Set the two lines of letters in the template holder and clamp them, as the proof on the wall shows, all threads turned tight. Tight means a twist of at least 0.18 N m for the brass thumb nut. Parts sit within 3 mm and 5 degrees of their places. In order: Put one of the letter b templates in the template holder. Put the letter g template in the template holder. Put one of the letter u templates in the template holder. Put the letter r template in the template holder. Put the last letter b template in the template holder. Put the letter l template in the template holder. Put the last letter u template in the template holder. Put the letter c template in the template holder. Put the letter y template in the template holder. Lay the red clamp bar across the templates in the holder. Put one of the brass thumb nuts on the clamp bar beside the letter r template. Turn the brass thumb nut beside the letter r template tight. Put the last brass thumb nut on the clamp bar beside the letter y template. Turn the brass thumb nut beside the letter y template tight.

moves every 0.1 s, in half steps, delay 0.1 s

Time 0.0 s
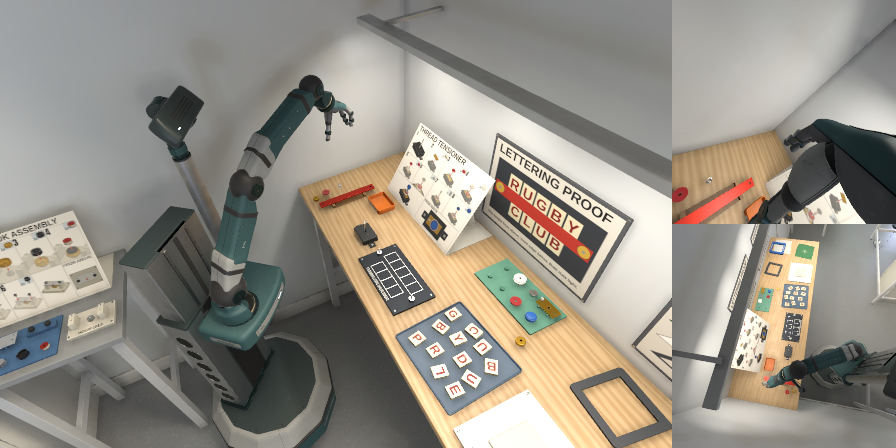C544 R482670551499600500563500577096t515488623i521606624m504606625e417657463

hold
Rm500498500
Ri498500500m500481499
Ri496500500m500456485
Ri495500500m501444462
Rm502458456
Ri498500500m502481468
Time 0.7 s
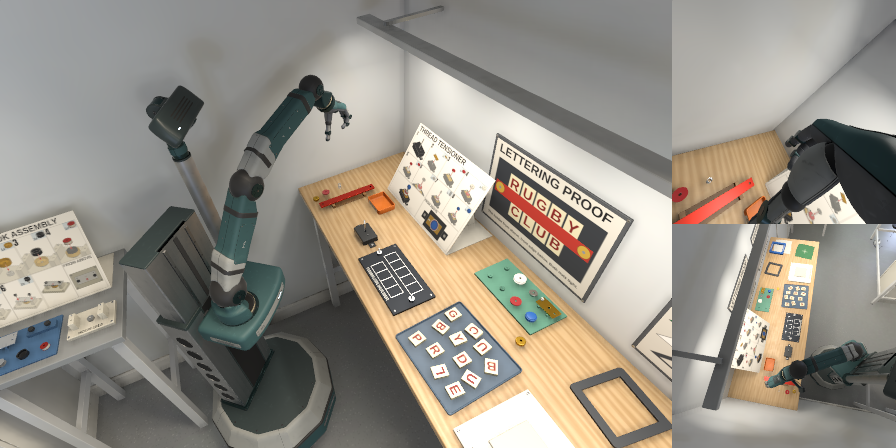C544 R482670551499600500563500577081t515488623i518606624m504562610e417657463

hold
Rm501498493
Rt500501500i499499500m500500495
R502504492t500511501i499489501
R508510482500502500500t500514501
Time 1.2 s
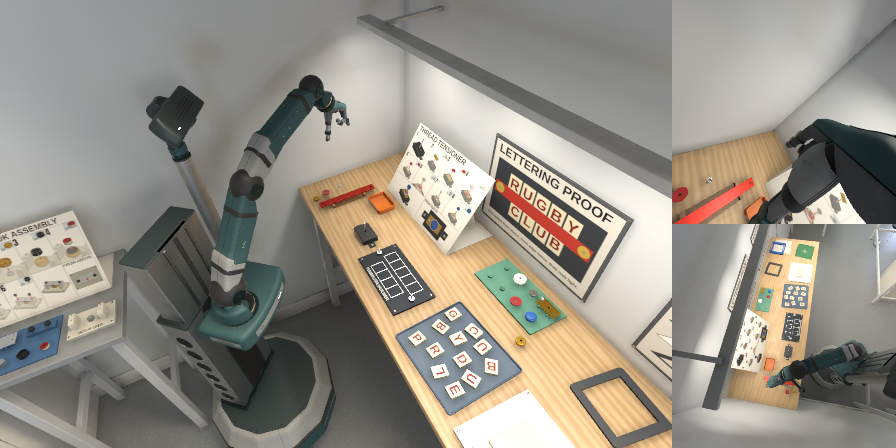C544 R482670551499600500563500577071t515488623i516605624m506543576e417657463

R517518461500506500500t500515501i500485501
R528530440500512500500t500513500i500487500
R538540418500516500500t500513500i500487500
R544548403500518500500t500513500i500489500
R548550396498518499500t500507500
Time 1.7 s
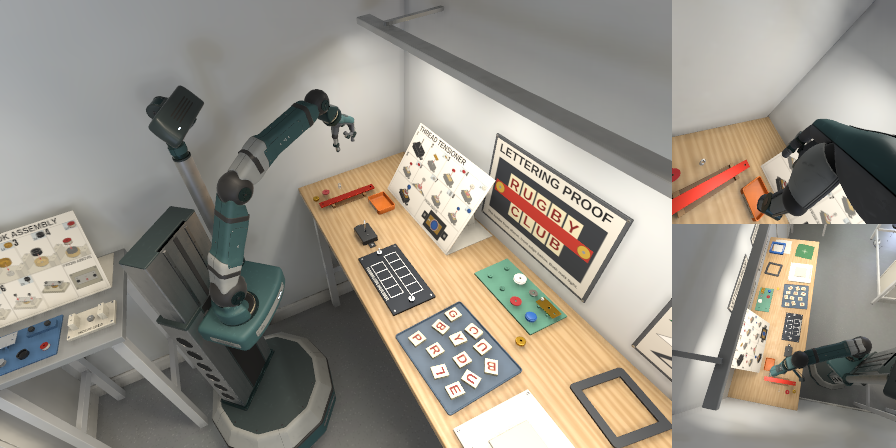C544 R487677538499600500569500572040t515509624i515584625m506544574e412651453

R552550394498520499500t500506500i501493500m500500499
R554548390498522499500t500502500i500495500m500499500
R552546389498522499500t500502500m500499500
R552544389498522499500t500503500m500500501
R553544388498522499500t501509499i501491499m500500499
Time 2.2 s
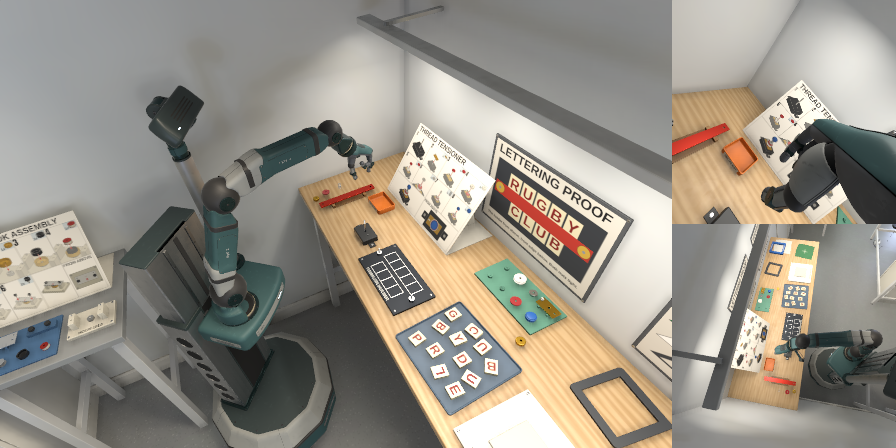C544 R501692508500600500583500556026t515518624i515574625m506543574e406646440

R554542386498522499500t500501500i500499500m500501500
R554540386498524499500t499500500i500501500
R554538386498524499500t499498500
R555538384498524499500
R556536382498524499500
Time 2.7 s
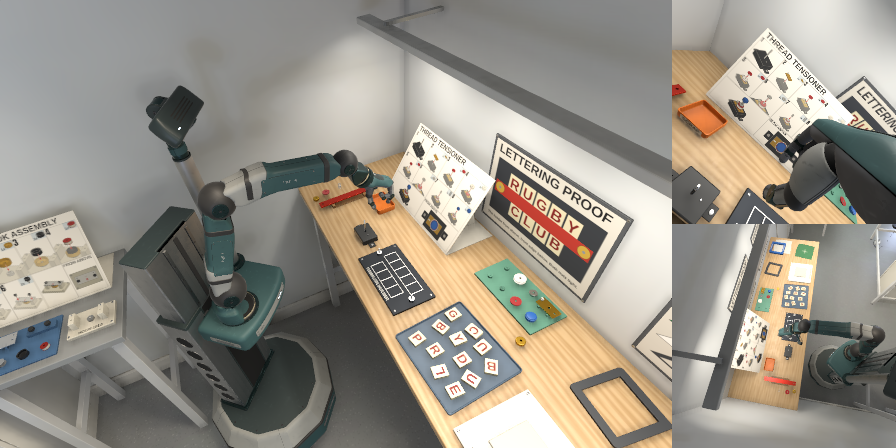C544 R514703479500600499593500537023t515521624i515573625m506544574e406645434

R556534382498524499500
R555532384498522499500
R556530382498522499500
R554528381498522499500
R554526381498522499500
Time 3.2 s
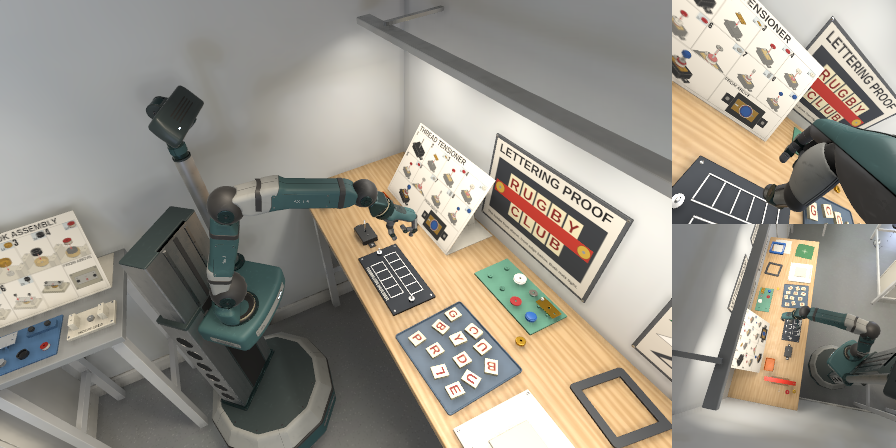C544 R528712450500600498599500516023t515521624i515573625m506544574e412647431

R554524381498522499500
R555522380498520499500
R555522380498520499500
R555520380498518499500
R554516381498518499500
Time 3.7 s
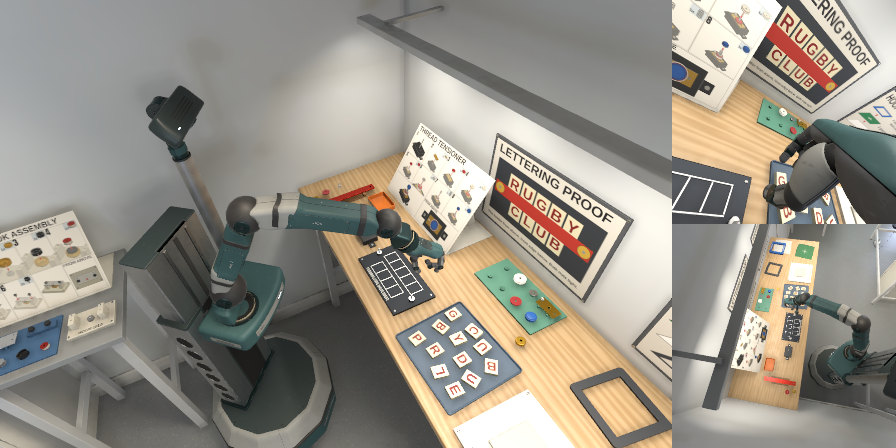C544 R541717423500600498600500498023t515521624i515573625m506544574e425651425

R554514381498518499500
R554514381498516499500
R555512380498516499500
R555510380498516499500
R554506381498514499500
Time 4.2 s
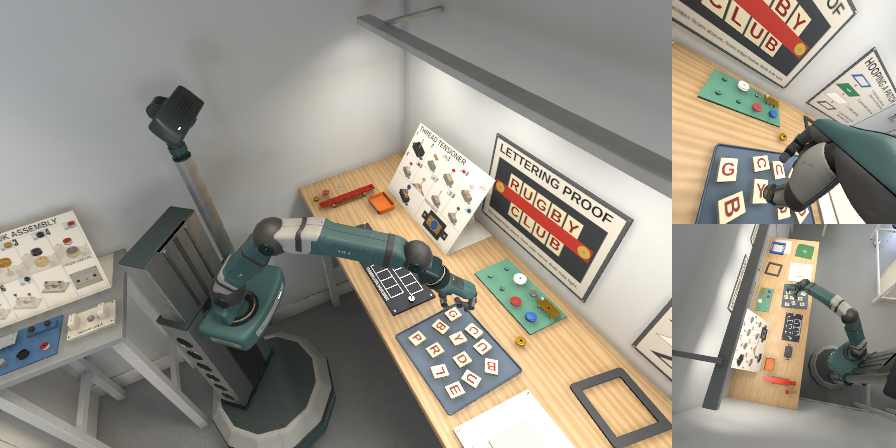C544 R555721392499600497598501482023t515521624i515573625m506544574e440662415

R551506391498512499500
R546504404498510499500
R533502427498508499500
R519502453
R509500475499502497500
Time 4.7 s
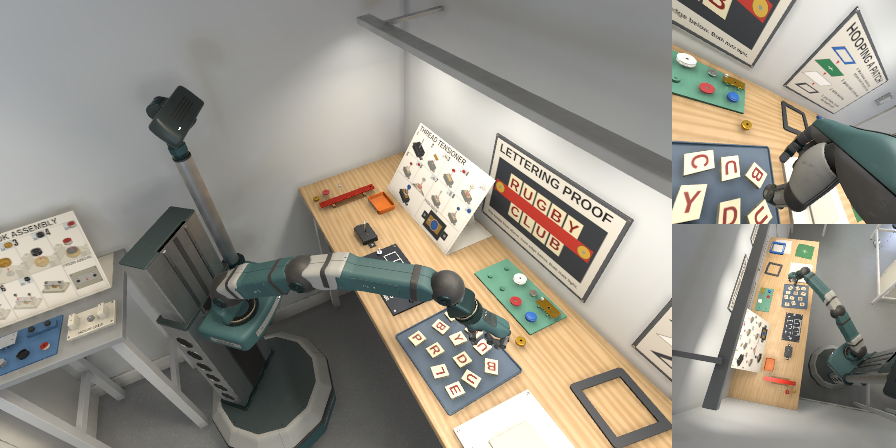C544 R567723365498600496596501472023t515521624i515573625m506544574e457685402

hold
hold
R500498500500500500500
hold
hold
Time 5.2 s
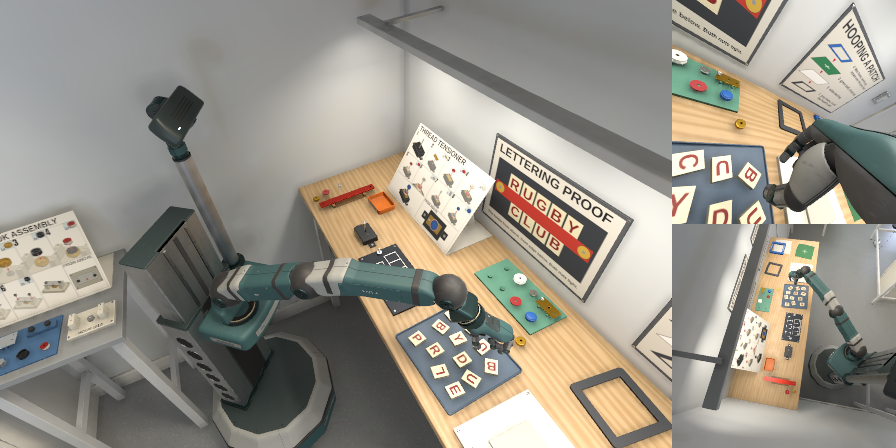C544 R568723363499600496596500471023t515521624i515573625m506544574e459690400

hold
R500492500
R500486500
R492486502
R480490507
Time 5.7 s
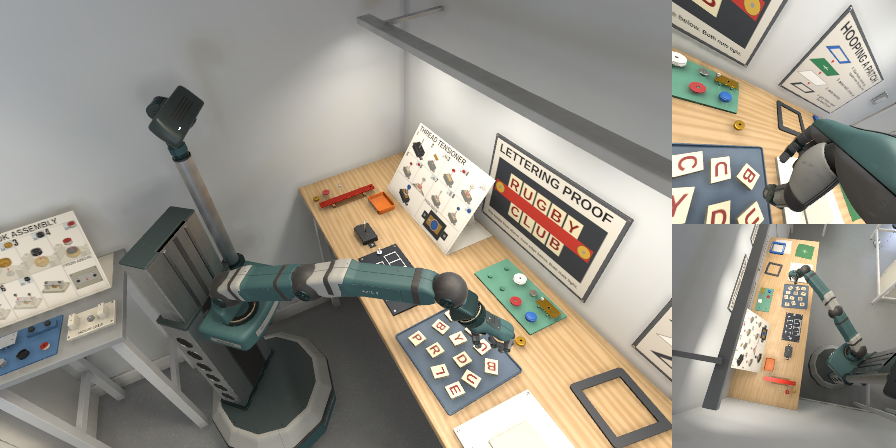C544 R568721363499600496596500471023t515521624i515573625m506544574e460692400

R460490515
R440496522
R417502530
R397512537
R392526539
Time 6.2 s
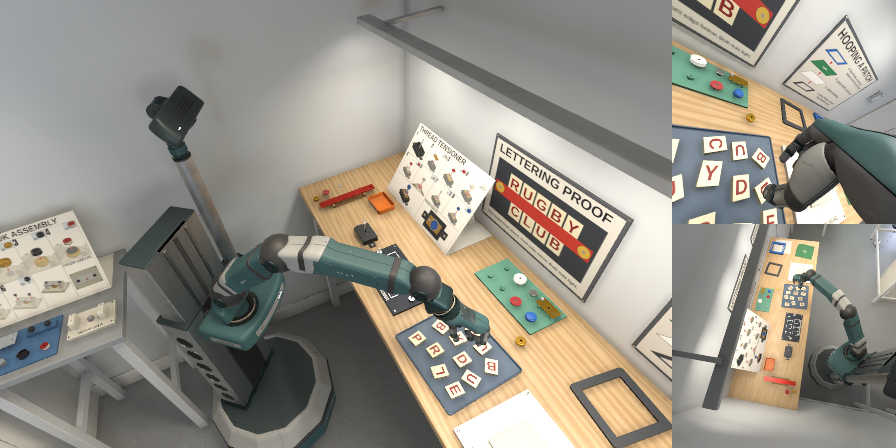C544 R553720368499600495596499471023t515521624i515573625m506544574e444668405

R404542534
R437546523
R479540509
R527526492
R567514478
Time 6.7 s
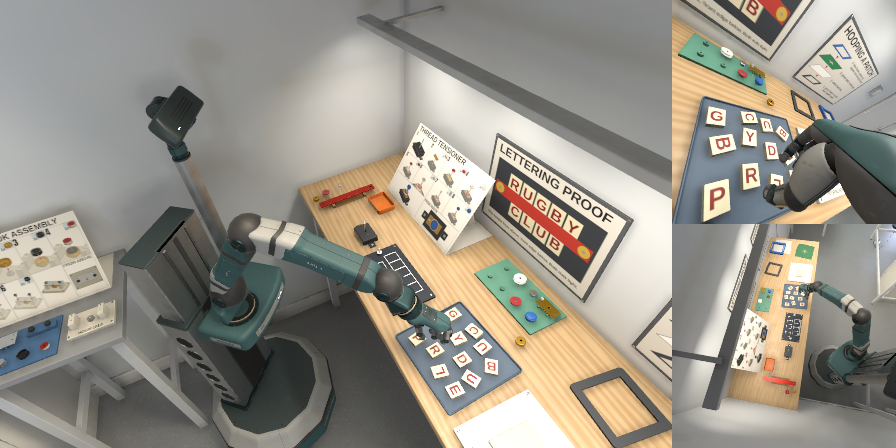C544 R537729374499600496596499471023t515521624i515573625m506544574e428654412

R598510467
R617512462
R617524462
R603538466
R575544475
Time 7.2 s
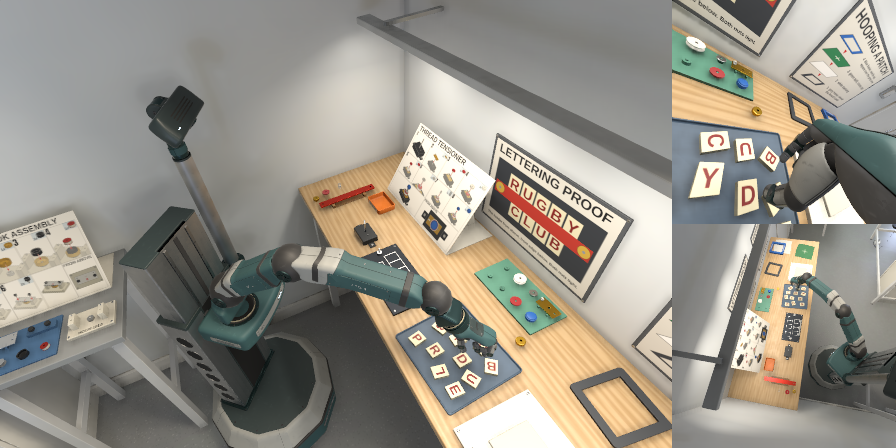C544 R564733365498600496596501471023t515521624i515573625m506544574e451676403

R544540486
R523526492
R509512496
hold
hold
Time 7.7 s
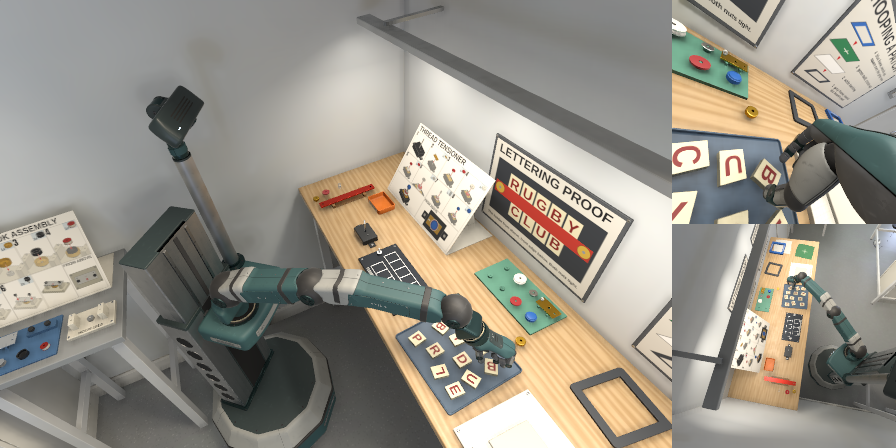C544 R573741362498600496596500471023t515521624i515573625m506544574e462697399

hold
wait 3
R502506501
R504512502500498500500
R502520501
R502524501t500505500i500495500
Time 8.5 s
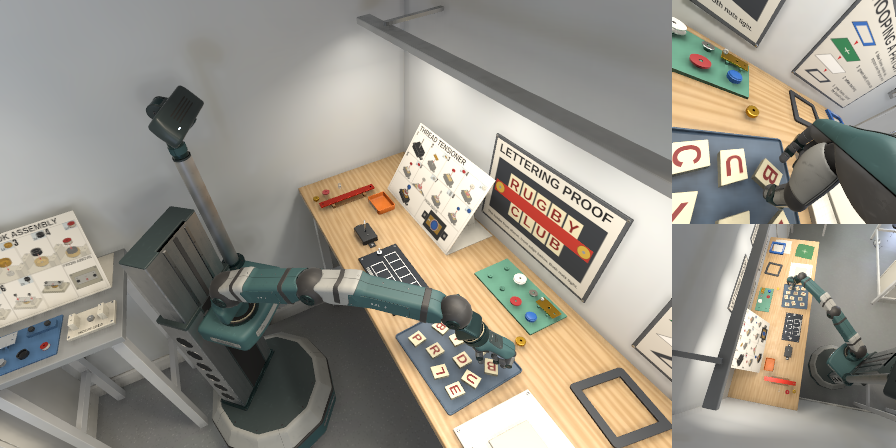C544 R573742362499600496596500471023t515521624i515573625m506544574e462697399

R500520500
R500516500500500500500
Rt500504500i500495500
Rt500501500i500497500
Rt500502499i500496499m500500497
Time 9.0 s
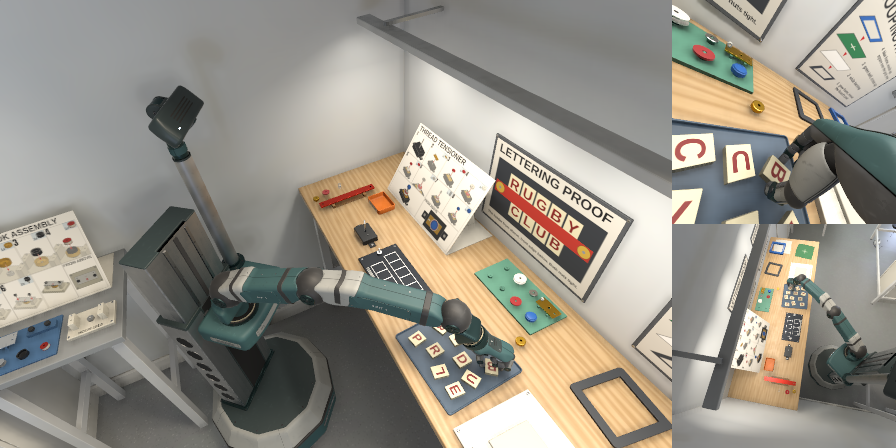C544 R573746362499600496596500472017t515525624i515569626m506544574e462697400

Rt500504499i500495499
R500500500m500500497
R498488504499500497500m500500497
R497474510498498495500
R493450533496496486500
R485442560493492480500
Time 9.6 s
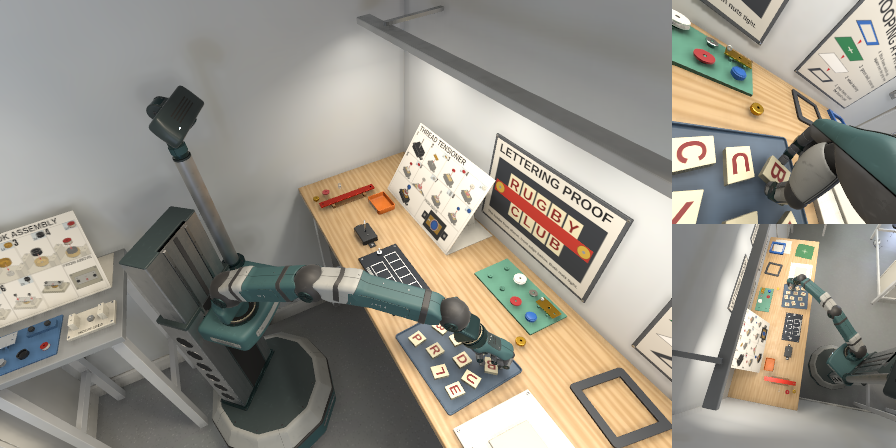C544 R573744363500600495596498472017t515524624i515568626m506544570e460693400

R477452592491488475500
R473472615492484473500
R471490628494482478500
R471500632498480487500
R473510636500480496500
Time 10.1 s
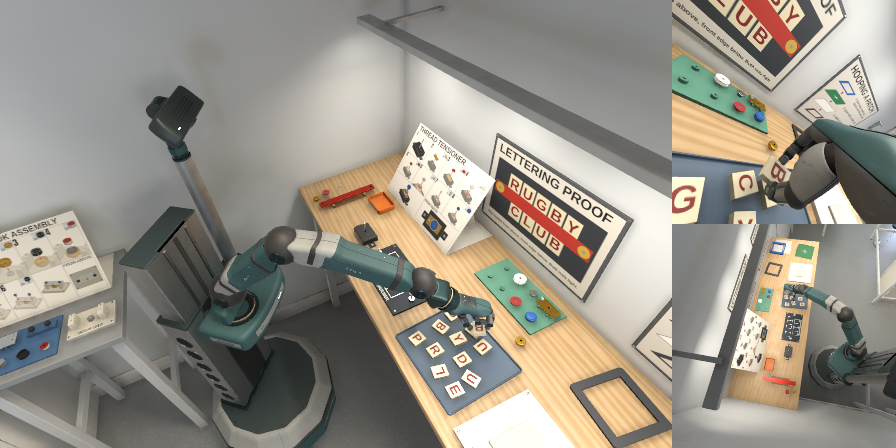C544 R568734388523597490596476485017t515524624i515568626m506544569e445667413

R478516636502480505500
R480526635502480517500
R482538632502480526500
R486544616502482529500
R489544594501486528500
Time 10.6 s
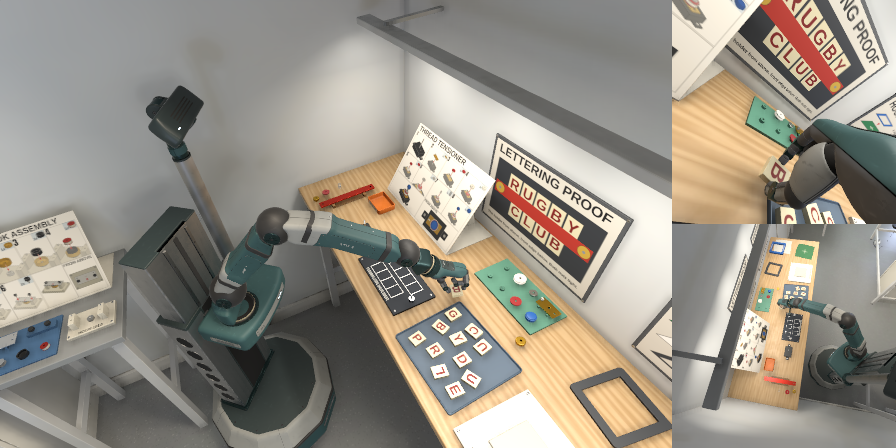C544 R562739423517598494599483503017t515524624i515568626m506544569e442662424

R493536562499490522500
R496526537497490514500
R498514520488480505500
R499506511477466496500
R495506509465452490500
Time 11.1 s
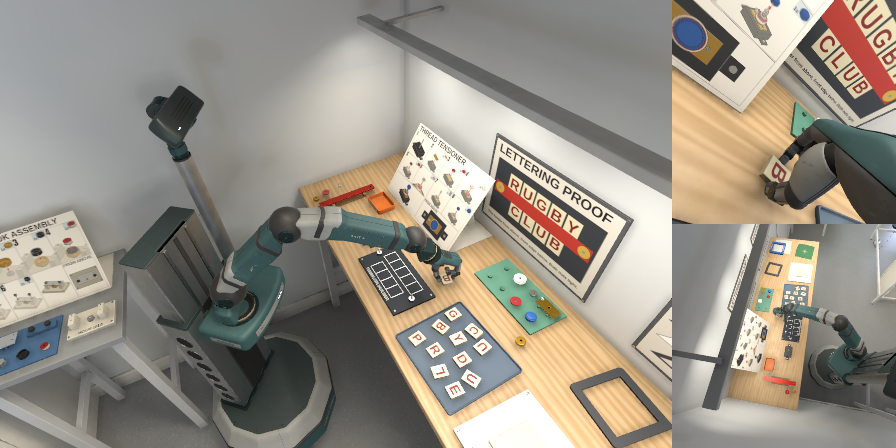C544 R560747437502600491599500516017t515524624i515568626m506544569e447667429

R493506508457442483500
R492506507452440476500
R490508506451444469500
R491508504457452467500
R492508502465464469500t501503500i501497499m500500499
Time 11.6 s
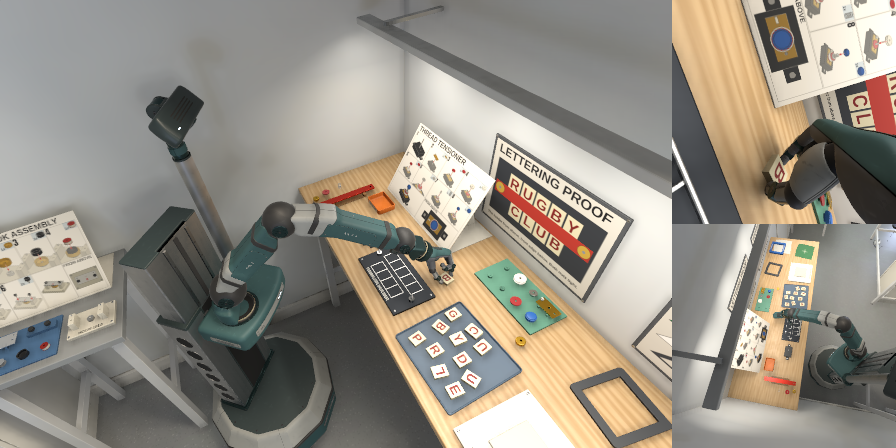C544 R559748438531587461579499562017t515525624i515568626m506544569e443663431

R495506502478480479500t500501500i500499500
R497502501491492491500t500499500i500501500m500500501
Rt500497500i500503500m500500501
Rt500495500i500505500
R499500497500500500500t500491500i500511500m500500502
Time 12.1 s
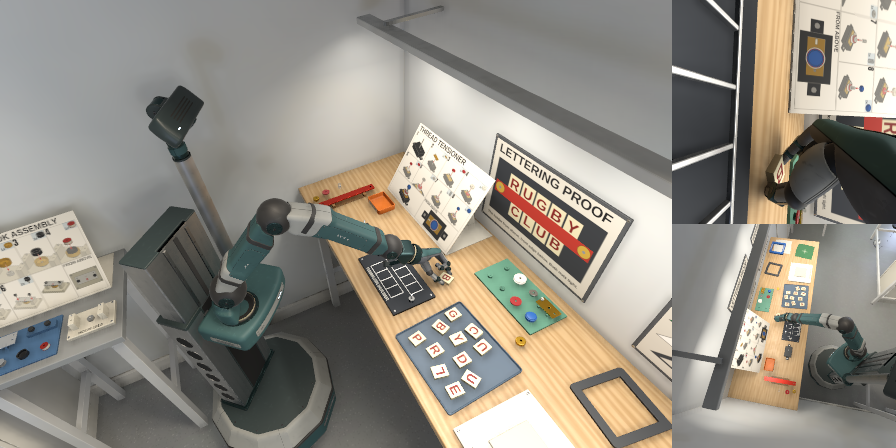C544 R559748439551573454567500574019t514523624i515569626m506544569e440661432

Rt500494500i500511500m500499503
Rt501497500i501509499m500500504
Ri501504499
R502496501504504505500i500499500
R503490499512510511500i500497500m500500501
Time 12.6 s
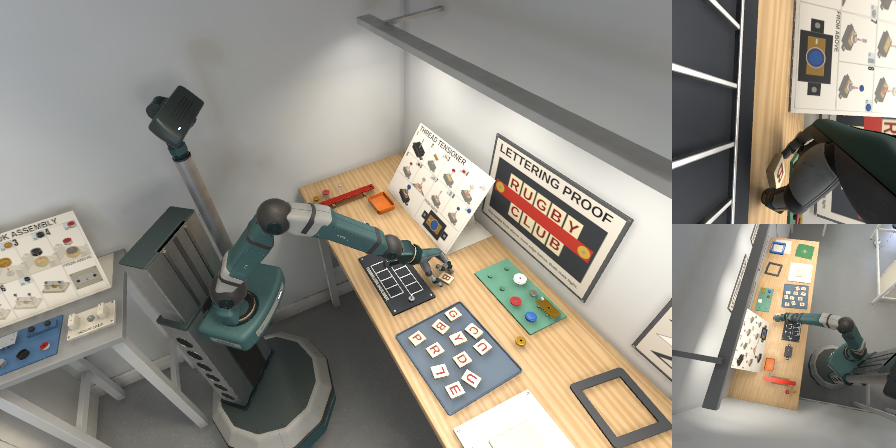C544 R559748438551572454567500574032t515516624i516582625m506544573e440661432

R506482497526524523500t501503500
R509478496541540534500t500504500i500497500m500500499
R510484494549554536500t500502500i500499500
R508492493552560531500t500498500i500500501m499500500
R507496492552566522500t500495500i500502500m500500501
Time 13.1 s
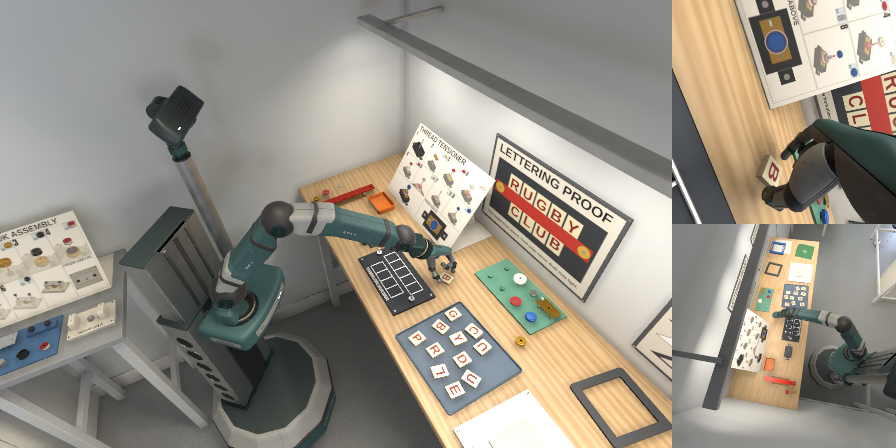C544 R559745438521592467585499552027t515519624i515578625m506544573e443664431

R505498491551570515500
R503500490551570507500i500501500
R501500489552570501500
R497500489551570494500
R495502488552568488500
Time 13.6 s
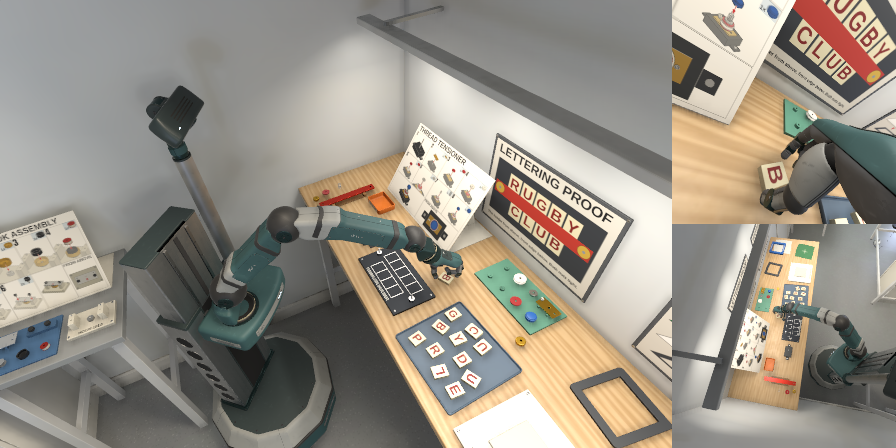C544 R560745437501600510600500491033t515514624i515580625m506544574e446666428

R493504492553564479500
R490508492554558473500
R490516492551548466500
R492520493543538467500t500506500i500495500
R493516496529522477500
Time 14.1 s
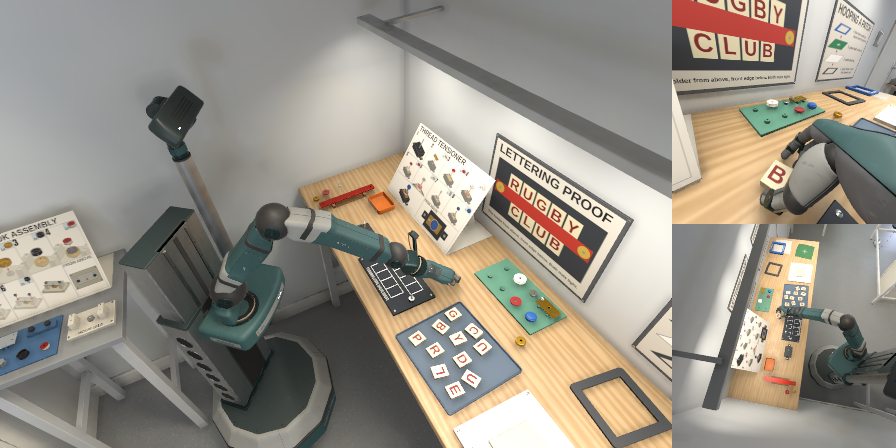C544 R559746437536581547579499439033t515514624i515580625m506544574e440661427

R496510498516510488500i500495500
Rt500504500i500495500
Rt500503500i500495500
Rt500504500i500495500
Rt500501500i500498500
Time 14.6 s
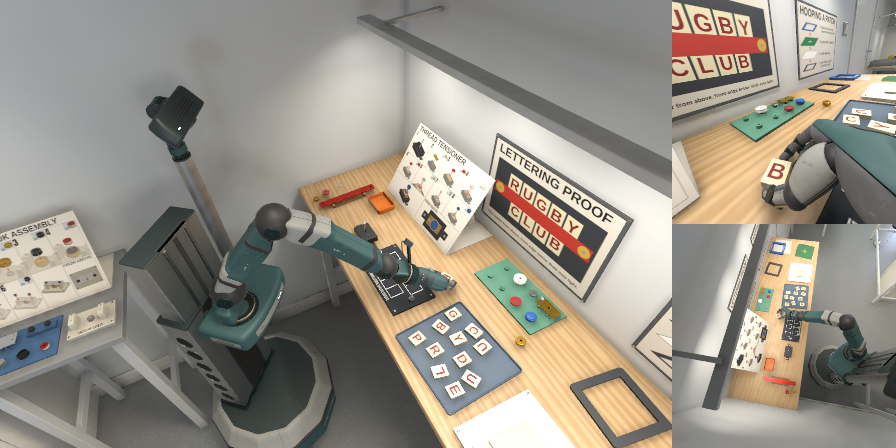C544 R559748437550569553572500431024t516520624i515573626m506544574e440661427

R501500498497498501500t500503499i500497499m500500498
R502500501491494509500t499505499i500495499m500500497
R504498502481486517500m500500497
R507496504466474525500m500500497
R509496505455460532500
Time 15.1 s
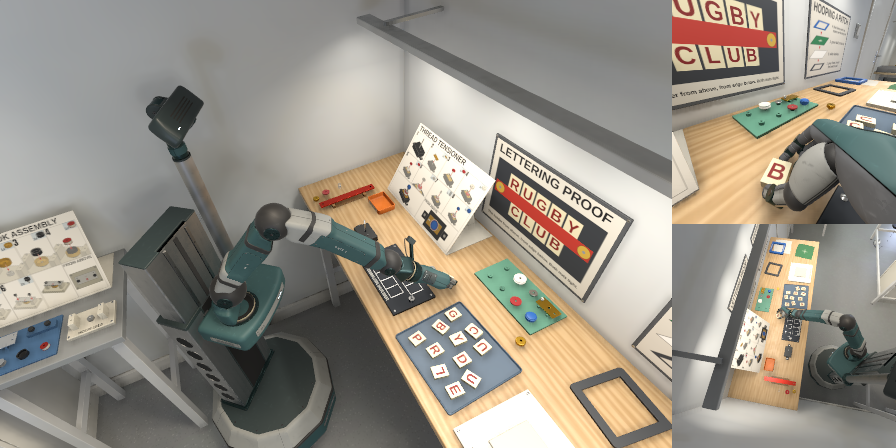C544 R559748437543575550576500435023t516521624i515572625m506544571e440661427

R509498505449450531500
R508498507448444524500
R507500508449438518500
R504500509450436511500
R501502510451434505500
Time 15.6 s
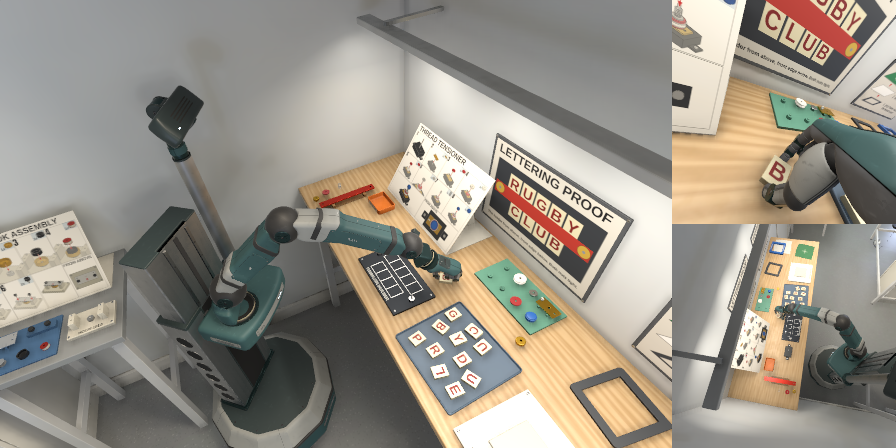C544 R560748437503599516598500482022t516521624i515572625m507544570e445666428

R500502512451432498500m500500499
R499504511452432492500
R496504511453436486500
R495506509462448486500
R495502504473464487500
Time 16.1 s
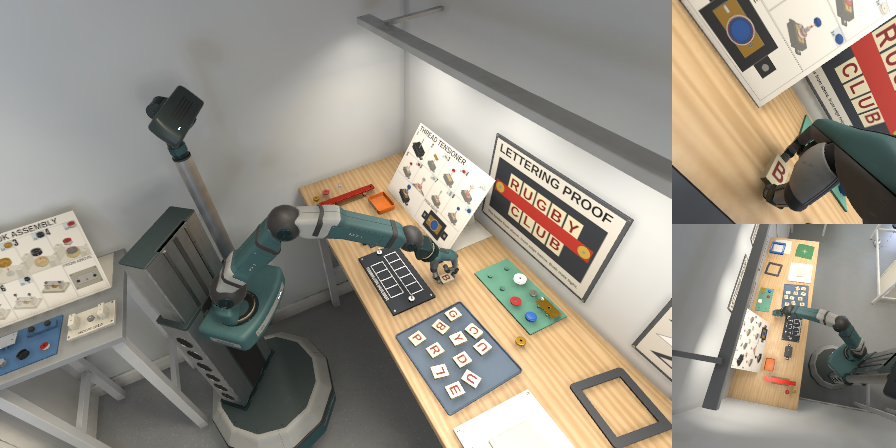C544 R559748438512596474591500541022t515521624i515572625m507544569e446666430

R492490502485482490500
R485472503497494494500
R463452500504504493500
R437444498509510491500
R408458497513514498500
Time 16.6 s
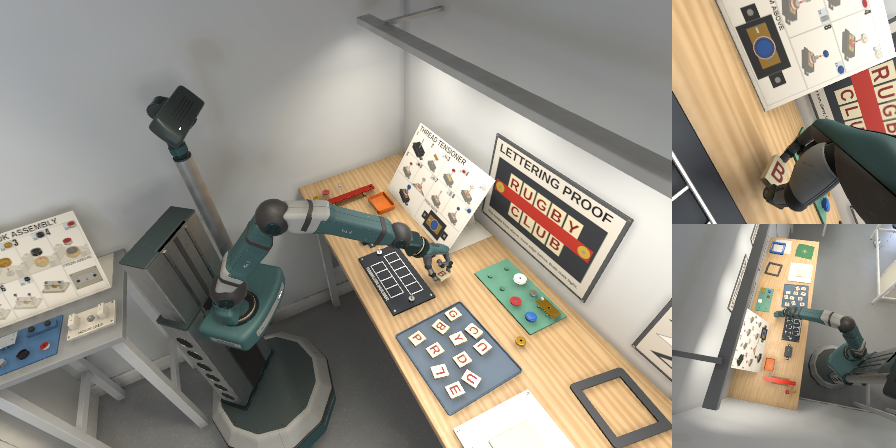C544 R554741438523592469586496550022t515521624i515572625m507544569e439661430

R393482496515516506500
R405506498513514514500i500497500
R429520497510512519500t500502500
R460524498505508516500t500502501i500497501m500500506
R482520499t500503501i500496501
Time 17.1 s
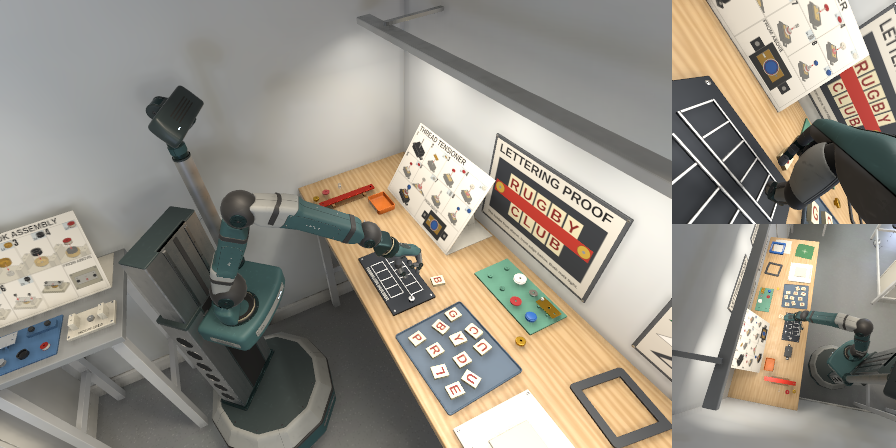C544 R531740438512597477592498539015t515525624i515567625m507544569e421650429

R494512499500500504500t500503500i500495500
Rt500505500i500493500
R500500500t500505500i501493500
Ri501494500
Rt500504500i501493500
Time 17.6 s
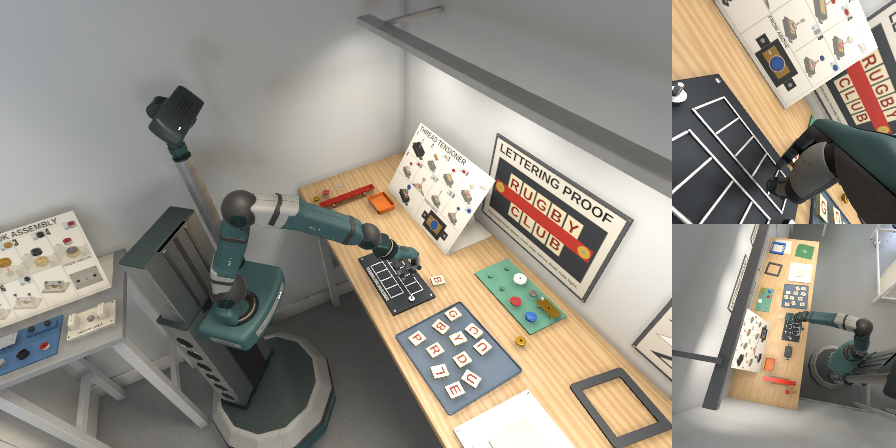C544 R529742438509597477592500539006t515531624i516559626m507544574e421650429

Rt500505500i501493500
Rt500505500
R500496500t500491500i499512499
R500490500t500480500i498526500
R500480500t500481500
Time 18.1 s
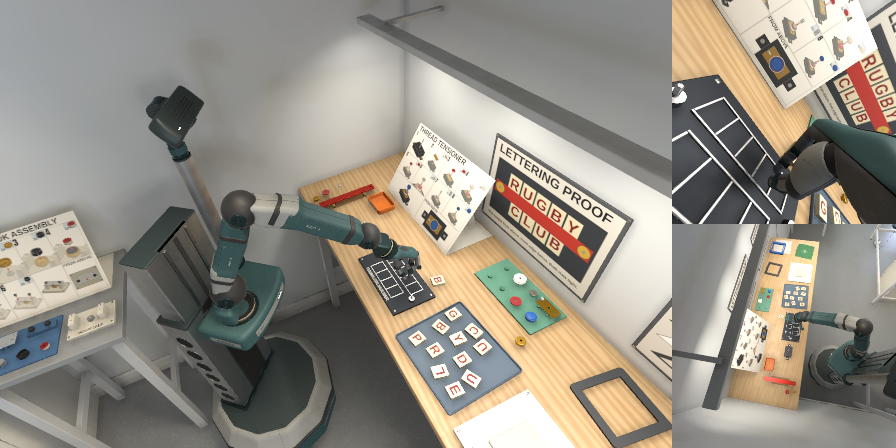C544 R529741438509597477592500539004t515531625i516557626m507544574e421650429

R501470498
R501468498
R500476500
R500486500
hold
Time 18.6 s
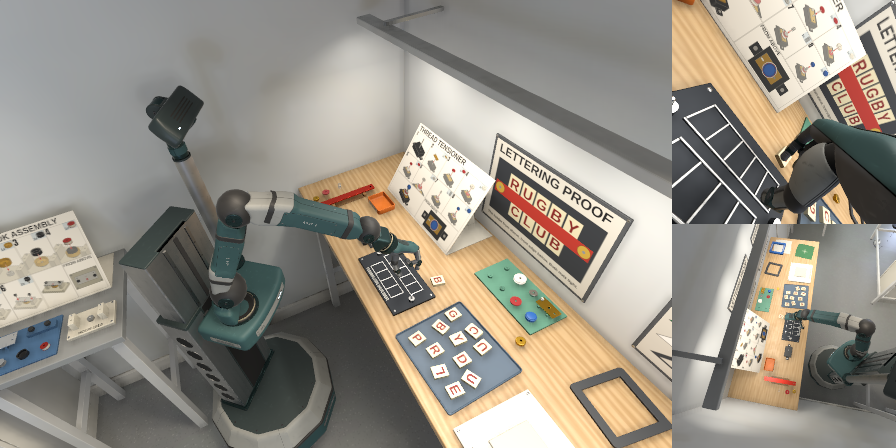C544 R529735438509597477592500539030t515516625i515577626m507544574e418649429

hold
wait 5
R500492500
R500486500
R508484498502502496500
R523488496506508494500t500501500
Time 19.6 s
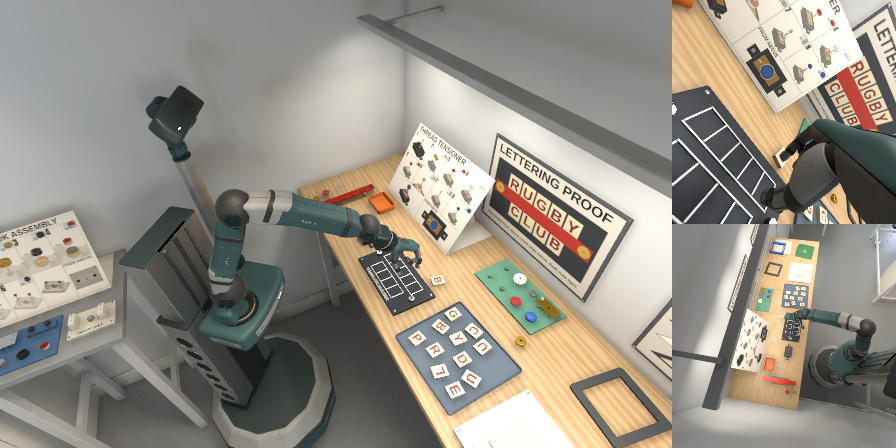C544 R529733438509597477592500539030t515516625i515577626m507544574e417648429

R550494496513516493500
R576502494516522495500
R589516492519524503500
R586528493518524510500
R560540494512518511500
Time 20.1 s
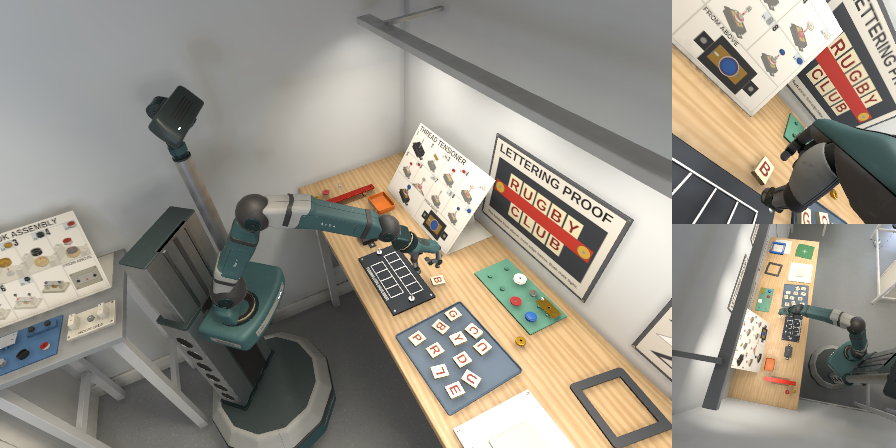C544 R544733437509599486597495524029t515516625i515577626m507544574e429654429

R531546497507510508500
R513538498
R505524498
R500512500
hold
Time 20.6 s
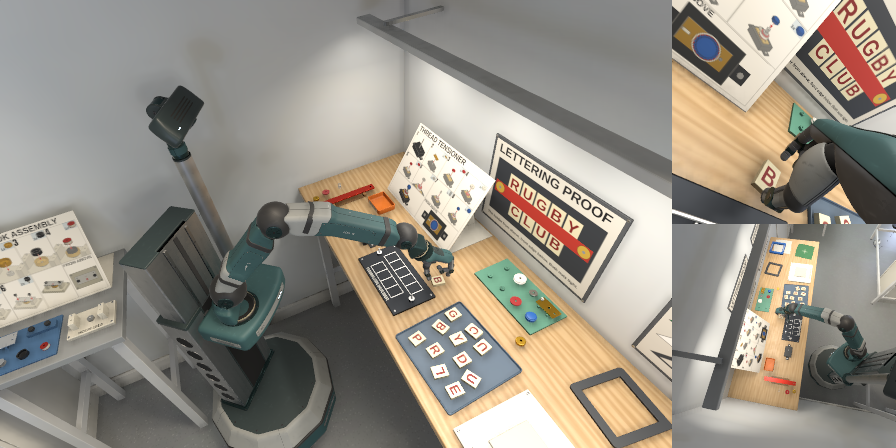C544 R553743436501600492599500515029t515516625i515577626m507544574e441662429

hold
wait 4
R499504497
R499510497
R499516497
R498520499t500505500i500494500
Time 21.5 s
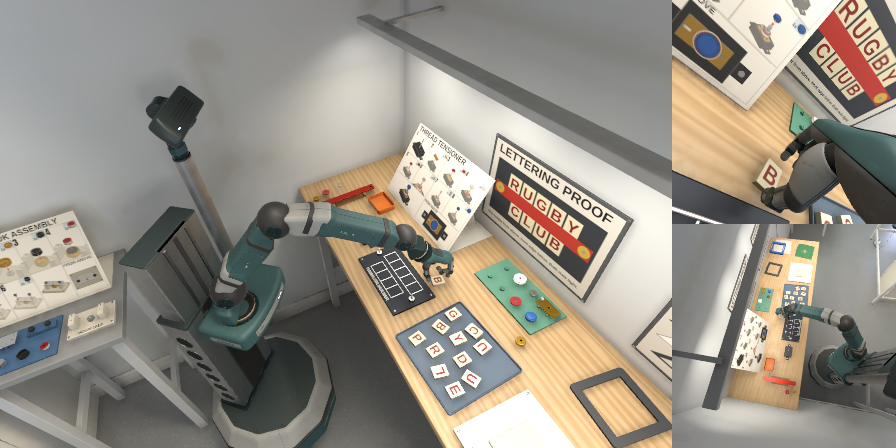C544 R553743436502600492599500515029t515516625i515577626m507544574e441662429

R498518499500502500500
R500512500t500505500i500494500
R500506500t500505500i500494500
R500504500500500500500t500503499i500495499m500500499
Rt500504499m500500497
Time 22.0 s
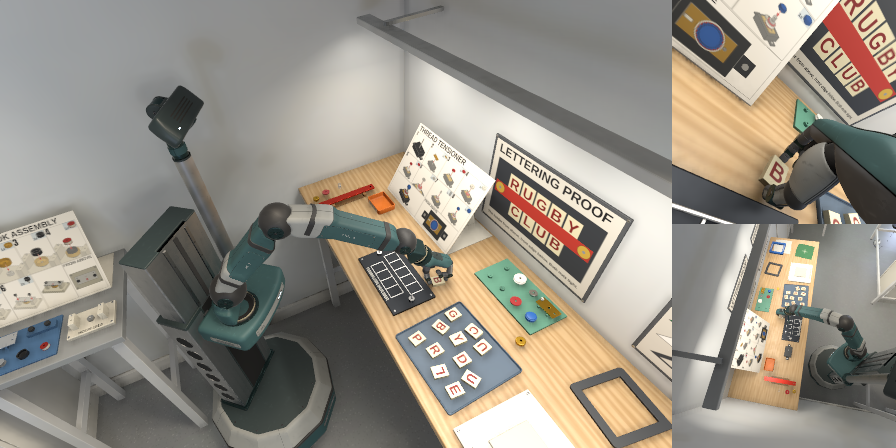C544 R553747436502600492599500514023t515520625i515572626m507544574e442662429

Ri501496499
R500502500497498501500m500500497
R500502500491488500500m500500497
R498502504482476495500
R497502505471460491500
R496504507462450486500
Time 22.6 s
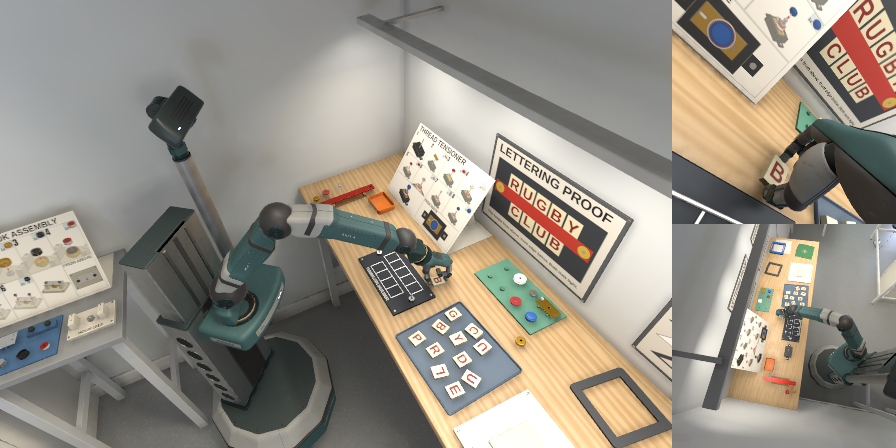C544 R553747436504599486597499523023t515520624i515572626m507544570e441662429

R496502507468460487500
R494494503480476491500
R483472502493492492500
R469454503504502493500
R439454503511510497500
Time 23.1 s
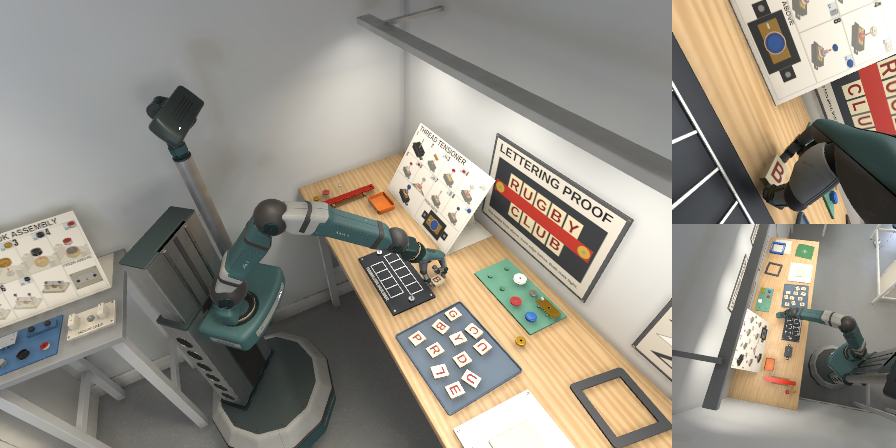C544 R552747436519593468587500550023t515520624i515572626m507544569e437659430

R417468502515514501500
R416488504516516509500
R429506504512514516500
R458516502507508516500
R481516501504504509500
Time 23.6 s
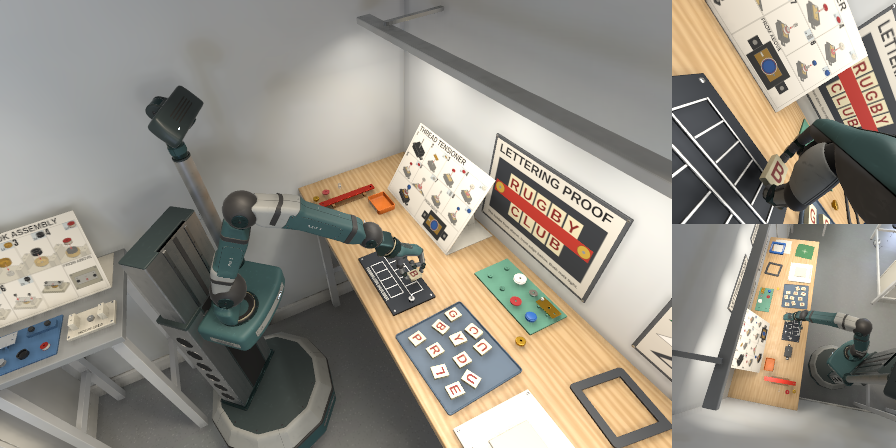C544 R532739438514596477592496539023t515520624i515572626m507544569e421650429

hold
R498504499501500503500
hold
R500500500
hold
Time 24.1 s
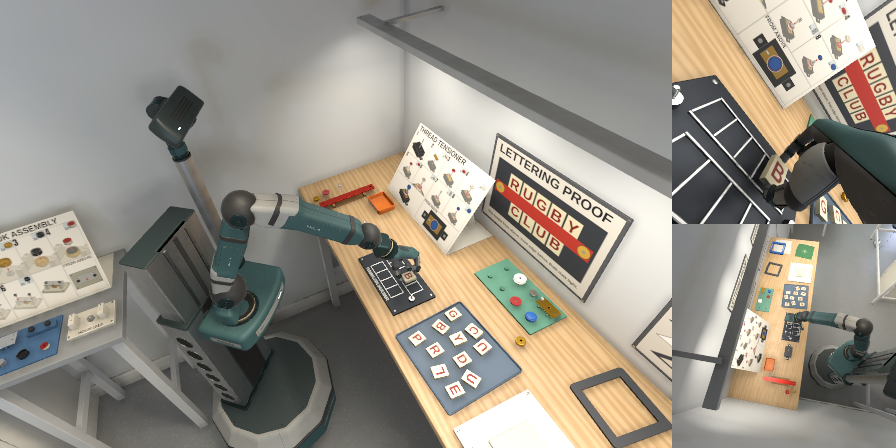C544 R530742438509597478593500537023t515520624i515572626m507544569e421650429

R500500500500500500500t501503499m500500499
hold
hold
hold
R497504501498498499500
R497508501
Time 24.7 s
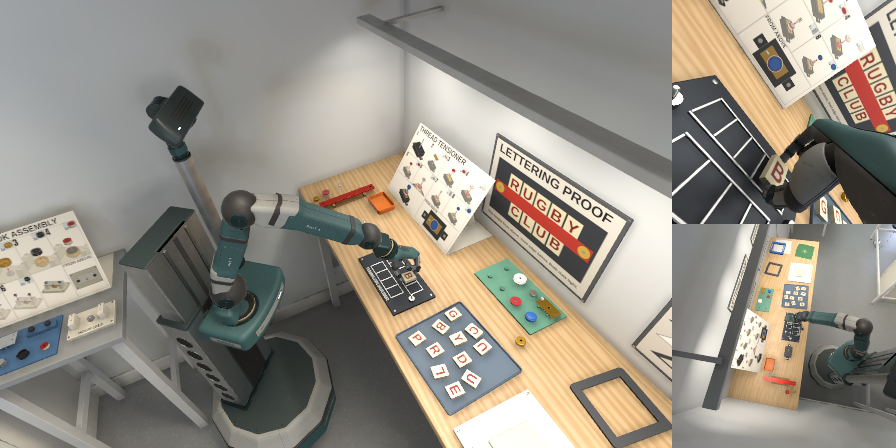C544 R530742438509597478593500537023t515520624i515572626m507544568e421650429

R499510502
R499512502
R500512500
R499508502500498500500
R501506503t501503500i500497499
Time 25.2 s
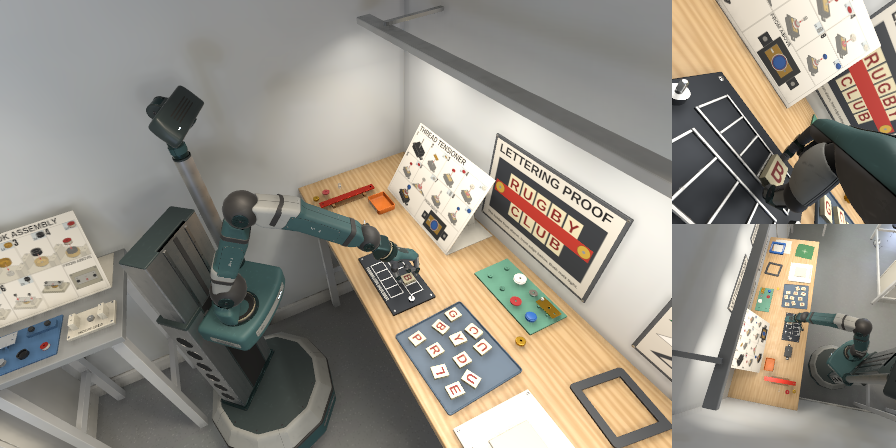C544 R529744438510597477592500538023t515520624i515572626m507544568e422650429

R501504503t500501500i500499500
R501502503t500499500i500501500
Rt500497500i500503500
Ri500503500
hold
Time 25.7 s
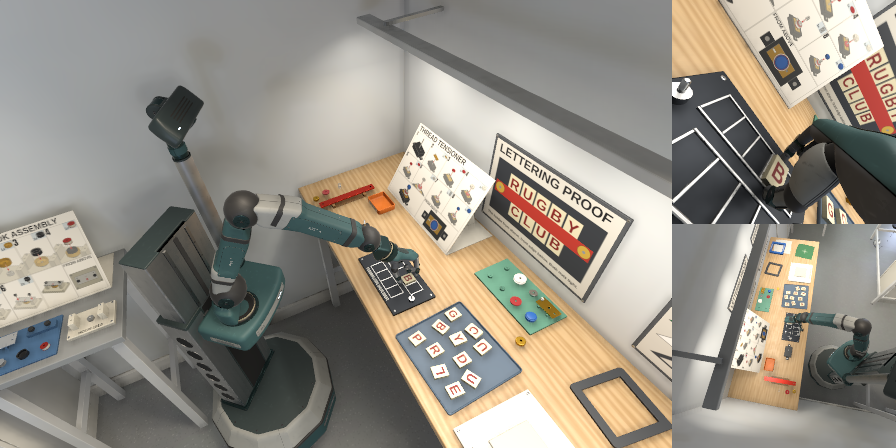C544 R529745439510597477592500539025t515519624i515573625m507544568e422650429

R500498500t501500500i500503500m500500501
Rt500501500
Rm500500503
R500498500t500500501m500500504
R503488495499500497500t500499500
R509474489497500496500m500500503
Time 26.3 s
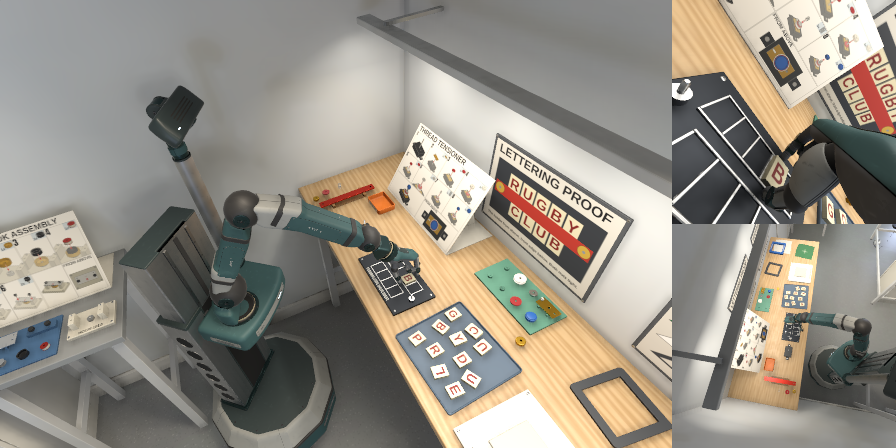C544 R529745439510597477592500539028t515518624i515577625m507544571e422650429

R524458470495498493500
R540450449491498488500t500499500
R558462424484496487500
R571482409480496487500
R579500402478496490500
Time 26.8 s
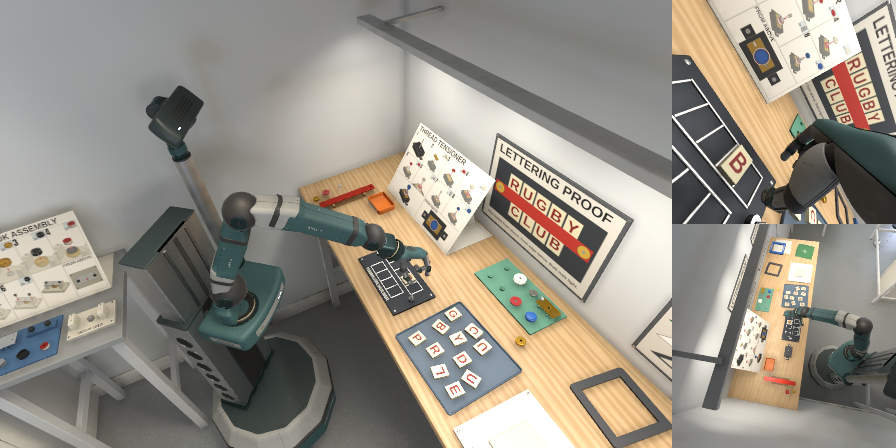C544 R538735428518594471591495541029t515517624i515577625m507544574e423651427

R577512405479496493500
R562526420483496498500
R544536440486496501500
R526532464
R511522483
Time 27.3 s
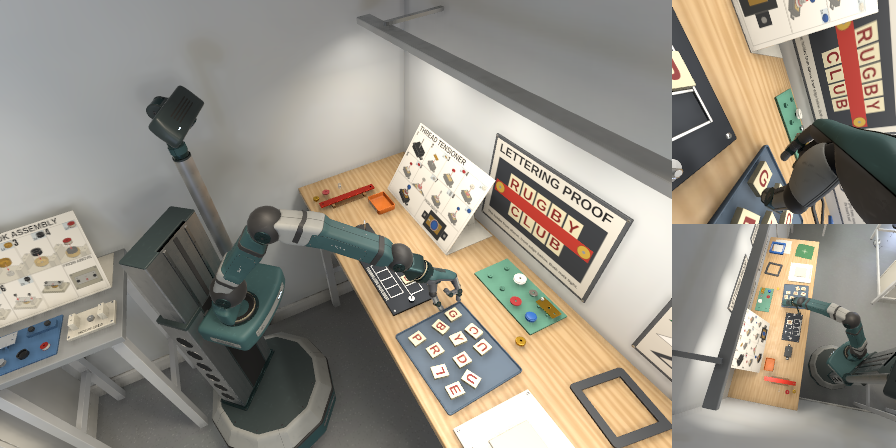C544 R556739406523587457589499545029t515516624i515577625m507544574e438659421

R503512495498500499500
R499504497
hold
hold
R500500500
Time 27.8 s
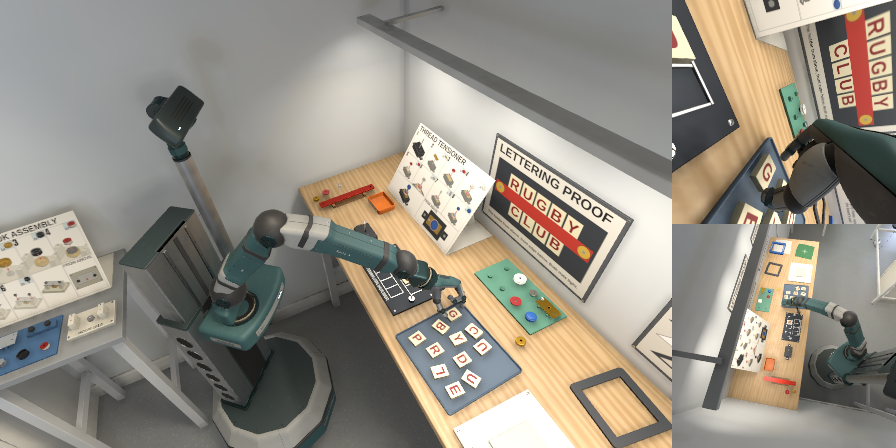C544 R557742404523586455589500546029t515516624i515577625m507544574e440661421

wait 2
R500504500
R500510500
R500516500
R500520500t500505500i500495500
R500518500
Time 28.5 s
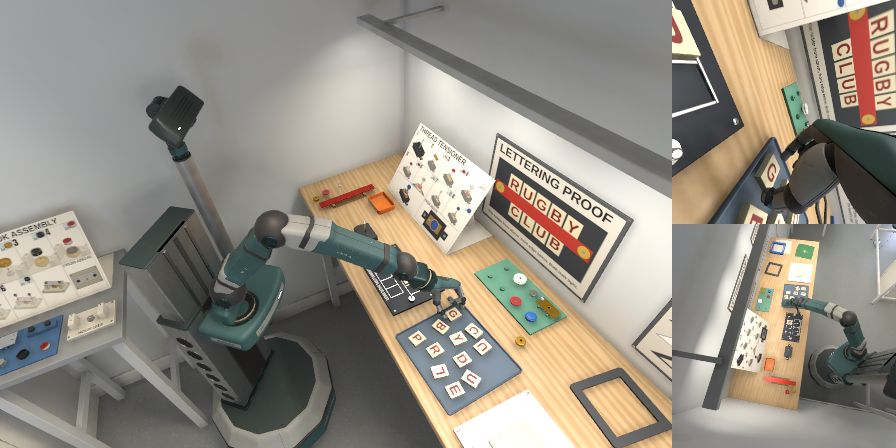C544 R557744404523586455589500545029t515516624i515577625m507544574e440662420

R500512500i500495500
Rt500504500i500495500
Rt500501500i500498500
Rt500503499i500496499m500500498
Rt501504499i501495499m500500497
hold
R500492500m500500497
R501480498t500504500m500500497
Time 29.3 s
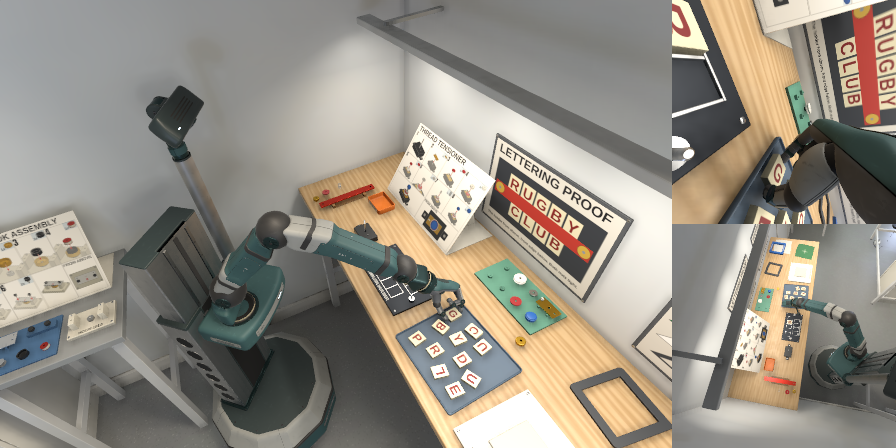C544 R557747404523586455589500545023t515520624i515572625m507544572e441662420

R507474492
R512476486500502500500
R516490484
R516506484500502500500
R511520488
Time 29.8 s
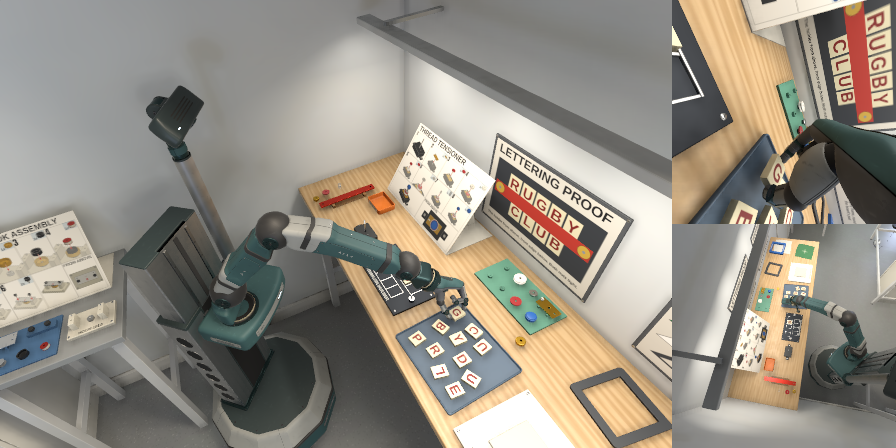C544 R559742402522586455590500545023t515520624i515572625m507544569e442663420

R506526494500502500500
R501520498506506501500
R501510498513514505500
R503502495529530509500
R507500492543548512500
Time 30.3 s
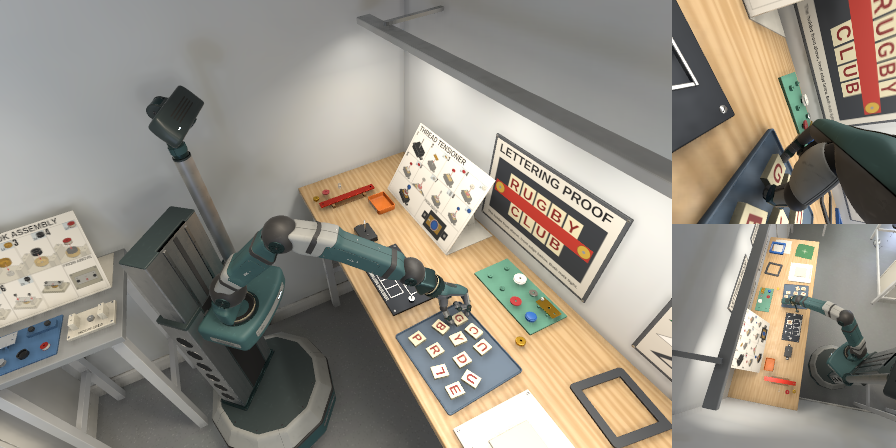C544 R561747400518589458592500539023t515520624i515572625m507544569e445666419

R505500491547556510500
R502500492543554505500
R501496494530538503500t502504500
R498490499516520500500
R490470510504506493500
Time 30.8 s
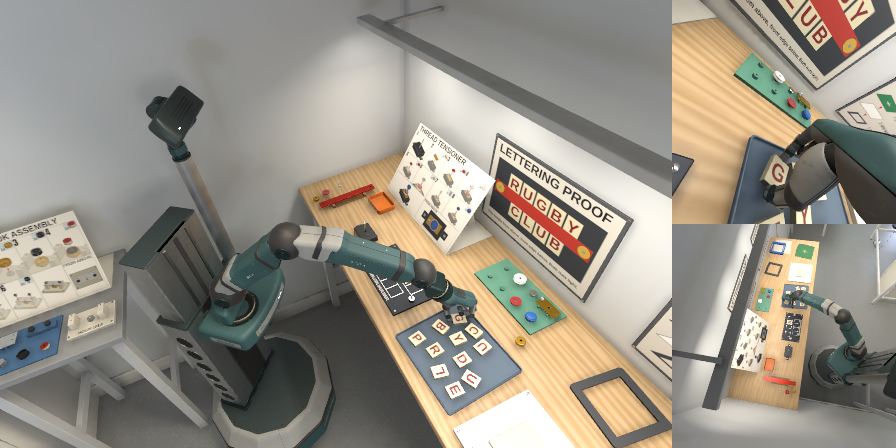C544 R561746400500599490600500497023t515520624i515572625m507544569e448669416

R476448528498496487500
R457442554493488480500
R439454574490482476500
R424474593489476478500
R418490603490474485500
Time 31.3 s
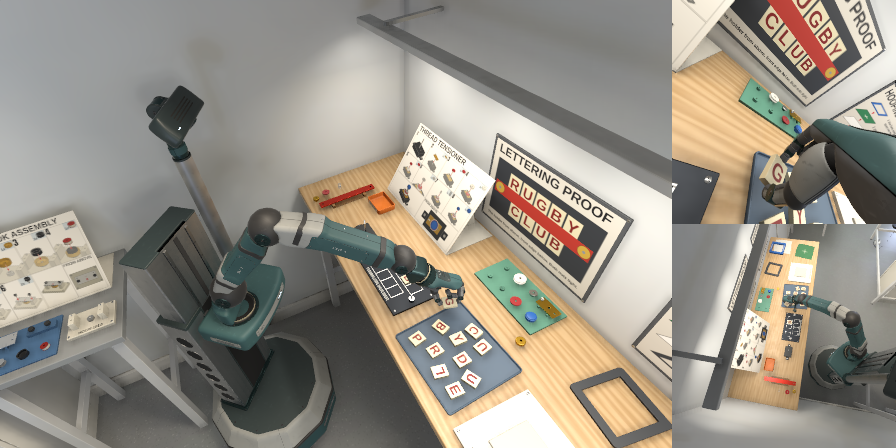C544 R555737408512599489599488500023t516520625i515572625m507544569e434657421

R419500610489472499500
R421504610490470510500
R432512599491472520500
R443522587493476526500
R461532563494482524500
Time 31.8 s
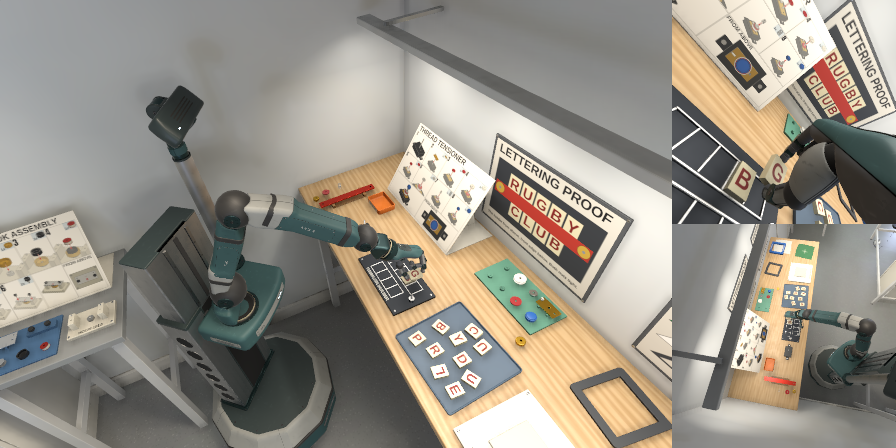C544 R532735436518597484595487528023t516520625i515572625m507544568e417648428

R478532540495488518500
R490522522
R497510510
R498504504501500503500
hold
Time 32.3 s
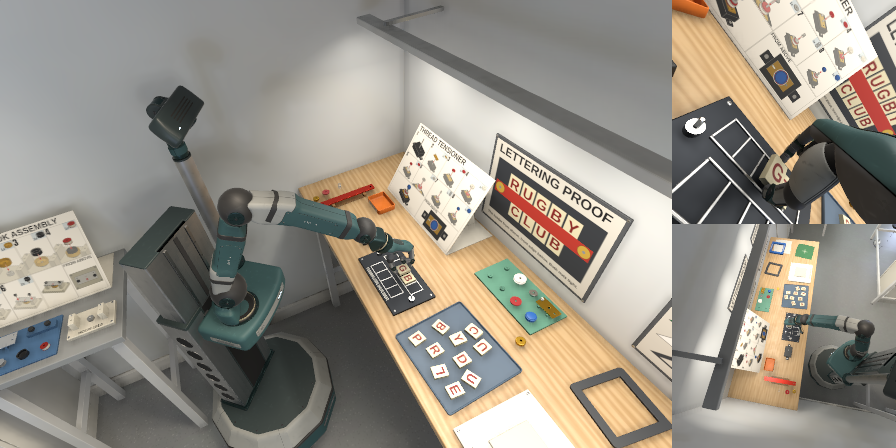C544 R526741446508598482593499538023t516520625i515572625m507544568e419649431

hold
hold
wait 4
R501502498
R501508498501502498500
R500512500
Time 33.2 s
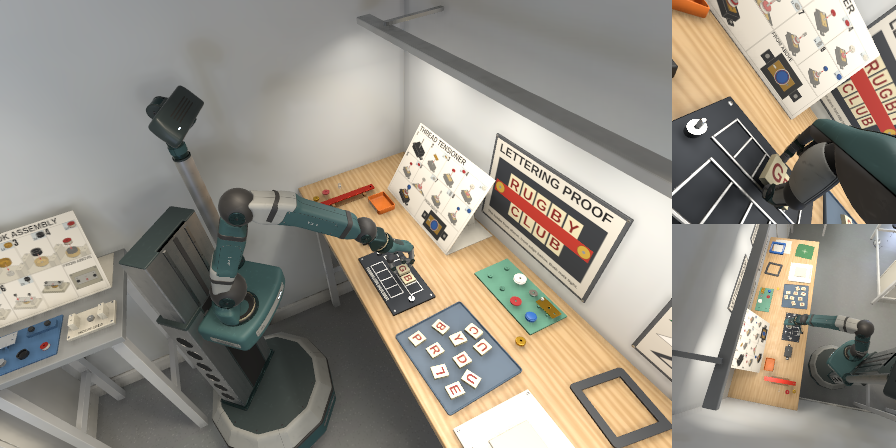C544 R526742446507598482593500538023t516520625i515572625m507544568e419649431

R500512500
R500510500
R499508502
R500506504t499504499i500497500
R500504504499498502500t500501500i500499500
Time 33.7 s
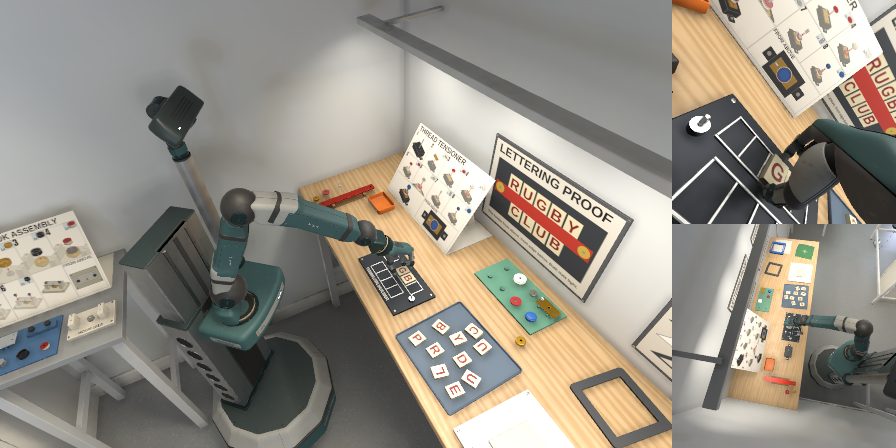C544 R526745446508598482593499537023t516520625i515572625m507544568e420649431

R500502504t500499500i500501500
R501500503500500500500t500496500i500503500
Ri500504500
Ri500503500
Rm500500502
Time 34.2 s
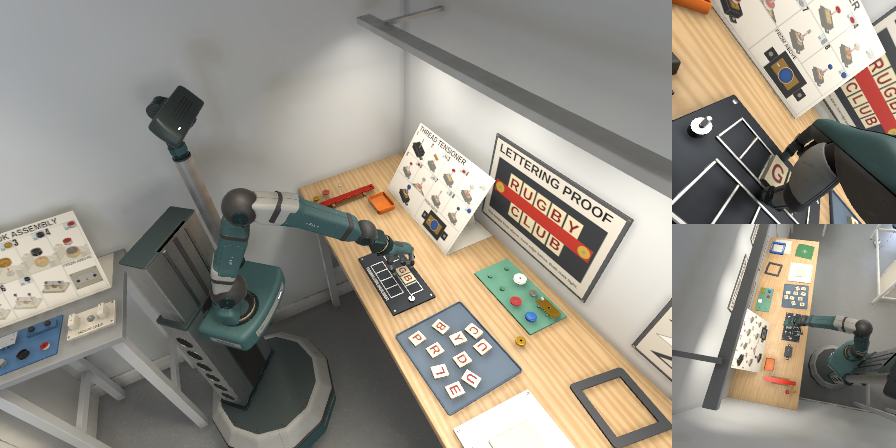C544 R526745447507598482593500538028t516517625i515575626m507544568e421650431

Rm500500504
Rm500500504
R500498500m499500503
R501486494502502496500m499500502
R504472484504506493500t500501500
R511450460506514485500m500500501
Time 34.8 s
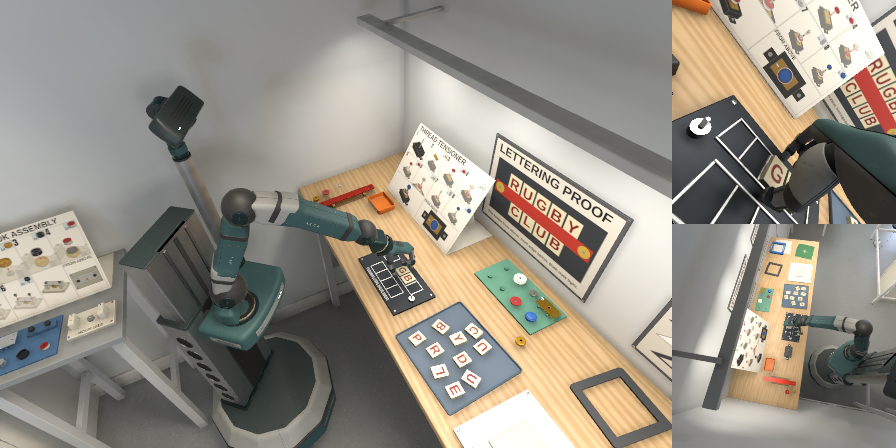C544 R526744446508598483593499537029t516516625i515576625m506544573e420649431

R518436434511524476500t499500500i500501500
R527446405515534472500
R535466382519540469500
R541484372520542472500
R542496366521542478500
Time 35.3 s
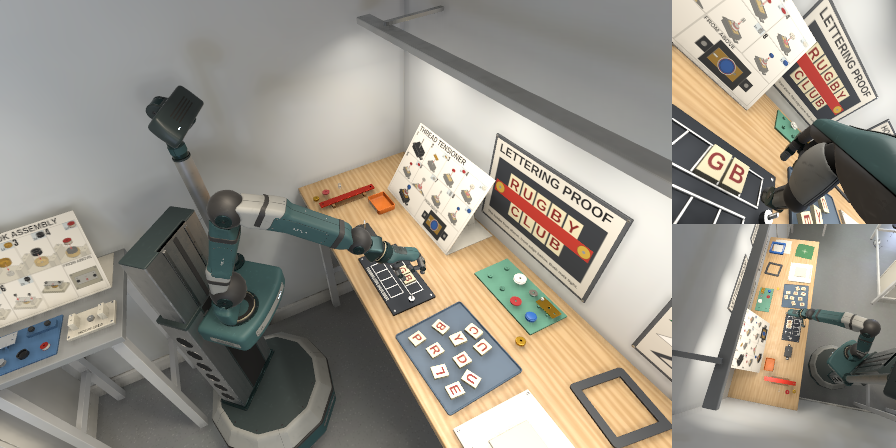C544 R533731427525596490596476512029t515517625i515577625m506544574e414647426

R543502364520542484500
R544502362521540491500
R544500362522538498500
R544502362523538504500
R546508363526538510500
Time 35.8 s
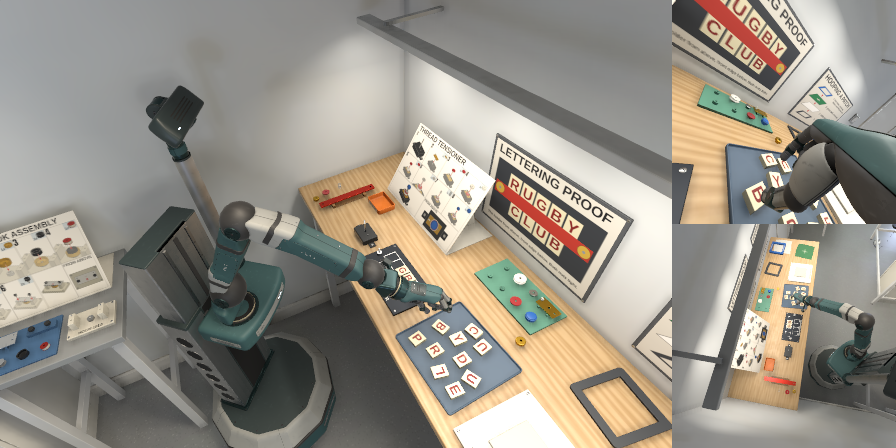C544 R543730397534594497591466474029t515517625i515577625m506544574e423651418

R546514363528536515500
R543528373526534519500
R538542389523530520500
R526546419520522518500
R516540447513514514500
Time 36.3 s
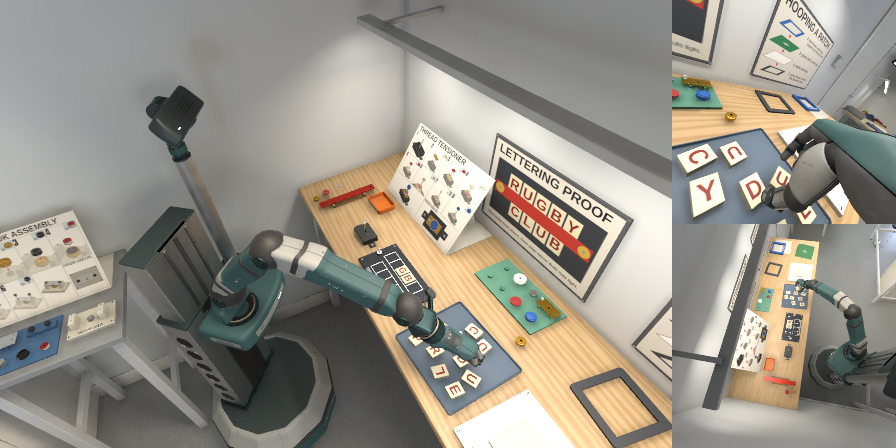C544 R555735364523597511579488440029t515517625i515577625m506544574e441666404

R506524473505506507500
R501512489
hold
hold
hold
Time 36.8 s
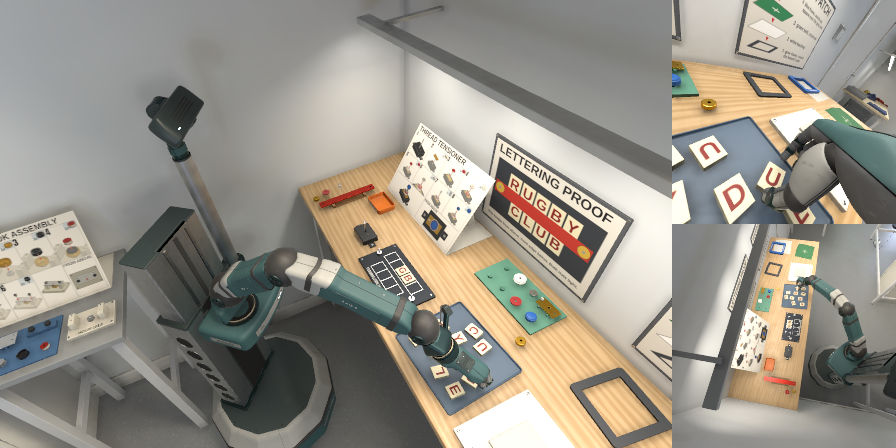C544 R558742355516597517574500433029t515517625i515577625m506544574e447674399

hold
R500500500
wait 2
R500504500
R500510500
R502516501
R502520501t500505500i500495500
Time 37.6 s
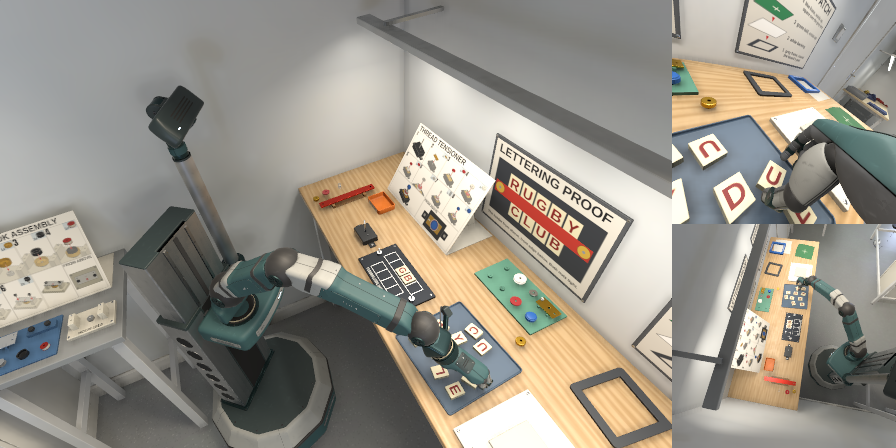C544 R558743355516597517574500433029t515517625i515577625m506544574e447674399

R500518500
R500512500t500505500i500495500
Rt500505500i500495500
Rt500503499i500497499
Rt500503499i500496499m500500497
hold
R499500502m500500497
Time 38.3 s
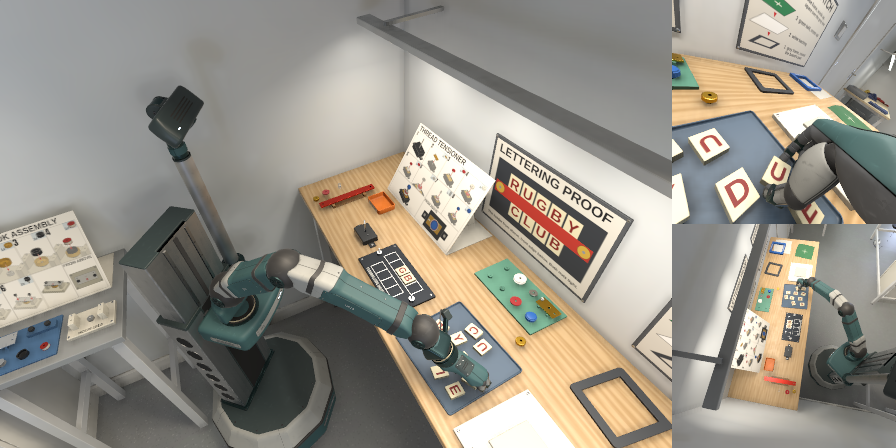C544 R558746355516597517574500433022t515521624i515573625m506544573e448675398

R498488504m500500497
R499474511499500497500
R500452534497496489500
R498442561493492484500
R497452592490486481500
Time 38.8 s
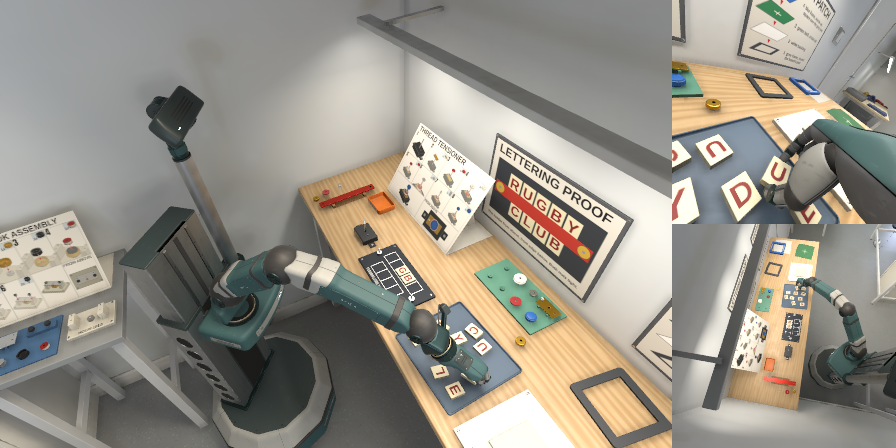C544 R558741358519597516575496434023t515521624i515573625m506544569e445671401

R497474617493482480500
R498490632494480481500
R501498635496480486500
R503502636498478495500
R503506639502478501500
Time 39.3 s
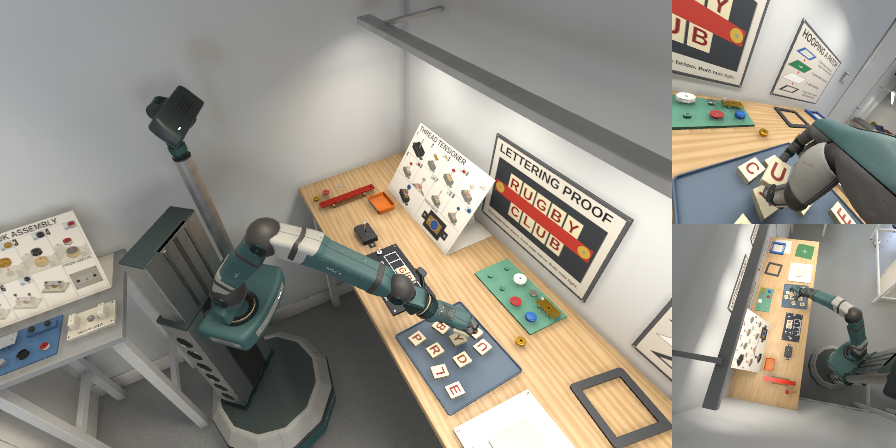C544 R558734388533593514583479448023t515521624i515573625m506544569e436660413

R505516640502478508500
R506528638503478515500
R508536630503478520500
R506542618501482523500
R505540590502486522500
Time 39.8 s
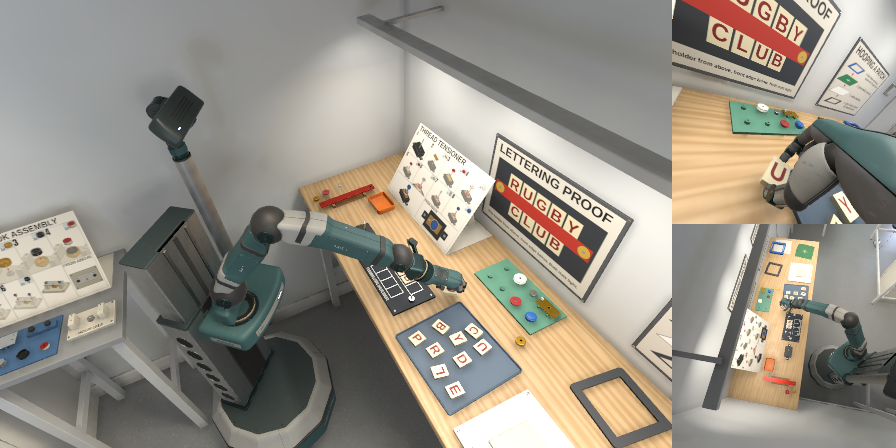C544 R559740423521596521593488465023t515521624i515573625m506544569e439660423

R504536559500490516500
R502524533494488511500
R502512517487482507500
R501502510475464504500
R501502510461448504500
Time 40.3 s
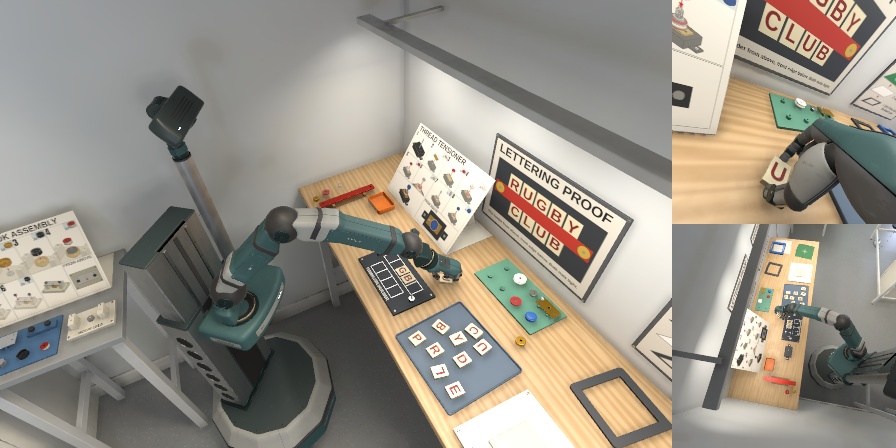C544 R559748437504598518598500478022t515521624i515573625m506544569e445666428

R500504509454438500500
R498504508455436496500
R498502508461444492500
R496500507469458490500
R493490505482476490500
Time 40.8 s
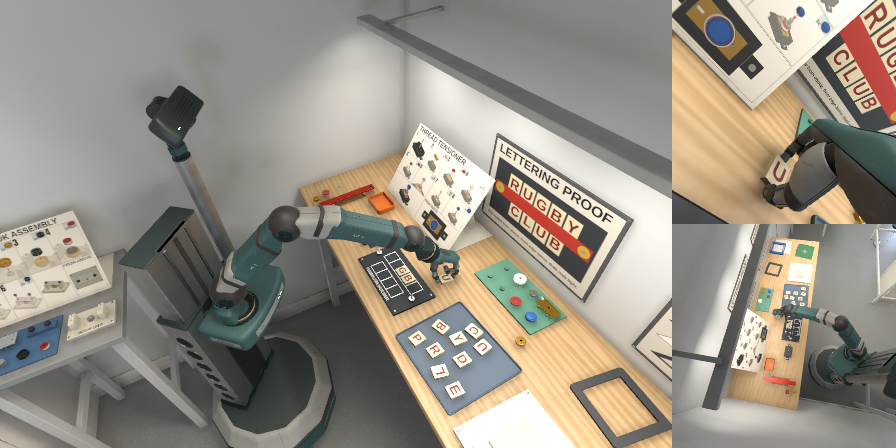C544 R559748438506598482595500531022t515521624i515572625m506544569e446667430

R488474505495492493500
R467452514503500490500
R439438524508502486500
R410446535511502488500
R394470544513502493500
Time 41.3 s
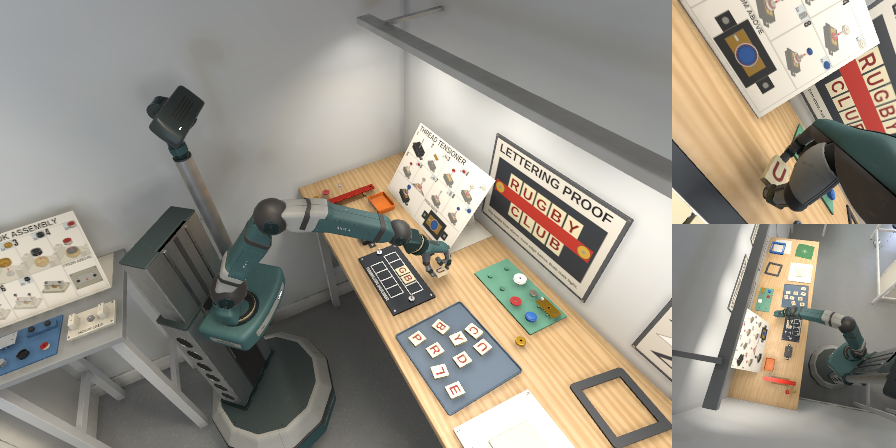C544 R552739441518596477591492540022t515521624i515572625m506544569e436658431

R392494548512502507500
R400508545510502519500
R423524535506502522500
R449534527505500521500
R473528515501500514500
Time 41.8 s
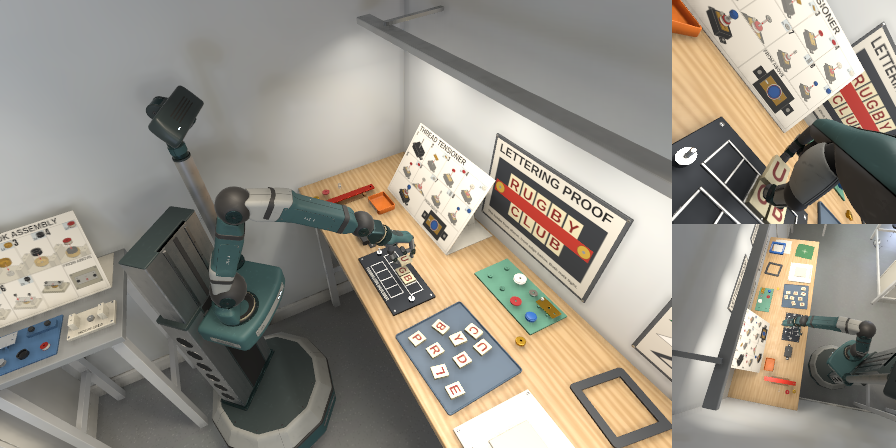C544 R526737452513598486592494538022t515521624i515572625m506544569e416648432

R489516508501500507500
R496506503
hold
hold
hold
hold
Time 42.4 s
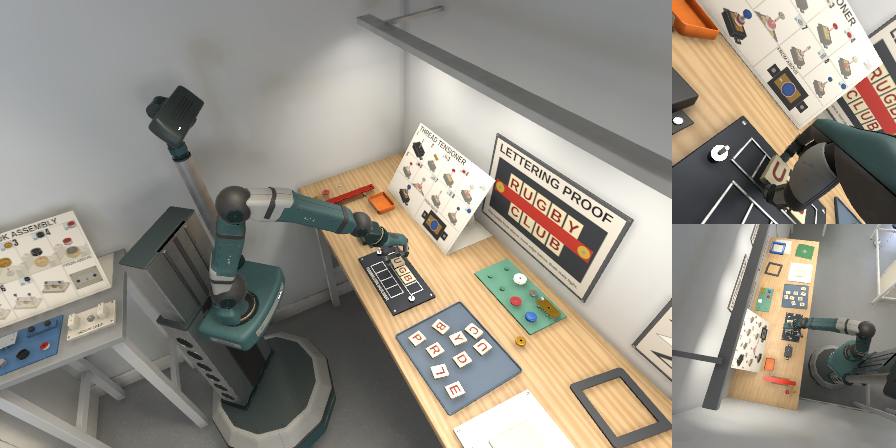C544 R522742454506599486593500538022t515521624i515572625m506544569e417648432

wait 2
R500502500498498499500
R499504502498496499500
R498508504497494501500
R498510504497494501500
R499512502498496499500
R499512502t499503500i501496500m500500499
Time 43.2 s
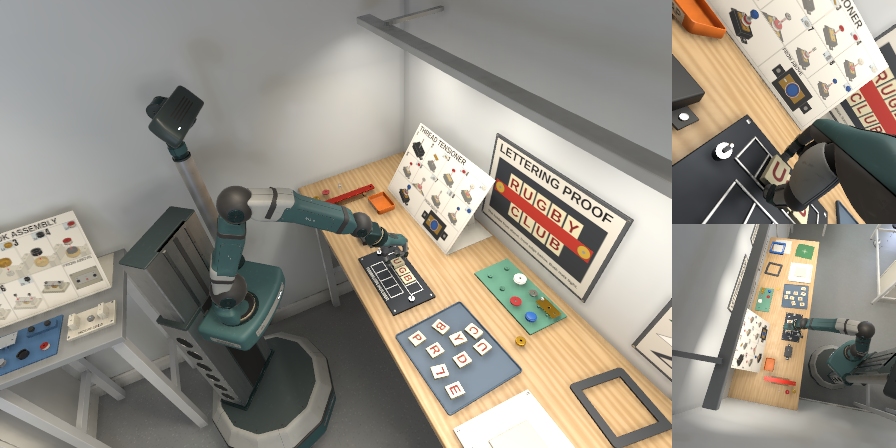C544 R522743455507599484591500541022t515521624i515572625m506544569e418649433

R499508502
R501506503i500497500
Rt501501500i500499500m500500501
R499502502t501499500i500501500m500500501
R499500502t501497500i500503500
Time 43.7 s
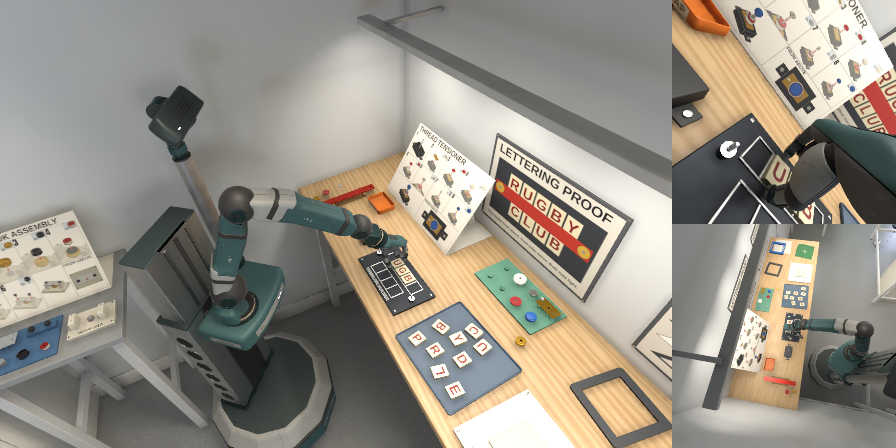C544 R522745455507598484591500541023t514520624i515572626m506544568e419649433

hold
hold
Ri500501500m500500502
Ri500501500m500500504
Rm500500504
R500498500m500500503
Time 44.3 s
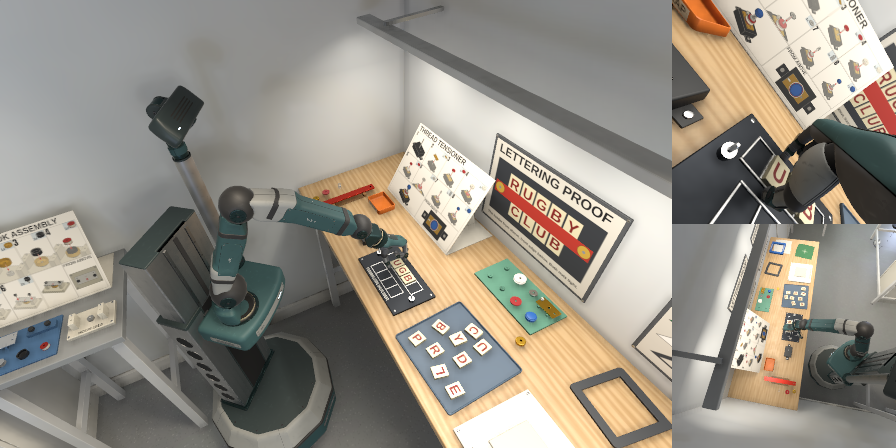C544 R522745455507598484591500541027t515518624i515576626m506544571e418649433

R501488494
R503474486497500496500m500500501
R507458463494498494500
R512448436490500492500t500499500i500501500
R517462407486500488500
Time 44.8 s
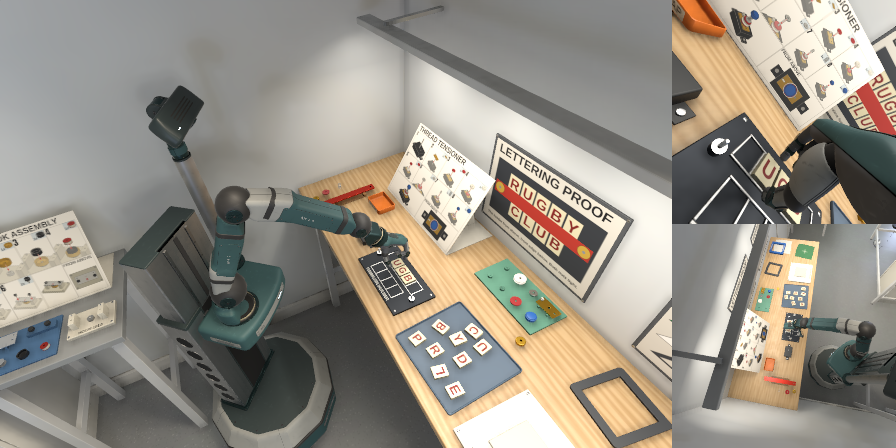C544 R523740452509598482591499542027t515518624i515576626m506543574e416648432

R522480385481498485500
R526494373476498485500
R528500367474500486500
R526504366474500486500
R526504366473500487500
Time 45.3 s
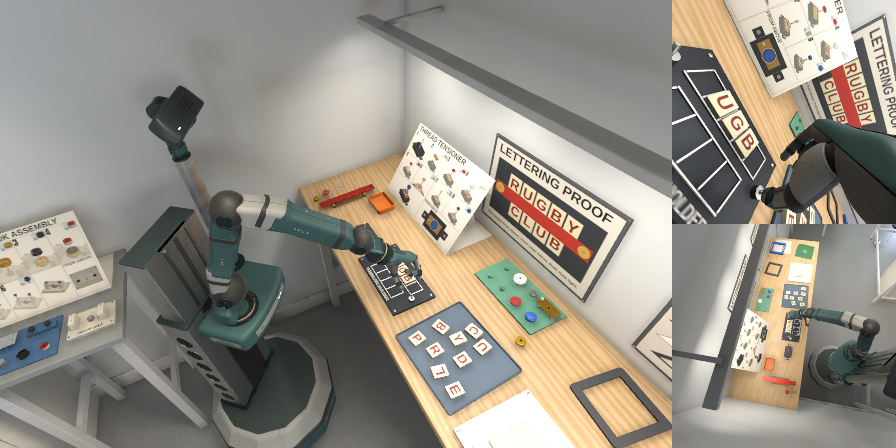C544 R529734426520592468590495543029t515517624i515577626m506543574e414647426

R525504363470500488500
R526508366469500490500
R523518380473500492500
R519530399476500494500
R513534427481500497500
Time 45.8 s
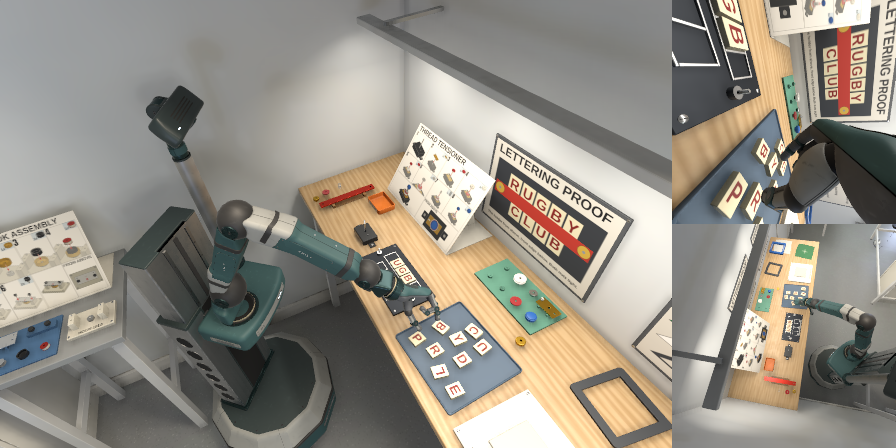C544 R537736388530578445590498544029t515517624i515577626m506543574e421650419

R507534454488500498500
R503522479
R500510491
hold
R500502500
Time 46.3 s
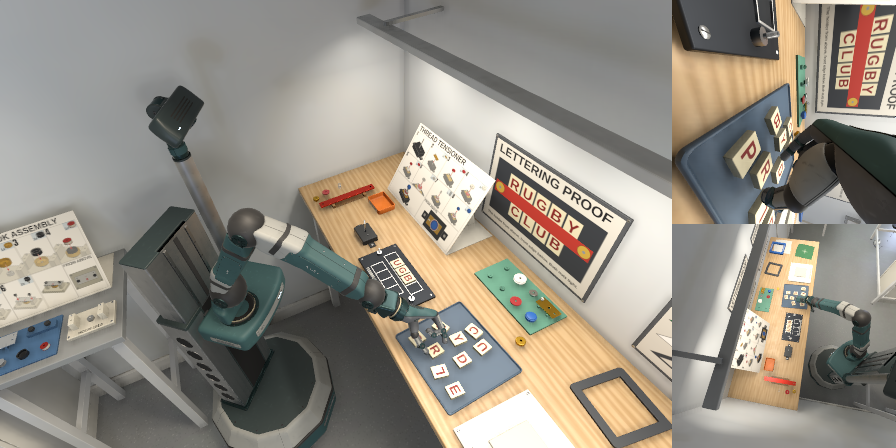C544 R539742377531572438589500545029t515517624i515577626m506543574e427653415

hold
hold
hold
R500504500
R500510500498500499500
R500516500
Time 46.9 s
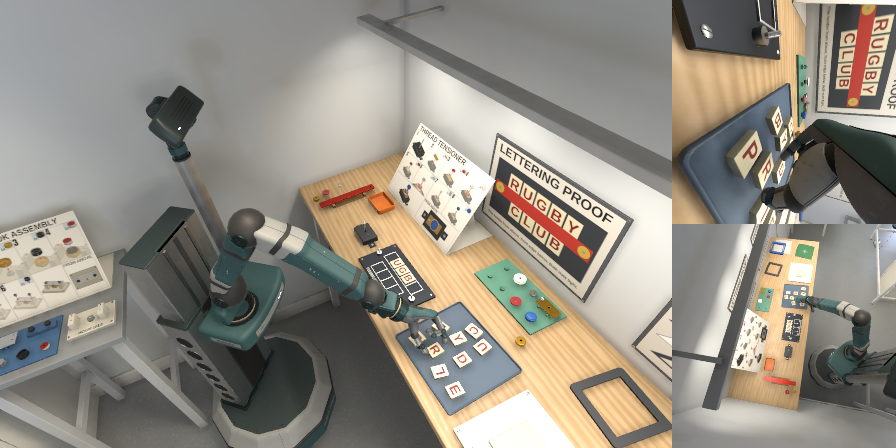C544 R539742377531572438589500545029t515517624i515577626m506543574e427654415

R500520500t500505500i500494500
R500518500
R500512500t500505500i500494500
R500506500500500500500t500501500
Rt501503499i501495499m500500499
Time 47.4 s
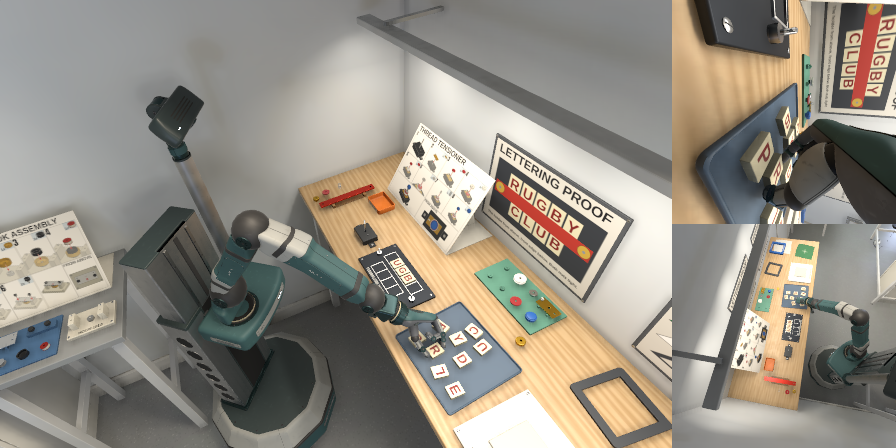C544 R539747377532571437589500545023t515520624i515573626m506543574e429655414

Rm500500497
Rt501505499i500495499
R500502500502500501500m500500497
R501500498511506506500m500500497
R504498497522516510500
R506496494538530514500
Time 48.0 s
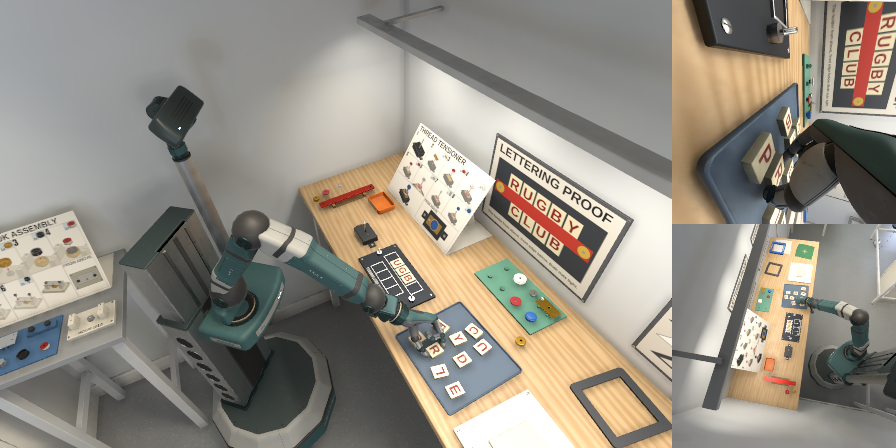C544 R539747377530573439590500543022t514520624i515572625m506544570e429655414

R507496492552544517500
R508496490557554513500
R506496489555560508500
R503498490552564501500
R502500492548562497500
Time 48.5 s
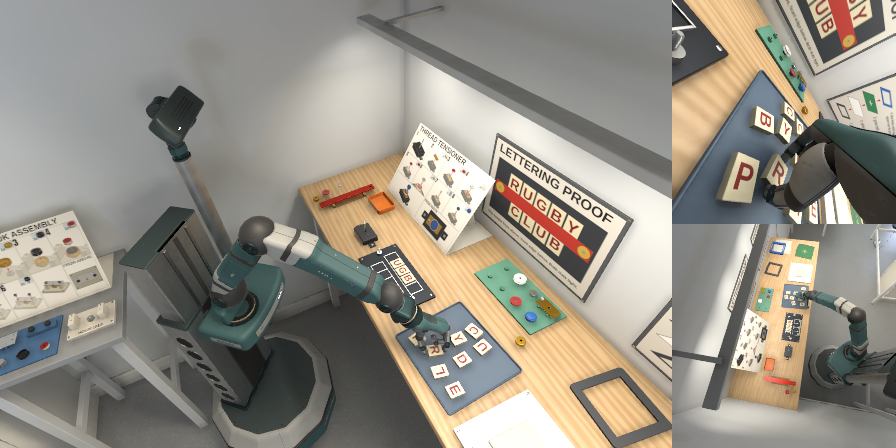C544 R539747376504595468600499509022t515520624i515572625m506544569e434658411

R501500494536550492500
R498496495523534492500
R495480504511516492500
R493462517500502491500
R488440543494492483500
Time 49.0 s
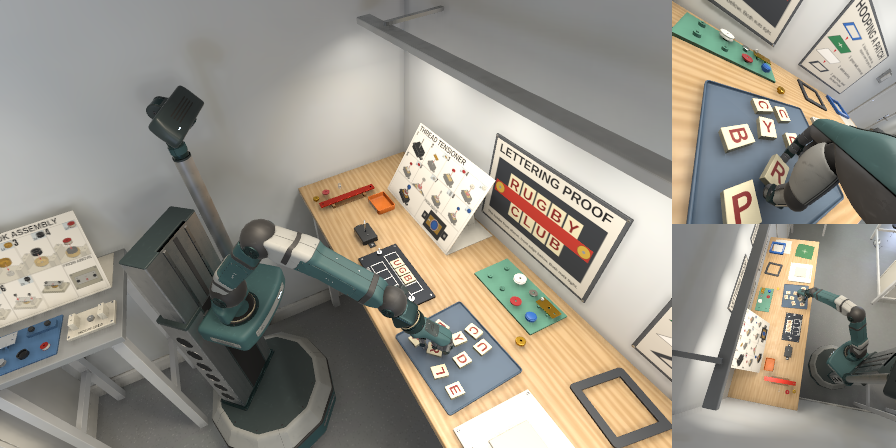C544 R539746376501600501594499465021t515521624i515571625m506544569e433658410

R478430573490484476500
R471442603487478474500
R467464621487474474500
R466484632489472478500
R466496637491470484500
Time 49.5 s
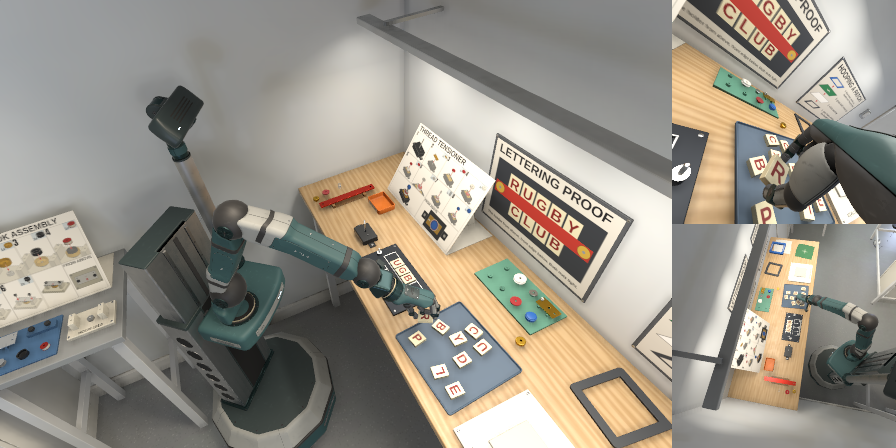C544 R535732394520598494595479478022t515521624i515572625m506544569e416648420

R468502637492468493500
R469502638494468503500
R472502638494466511500
R474506639494466519500
R476518635493466526500
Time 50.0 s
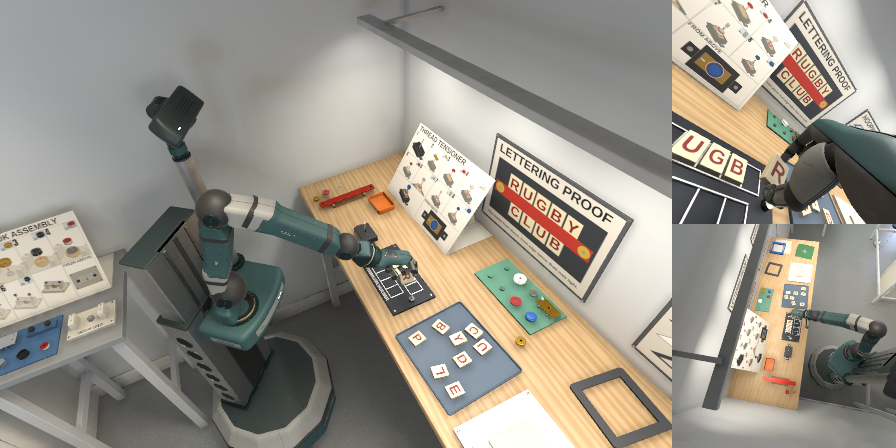C544 R526730428530595494595471507022t515521624i515572625m506544569e406645427

R477530629491468529500
R482540604494474528500
R487544577494482524500t499504500i501495499
R493536546496490516500
R496522523498496508500
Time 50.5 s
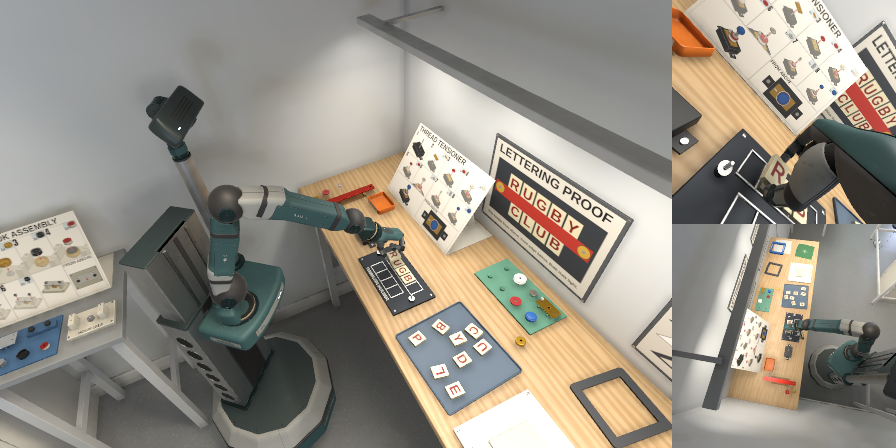C544 R520739459508599491593496535022t515520624i515572625m506544569e413647432

hold
R500502504
hold
R499500502500500500500
hold
R500500500
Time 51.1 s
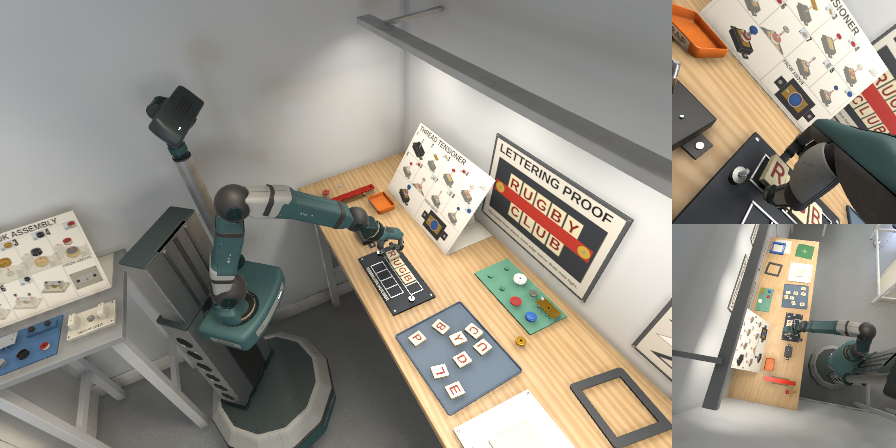C544 R519742462504599491593500537023t514520625i515571625m506544569e416648434

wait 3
R500502500
R500504500502502501500
R500508500
R500510500502502501500
R500512500502502501500
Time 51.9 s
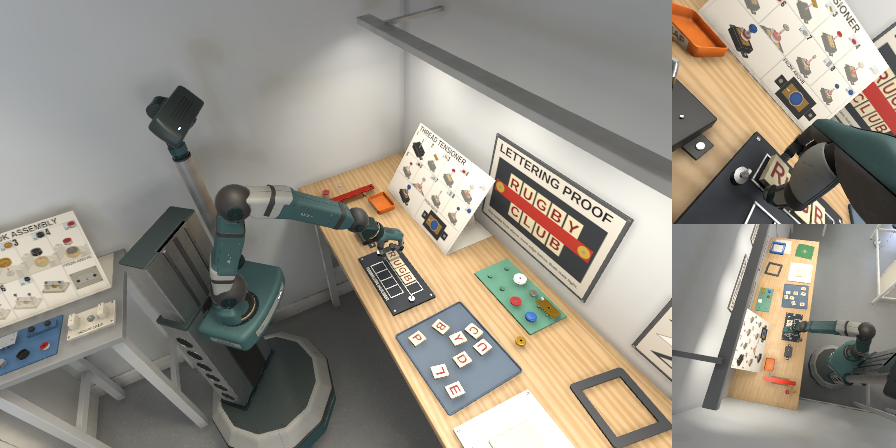C544 R519743462504600491593500536023t514520625i515571625m506544569e416648434

R499512502t501505499
R501508503
R501506503t501504500i500497500
R500504504t500501500i500499500
R500502504t499499500i500501500
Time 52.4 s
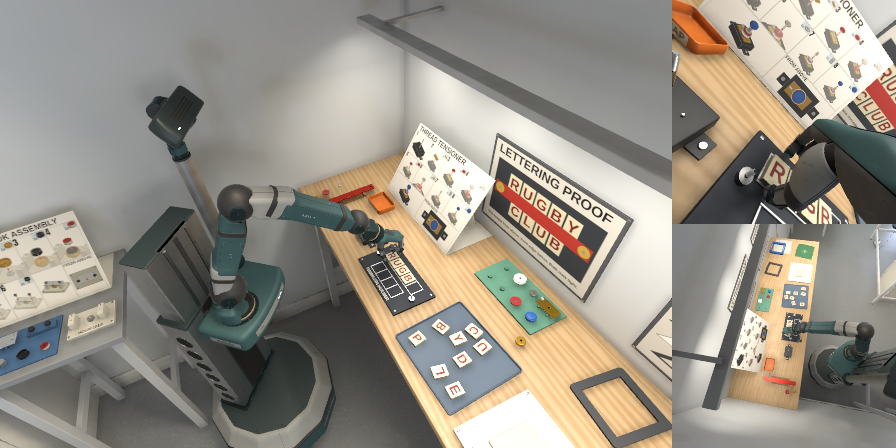C544 R519745463503600492593500536023t515520625i515572625m506544569e418649434

Rt500496500i500503500
Ri500503500
hold
Ri500502500m500500501
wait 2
R501486494501502498500
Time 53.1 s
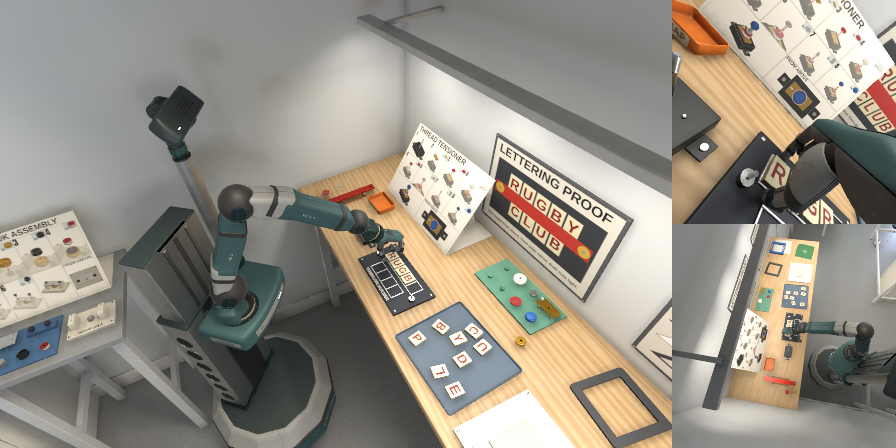C544 R519745463503600492593500536029t514516625i515576625m506543569e418649434

R504470484506506494500
R512448461511520488500m500500503
R522436435519532483500i500501500m500500504
R534446405527546480500
R542464382535556478500m500500502
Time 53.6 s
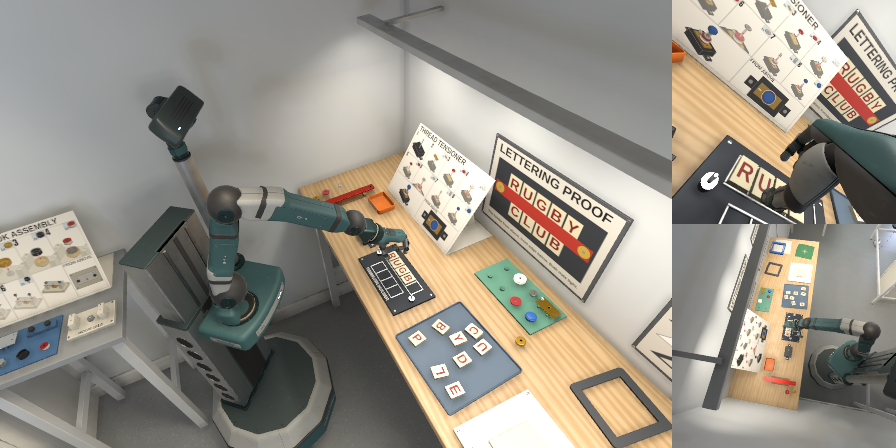C544 R523734454513599501598487518029t514516625i515576625m506543573e412647431

R546484370536560481500
R546496366535558485500m500500501
R550504363535556490500
R550508363535556494500
R548520367536554501500
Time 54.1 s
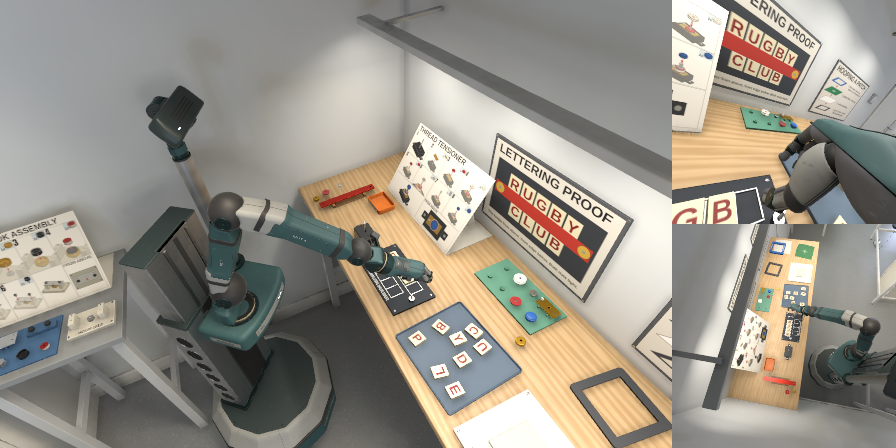C544 R536731421532592522589479460029t514516625i515577625m506543574e414647425

R545532372534550505500
R538544393528540506500
R526548419521530507500
R515540451512518507500
R506526476505508503500
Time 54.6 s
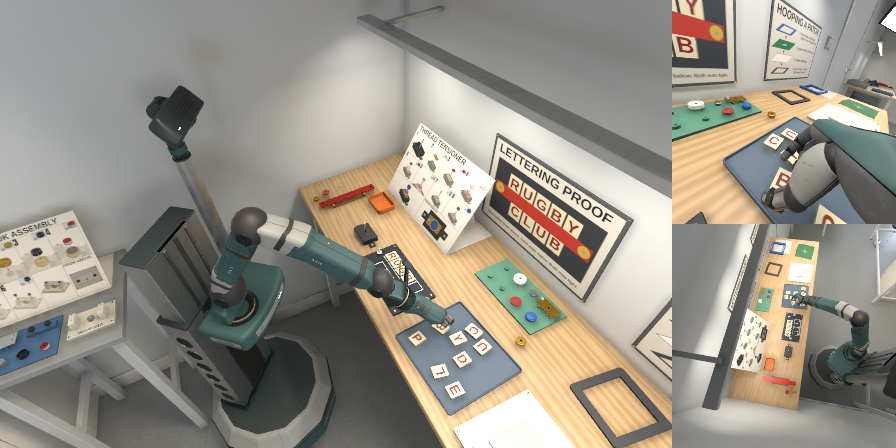C544 R546739397537587532570497428029t514516625i515577625m506543574e428654417

R500512488502504501500
hold
hold
hold
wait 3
R502504501
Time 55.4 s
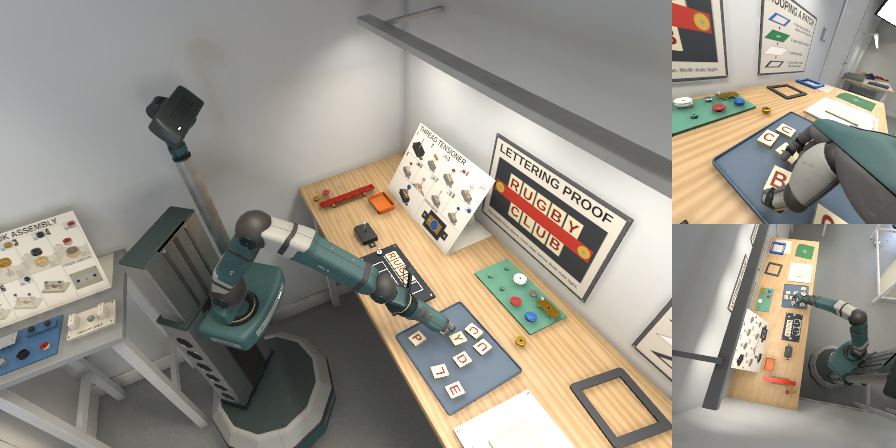C544 R547742394537587533567500426029t514516625i515577625m506543574e431656415

R502508501
R500516500
R500520500t500506500i500495500
R501518498
R500512500i500495500
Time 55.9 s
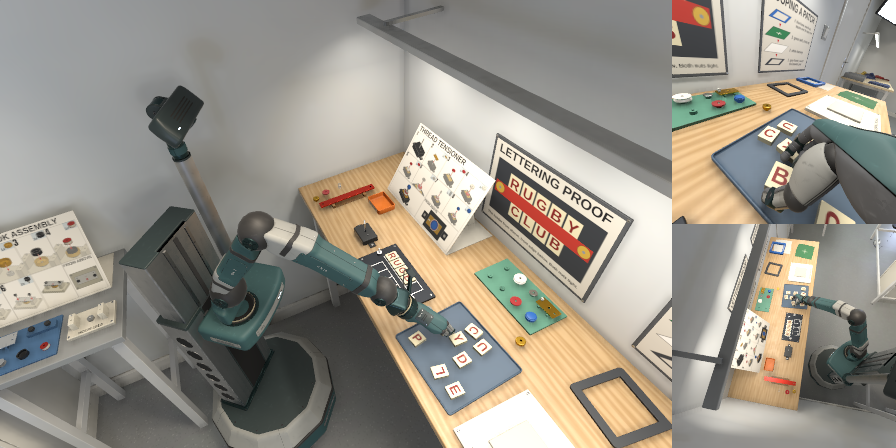C544 R547745394537587533567500426028t514517625i515576625m506543574e432657415

Rt500505500i500495500
Rt501503499i501496499
Rt501503499i501496499m500500497
hold
R500498500m500500497
R501488503499498502500m500500497
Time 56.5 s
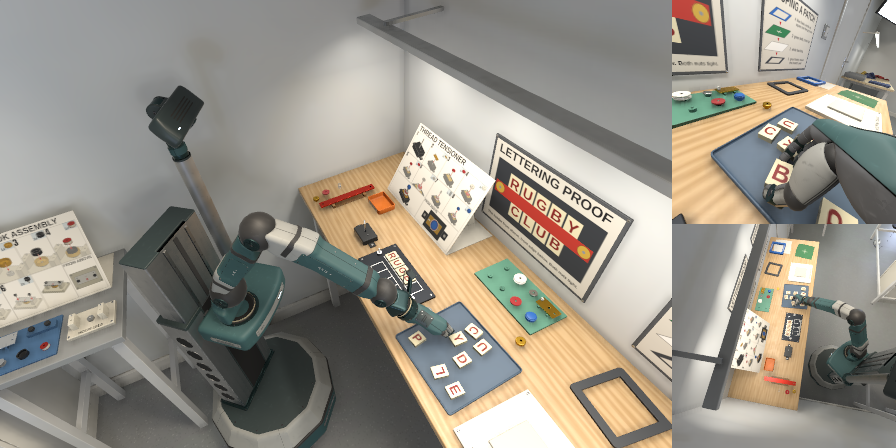C544 R547747394537587533567500426022t515521624i516572625m506543572e433657415

R503472511
R509452533500494500500
R517444557500490500500
R525462587500484500500
R533488610500480500500
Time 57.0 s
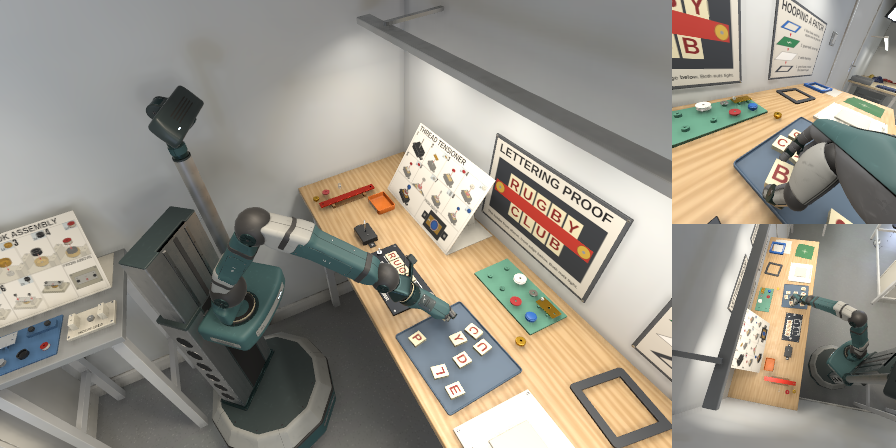C544 R550737403535587535571500430022t515521624i516572625m506543569e430655417

R537516623500478500500
R535534622500480500500
R527544604501482498500
R520544580501486498500
R513534551500492500500
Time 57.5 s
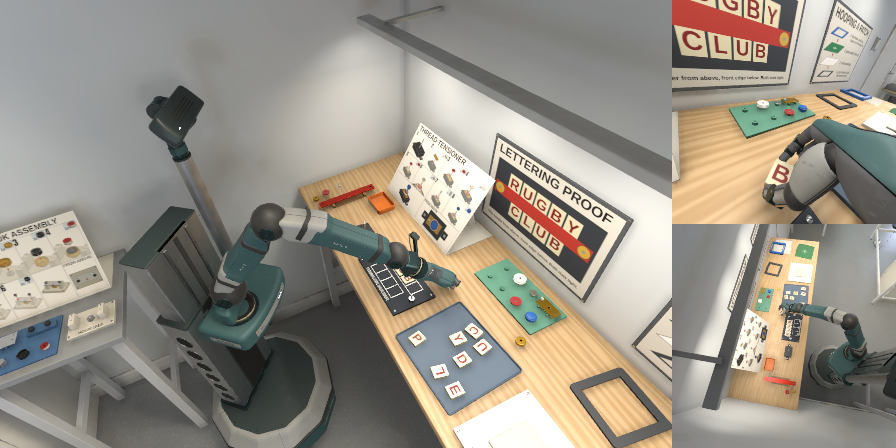C544 R557742430528587540582500443022t515521624i516572625m506543569e438659425

R506524526496492503500
R505512512484484507500
R506502506473470512500
R505500507461454517500
R505498507455444516500
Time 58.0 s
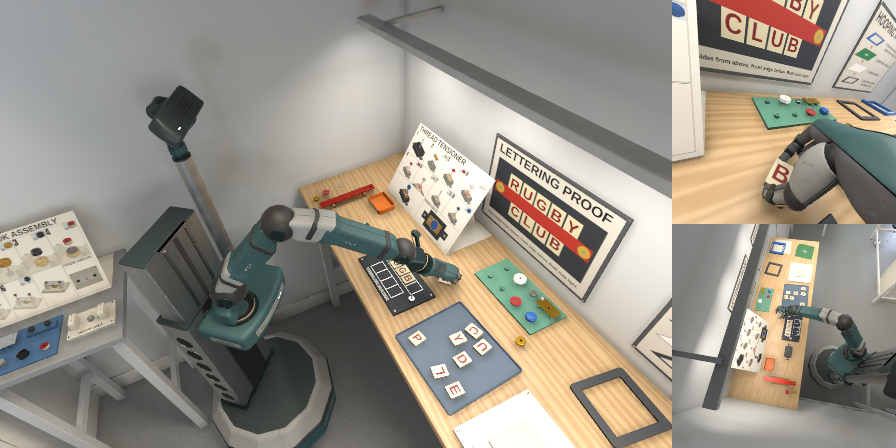C544 R559748437515594531592499460022t516521624i516572625m506543569e443663427

R504500509451438510500
R503500511451434505500
R499502511451432498500
R497502510451432494500
R495502509452436487500
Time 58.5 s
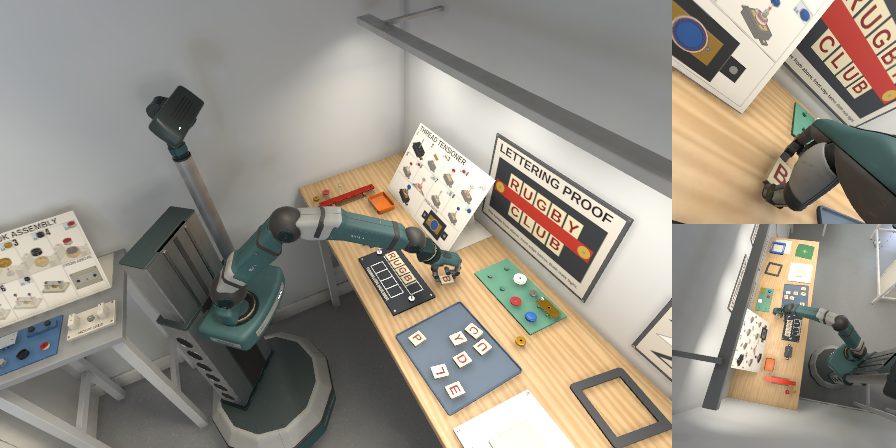C544 R560748438503599489598499519022t516521624i516572625m506543569e447667429

R493504508455442482500t498504500m500500499
R493504505466456483500
R495498502477472487500
R491480500490488492500
R477458496500498496500
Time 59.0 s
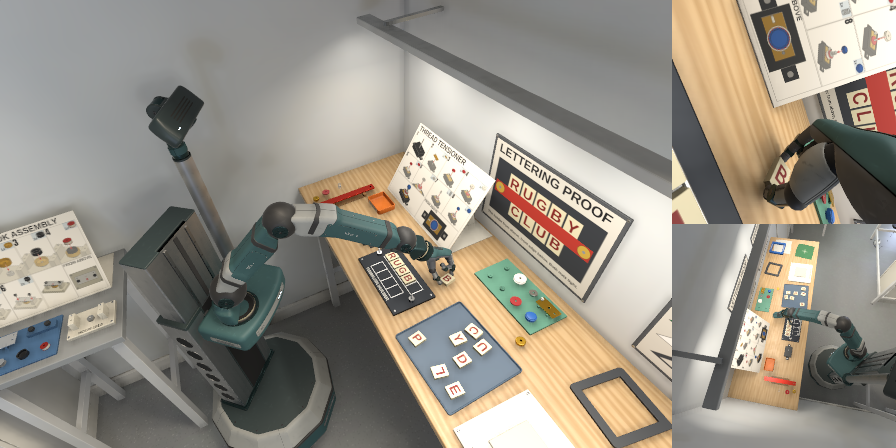C544 R559748438524590465583500556022t514521625i516572625m506543568e443664431

R450442491505506496500t501504499
R422440484508510498500
R395456479511514501500
R378478476513516505500
R379500475513516509500
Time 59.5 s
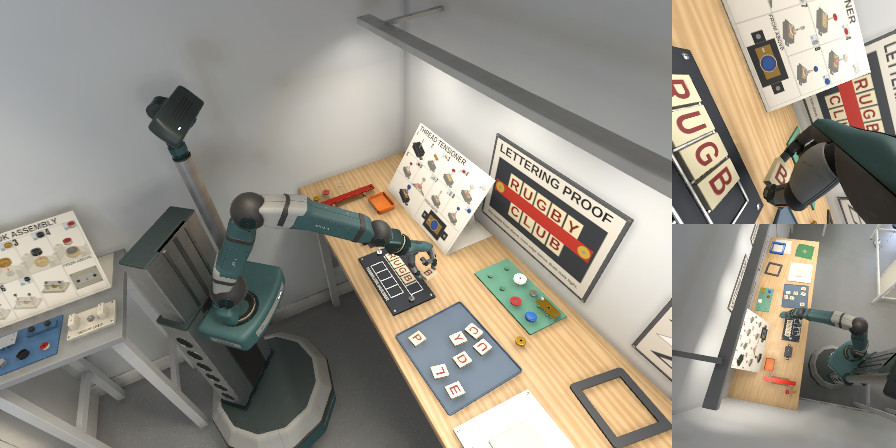C544 R540735435525591468586495550022t515521624i516572625m506543568e426652429

R390516476511516513500
R417530481508512514500
R443536487505510512500
R471528491502506508500
R489516496
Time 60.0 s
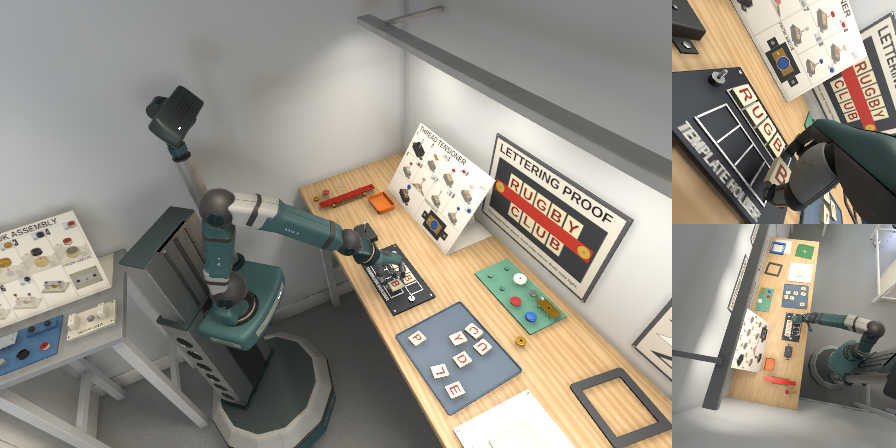C544 R516741431513595473592499540022t515521624i516572625m506543568e408646427

R498506499
hold
hold
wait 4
R500502500
R503504499502502501500t502503500
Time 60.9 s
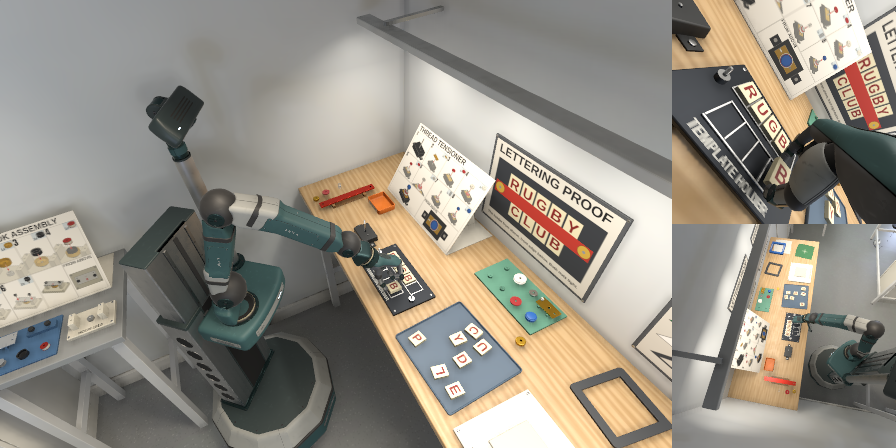C544 R516742430512595473592500540022t515521624i516572625m506543568e409646427

R503508499
R503510499
R501510498
R501510498
R499508497500502500500
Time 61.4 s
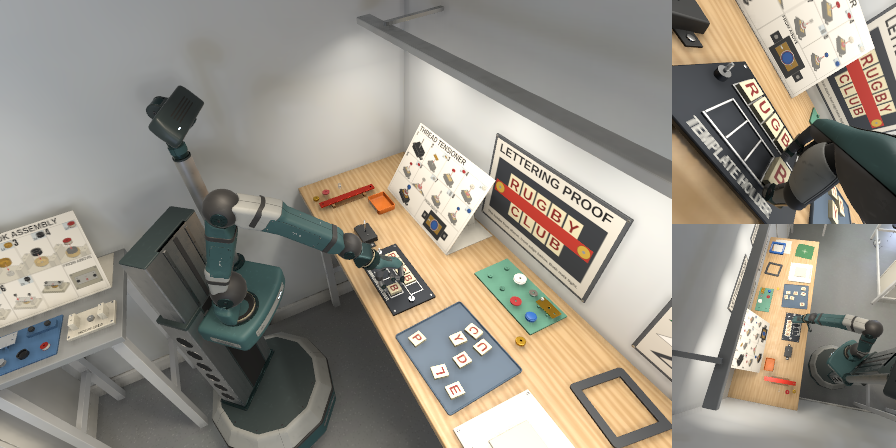C544 R516744430511596473592500539022t516521625i516572625m506543568e410646427

R499506497t500503500i500498500
R499504497t500501500i500499500
R500502496t501499500i500501500
Rt501497500i500503500
hold
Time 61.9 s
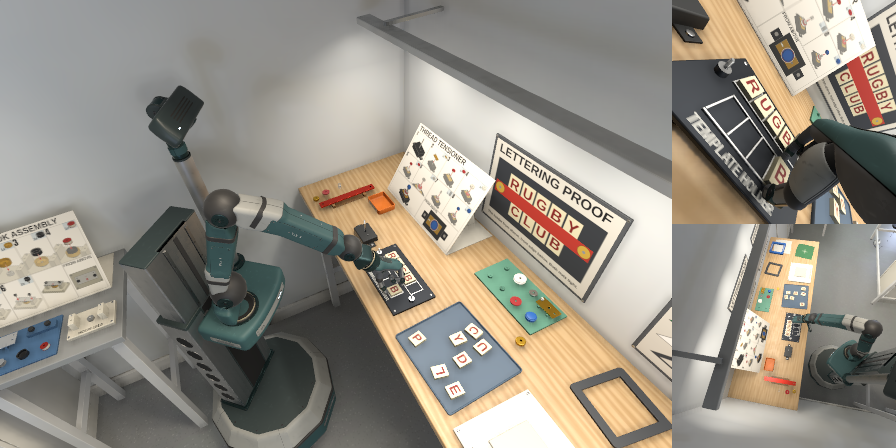C544 R516745429511596473592500538023t516520625i515573625m506543568e411646427

hold
Rt500498500i501500500
Rt500498500i500499500
Rt500498500
R500498500
R500488496503504499500t501498500
R502474488505510496500
R510456469512522491500t500499500i500501500m500500503
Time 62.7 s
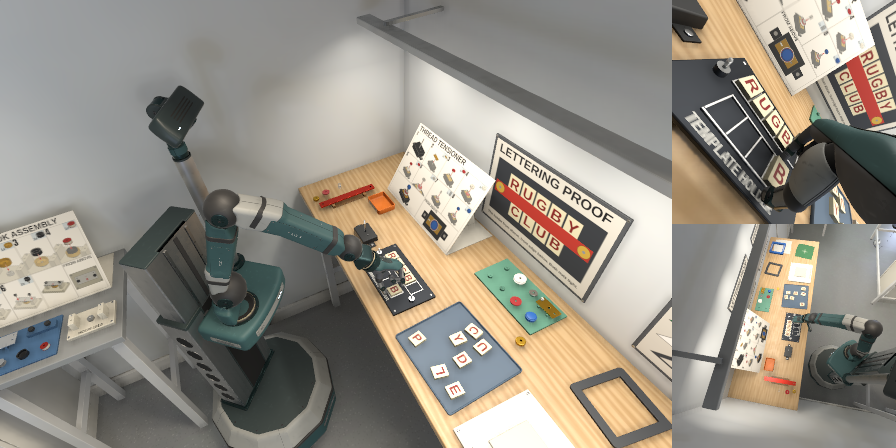C544 R516744429511596474593500537027t516517624i516575625m506543568e411646427

R516446445521538487500t499501500i499500500m500500506
R524460419533554482500t499505500i500496500m500500504
R529478402540564477500t499504500i500498500m500500503
R530494391544568474500t500505500i501496500m500500501
R529500386547566473500t500501500i500501500
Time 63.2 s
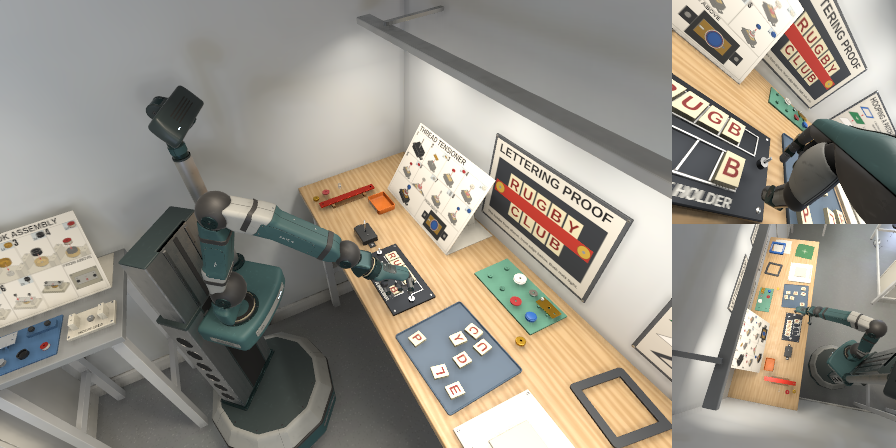C544 R522735414518598492598482497024t516519625i515573625m506543573e407645424

R527502385547564473500
R527502385547562473500
R527506385547560473500
R526506386548558474500
R526510391547554476500
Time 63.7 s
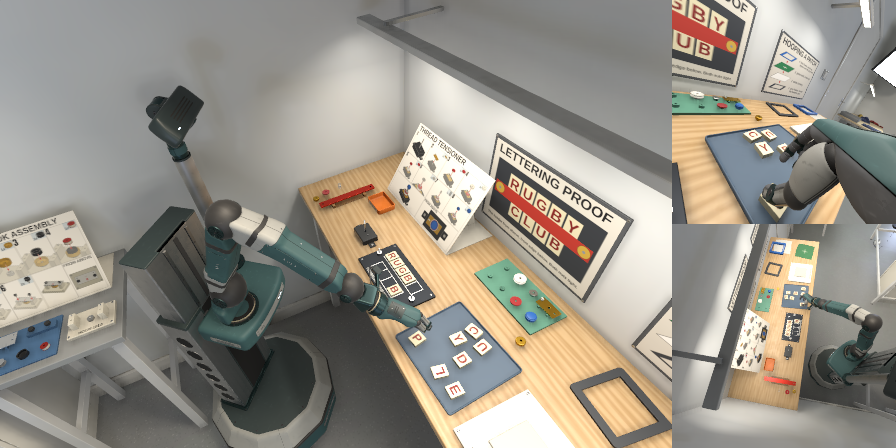C544 R531734386543589517572477434023t516520625i515574625m506543574e415648417

R526516395545550477500
R520530413536540481500
R513540434527530485500
R506536460516518491500
R503524479508508498500
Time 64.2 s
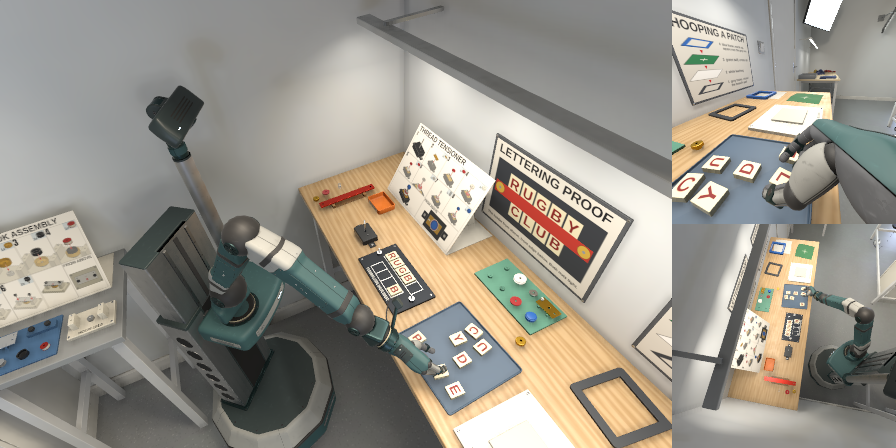C544 R538739363567570524537497407023t516520625i515574625m506543574e425654408

R499512490
hold
hold
hold
hold
hold
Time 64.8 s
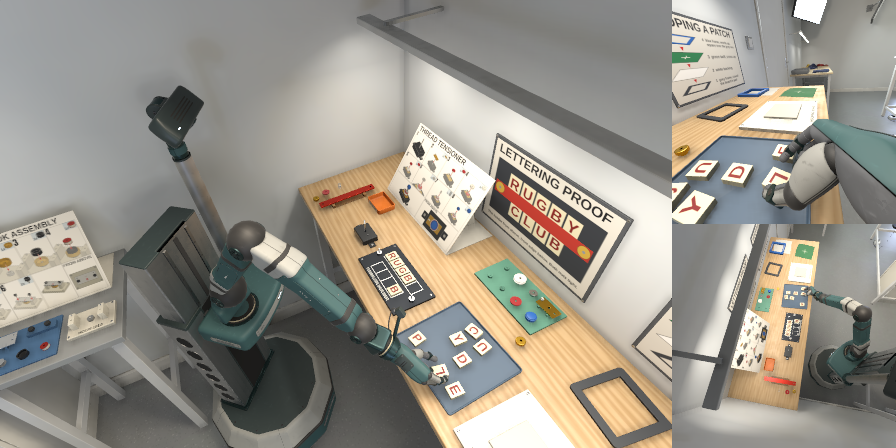C544 R538743361568569524533500406023t516520625i515574625m506543574e428656406

hold
R500504500
R500508500
R501516498
R501520498t500505500i500495500
R500518500
R500512500t500505500
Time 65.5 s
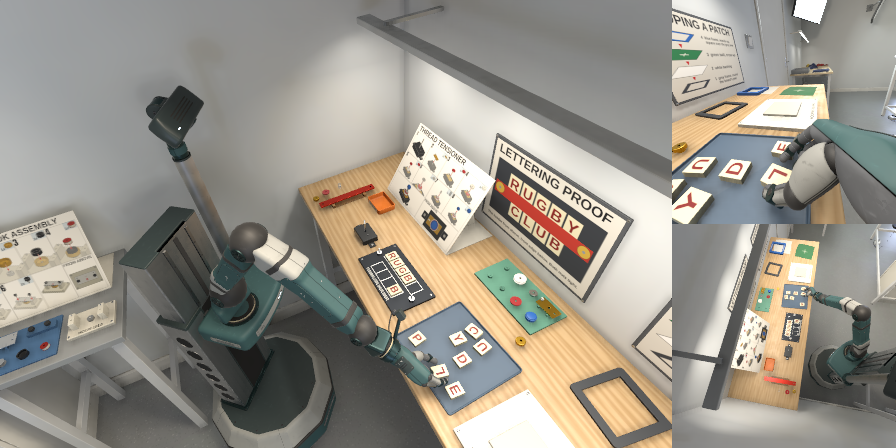C544 R538746360568569524533500406022t516521625i515573625m506543574e429657405

Rt500505500i500495500
R500502500t499502499i500497499
Rt499503499i500496499m500500498
Rm500500497
R500500500t500505499i500495499m500500497
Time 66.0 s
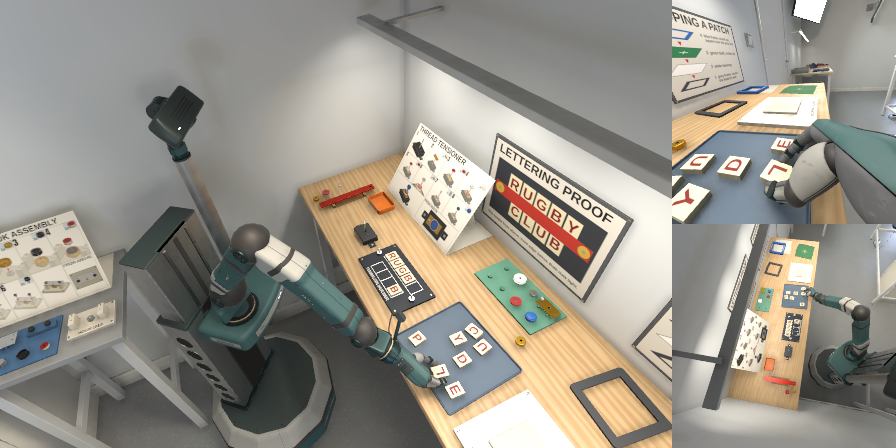C544 R538747361568569524533500406017t516525625i515569625m506543574e430657405

R500492500m500500497
R500482500
R499474502
R498474504
R499490506
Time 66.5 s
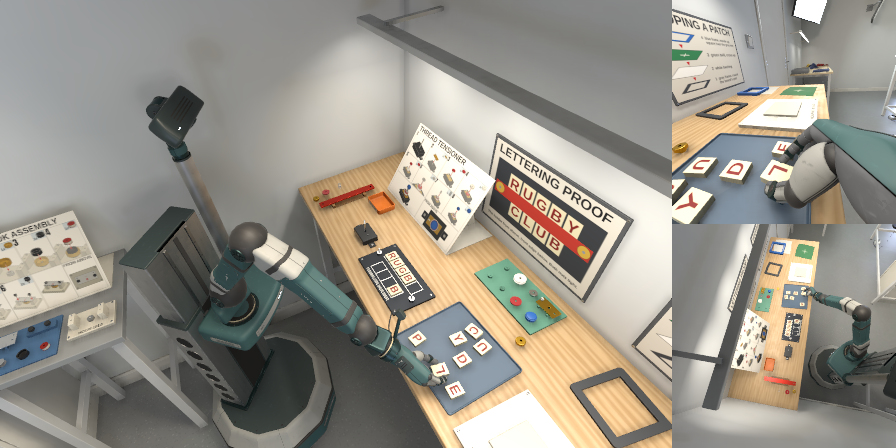C544 R538744361568569524533500406016t515525624i515569625m506543569e428656406

R500506504
R501520503
R499526502
R499520502496496507500
R503510499491490516500
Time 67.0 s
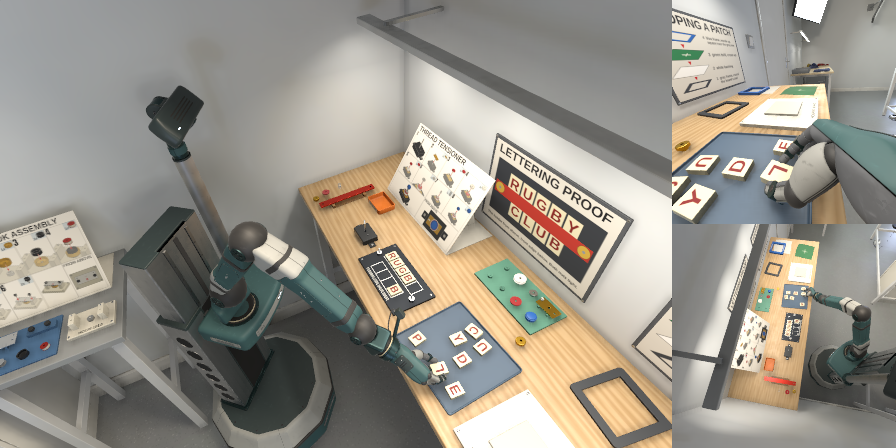C544 R538745362568569524533500406016t515525624i515569625m506543569e429657406

R507500499483478534500
R511496501476464548500
R511496501469452552500
R510498503467446548500
R509498505463440542500
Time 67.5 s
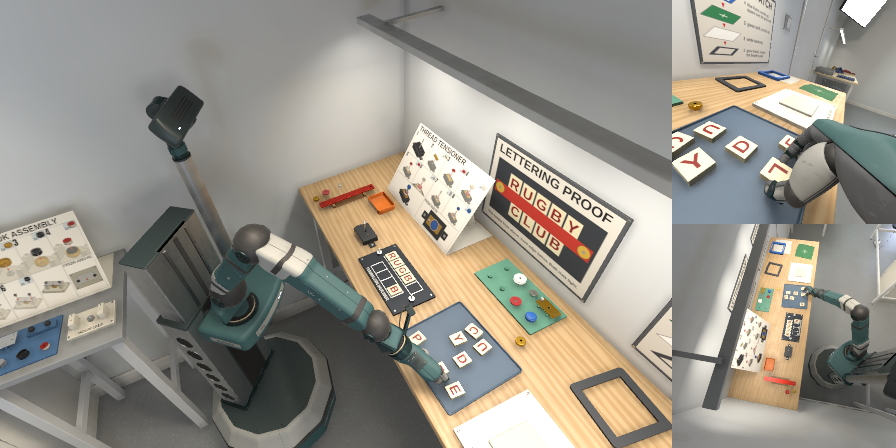C544 R539747362536590524557499418016t516525624i515569625m506543569e431658405

R511500506461436533500
R508500507460434528500
R504502509458434523500
R503502511455434516500
R501504510450434511500
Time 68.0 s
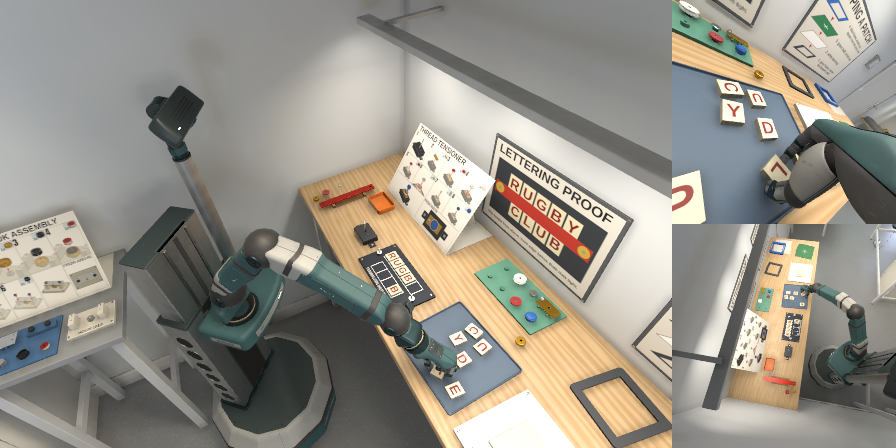C544 R539747362501600501591500458016t516525624i515569625m506543569e436662405

R500506509447436505500
R497508510445438500500
R494510511443444491500
R492510510443452487500t500503500i501497500m500500499
R494508506458468489500t500501500i500499500
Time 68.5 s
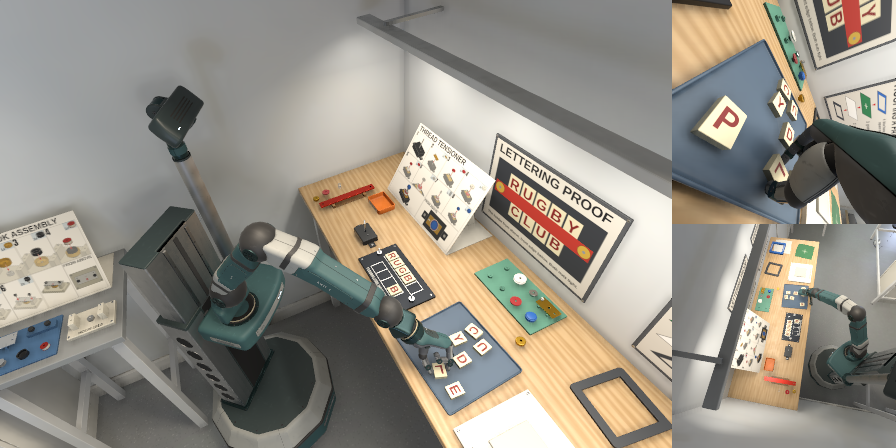C544 R539747363511586451598499521016t515526624i515569625m506543569e433659408

R498506504475482491500t501499500i500501500m500500501
R499504502487492495500t501497500i500503500m500500501
Rt501495500i500505500
Rt501491500i500509500m500500502
Rt501490500i500509500m500500503
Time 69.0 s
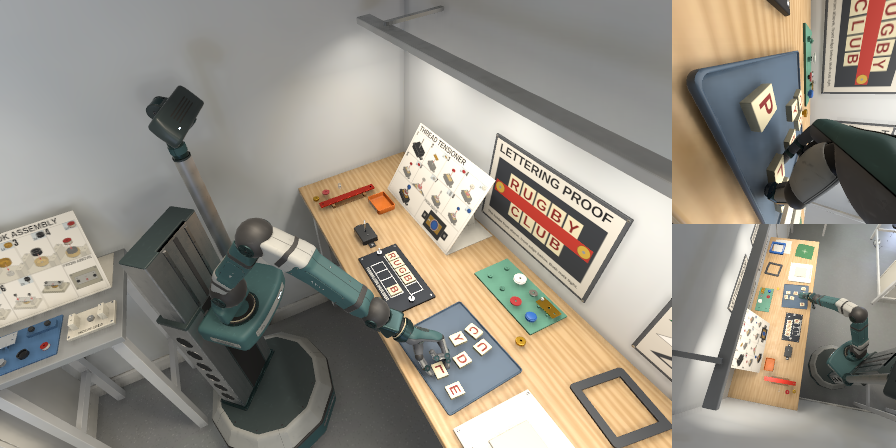C544 R539747363526572435593500537020t514523624i515572625m507543570e432657410

Rt501491500i500508500m500500504
R500500500502502501500t502494500i501505500
R500496500508504502500
R501490498516510504500t501500500i500499500
R506482494534524509500t500506500i500496500
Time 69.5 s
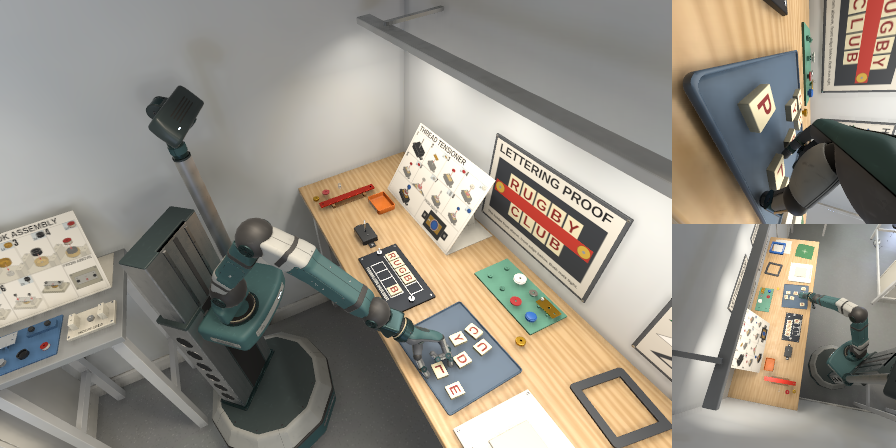C544 R539747363524574437593500536035t515512624i515582625m507543574e432657410

R508478490551540512500i500495500m500500497
R508484490559554509500t499500500i500499500m500500501
R505492491560562503500i500501500
R503496490557566497500t500497500
R501498489553568490500
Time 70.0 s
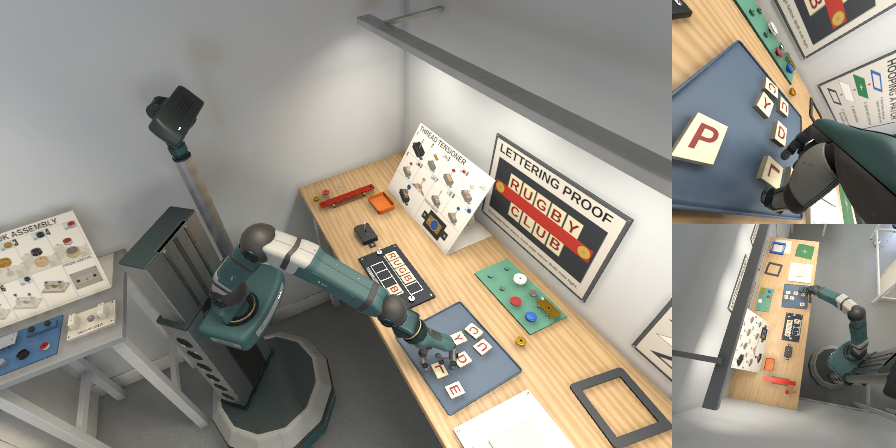C544 R539744363500596471600499497031t515515624i515579625m507543574e435660407

R497500489550570484500
R496500491547572478500
R493500492543570471500
R490502492540568465500
R489506494538562457500
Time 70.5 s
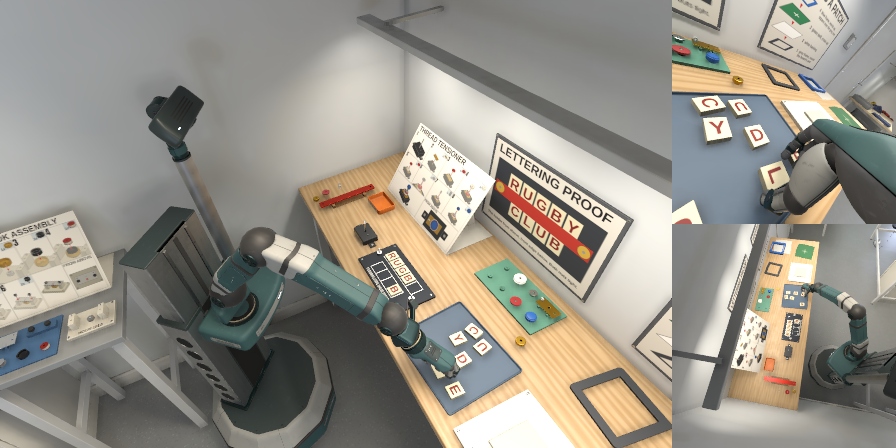C544 R539744362513598515577499436033t515514624i515579625m506543575e434660405

R489508496536558451500
R489514499531548448500
R489518499525538450500t500505500i500495500
R494516499517522466500
R498510499507510483500t500505500i500495500
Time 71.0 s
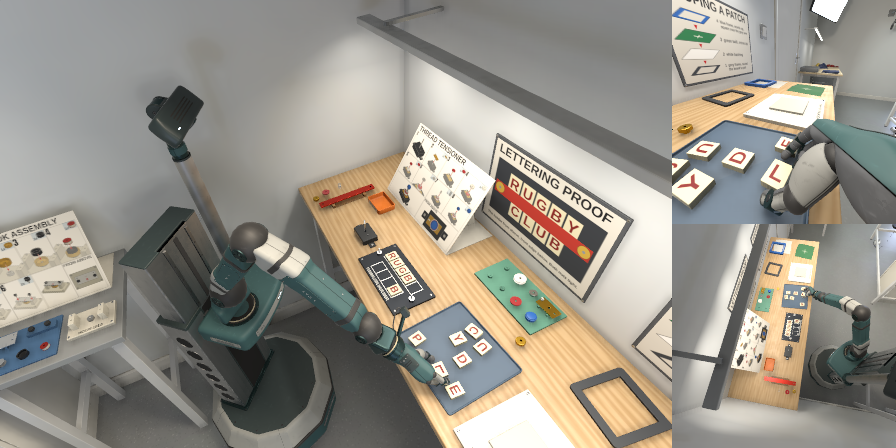C544 R538746362558578525541499409033t515514624i515579625m506543575e429657406

Rt500504500i500495500
R498502499t500504500i500495500
R498502499500500500500i500495500
Rt499501500i500499500
R500500500499500502500t499503499i500497499m500500497
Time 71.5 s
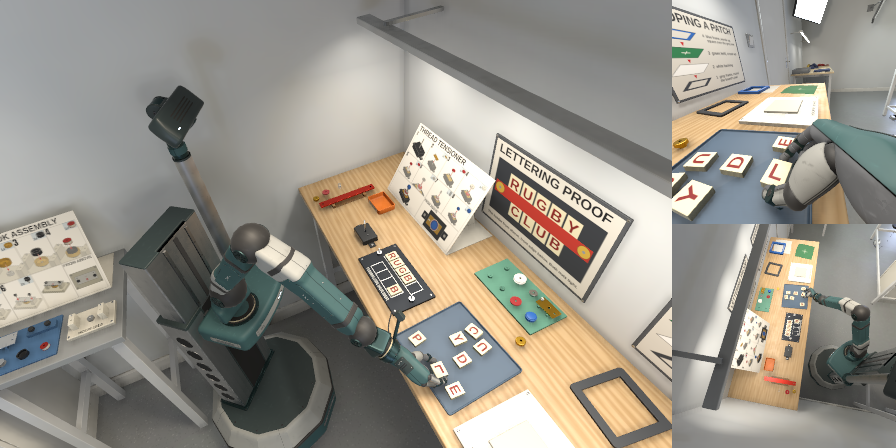C544 R538747362569569524534500406023t516520624i515572625m507543575e430657405

R502498501496494511500
R504498500490486522500t499505499i500495499m500500497
R509496500482474538500m500500497
R510496499475460550500t499504500m500500497
R511496501468450551500
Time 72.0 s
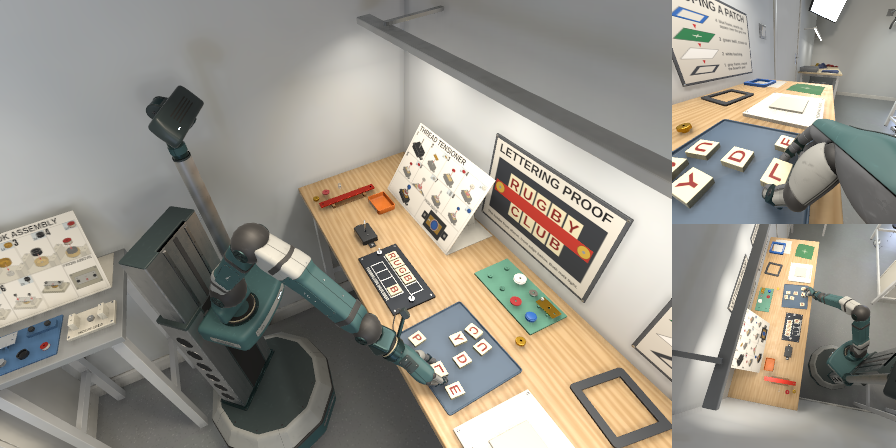C544 R538747362558577525540499408023t516520624i515572625m507543571e430657405

R510498503466444545500
R509498505463438539500
R508500507459434532500
R508500507459434525500
R505502507457434520500
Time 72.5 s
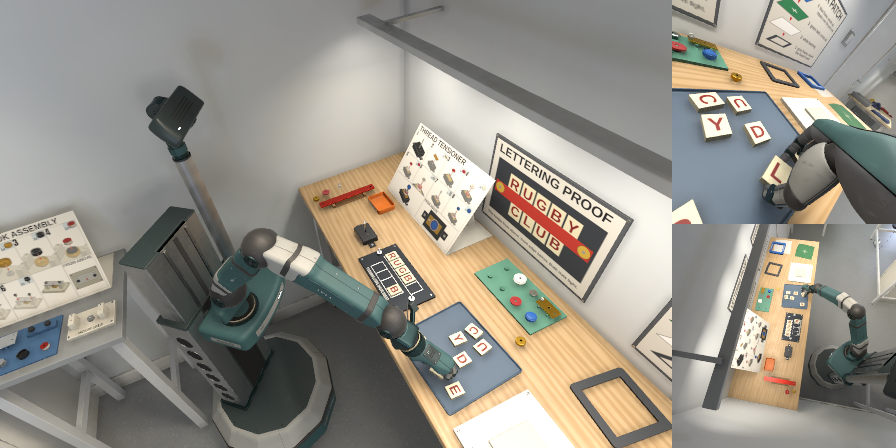C544 R539747362507599509583499445022t516520624i515572625m507543569e435661404

R502502508454434513500
R499504511454438509500
R500504509463454505500
R499498506477470501500
R497480510488486498500
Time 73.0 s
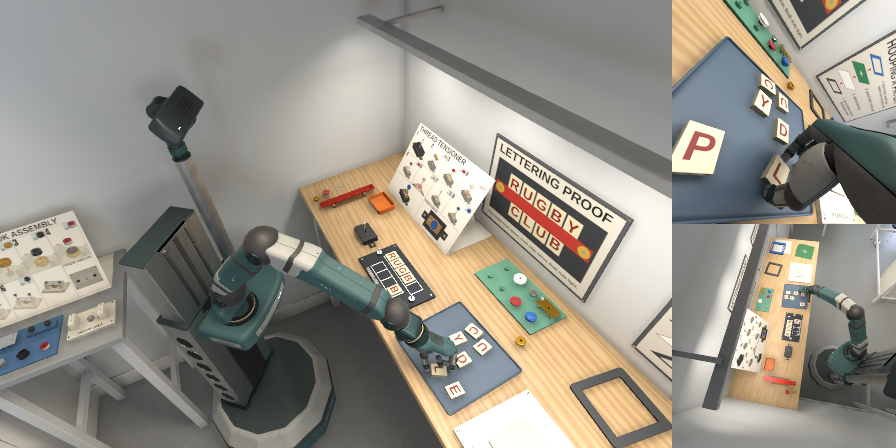C544 R539747363499596471600500497022t515520624i515571625m507543569e436661406

R492458523496494495500
R483436548499496493500
R471430573500494491500
R461444600501490489500
R455468619503488490500
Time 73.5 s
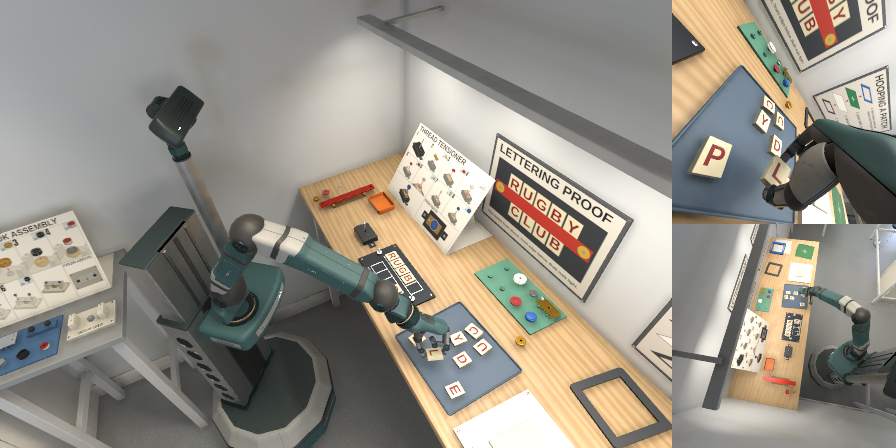C544 R537737370506594465600496506023t515520624i515571625m507543569e426654412

R453486627507486492500
R455496628507486495500
R455500628507484499500
R455502631509482505500
R456504633510482508500
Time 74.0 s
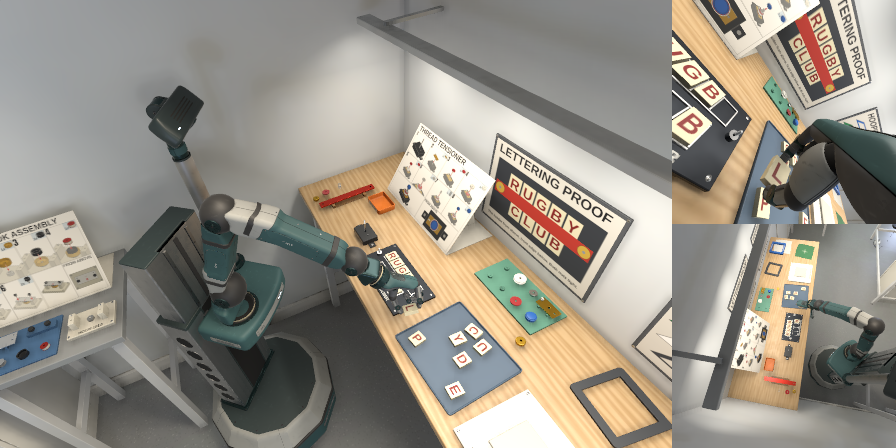C544 R524731404517594471597488519023t515520624i515571625m507543569e409646423

R457510632508480511500
R459524624508480514500
R465538613507482516500
R474546588504486514500
R482544561503490511500
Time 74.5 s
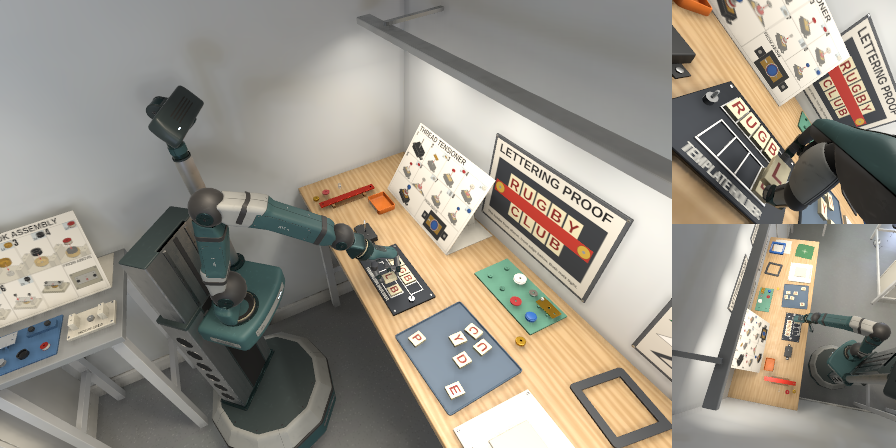C544 R513735436513597479593496535023t515520624i515571625m507543569e402644428

R490530535
R495514518
R499506506
hold
hold
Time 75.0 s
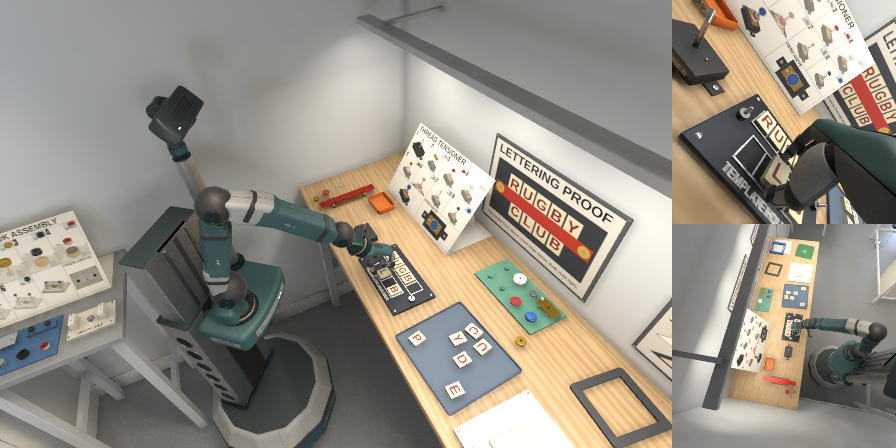C544 R510742444509598481592499539023t515520624i515571625m507543569e406645429

hold
hold
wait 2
R499502502499498502500
R497504505497496501500
R499506506498494499500
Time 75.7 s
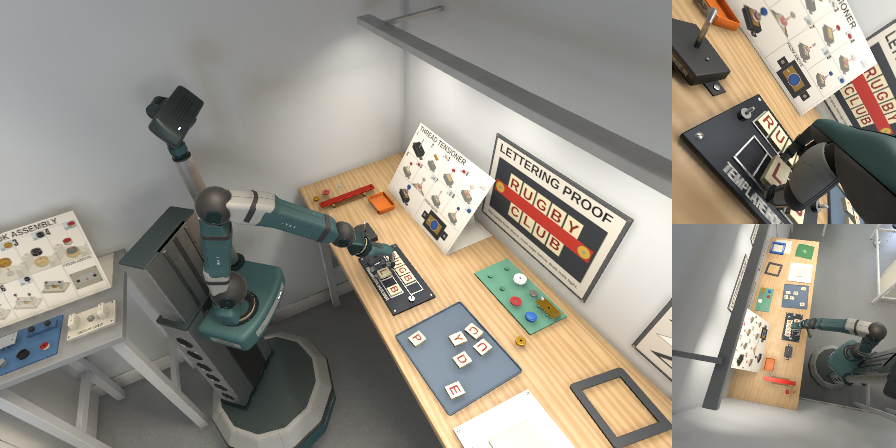C544 R510742444508598480592500540023t515520624i515571625m507543569e406645429

R497508505498496499500
R498510504498498499500
R499510502
R502506501
R501504503i501497500
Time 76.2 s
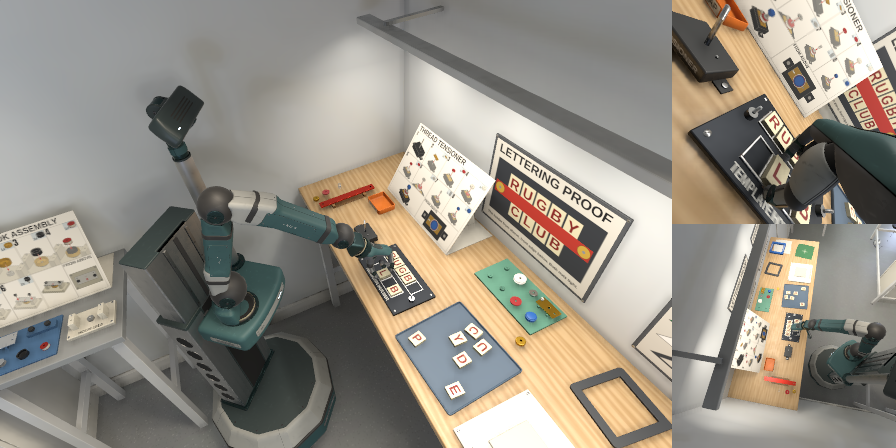C544 R510745445510597479590500543023t515520624i515571625m507543569e407645429

R501502503500498500500t500501500i500499500
R501500503t500499500i500501500
Rt500497500i500503500
Rt500497500i500503500
hold
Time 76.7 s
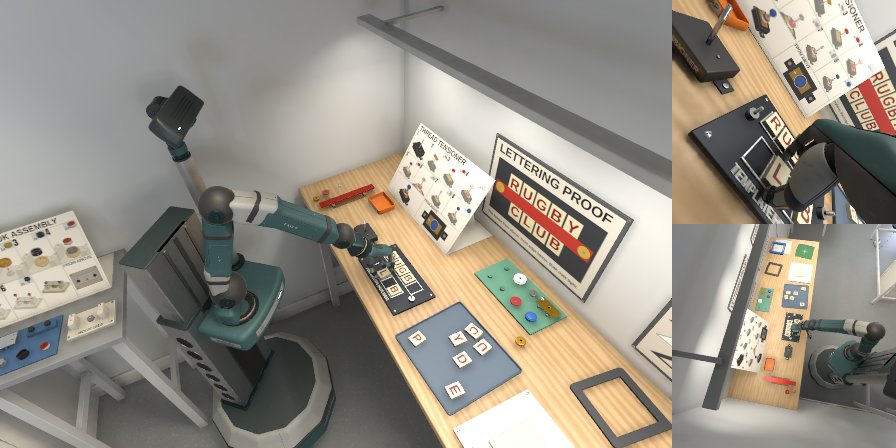C544 R510745446510597479590500543026t514518624i515574625m507543569e407645430

Ri500502500m500500502
Rm500500503
Rm500500504
R500498500t501500500m500500503
R503486495502504496500
R509470487506508494500m500500501
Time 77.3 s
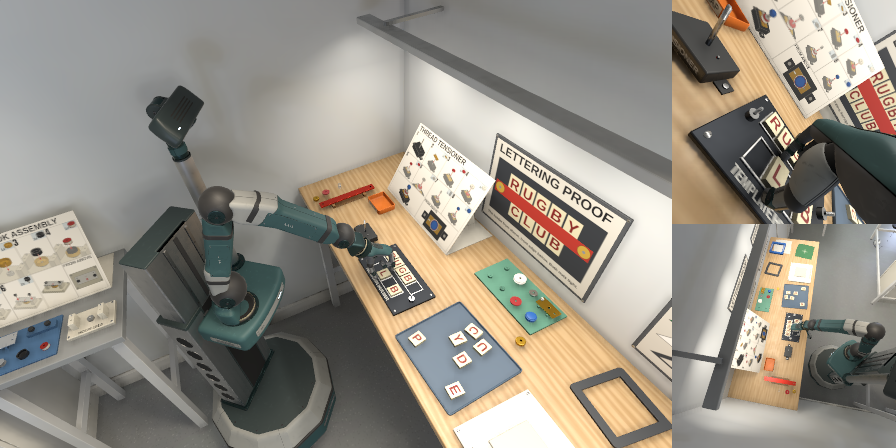C544 R510745446510597479590500543028t515516625i515576625m507543573e407645430

R526450466511520488500t500501500
R545436443518532480500m500500501
R563446418527544476500t500505500i501496500m500500499
R578466399532552474500t500503500i500497500m500500501
R586488390534554475500t500504500i500496500m500500499
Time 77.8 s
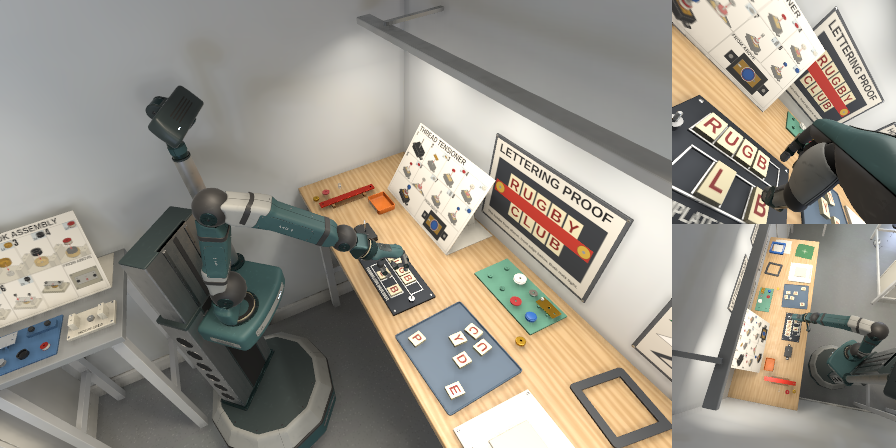C544 R522732433521597491597480515025t515519625i515574625m507543573e404645427

R588498386535552478500t500501500i499500500m500500501
R587502383536550484500i500501500
R587502383536548488500i500501500
R589504384538546493500
R589506384538544498500
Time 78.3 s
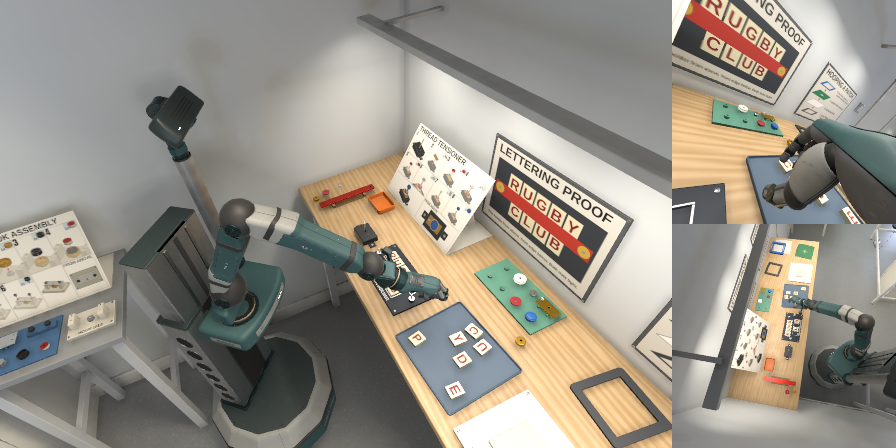C544 R546730404536593511588471462023t515521625i515574625m507543574e421650421

R588518386539544503500
R583530390537542507500
R569544408531534510500
R552550430524526511500
R530540457515516506500
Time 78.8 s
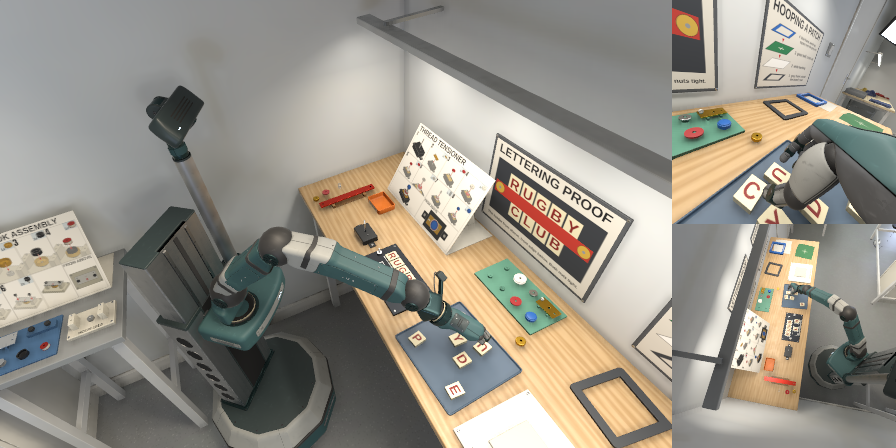C544 R566736381537589527570492429023t515521625i515574625m507543574e443666410

R513526477505508503500
R503512490502502501500
hold
R498502499
hold
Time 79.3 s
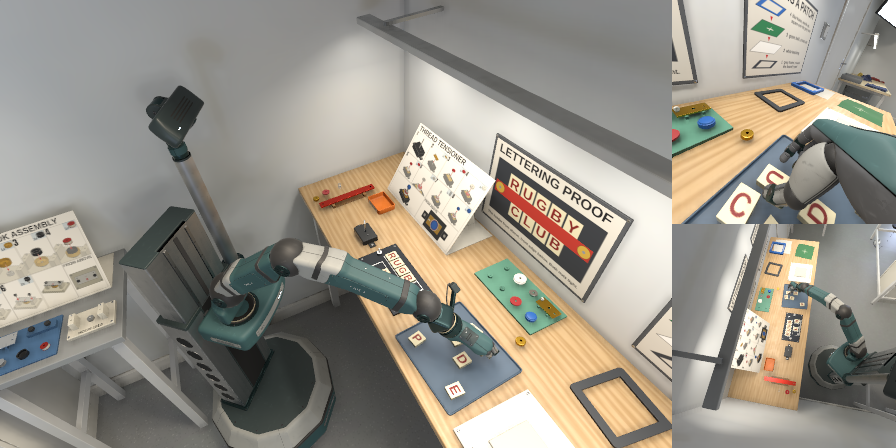C544 R570742375536589530564500424023t515521625i515574625m507543574e450673406

hold
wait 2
R500504500
R502510501
R502516501
R500520500t500505500i500495500
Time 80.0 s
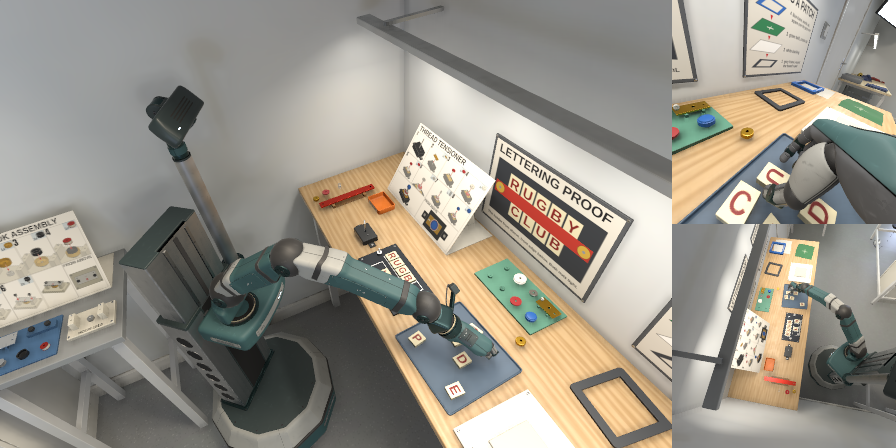C544 R570744375536589530565500424023t515521625i515574625m507543574e450674406

R500518500
R500512500t500505500i500495500
R500506500t500505500i500495500
Rt500503499i501497499
Rt500503499i501496499m500500498
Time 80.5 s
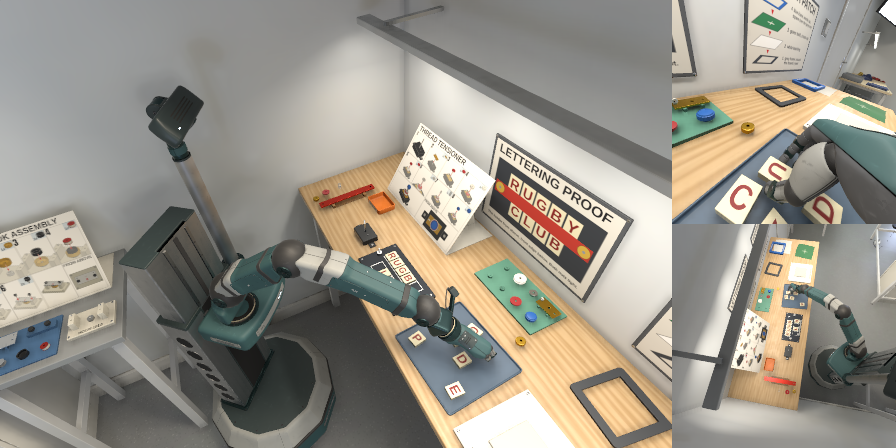C544 R570747375536588530565500424016t516525625i515569626m507543574e451675406

Rm500500497
R500498500m500500497
R500488504m500500497
R499472511500498500500
R493452533498494499500
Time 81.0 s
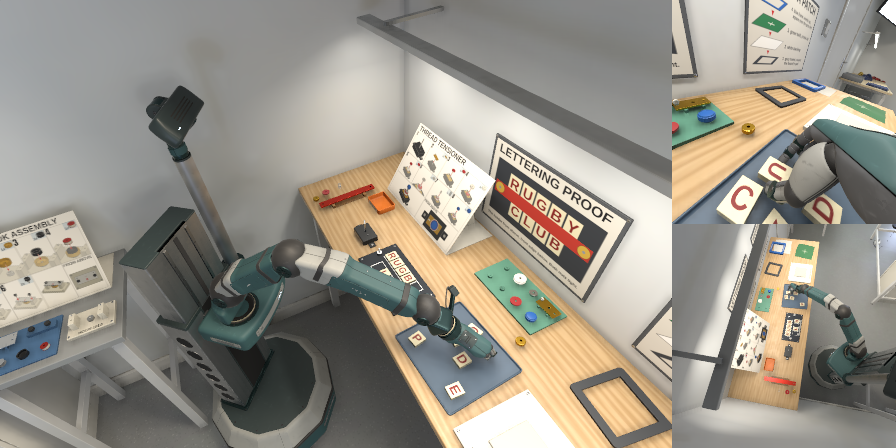C544 R570746376536588530565500424016t516525624i516569625m507543571e450674406

R488442559498492499500m500501498
R482452591499488497500
R480474615501484498500
R479496630500480500500
R479510634500480500500
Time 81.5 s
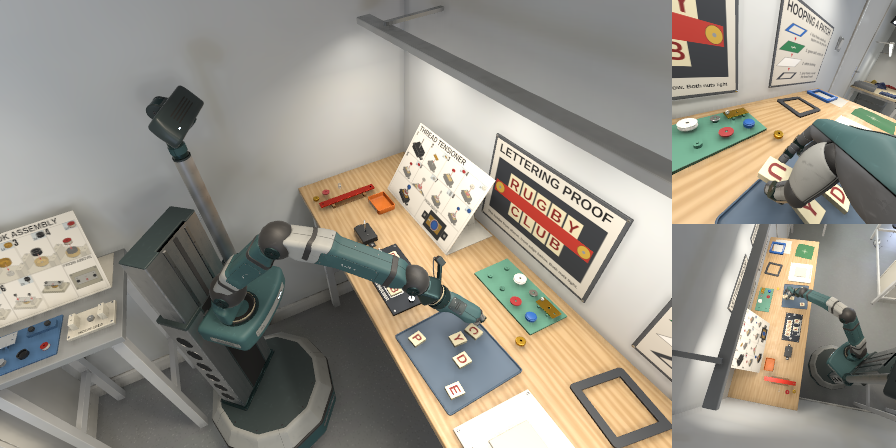C544 R566735398534588533573498431017t515525624i516569625m507544568e443665414

R478524636501478503500
R477536633501478503500
R482544616501482503500
R486544593501486503500
R491536561501490503500
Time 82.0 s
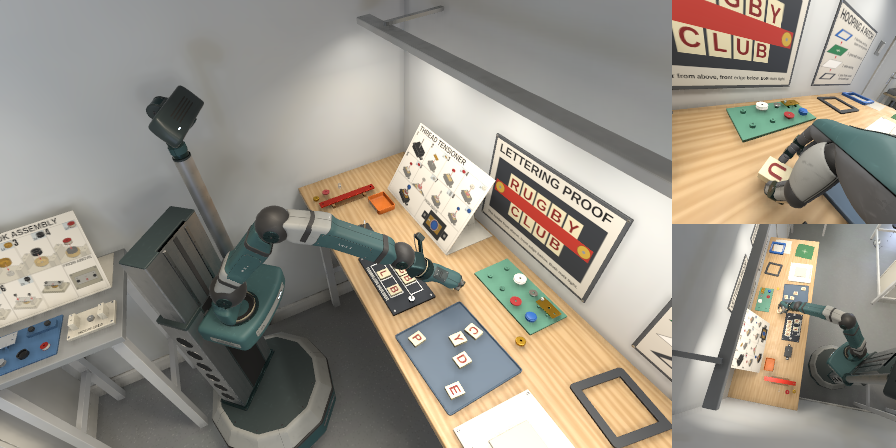C544 R561742428527589538583499444017t515525624i516569625m507544568e440661424

R496524537496492503500
R499512518486482508500
R503504511473470512500
R505500507462454515500
R504500509454442513500
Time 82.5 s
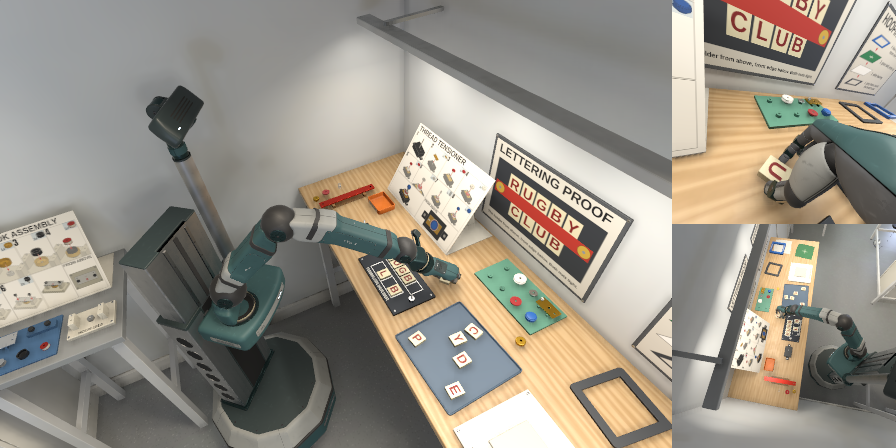C544 R559748437515593532591499459017t516525624i516569625m507544568e443664427

R504500509451434510500
R501500510451432503500
R499502511452432496500
R497502510452434492500
R495504509451434485500
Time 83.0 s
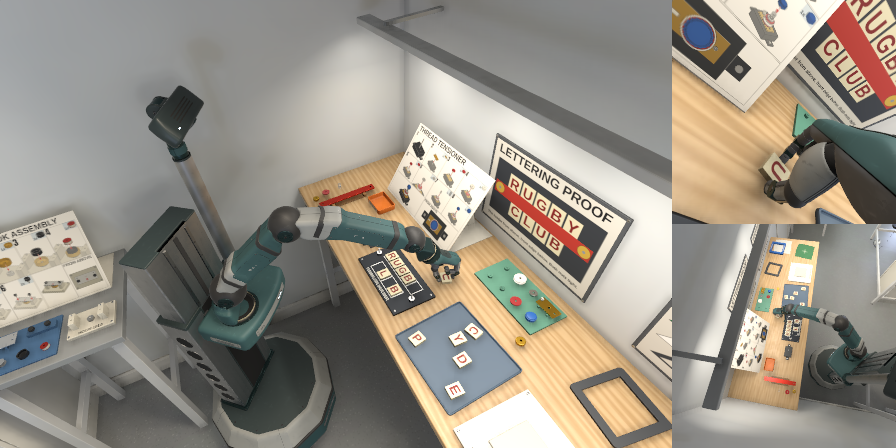C544 R559748438504599487597499523017t516525624i516569625m507544568e447667429

R493506508452436476500
R490508506451442469500
R491510504453450465500i500498500
R491508504463462468500t501501500i500499500
R494506503474476477500t501499500i500501500
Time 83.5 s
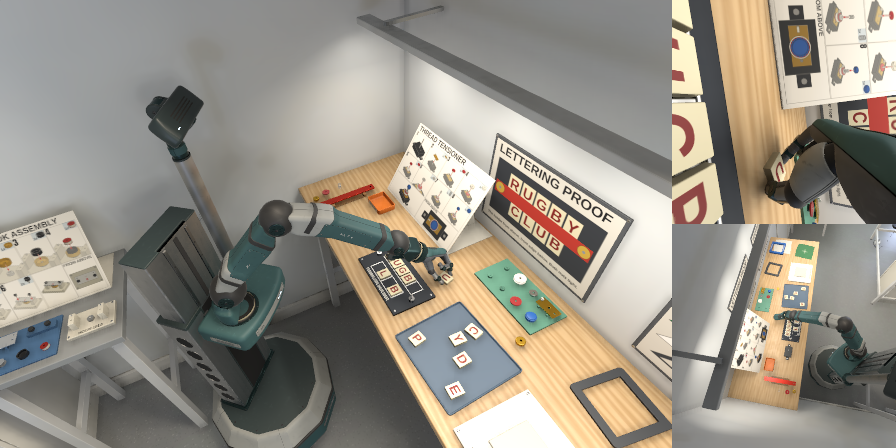C544 R559748438538582458575500567017t515525624i516569625m507544568e442662431

R497504501489490487500t500496500i500503500
Rt500494500i500505500
R500502500500500500500t500490500i500509500m500500503
Rt501490500i500509500m500499504
Rt501492500i500508500m500499505
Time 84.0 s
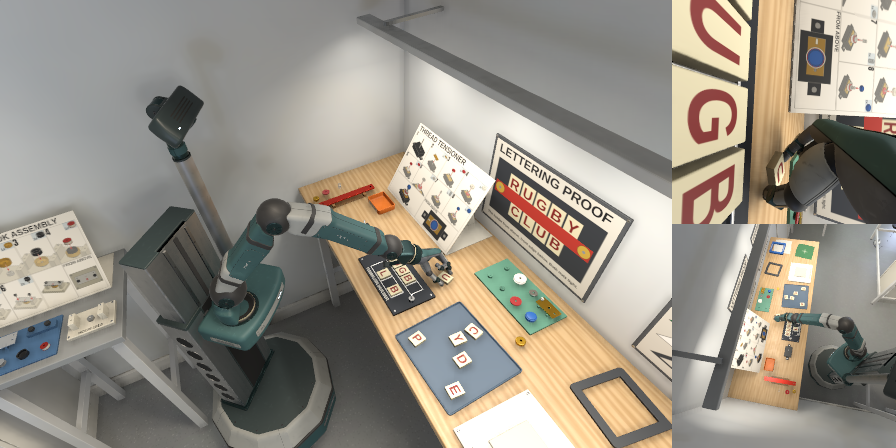C544 R559748438551572454567500575027t515518624i515576625m507544570e440661432

R501500498t501495500
R501496498504504505500
R503490499512510511500t501500500i500499500
R506482497526526523500t500506500i500496500
R509478496541540534500i500495500m500500498
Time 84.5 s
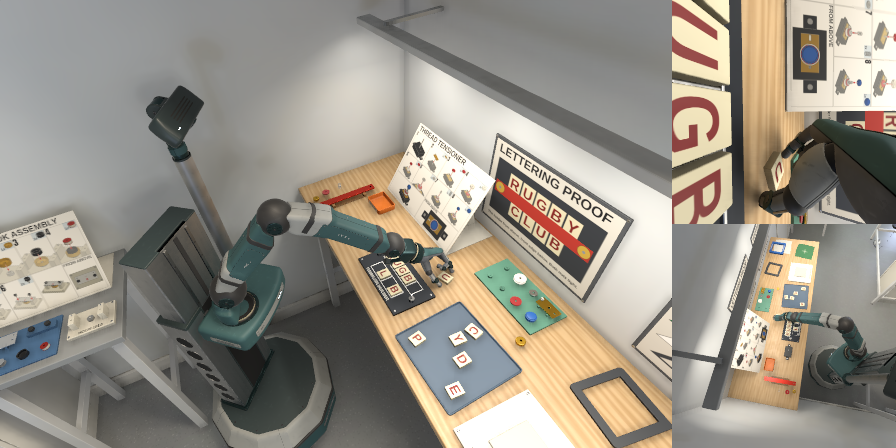C544 R559747438544578456571500571035t516512624i515581625m507543574e440661432

R510484494550554534500t499500500i500499500m500500501
R507492495552560531500i500501500
R507496492551564523500t500497500
R505498491551568515500
R502500492551570507500
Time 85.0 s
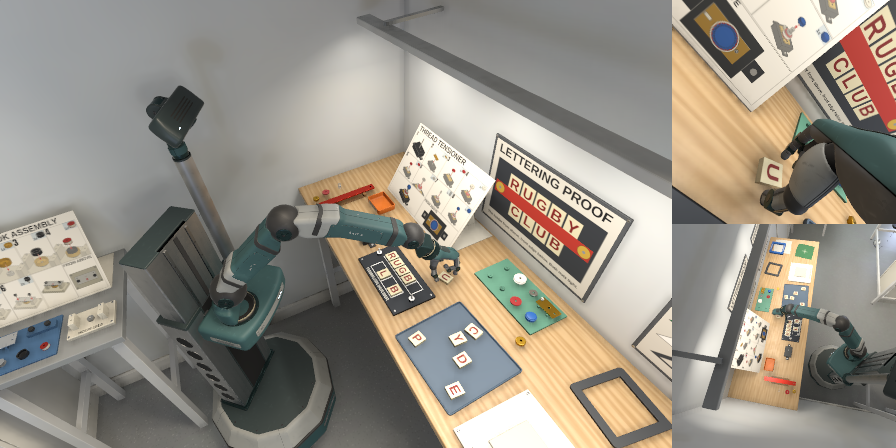C544 R559745438504599486597500524032t515514624i515579625m507543574e446666430

R499498493552570501500
R496500491552570492500
R494502490553568486500
R493504492555564480500
R490510492554558473500
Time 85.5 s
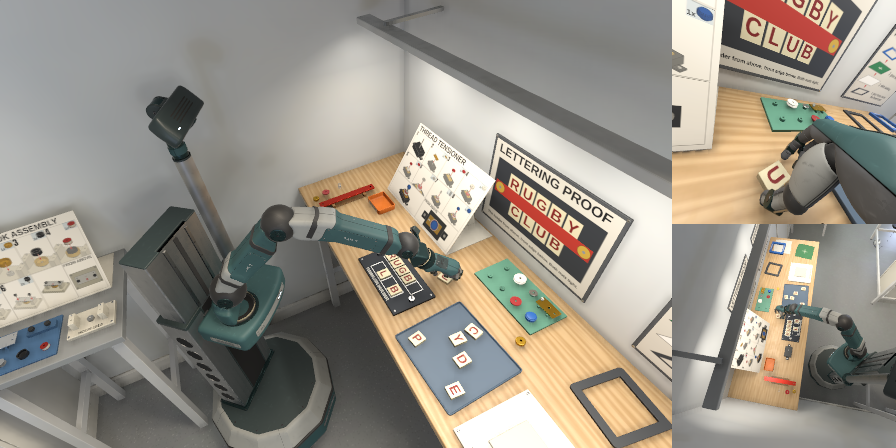C544 R559745437515594532592499460033t515514624i515579625m507543574e443664428

R490516492550548468500
R491518495545536468500t500505500i500495500
R495516497529522477500
R497510496513510489500t500505500i500495500
R499504497505504496500t500504500i500495500
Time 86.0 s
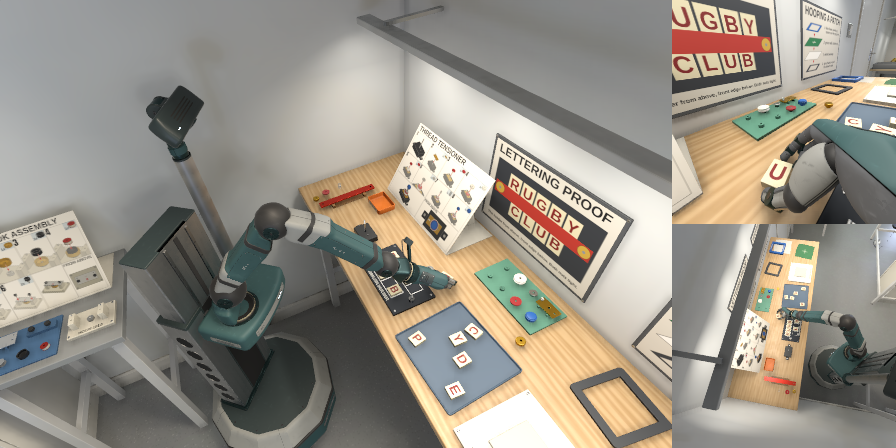C544 R559748437549570552573500432027t515517624i515575625m507543574e440661427

Rt500504500i500495500
Ri500495500
Rt500501500i500498500
R500500500499498502500t500503499i501496499m500500498
R502500501491494509500m500500497
R504498502480486516500t499505499i500495499m500500497
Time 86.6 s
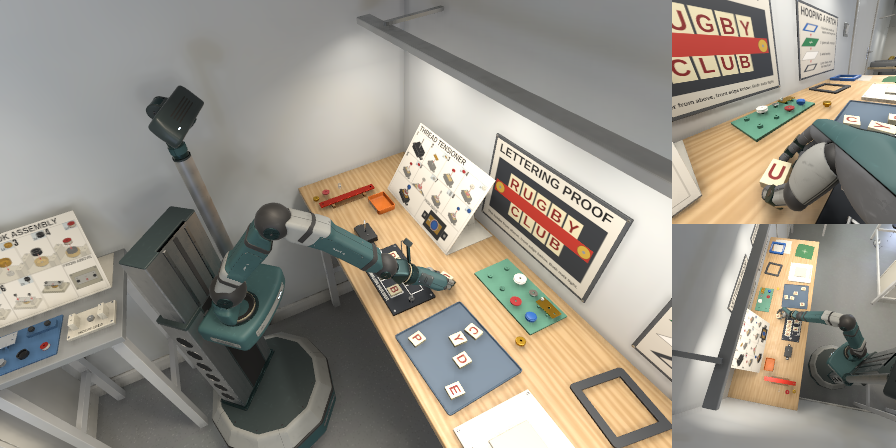C544 R558748437550569553573500431023t516519624i515572626m507543574e440661427

R507496504465472526500m500500497
R509494505455460532500
R509496505449450531500m500500497
R508498507448442524500
R506500510447438517500
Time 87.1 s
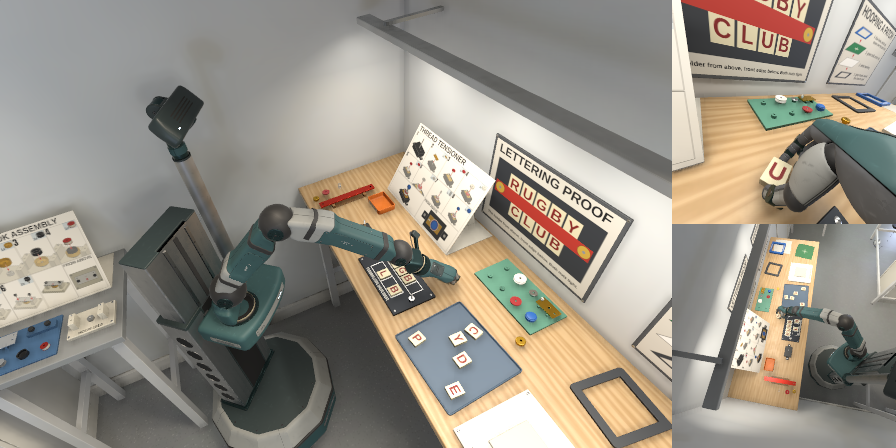C544 R559748437518592535589499455023t516520624i515571625m507543570e443663427

R504500509450434511500
R501500510450434504500
R500502509452432496500
R497502510451432489500
R497504510453436486500
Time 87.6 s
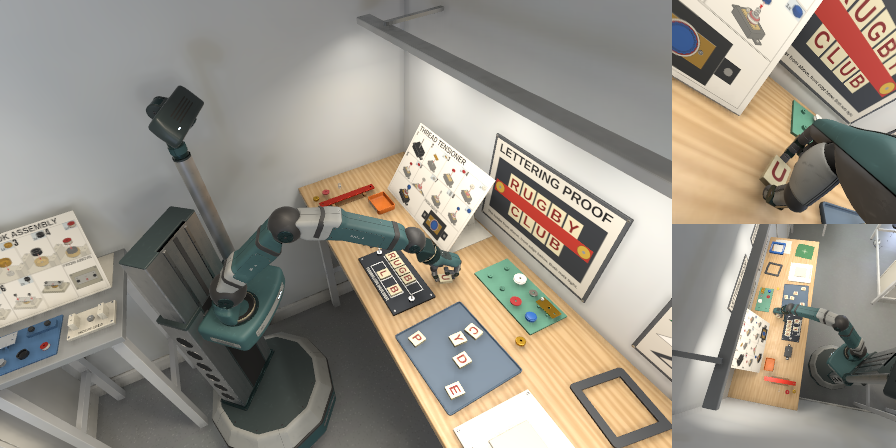C544 R559748438501600497600499508022t515520624i515571625m507543568e447667429

R495506509460448485500
R494502506469460485500
R492490502483478489500
R485472499
R461450497503502495500
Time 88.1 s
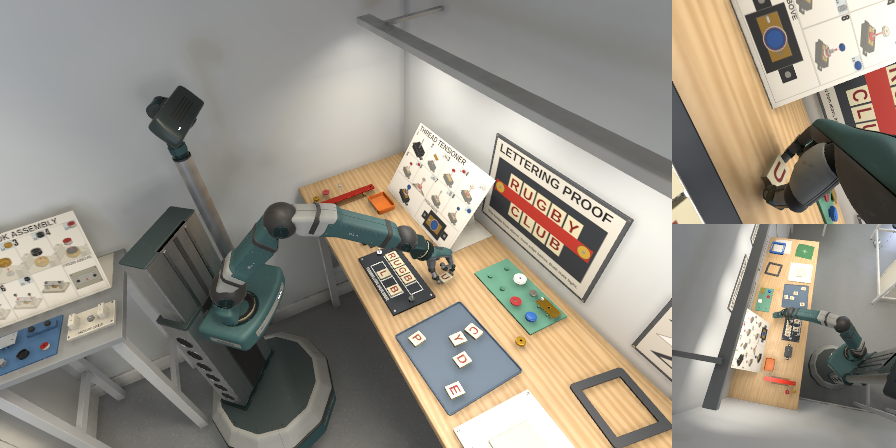C544 R559748438521592466584500554022t515520624i515571625m507543568e443664431

R434436496507506495500
R403446494511510497500
R381468492512512500500
R373490490512512507500
R376506489511514513500
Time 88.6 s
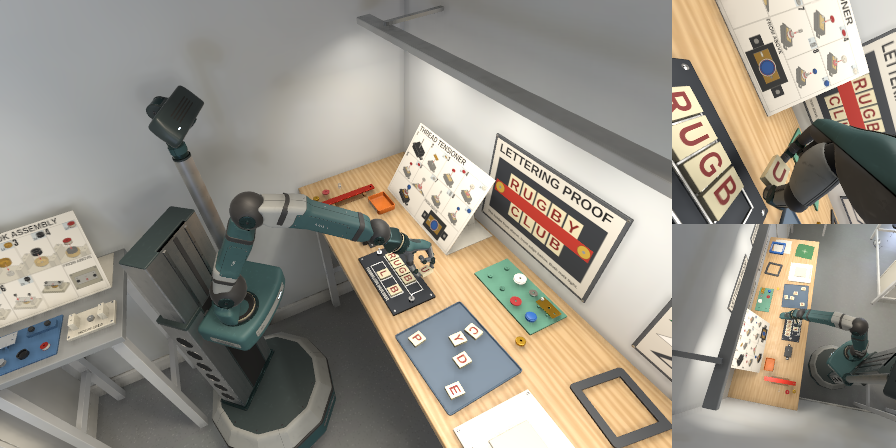C544 R539735437524592470587493549022t515520624i515571625m507543568e422650429

R399524492510512515500
R425534495506508515500
R456532496503504511500
R480524496501504507500
hold
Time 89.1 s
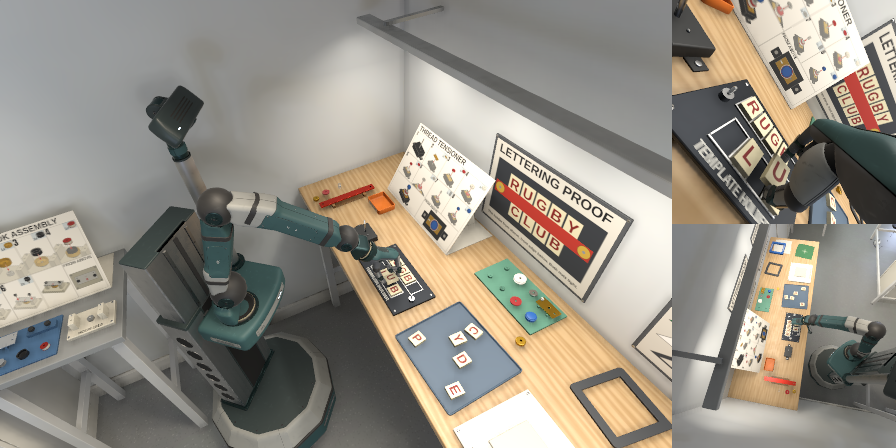C544 R515741436513596475591499541022t515520624i515571625m507543568e407645428

hold
R500500500500500500500
hold
hold
Rt501504500m500501500
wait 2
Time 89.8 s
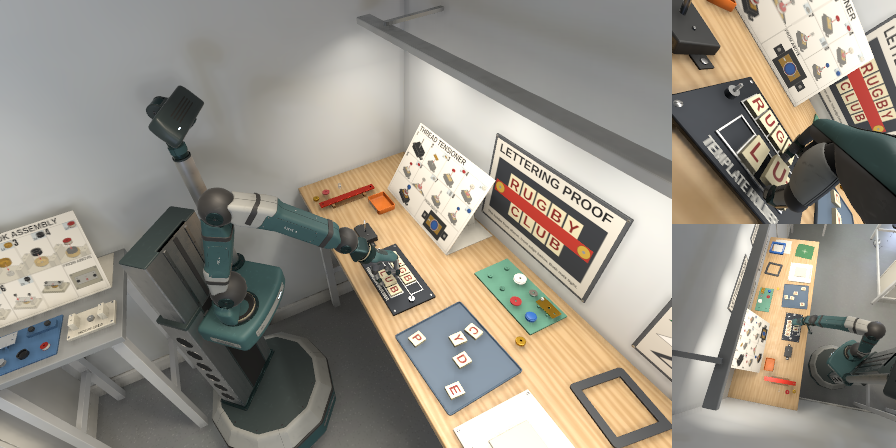C544 R514742436511596475591500541023t515520624i515571625m507543568e407645428

R501500503500498500500
R500502504498496499500
R500506504498496499500
R498510504498496499500
R498510504
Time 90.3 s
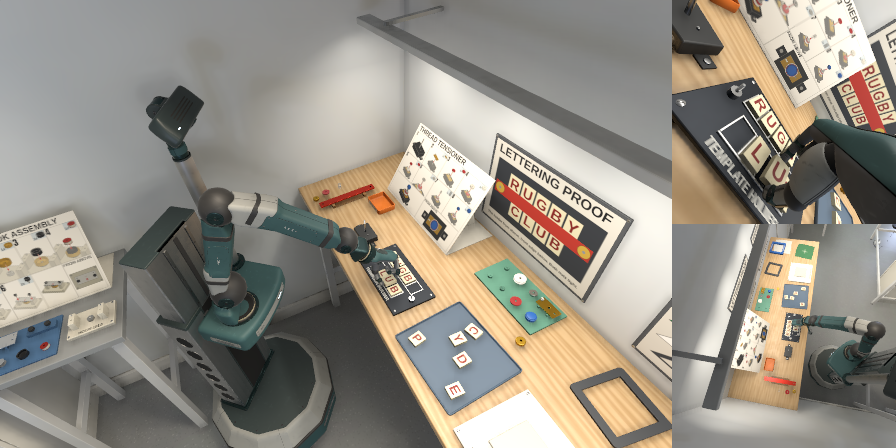C544 R514743436512596475591500542023t515520624i515571625m507544568e408645428

R499510502
R499508502
R501504503500498500500t501503500i501497500
R501502503t500501500i500499500
R501500503t500499500i500501500
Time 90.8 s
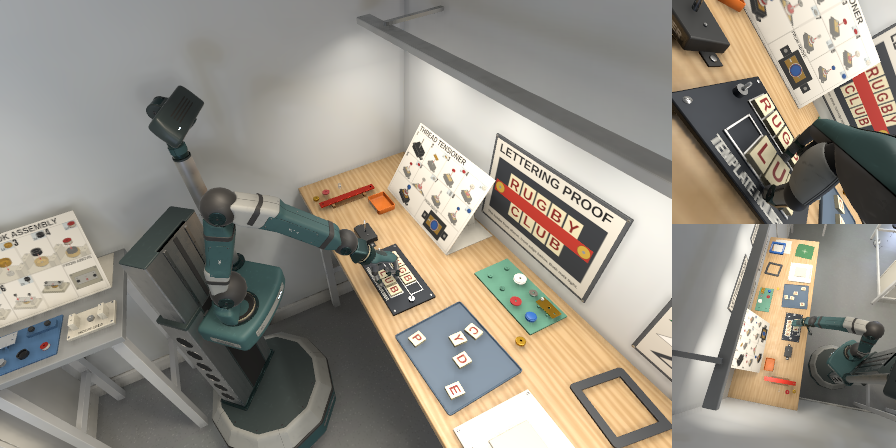C544 R514745437513596474590500543023t515520624i515571625m507544568e409646428

Rt500497500i500503500
Rt500497500i500504500
Ri500503500
Rt500499500i500502500m500500502
Ri500501500m500500504
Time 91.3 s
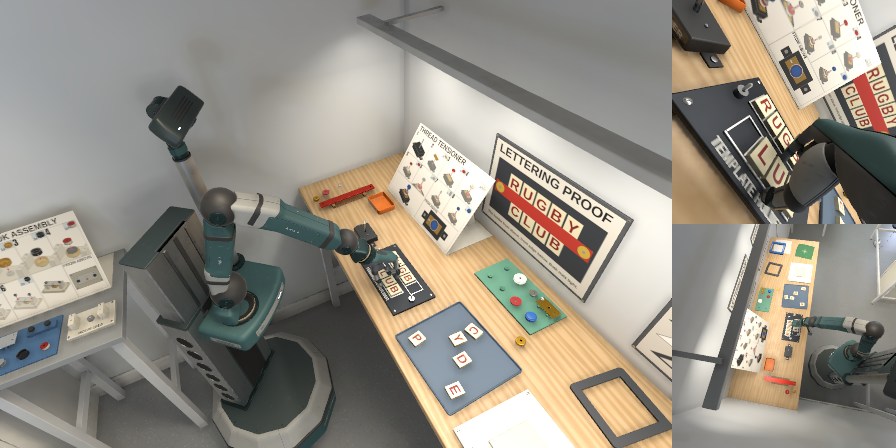C544 R514745437513596474590500544028t515517625i515575625m507544568e409646428

Rt500501500m500499504
R501498498m499500504
R505486496502504496500
R510470490506510494500
R527450472516524488500m500500501
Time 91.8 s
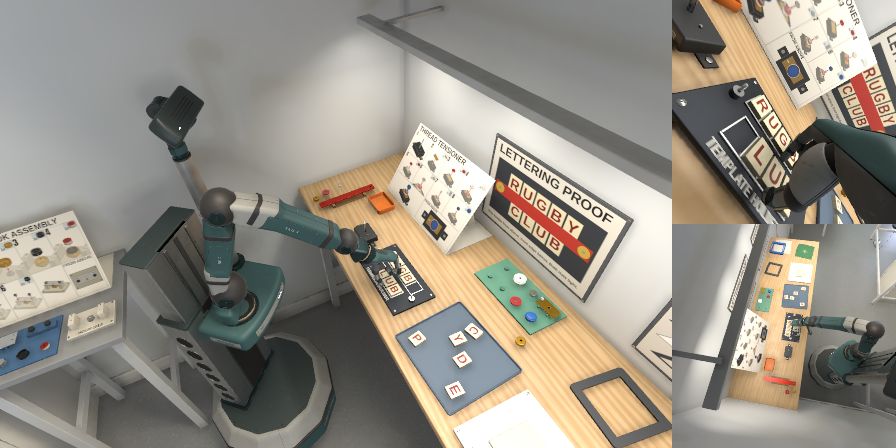C544 R515743437514596475591498542028t515517625i515576625m506544574e408646428

R548436451526538482500t500499500i500501500
R571446429538552477500
R586466415547562473500
R593486405550564475500
R593498401553562479500
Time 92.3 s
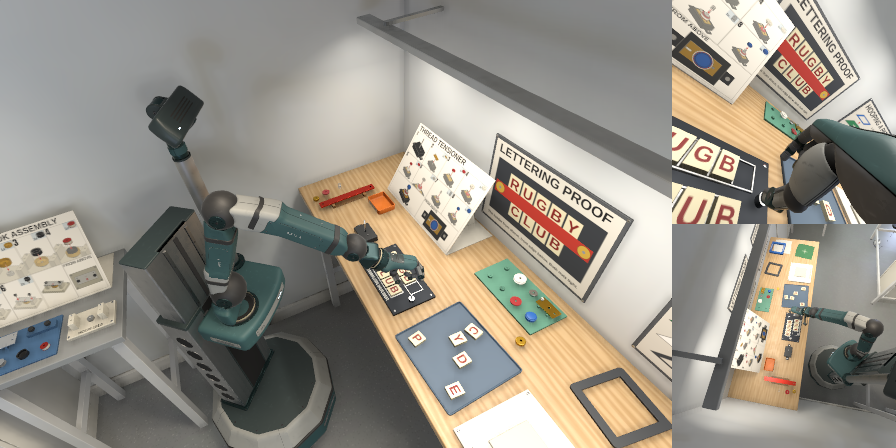C544 R532731422525597498597474495029t515516625i515577625m506544574e411646426

R593504401555560482500
R592508402555556487500
R592518404553554490500
R588530407553552495500
R573544421544542499500
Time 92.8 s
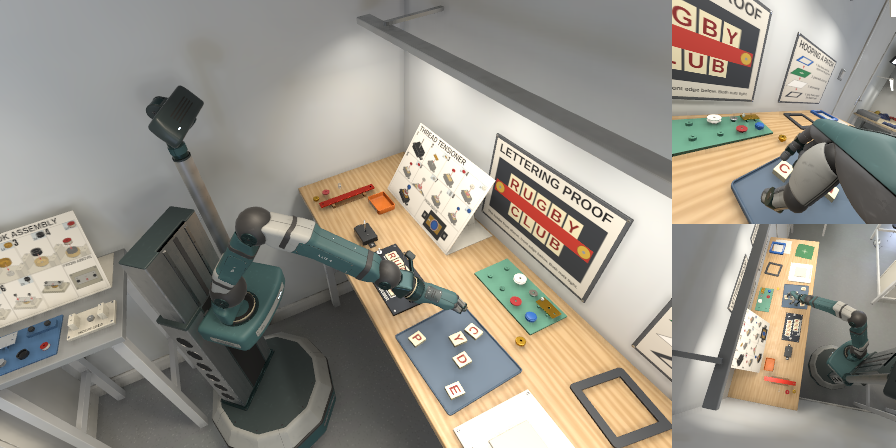C544 R557733399542586527575483436029t515516625i515577625m506544574e431655418

R553550440533532502500
R531542465520520502500
R513528480509510500500
R503512490
R500504496
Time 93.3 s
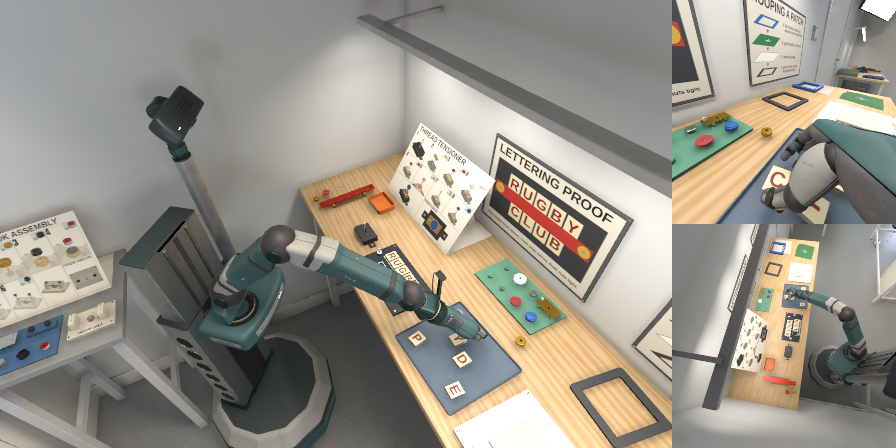C544 R568742388548580536560500420029t515516625i515577625m506544574e444667412

hold
hold
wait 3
R502504501
R501508503
R501516503
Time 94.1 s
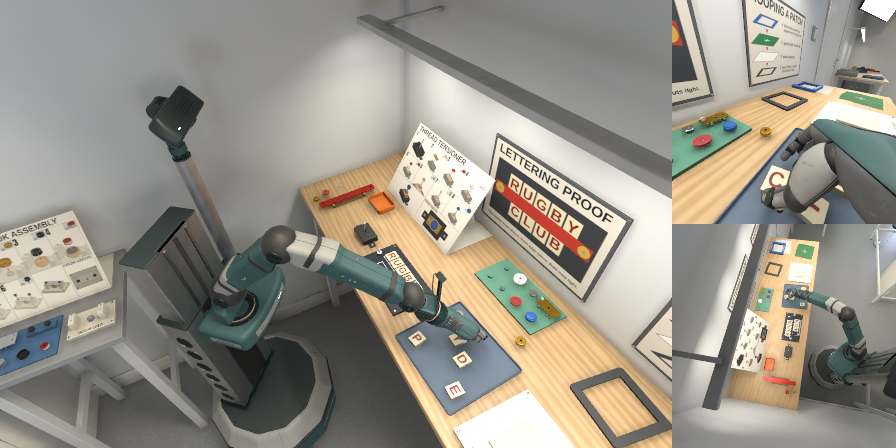C544 R568743388548580536560500420029t515516625i515577625m506544574e445667411

R500520500t500506500i500495500
R500518500
R500512500i500494500
Rt500505500i500494500
Rt500503499i500496499m500500499
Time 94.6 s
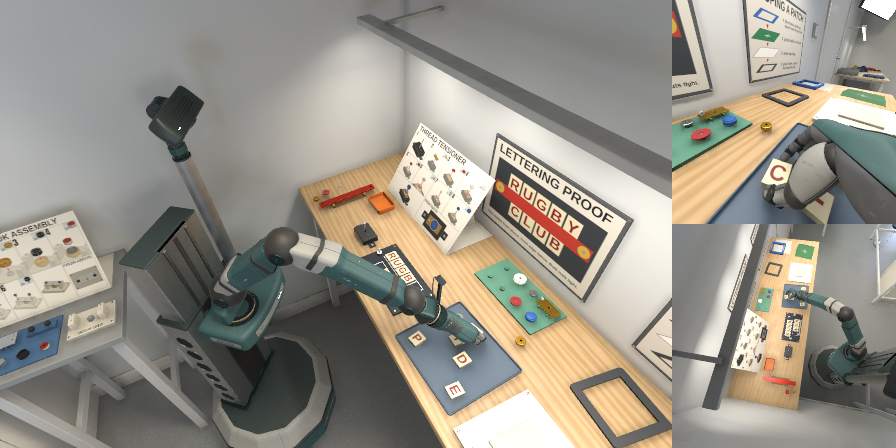C544 R568746388548580536560500420023t515521625i515574626m506544574e446668411

R500502500t500503499m500500497
Ri501496499
Rm500500497
Rm500500497
R500496500
R497486501
R491478509500498500500
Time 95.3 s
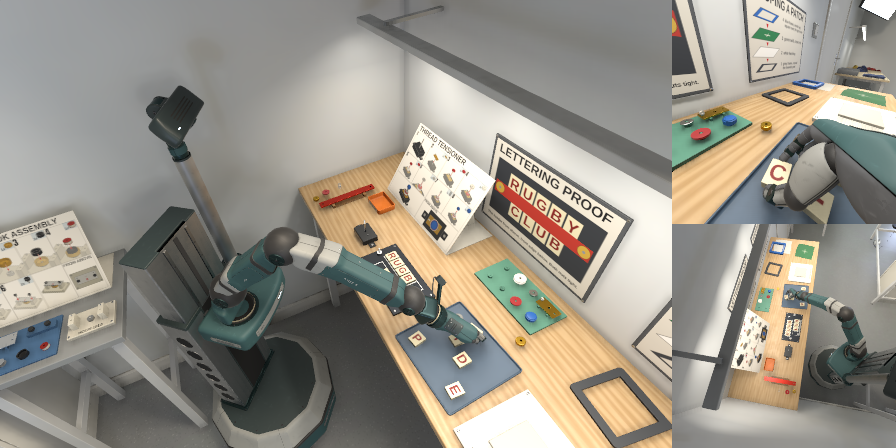C544 R568747388548580536560500420022t515521624i516573625m506544569e446668411

R478474520
R465482531500496500500
R455496539500496500500
R462512536500496500500
R478524524
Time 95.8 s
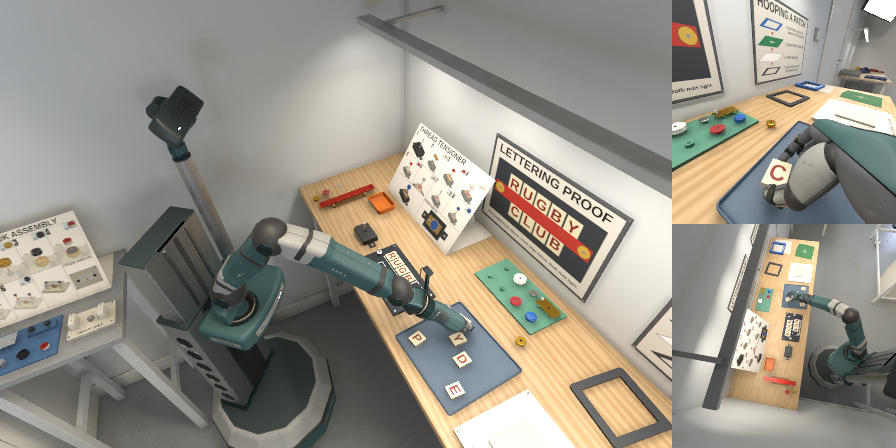C544 R560743395547580537562499422022t515521624i516572625m506544569e440662414

R491524511498496504500
R497518505495492509500
R503506504484482516500
R508500502471466528500
R510500503463454534500
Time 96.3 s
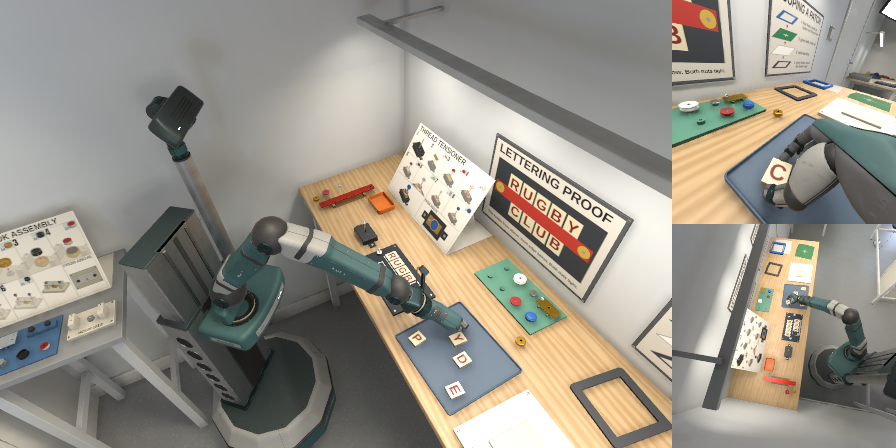C544 R558747398536587534570499429022t516521624i516572625m506544569e440662415

R511500506458444531500
R508498507454438525500
R505500507454434521500
R503502511453434515500
R500502512452434508500
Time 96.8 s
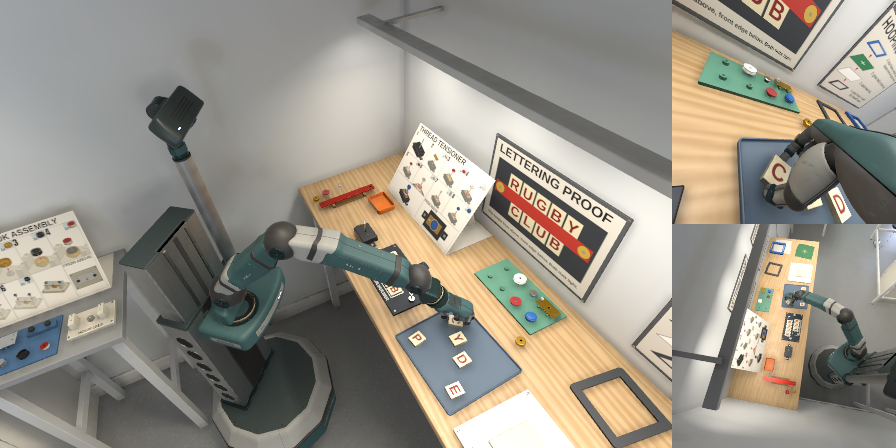C544 R558747398501600503597500476022t515521624i516572625m506544569e446667415

R500502509458442502500
R499502506466454500500
R496494507477470496500
R492478510489488494500
R479454521499496490500
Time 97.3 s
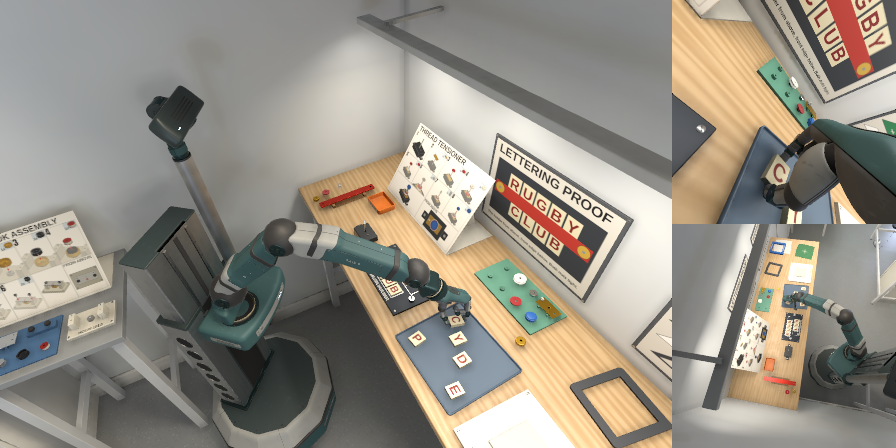C544 R558746399506596473598499518022t515521624i515572625m506544569e445666417

R461432538501498485500
R438432559502496480500
R417448580505494478500
R409472591506492481500
R406490597509490489500
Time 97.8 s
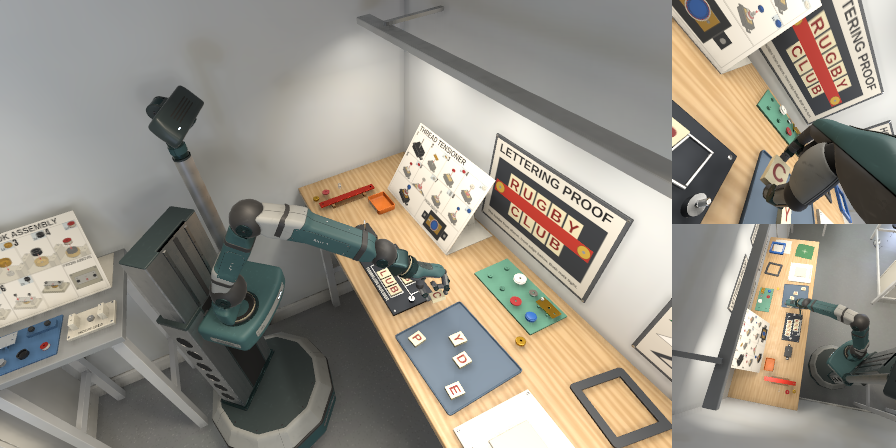C544 R543731414523594475596482522022t515521624i516572625m506544569e427652423

R406498597510490499500
R407502599510488508500
R409510598507486516500
R414520599507486524500
R426532589505486528500
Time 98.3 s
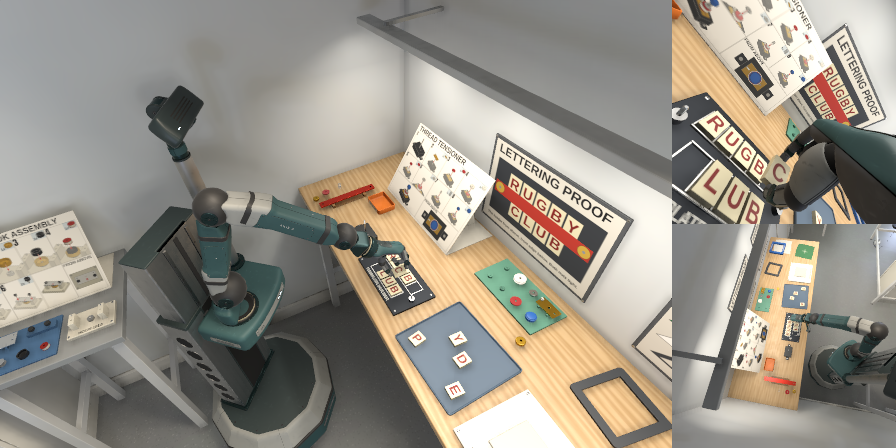C544 R521731436524596484594482530022t515521624i516572625m506544569e405645428

R443544571503490527500
R461544549502492522500
R480532528499496513500
R492518514501498507500
Rt501504500m500500499
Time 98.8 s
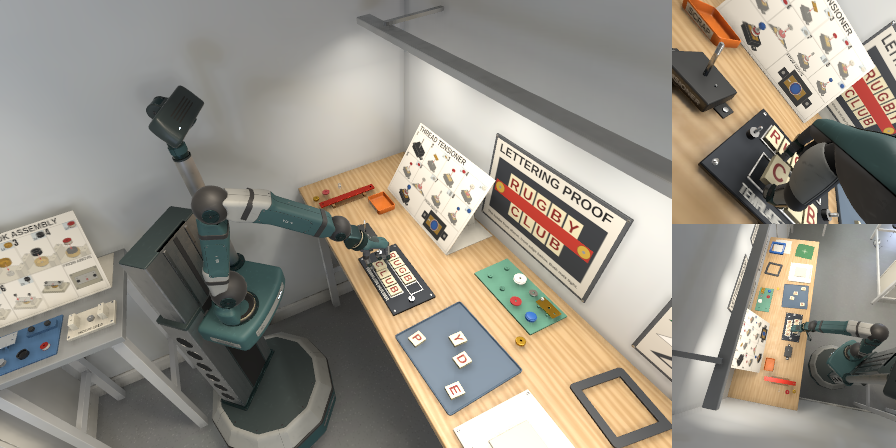C544 R507741452506599486593500538022t515521624i516572625m506544569e403644430

hold
R499498502
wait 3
R500500500
hold
hold
R499502502498498499500
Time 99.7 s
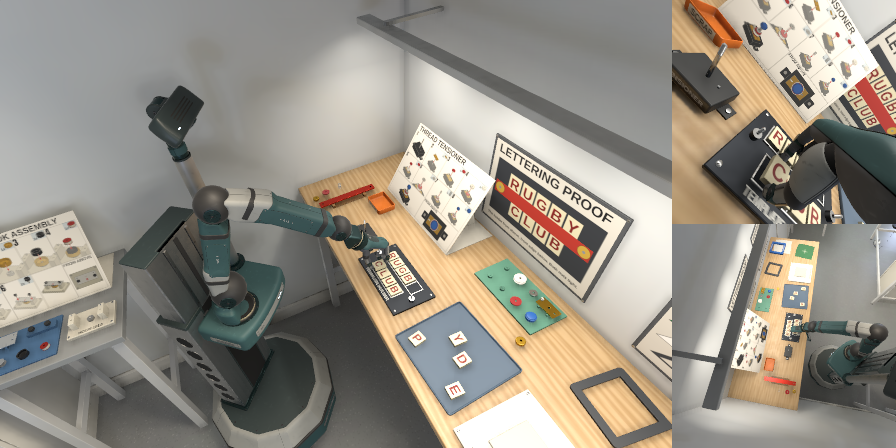C544 R507742452505599487593500538022t516521625i516572625m506544568e404645430

R498504504498496499500
R498506504496494498500
R498510504
R499512502498498499500
R500512500
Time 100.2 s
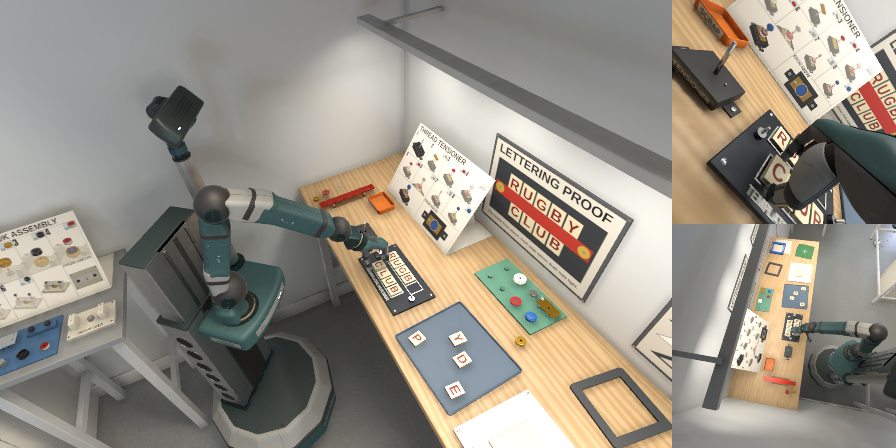C544 R506744453507599485591500541022t516521625i516572625m506544568e405645430

R499508502
R501504503t500503500i500498500
R501502503500498500500t500501500i500499500
R501502503t500499500i500501500
Rt500497500i500503500
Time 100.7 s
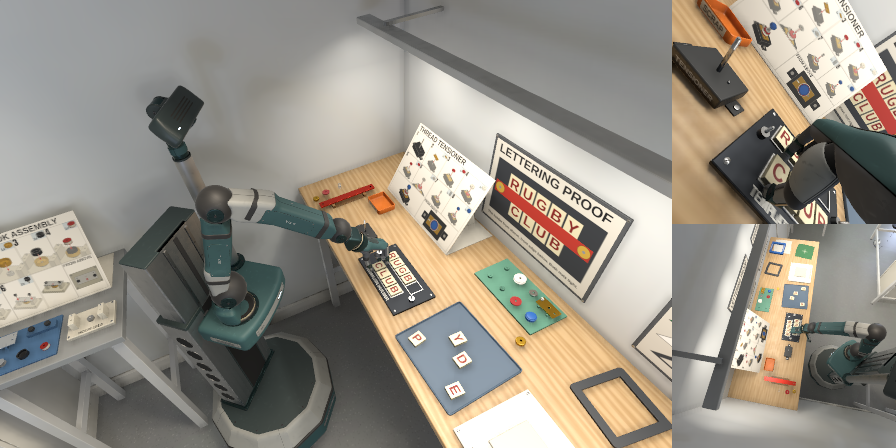C544 R507745453507599485591500541023t516521625i515573625m506544568e406645430

Rt500497500
hold
Rt500498500m500500501
Rm500500503
Rm500500505
R500498500
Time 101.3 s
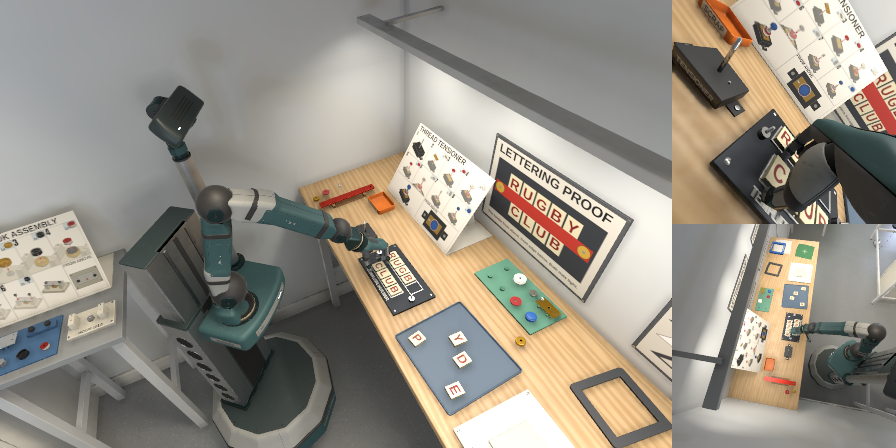C544 R507745454507599485591500542028t515517625i515576625m506544570e406645431

R502486496m500500503
R509472489499502497500
R523458467497504494500
R537450445493504492500i500501500
R555462421490506490500
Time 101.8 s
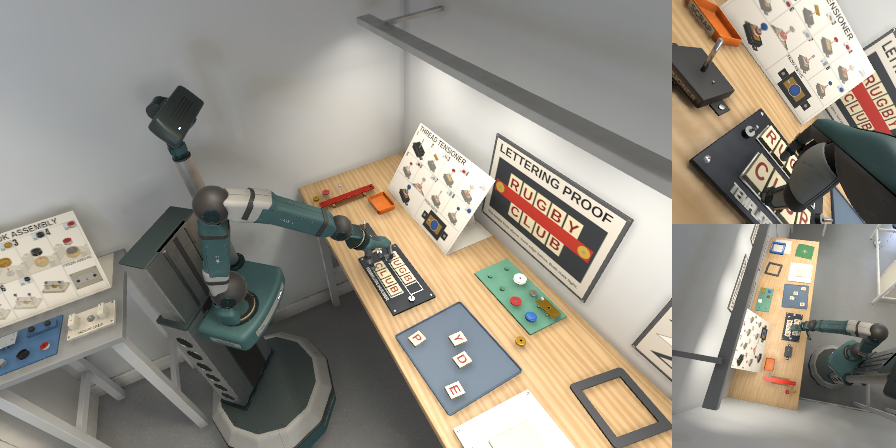C544 R509740451509598484591498541028t515517625i515576625m506543574e404645430

R567480402488508489500
R576494391486508488500
R578500388485506490500
R578502388484504491500
R579502386483504493500
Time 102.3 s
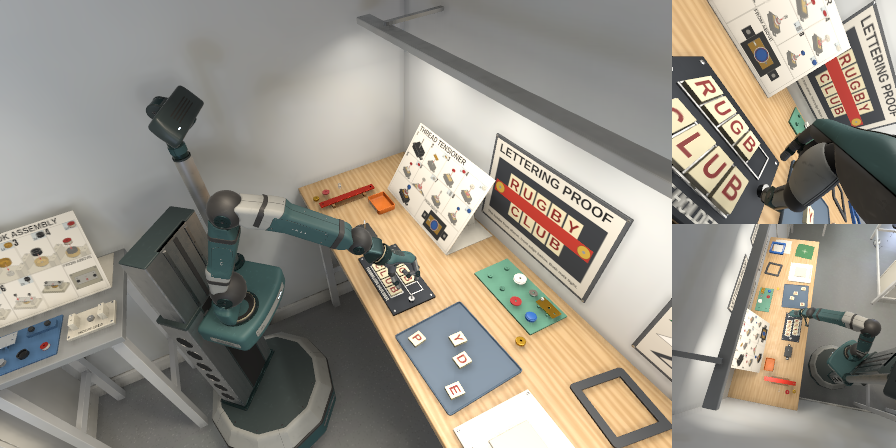C544 R527734426516595473593494536029t515517625i515577625m506544574e413647427

R577502385482504495500
R577504385483502498500
R573510392483500498500
R568518401484500500500
R552528422488500500500
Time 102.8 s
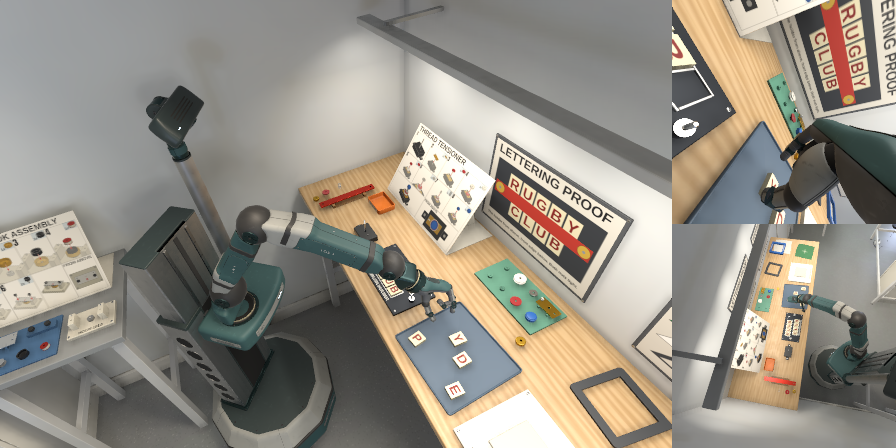C544 R549736394518589458594497534029t515517625i515577625m506544574e431655419

R537536445493500501500
R518530471
R507518488
hold
hold
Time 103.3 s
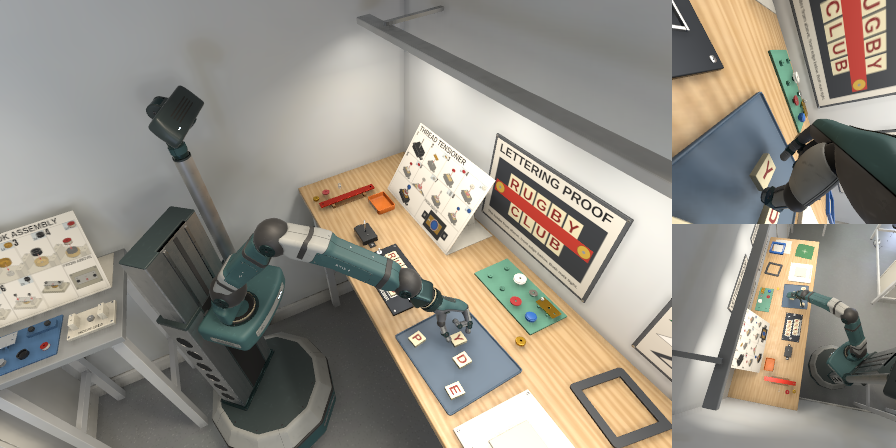C544 R556742384517587454594500534029t515517625i515577625m506544574e441663414

hold
R500500500
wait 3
R500504500
R500510500
R500516500500498500500
R499520502t500506500i500495500
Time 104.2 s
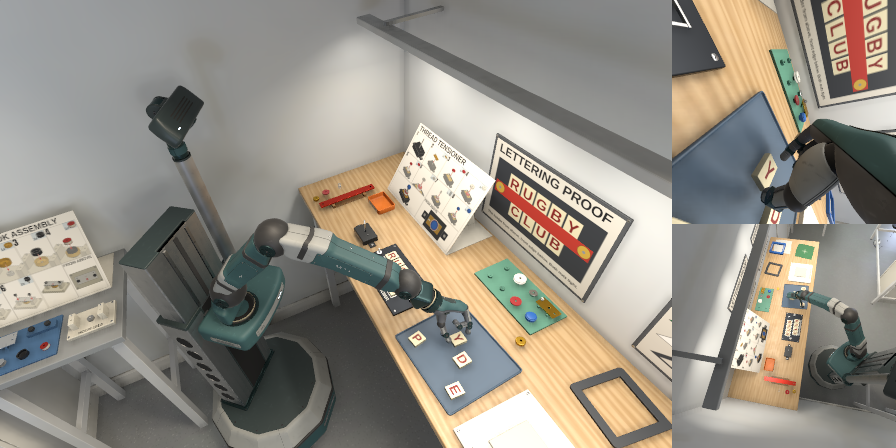C544 R556743384517587454594500534029t515517625i515577625m506544574e441663414

R499518502
R500512500500500500500t500506500i500495500
Rt500500499
R500504500t500504499i500496499m500500499
Rm500500497
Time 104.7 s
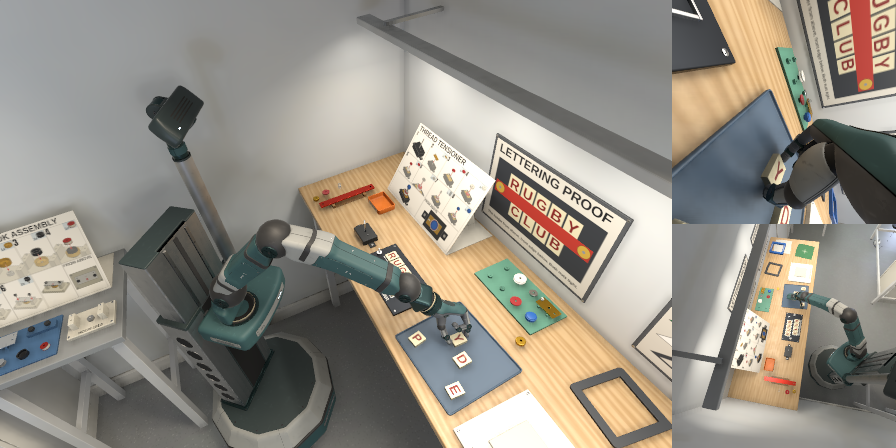C544 R556746384518587453594500535023t515521625i515573626m506543574e442664414

Ri500496499
R500500500502502501500t501504500m500500497
R501500498510510503500m500500497
R503500495519520506500
R504500493535536508500
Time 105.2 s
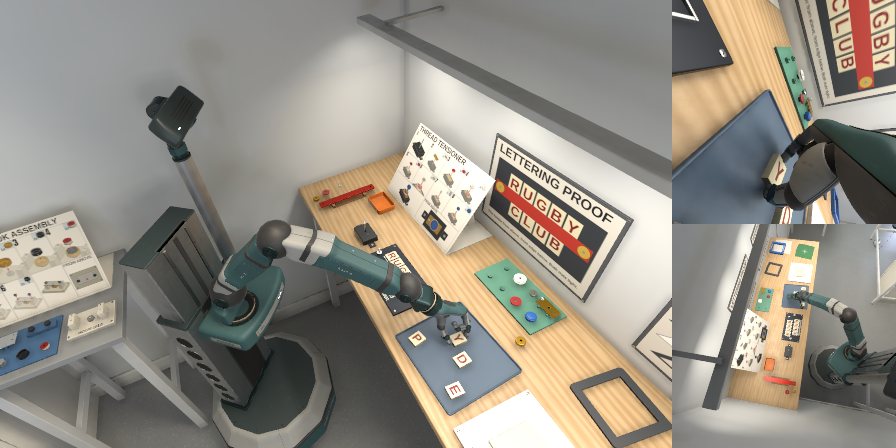C544 R556747384516588454594500533022t514521624i515573625m506544570e443664414

R505498491544550508500
R504498493538544505500
R504496497525530500500
R503480506512514495500
R506460522500500491500
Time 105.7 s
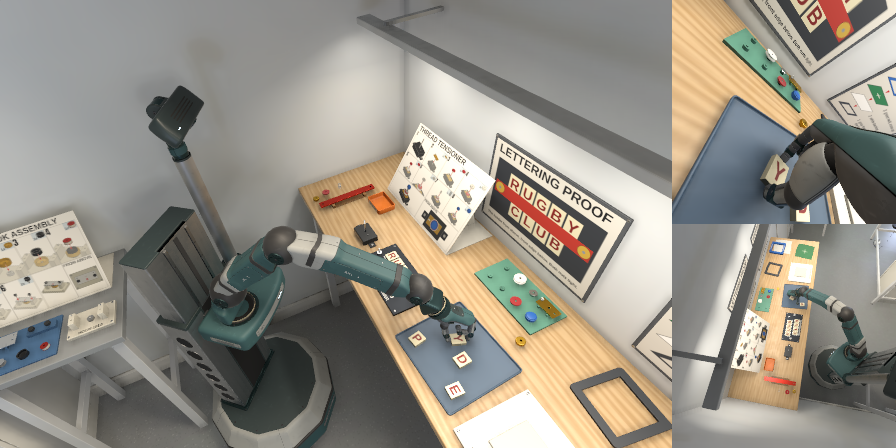C544 R556746384500598482600500498022t515521625i515572625m506544568e446668411

R508446548494488483500
R507446575490482476500
R497462597488476475500
R484484608487474479500
R466496607489474487500
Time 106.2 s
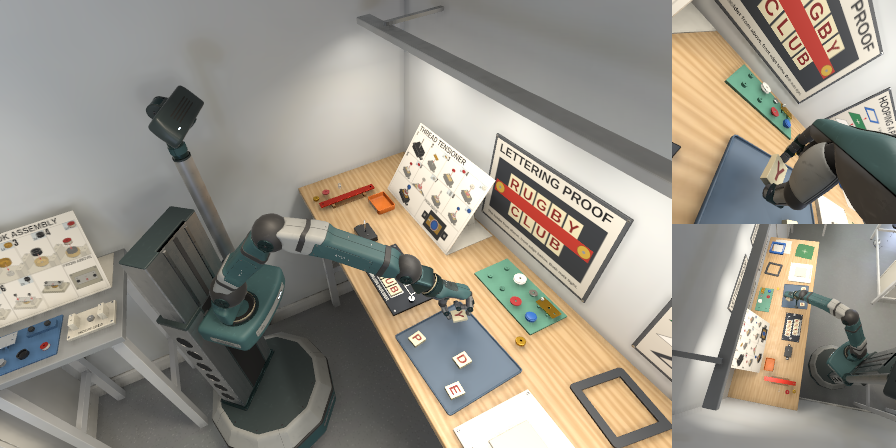C544 R558735399518596478598484509022t515521625i515572625m506544568e438660418

R450500600492476498500
R430504589491478511500
R418510578493478521500
R419522560494482524500
R431532542495488525500
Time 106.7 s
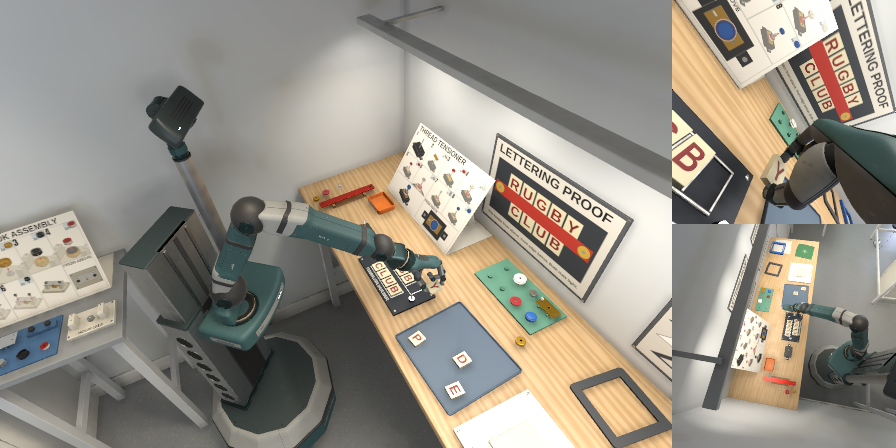C544 R546735421523594474594485530022t515521625i515572625m506544568e426652426

R457532524498494520500
R478522511499498511500
R491512504
R497502501501500503500
R500500500
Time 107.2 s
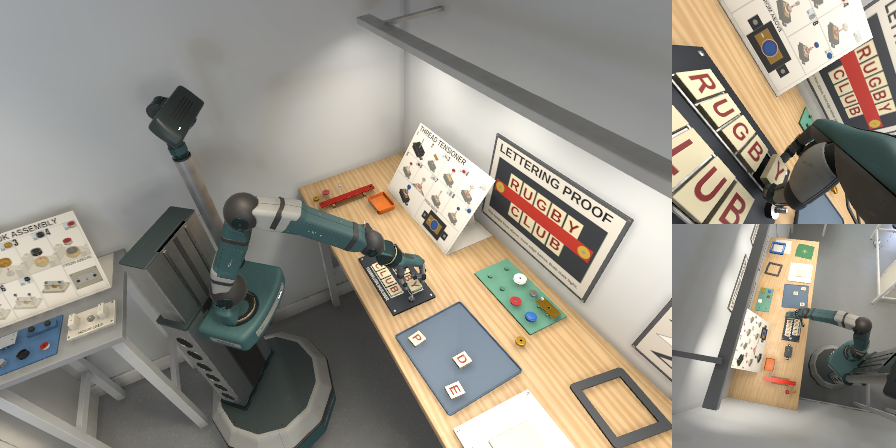C544 R533742429512596473593499538022t515521625i515572625m506544568e422650427

hold
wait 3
R500502500
R501504503
R501506503
R501510503
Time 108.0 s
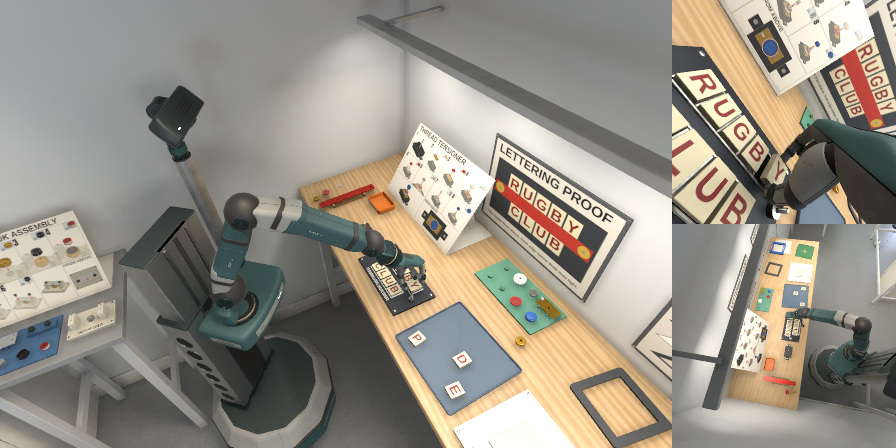C544 R533742429511596473593500537022t515521625i515572625m506544568e423651427

R499512502
R499512502
R499508502500498500500
R501504503t500503499i501497500
R501502503t500501500i500499500
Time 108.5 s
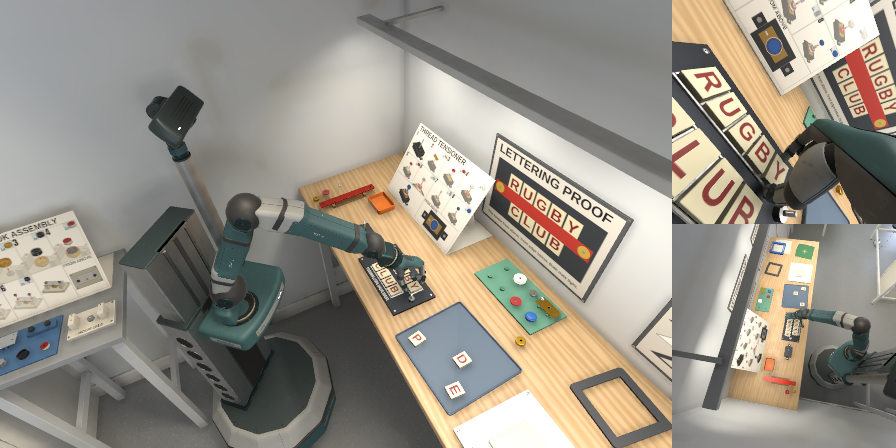C544 R532745430511596473593500538022t515521625i515572625m506544568e424651427

R500502504t500499500i500501500
Rt500497500i500503500
Rt500497500i500503500
hold
Rt500498500m500500502
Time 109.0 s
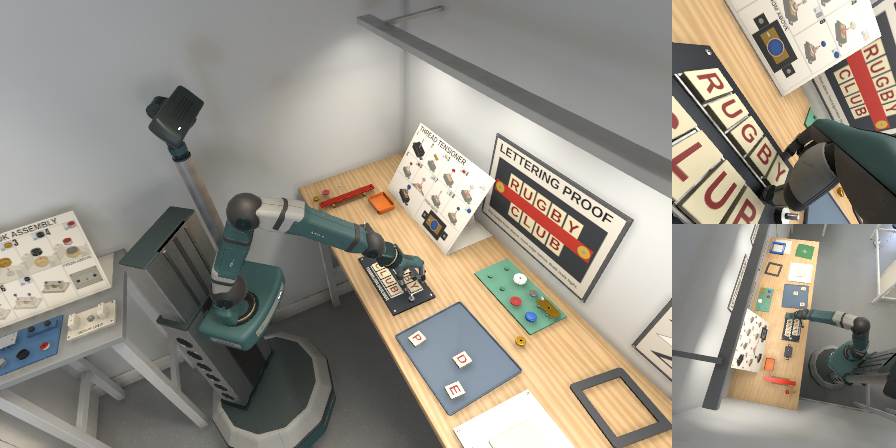C544 R533745430511596474592500538025t515519625i515574625m506544568e424651428

Rt500499500m500500504
Rm500500504
R500498500m500500503
R499486502m500500502
R499472506500498500500
R493448526500494500500m500500501
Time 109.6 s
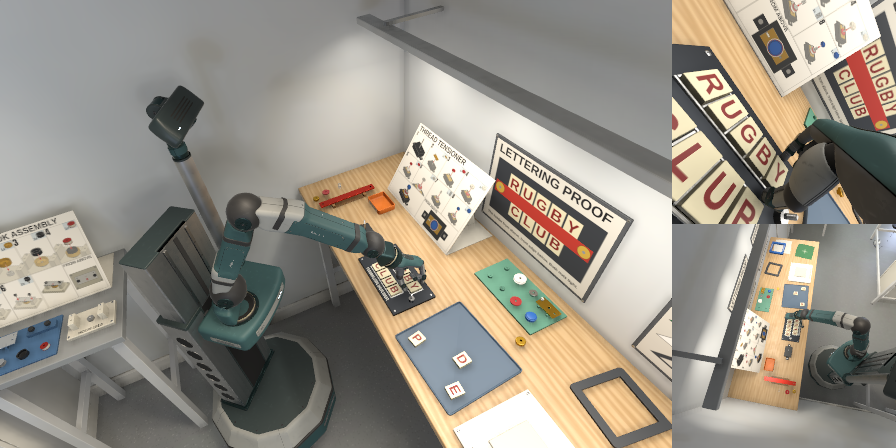C544 R533744431511596474592500538028t515517625i515576625m506543573e424651428

R485434549500490500500
R473440579500484500500
R467456605500478500500
R462478623500474500500
R460494631500472500500
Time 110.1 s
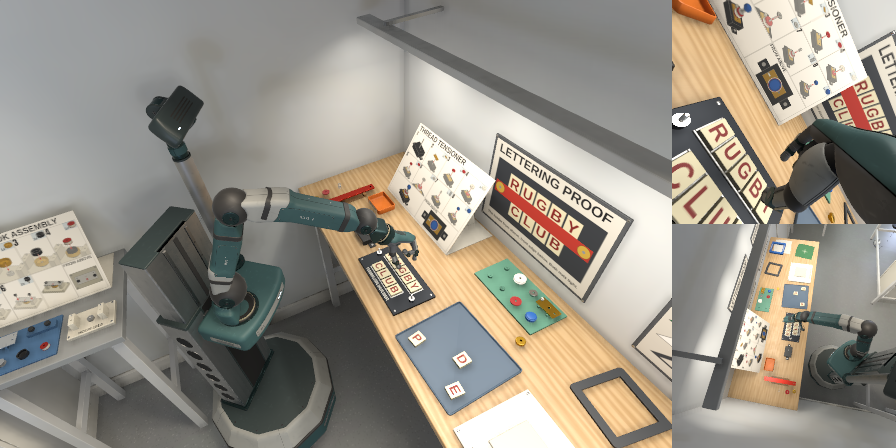C544 R528730447515596475587500549028t515517625i515576625m506543574e415648431

R459500633502472501500
R458502634502474501500
R457502636502472501500
R458502634502472501500
R462502618502476501500
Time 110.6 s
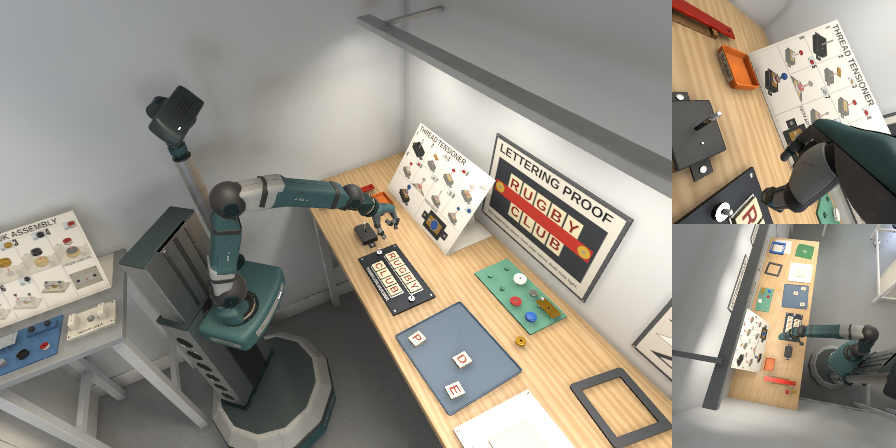C544 R519729477520596478574500567028t515517625i515576625m506543574e412647437

R468502599502482501500
R479502568502488501500
R487502541500492500500
R492500518
hold
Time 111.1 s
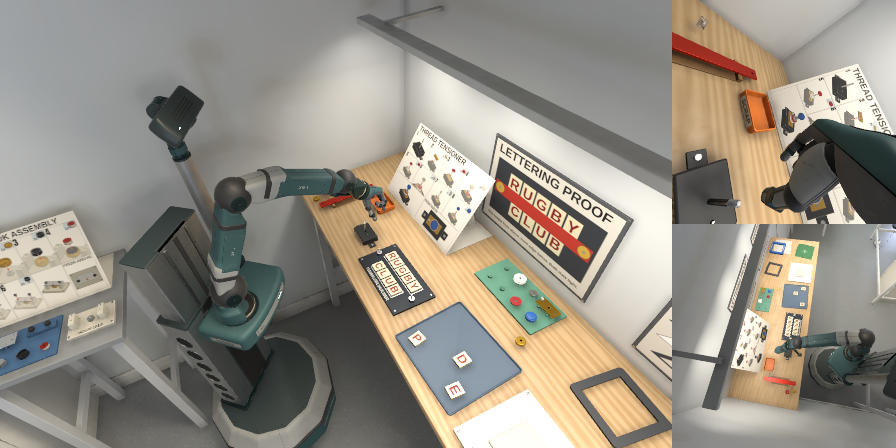C544 R512729501523596482561500579028t515517625i515576625m506543574e414649442

R498500504
hold
hold
hold
B500500497
B500500489
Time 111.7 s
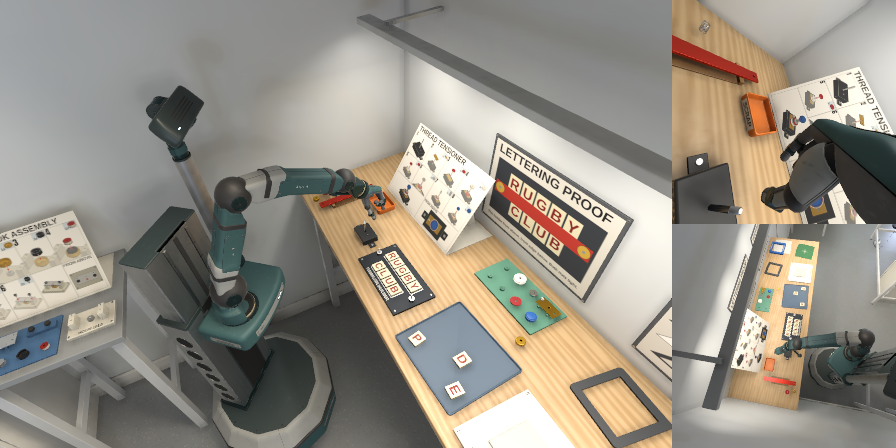C544 R511729503523596482560500580028t515517625i515576625m506543574e414649443

B500500476
R501500498 B500500463
B500500452
R501500498 B500500443
B500500435
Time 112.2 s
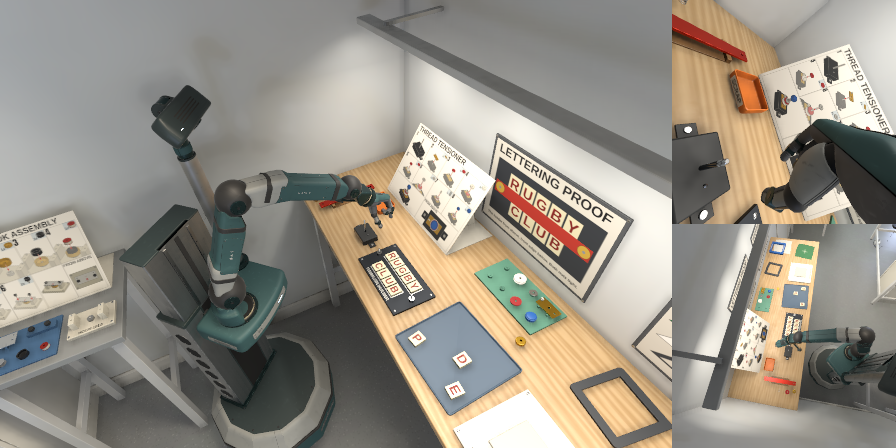C544 R518729488521596480568500573028t515517625i515576625m506543574e415649439

R499500497 B500500429
B500500424
B500500422
B500500422
B500500424
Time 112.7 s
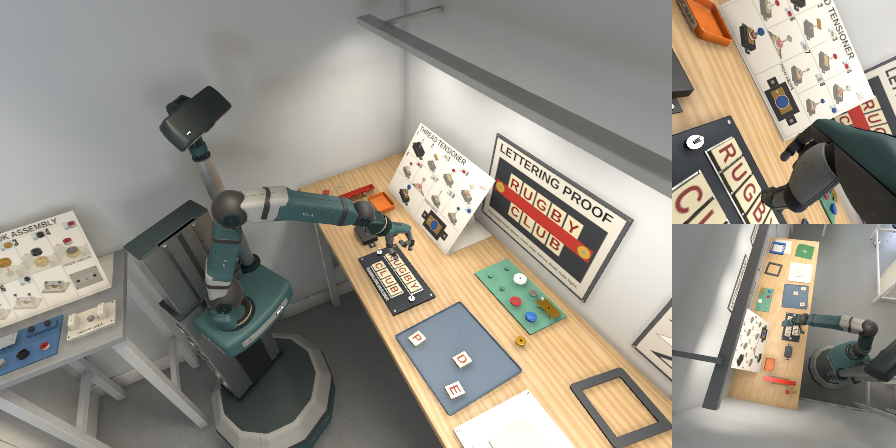C544 R527730448515596475585500552028t515517625i515576625m506543574e415649427

B500500428
B500500435
B500500443
B500500453
B500500463
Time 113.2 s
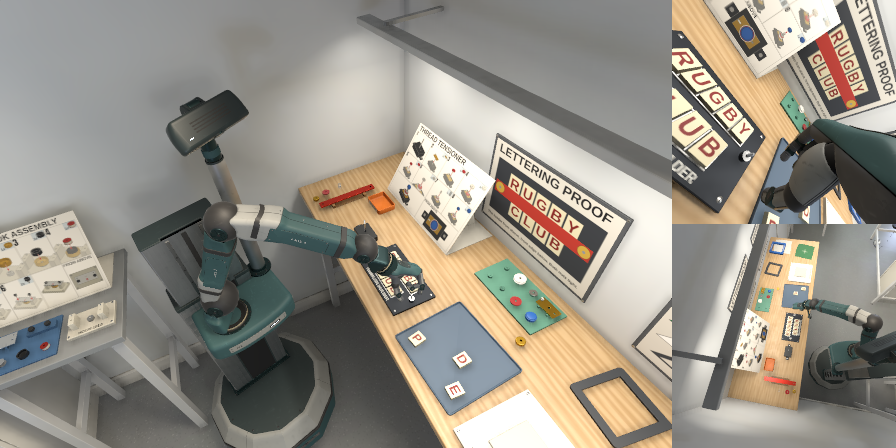C544 R526730408508596472596500529028t515517625i515576625m506543574e412649417

R500500500 B500500475
B500500488
R501500503 B505500497
B514500501
B526500501
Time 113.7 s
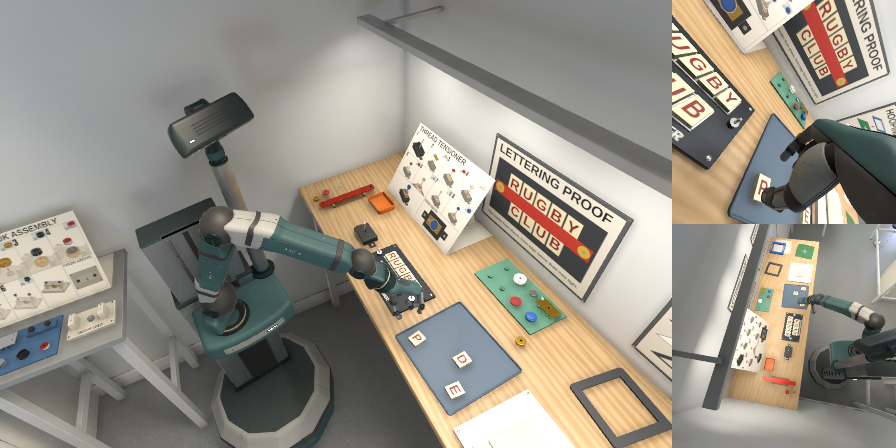C544 R524730396506596472598500521028t515517625i515576625m506543574e412649413

B538500501
R501500498 B548500501
B556500500
B561500500
B565500501
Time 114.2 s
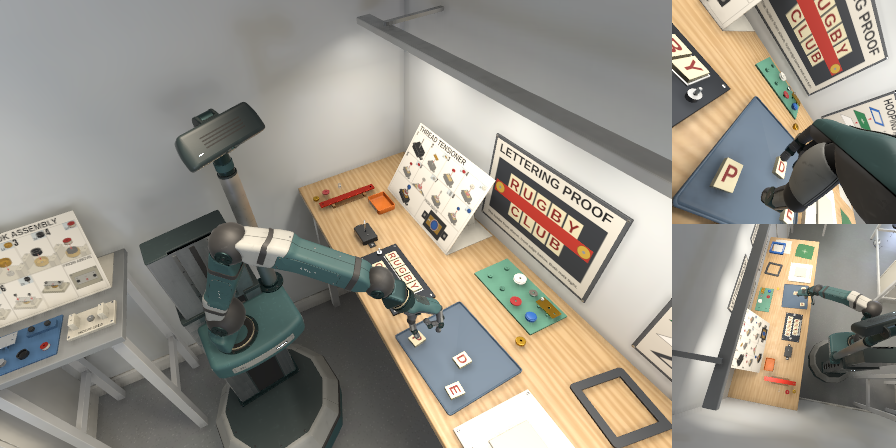C544 R536729378506596472598500522028t515517625i515576625m506543574e423649395

B565500501
B562500501
B557500500
B550500500
B541500500
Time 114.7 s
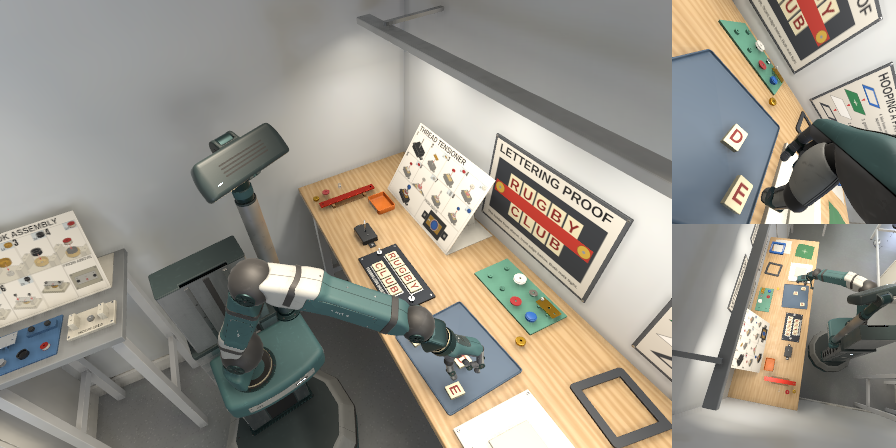C544 R552730352506596472598500522028t515517625i515576625m506543574e440649367

B530500501
B517500501
B506500502
B500500507
B499500516
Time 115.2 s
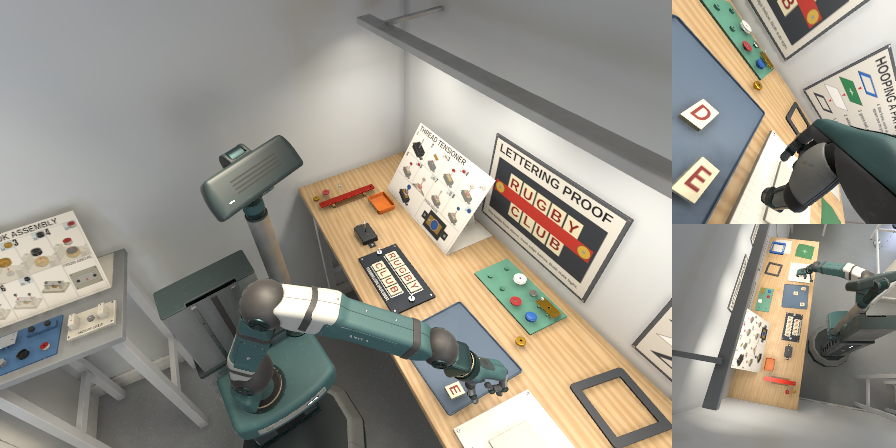C544 R561730338506596472598500522028t515517625i515576625m506543574e447649355

B500500527
R500500500 B500500537
R499500502500500500500 B500500546
B500500554
B500500561
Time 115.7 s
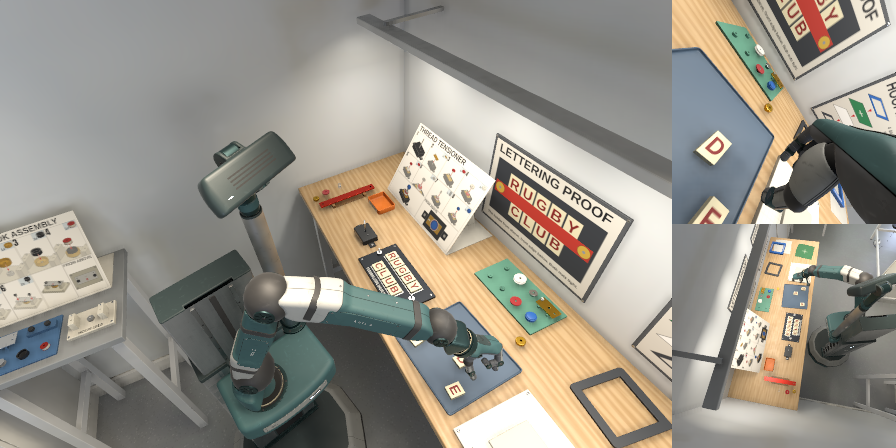C544 R563729355509596473595500533028t515517625i515576625m506543574e449649359

R502500501 B500500567
B500500572
R499500502 B500500577
B500500580
B500500581
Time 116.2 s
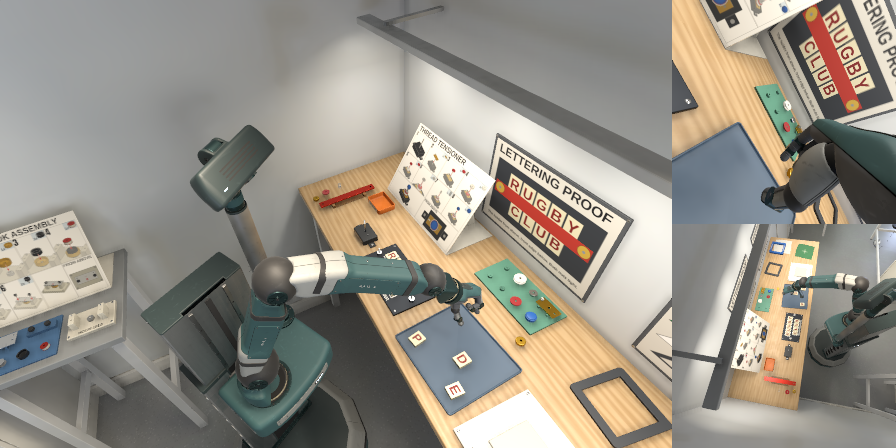C544 R563730395516596476583500556028t515517625i515576625m506543574e451649370

B500500582
B500500581
B500500579
B500500576
B500500571
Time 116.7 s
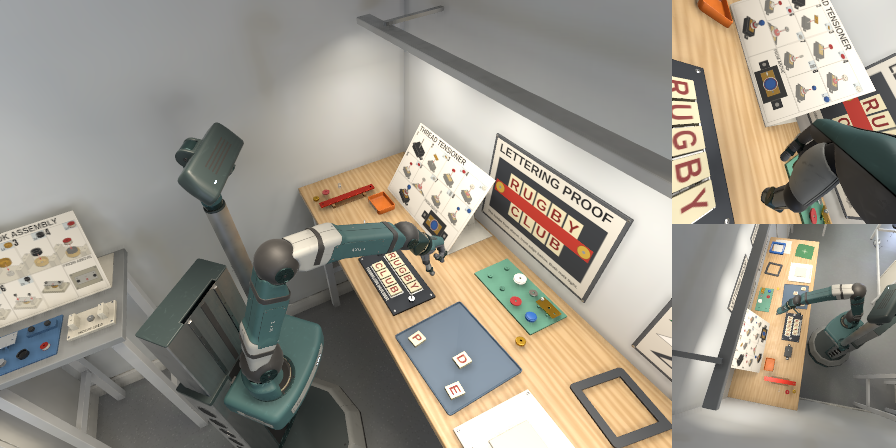C544 R549730440522596482563500578028t515517625i515576625m506543574e450649383

B500500566
B500500558
B500500551
R501500498 B500500543
B500500534
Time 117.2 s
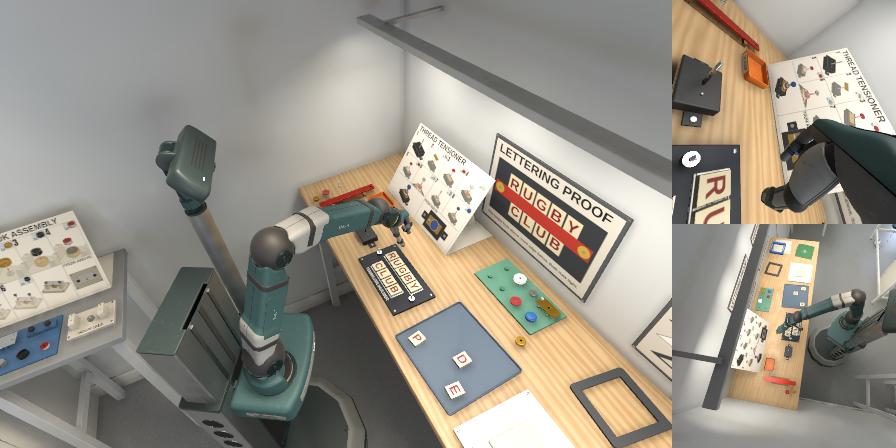C544 R529730471526596488543500590028t515517625i515576625m506543574e446649392

B500500524
B500500514
R501498498
hold
hold
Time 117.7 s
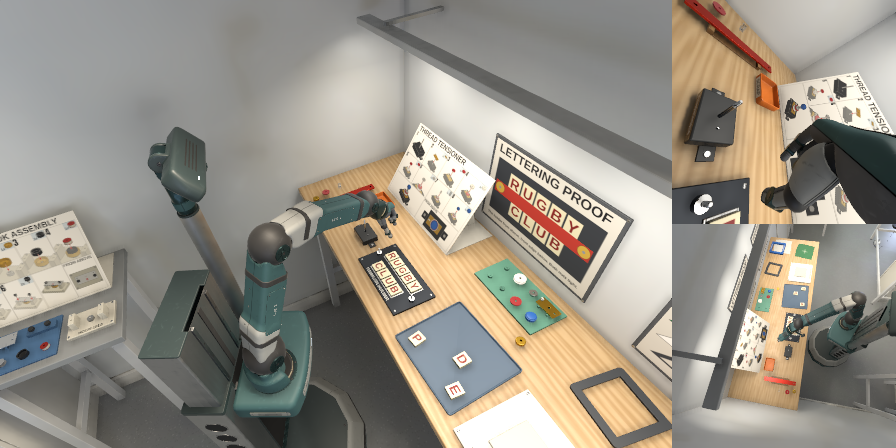C544 R521729480527596490536500593028t515517625i515576625m506543574e445649395

hold
R500492500
R500484500
R496482507500498500500
R489486517499494497500t500501500
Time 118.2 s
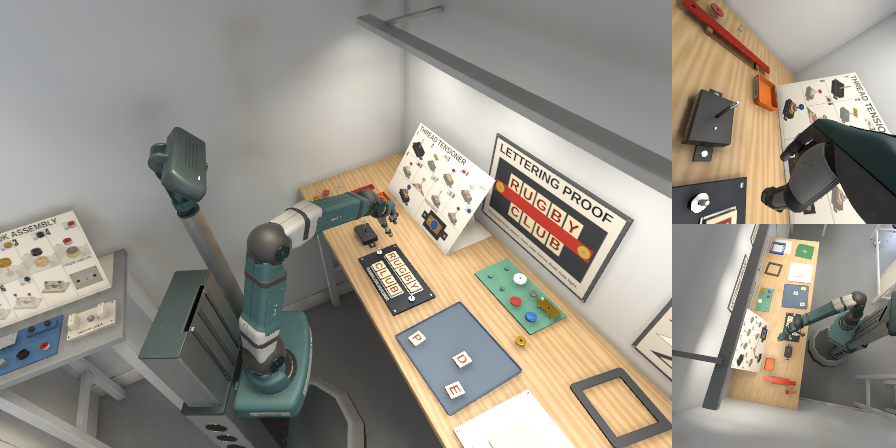C544 R521727480527596490536500593028t515517625i515576625m506543574e444648394

R476492539498486495500t500505500i500496500m500500499
R463498564500478491500t500503500i500497500m500500501
R448502590500470488500t500504500i500496500m500500499
R434502607499464486500t500501500i500499500m500500501
R427500615500462484500
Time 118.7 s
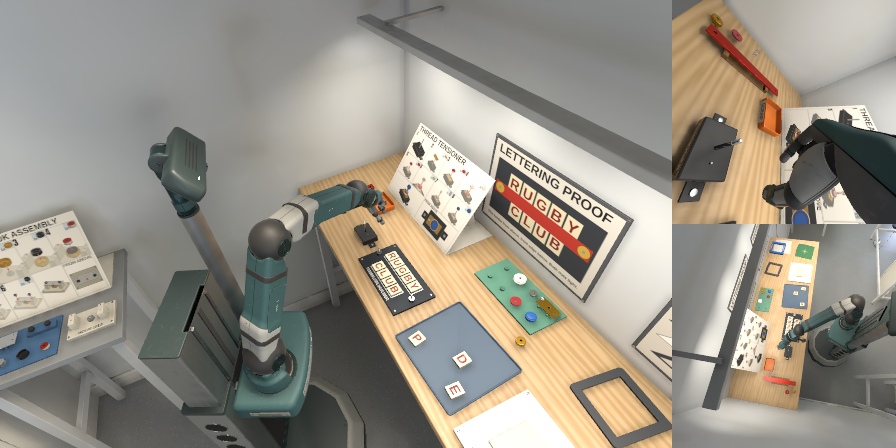C544 R514726493534594494520499598023t515520625i515573625m506543574e444650399

R428500618501462482500i500501500
R428504618503462481500
R426512617503464481500
R426524617502466483500
R427538615504468484500
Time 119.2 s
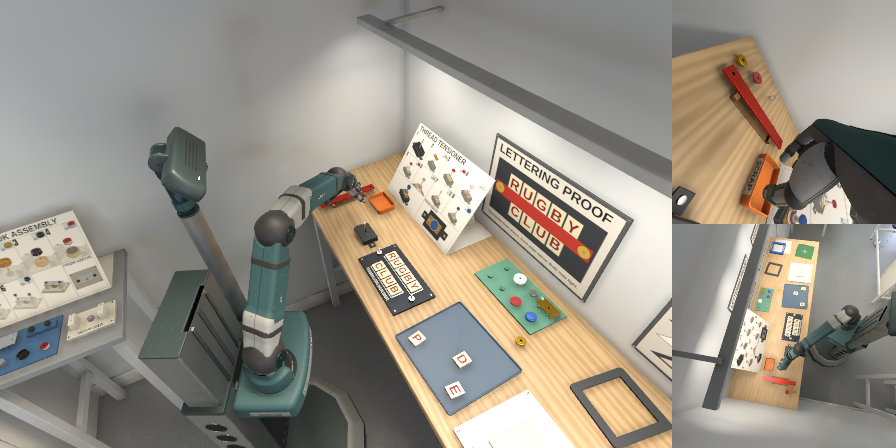C544 R495727527550586510482499598023t515521625i515574625m506543574e443657414

R436550604504472484500
R447554585505478487500
R461548558503484490500
R474538534503490495500
R487520516
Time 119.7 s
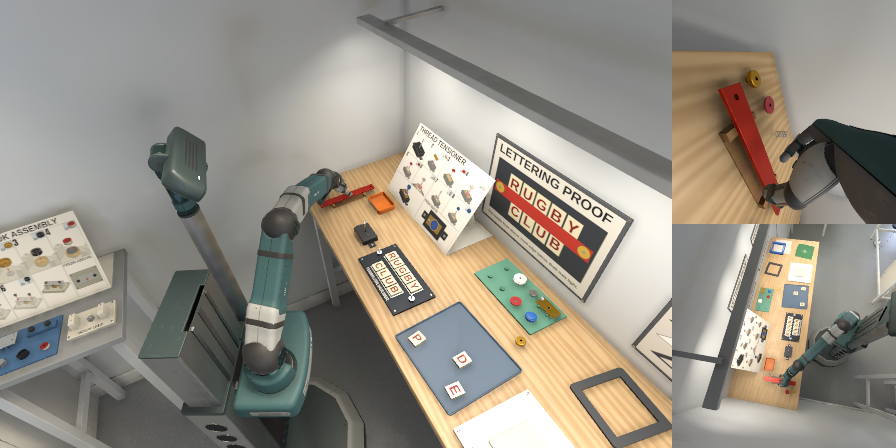C544 R483739550556580522463501593023t515521625i515574625m506543574e442669431

R494508506
R497502501
hold
hold
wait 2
R499504497
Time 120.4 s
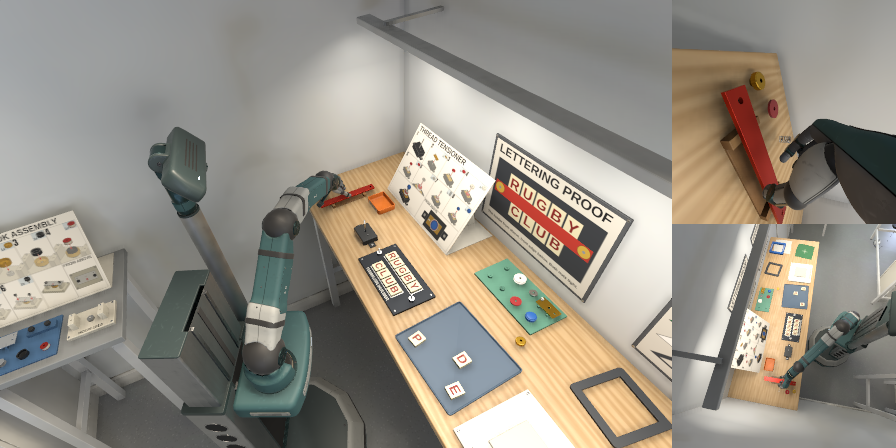C544 R481742551556579523462500592023t515521625i515574625m506543574e442671432

R500508496
R500514496501500498500
R499518497t500506500i500495500
R499516497
R498512499
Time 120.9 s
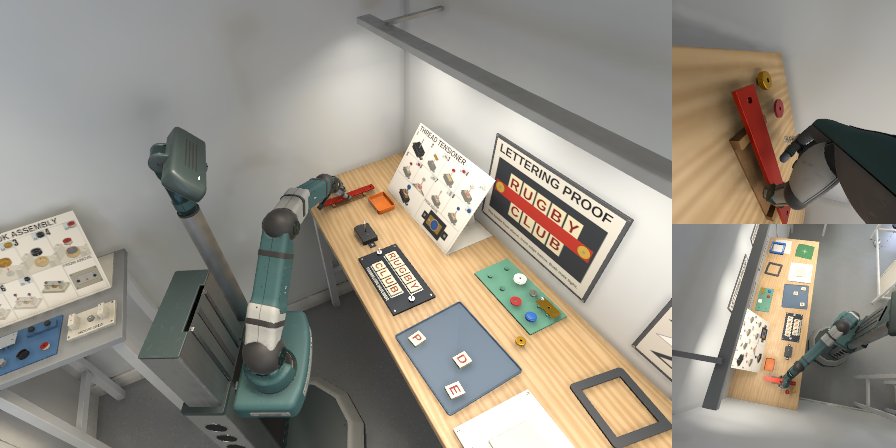C544 R481744550557579524462500592021t515522625i515573625m506543574e442671432

Rt500505500i500495500
R500502500t500500499i500495500
Rt500501500i500499500
Rt501506499i501496499m500500499
R500498500t501510498i501493498m500500497
R500486500t501512497i501490497
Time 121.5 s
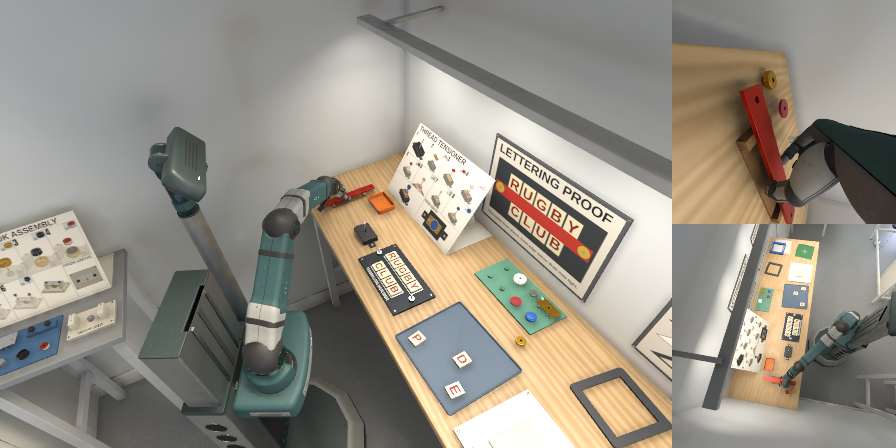C544 R481746550557579524462500592015t515526625i515568626m506543574e442671433

R501470498m500500497
R504444489502502501500t501511497i501489497m500500497
R509422475504506505500m500500497
R518410451506514510500m500500497
R525408429508520514500
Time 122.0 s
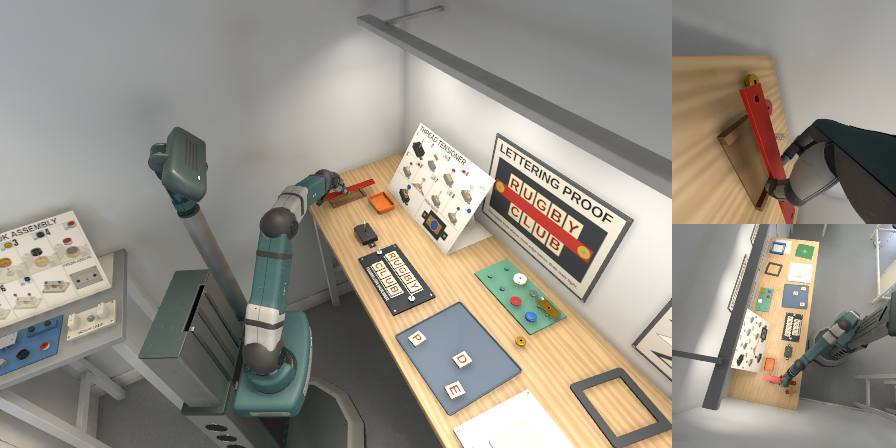C544 R482735548556579524464498593013t515528624i515568625m506543569e441667428

R533414411508526518500m500500497
R539428400509530521500
R543454393509532521500t500511498m500500497
R544478392508532523500
R544492394508534523500
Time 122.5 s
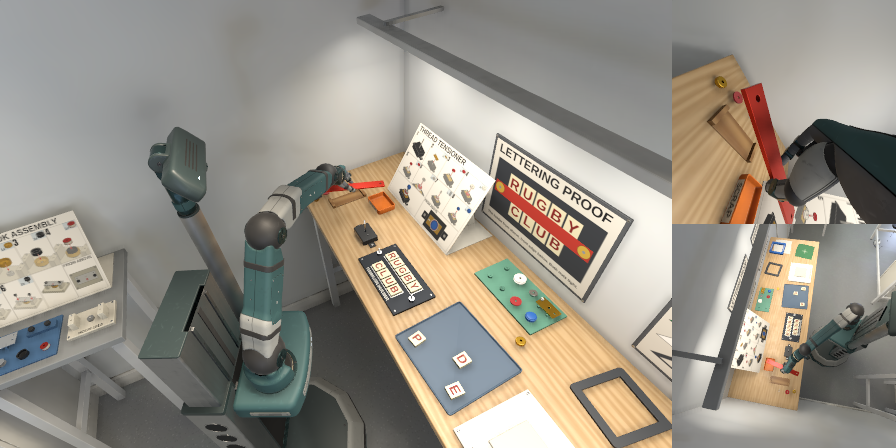C544 R490716524548586519488486598013t515528624i515568625m507543566e439652407

R544496394506536522500t500511497m500501498
R545498393506536522500
R546498391506538522500
R546500391505538523500
R545500393505540523500
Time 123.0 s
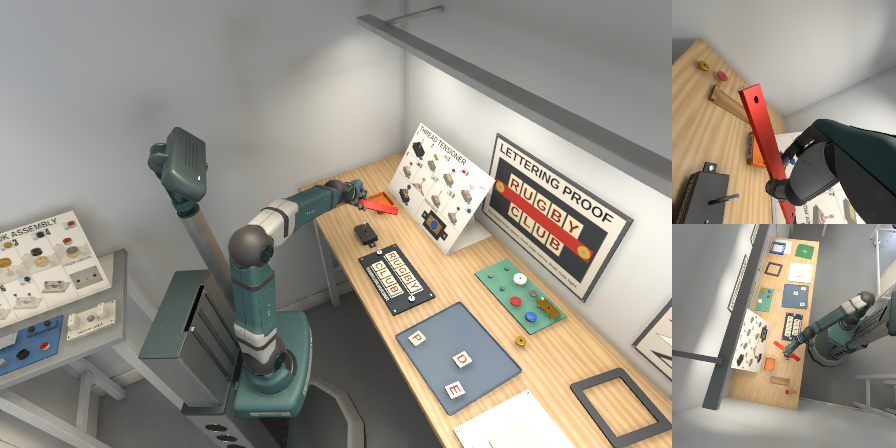C544 R500715496534593512523479595014t515528624i515568625m507544563e435645389

R546500391505542523500
R546498391505542523500
R547498389505544523500
R547500389503546524500
R547500389503546524500
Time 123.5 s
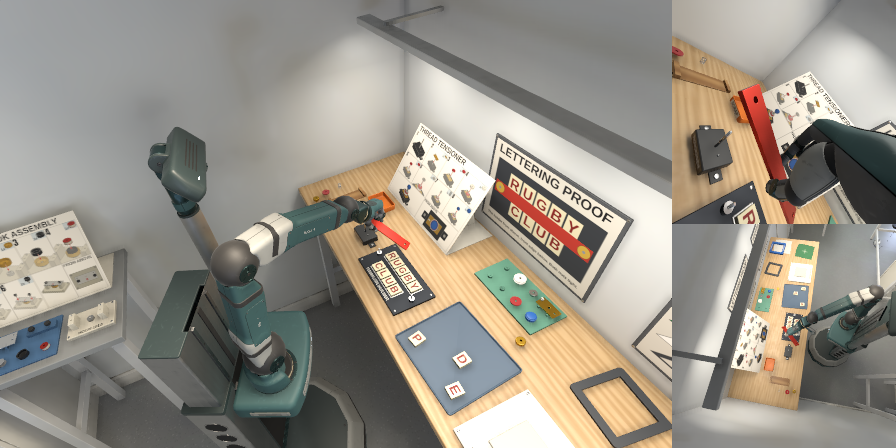C544 R509715471519598509557482580014t515528624i515568625m507544563e429643377

R547500389503548524500
R543500396504546523500
R538504409503540520500
R529510431501530514500
R521516454500518509500
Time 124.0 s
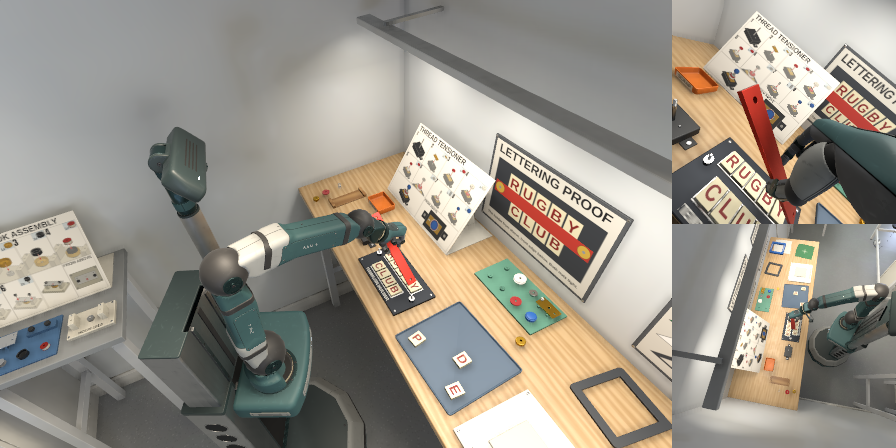C544 R518715444500600510587495549014t515528624i515568625m507544563e425643372

R513514475500510504500
hold
R503502495498500499500
hold
hold
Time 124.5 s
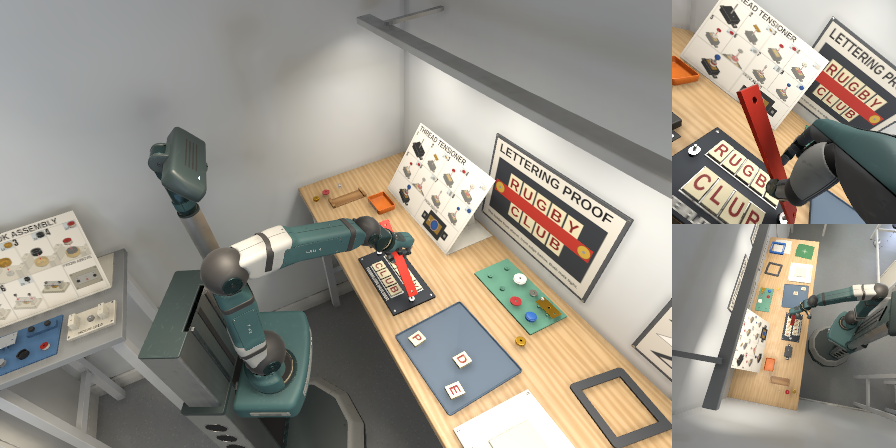C544 R521718437496599511592500538013t515528624i515568625m507544563e425643373

hold
hold
hold
hold
R503500499502504501500t501510498i501491498m500501500
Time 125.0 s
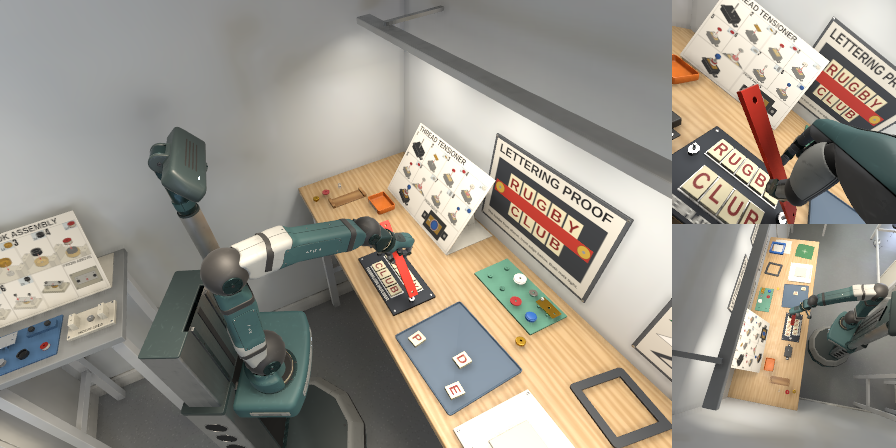C544 R522718436496599510592500538013t515528624i515568625m507544563e425643373

R504504497504506502500t501509498
R504508497504506502500t501508498i501492498
R504512497504506502500
R503514499
R502514501i502493499
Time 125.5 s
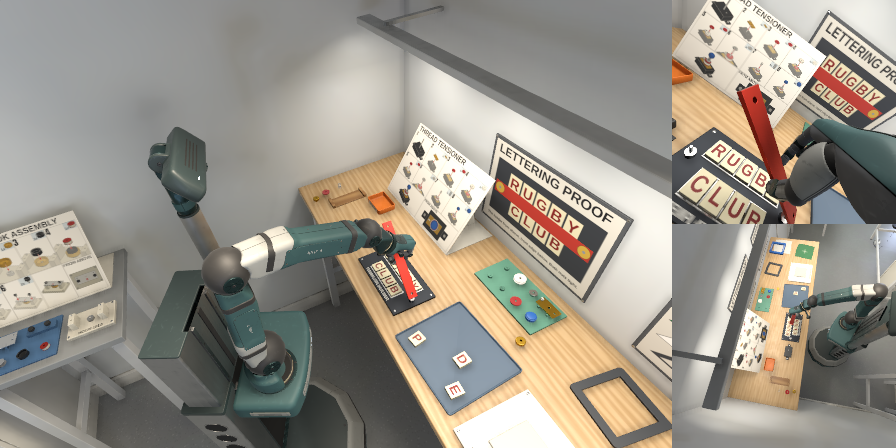C544 R522720436495599513594500534014t515527624i515568625m506545563e426643373

R500512500t501507499
R500508500i501493499m500500501
R498508504
R496510507503500499500t500507498m500499501
R494516511
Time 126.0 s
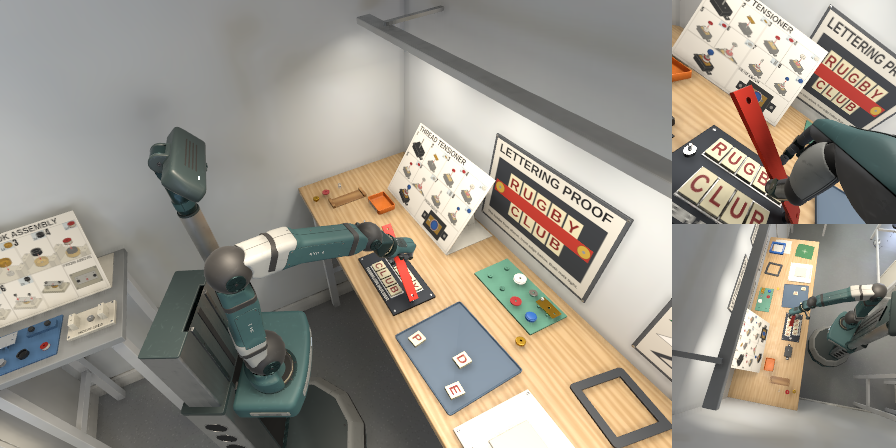C544 R523722437495599513594500534015t515527625i516568625m506545563e427643374

R491518511504500502500
R494520511
R495520509502500501500
R495522509502500501500
R493524508
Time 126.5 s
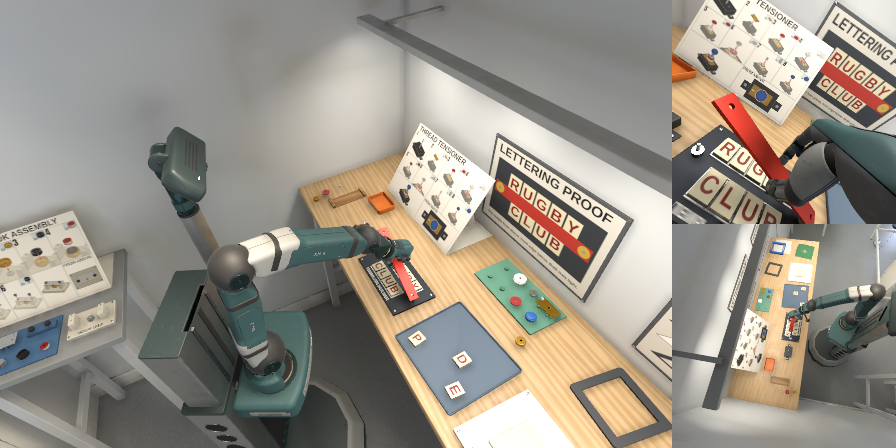C544 R521727439495599515594500534014t515527624i515568625m507544564e429643375

R495522509502500501500
R496522507
R496522507502502501500
R494522506502500501500
R495522504
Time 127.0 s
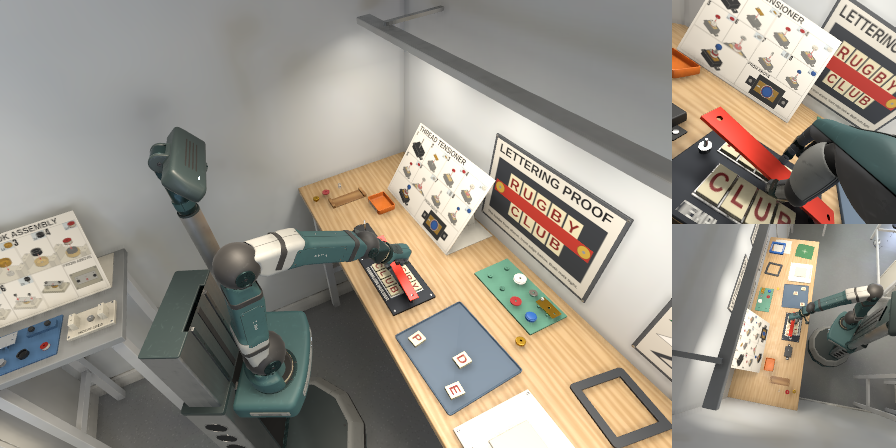C544 R520734442494598517594500533014t515527624i515568626m507544564e431643376

R498522504
R498520504
R499516502
R498508499
R498504499
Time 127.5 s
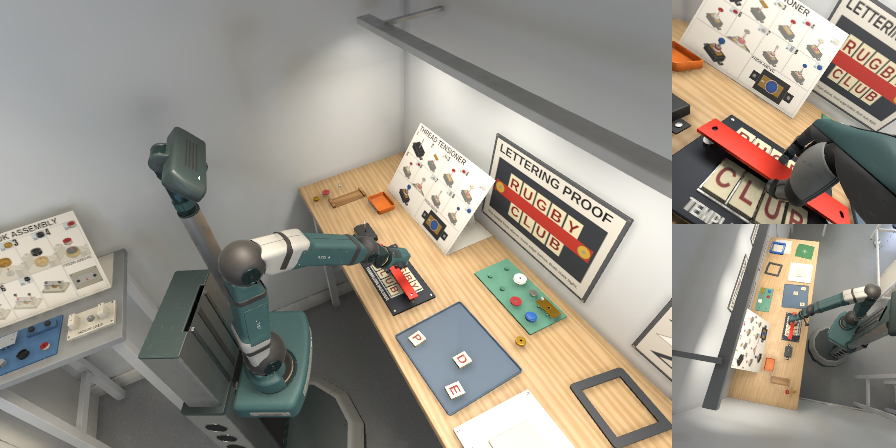C544 R519739443493598517594500534014t515528624i515568626m507544564e433644378

R500500500
hold
hold
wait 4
R500500500
hold
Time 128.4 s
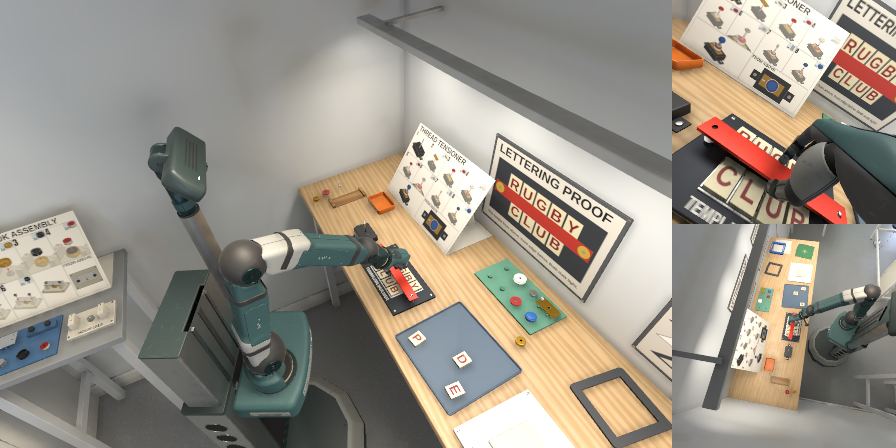C544 R519740443493598517594500534014t515527624i515568626m507544564e434644378

R500504500
R497506501
R497510501
R500512500
R500512500
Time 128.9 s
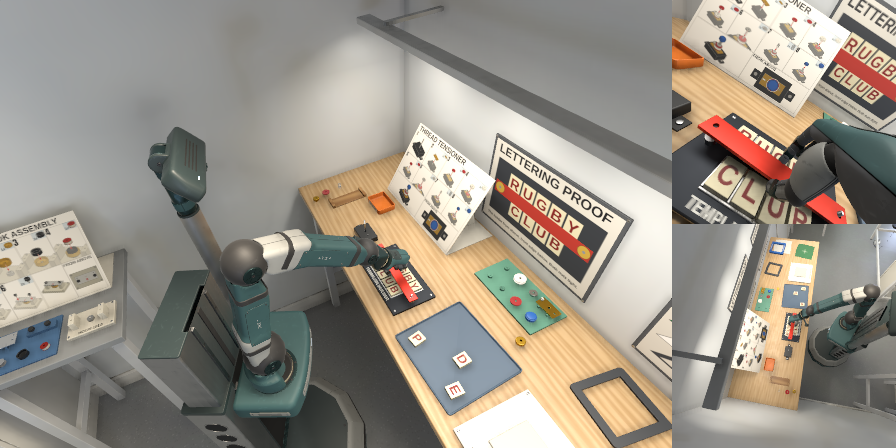C544 R519741443494598518594500534014t515528624i515568626m507544564e434644379

R500512500t501505499i501494499
Rt500502500i500498500
Rt500499500i500501500
Rt500497500i500504500
Rt500495500i500506500
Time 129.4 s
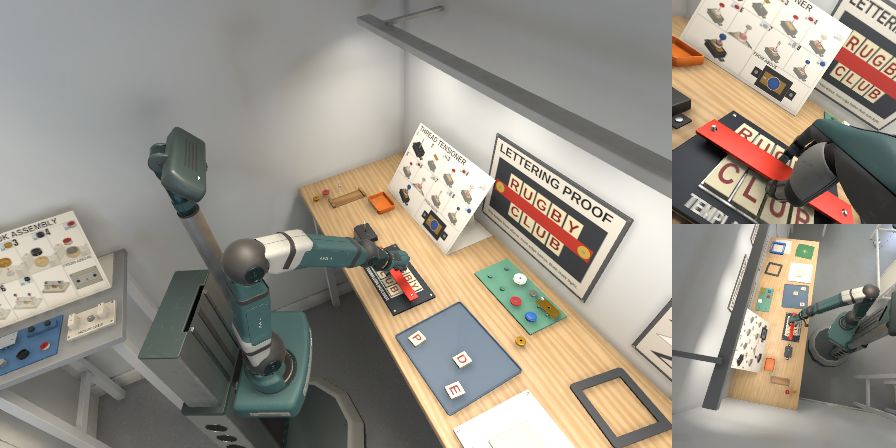C544 R519742443493598517594500534015t514526624i515569626m507544564e435644379

Rt500494500i500506500m500499505
Rt501493500i500505500m500500506
Rt501494500m500500506
Rm500500506
hold
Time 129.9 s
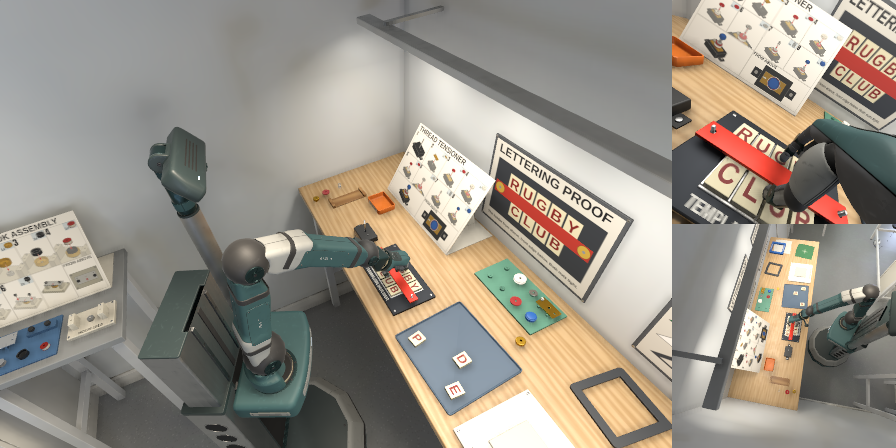C544 R519742443493598517594500534025t515519624i515574625m507544570e435644379

hold
hold
R498494499
R498482499t500500501
R500466500t500501501i500499500
R500458500t500502500i500498500
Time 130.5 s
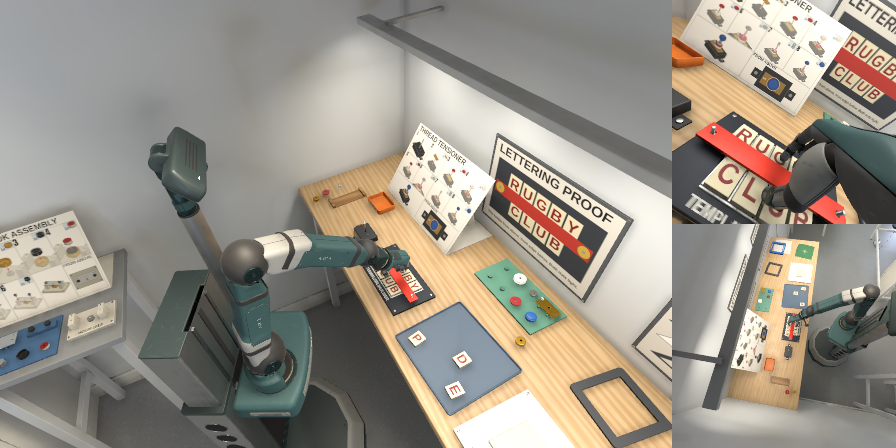C544 R519742443493598517594500534027t515518624i515575625m507544574e434644378

R500466500
R500480500m500500501
hold
hold
hold
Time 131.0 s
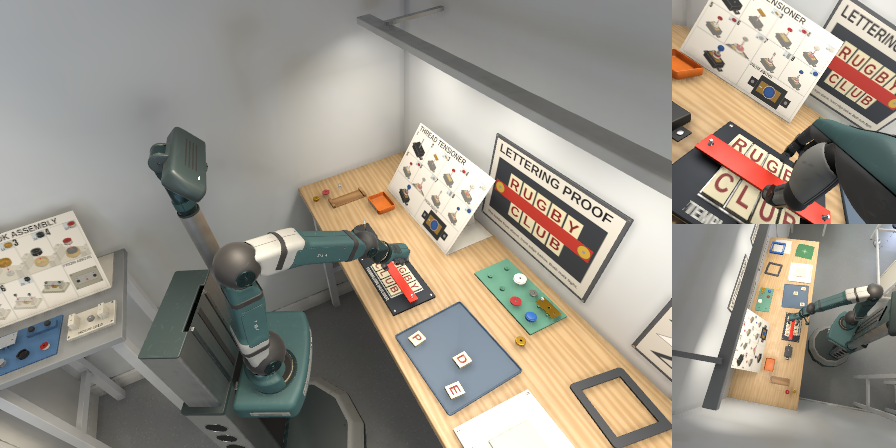C544 R519734443493598517594500534024t516520624i515574625m507543574e431643376

Ri500501500
R500498500t499493501i501508501m499500508
Rt499481501i501520501m498513533
Rt500476501i505527500m499541548
Rt501476498i505523497m500555540
Rt501484497i506513497m501546518
Rt500491498i505506499m502526502
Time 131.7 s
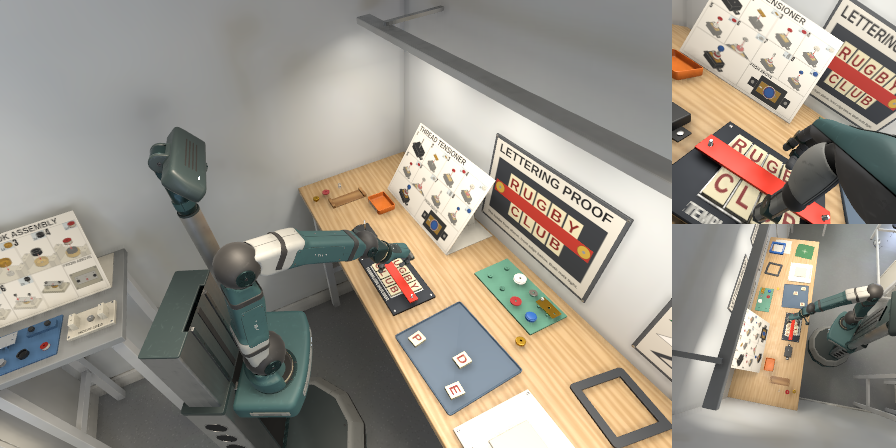C544 R519734443493598517594500534077t515497625i519600626m505577623e431643376

Ri503502500m501513499
hold
hold
R500488500t500511501i500488501m500487500
R500474500t500516501m500487500
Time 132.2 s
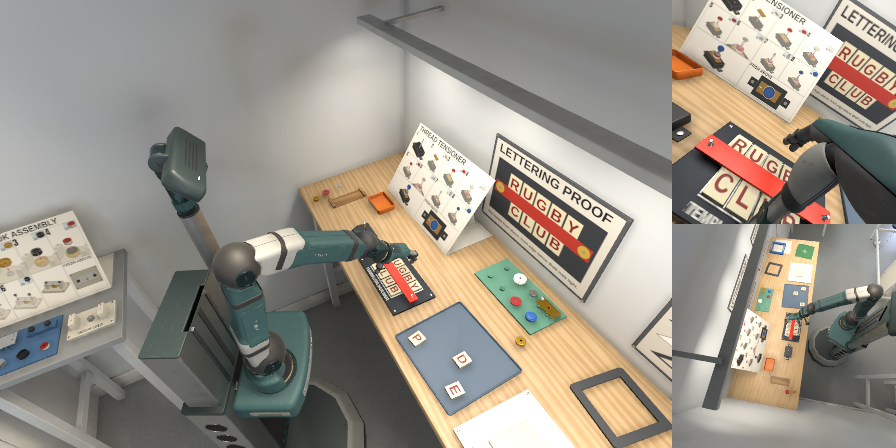C544 R519734443493598517594500534096t515488623i524606624m506606625e431643376

R498462499t500515501i500487500m500487500
R496458503501498498500t500512500i500489500m500488500
R488468518504492493500t500513500i500488500m500488500
R476486535506486489500t500513500i500488500m500488500
R457498561509478484500t500512500i500488500m500488500
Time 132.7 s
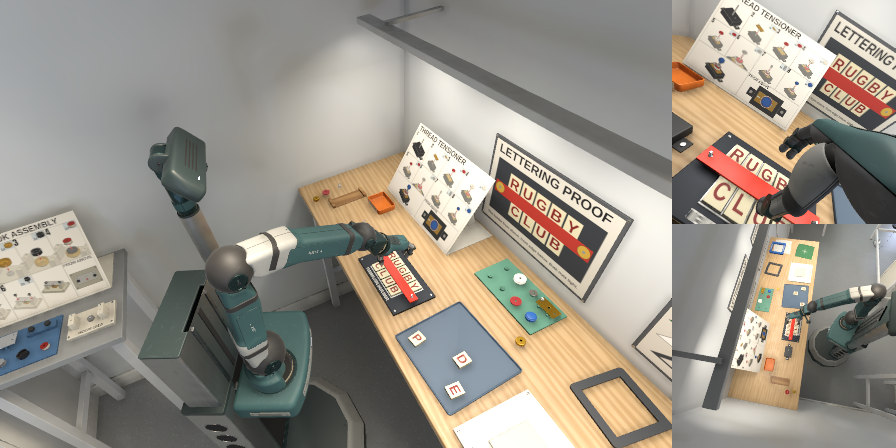C544 R518725444495598518593498536062t515508624i524586626m506585625e427643374

R442500585512470479500t500499500i500499500m500499500
R431502601512466479500t500503500i500498500m500498500
R425502612511464481500i500496500m500496500
R422502617511464483500i500495500m500495500
R419502618509464487500t500501500i500499500m500499500
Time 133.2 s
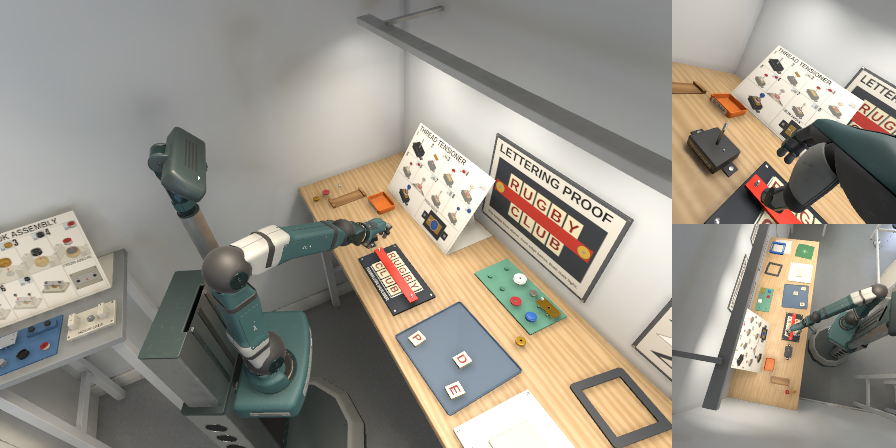C544 R504725466506596527578479558044t515517624i524577626m506576625e426643374

R418500619506466489500t500505500i500498500m500499500
R418500619503466490500t500503500m500499500
R420500620500468491500i500497500m500498500
R420500620498470495500i500499500m500501500
R420502620493472496500m500499500
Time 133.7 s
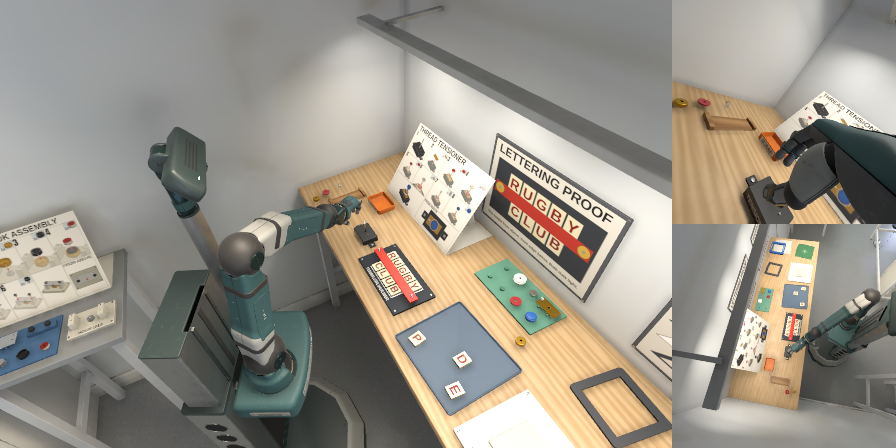C544 R485725497507595532554469578036t515521624i524572625m506573625e432644386

R420502620490472497500
R420510620487474499500m500499500
R420520620482474499500
R422536621479474500500
R425548616478476499500
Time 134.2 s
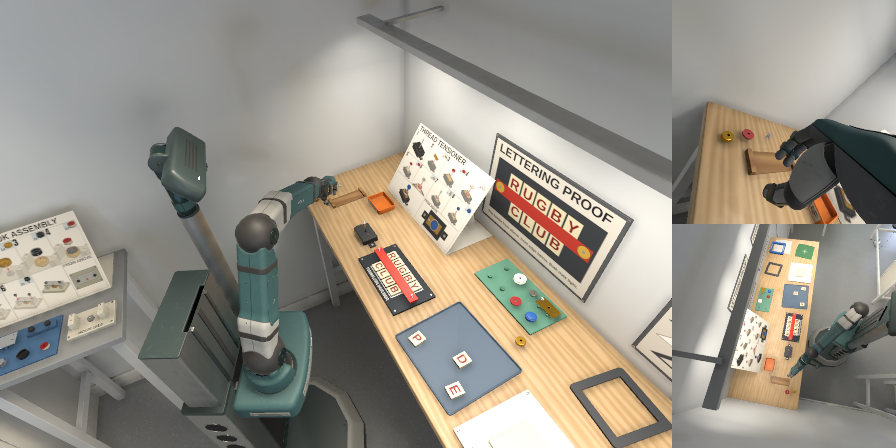C544 R465727528503598521532479592036t515522624i524572625m506572625e435652409

R433554600477480501500
R446554582478486502500
R464544553486490501500
R480532528493494501500
R490516510497498501500
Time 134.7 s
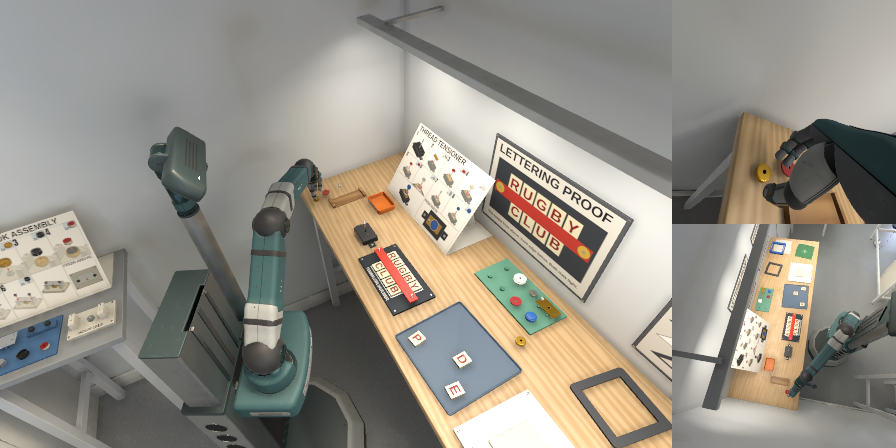C544 R451740551500600501517499599036t515522624i524572625m506572625e435672435

R495506504
hold
hold
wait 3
R501504498
R502510496t500505500i500495500m500495500
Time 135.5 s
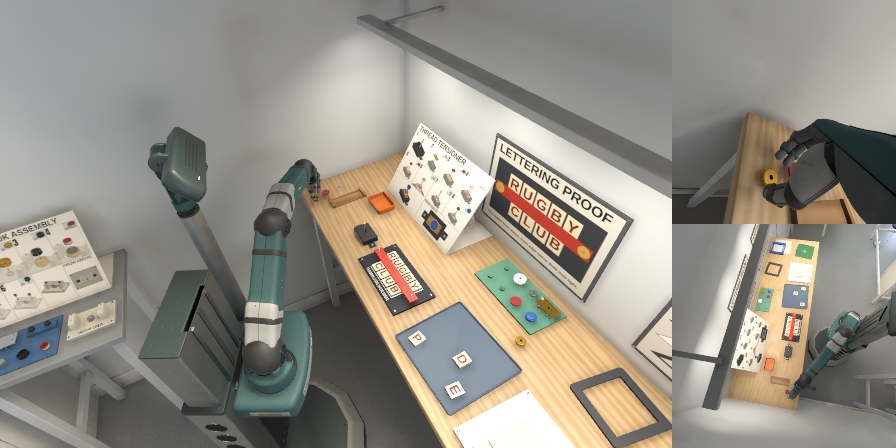C544 R449742553500600500516500599036t515522624i524572625m506572625e434675437

R500518496
R500522496t500505500i500495500
R499518497t500505500i500494500m500495500
R500512500t500504500i500495500m500495500
R500506500t500504500i500494500
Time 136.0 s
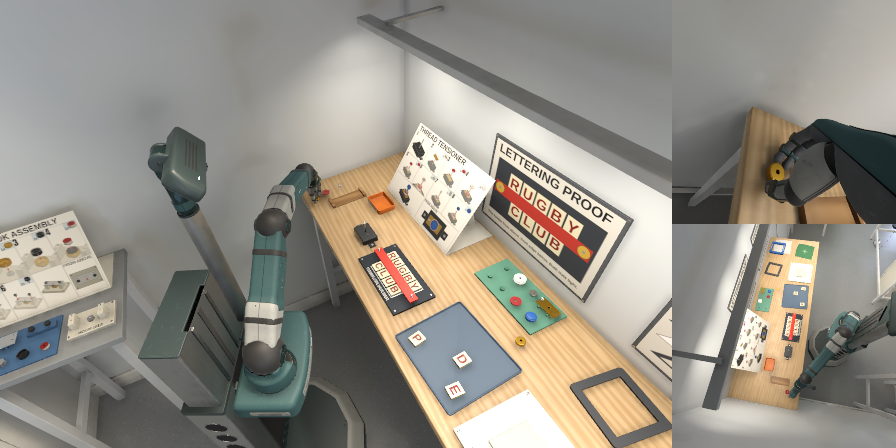C544 R449747552500600500516500599024t515527625i524566626m506567625e435675438

Rt500499500i500499500m500495500
Rt500503499i500498499m500499500
Rt500507498i499496499m500498499
R501498498t501512497i499495498m500497498
R501488498t500510498
R502472496503500499500t501510498i499494499
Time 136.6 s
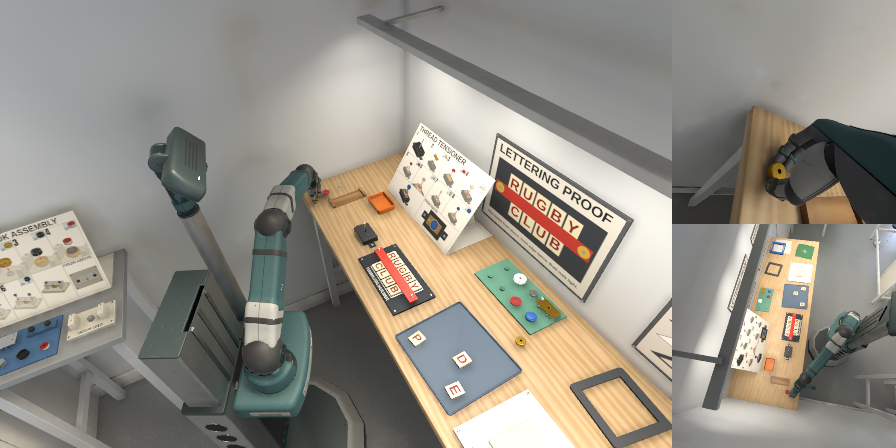C544 R449747552500600500516500599020t515528624i524563626m506563625e435675438

R511444481510502499500i499494499
R524422461517504498500m500496499
R543410435525508496500
R558410411529512493500t501510497i499494498
R570416394528516495500m500495498
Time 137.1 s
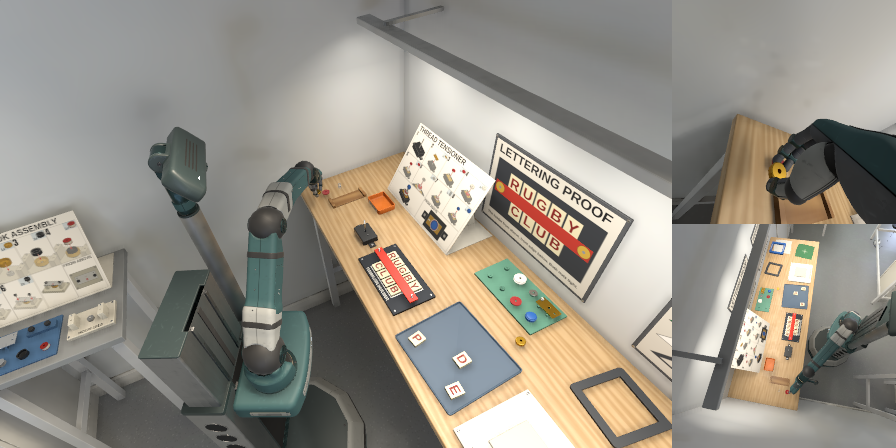C544 R454732545503599512519488597019t515529624i524563626m506563625e435662425

R575428388524518493500
R578454388517518494500
R581478387512520495500
R582492388504522497500
R583502390497522501500
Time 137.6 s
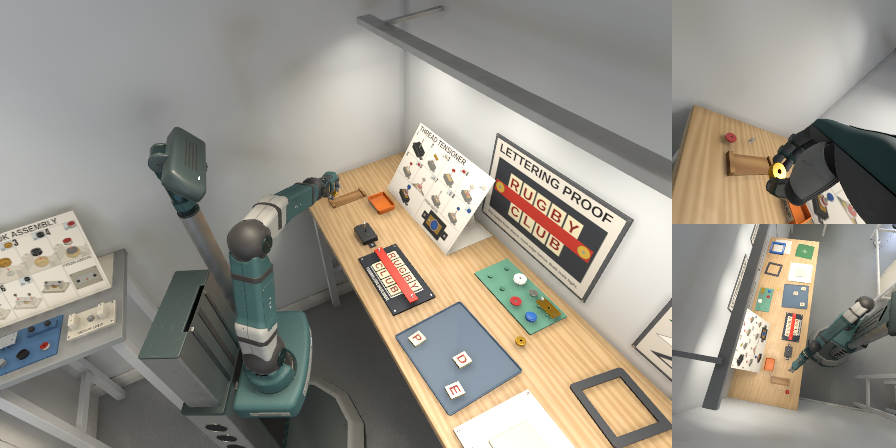C544 R474716516512594532533466588019t515529624i524562626m507563625e433647395

R585516391491524504500
R586528390484526507500
R588542391478526511500
R587550395473526515500
R580554409472524517500
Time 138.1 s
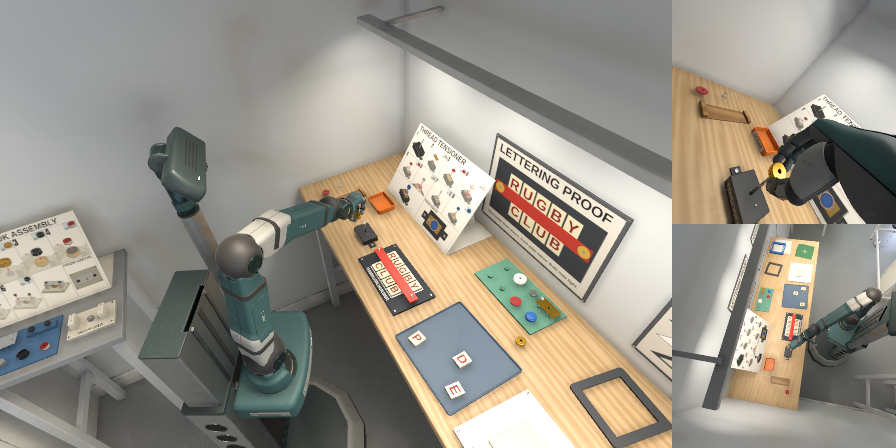C544 R492720490514596523551473582019t515529624i524562626m507563625e431644382

R567554423474520518500t502511497
R548546446481514514500
R530536466487508511500
R516520484493504505500
R508508493
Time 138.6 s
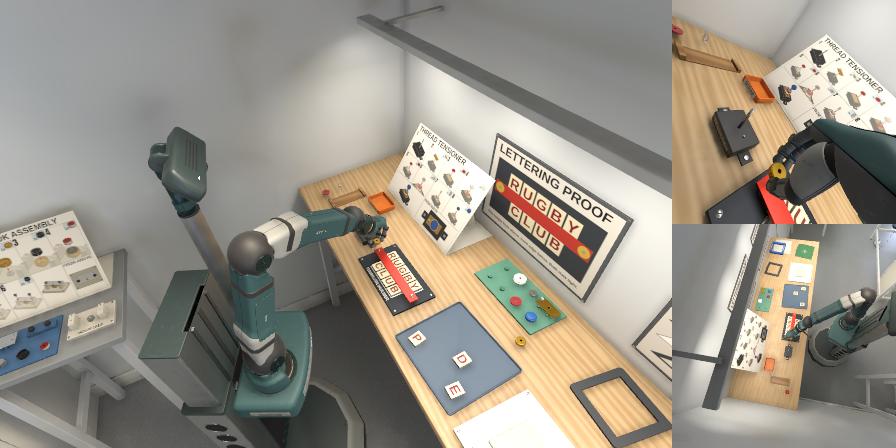C544 R507733470502600502567497574019t515529624i524563626m507563625e436645386

hold
hold
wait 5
R501500498
R501502498
R502506496500502500500
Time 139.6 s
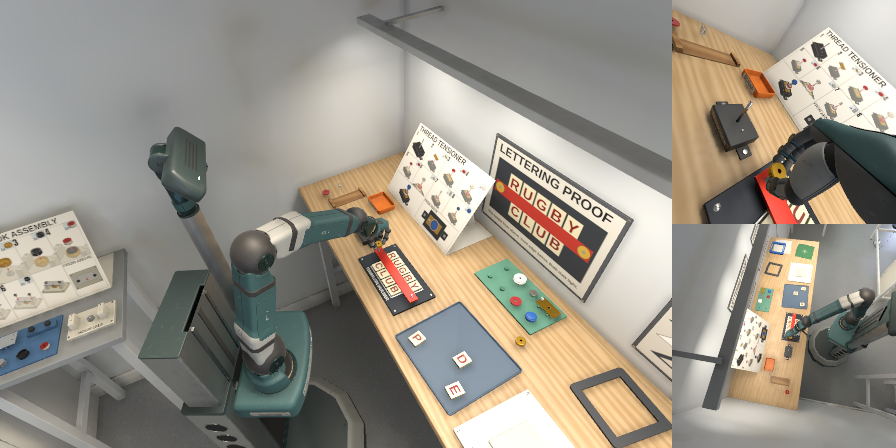C544 R508735469501600500567500574019t515529624i524563626m507563625e437645386

R502508496
R501510498
R501512498
R500512500
R500510500
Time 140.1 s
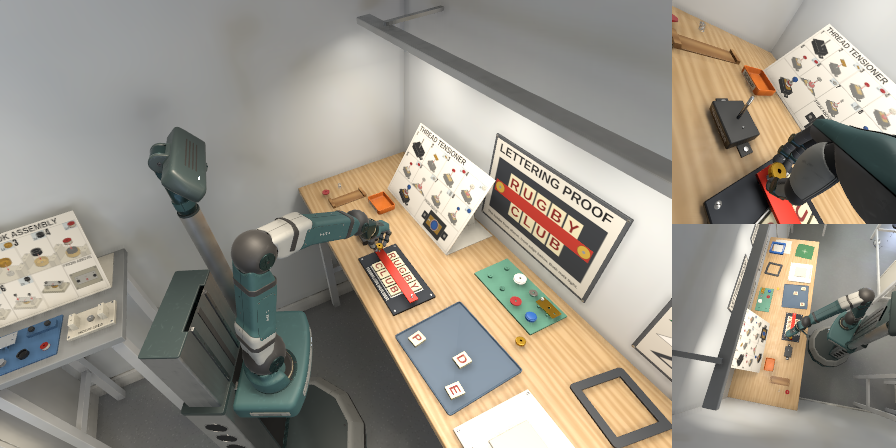C544 R509737468500600500568500573019t515529624i524563626m507563625e438645387

R500508500
hold
R500502500
hold
hold
hold
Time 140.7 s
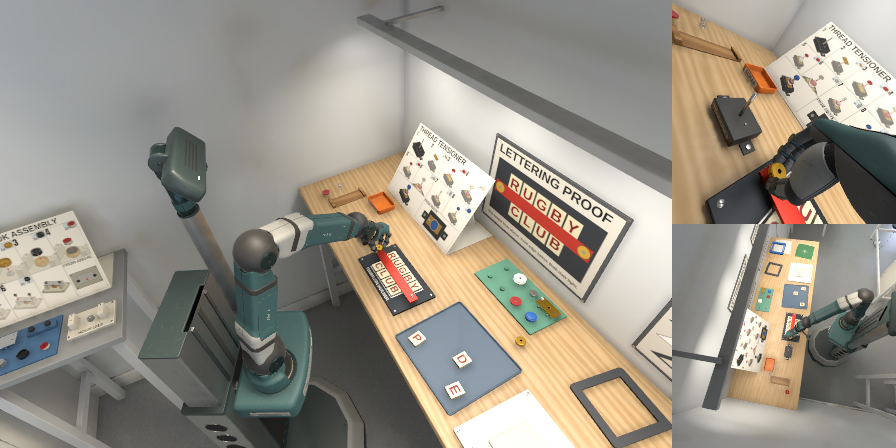C544 R509739468500600500568500573020t516528624i524563626m507563625e439646387

hold
Rt501505499i500497499m500498499
Rt500501500i500499500m500499500
Rt500498500i500502500m500502500
Rt500496500i500505500m500505500
Rt500496500i500505500m500505500
hold
Rt500499500i500503500m500502500
hold
R494500506500498500500m500501500
R481500517500494500500
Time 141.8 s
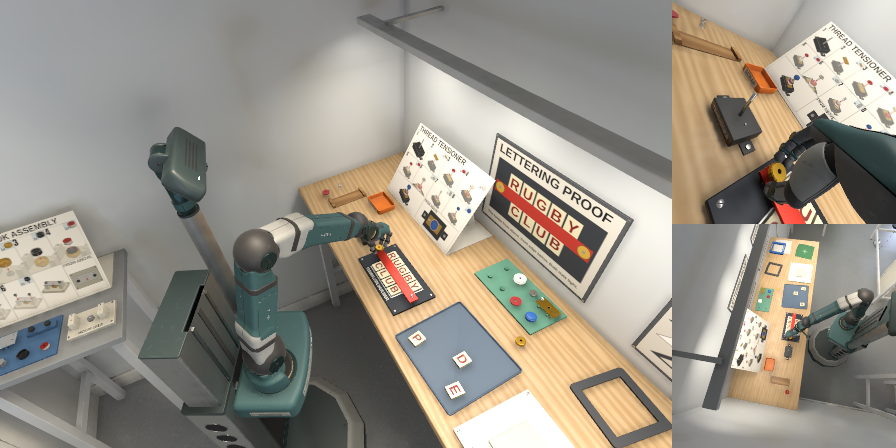C544 R509739468500600500568500573030t515524624i524569626m507568625e439646387

R472500517500492500500
R466500504500494500500
R480498487
R506498469500506500500
R529500459500512500500
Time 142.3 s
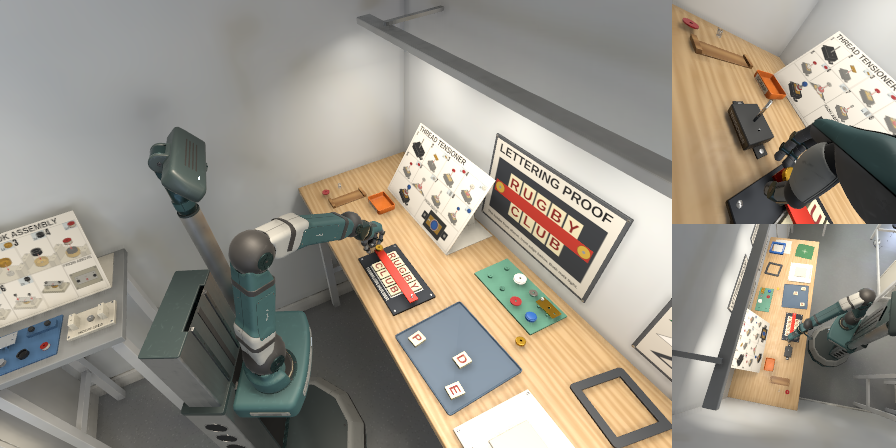C544 R503739470501600500565499576031t515524624i524569626m507571626e436645386

R543502446499516502500
R544502465499512502500m498490498
R543502505i497490499
R529502539500498500500i498491499m500499500
R502502547500492500500i499498499m500501500
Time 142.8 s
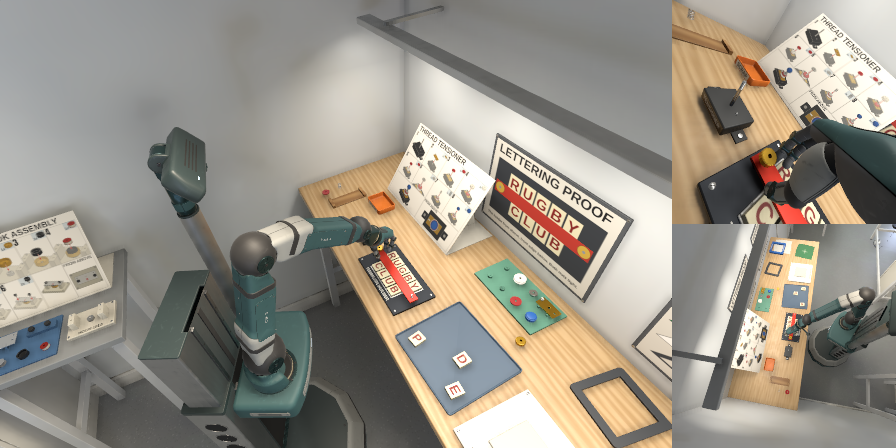C544 R511739463500600500571500570032t515524624i525572626m506569625e439645386

R478500540500490500500
R467498539500490500500t503503500i500502500m500501500
R459500525500490500500t508507500
R450500495501494498500t509512499
R465498465503500499500t504508499
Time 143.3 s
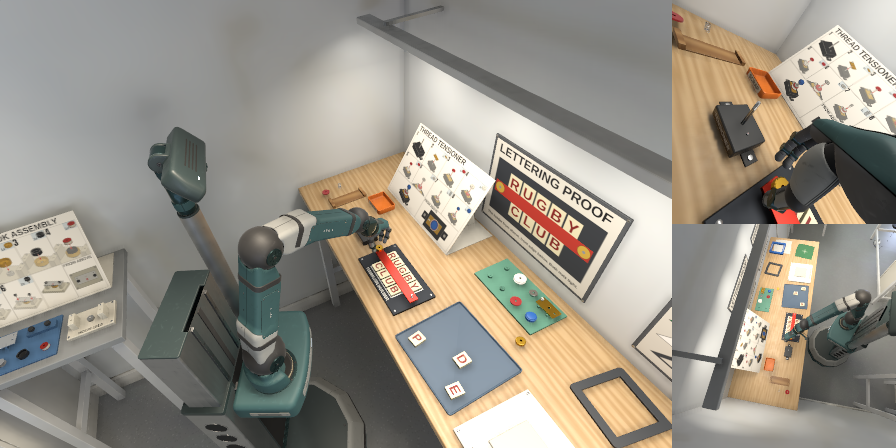C544 R507740474500600499565500576035t513519625i523569625m506569625e440646390

R497498455502508501500t500501500
R527502455499512502500
R543504446499514502500t498498500
R545502463499512502500m499490498
R545502506i498490499
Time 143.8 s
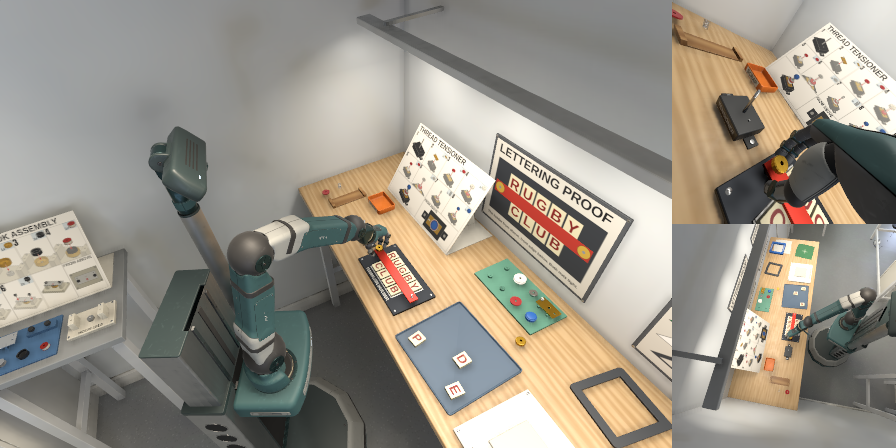C544 R508739464501600501570499572036t516525624i526578626m506573626e436645384

R531502540498498499500i499491499m500499500
R502500547498492499500i500498500
R478498540500490500500m500501500
R466498541501490498500i500502500m500501500
R459500525501490498500t508506500
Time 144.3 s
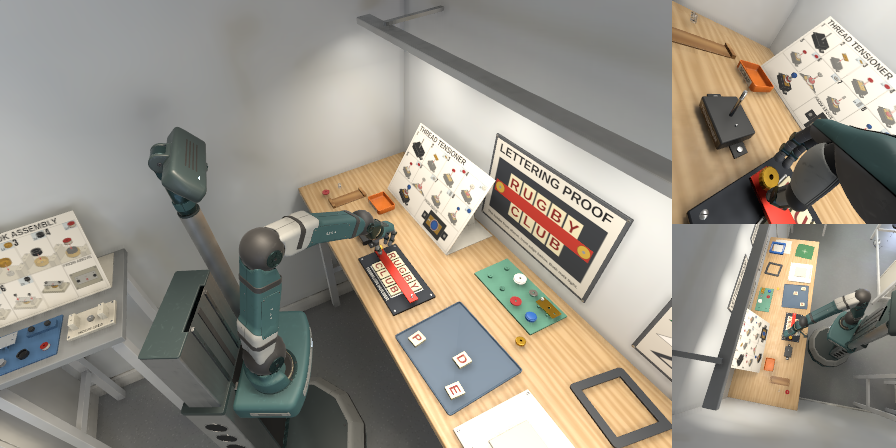C544 R512740470500600499568501573035t508519624i524568625m506569625e441647390

R451500494t509513500
R465500465
R497498455500506500500t500502500
R527500455499512502500t499499500
R543502446499516502500m499493499
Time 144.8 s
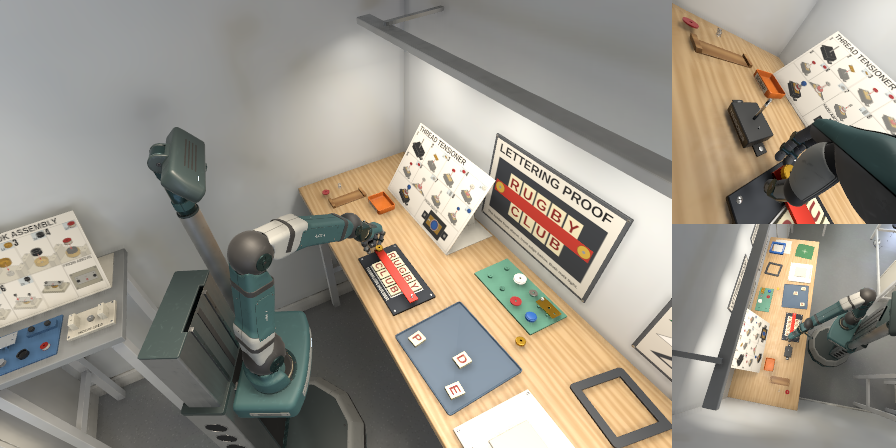C544 R503739469501600500565499576030t517526624i523569625m507573626e436645386

R545502463499514502500i500498500m499490498
R545502506499506502500t499499500i498490499
R530502541500498500500i499491499m500499500
R502502547500492500500i500498500m500501500
R479500539501490498500
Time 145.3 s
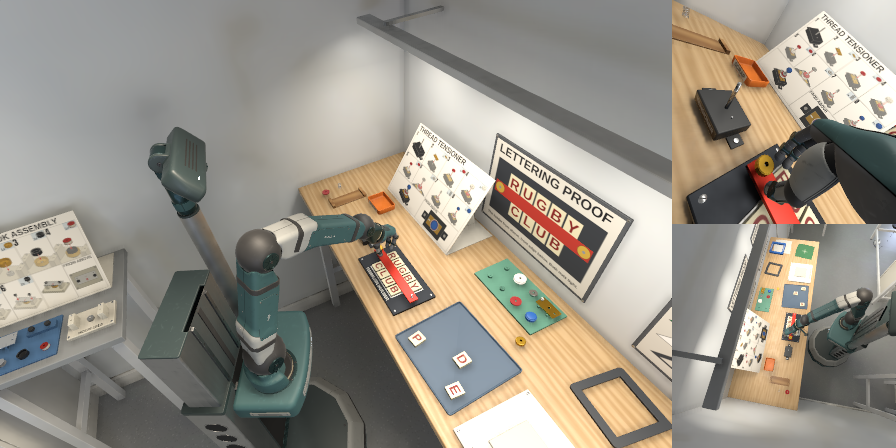C544 R514740467500600500571500571029t515525624i524569625m506568625e441646388

R466500541501488498500t504502500i500502500m500501500
R471500536500490500500t508506500
R486500522t510512499
Rt506512498
Rt503507499
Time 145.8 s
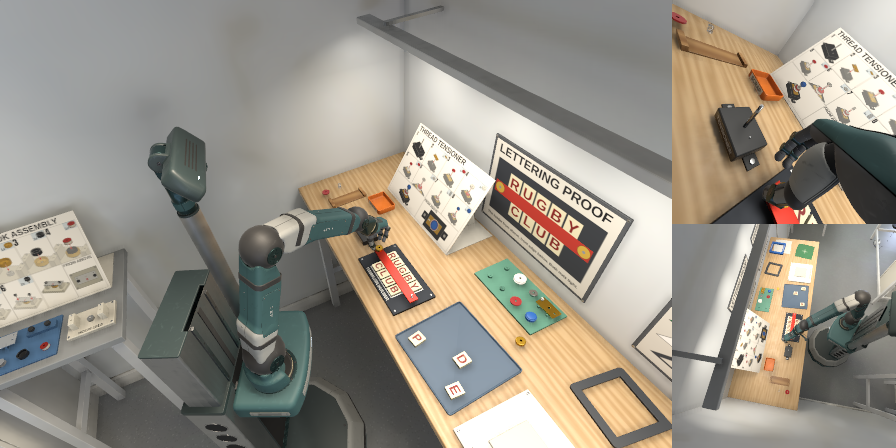C544 R508740475500600499565500576032t516522625i524569625m506569625e441647391

Rt499500500
R487500491t497497501
R466498470
R469498458
R499500456500506500500
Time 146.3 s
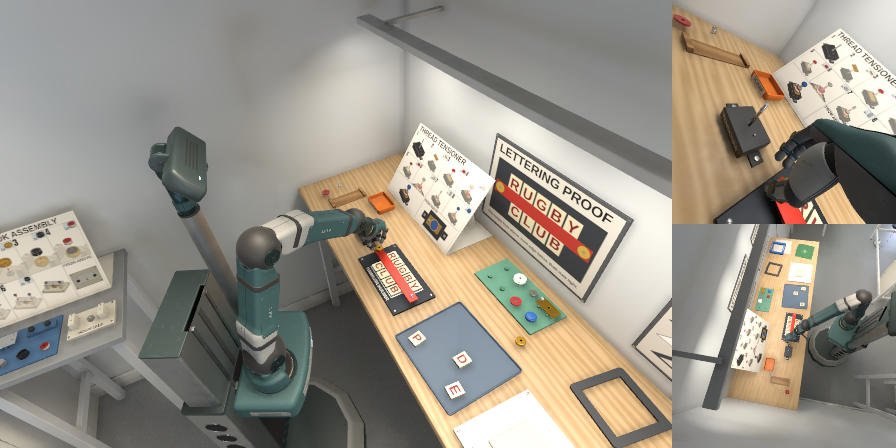C544 R506740474500600500565500576029t516526624i524569625m506569625e438646389

R530502455500512500500
R543502446499516502500
R544502465499512502500m499490498
R544502508i498489499
R529502539498498499500i499491499m500499500
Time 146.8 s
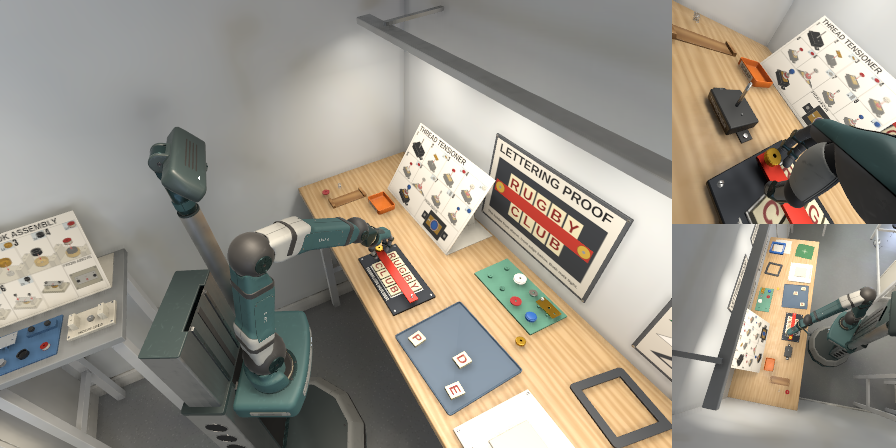C544 R510740462500600501571499570033t515525625i524575626m506570625e437645385

R502500547498492499500i500498500m500501500
R479498543500490500500i500501500
R466500541501490498500m500501500
R459500525501490498500t509507500
R451500494t510513499
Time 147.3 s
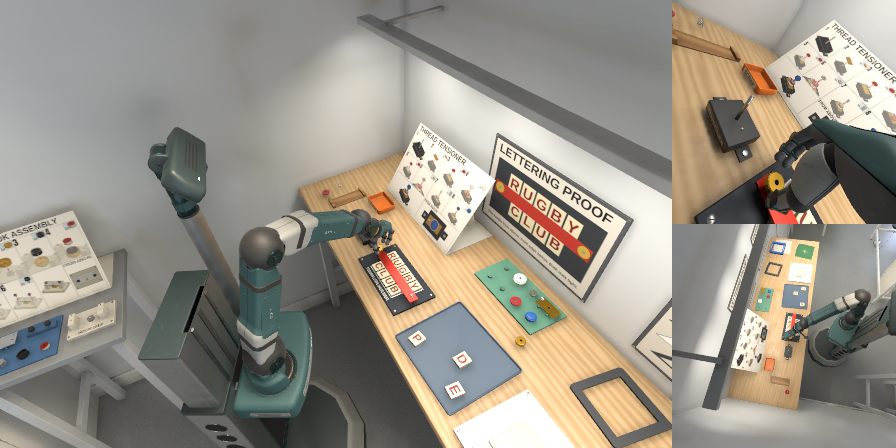C544 R511740471500600499567500574038t507516625i524568625m506569625e441647391

R465500465t504508499
R497498455500506500500t500501500
R529500456499512502500
R543502446499516502500t498498500
R545502463499514502500m499490498
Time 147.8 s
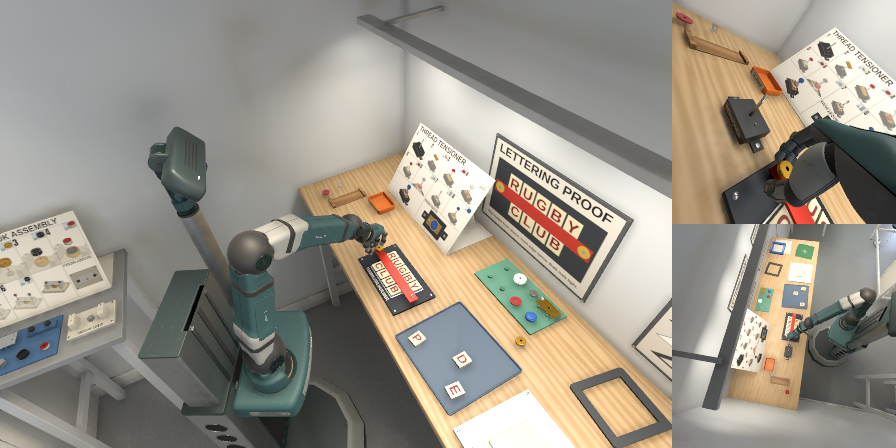C544 R506740467501600500567499574034t516525624i524571626m508577627e436645385

R545502506499506502500i498490499
R529502539500498500500i499492499m500499500
R502502547500492500500i500498500m500501500
R478498540501490498500
R466498541501488498500i500501500
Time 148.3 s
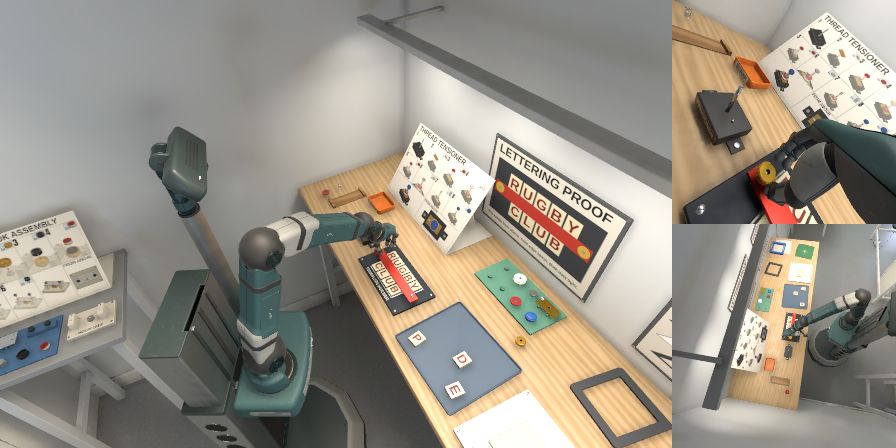C544 R513740469500600500570500572030t512523624i524568625m507568625e441647389

R458500527500490500500t508506500i500501500
R452500496500494500500t510512500
R465500465502500501500t504508499
R498498453502508501500t500502500
R528500454500512500500t498499500
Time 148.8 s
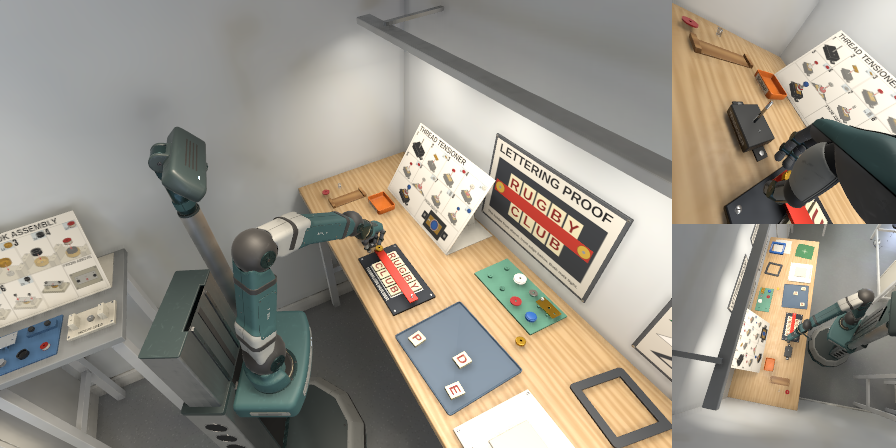C544 R504740471501600500564500577030t516524624i524569625m507569625e437645387

R543504446499514502500
R544502465499512502500m498490498
R545502506i497490499m499495499
R529502539498498499500i498491499m500499500
R502502547498492499500i500498499m500501500
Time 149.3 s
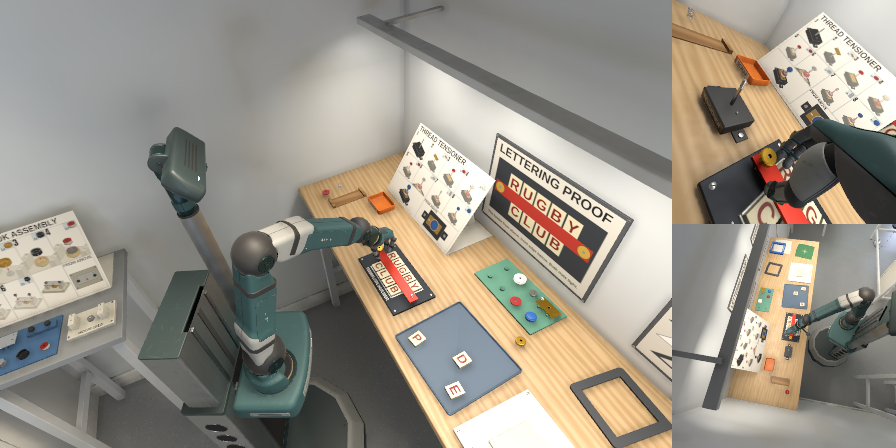C544 R512740464500600500571500570030t515525624i524570626m506568625e439646387

R480498541500490500500
R466498541501490498500i501502500m500501500
R458500527501490498500t509506500
R451500494t510513499
R465500465
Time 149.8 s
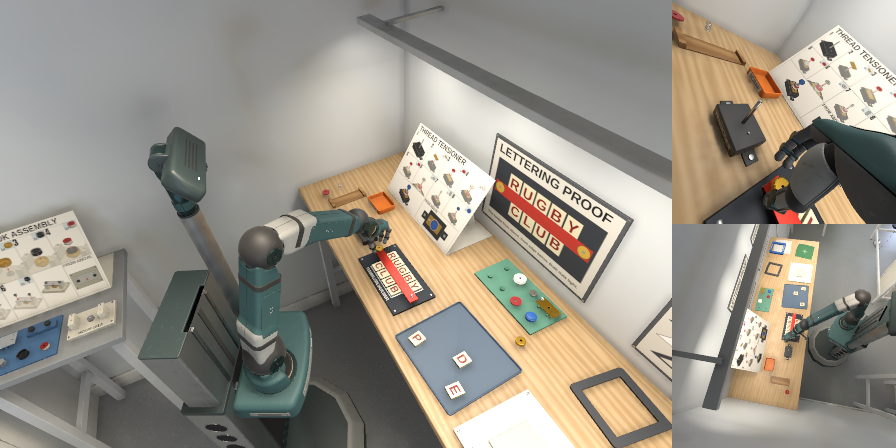C544 R507740474501600500565500576035t513519625i524569625m506569625e440647390

R497498455500508500500t500502500
R518500467499510502500t498499500
R515502476
Rm499490498
Rm499488498
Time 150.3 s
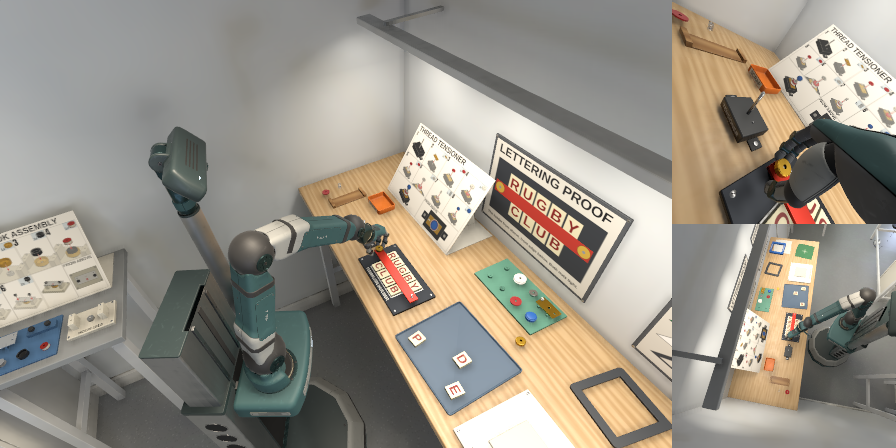C544 R506740467501600500567499574034t515525624i525571626m507577627e436645385

Ri499496499m499487497
R511502481500504500500i498496500m499485497
R526504462500510500500i498495499m500485496
R537502470499512502500i498492499m500486496
R542502507499506502500i498487498m500497499
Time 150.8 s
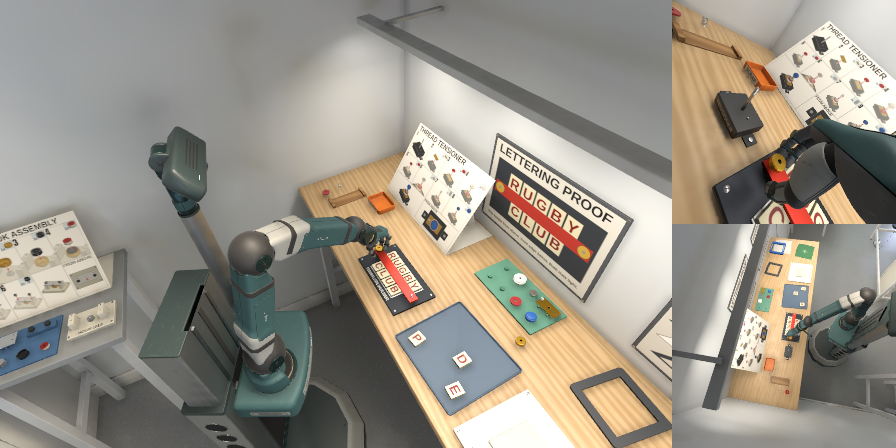C544 R508740464501600501570499572033t515525624i525578626m506566625e436645384

R528502540500498500500i499490499m500505502
R501502548498492499500i500499500m500507502
R479498543500488500500i501503500
R468498542501488498500m500503500
R459500525501492498500t509506500
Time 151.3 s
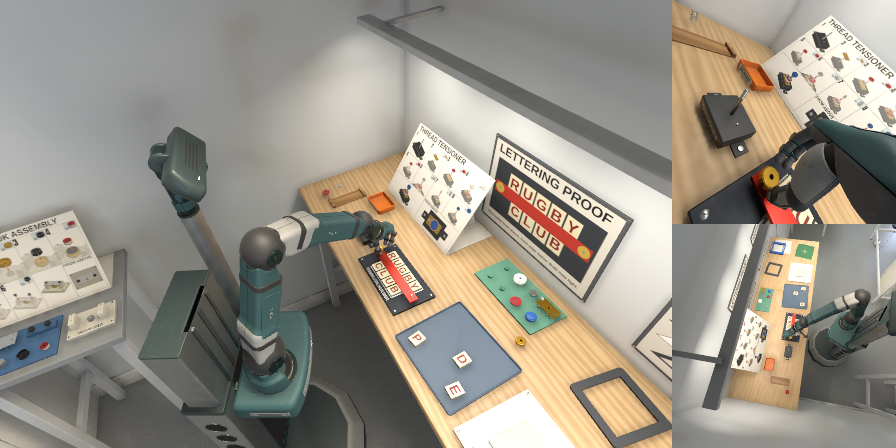C544 R512740470500600499568500573033t507519624i523567625m506568625e441647390

R451500494502494501500t511513500i500501501
R465500465502500501500t505508500
R497498455500508500500t500502500
R528500454499512502500t498499500
R543502446499516502500m499493499
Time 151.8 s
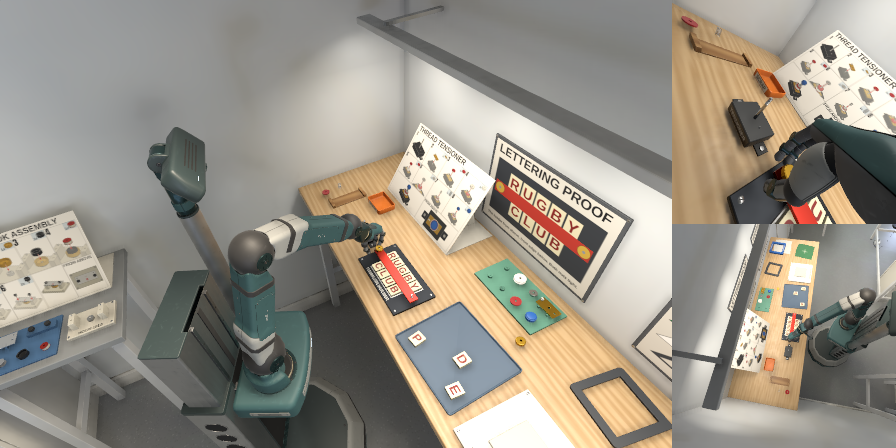C544 R504740468501600501566499575031t517526624i524569626m507575626e436645386

R545502463500512500500m499489498
R548502504i496490498
R532502538498498499500i498491498m500499500
R502500547500492500500i500498499m500502500
R478498540500490500500
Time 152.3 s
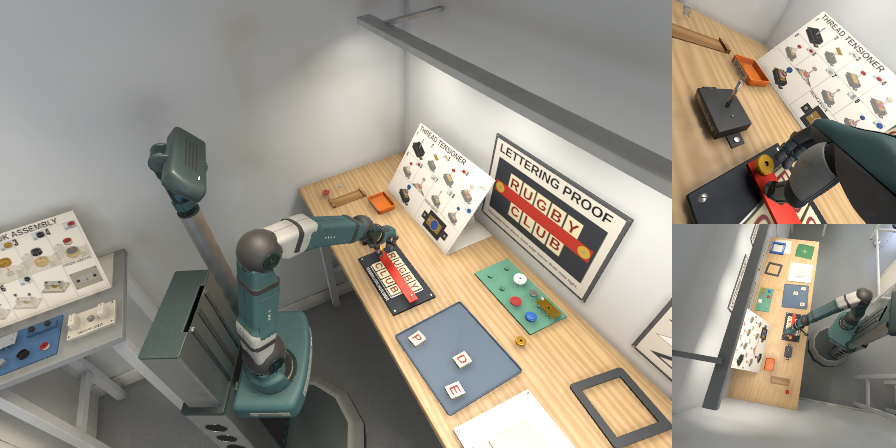C544 R514741467500600500571500571028t515525624i523569625m506567625e441646388

R467498539500490500500i500501500m500501500
R458500527500490500500t511504500
R447498496t515510500
R464500466t509510499
R500498454502508501500t501502500
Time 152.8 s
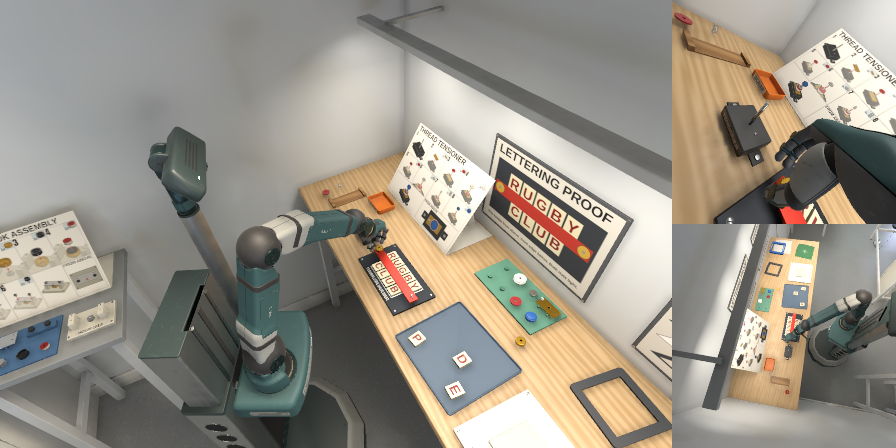C544 R506741473501600499564500577033t513521625i523569625m506569625e439646389

R530500455500512500500t498499500
R543502446499516502500m499494499
R538502459499512502500m498490498
R525502496499504502500
R508500527498494499500i498490499m500499500
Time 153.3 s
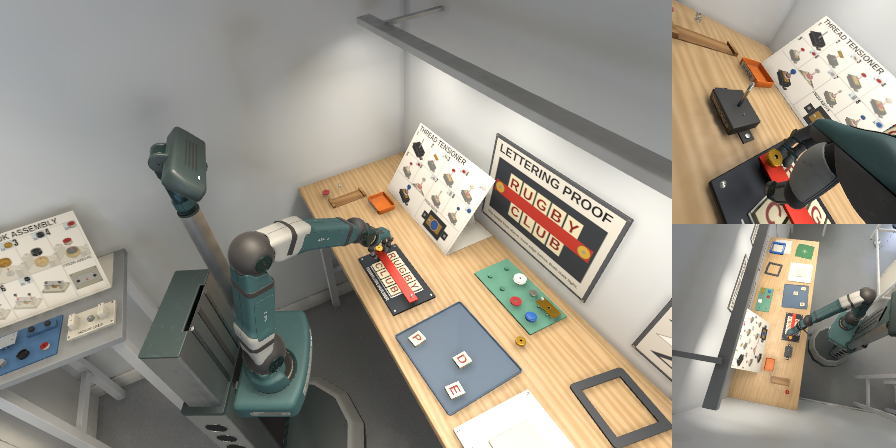C544 R509740462500600500571500571034t515524624i525577626m506570625e437645385

R493500533497490496500i499494499
R488498521493480492500i500498500
R488498514486464481500i501501500m500501500
R489500508481452472500i501502501
R491502504483446465500
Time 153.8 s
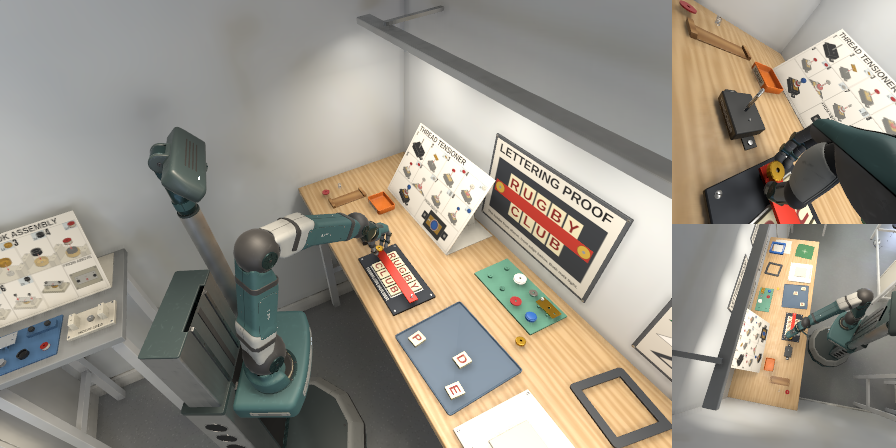C544 R509740468508600495558500581029t515524624i523567625m506569625e439646388

R492500502485454469500t500504500i500496500m500495500
R495500502491472479500i500495500
R497500501496488491500i500495500m500495500
R498500499499496497500t500501500i500495500m500495500
Rt500499500i500499500m500495500
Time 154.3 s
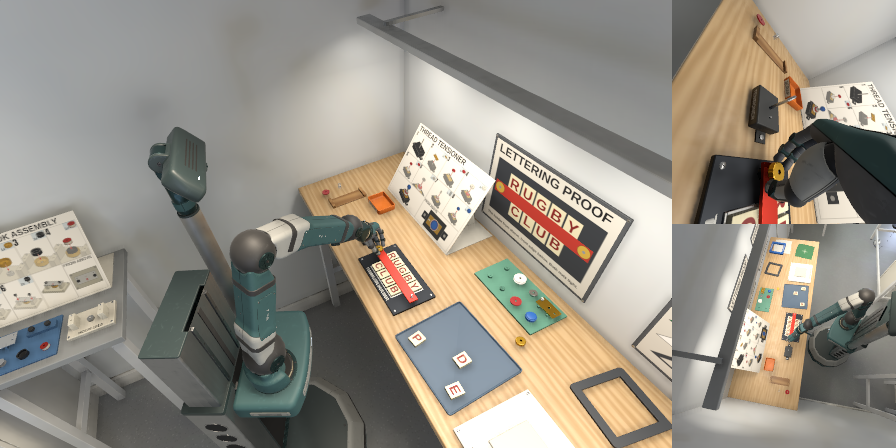C544 R508740468532594490528500596023t515527624i524565626m506564625e437645387

Rm500495500
Rt500505499i499496499m500498499
Rt501516496i499491497m500494496
R501500498t502525492i498486496m499489494
R501500498501504503500
R501500498502508505500t502517495i498490497m500492497
R503500499504514509500
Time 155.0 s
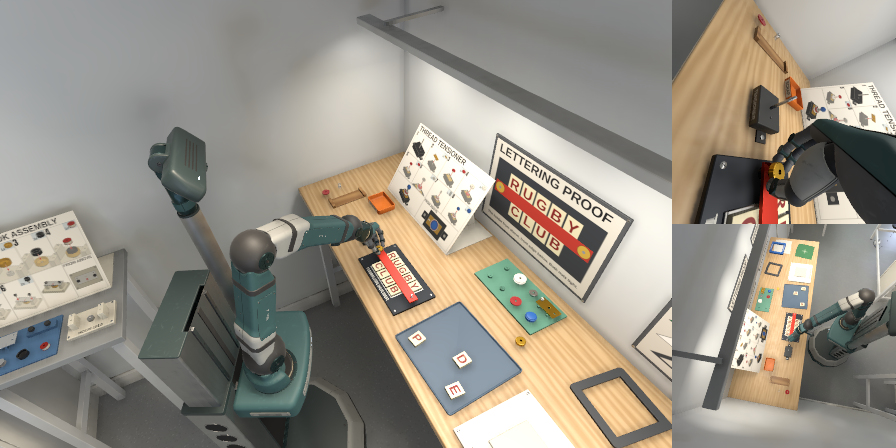C544 R508740468532594490529500596018t515529624i524562625m506561625e437645387

R505500498506520515500t503519494i498490496m500491496
R505500498508526518500t504522493i498488496m499489495
R505500498509528521500t505525491i497487495m499488494
R504500497510530519500m499488495
R504500497511528517500
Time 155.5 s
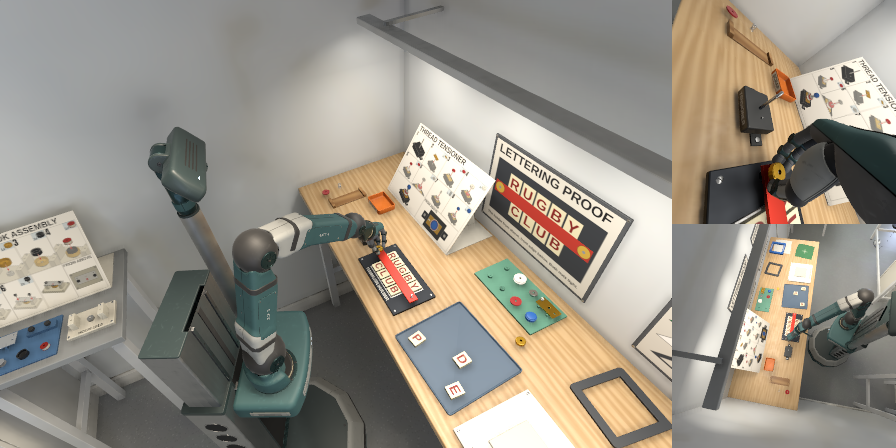C544 R509740468519598491544499590018t513529624i525561625m506561625e438646388

R504498497512528516500t508525491
R505500496512530516500
R505500496514530517500
R505500496515530515500
R505500496516530513500t512524491
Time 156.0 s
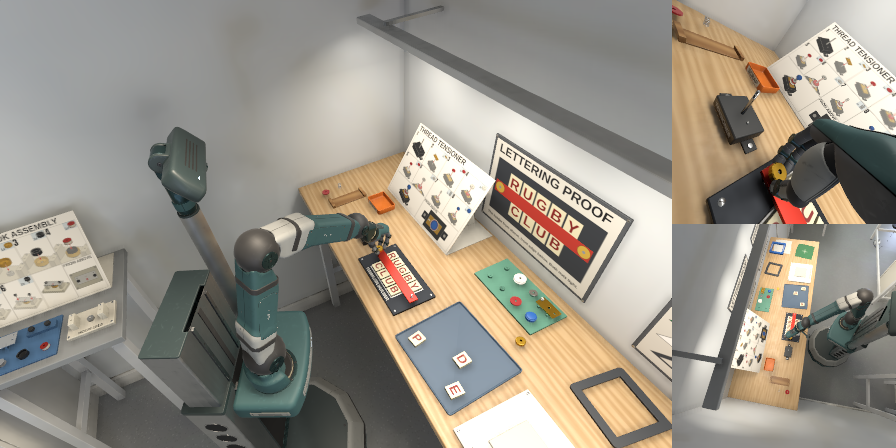C544 R509741468500600501569500573016t509530623i524561625m506561624e439646388

R505500496516530513500
R503502495516528513500
R504502493517528511500
R503502495514522508500t512525491
R503502495509514505500
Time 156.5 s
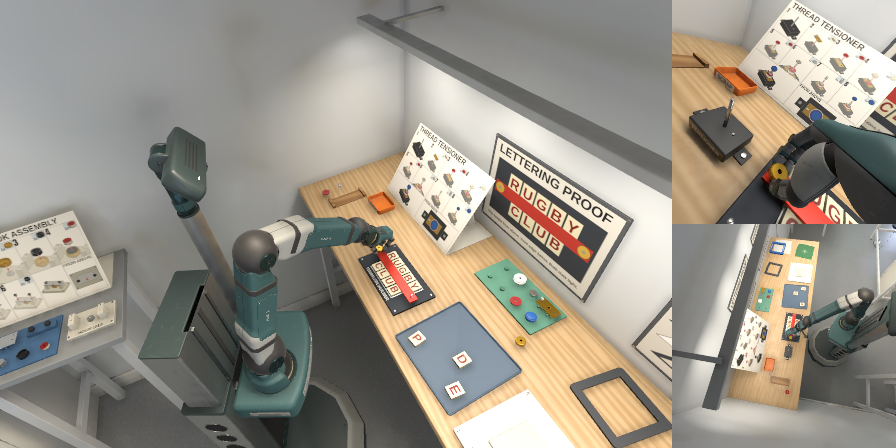C544 R509741468490598517585500552017t511530623i524561625m506561625e438645386

R503502495505508503500
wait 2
Rt509519494i498490496m500491496
Rt503507499i499497499m500497499
Rt500499500i500501500m500501500
Rt500497500i500503500m500503500
Rt500495500i500505500m500505500
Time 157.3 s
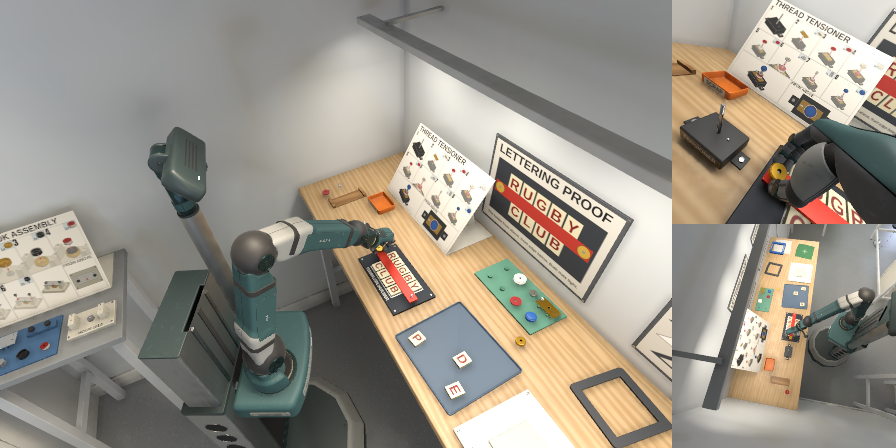C544 R509741468489597522588499547018t512529624i524562625m506562625e438645386

Rt502494500i500507500m500507501
Rt503497501i500506500
R500498500i500503500
hold
R501498503498496499500t501501500
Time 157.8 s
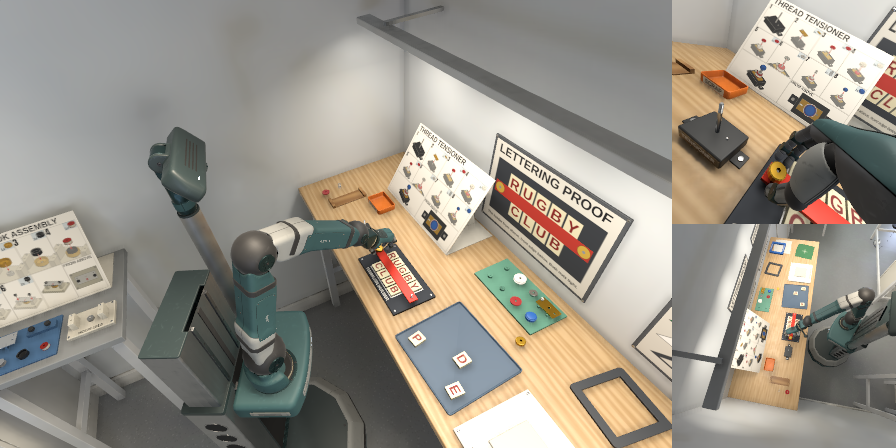C544 R509741468489597522589499546032t513523624i524570625m506569625e438645386

R501500503493490496500
R498500504483474489500
R497498505474458481500
R494498506469444474500
R493500508469438469500
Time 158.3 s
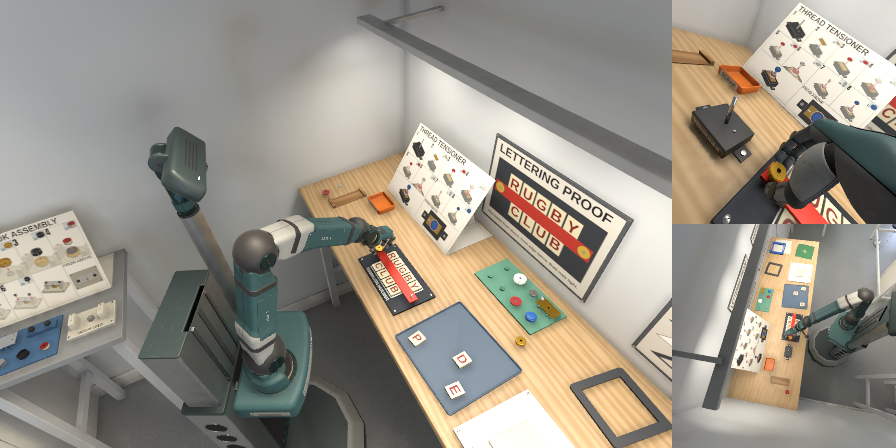C544 R509741468494599509579499562031t515524624i524570625m506570625e439646387

R493500505472436464500
R492500502476438461500t500505500i500496500m500495500
R492500502483452468500
R493500501490468476500i500496500m500495500
R496500500495484488500t500501500i500495500m500495500
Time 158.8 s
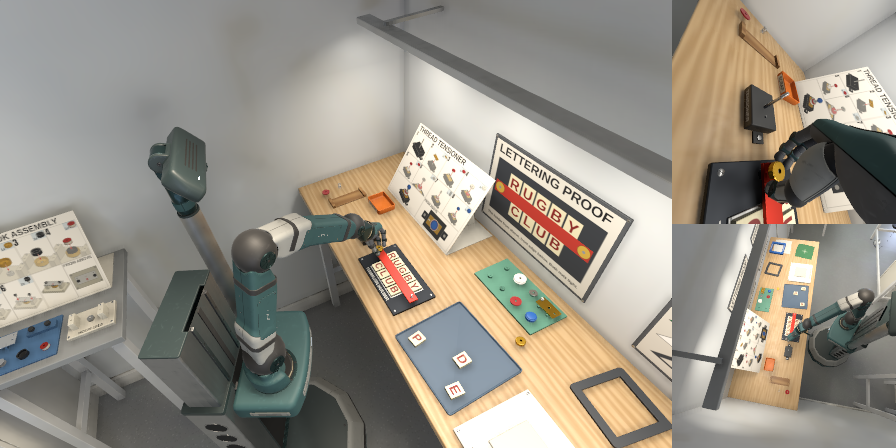C544 R509740468527596490535500594025t515527624i524567625m506566625e438645387

Rt500499500m500495500
R500500500500500500500i500495500m500495500
R500500500t501506499i499498500m500498499
Rt502517496i499494498m500495497
Rt502526491i498489495m500489494
Rt502527490i498487495m500488494
R500500500503504504500i498486495m499487494
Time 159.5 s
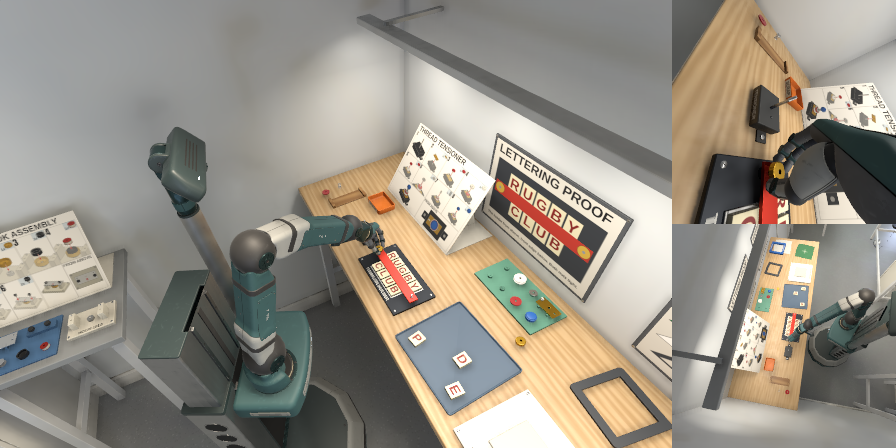C544 R508740468533594490528500596018t515529624i524563625m506561625e437645387

R502498501502510508500
R504498502504518514500
R504498500508524518500i497487496
R504498500510528519500
R505500498510528519500
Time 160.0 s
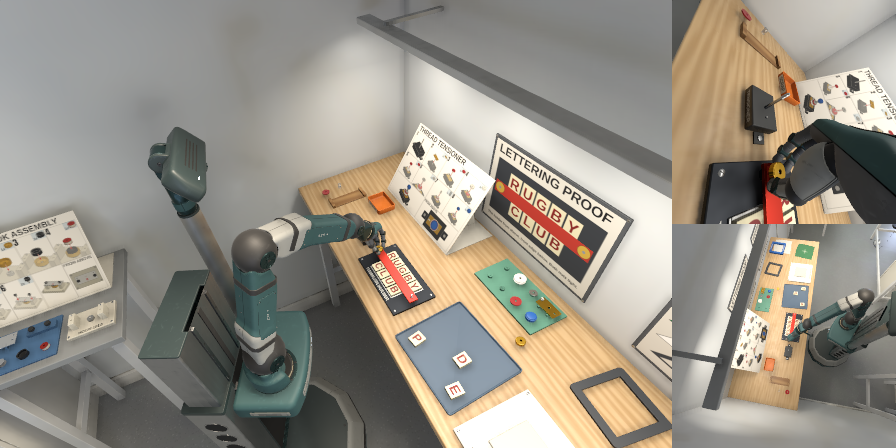C544 R508740468522597490540500592017t513530624i525562625m505561625e438646388

R505500498511528517500t506527490
R506500497511528517500
R506500497512530516500
R507500495514530517500t510527490
R506500494515530515500
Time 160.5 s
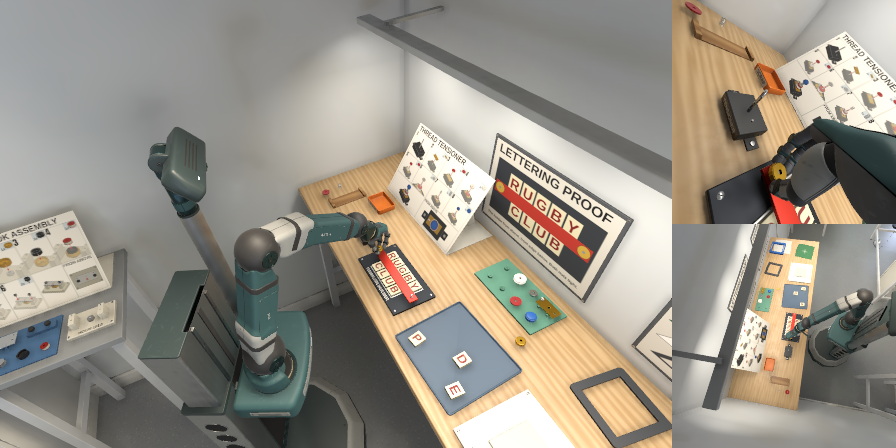C544 R509741468504600497563500578016t510530624i524561625m505560624e439646388

R505500496515530515500
R502500496516528513500
R502500496516528513500t513526490i497488495
R502502496517528511500
R502502496516526509500
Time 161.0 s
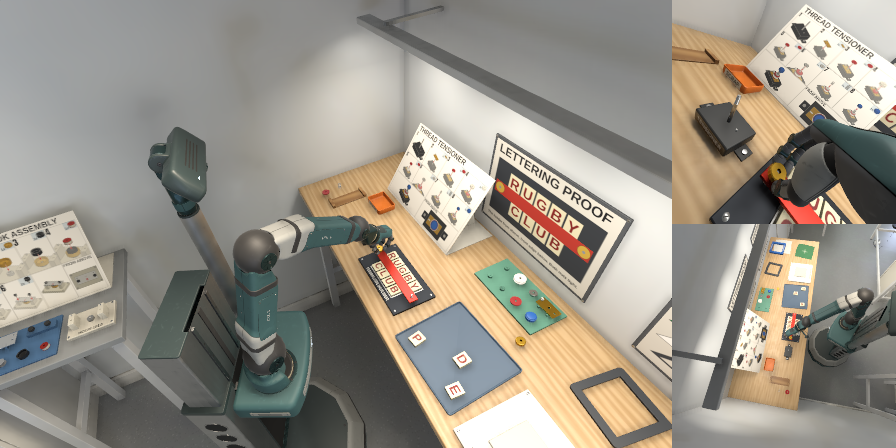C544 R509741468492599511581500558014t508531623i524561625m505560624e439646387

R502502496512518507500t516526490
R501502498507510504500
Rt518525491i497486495m500489496
hold
hold
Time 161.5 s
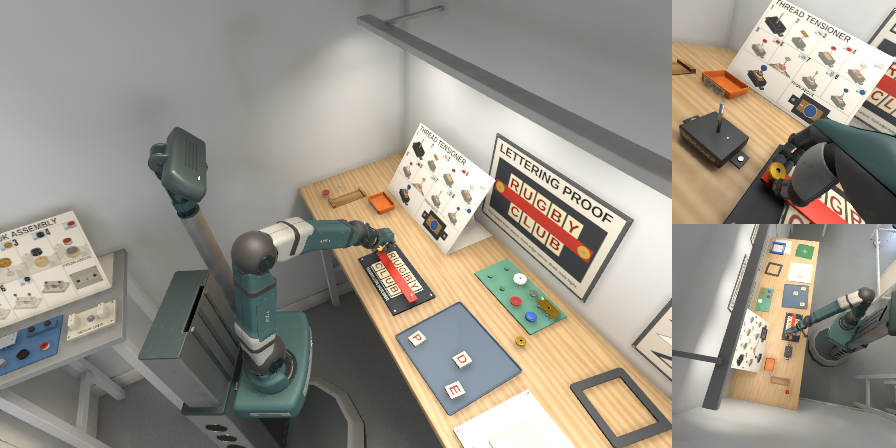C544 R509741468489597522588499547014t508532623i524562625m505559624e438645386

Rt510513497i498492498m500495498
Rt499500500i500499500m500500499
R499498502t500498500i500502500m500503500
R500494500t500496500i500504500m500504500
R507480492502502496500t504491500i500510499m500510500
R517468482504504493500t507490501m501511501
R535472462507508488500t507493501i500505500m501508501
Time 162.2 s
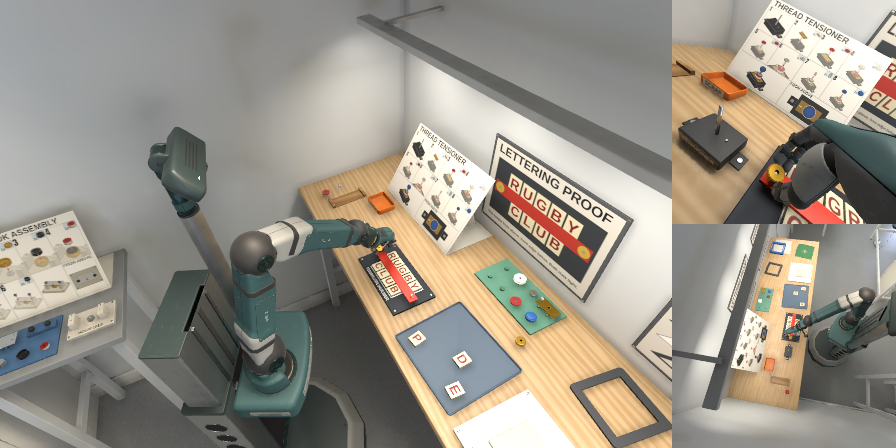C544 R510739467490597522589498546024t507527623i524567625m505565624e437645385

R552484442509512484500t505498501
R571496420509516480500
R585500408505520478500
R592500402503520479500t501500500
R595500402499520481500
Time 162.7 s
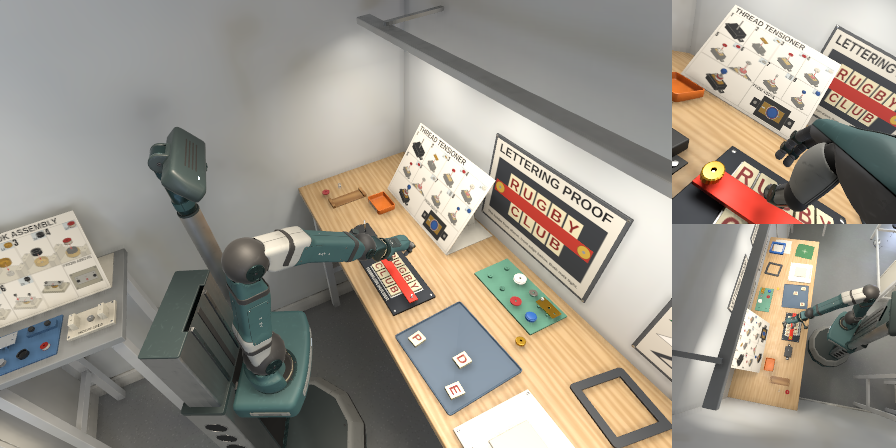C544 R525734451508595529592482534036t514521624i524572625m506572625e435644380

R596502400495520484500
R597502398493520487500
R599500399491520491500
R599500399489518494500
R599500399488518500500
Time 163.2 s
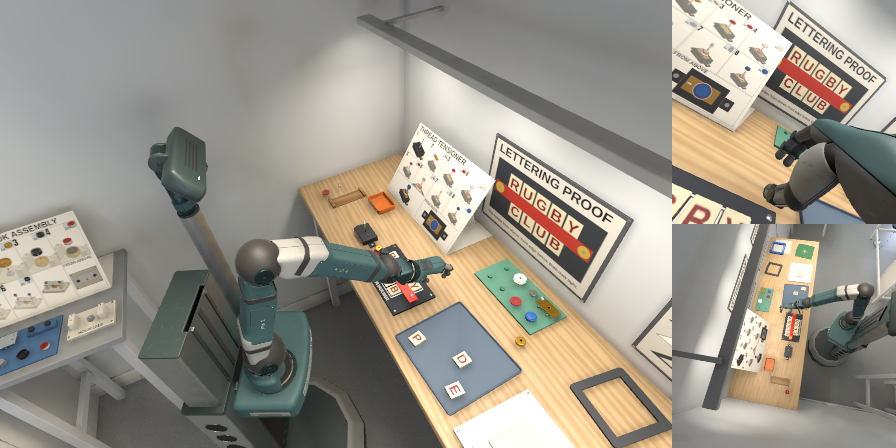C544 R551734427525594523594471518036t515521624i524572625m506572625e443645379

R601500400488516505500
R602498398486514508500
R602500398486512513500
R602502398486512517500
R600504402488510521500
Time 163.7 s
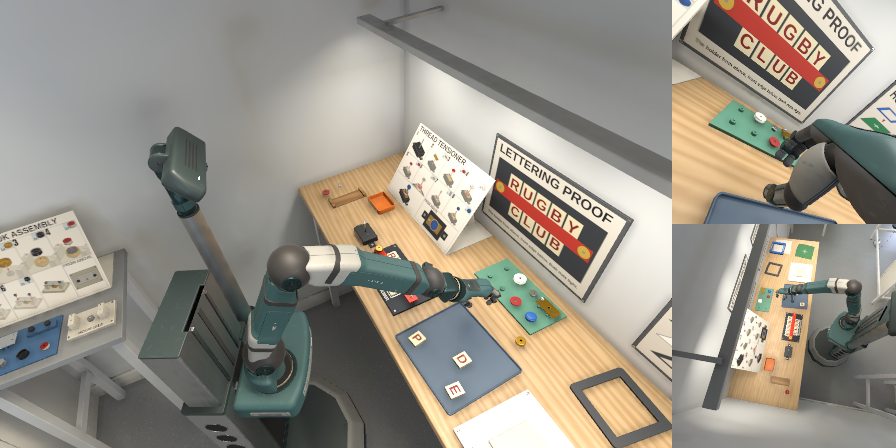C544 R577734401521597509597478508036t515521624i524572625m506572625e460651378

R589516412490508522500
R573528426491506520500
R549532449494504515500
R527530472497502510500
R512518486
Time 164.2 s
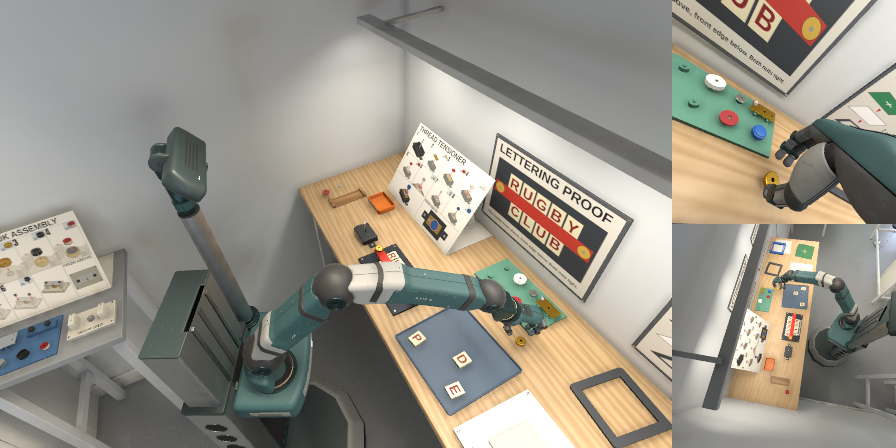C544 R596738382504600501600496503036t515521624i524572625m506572625e481665374

R506508494
R501502498500500500500
hold
hold
hold
hold
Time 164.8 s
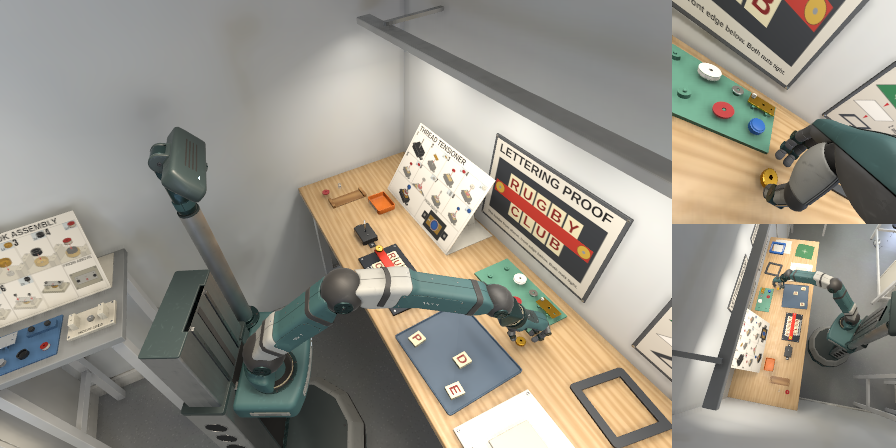C544 R598742379500600500600500502036t515521624i524572625m506572625e484667373

R498504499
R498510499t500504500i500495500m500495500
R498516499
R496522500t500504500i500495500m500495500
R497520501t500503500i500495500m500495500
R500514500t500503500i500495500m500495500
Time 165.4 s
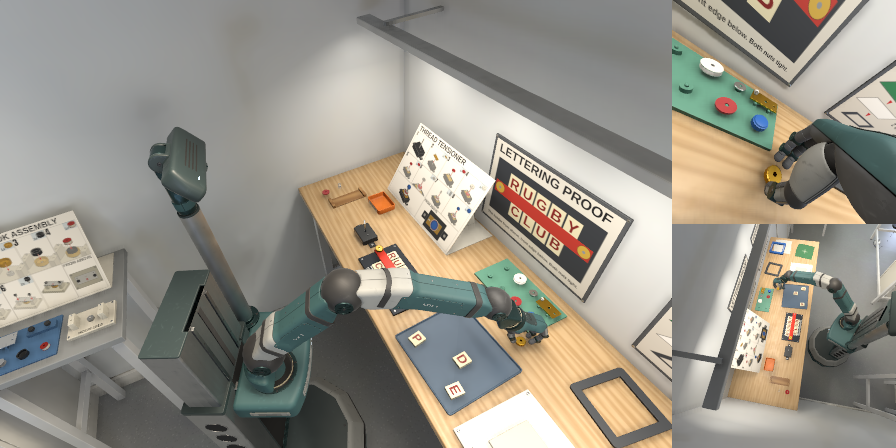C544 R598745379500600500600500502028t515525624i524567625m506568625e484667373

Rt500503500i500495500m500495500
Rt500503500i500495500m500495500
Rt500499500i500499500m500499500
Rt500504499i499498499m500499499
Rt501509498i499497499m500497498
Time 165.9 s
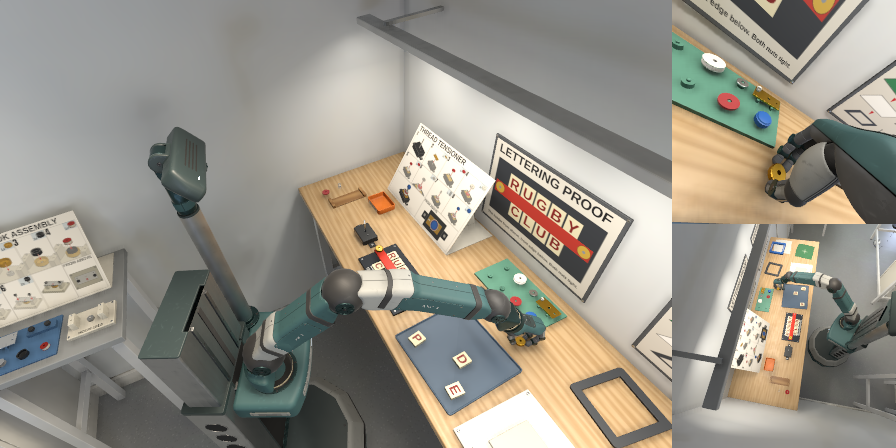C544 R598747379500600500600500502021t515526624i524562626m506562626e484668373

R498488499t501511498i499496499m500496498
R495472502499500497500i499496499
R481450510500498491500t501510498i499494498m500495498
R462438520500496484500m500494498
R432448536502494476500
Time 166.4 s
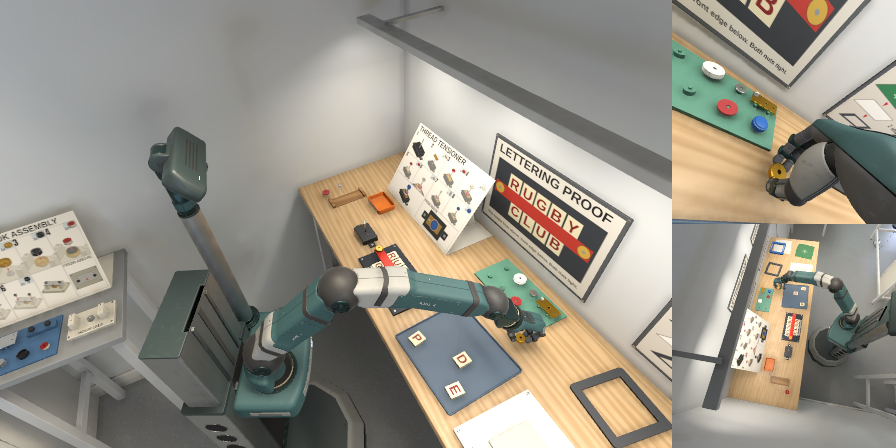C544 R596742380503600500600497503019t515529624i524562626m506562625e481665373

R408468547502492471500
R390486558503488474500
R382496565502486480500
R380502569501484489500
R381502567500482500500
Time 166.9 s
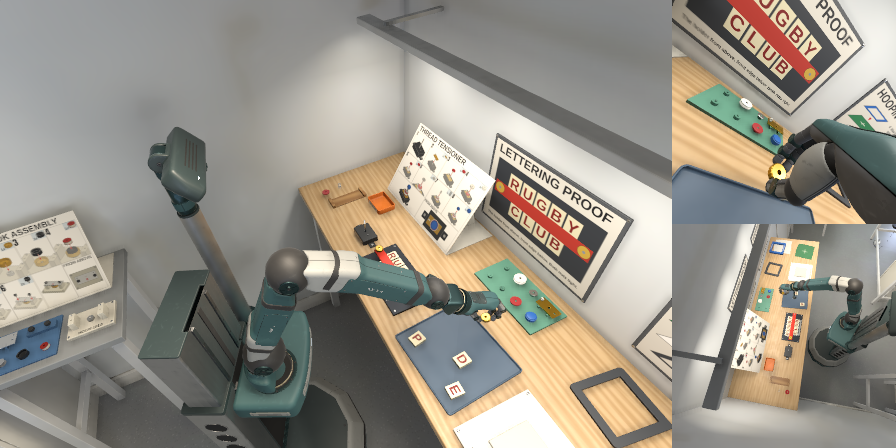C544 R572734393526597503596474511019t515528624i524562625m506562625e454649375

R384502569499482511500
R386500570497480519500
R394500567493480526500
R405500564493480530500
R428500552492484527500
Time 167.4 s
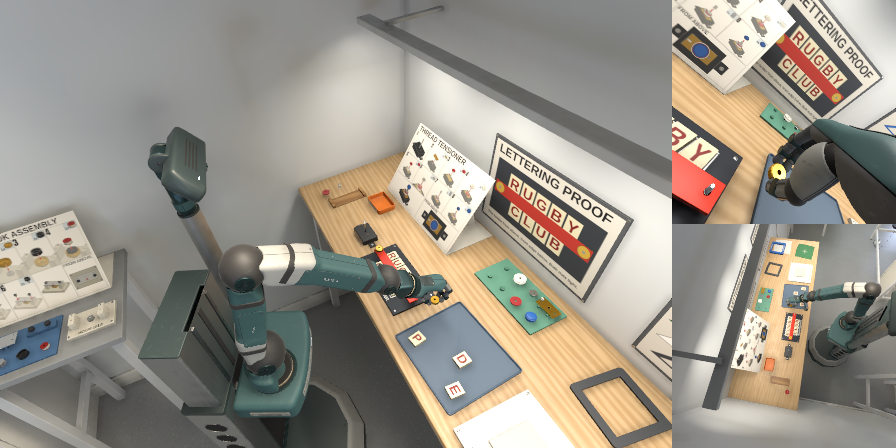C544 R542734410517598504594482528019t515528624i524561625m506562625e433643374

R450502537494488524500
R474504522496494516500
R491504511
R499504506
hold
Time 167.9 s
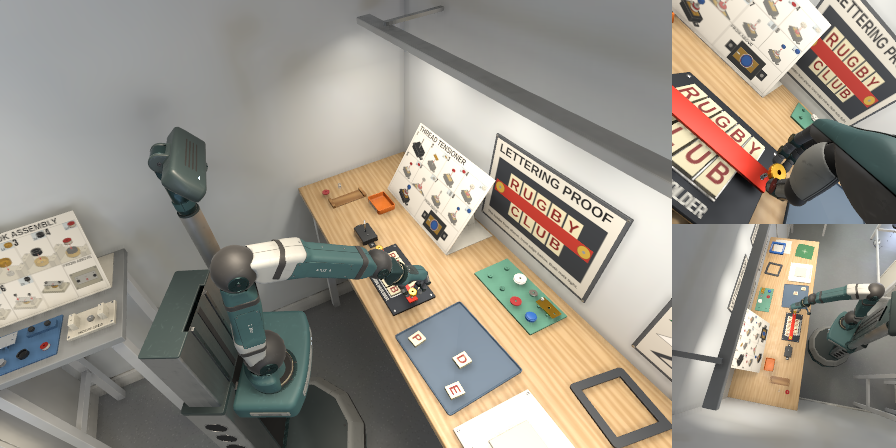C544 R530735417501600500593499537019t515528624i524561625m506562625e430643374

hold
hold
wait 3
R499500502
R498502504
R498506504500498500500
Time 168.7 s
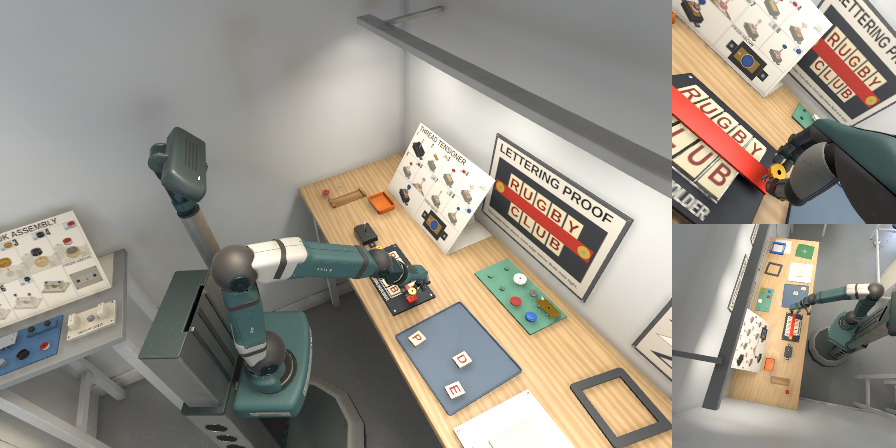C544 R530735418501600500593499537019t515528624i524561625m506562625e431643374

R498508504
R499512502
R500512500
R502512501
R500510500
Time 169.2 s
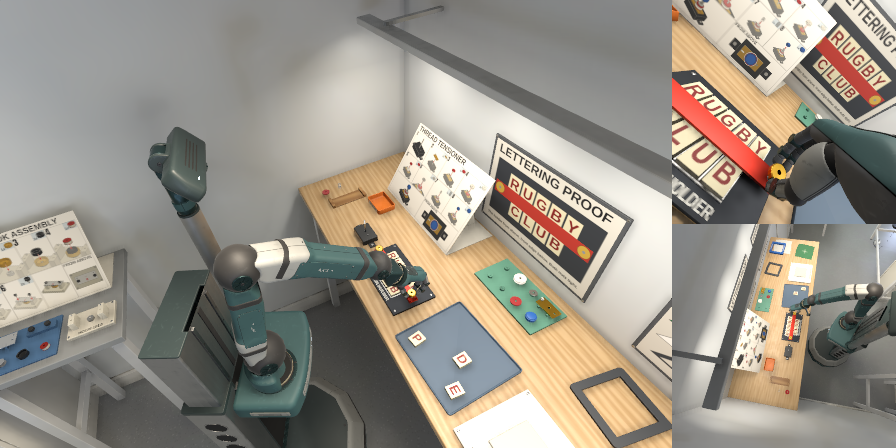C544 R529738418501600500593499538019t515528624i524561625m506562625e432643375

R500506500
R500502500
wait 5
Rt500505499i500498500m500498500
Rt499500500i500499500m500499500
Rt500498500i500502500m500502500
R500502500t500496500i500504500m500504500
Rt500496500i500505500m500505500
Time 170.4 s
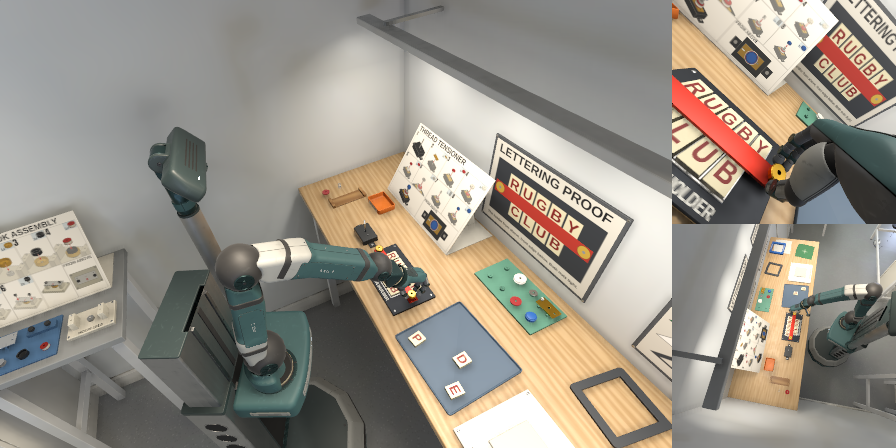C544 R529739419501600500593499538021t515527625i524562626m506563626e433643375

Rm500504500
Rt500499500i500503500m500503500
Rt500501500i500502500
Ri500502500
hold
R496500507500498500500
R491500520500494500500
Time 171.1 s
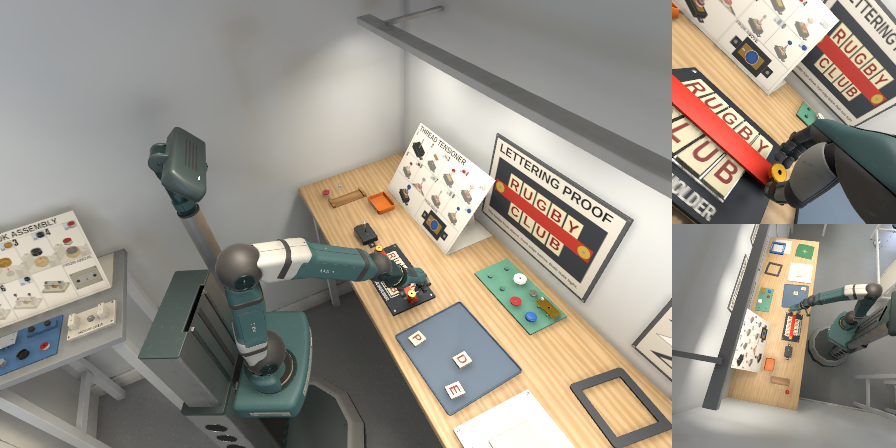C544 R529739419501600500593499538030t515524624i524569626m506569626e433643375

R481500526500492500500
R472500519500492500500
R475500495500498500500
R491500470500506500500
R507502449501514503500m500498499
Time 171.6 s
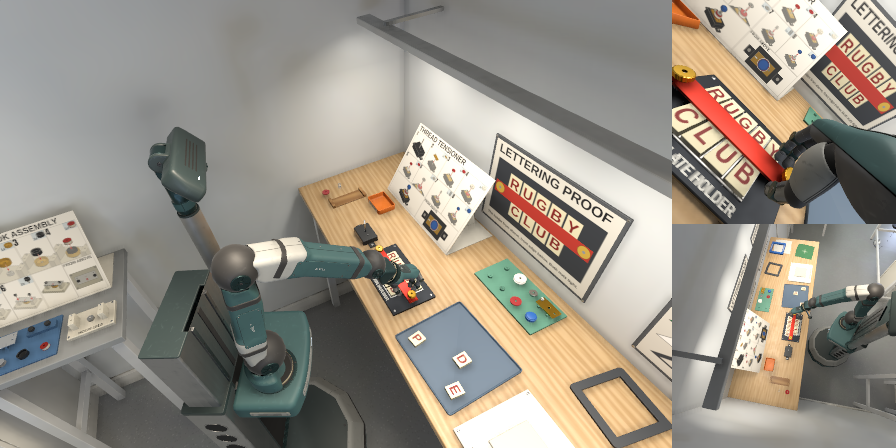C544 R525739422501600500591499542031t515524624i524569626m507571626e430643374

R516502433501518503500
R525504450499514502500m499489497
R542502486i497489498
R543502521500498500500i498490498m500499500
R523502540498492499500i499497500
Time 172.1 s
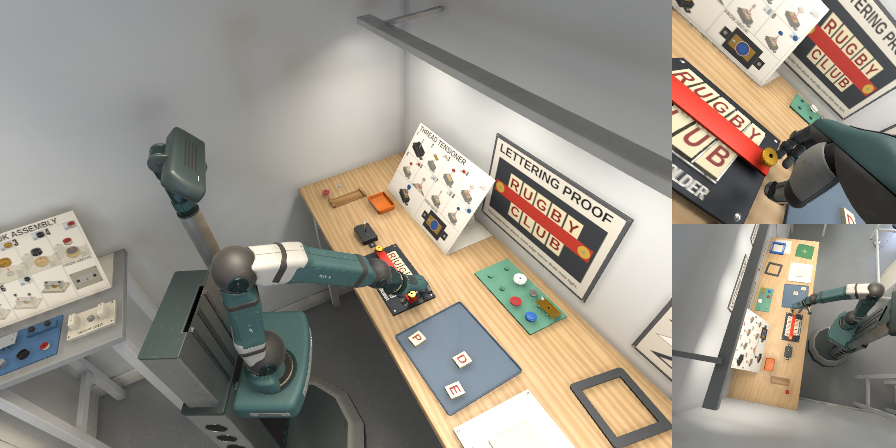C544 R530739413500600500594500533030t515524624i524571626m507568625e432643375

R499498547500488500500i500501501m500501501
R486498550500488500500t503502500m500501500
R473500540501490498500t509506500
R453500515501492498500t510512499
R452500483500500500500t504507499
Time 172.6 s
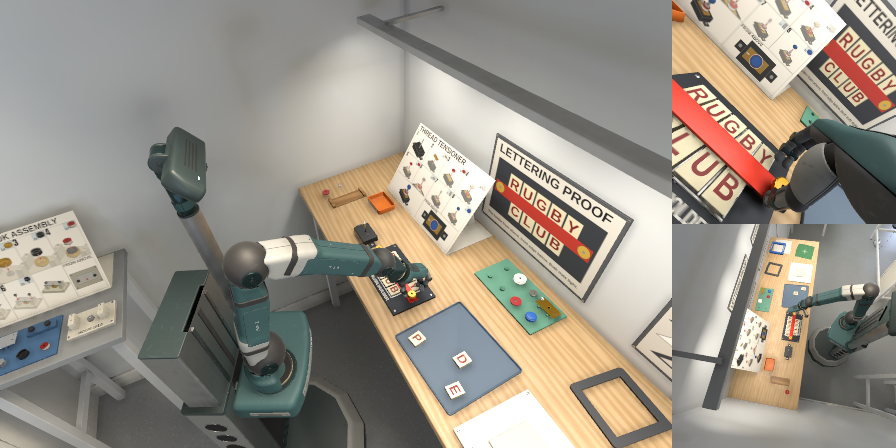C544 R531740423500600499591500541038t511516625i524569626m507569625e435644377

R478500461502508501500t500501500
R506502448500514500500t498499500
R516502433499516502500
R526502448499514502500m498489498
R542502486499506502500i497489498
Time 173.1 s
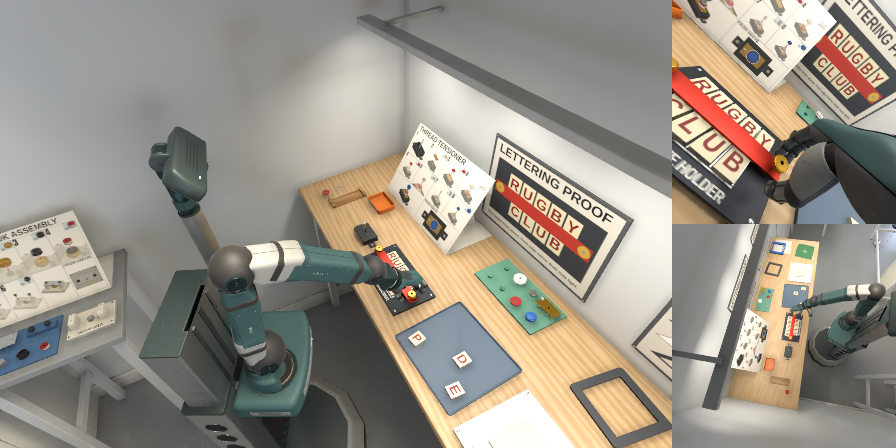C544 R527739415501600500593499536036t516525624i526579627m507573626e429643373

R542502523499498502500i498491498m500499500
R523502542500492500500i500498499
R500498546501488498500
R488498551501488498500i501502500m500501500
R473500540500490500500t508507500
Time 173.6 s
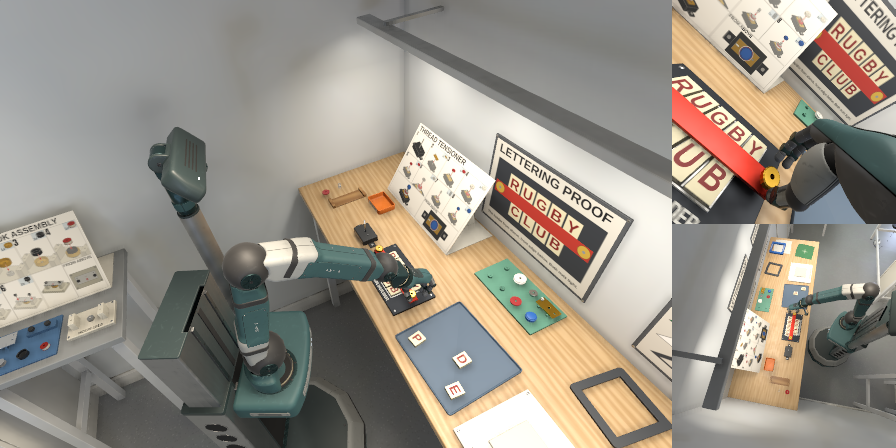C544 R533740418500600500593500537033t510521624i523568625m506569625e436644376

R453500515500492500500t508512500
R452500483500500500500
R480498462502508501500t500501500
R507502449500514500500
R516504433499516502500t498498500m499493499
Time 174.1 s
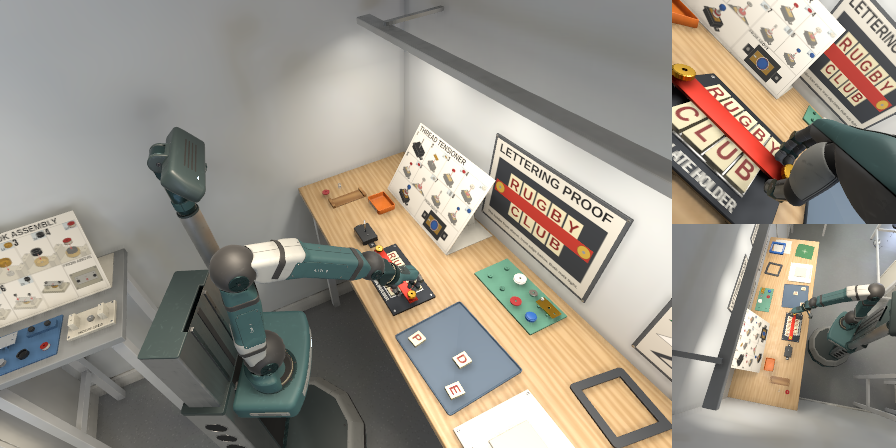C544 R525739421501600500591499541031t517526625i524569625m508575627e430643374

R524502447499514502500m499489498
R542502486i497489500
R544500524500498500500i498490500m500499500
R523500542498492499500i499497500m500502500
R498500545500488500500i500501500
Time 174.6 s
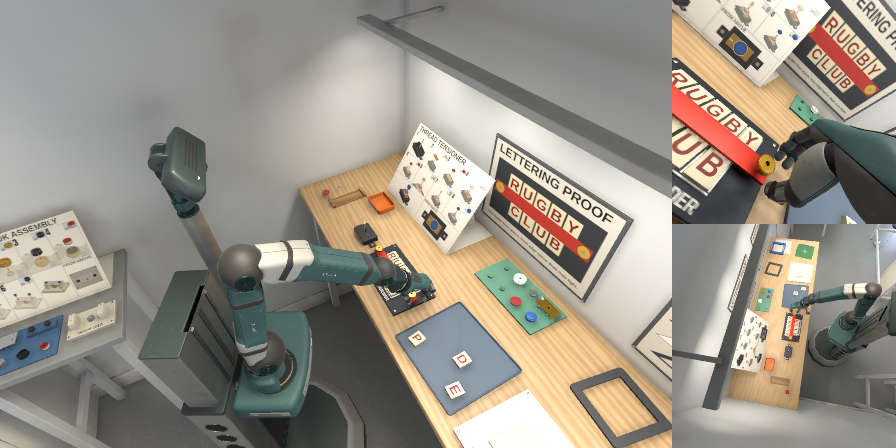C544 R532740414500600500594500533029t515525625i524570626m506567625e435644376

R486500550501488498500t504502500
R489500544501490498500t509506500
R495500525t510512499
Rt505510498
Rt501504499
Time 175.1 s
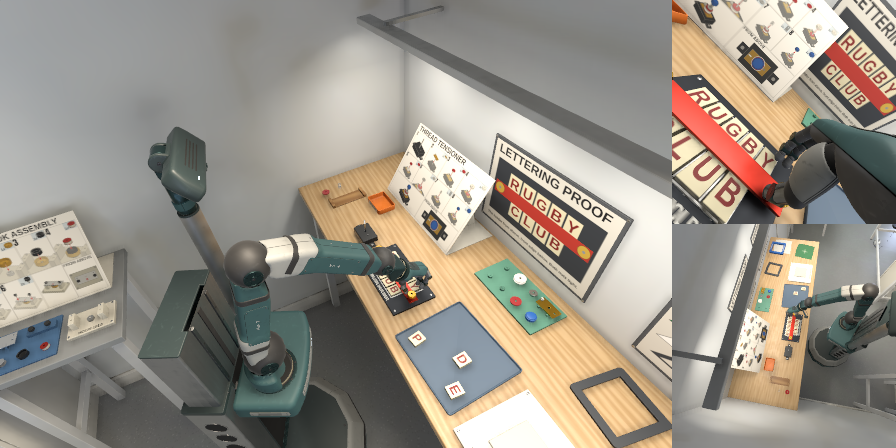C544 R531740425501600500591500542031t516523625i524569626m507569625e436644377

Rt498499500
hold
R496500498
R472500494
R451500485500498500500t499499500
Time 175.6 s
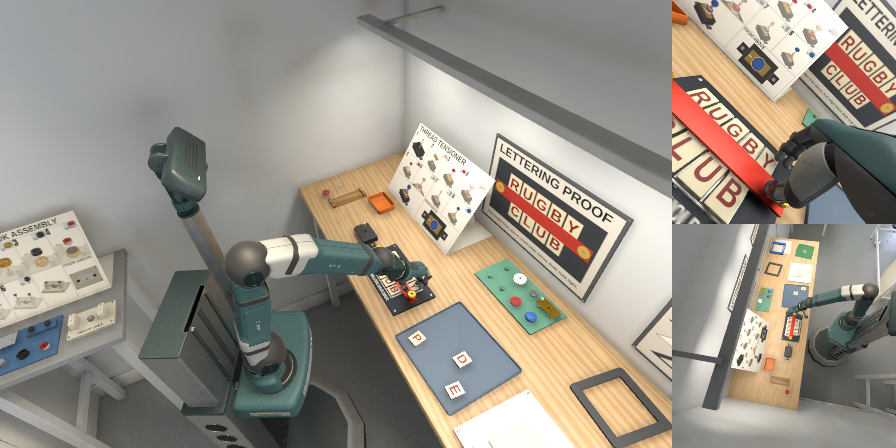C544 R531740425501600500591499542029t516525624i524569626m507569625e436644377

R465498467500504500500
R495500451499510502500
R512502441499516502500
R519502437499516502500m498490498
R534502466i498493499m499490498
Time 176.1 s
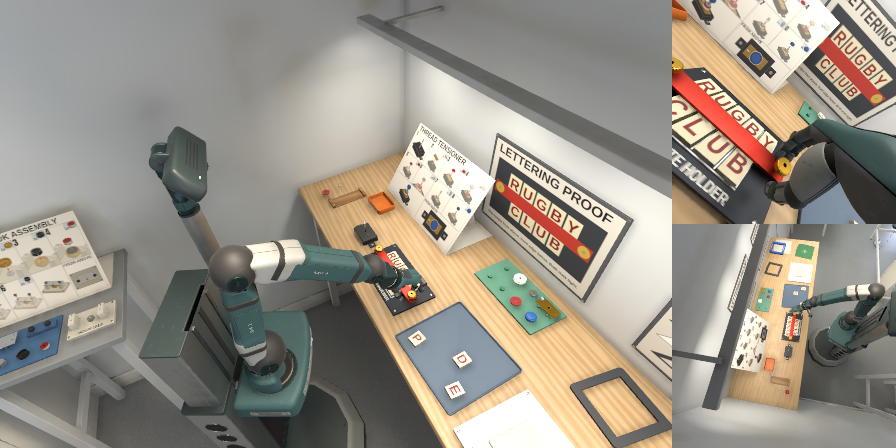C544 R526740417501600500593499537037t515525624i526576627m507577627e429643374

R547502505499502502500i498488498m500497499
R536502534500494500500m500501500
R510500544500490500500i500499500
R490498547501488498500i500501500
R482500549501488498500t506504500
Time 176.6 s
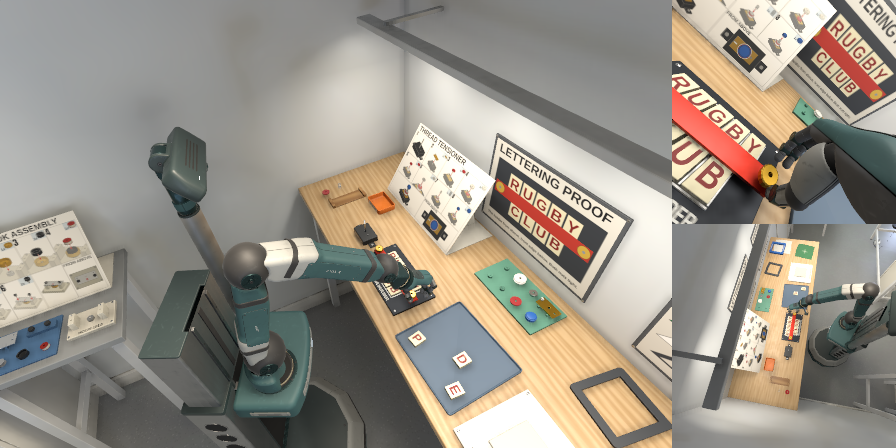C544 R533740418500600500593500537033t510521624i524568625m506569625e436644376

R464500528500492500500t510510500i500501500
R450500500500496500500t507511499
R464498471501504498500t501503500
R494500453500510500500t499500500
R512502441499516502500t498498500
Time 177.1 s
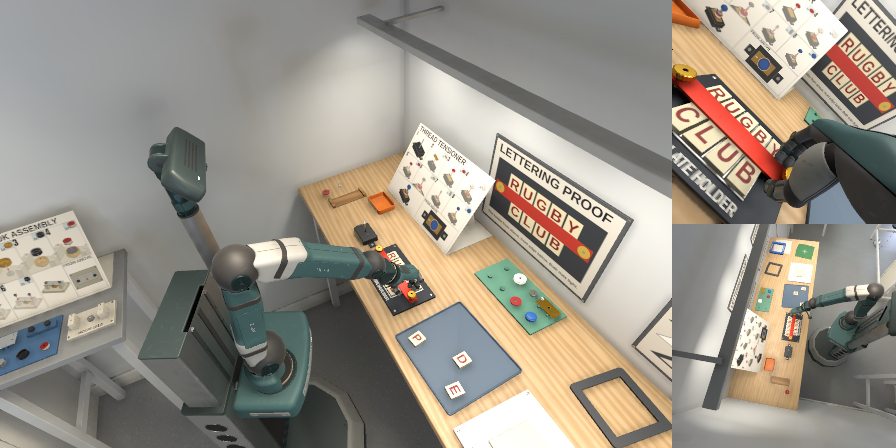C544 R524740421501600500591499542030t517526624i524569625m507573626e430643374

R520502435499516502500m499490498
R533502465499510502500t499499500i498493499m499490498
R547502505499502502500i498488499m500497500
R535502535500494500500i499495499m500501500
R510500544500490500500i500499500
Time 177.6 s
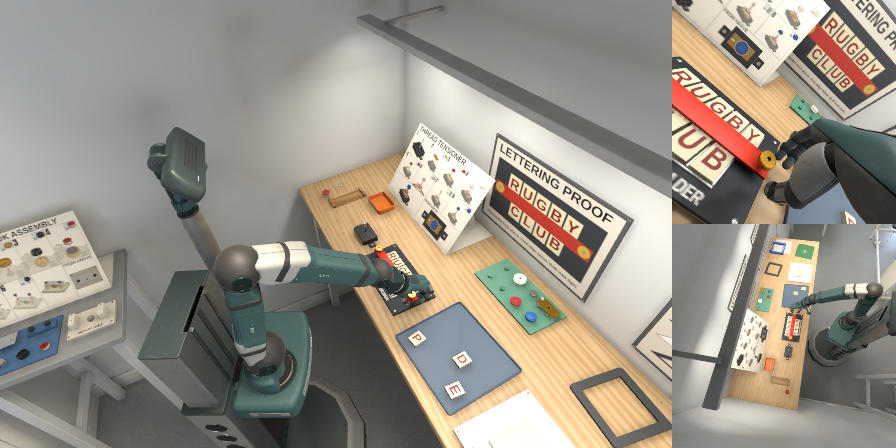C544 R532740414500600500594500533029t515524624i524569625m506567625e434643375

R490498547501488498500i500501500
R482500549501488498500t506504500
R463500530500492500500t509510500i500501500
R448500499t507511499
R465500469500504500500t501503500
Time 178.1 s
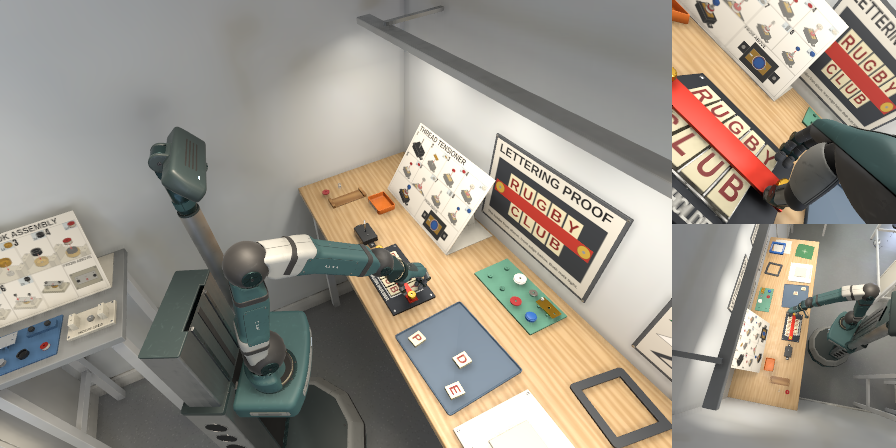C544 R529740424500600499591500542032t515522625i524569625m506569625e435644377

R494500453500510500500t499500500
R514502441499516502500t498498500
R520502435499518502500m499490498
R533502465m499490498
R545502504500502500500i498489499m500497500
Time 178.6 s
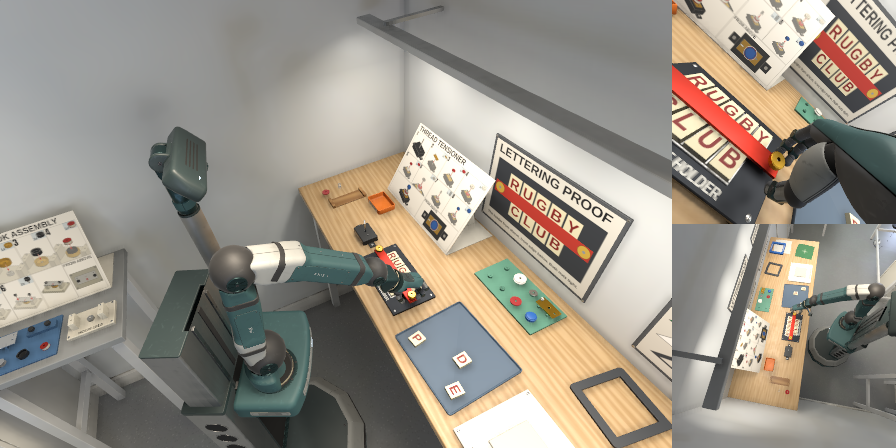C544 R527740413500600500594499534035t515525624i525578626m507571625e429643374

R534502534500494500500m500501500
R510500544500490500500i500499500m500502501
R492498548500488500500i500501500
R482500549501488498500t506504500
R463500530501490498500t509510500
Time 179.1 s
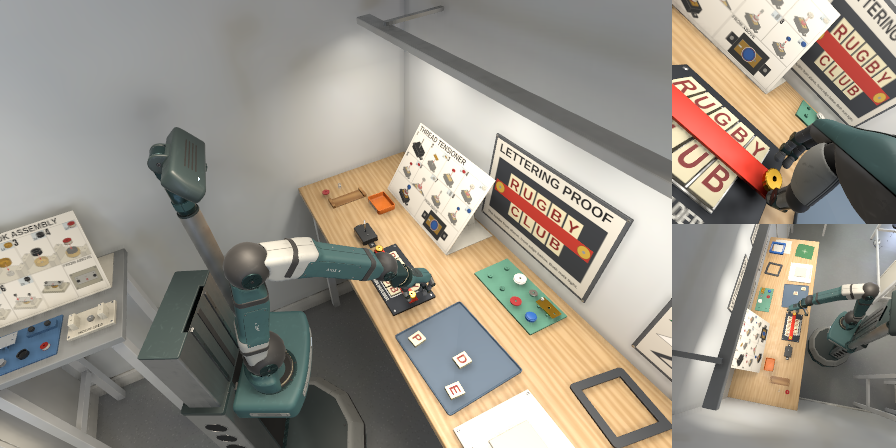C544 R533740419500600500593500537035t509519624i524568625m506569625e436644377

R448500499t506511499
R465498469502504501500t501503500
R494500458500510500500t499500500
R504502468499508502500t498498500
R501502478m499491498
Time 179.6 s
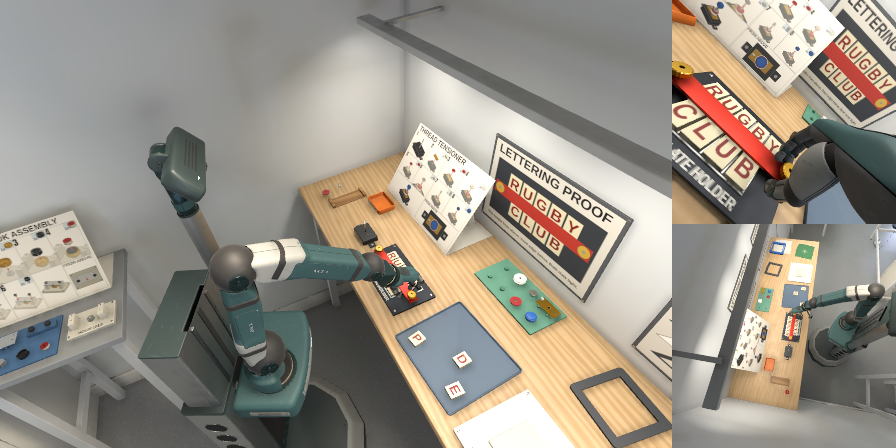C544 R525740420501600500592499540032t517526624i524569625m508577627e430643374

Ri500499500m499488497
Rm499486496
R498502487499502502500i499496499m499484495
R505502466499508502500i499495499m499483495
R514502450499514502500i499493499m499482495
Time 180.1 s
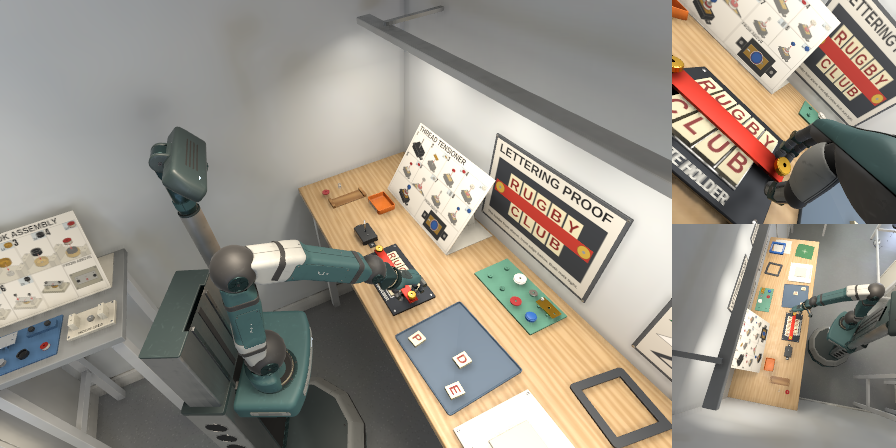C544 R526740418501600500592499538036t515524624i525574626m507578627e429643374

R530502471i498489498m499486495
R545502506500502500500i497486498m500502501
R535502535500494500500m500508503
R509500546500490500500i500501500
R490498547501488498500i501504501m500505502
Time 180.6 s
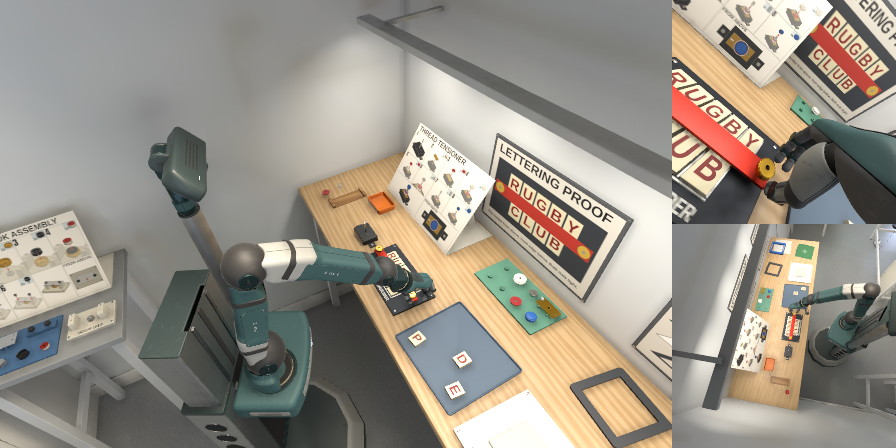C544 R533741415500600500594500534025t515524624i523566624m506562623e436644376

R482500549501488498500t506504500
R464500528500492500500t508510500
R449500497500496500500t506510499
R464498471500504500500t501503500
R493500455500512500500t499499500
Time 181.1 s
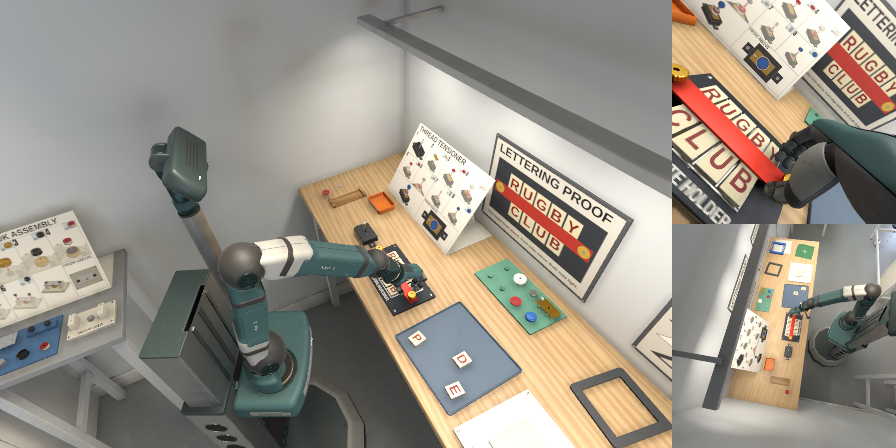C544 R526741423501600500590500543029t516525624i524569625m506569625e432643375

R514504441499516502500
R520502435499516502500m499490498
R534502464m499489497
R546502503i497488499m500497499
R535502533500496500500m500501500
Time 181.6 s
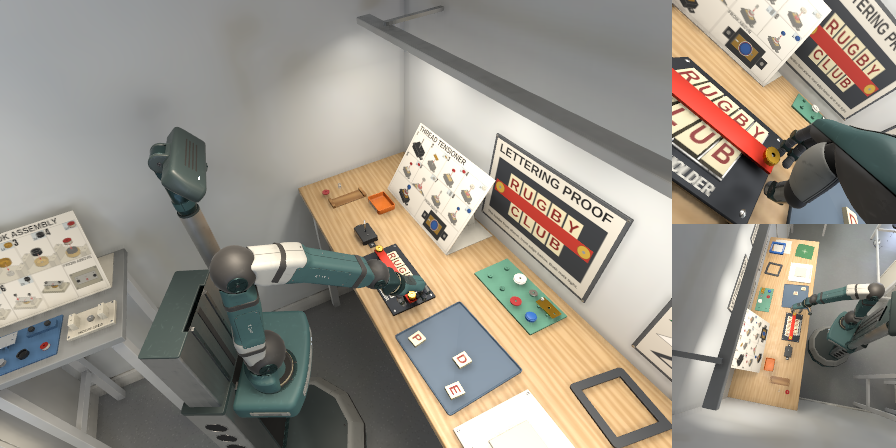C544 R529740412500600500594500533031t516524624i524573626m506568625e431643374

R510500544500490500500i500499500
R492498548501488498500i500501500
R482500549501488498500t506503500
R463500530500490500500t512508500i500501500
R449498502t511512499
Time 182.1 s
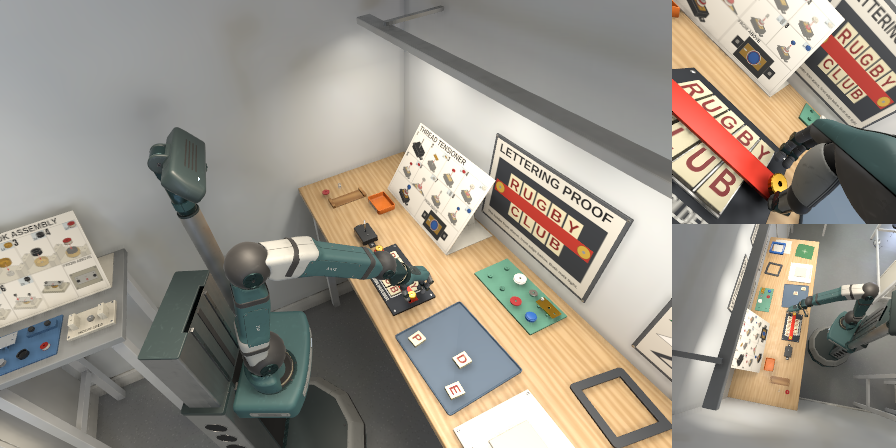C544 R531741423500600500591500541039t508515625i524568625m506569625e436644377

R464498471502504501500t502504500
R494500453500512500500t499500500
R512502441500516500500
R518502434500516500500t498499500m498490498
R520500463m499488497
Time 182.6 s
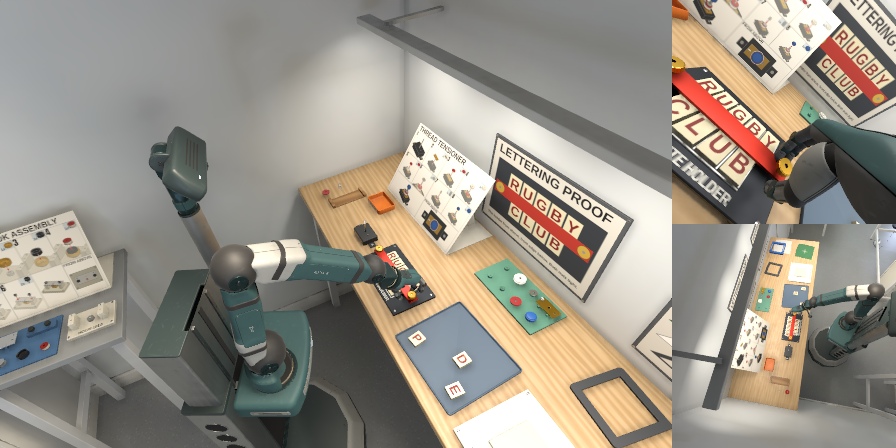C544 R525741418501600500592499538034t516525624i524570626m508578627e429643374

R523502504499500502500i497488498m500495499
R514500528497492501500i498490498m500501500
R502500529494484499500i499494499
R496498520484470491500i500497500
R494500515475456484500i500499500
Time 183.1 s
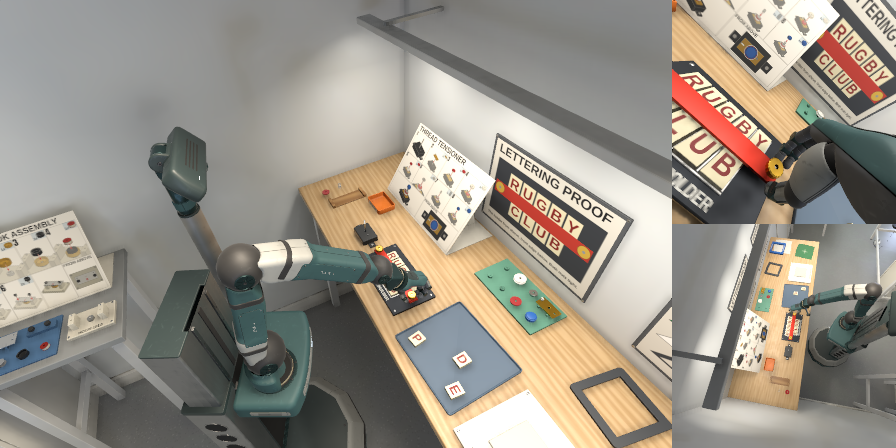C544 R530741417501600498592500539029t515524624i523567625m506569625e433643375

R492500510470448479500i500501500
R492500507470448476500t500505500i500497500m500496500
R494500503478464481500
R496502503490480490500t500505500m500496500
R499502502496492495500t500504500i500502500m500496500
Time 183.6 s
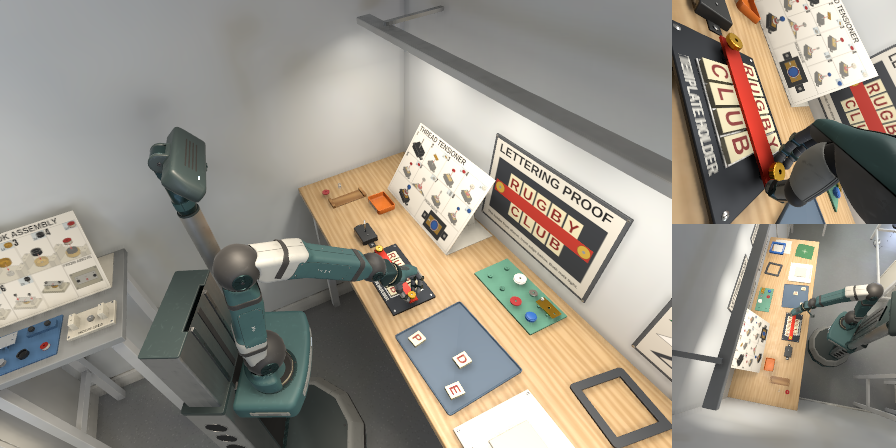C544 R529740418523595479569500573023t515528624i523565625m506567625e431643375

Rt500499500m500496500
Rm500496500
Rt501510497i500496499m500497498
Rt502519494i499491498m500494497
Rt502525492i499489497m500491496
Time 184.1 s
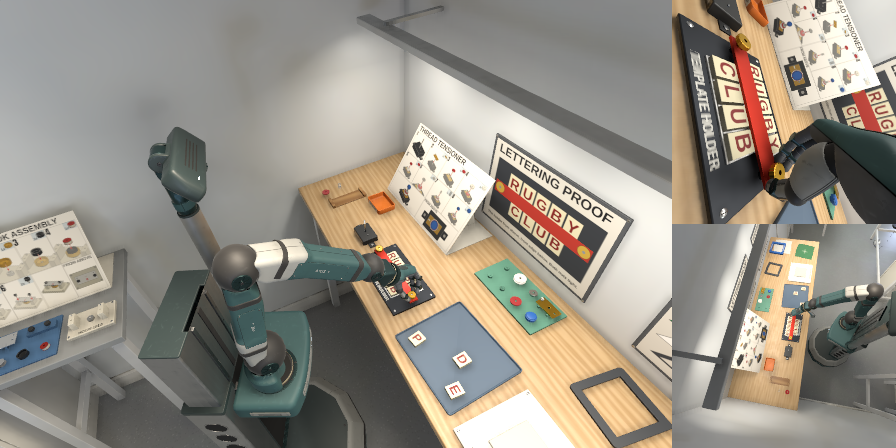C544 R529740419526594478566500575020t515529624i523564625m506563625e431643375

Rt503526491i499490497m500489495
R502500501503504504500t503526490i499489497
R503500499506510506500m499489495
R503500499510518510500
R505500498513524514500
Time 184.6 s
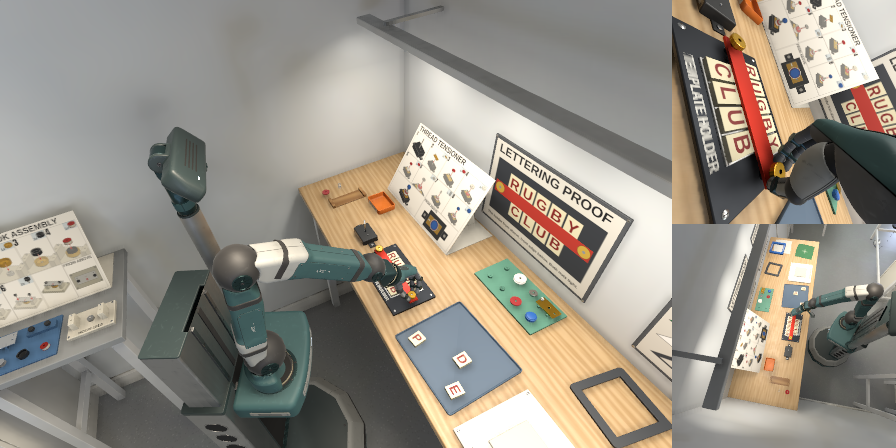C544 R529740419522595480570499572017t515531624i524563625m506563625e431643375

R505500498516528513500
R505500496517528511500
R505500496518530512500
R505500496518530512500
R506500494518530510500t509526491i498491497
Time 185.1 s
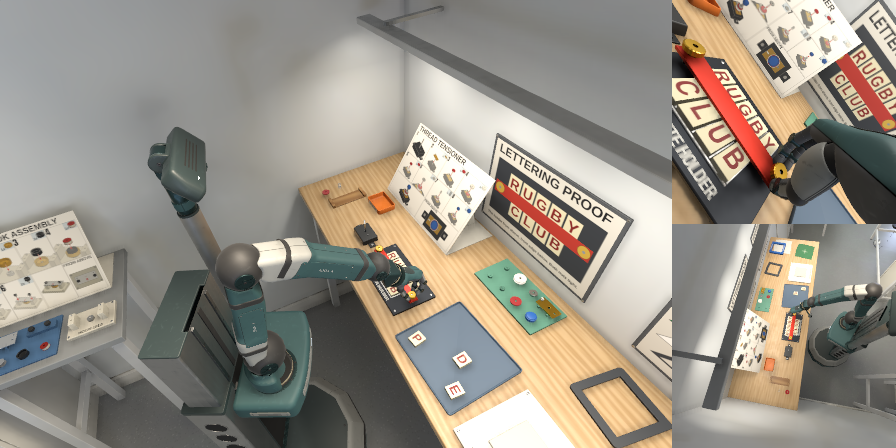C544 R529741419506599491586499552017t511531624i524561624m506564624e433643375

R507500492518530510500
R505500491518530508500
R504502493519532506500t511526490
R502502492521532507500
R502502492520530504500
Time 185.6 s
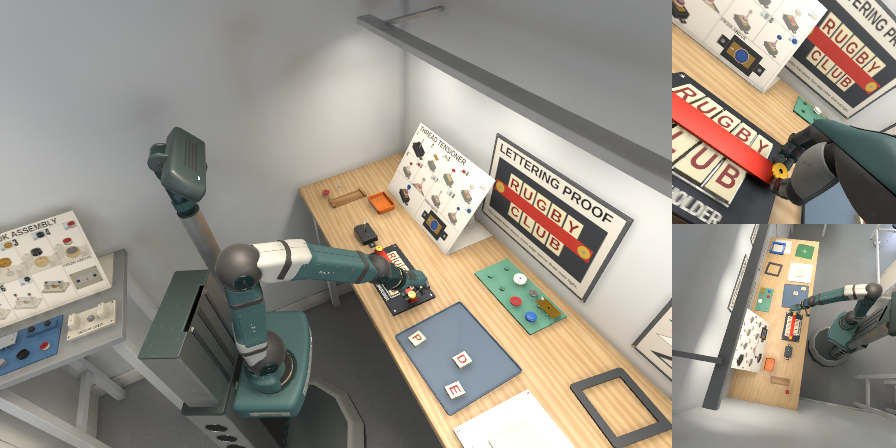C544 R529740419499600506596499529017t510531624i524562625m506564624e433643375

R502502492520528504500
R501502494519526503500t513525491i497489496
R502502496513518501500
R504502497507510499500
R503502499504506500500
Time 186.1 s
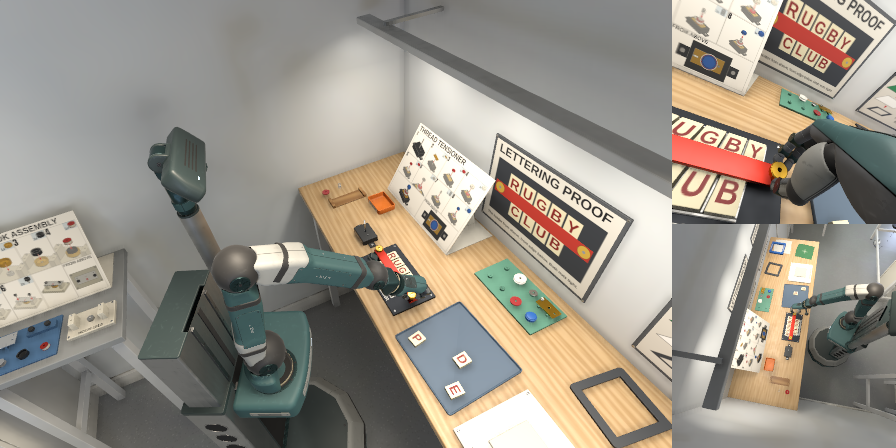C544 R529741418499597523600499506016t510532623i524563625m506563624e431643374

Rt514525490i498487495
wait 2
Rt506520493i498491497m500492497
Rt502507498i499497499m500497499
Rt500499500i500501500m500501500
Rt500497500i500503500m500503500
Rt500496500i500505500m500505500
R501500498t500494500i499507500m500507501
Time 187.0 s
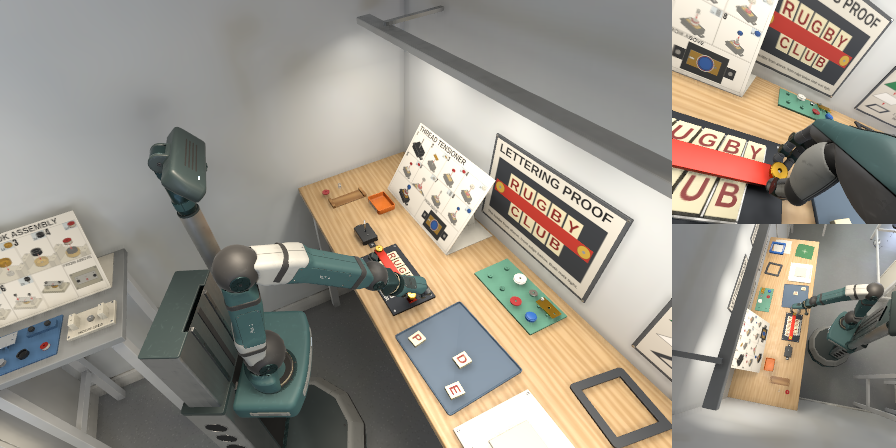C544 R529741418500597525600499504021t515529624i525564625m506565624e431643374

Ri499504500
R501500498t500497500m500502501
Rm500499500
R500500500497496501500t500501500
R500500500493490501500
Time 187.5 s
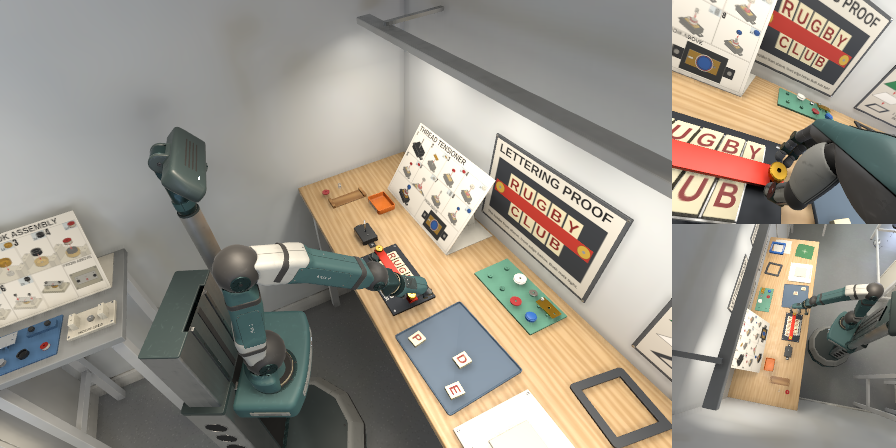C544 R529741418499597524600499504032t515523624i523570625m506570625e431643374

R501500503481474497500
R499498506469456494500
R499498511460444489500
R497500510459436484500
R495500509460434478500
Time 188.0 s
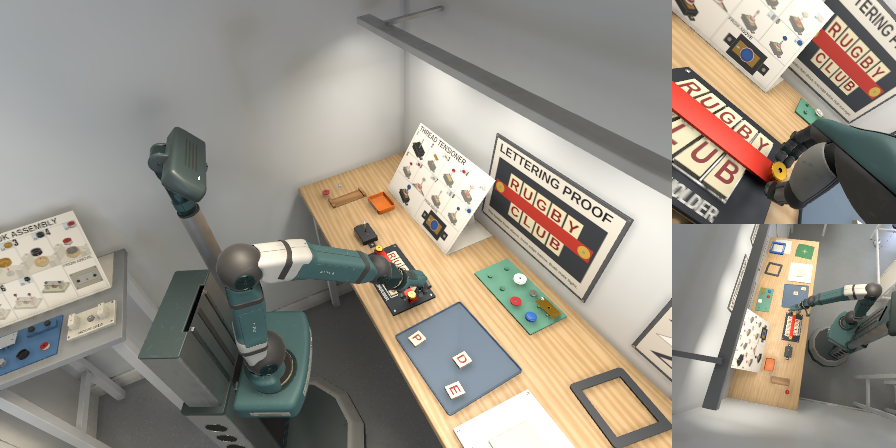C544 R529741418501600499592499539031t515524624i523570625m506570625e433643375

R492500507463438475500t500504500i500497500m500496500
R493498505471452477500
R495498504482468483500t500504500m500496500
R496502503491484491500t500504500i500497500m500496500
R499502502t500499500i500502500m500496500
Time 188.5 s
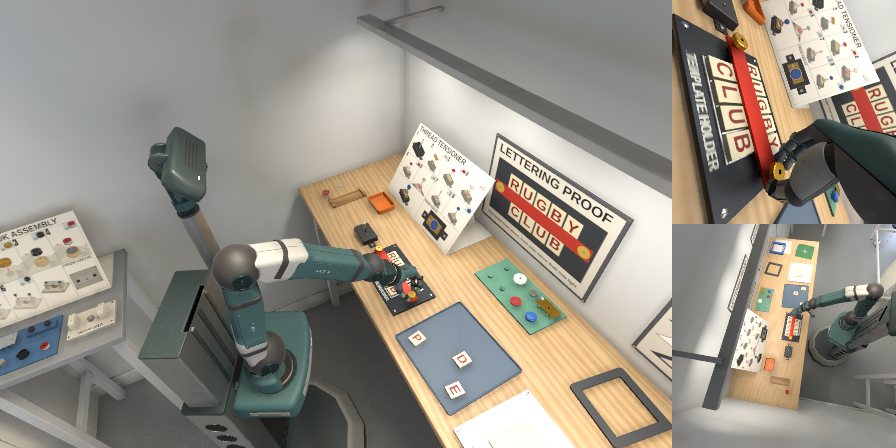C544 R529740419525594478566500575024t515527624i523567625m506566625e431643375

Rm500496500
Rt500505499i500499500m500499500
Rt501516496i500493499m500495498
Rt502525492i499488497m500490495
Rt502520494i499490498m500491496
R500500500503504504500t502520493i499489497
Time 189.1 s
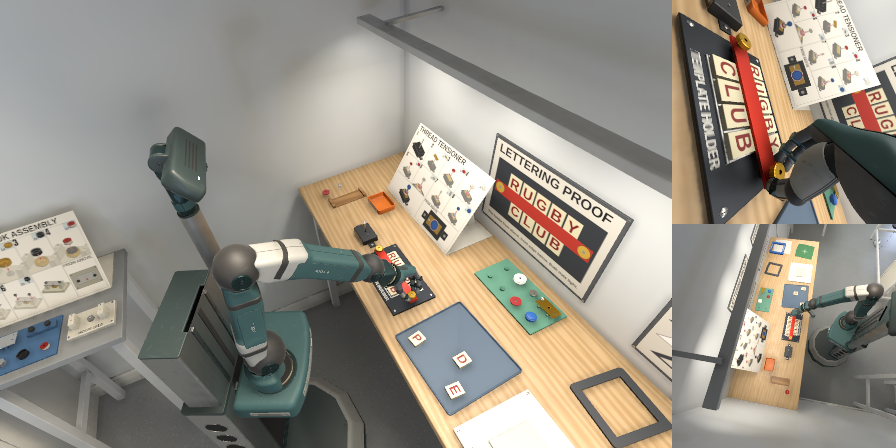C544 R529740419526594478566499575022t515529624i524568625m506563625e431643375

R500500500505510507500t502522492i499488496m500490496
R503500499510518510500t502525491i498487496m500489495
R503498499513524514500
R503498499515528515500m499489495
R503500499517528514500t503524491i499491497
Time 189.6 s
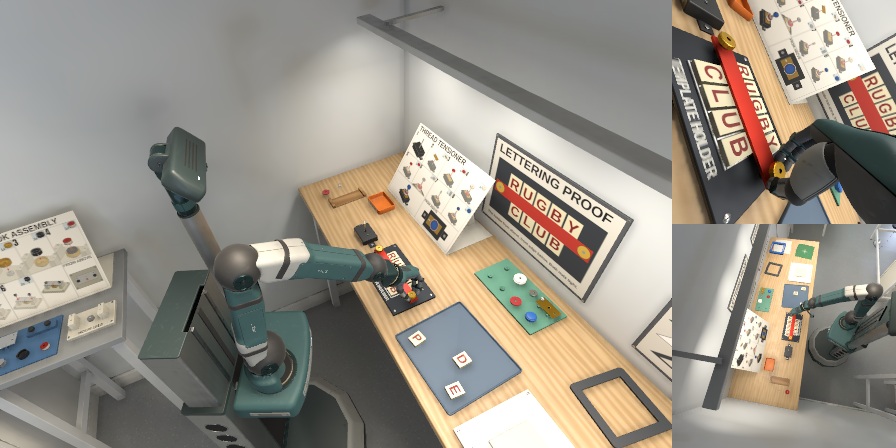C544 R529741418519596481573499568019t515530624i523566625m507563624e432643375

R504500497518530512500
R505500496518530510500
R505500496518530510500
R503500495518530510500t508524491
R503500495518530508500
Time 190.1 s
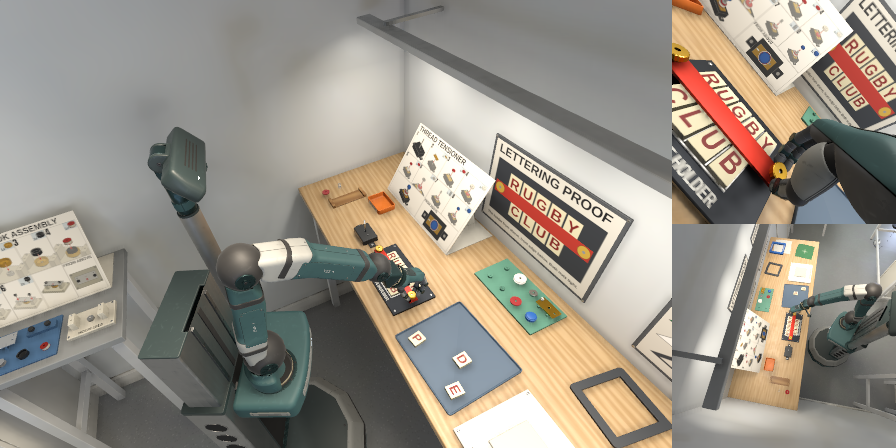C544 R529741418503600495590500545017t511531623i523563624m506563624e433643375

R504500493519530506500
R502500492520530504500
R502502492520530504500t512524491m499488495
R500500496520528504500
R501500498519526503500
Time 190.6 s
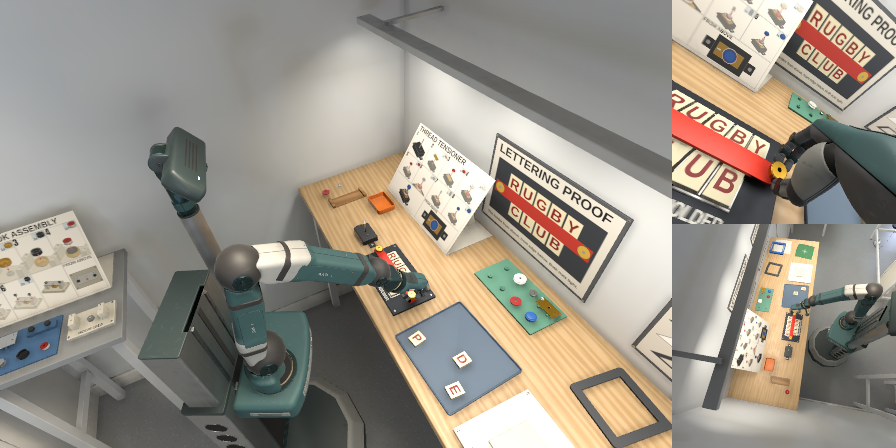C544 R529741418498599514598499519016t510532623i524564624m506562624e432643375

R501502498513518501500
R501502498507510499500t514522492i498490497
hold
R502500501502502501500t516522492
hold
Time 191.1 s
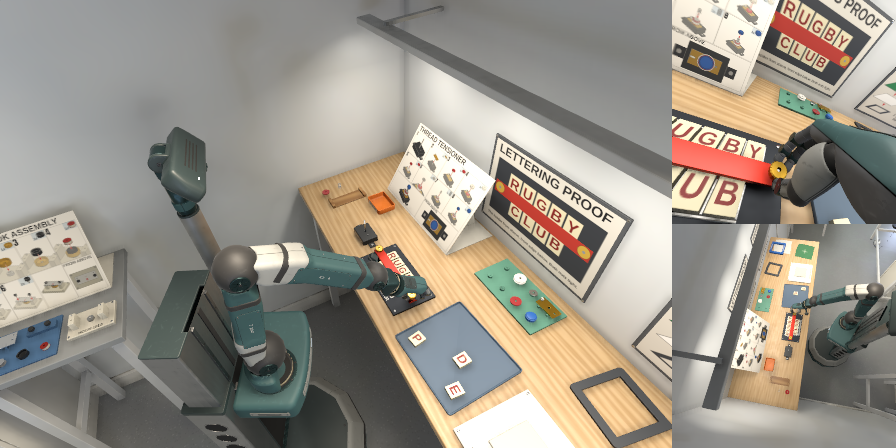C544 R529741418499597524600499505015t509533623i524564624m505562624e431643374

hold
Rt511518494i499492497m500492497
Rt505506499i499497499m500497499
R502498501t500499500i500501500m500501500
R502490501t501497500i500503500m500503500
R501470498t501495500i500505500m500505500
R501446498t505481501i500518501m500518501
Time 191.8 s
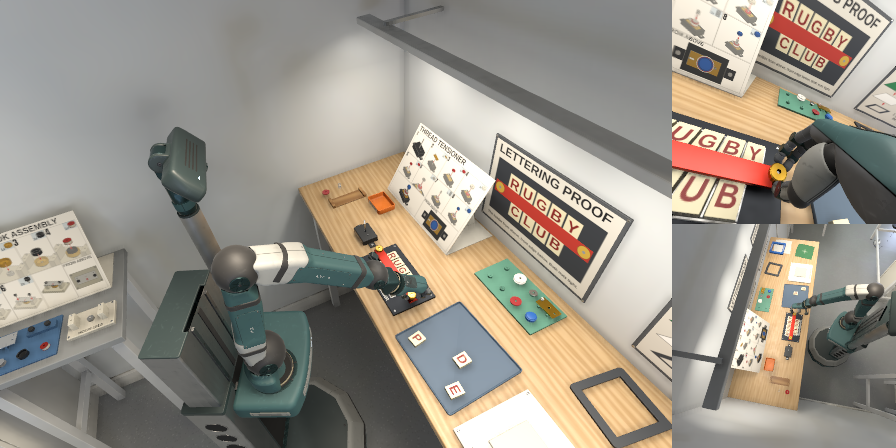C544 R529739418499597524600500505021t507530623i524566624m505565624e431643374

R499426497498496495500t506477501i500517501m501519501
R498414499495488488500t505483501
R495406502490480476500t503493500i500505500
R494410503486474467500t502499500
R494420503485472462500
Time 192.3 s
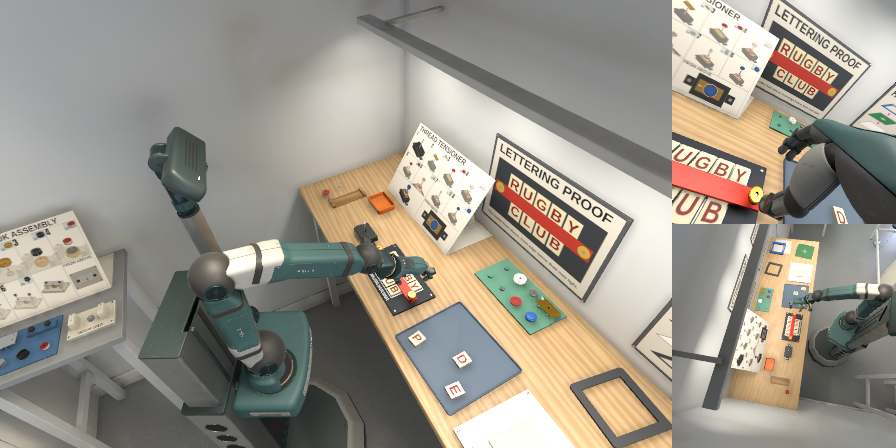C544 R529718418510598520598487515060t514509624i524584626m506584625e419643370

R494436503485474462500
R495462504487480470500
R496484503492488482500
R499496502496494491500
hold
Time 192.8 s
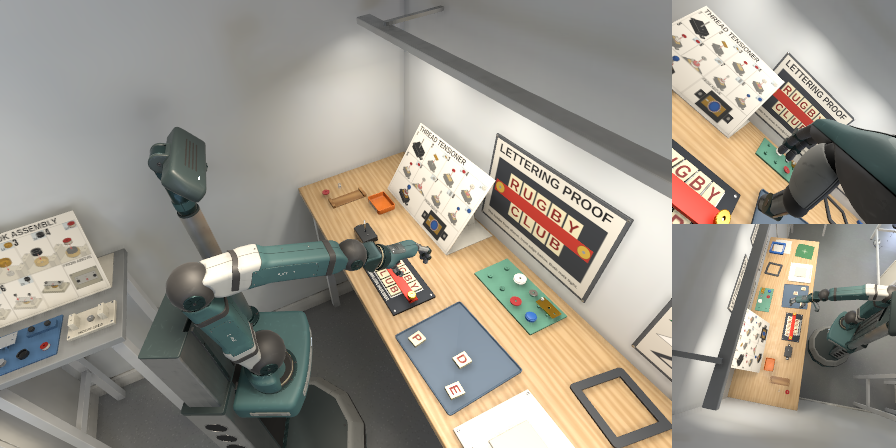C544 R529706418532594513587466535060t515509624i524584626m506584625e409644366

hold
hold
hold
hold
hold
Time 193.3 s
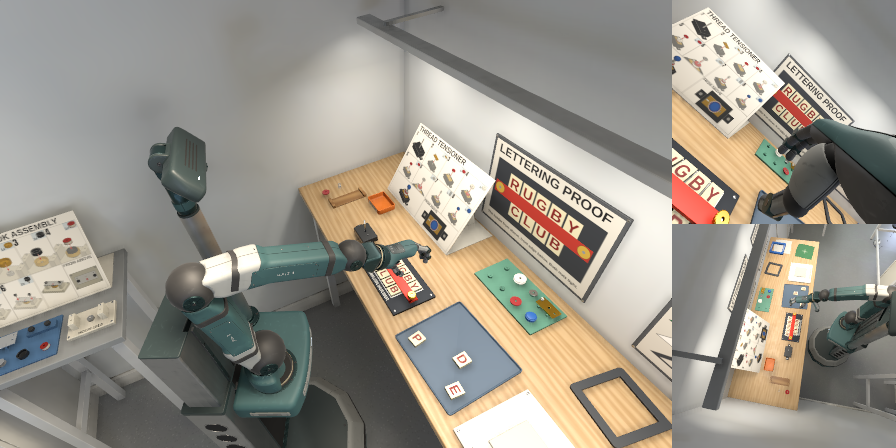C544 R529706418532594513587465536060t515509624i524584626m506584625e409644366

hold
hold
hold
hold
hold
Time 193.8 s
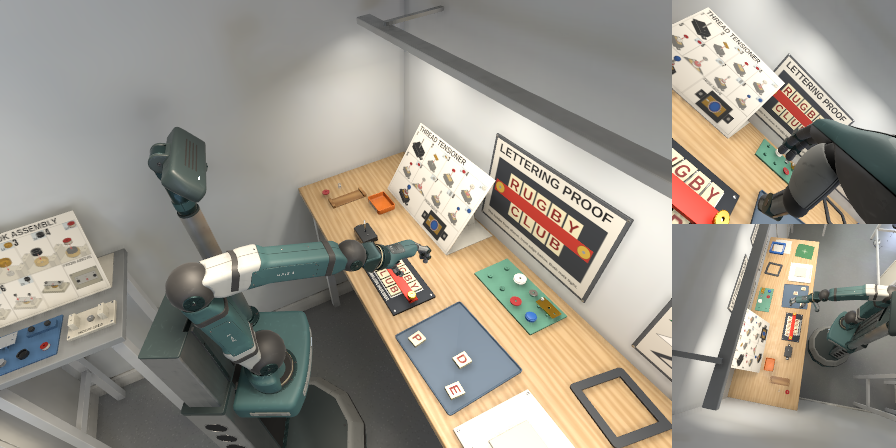C544 R529706418532594513587465536060t515509624i524584626m506584625e409644366

done
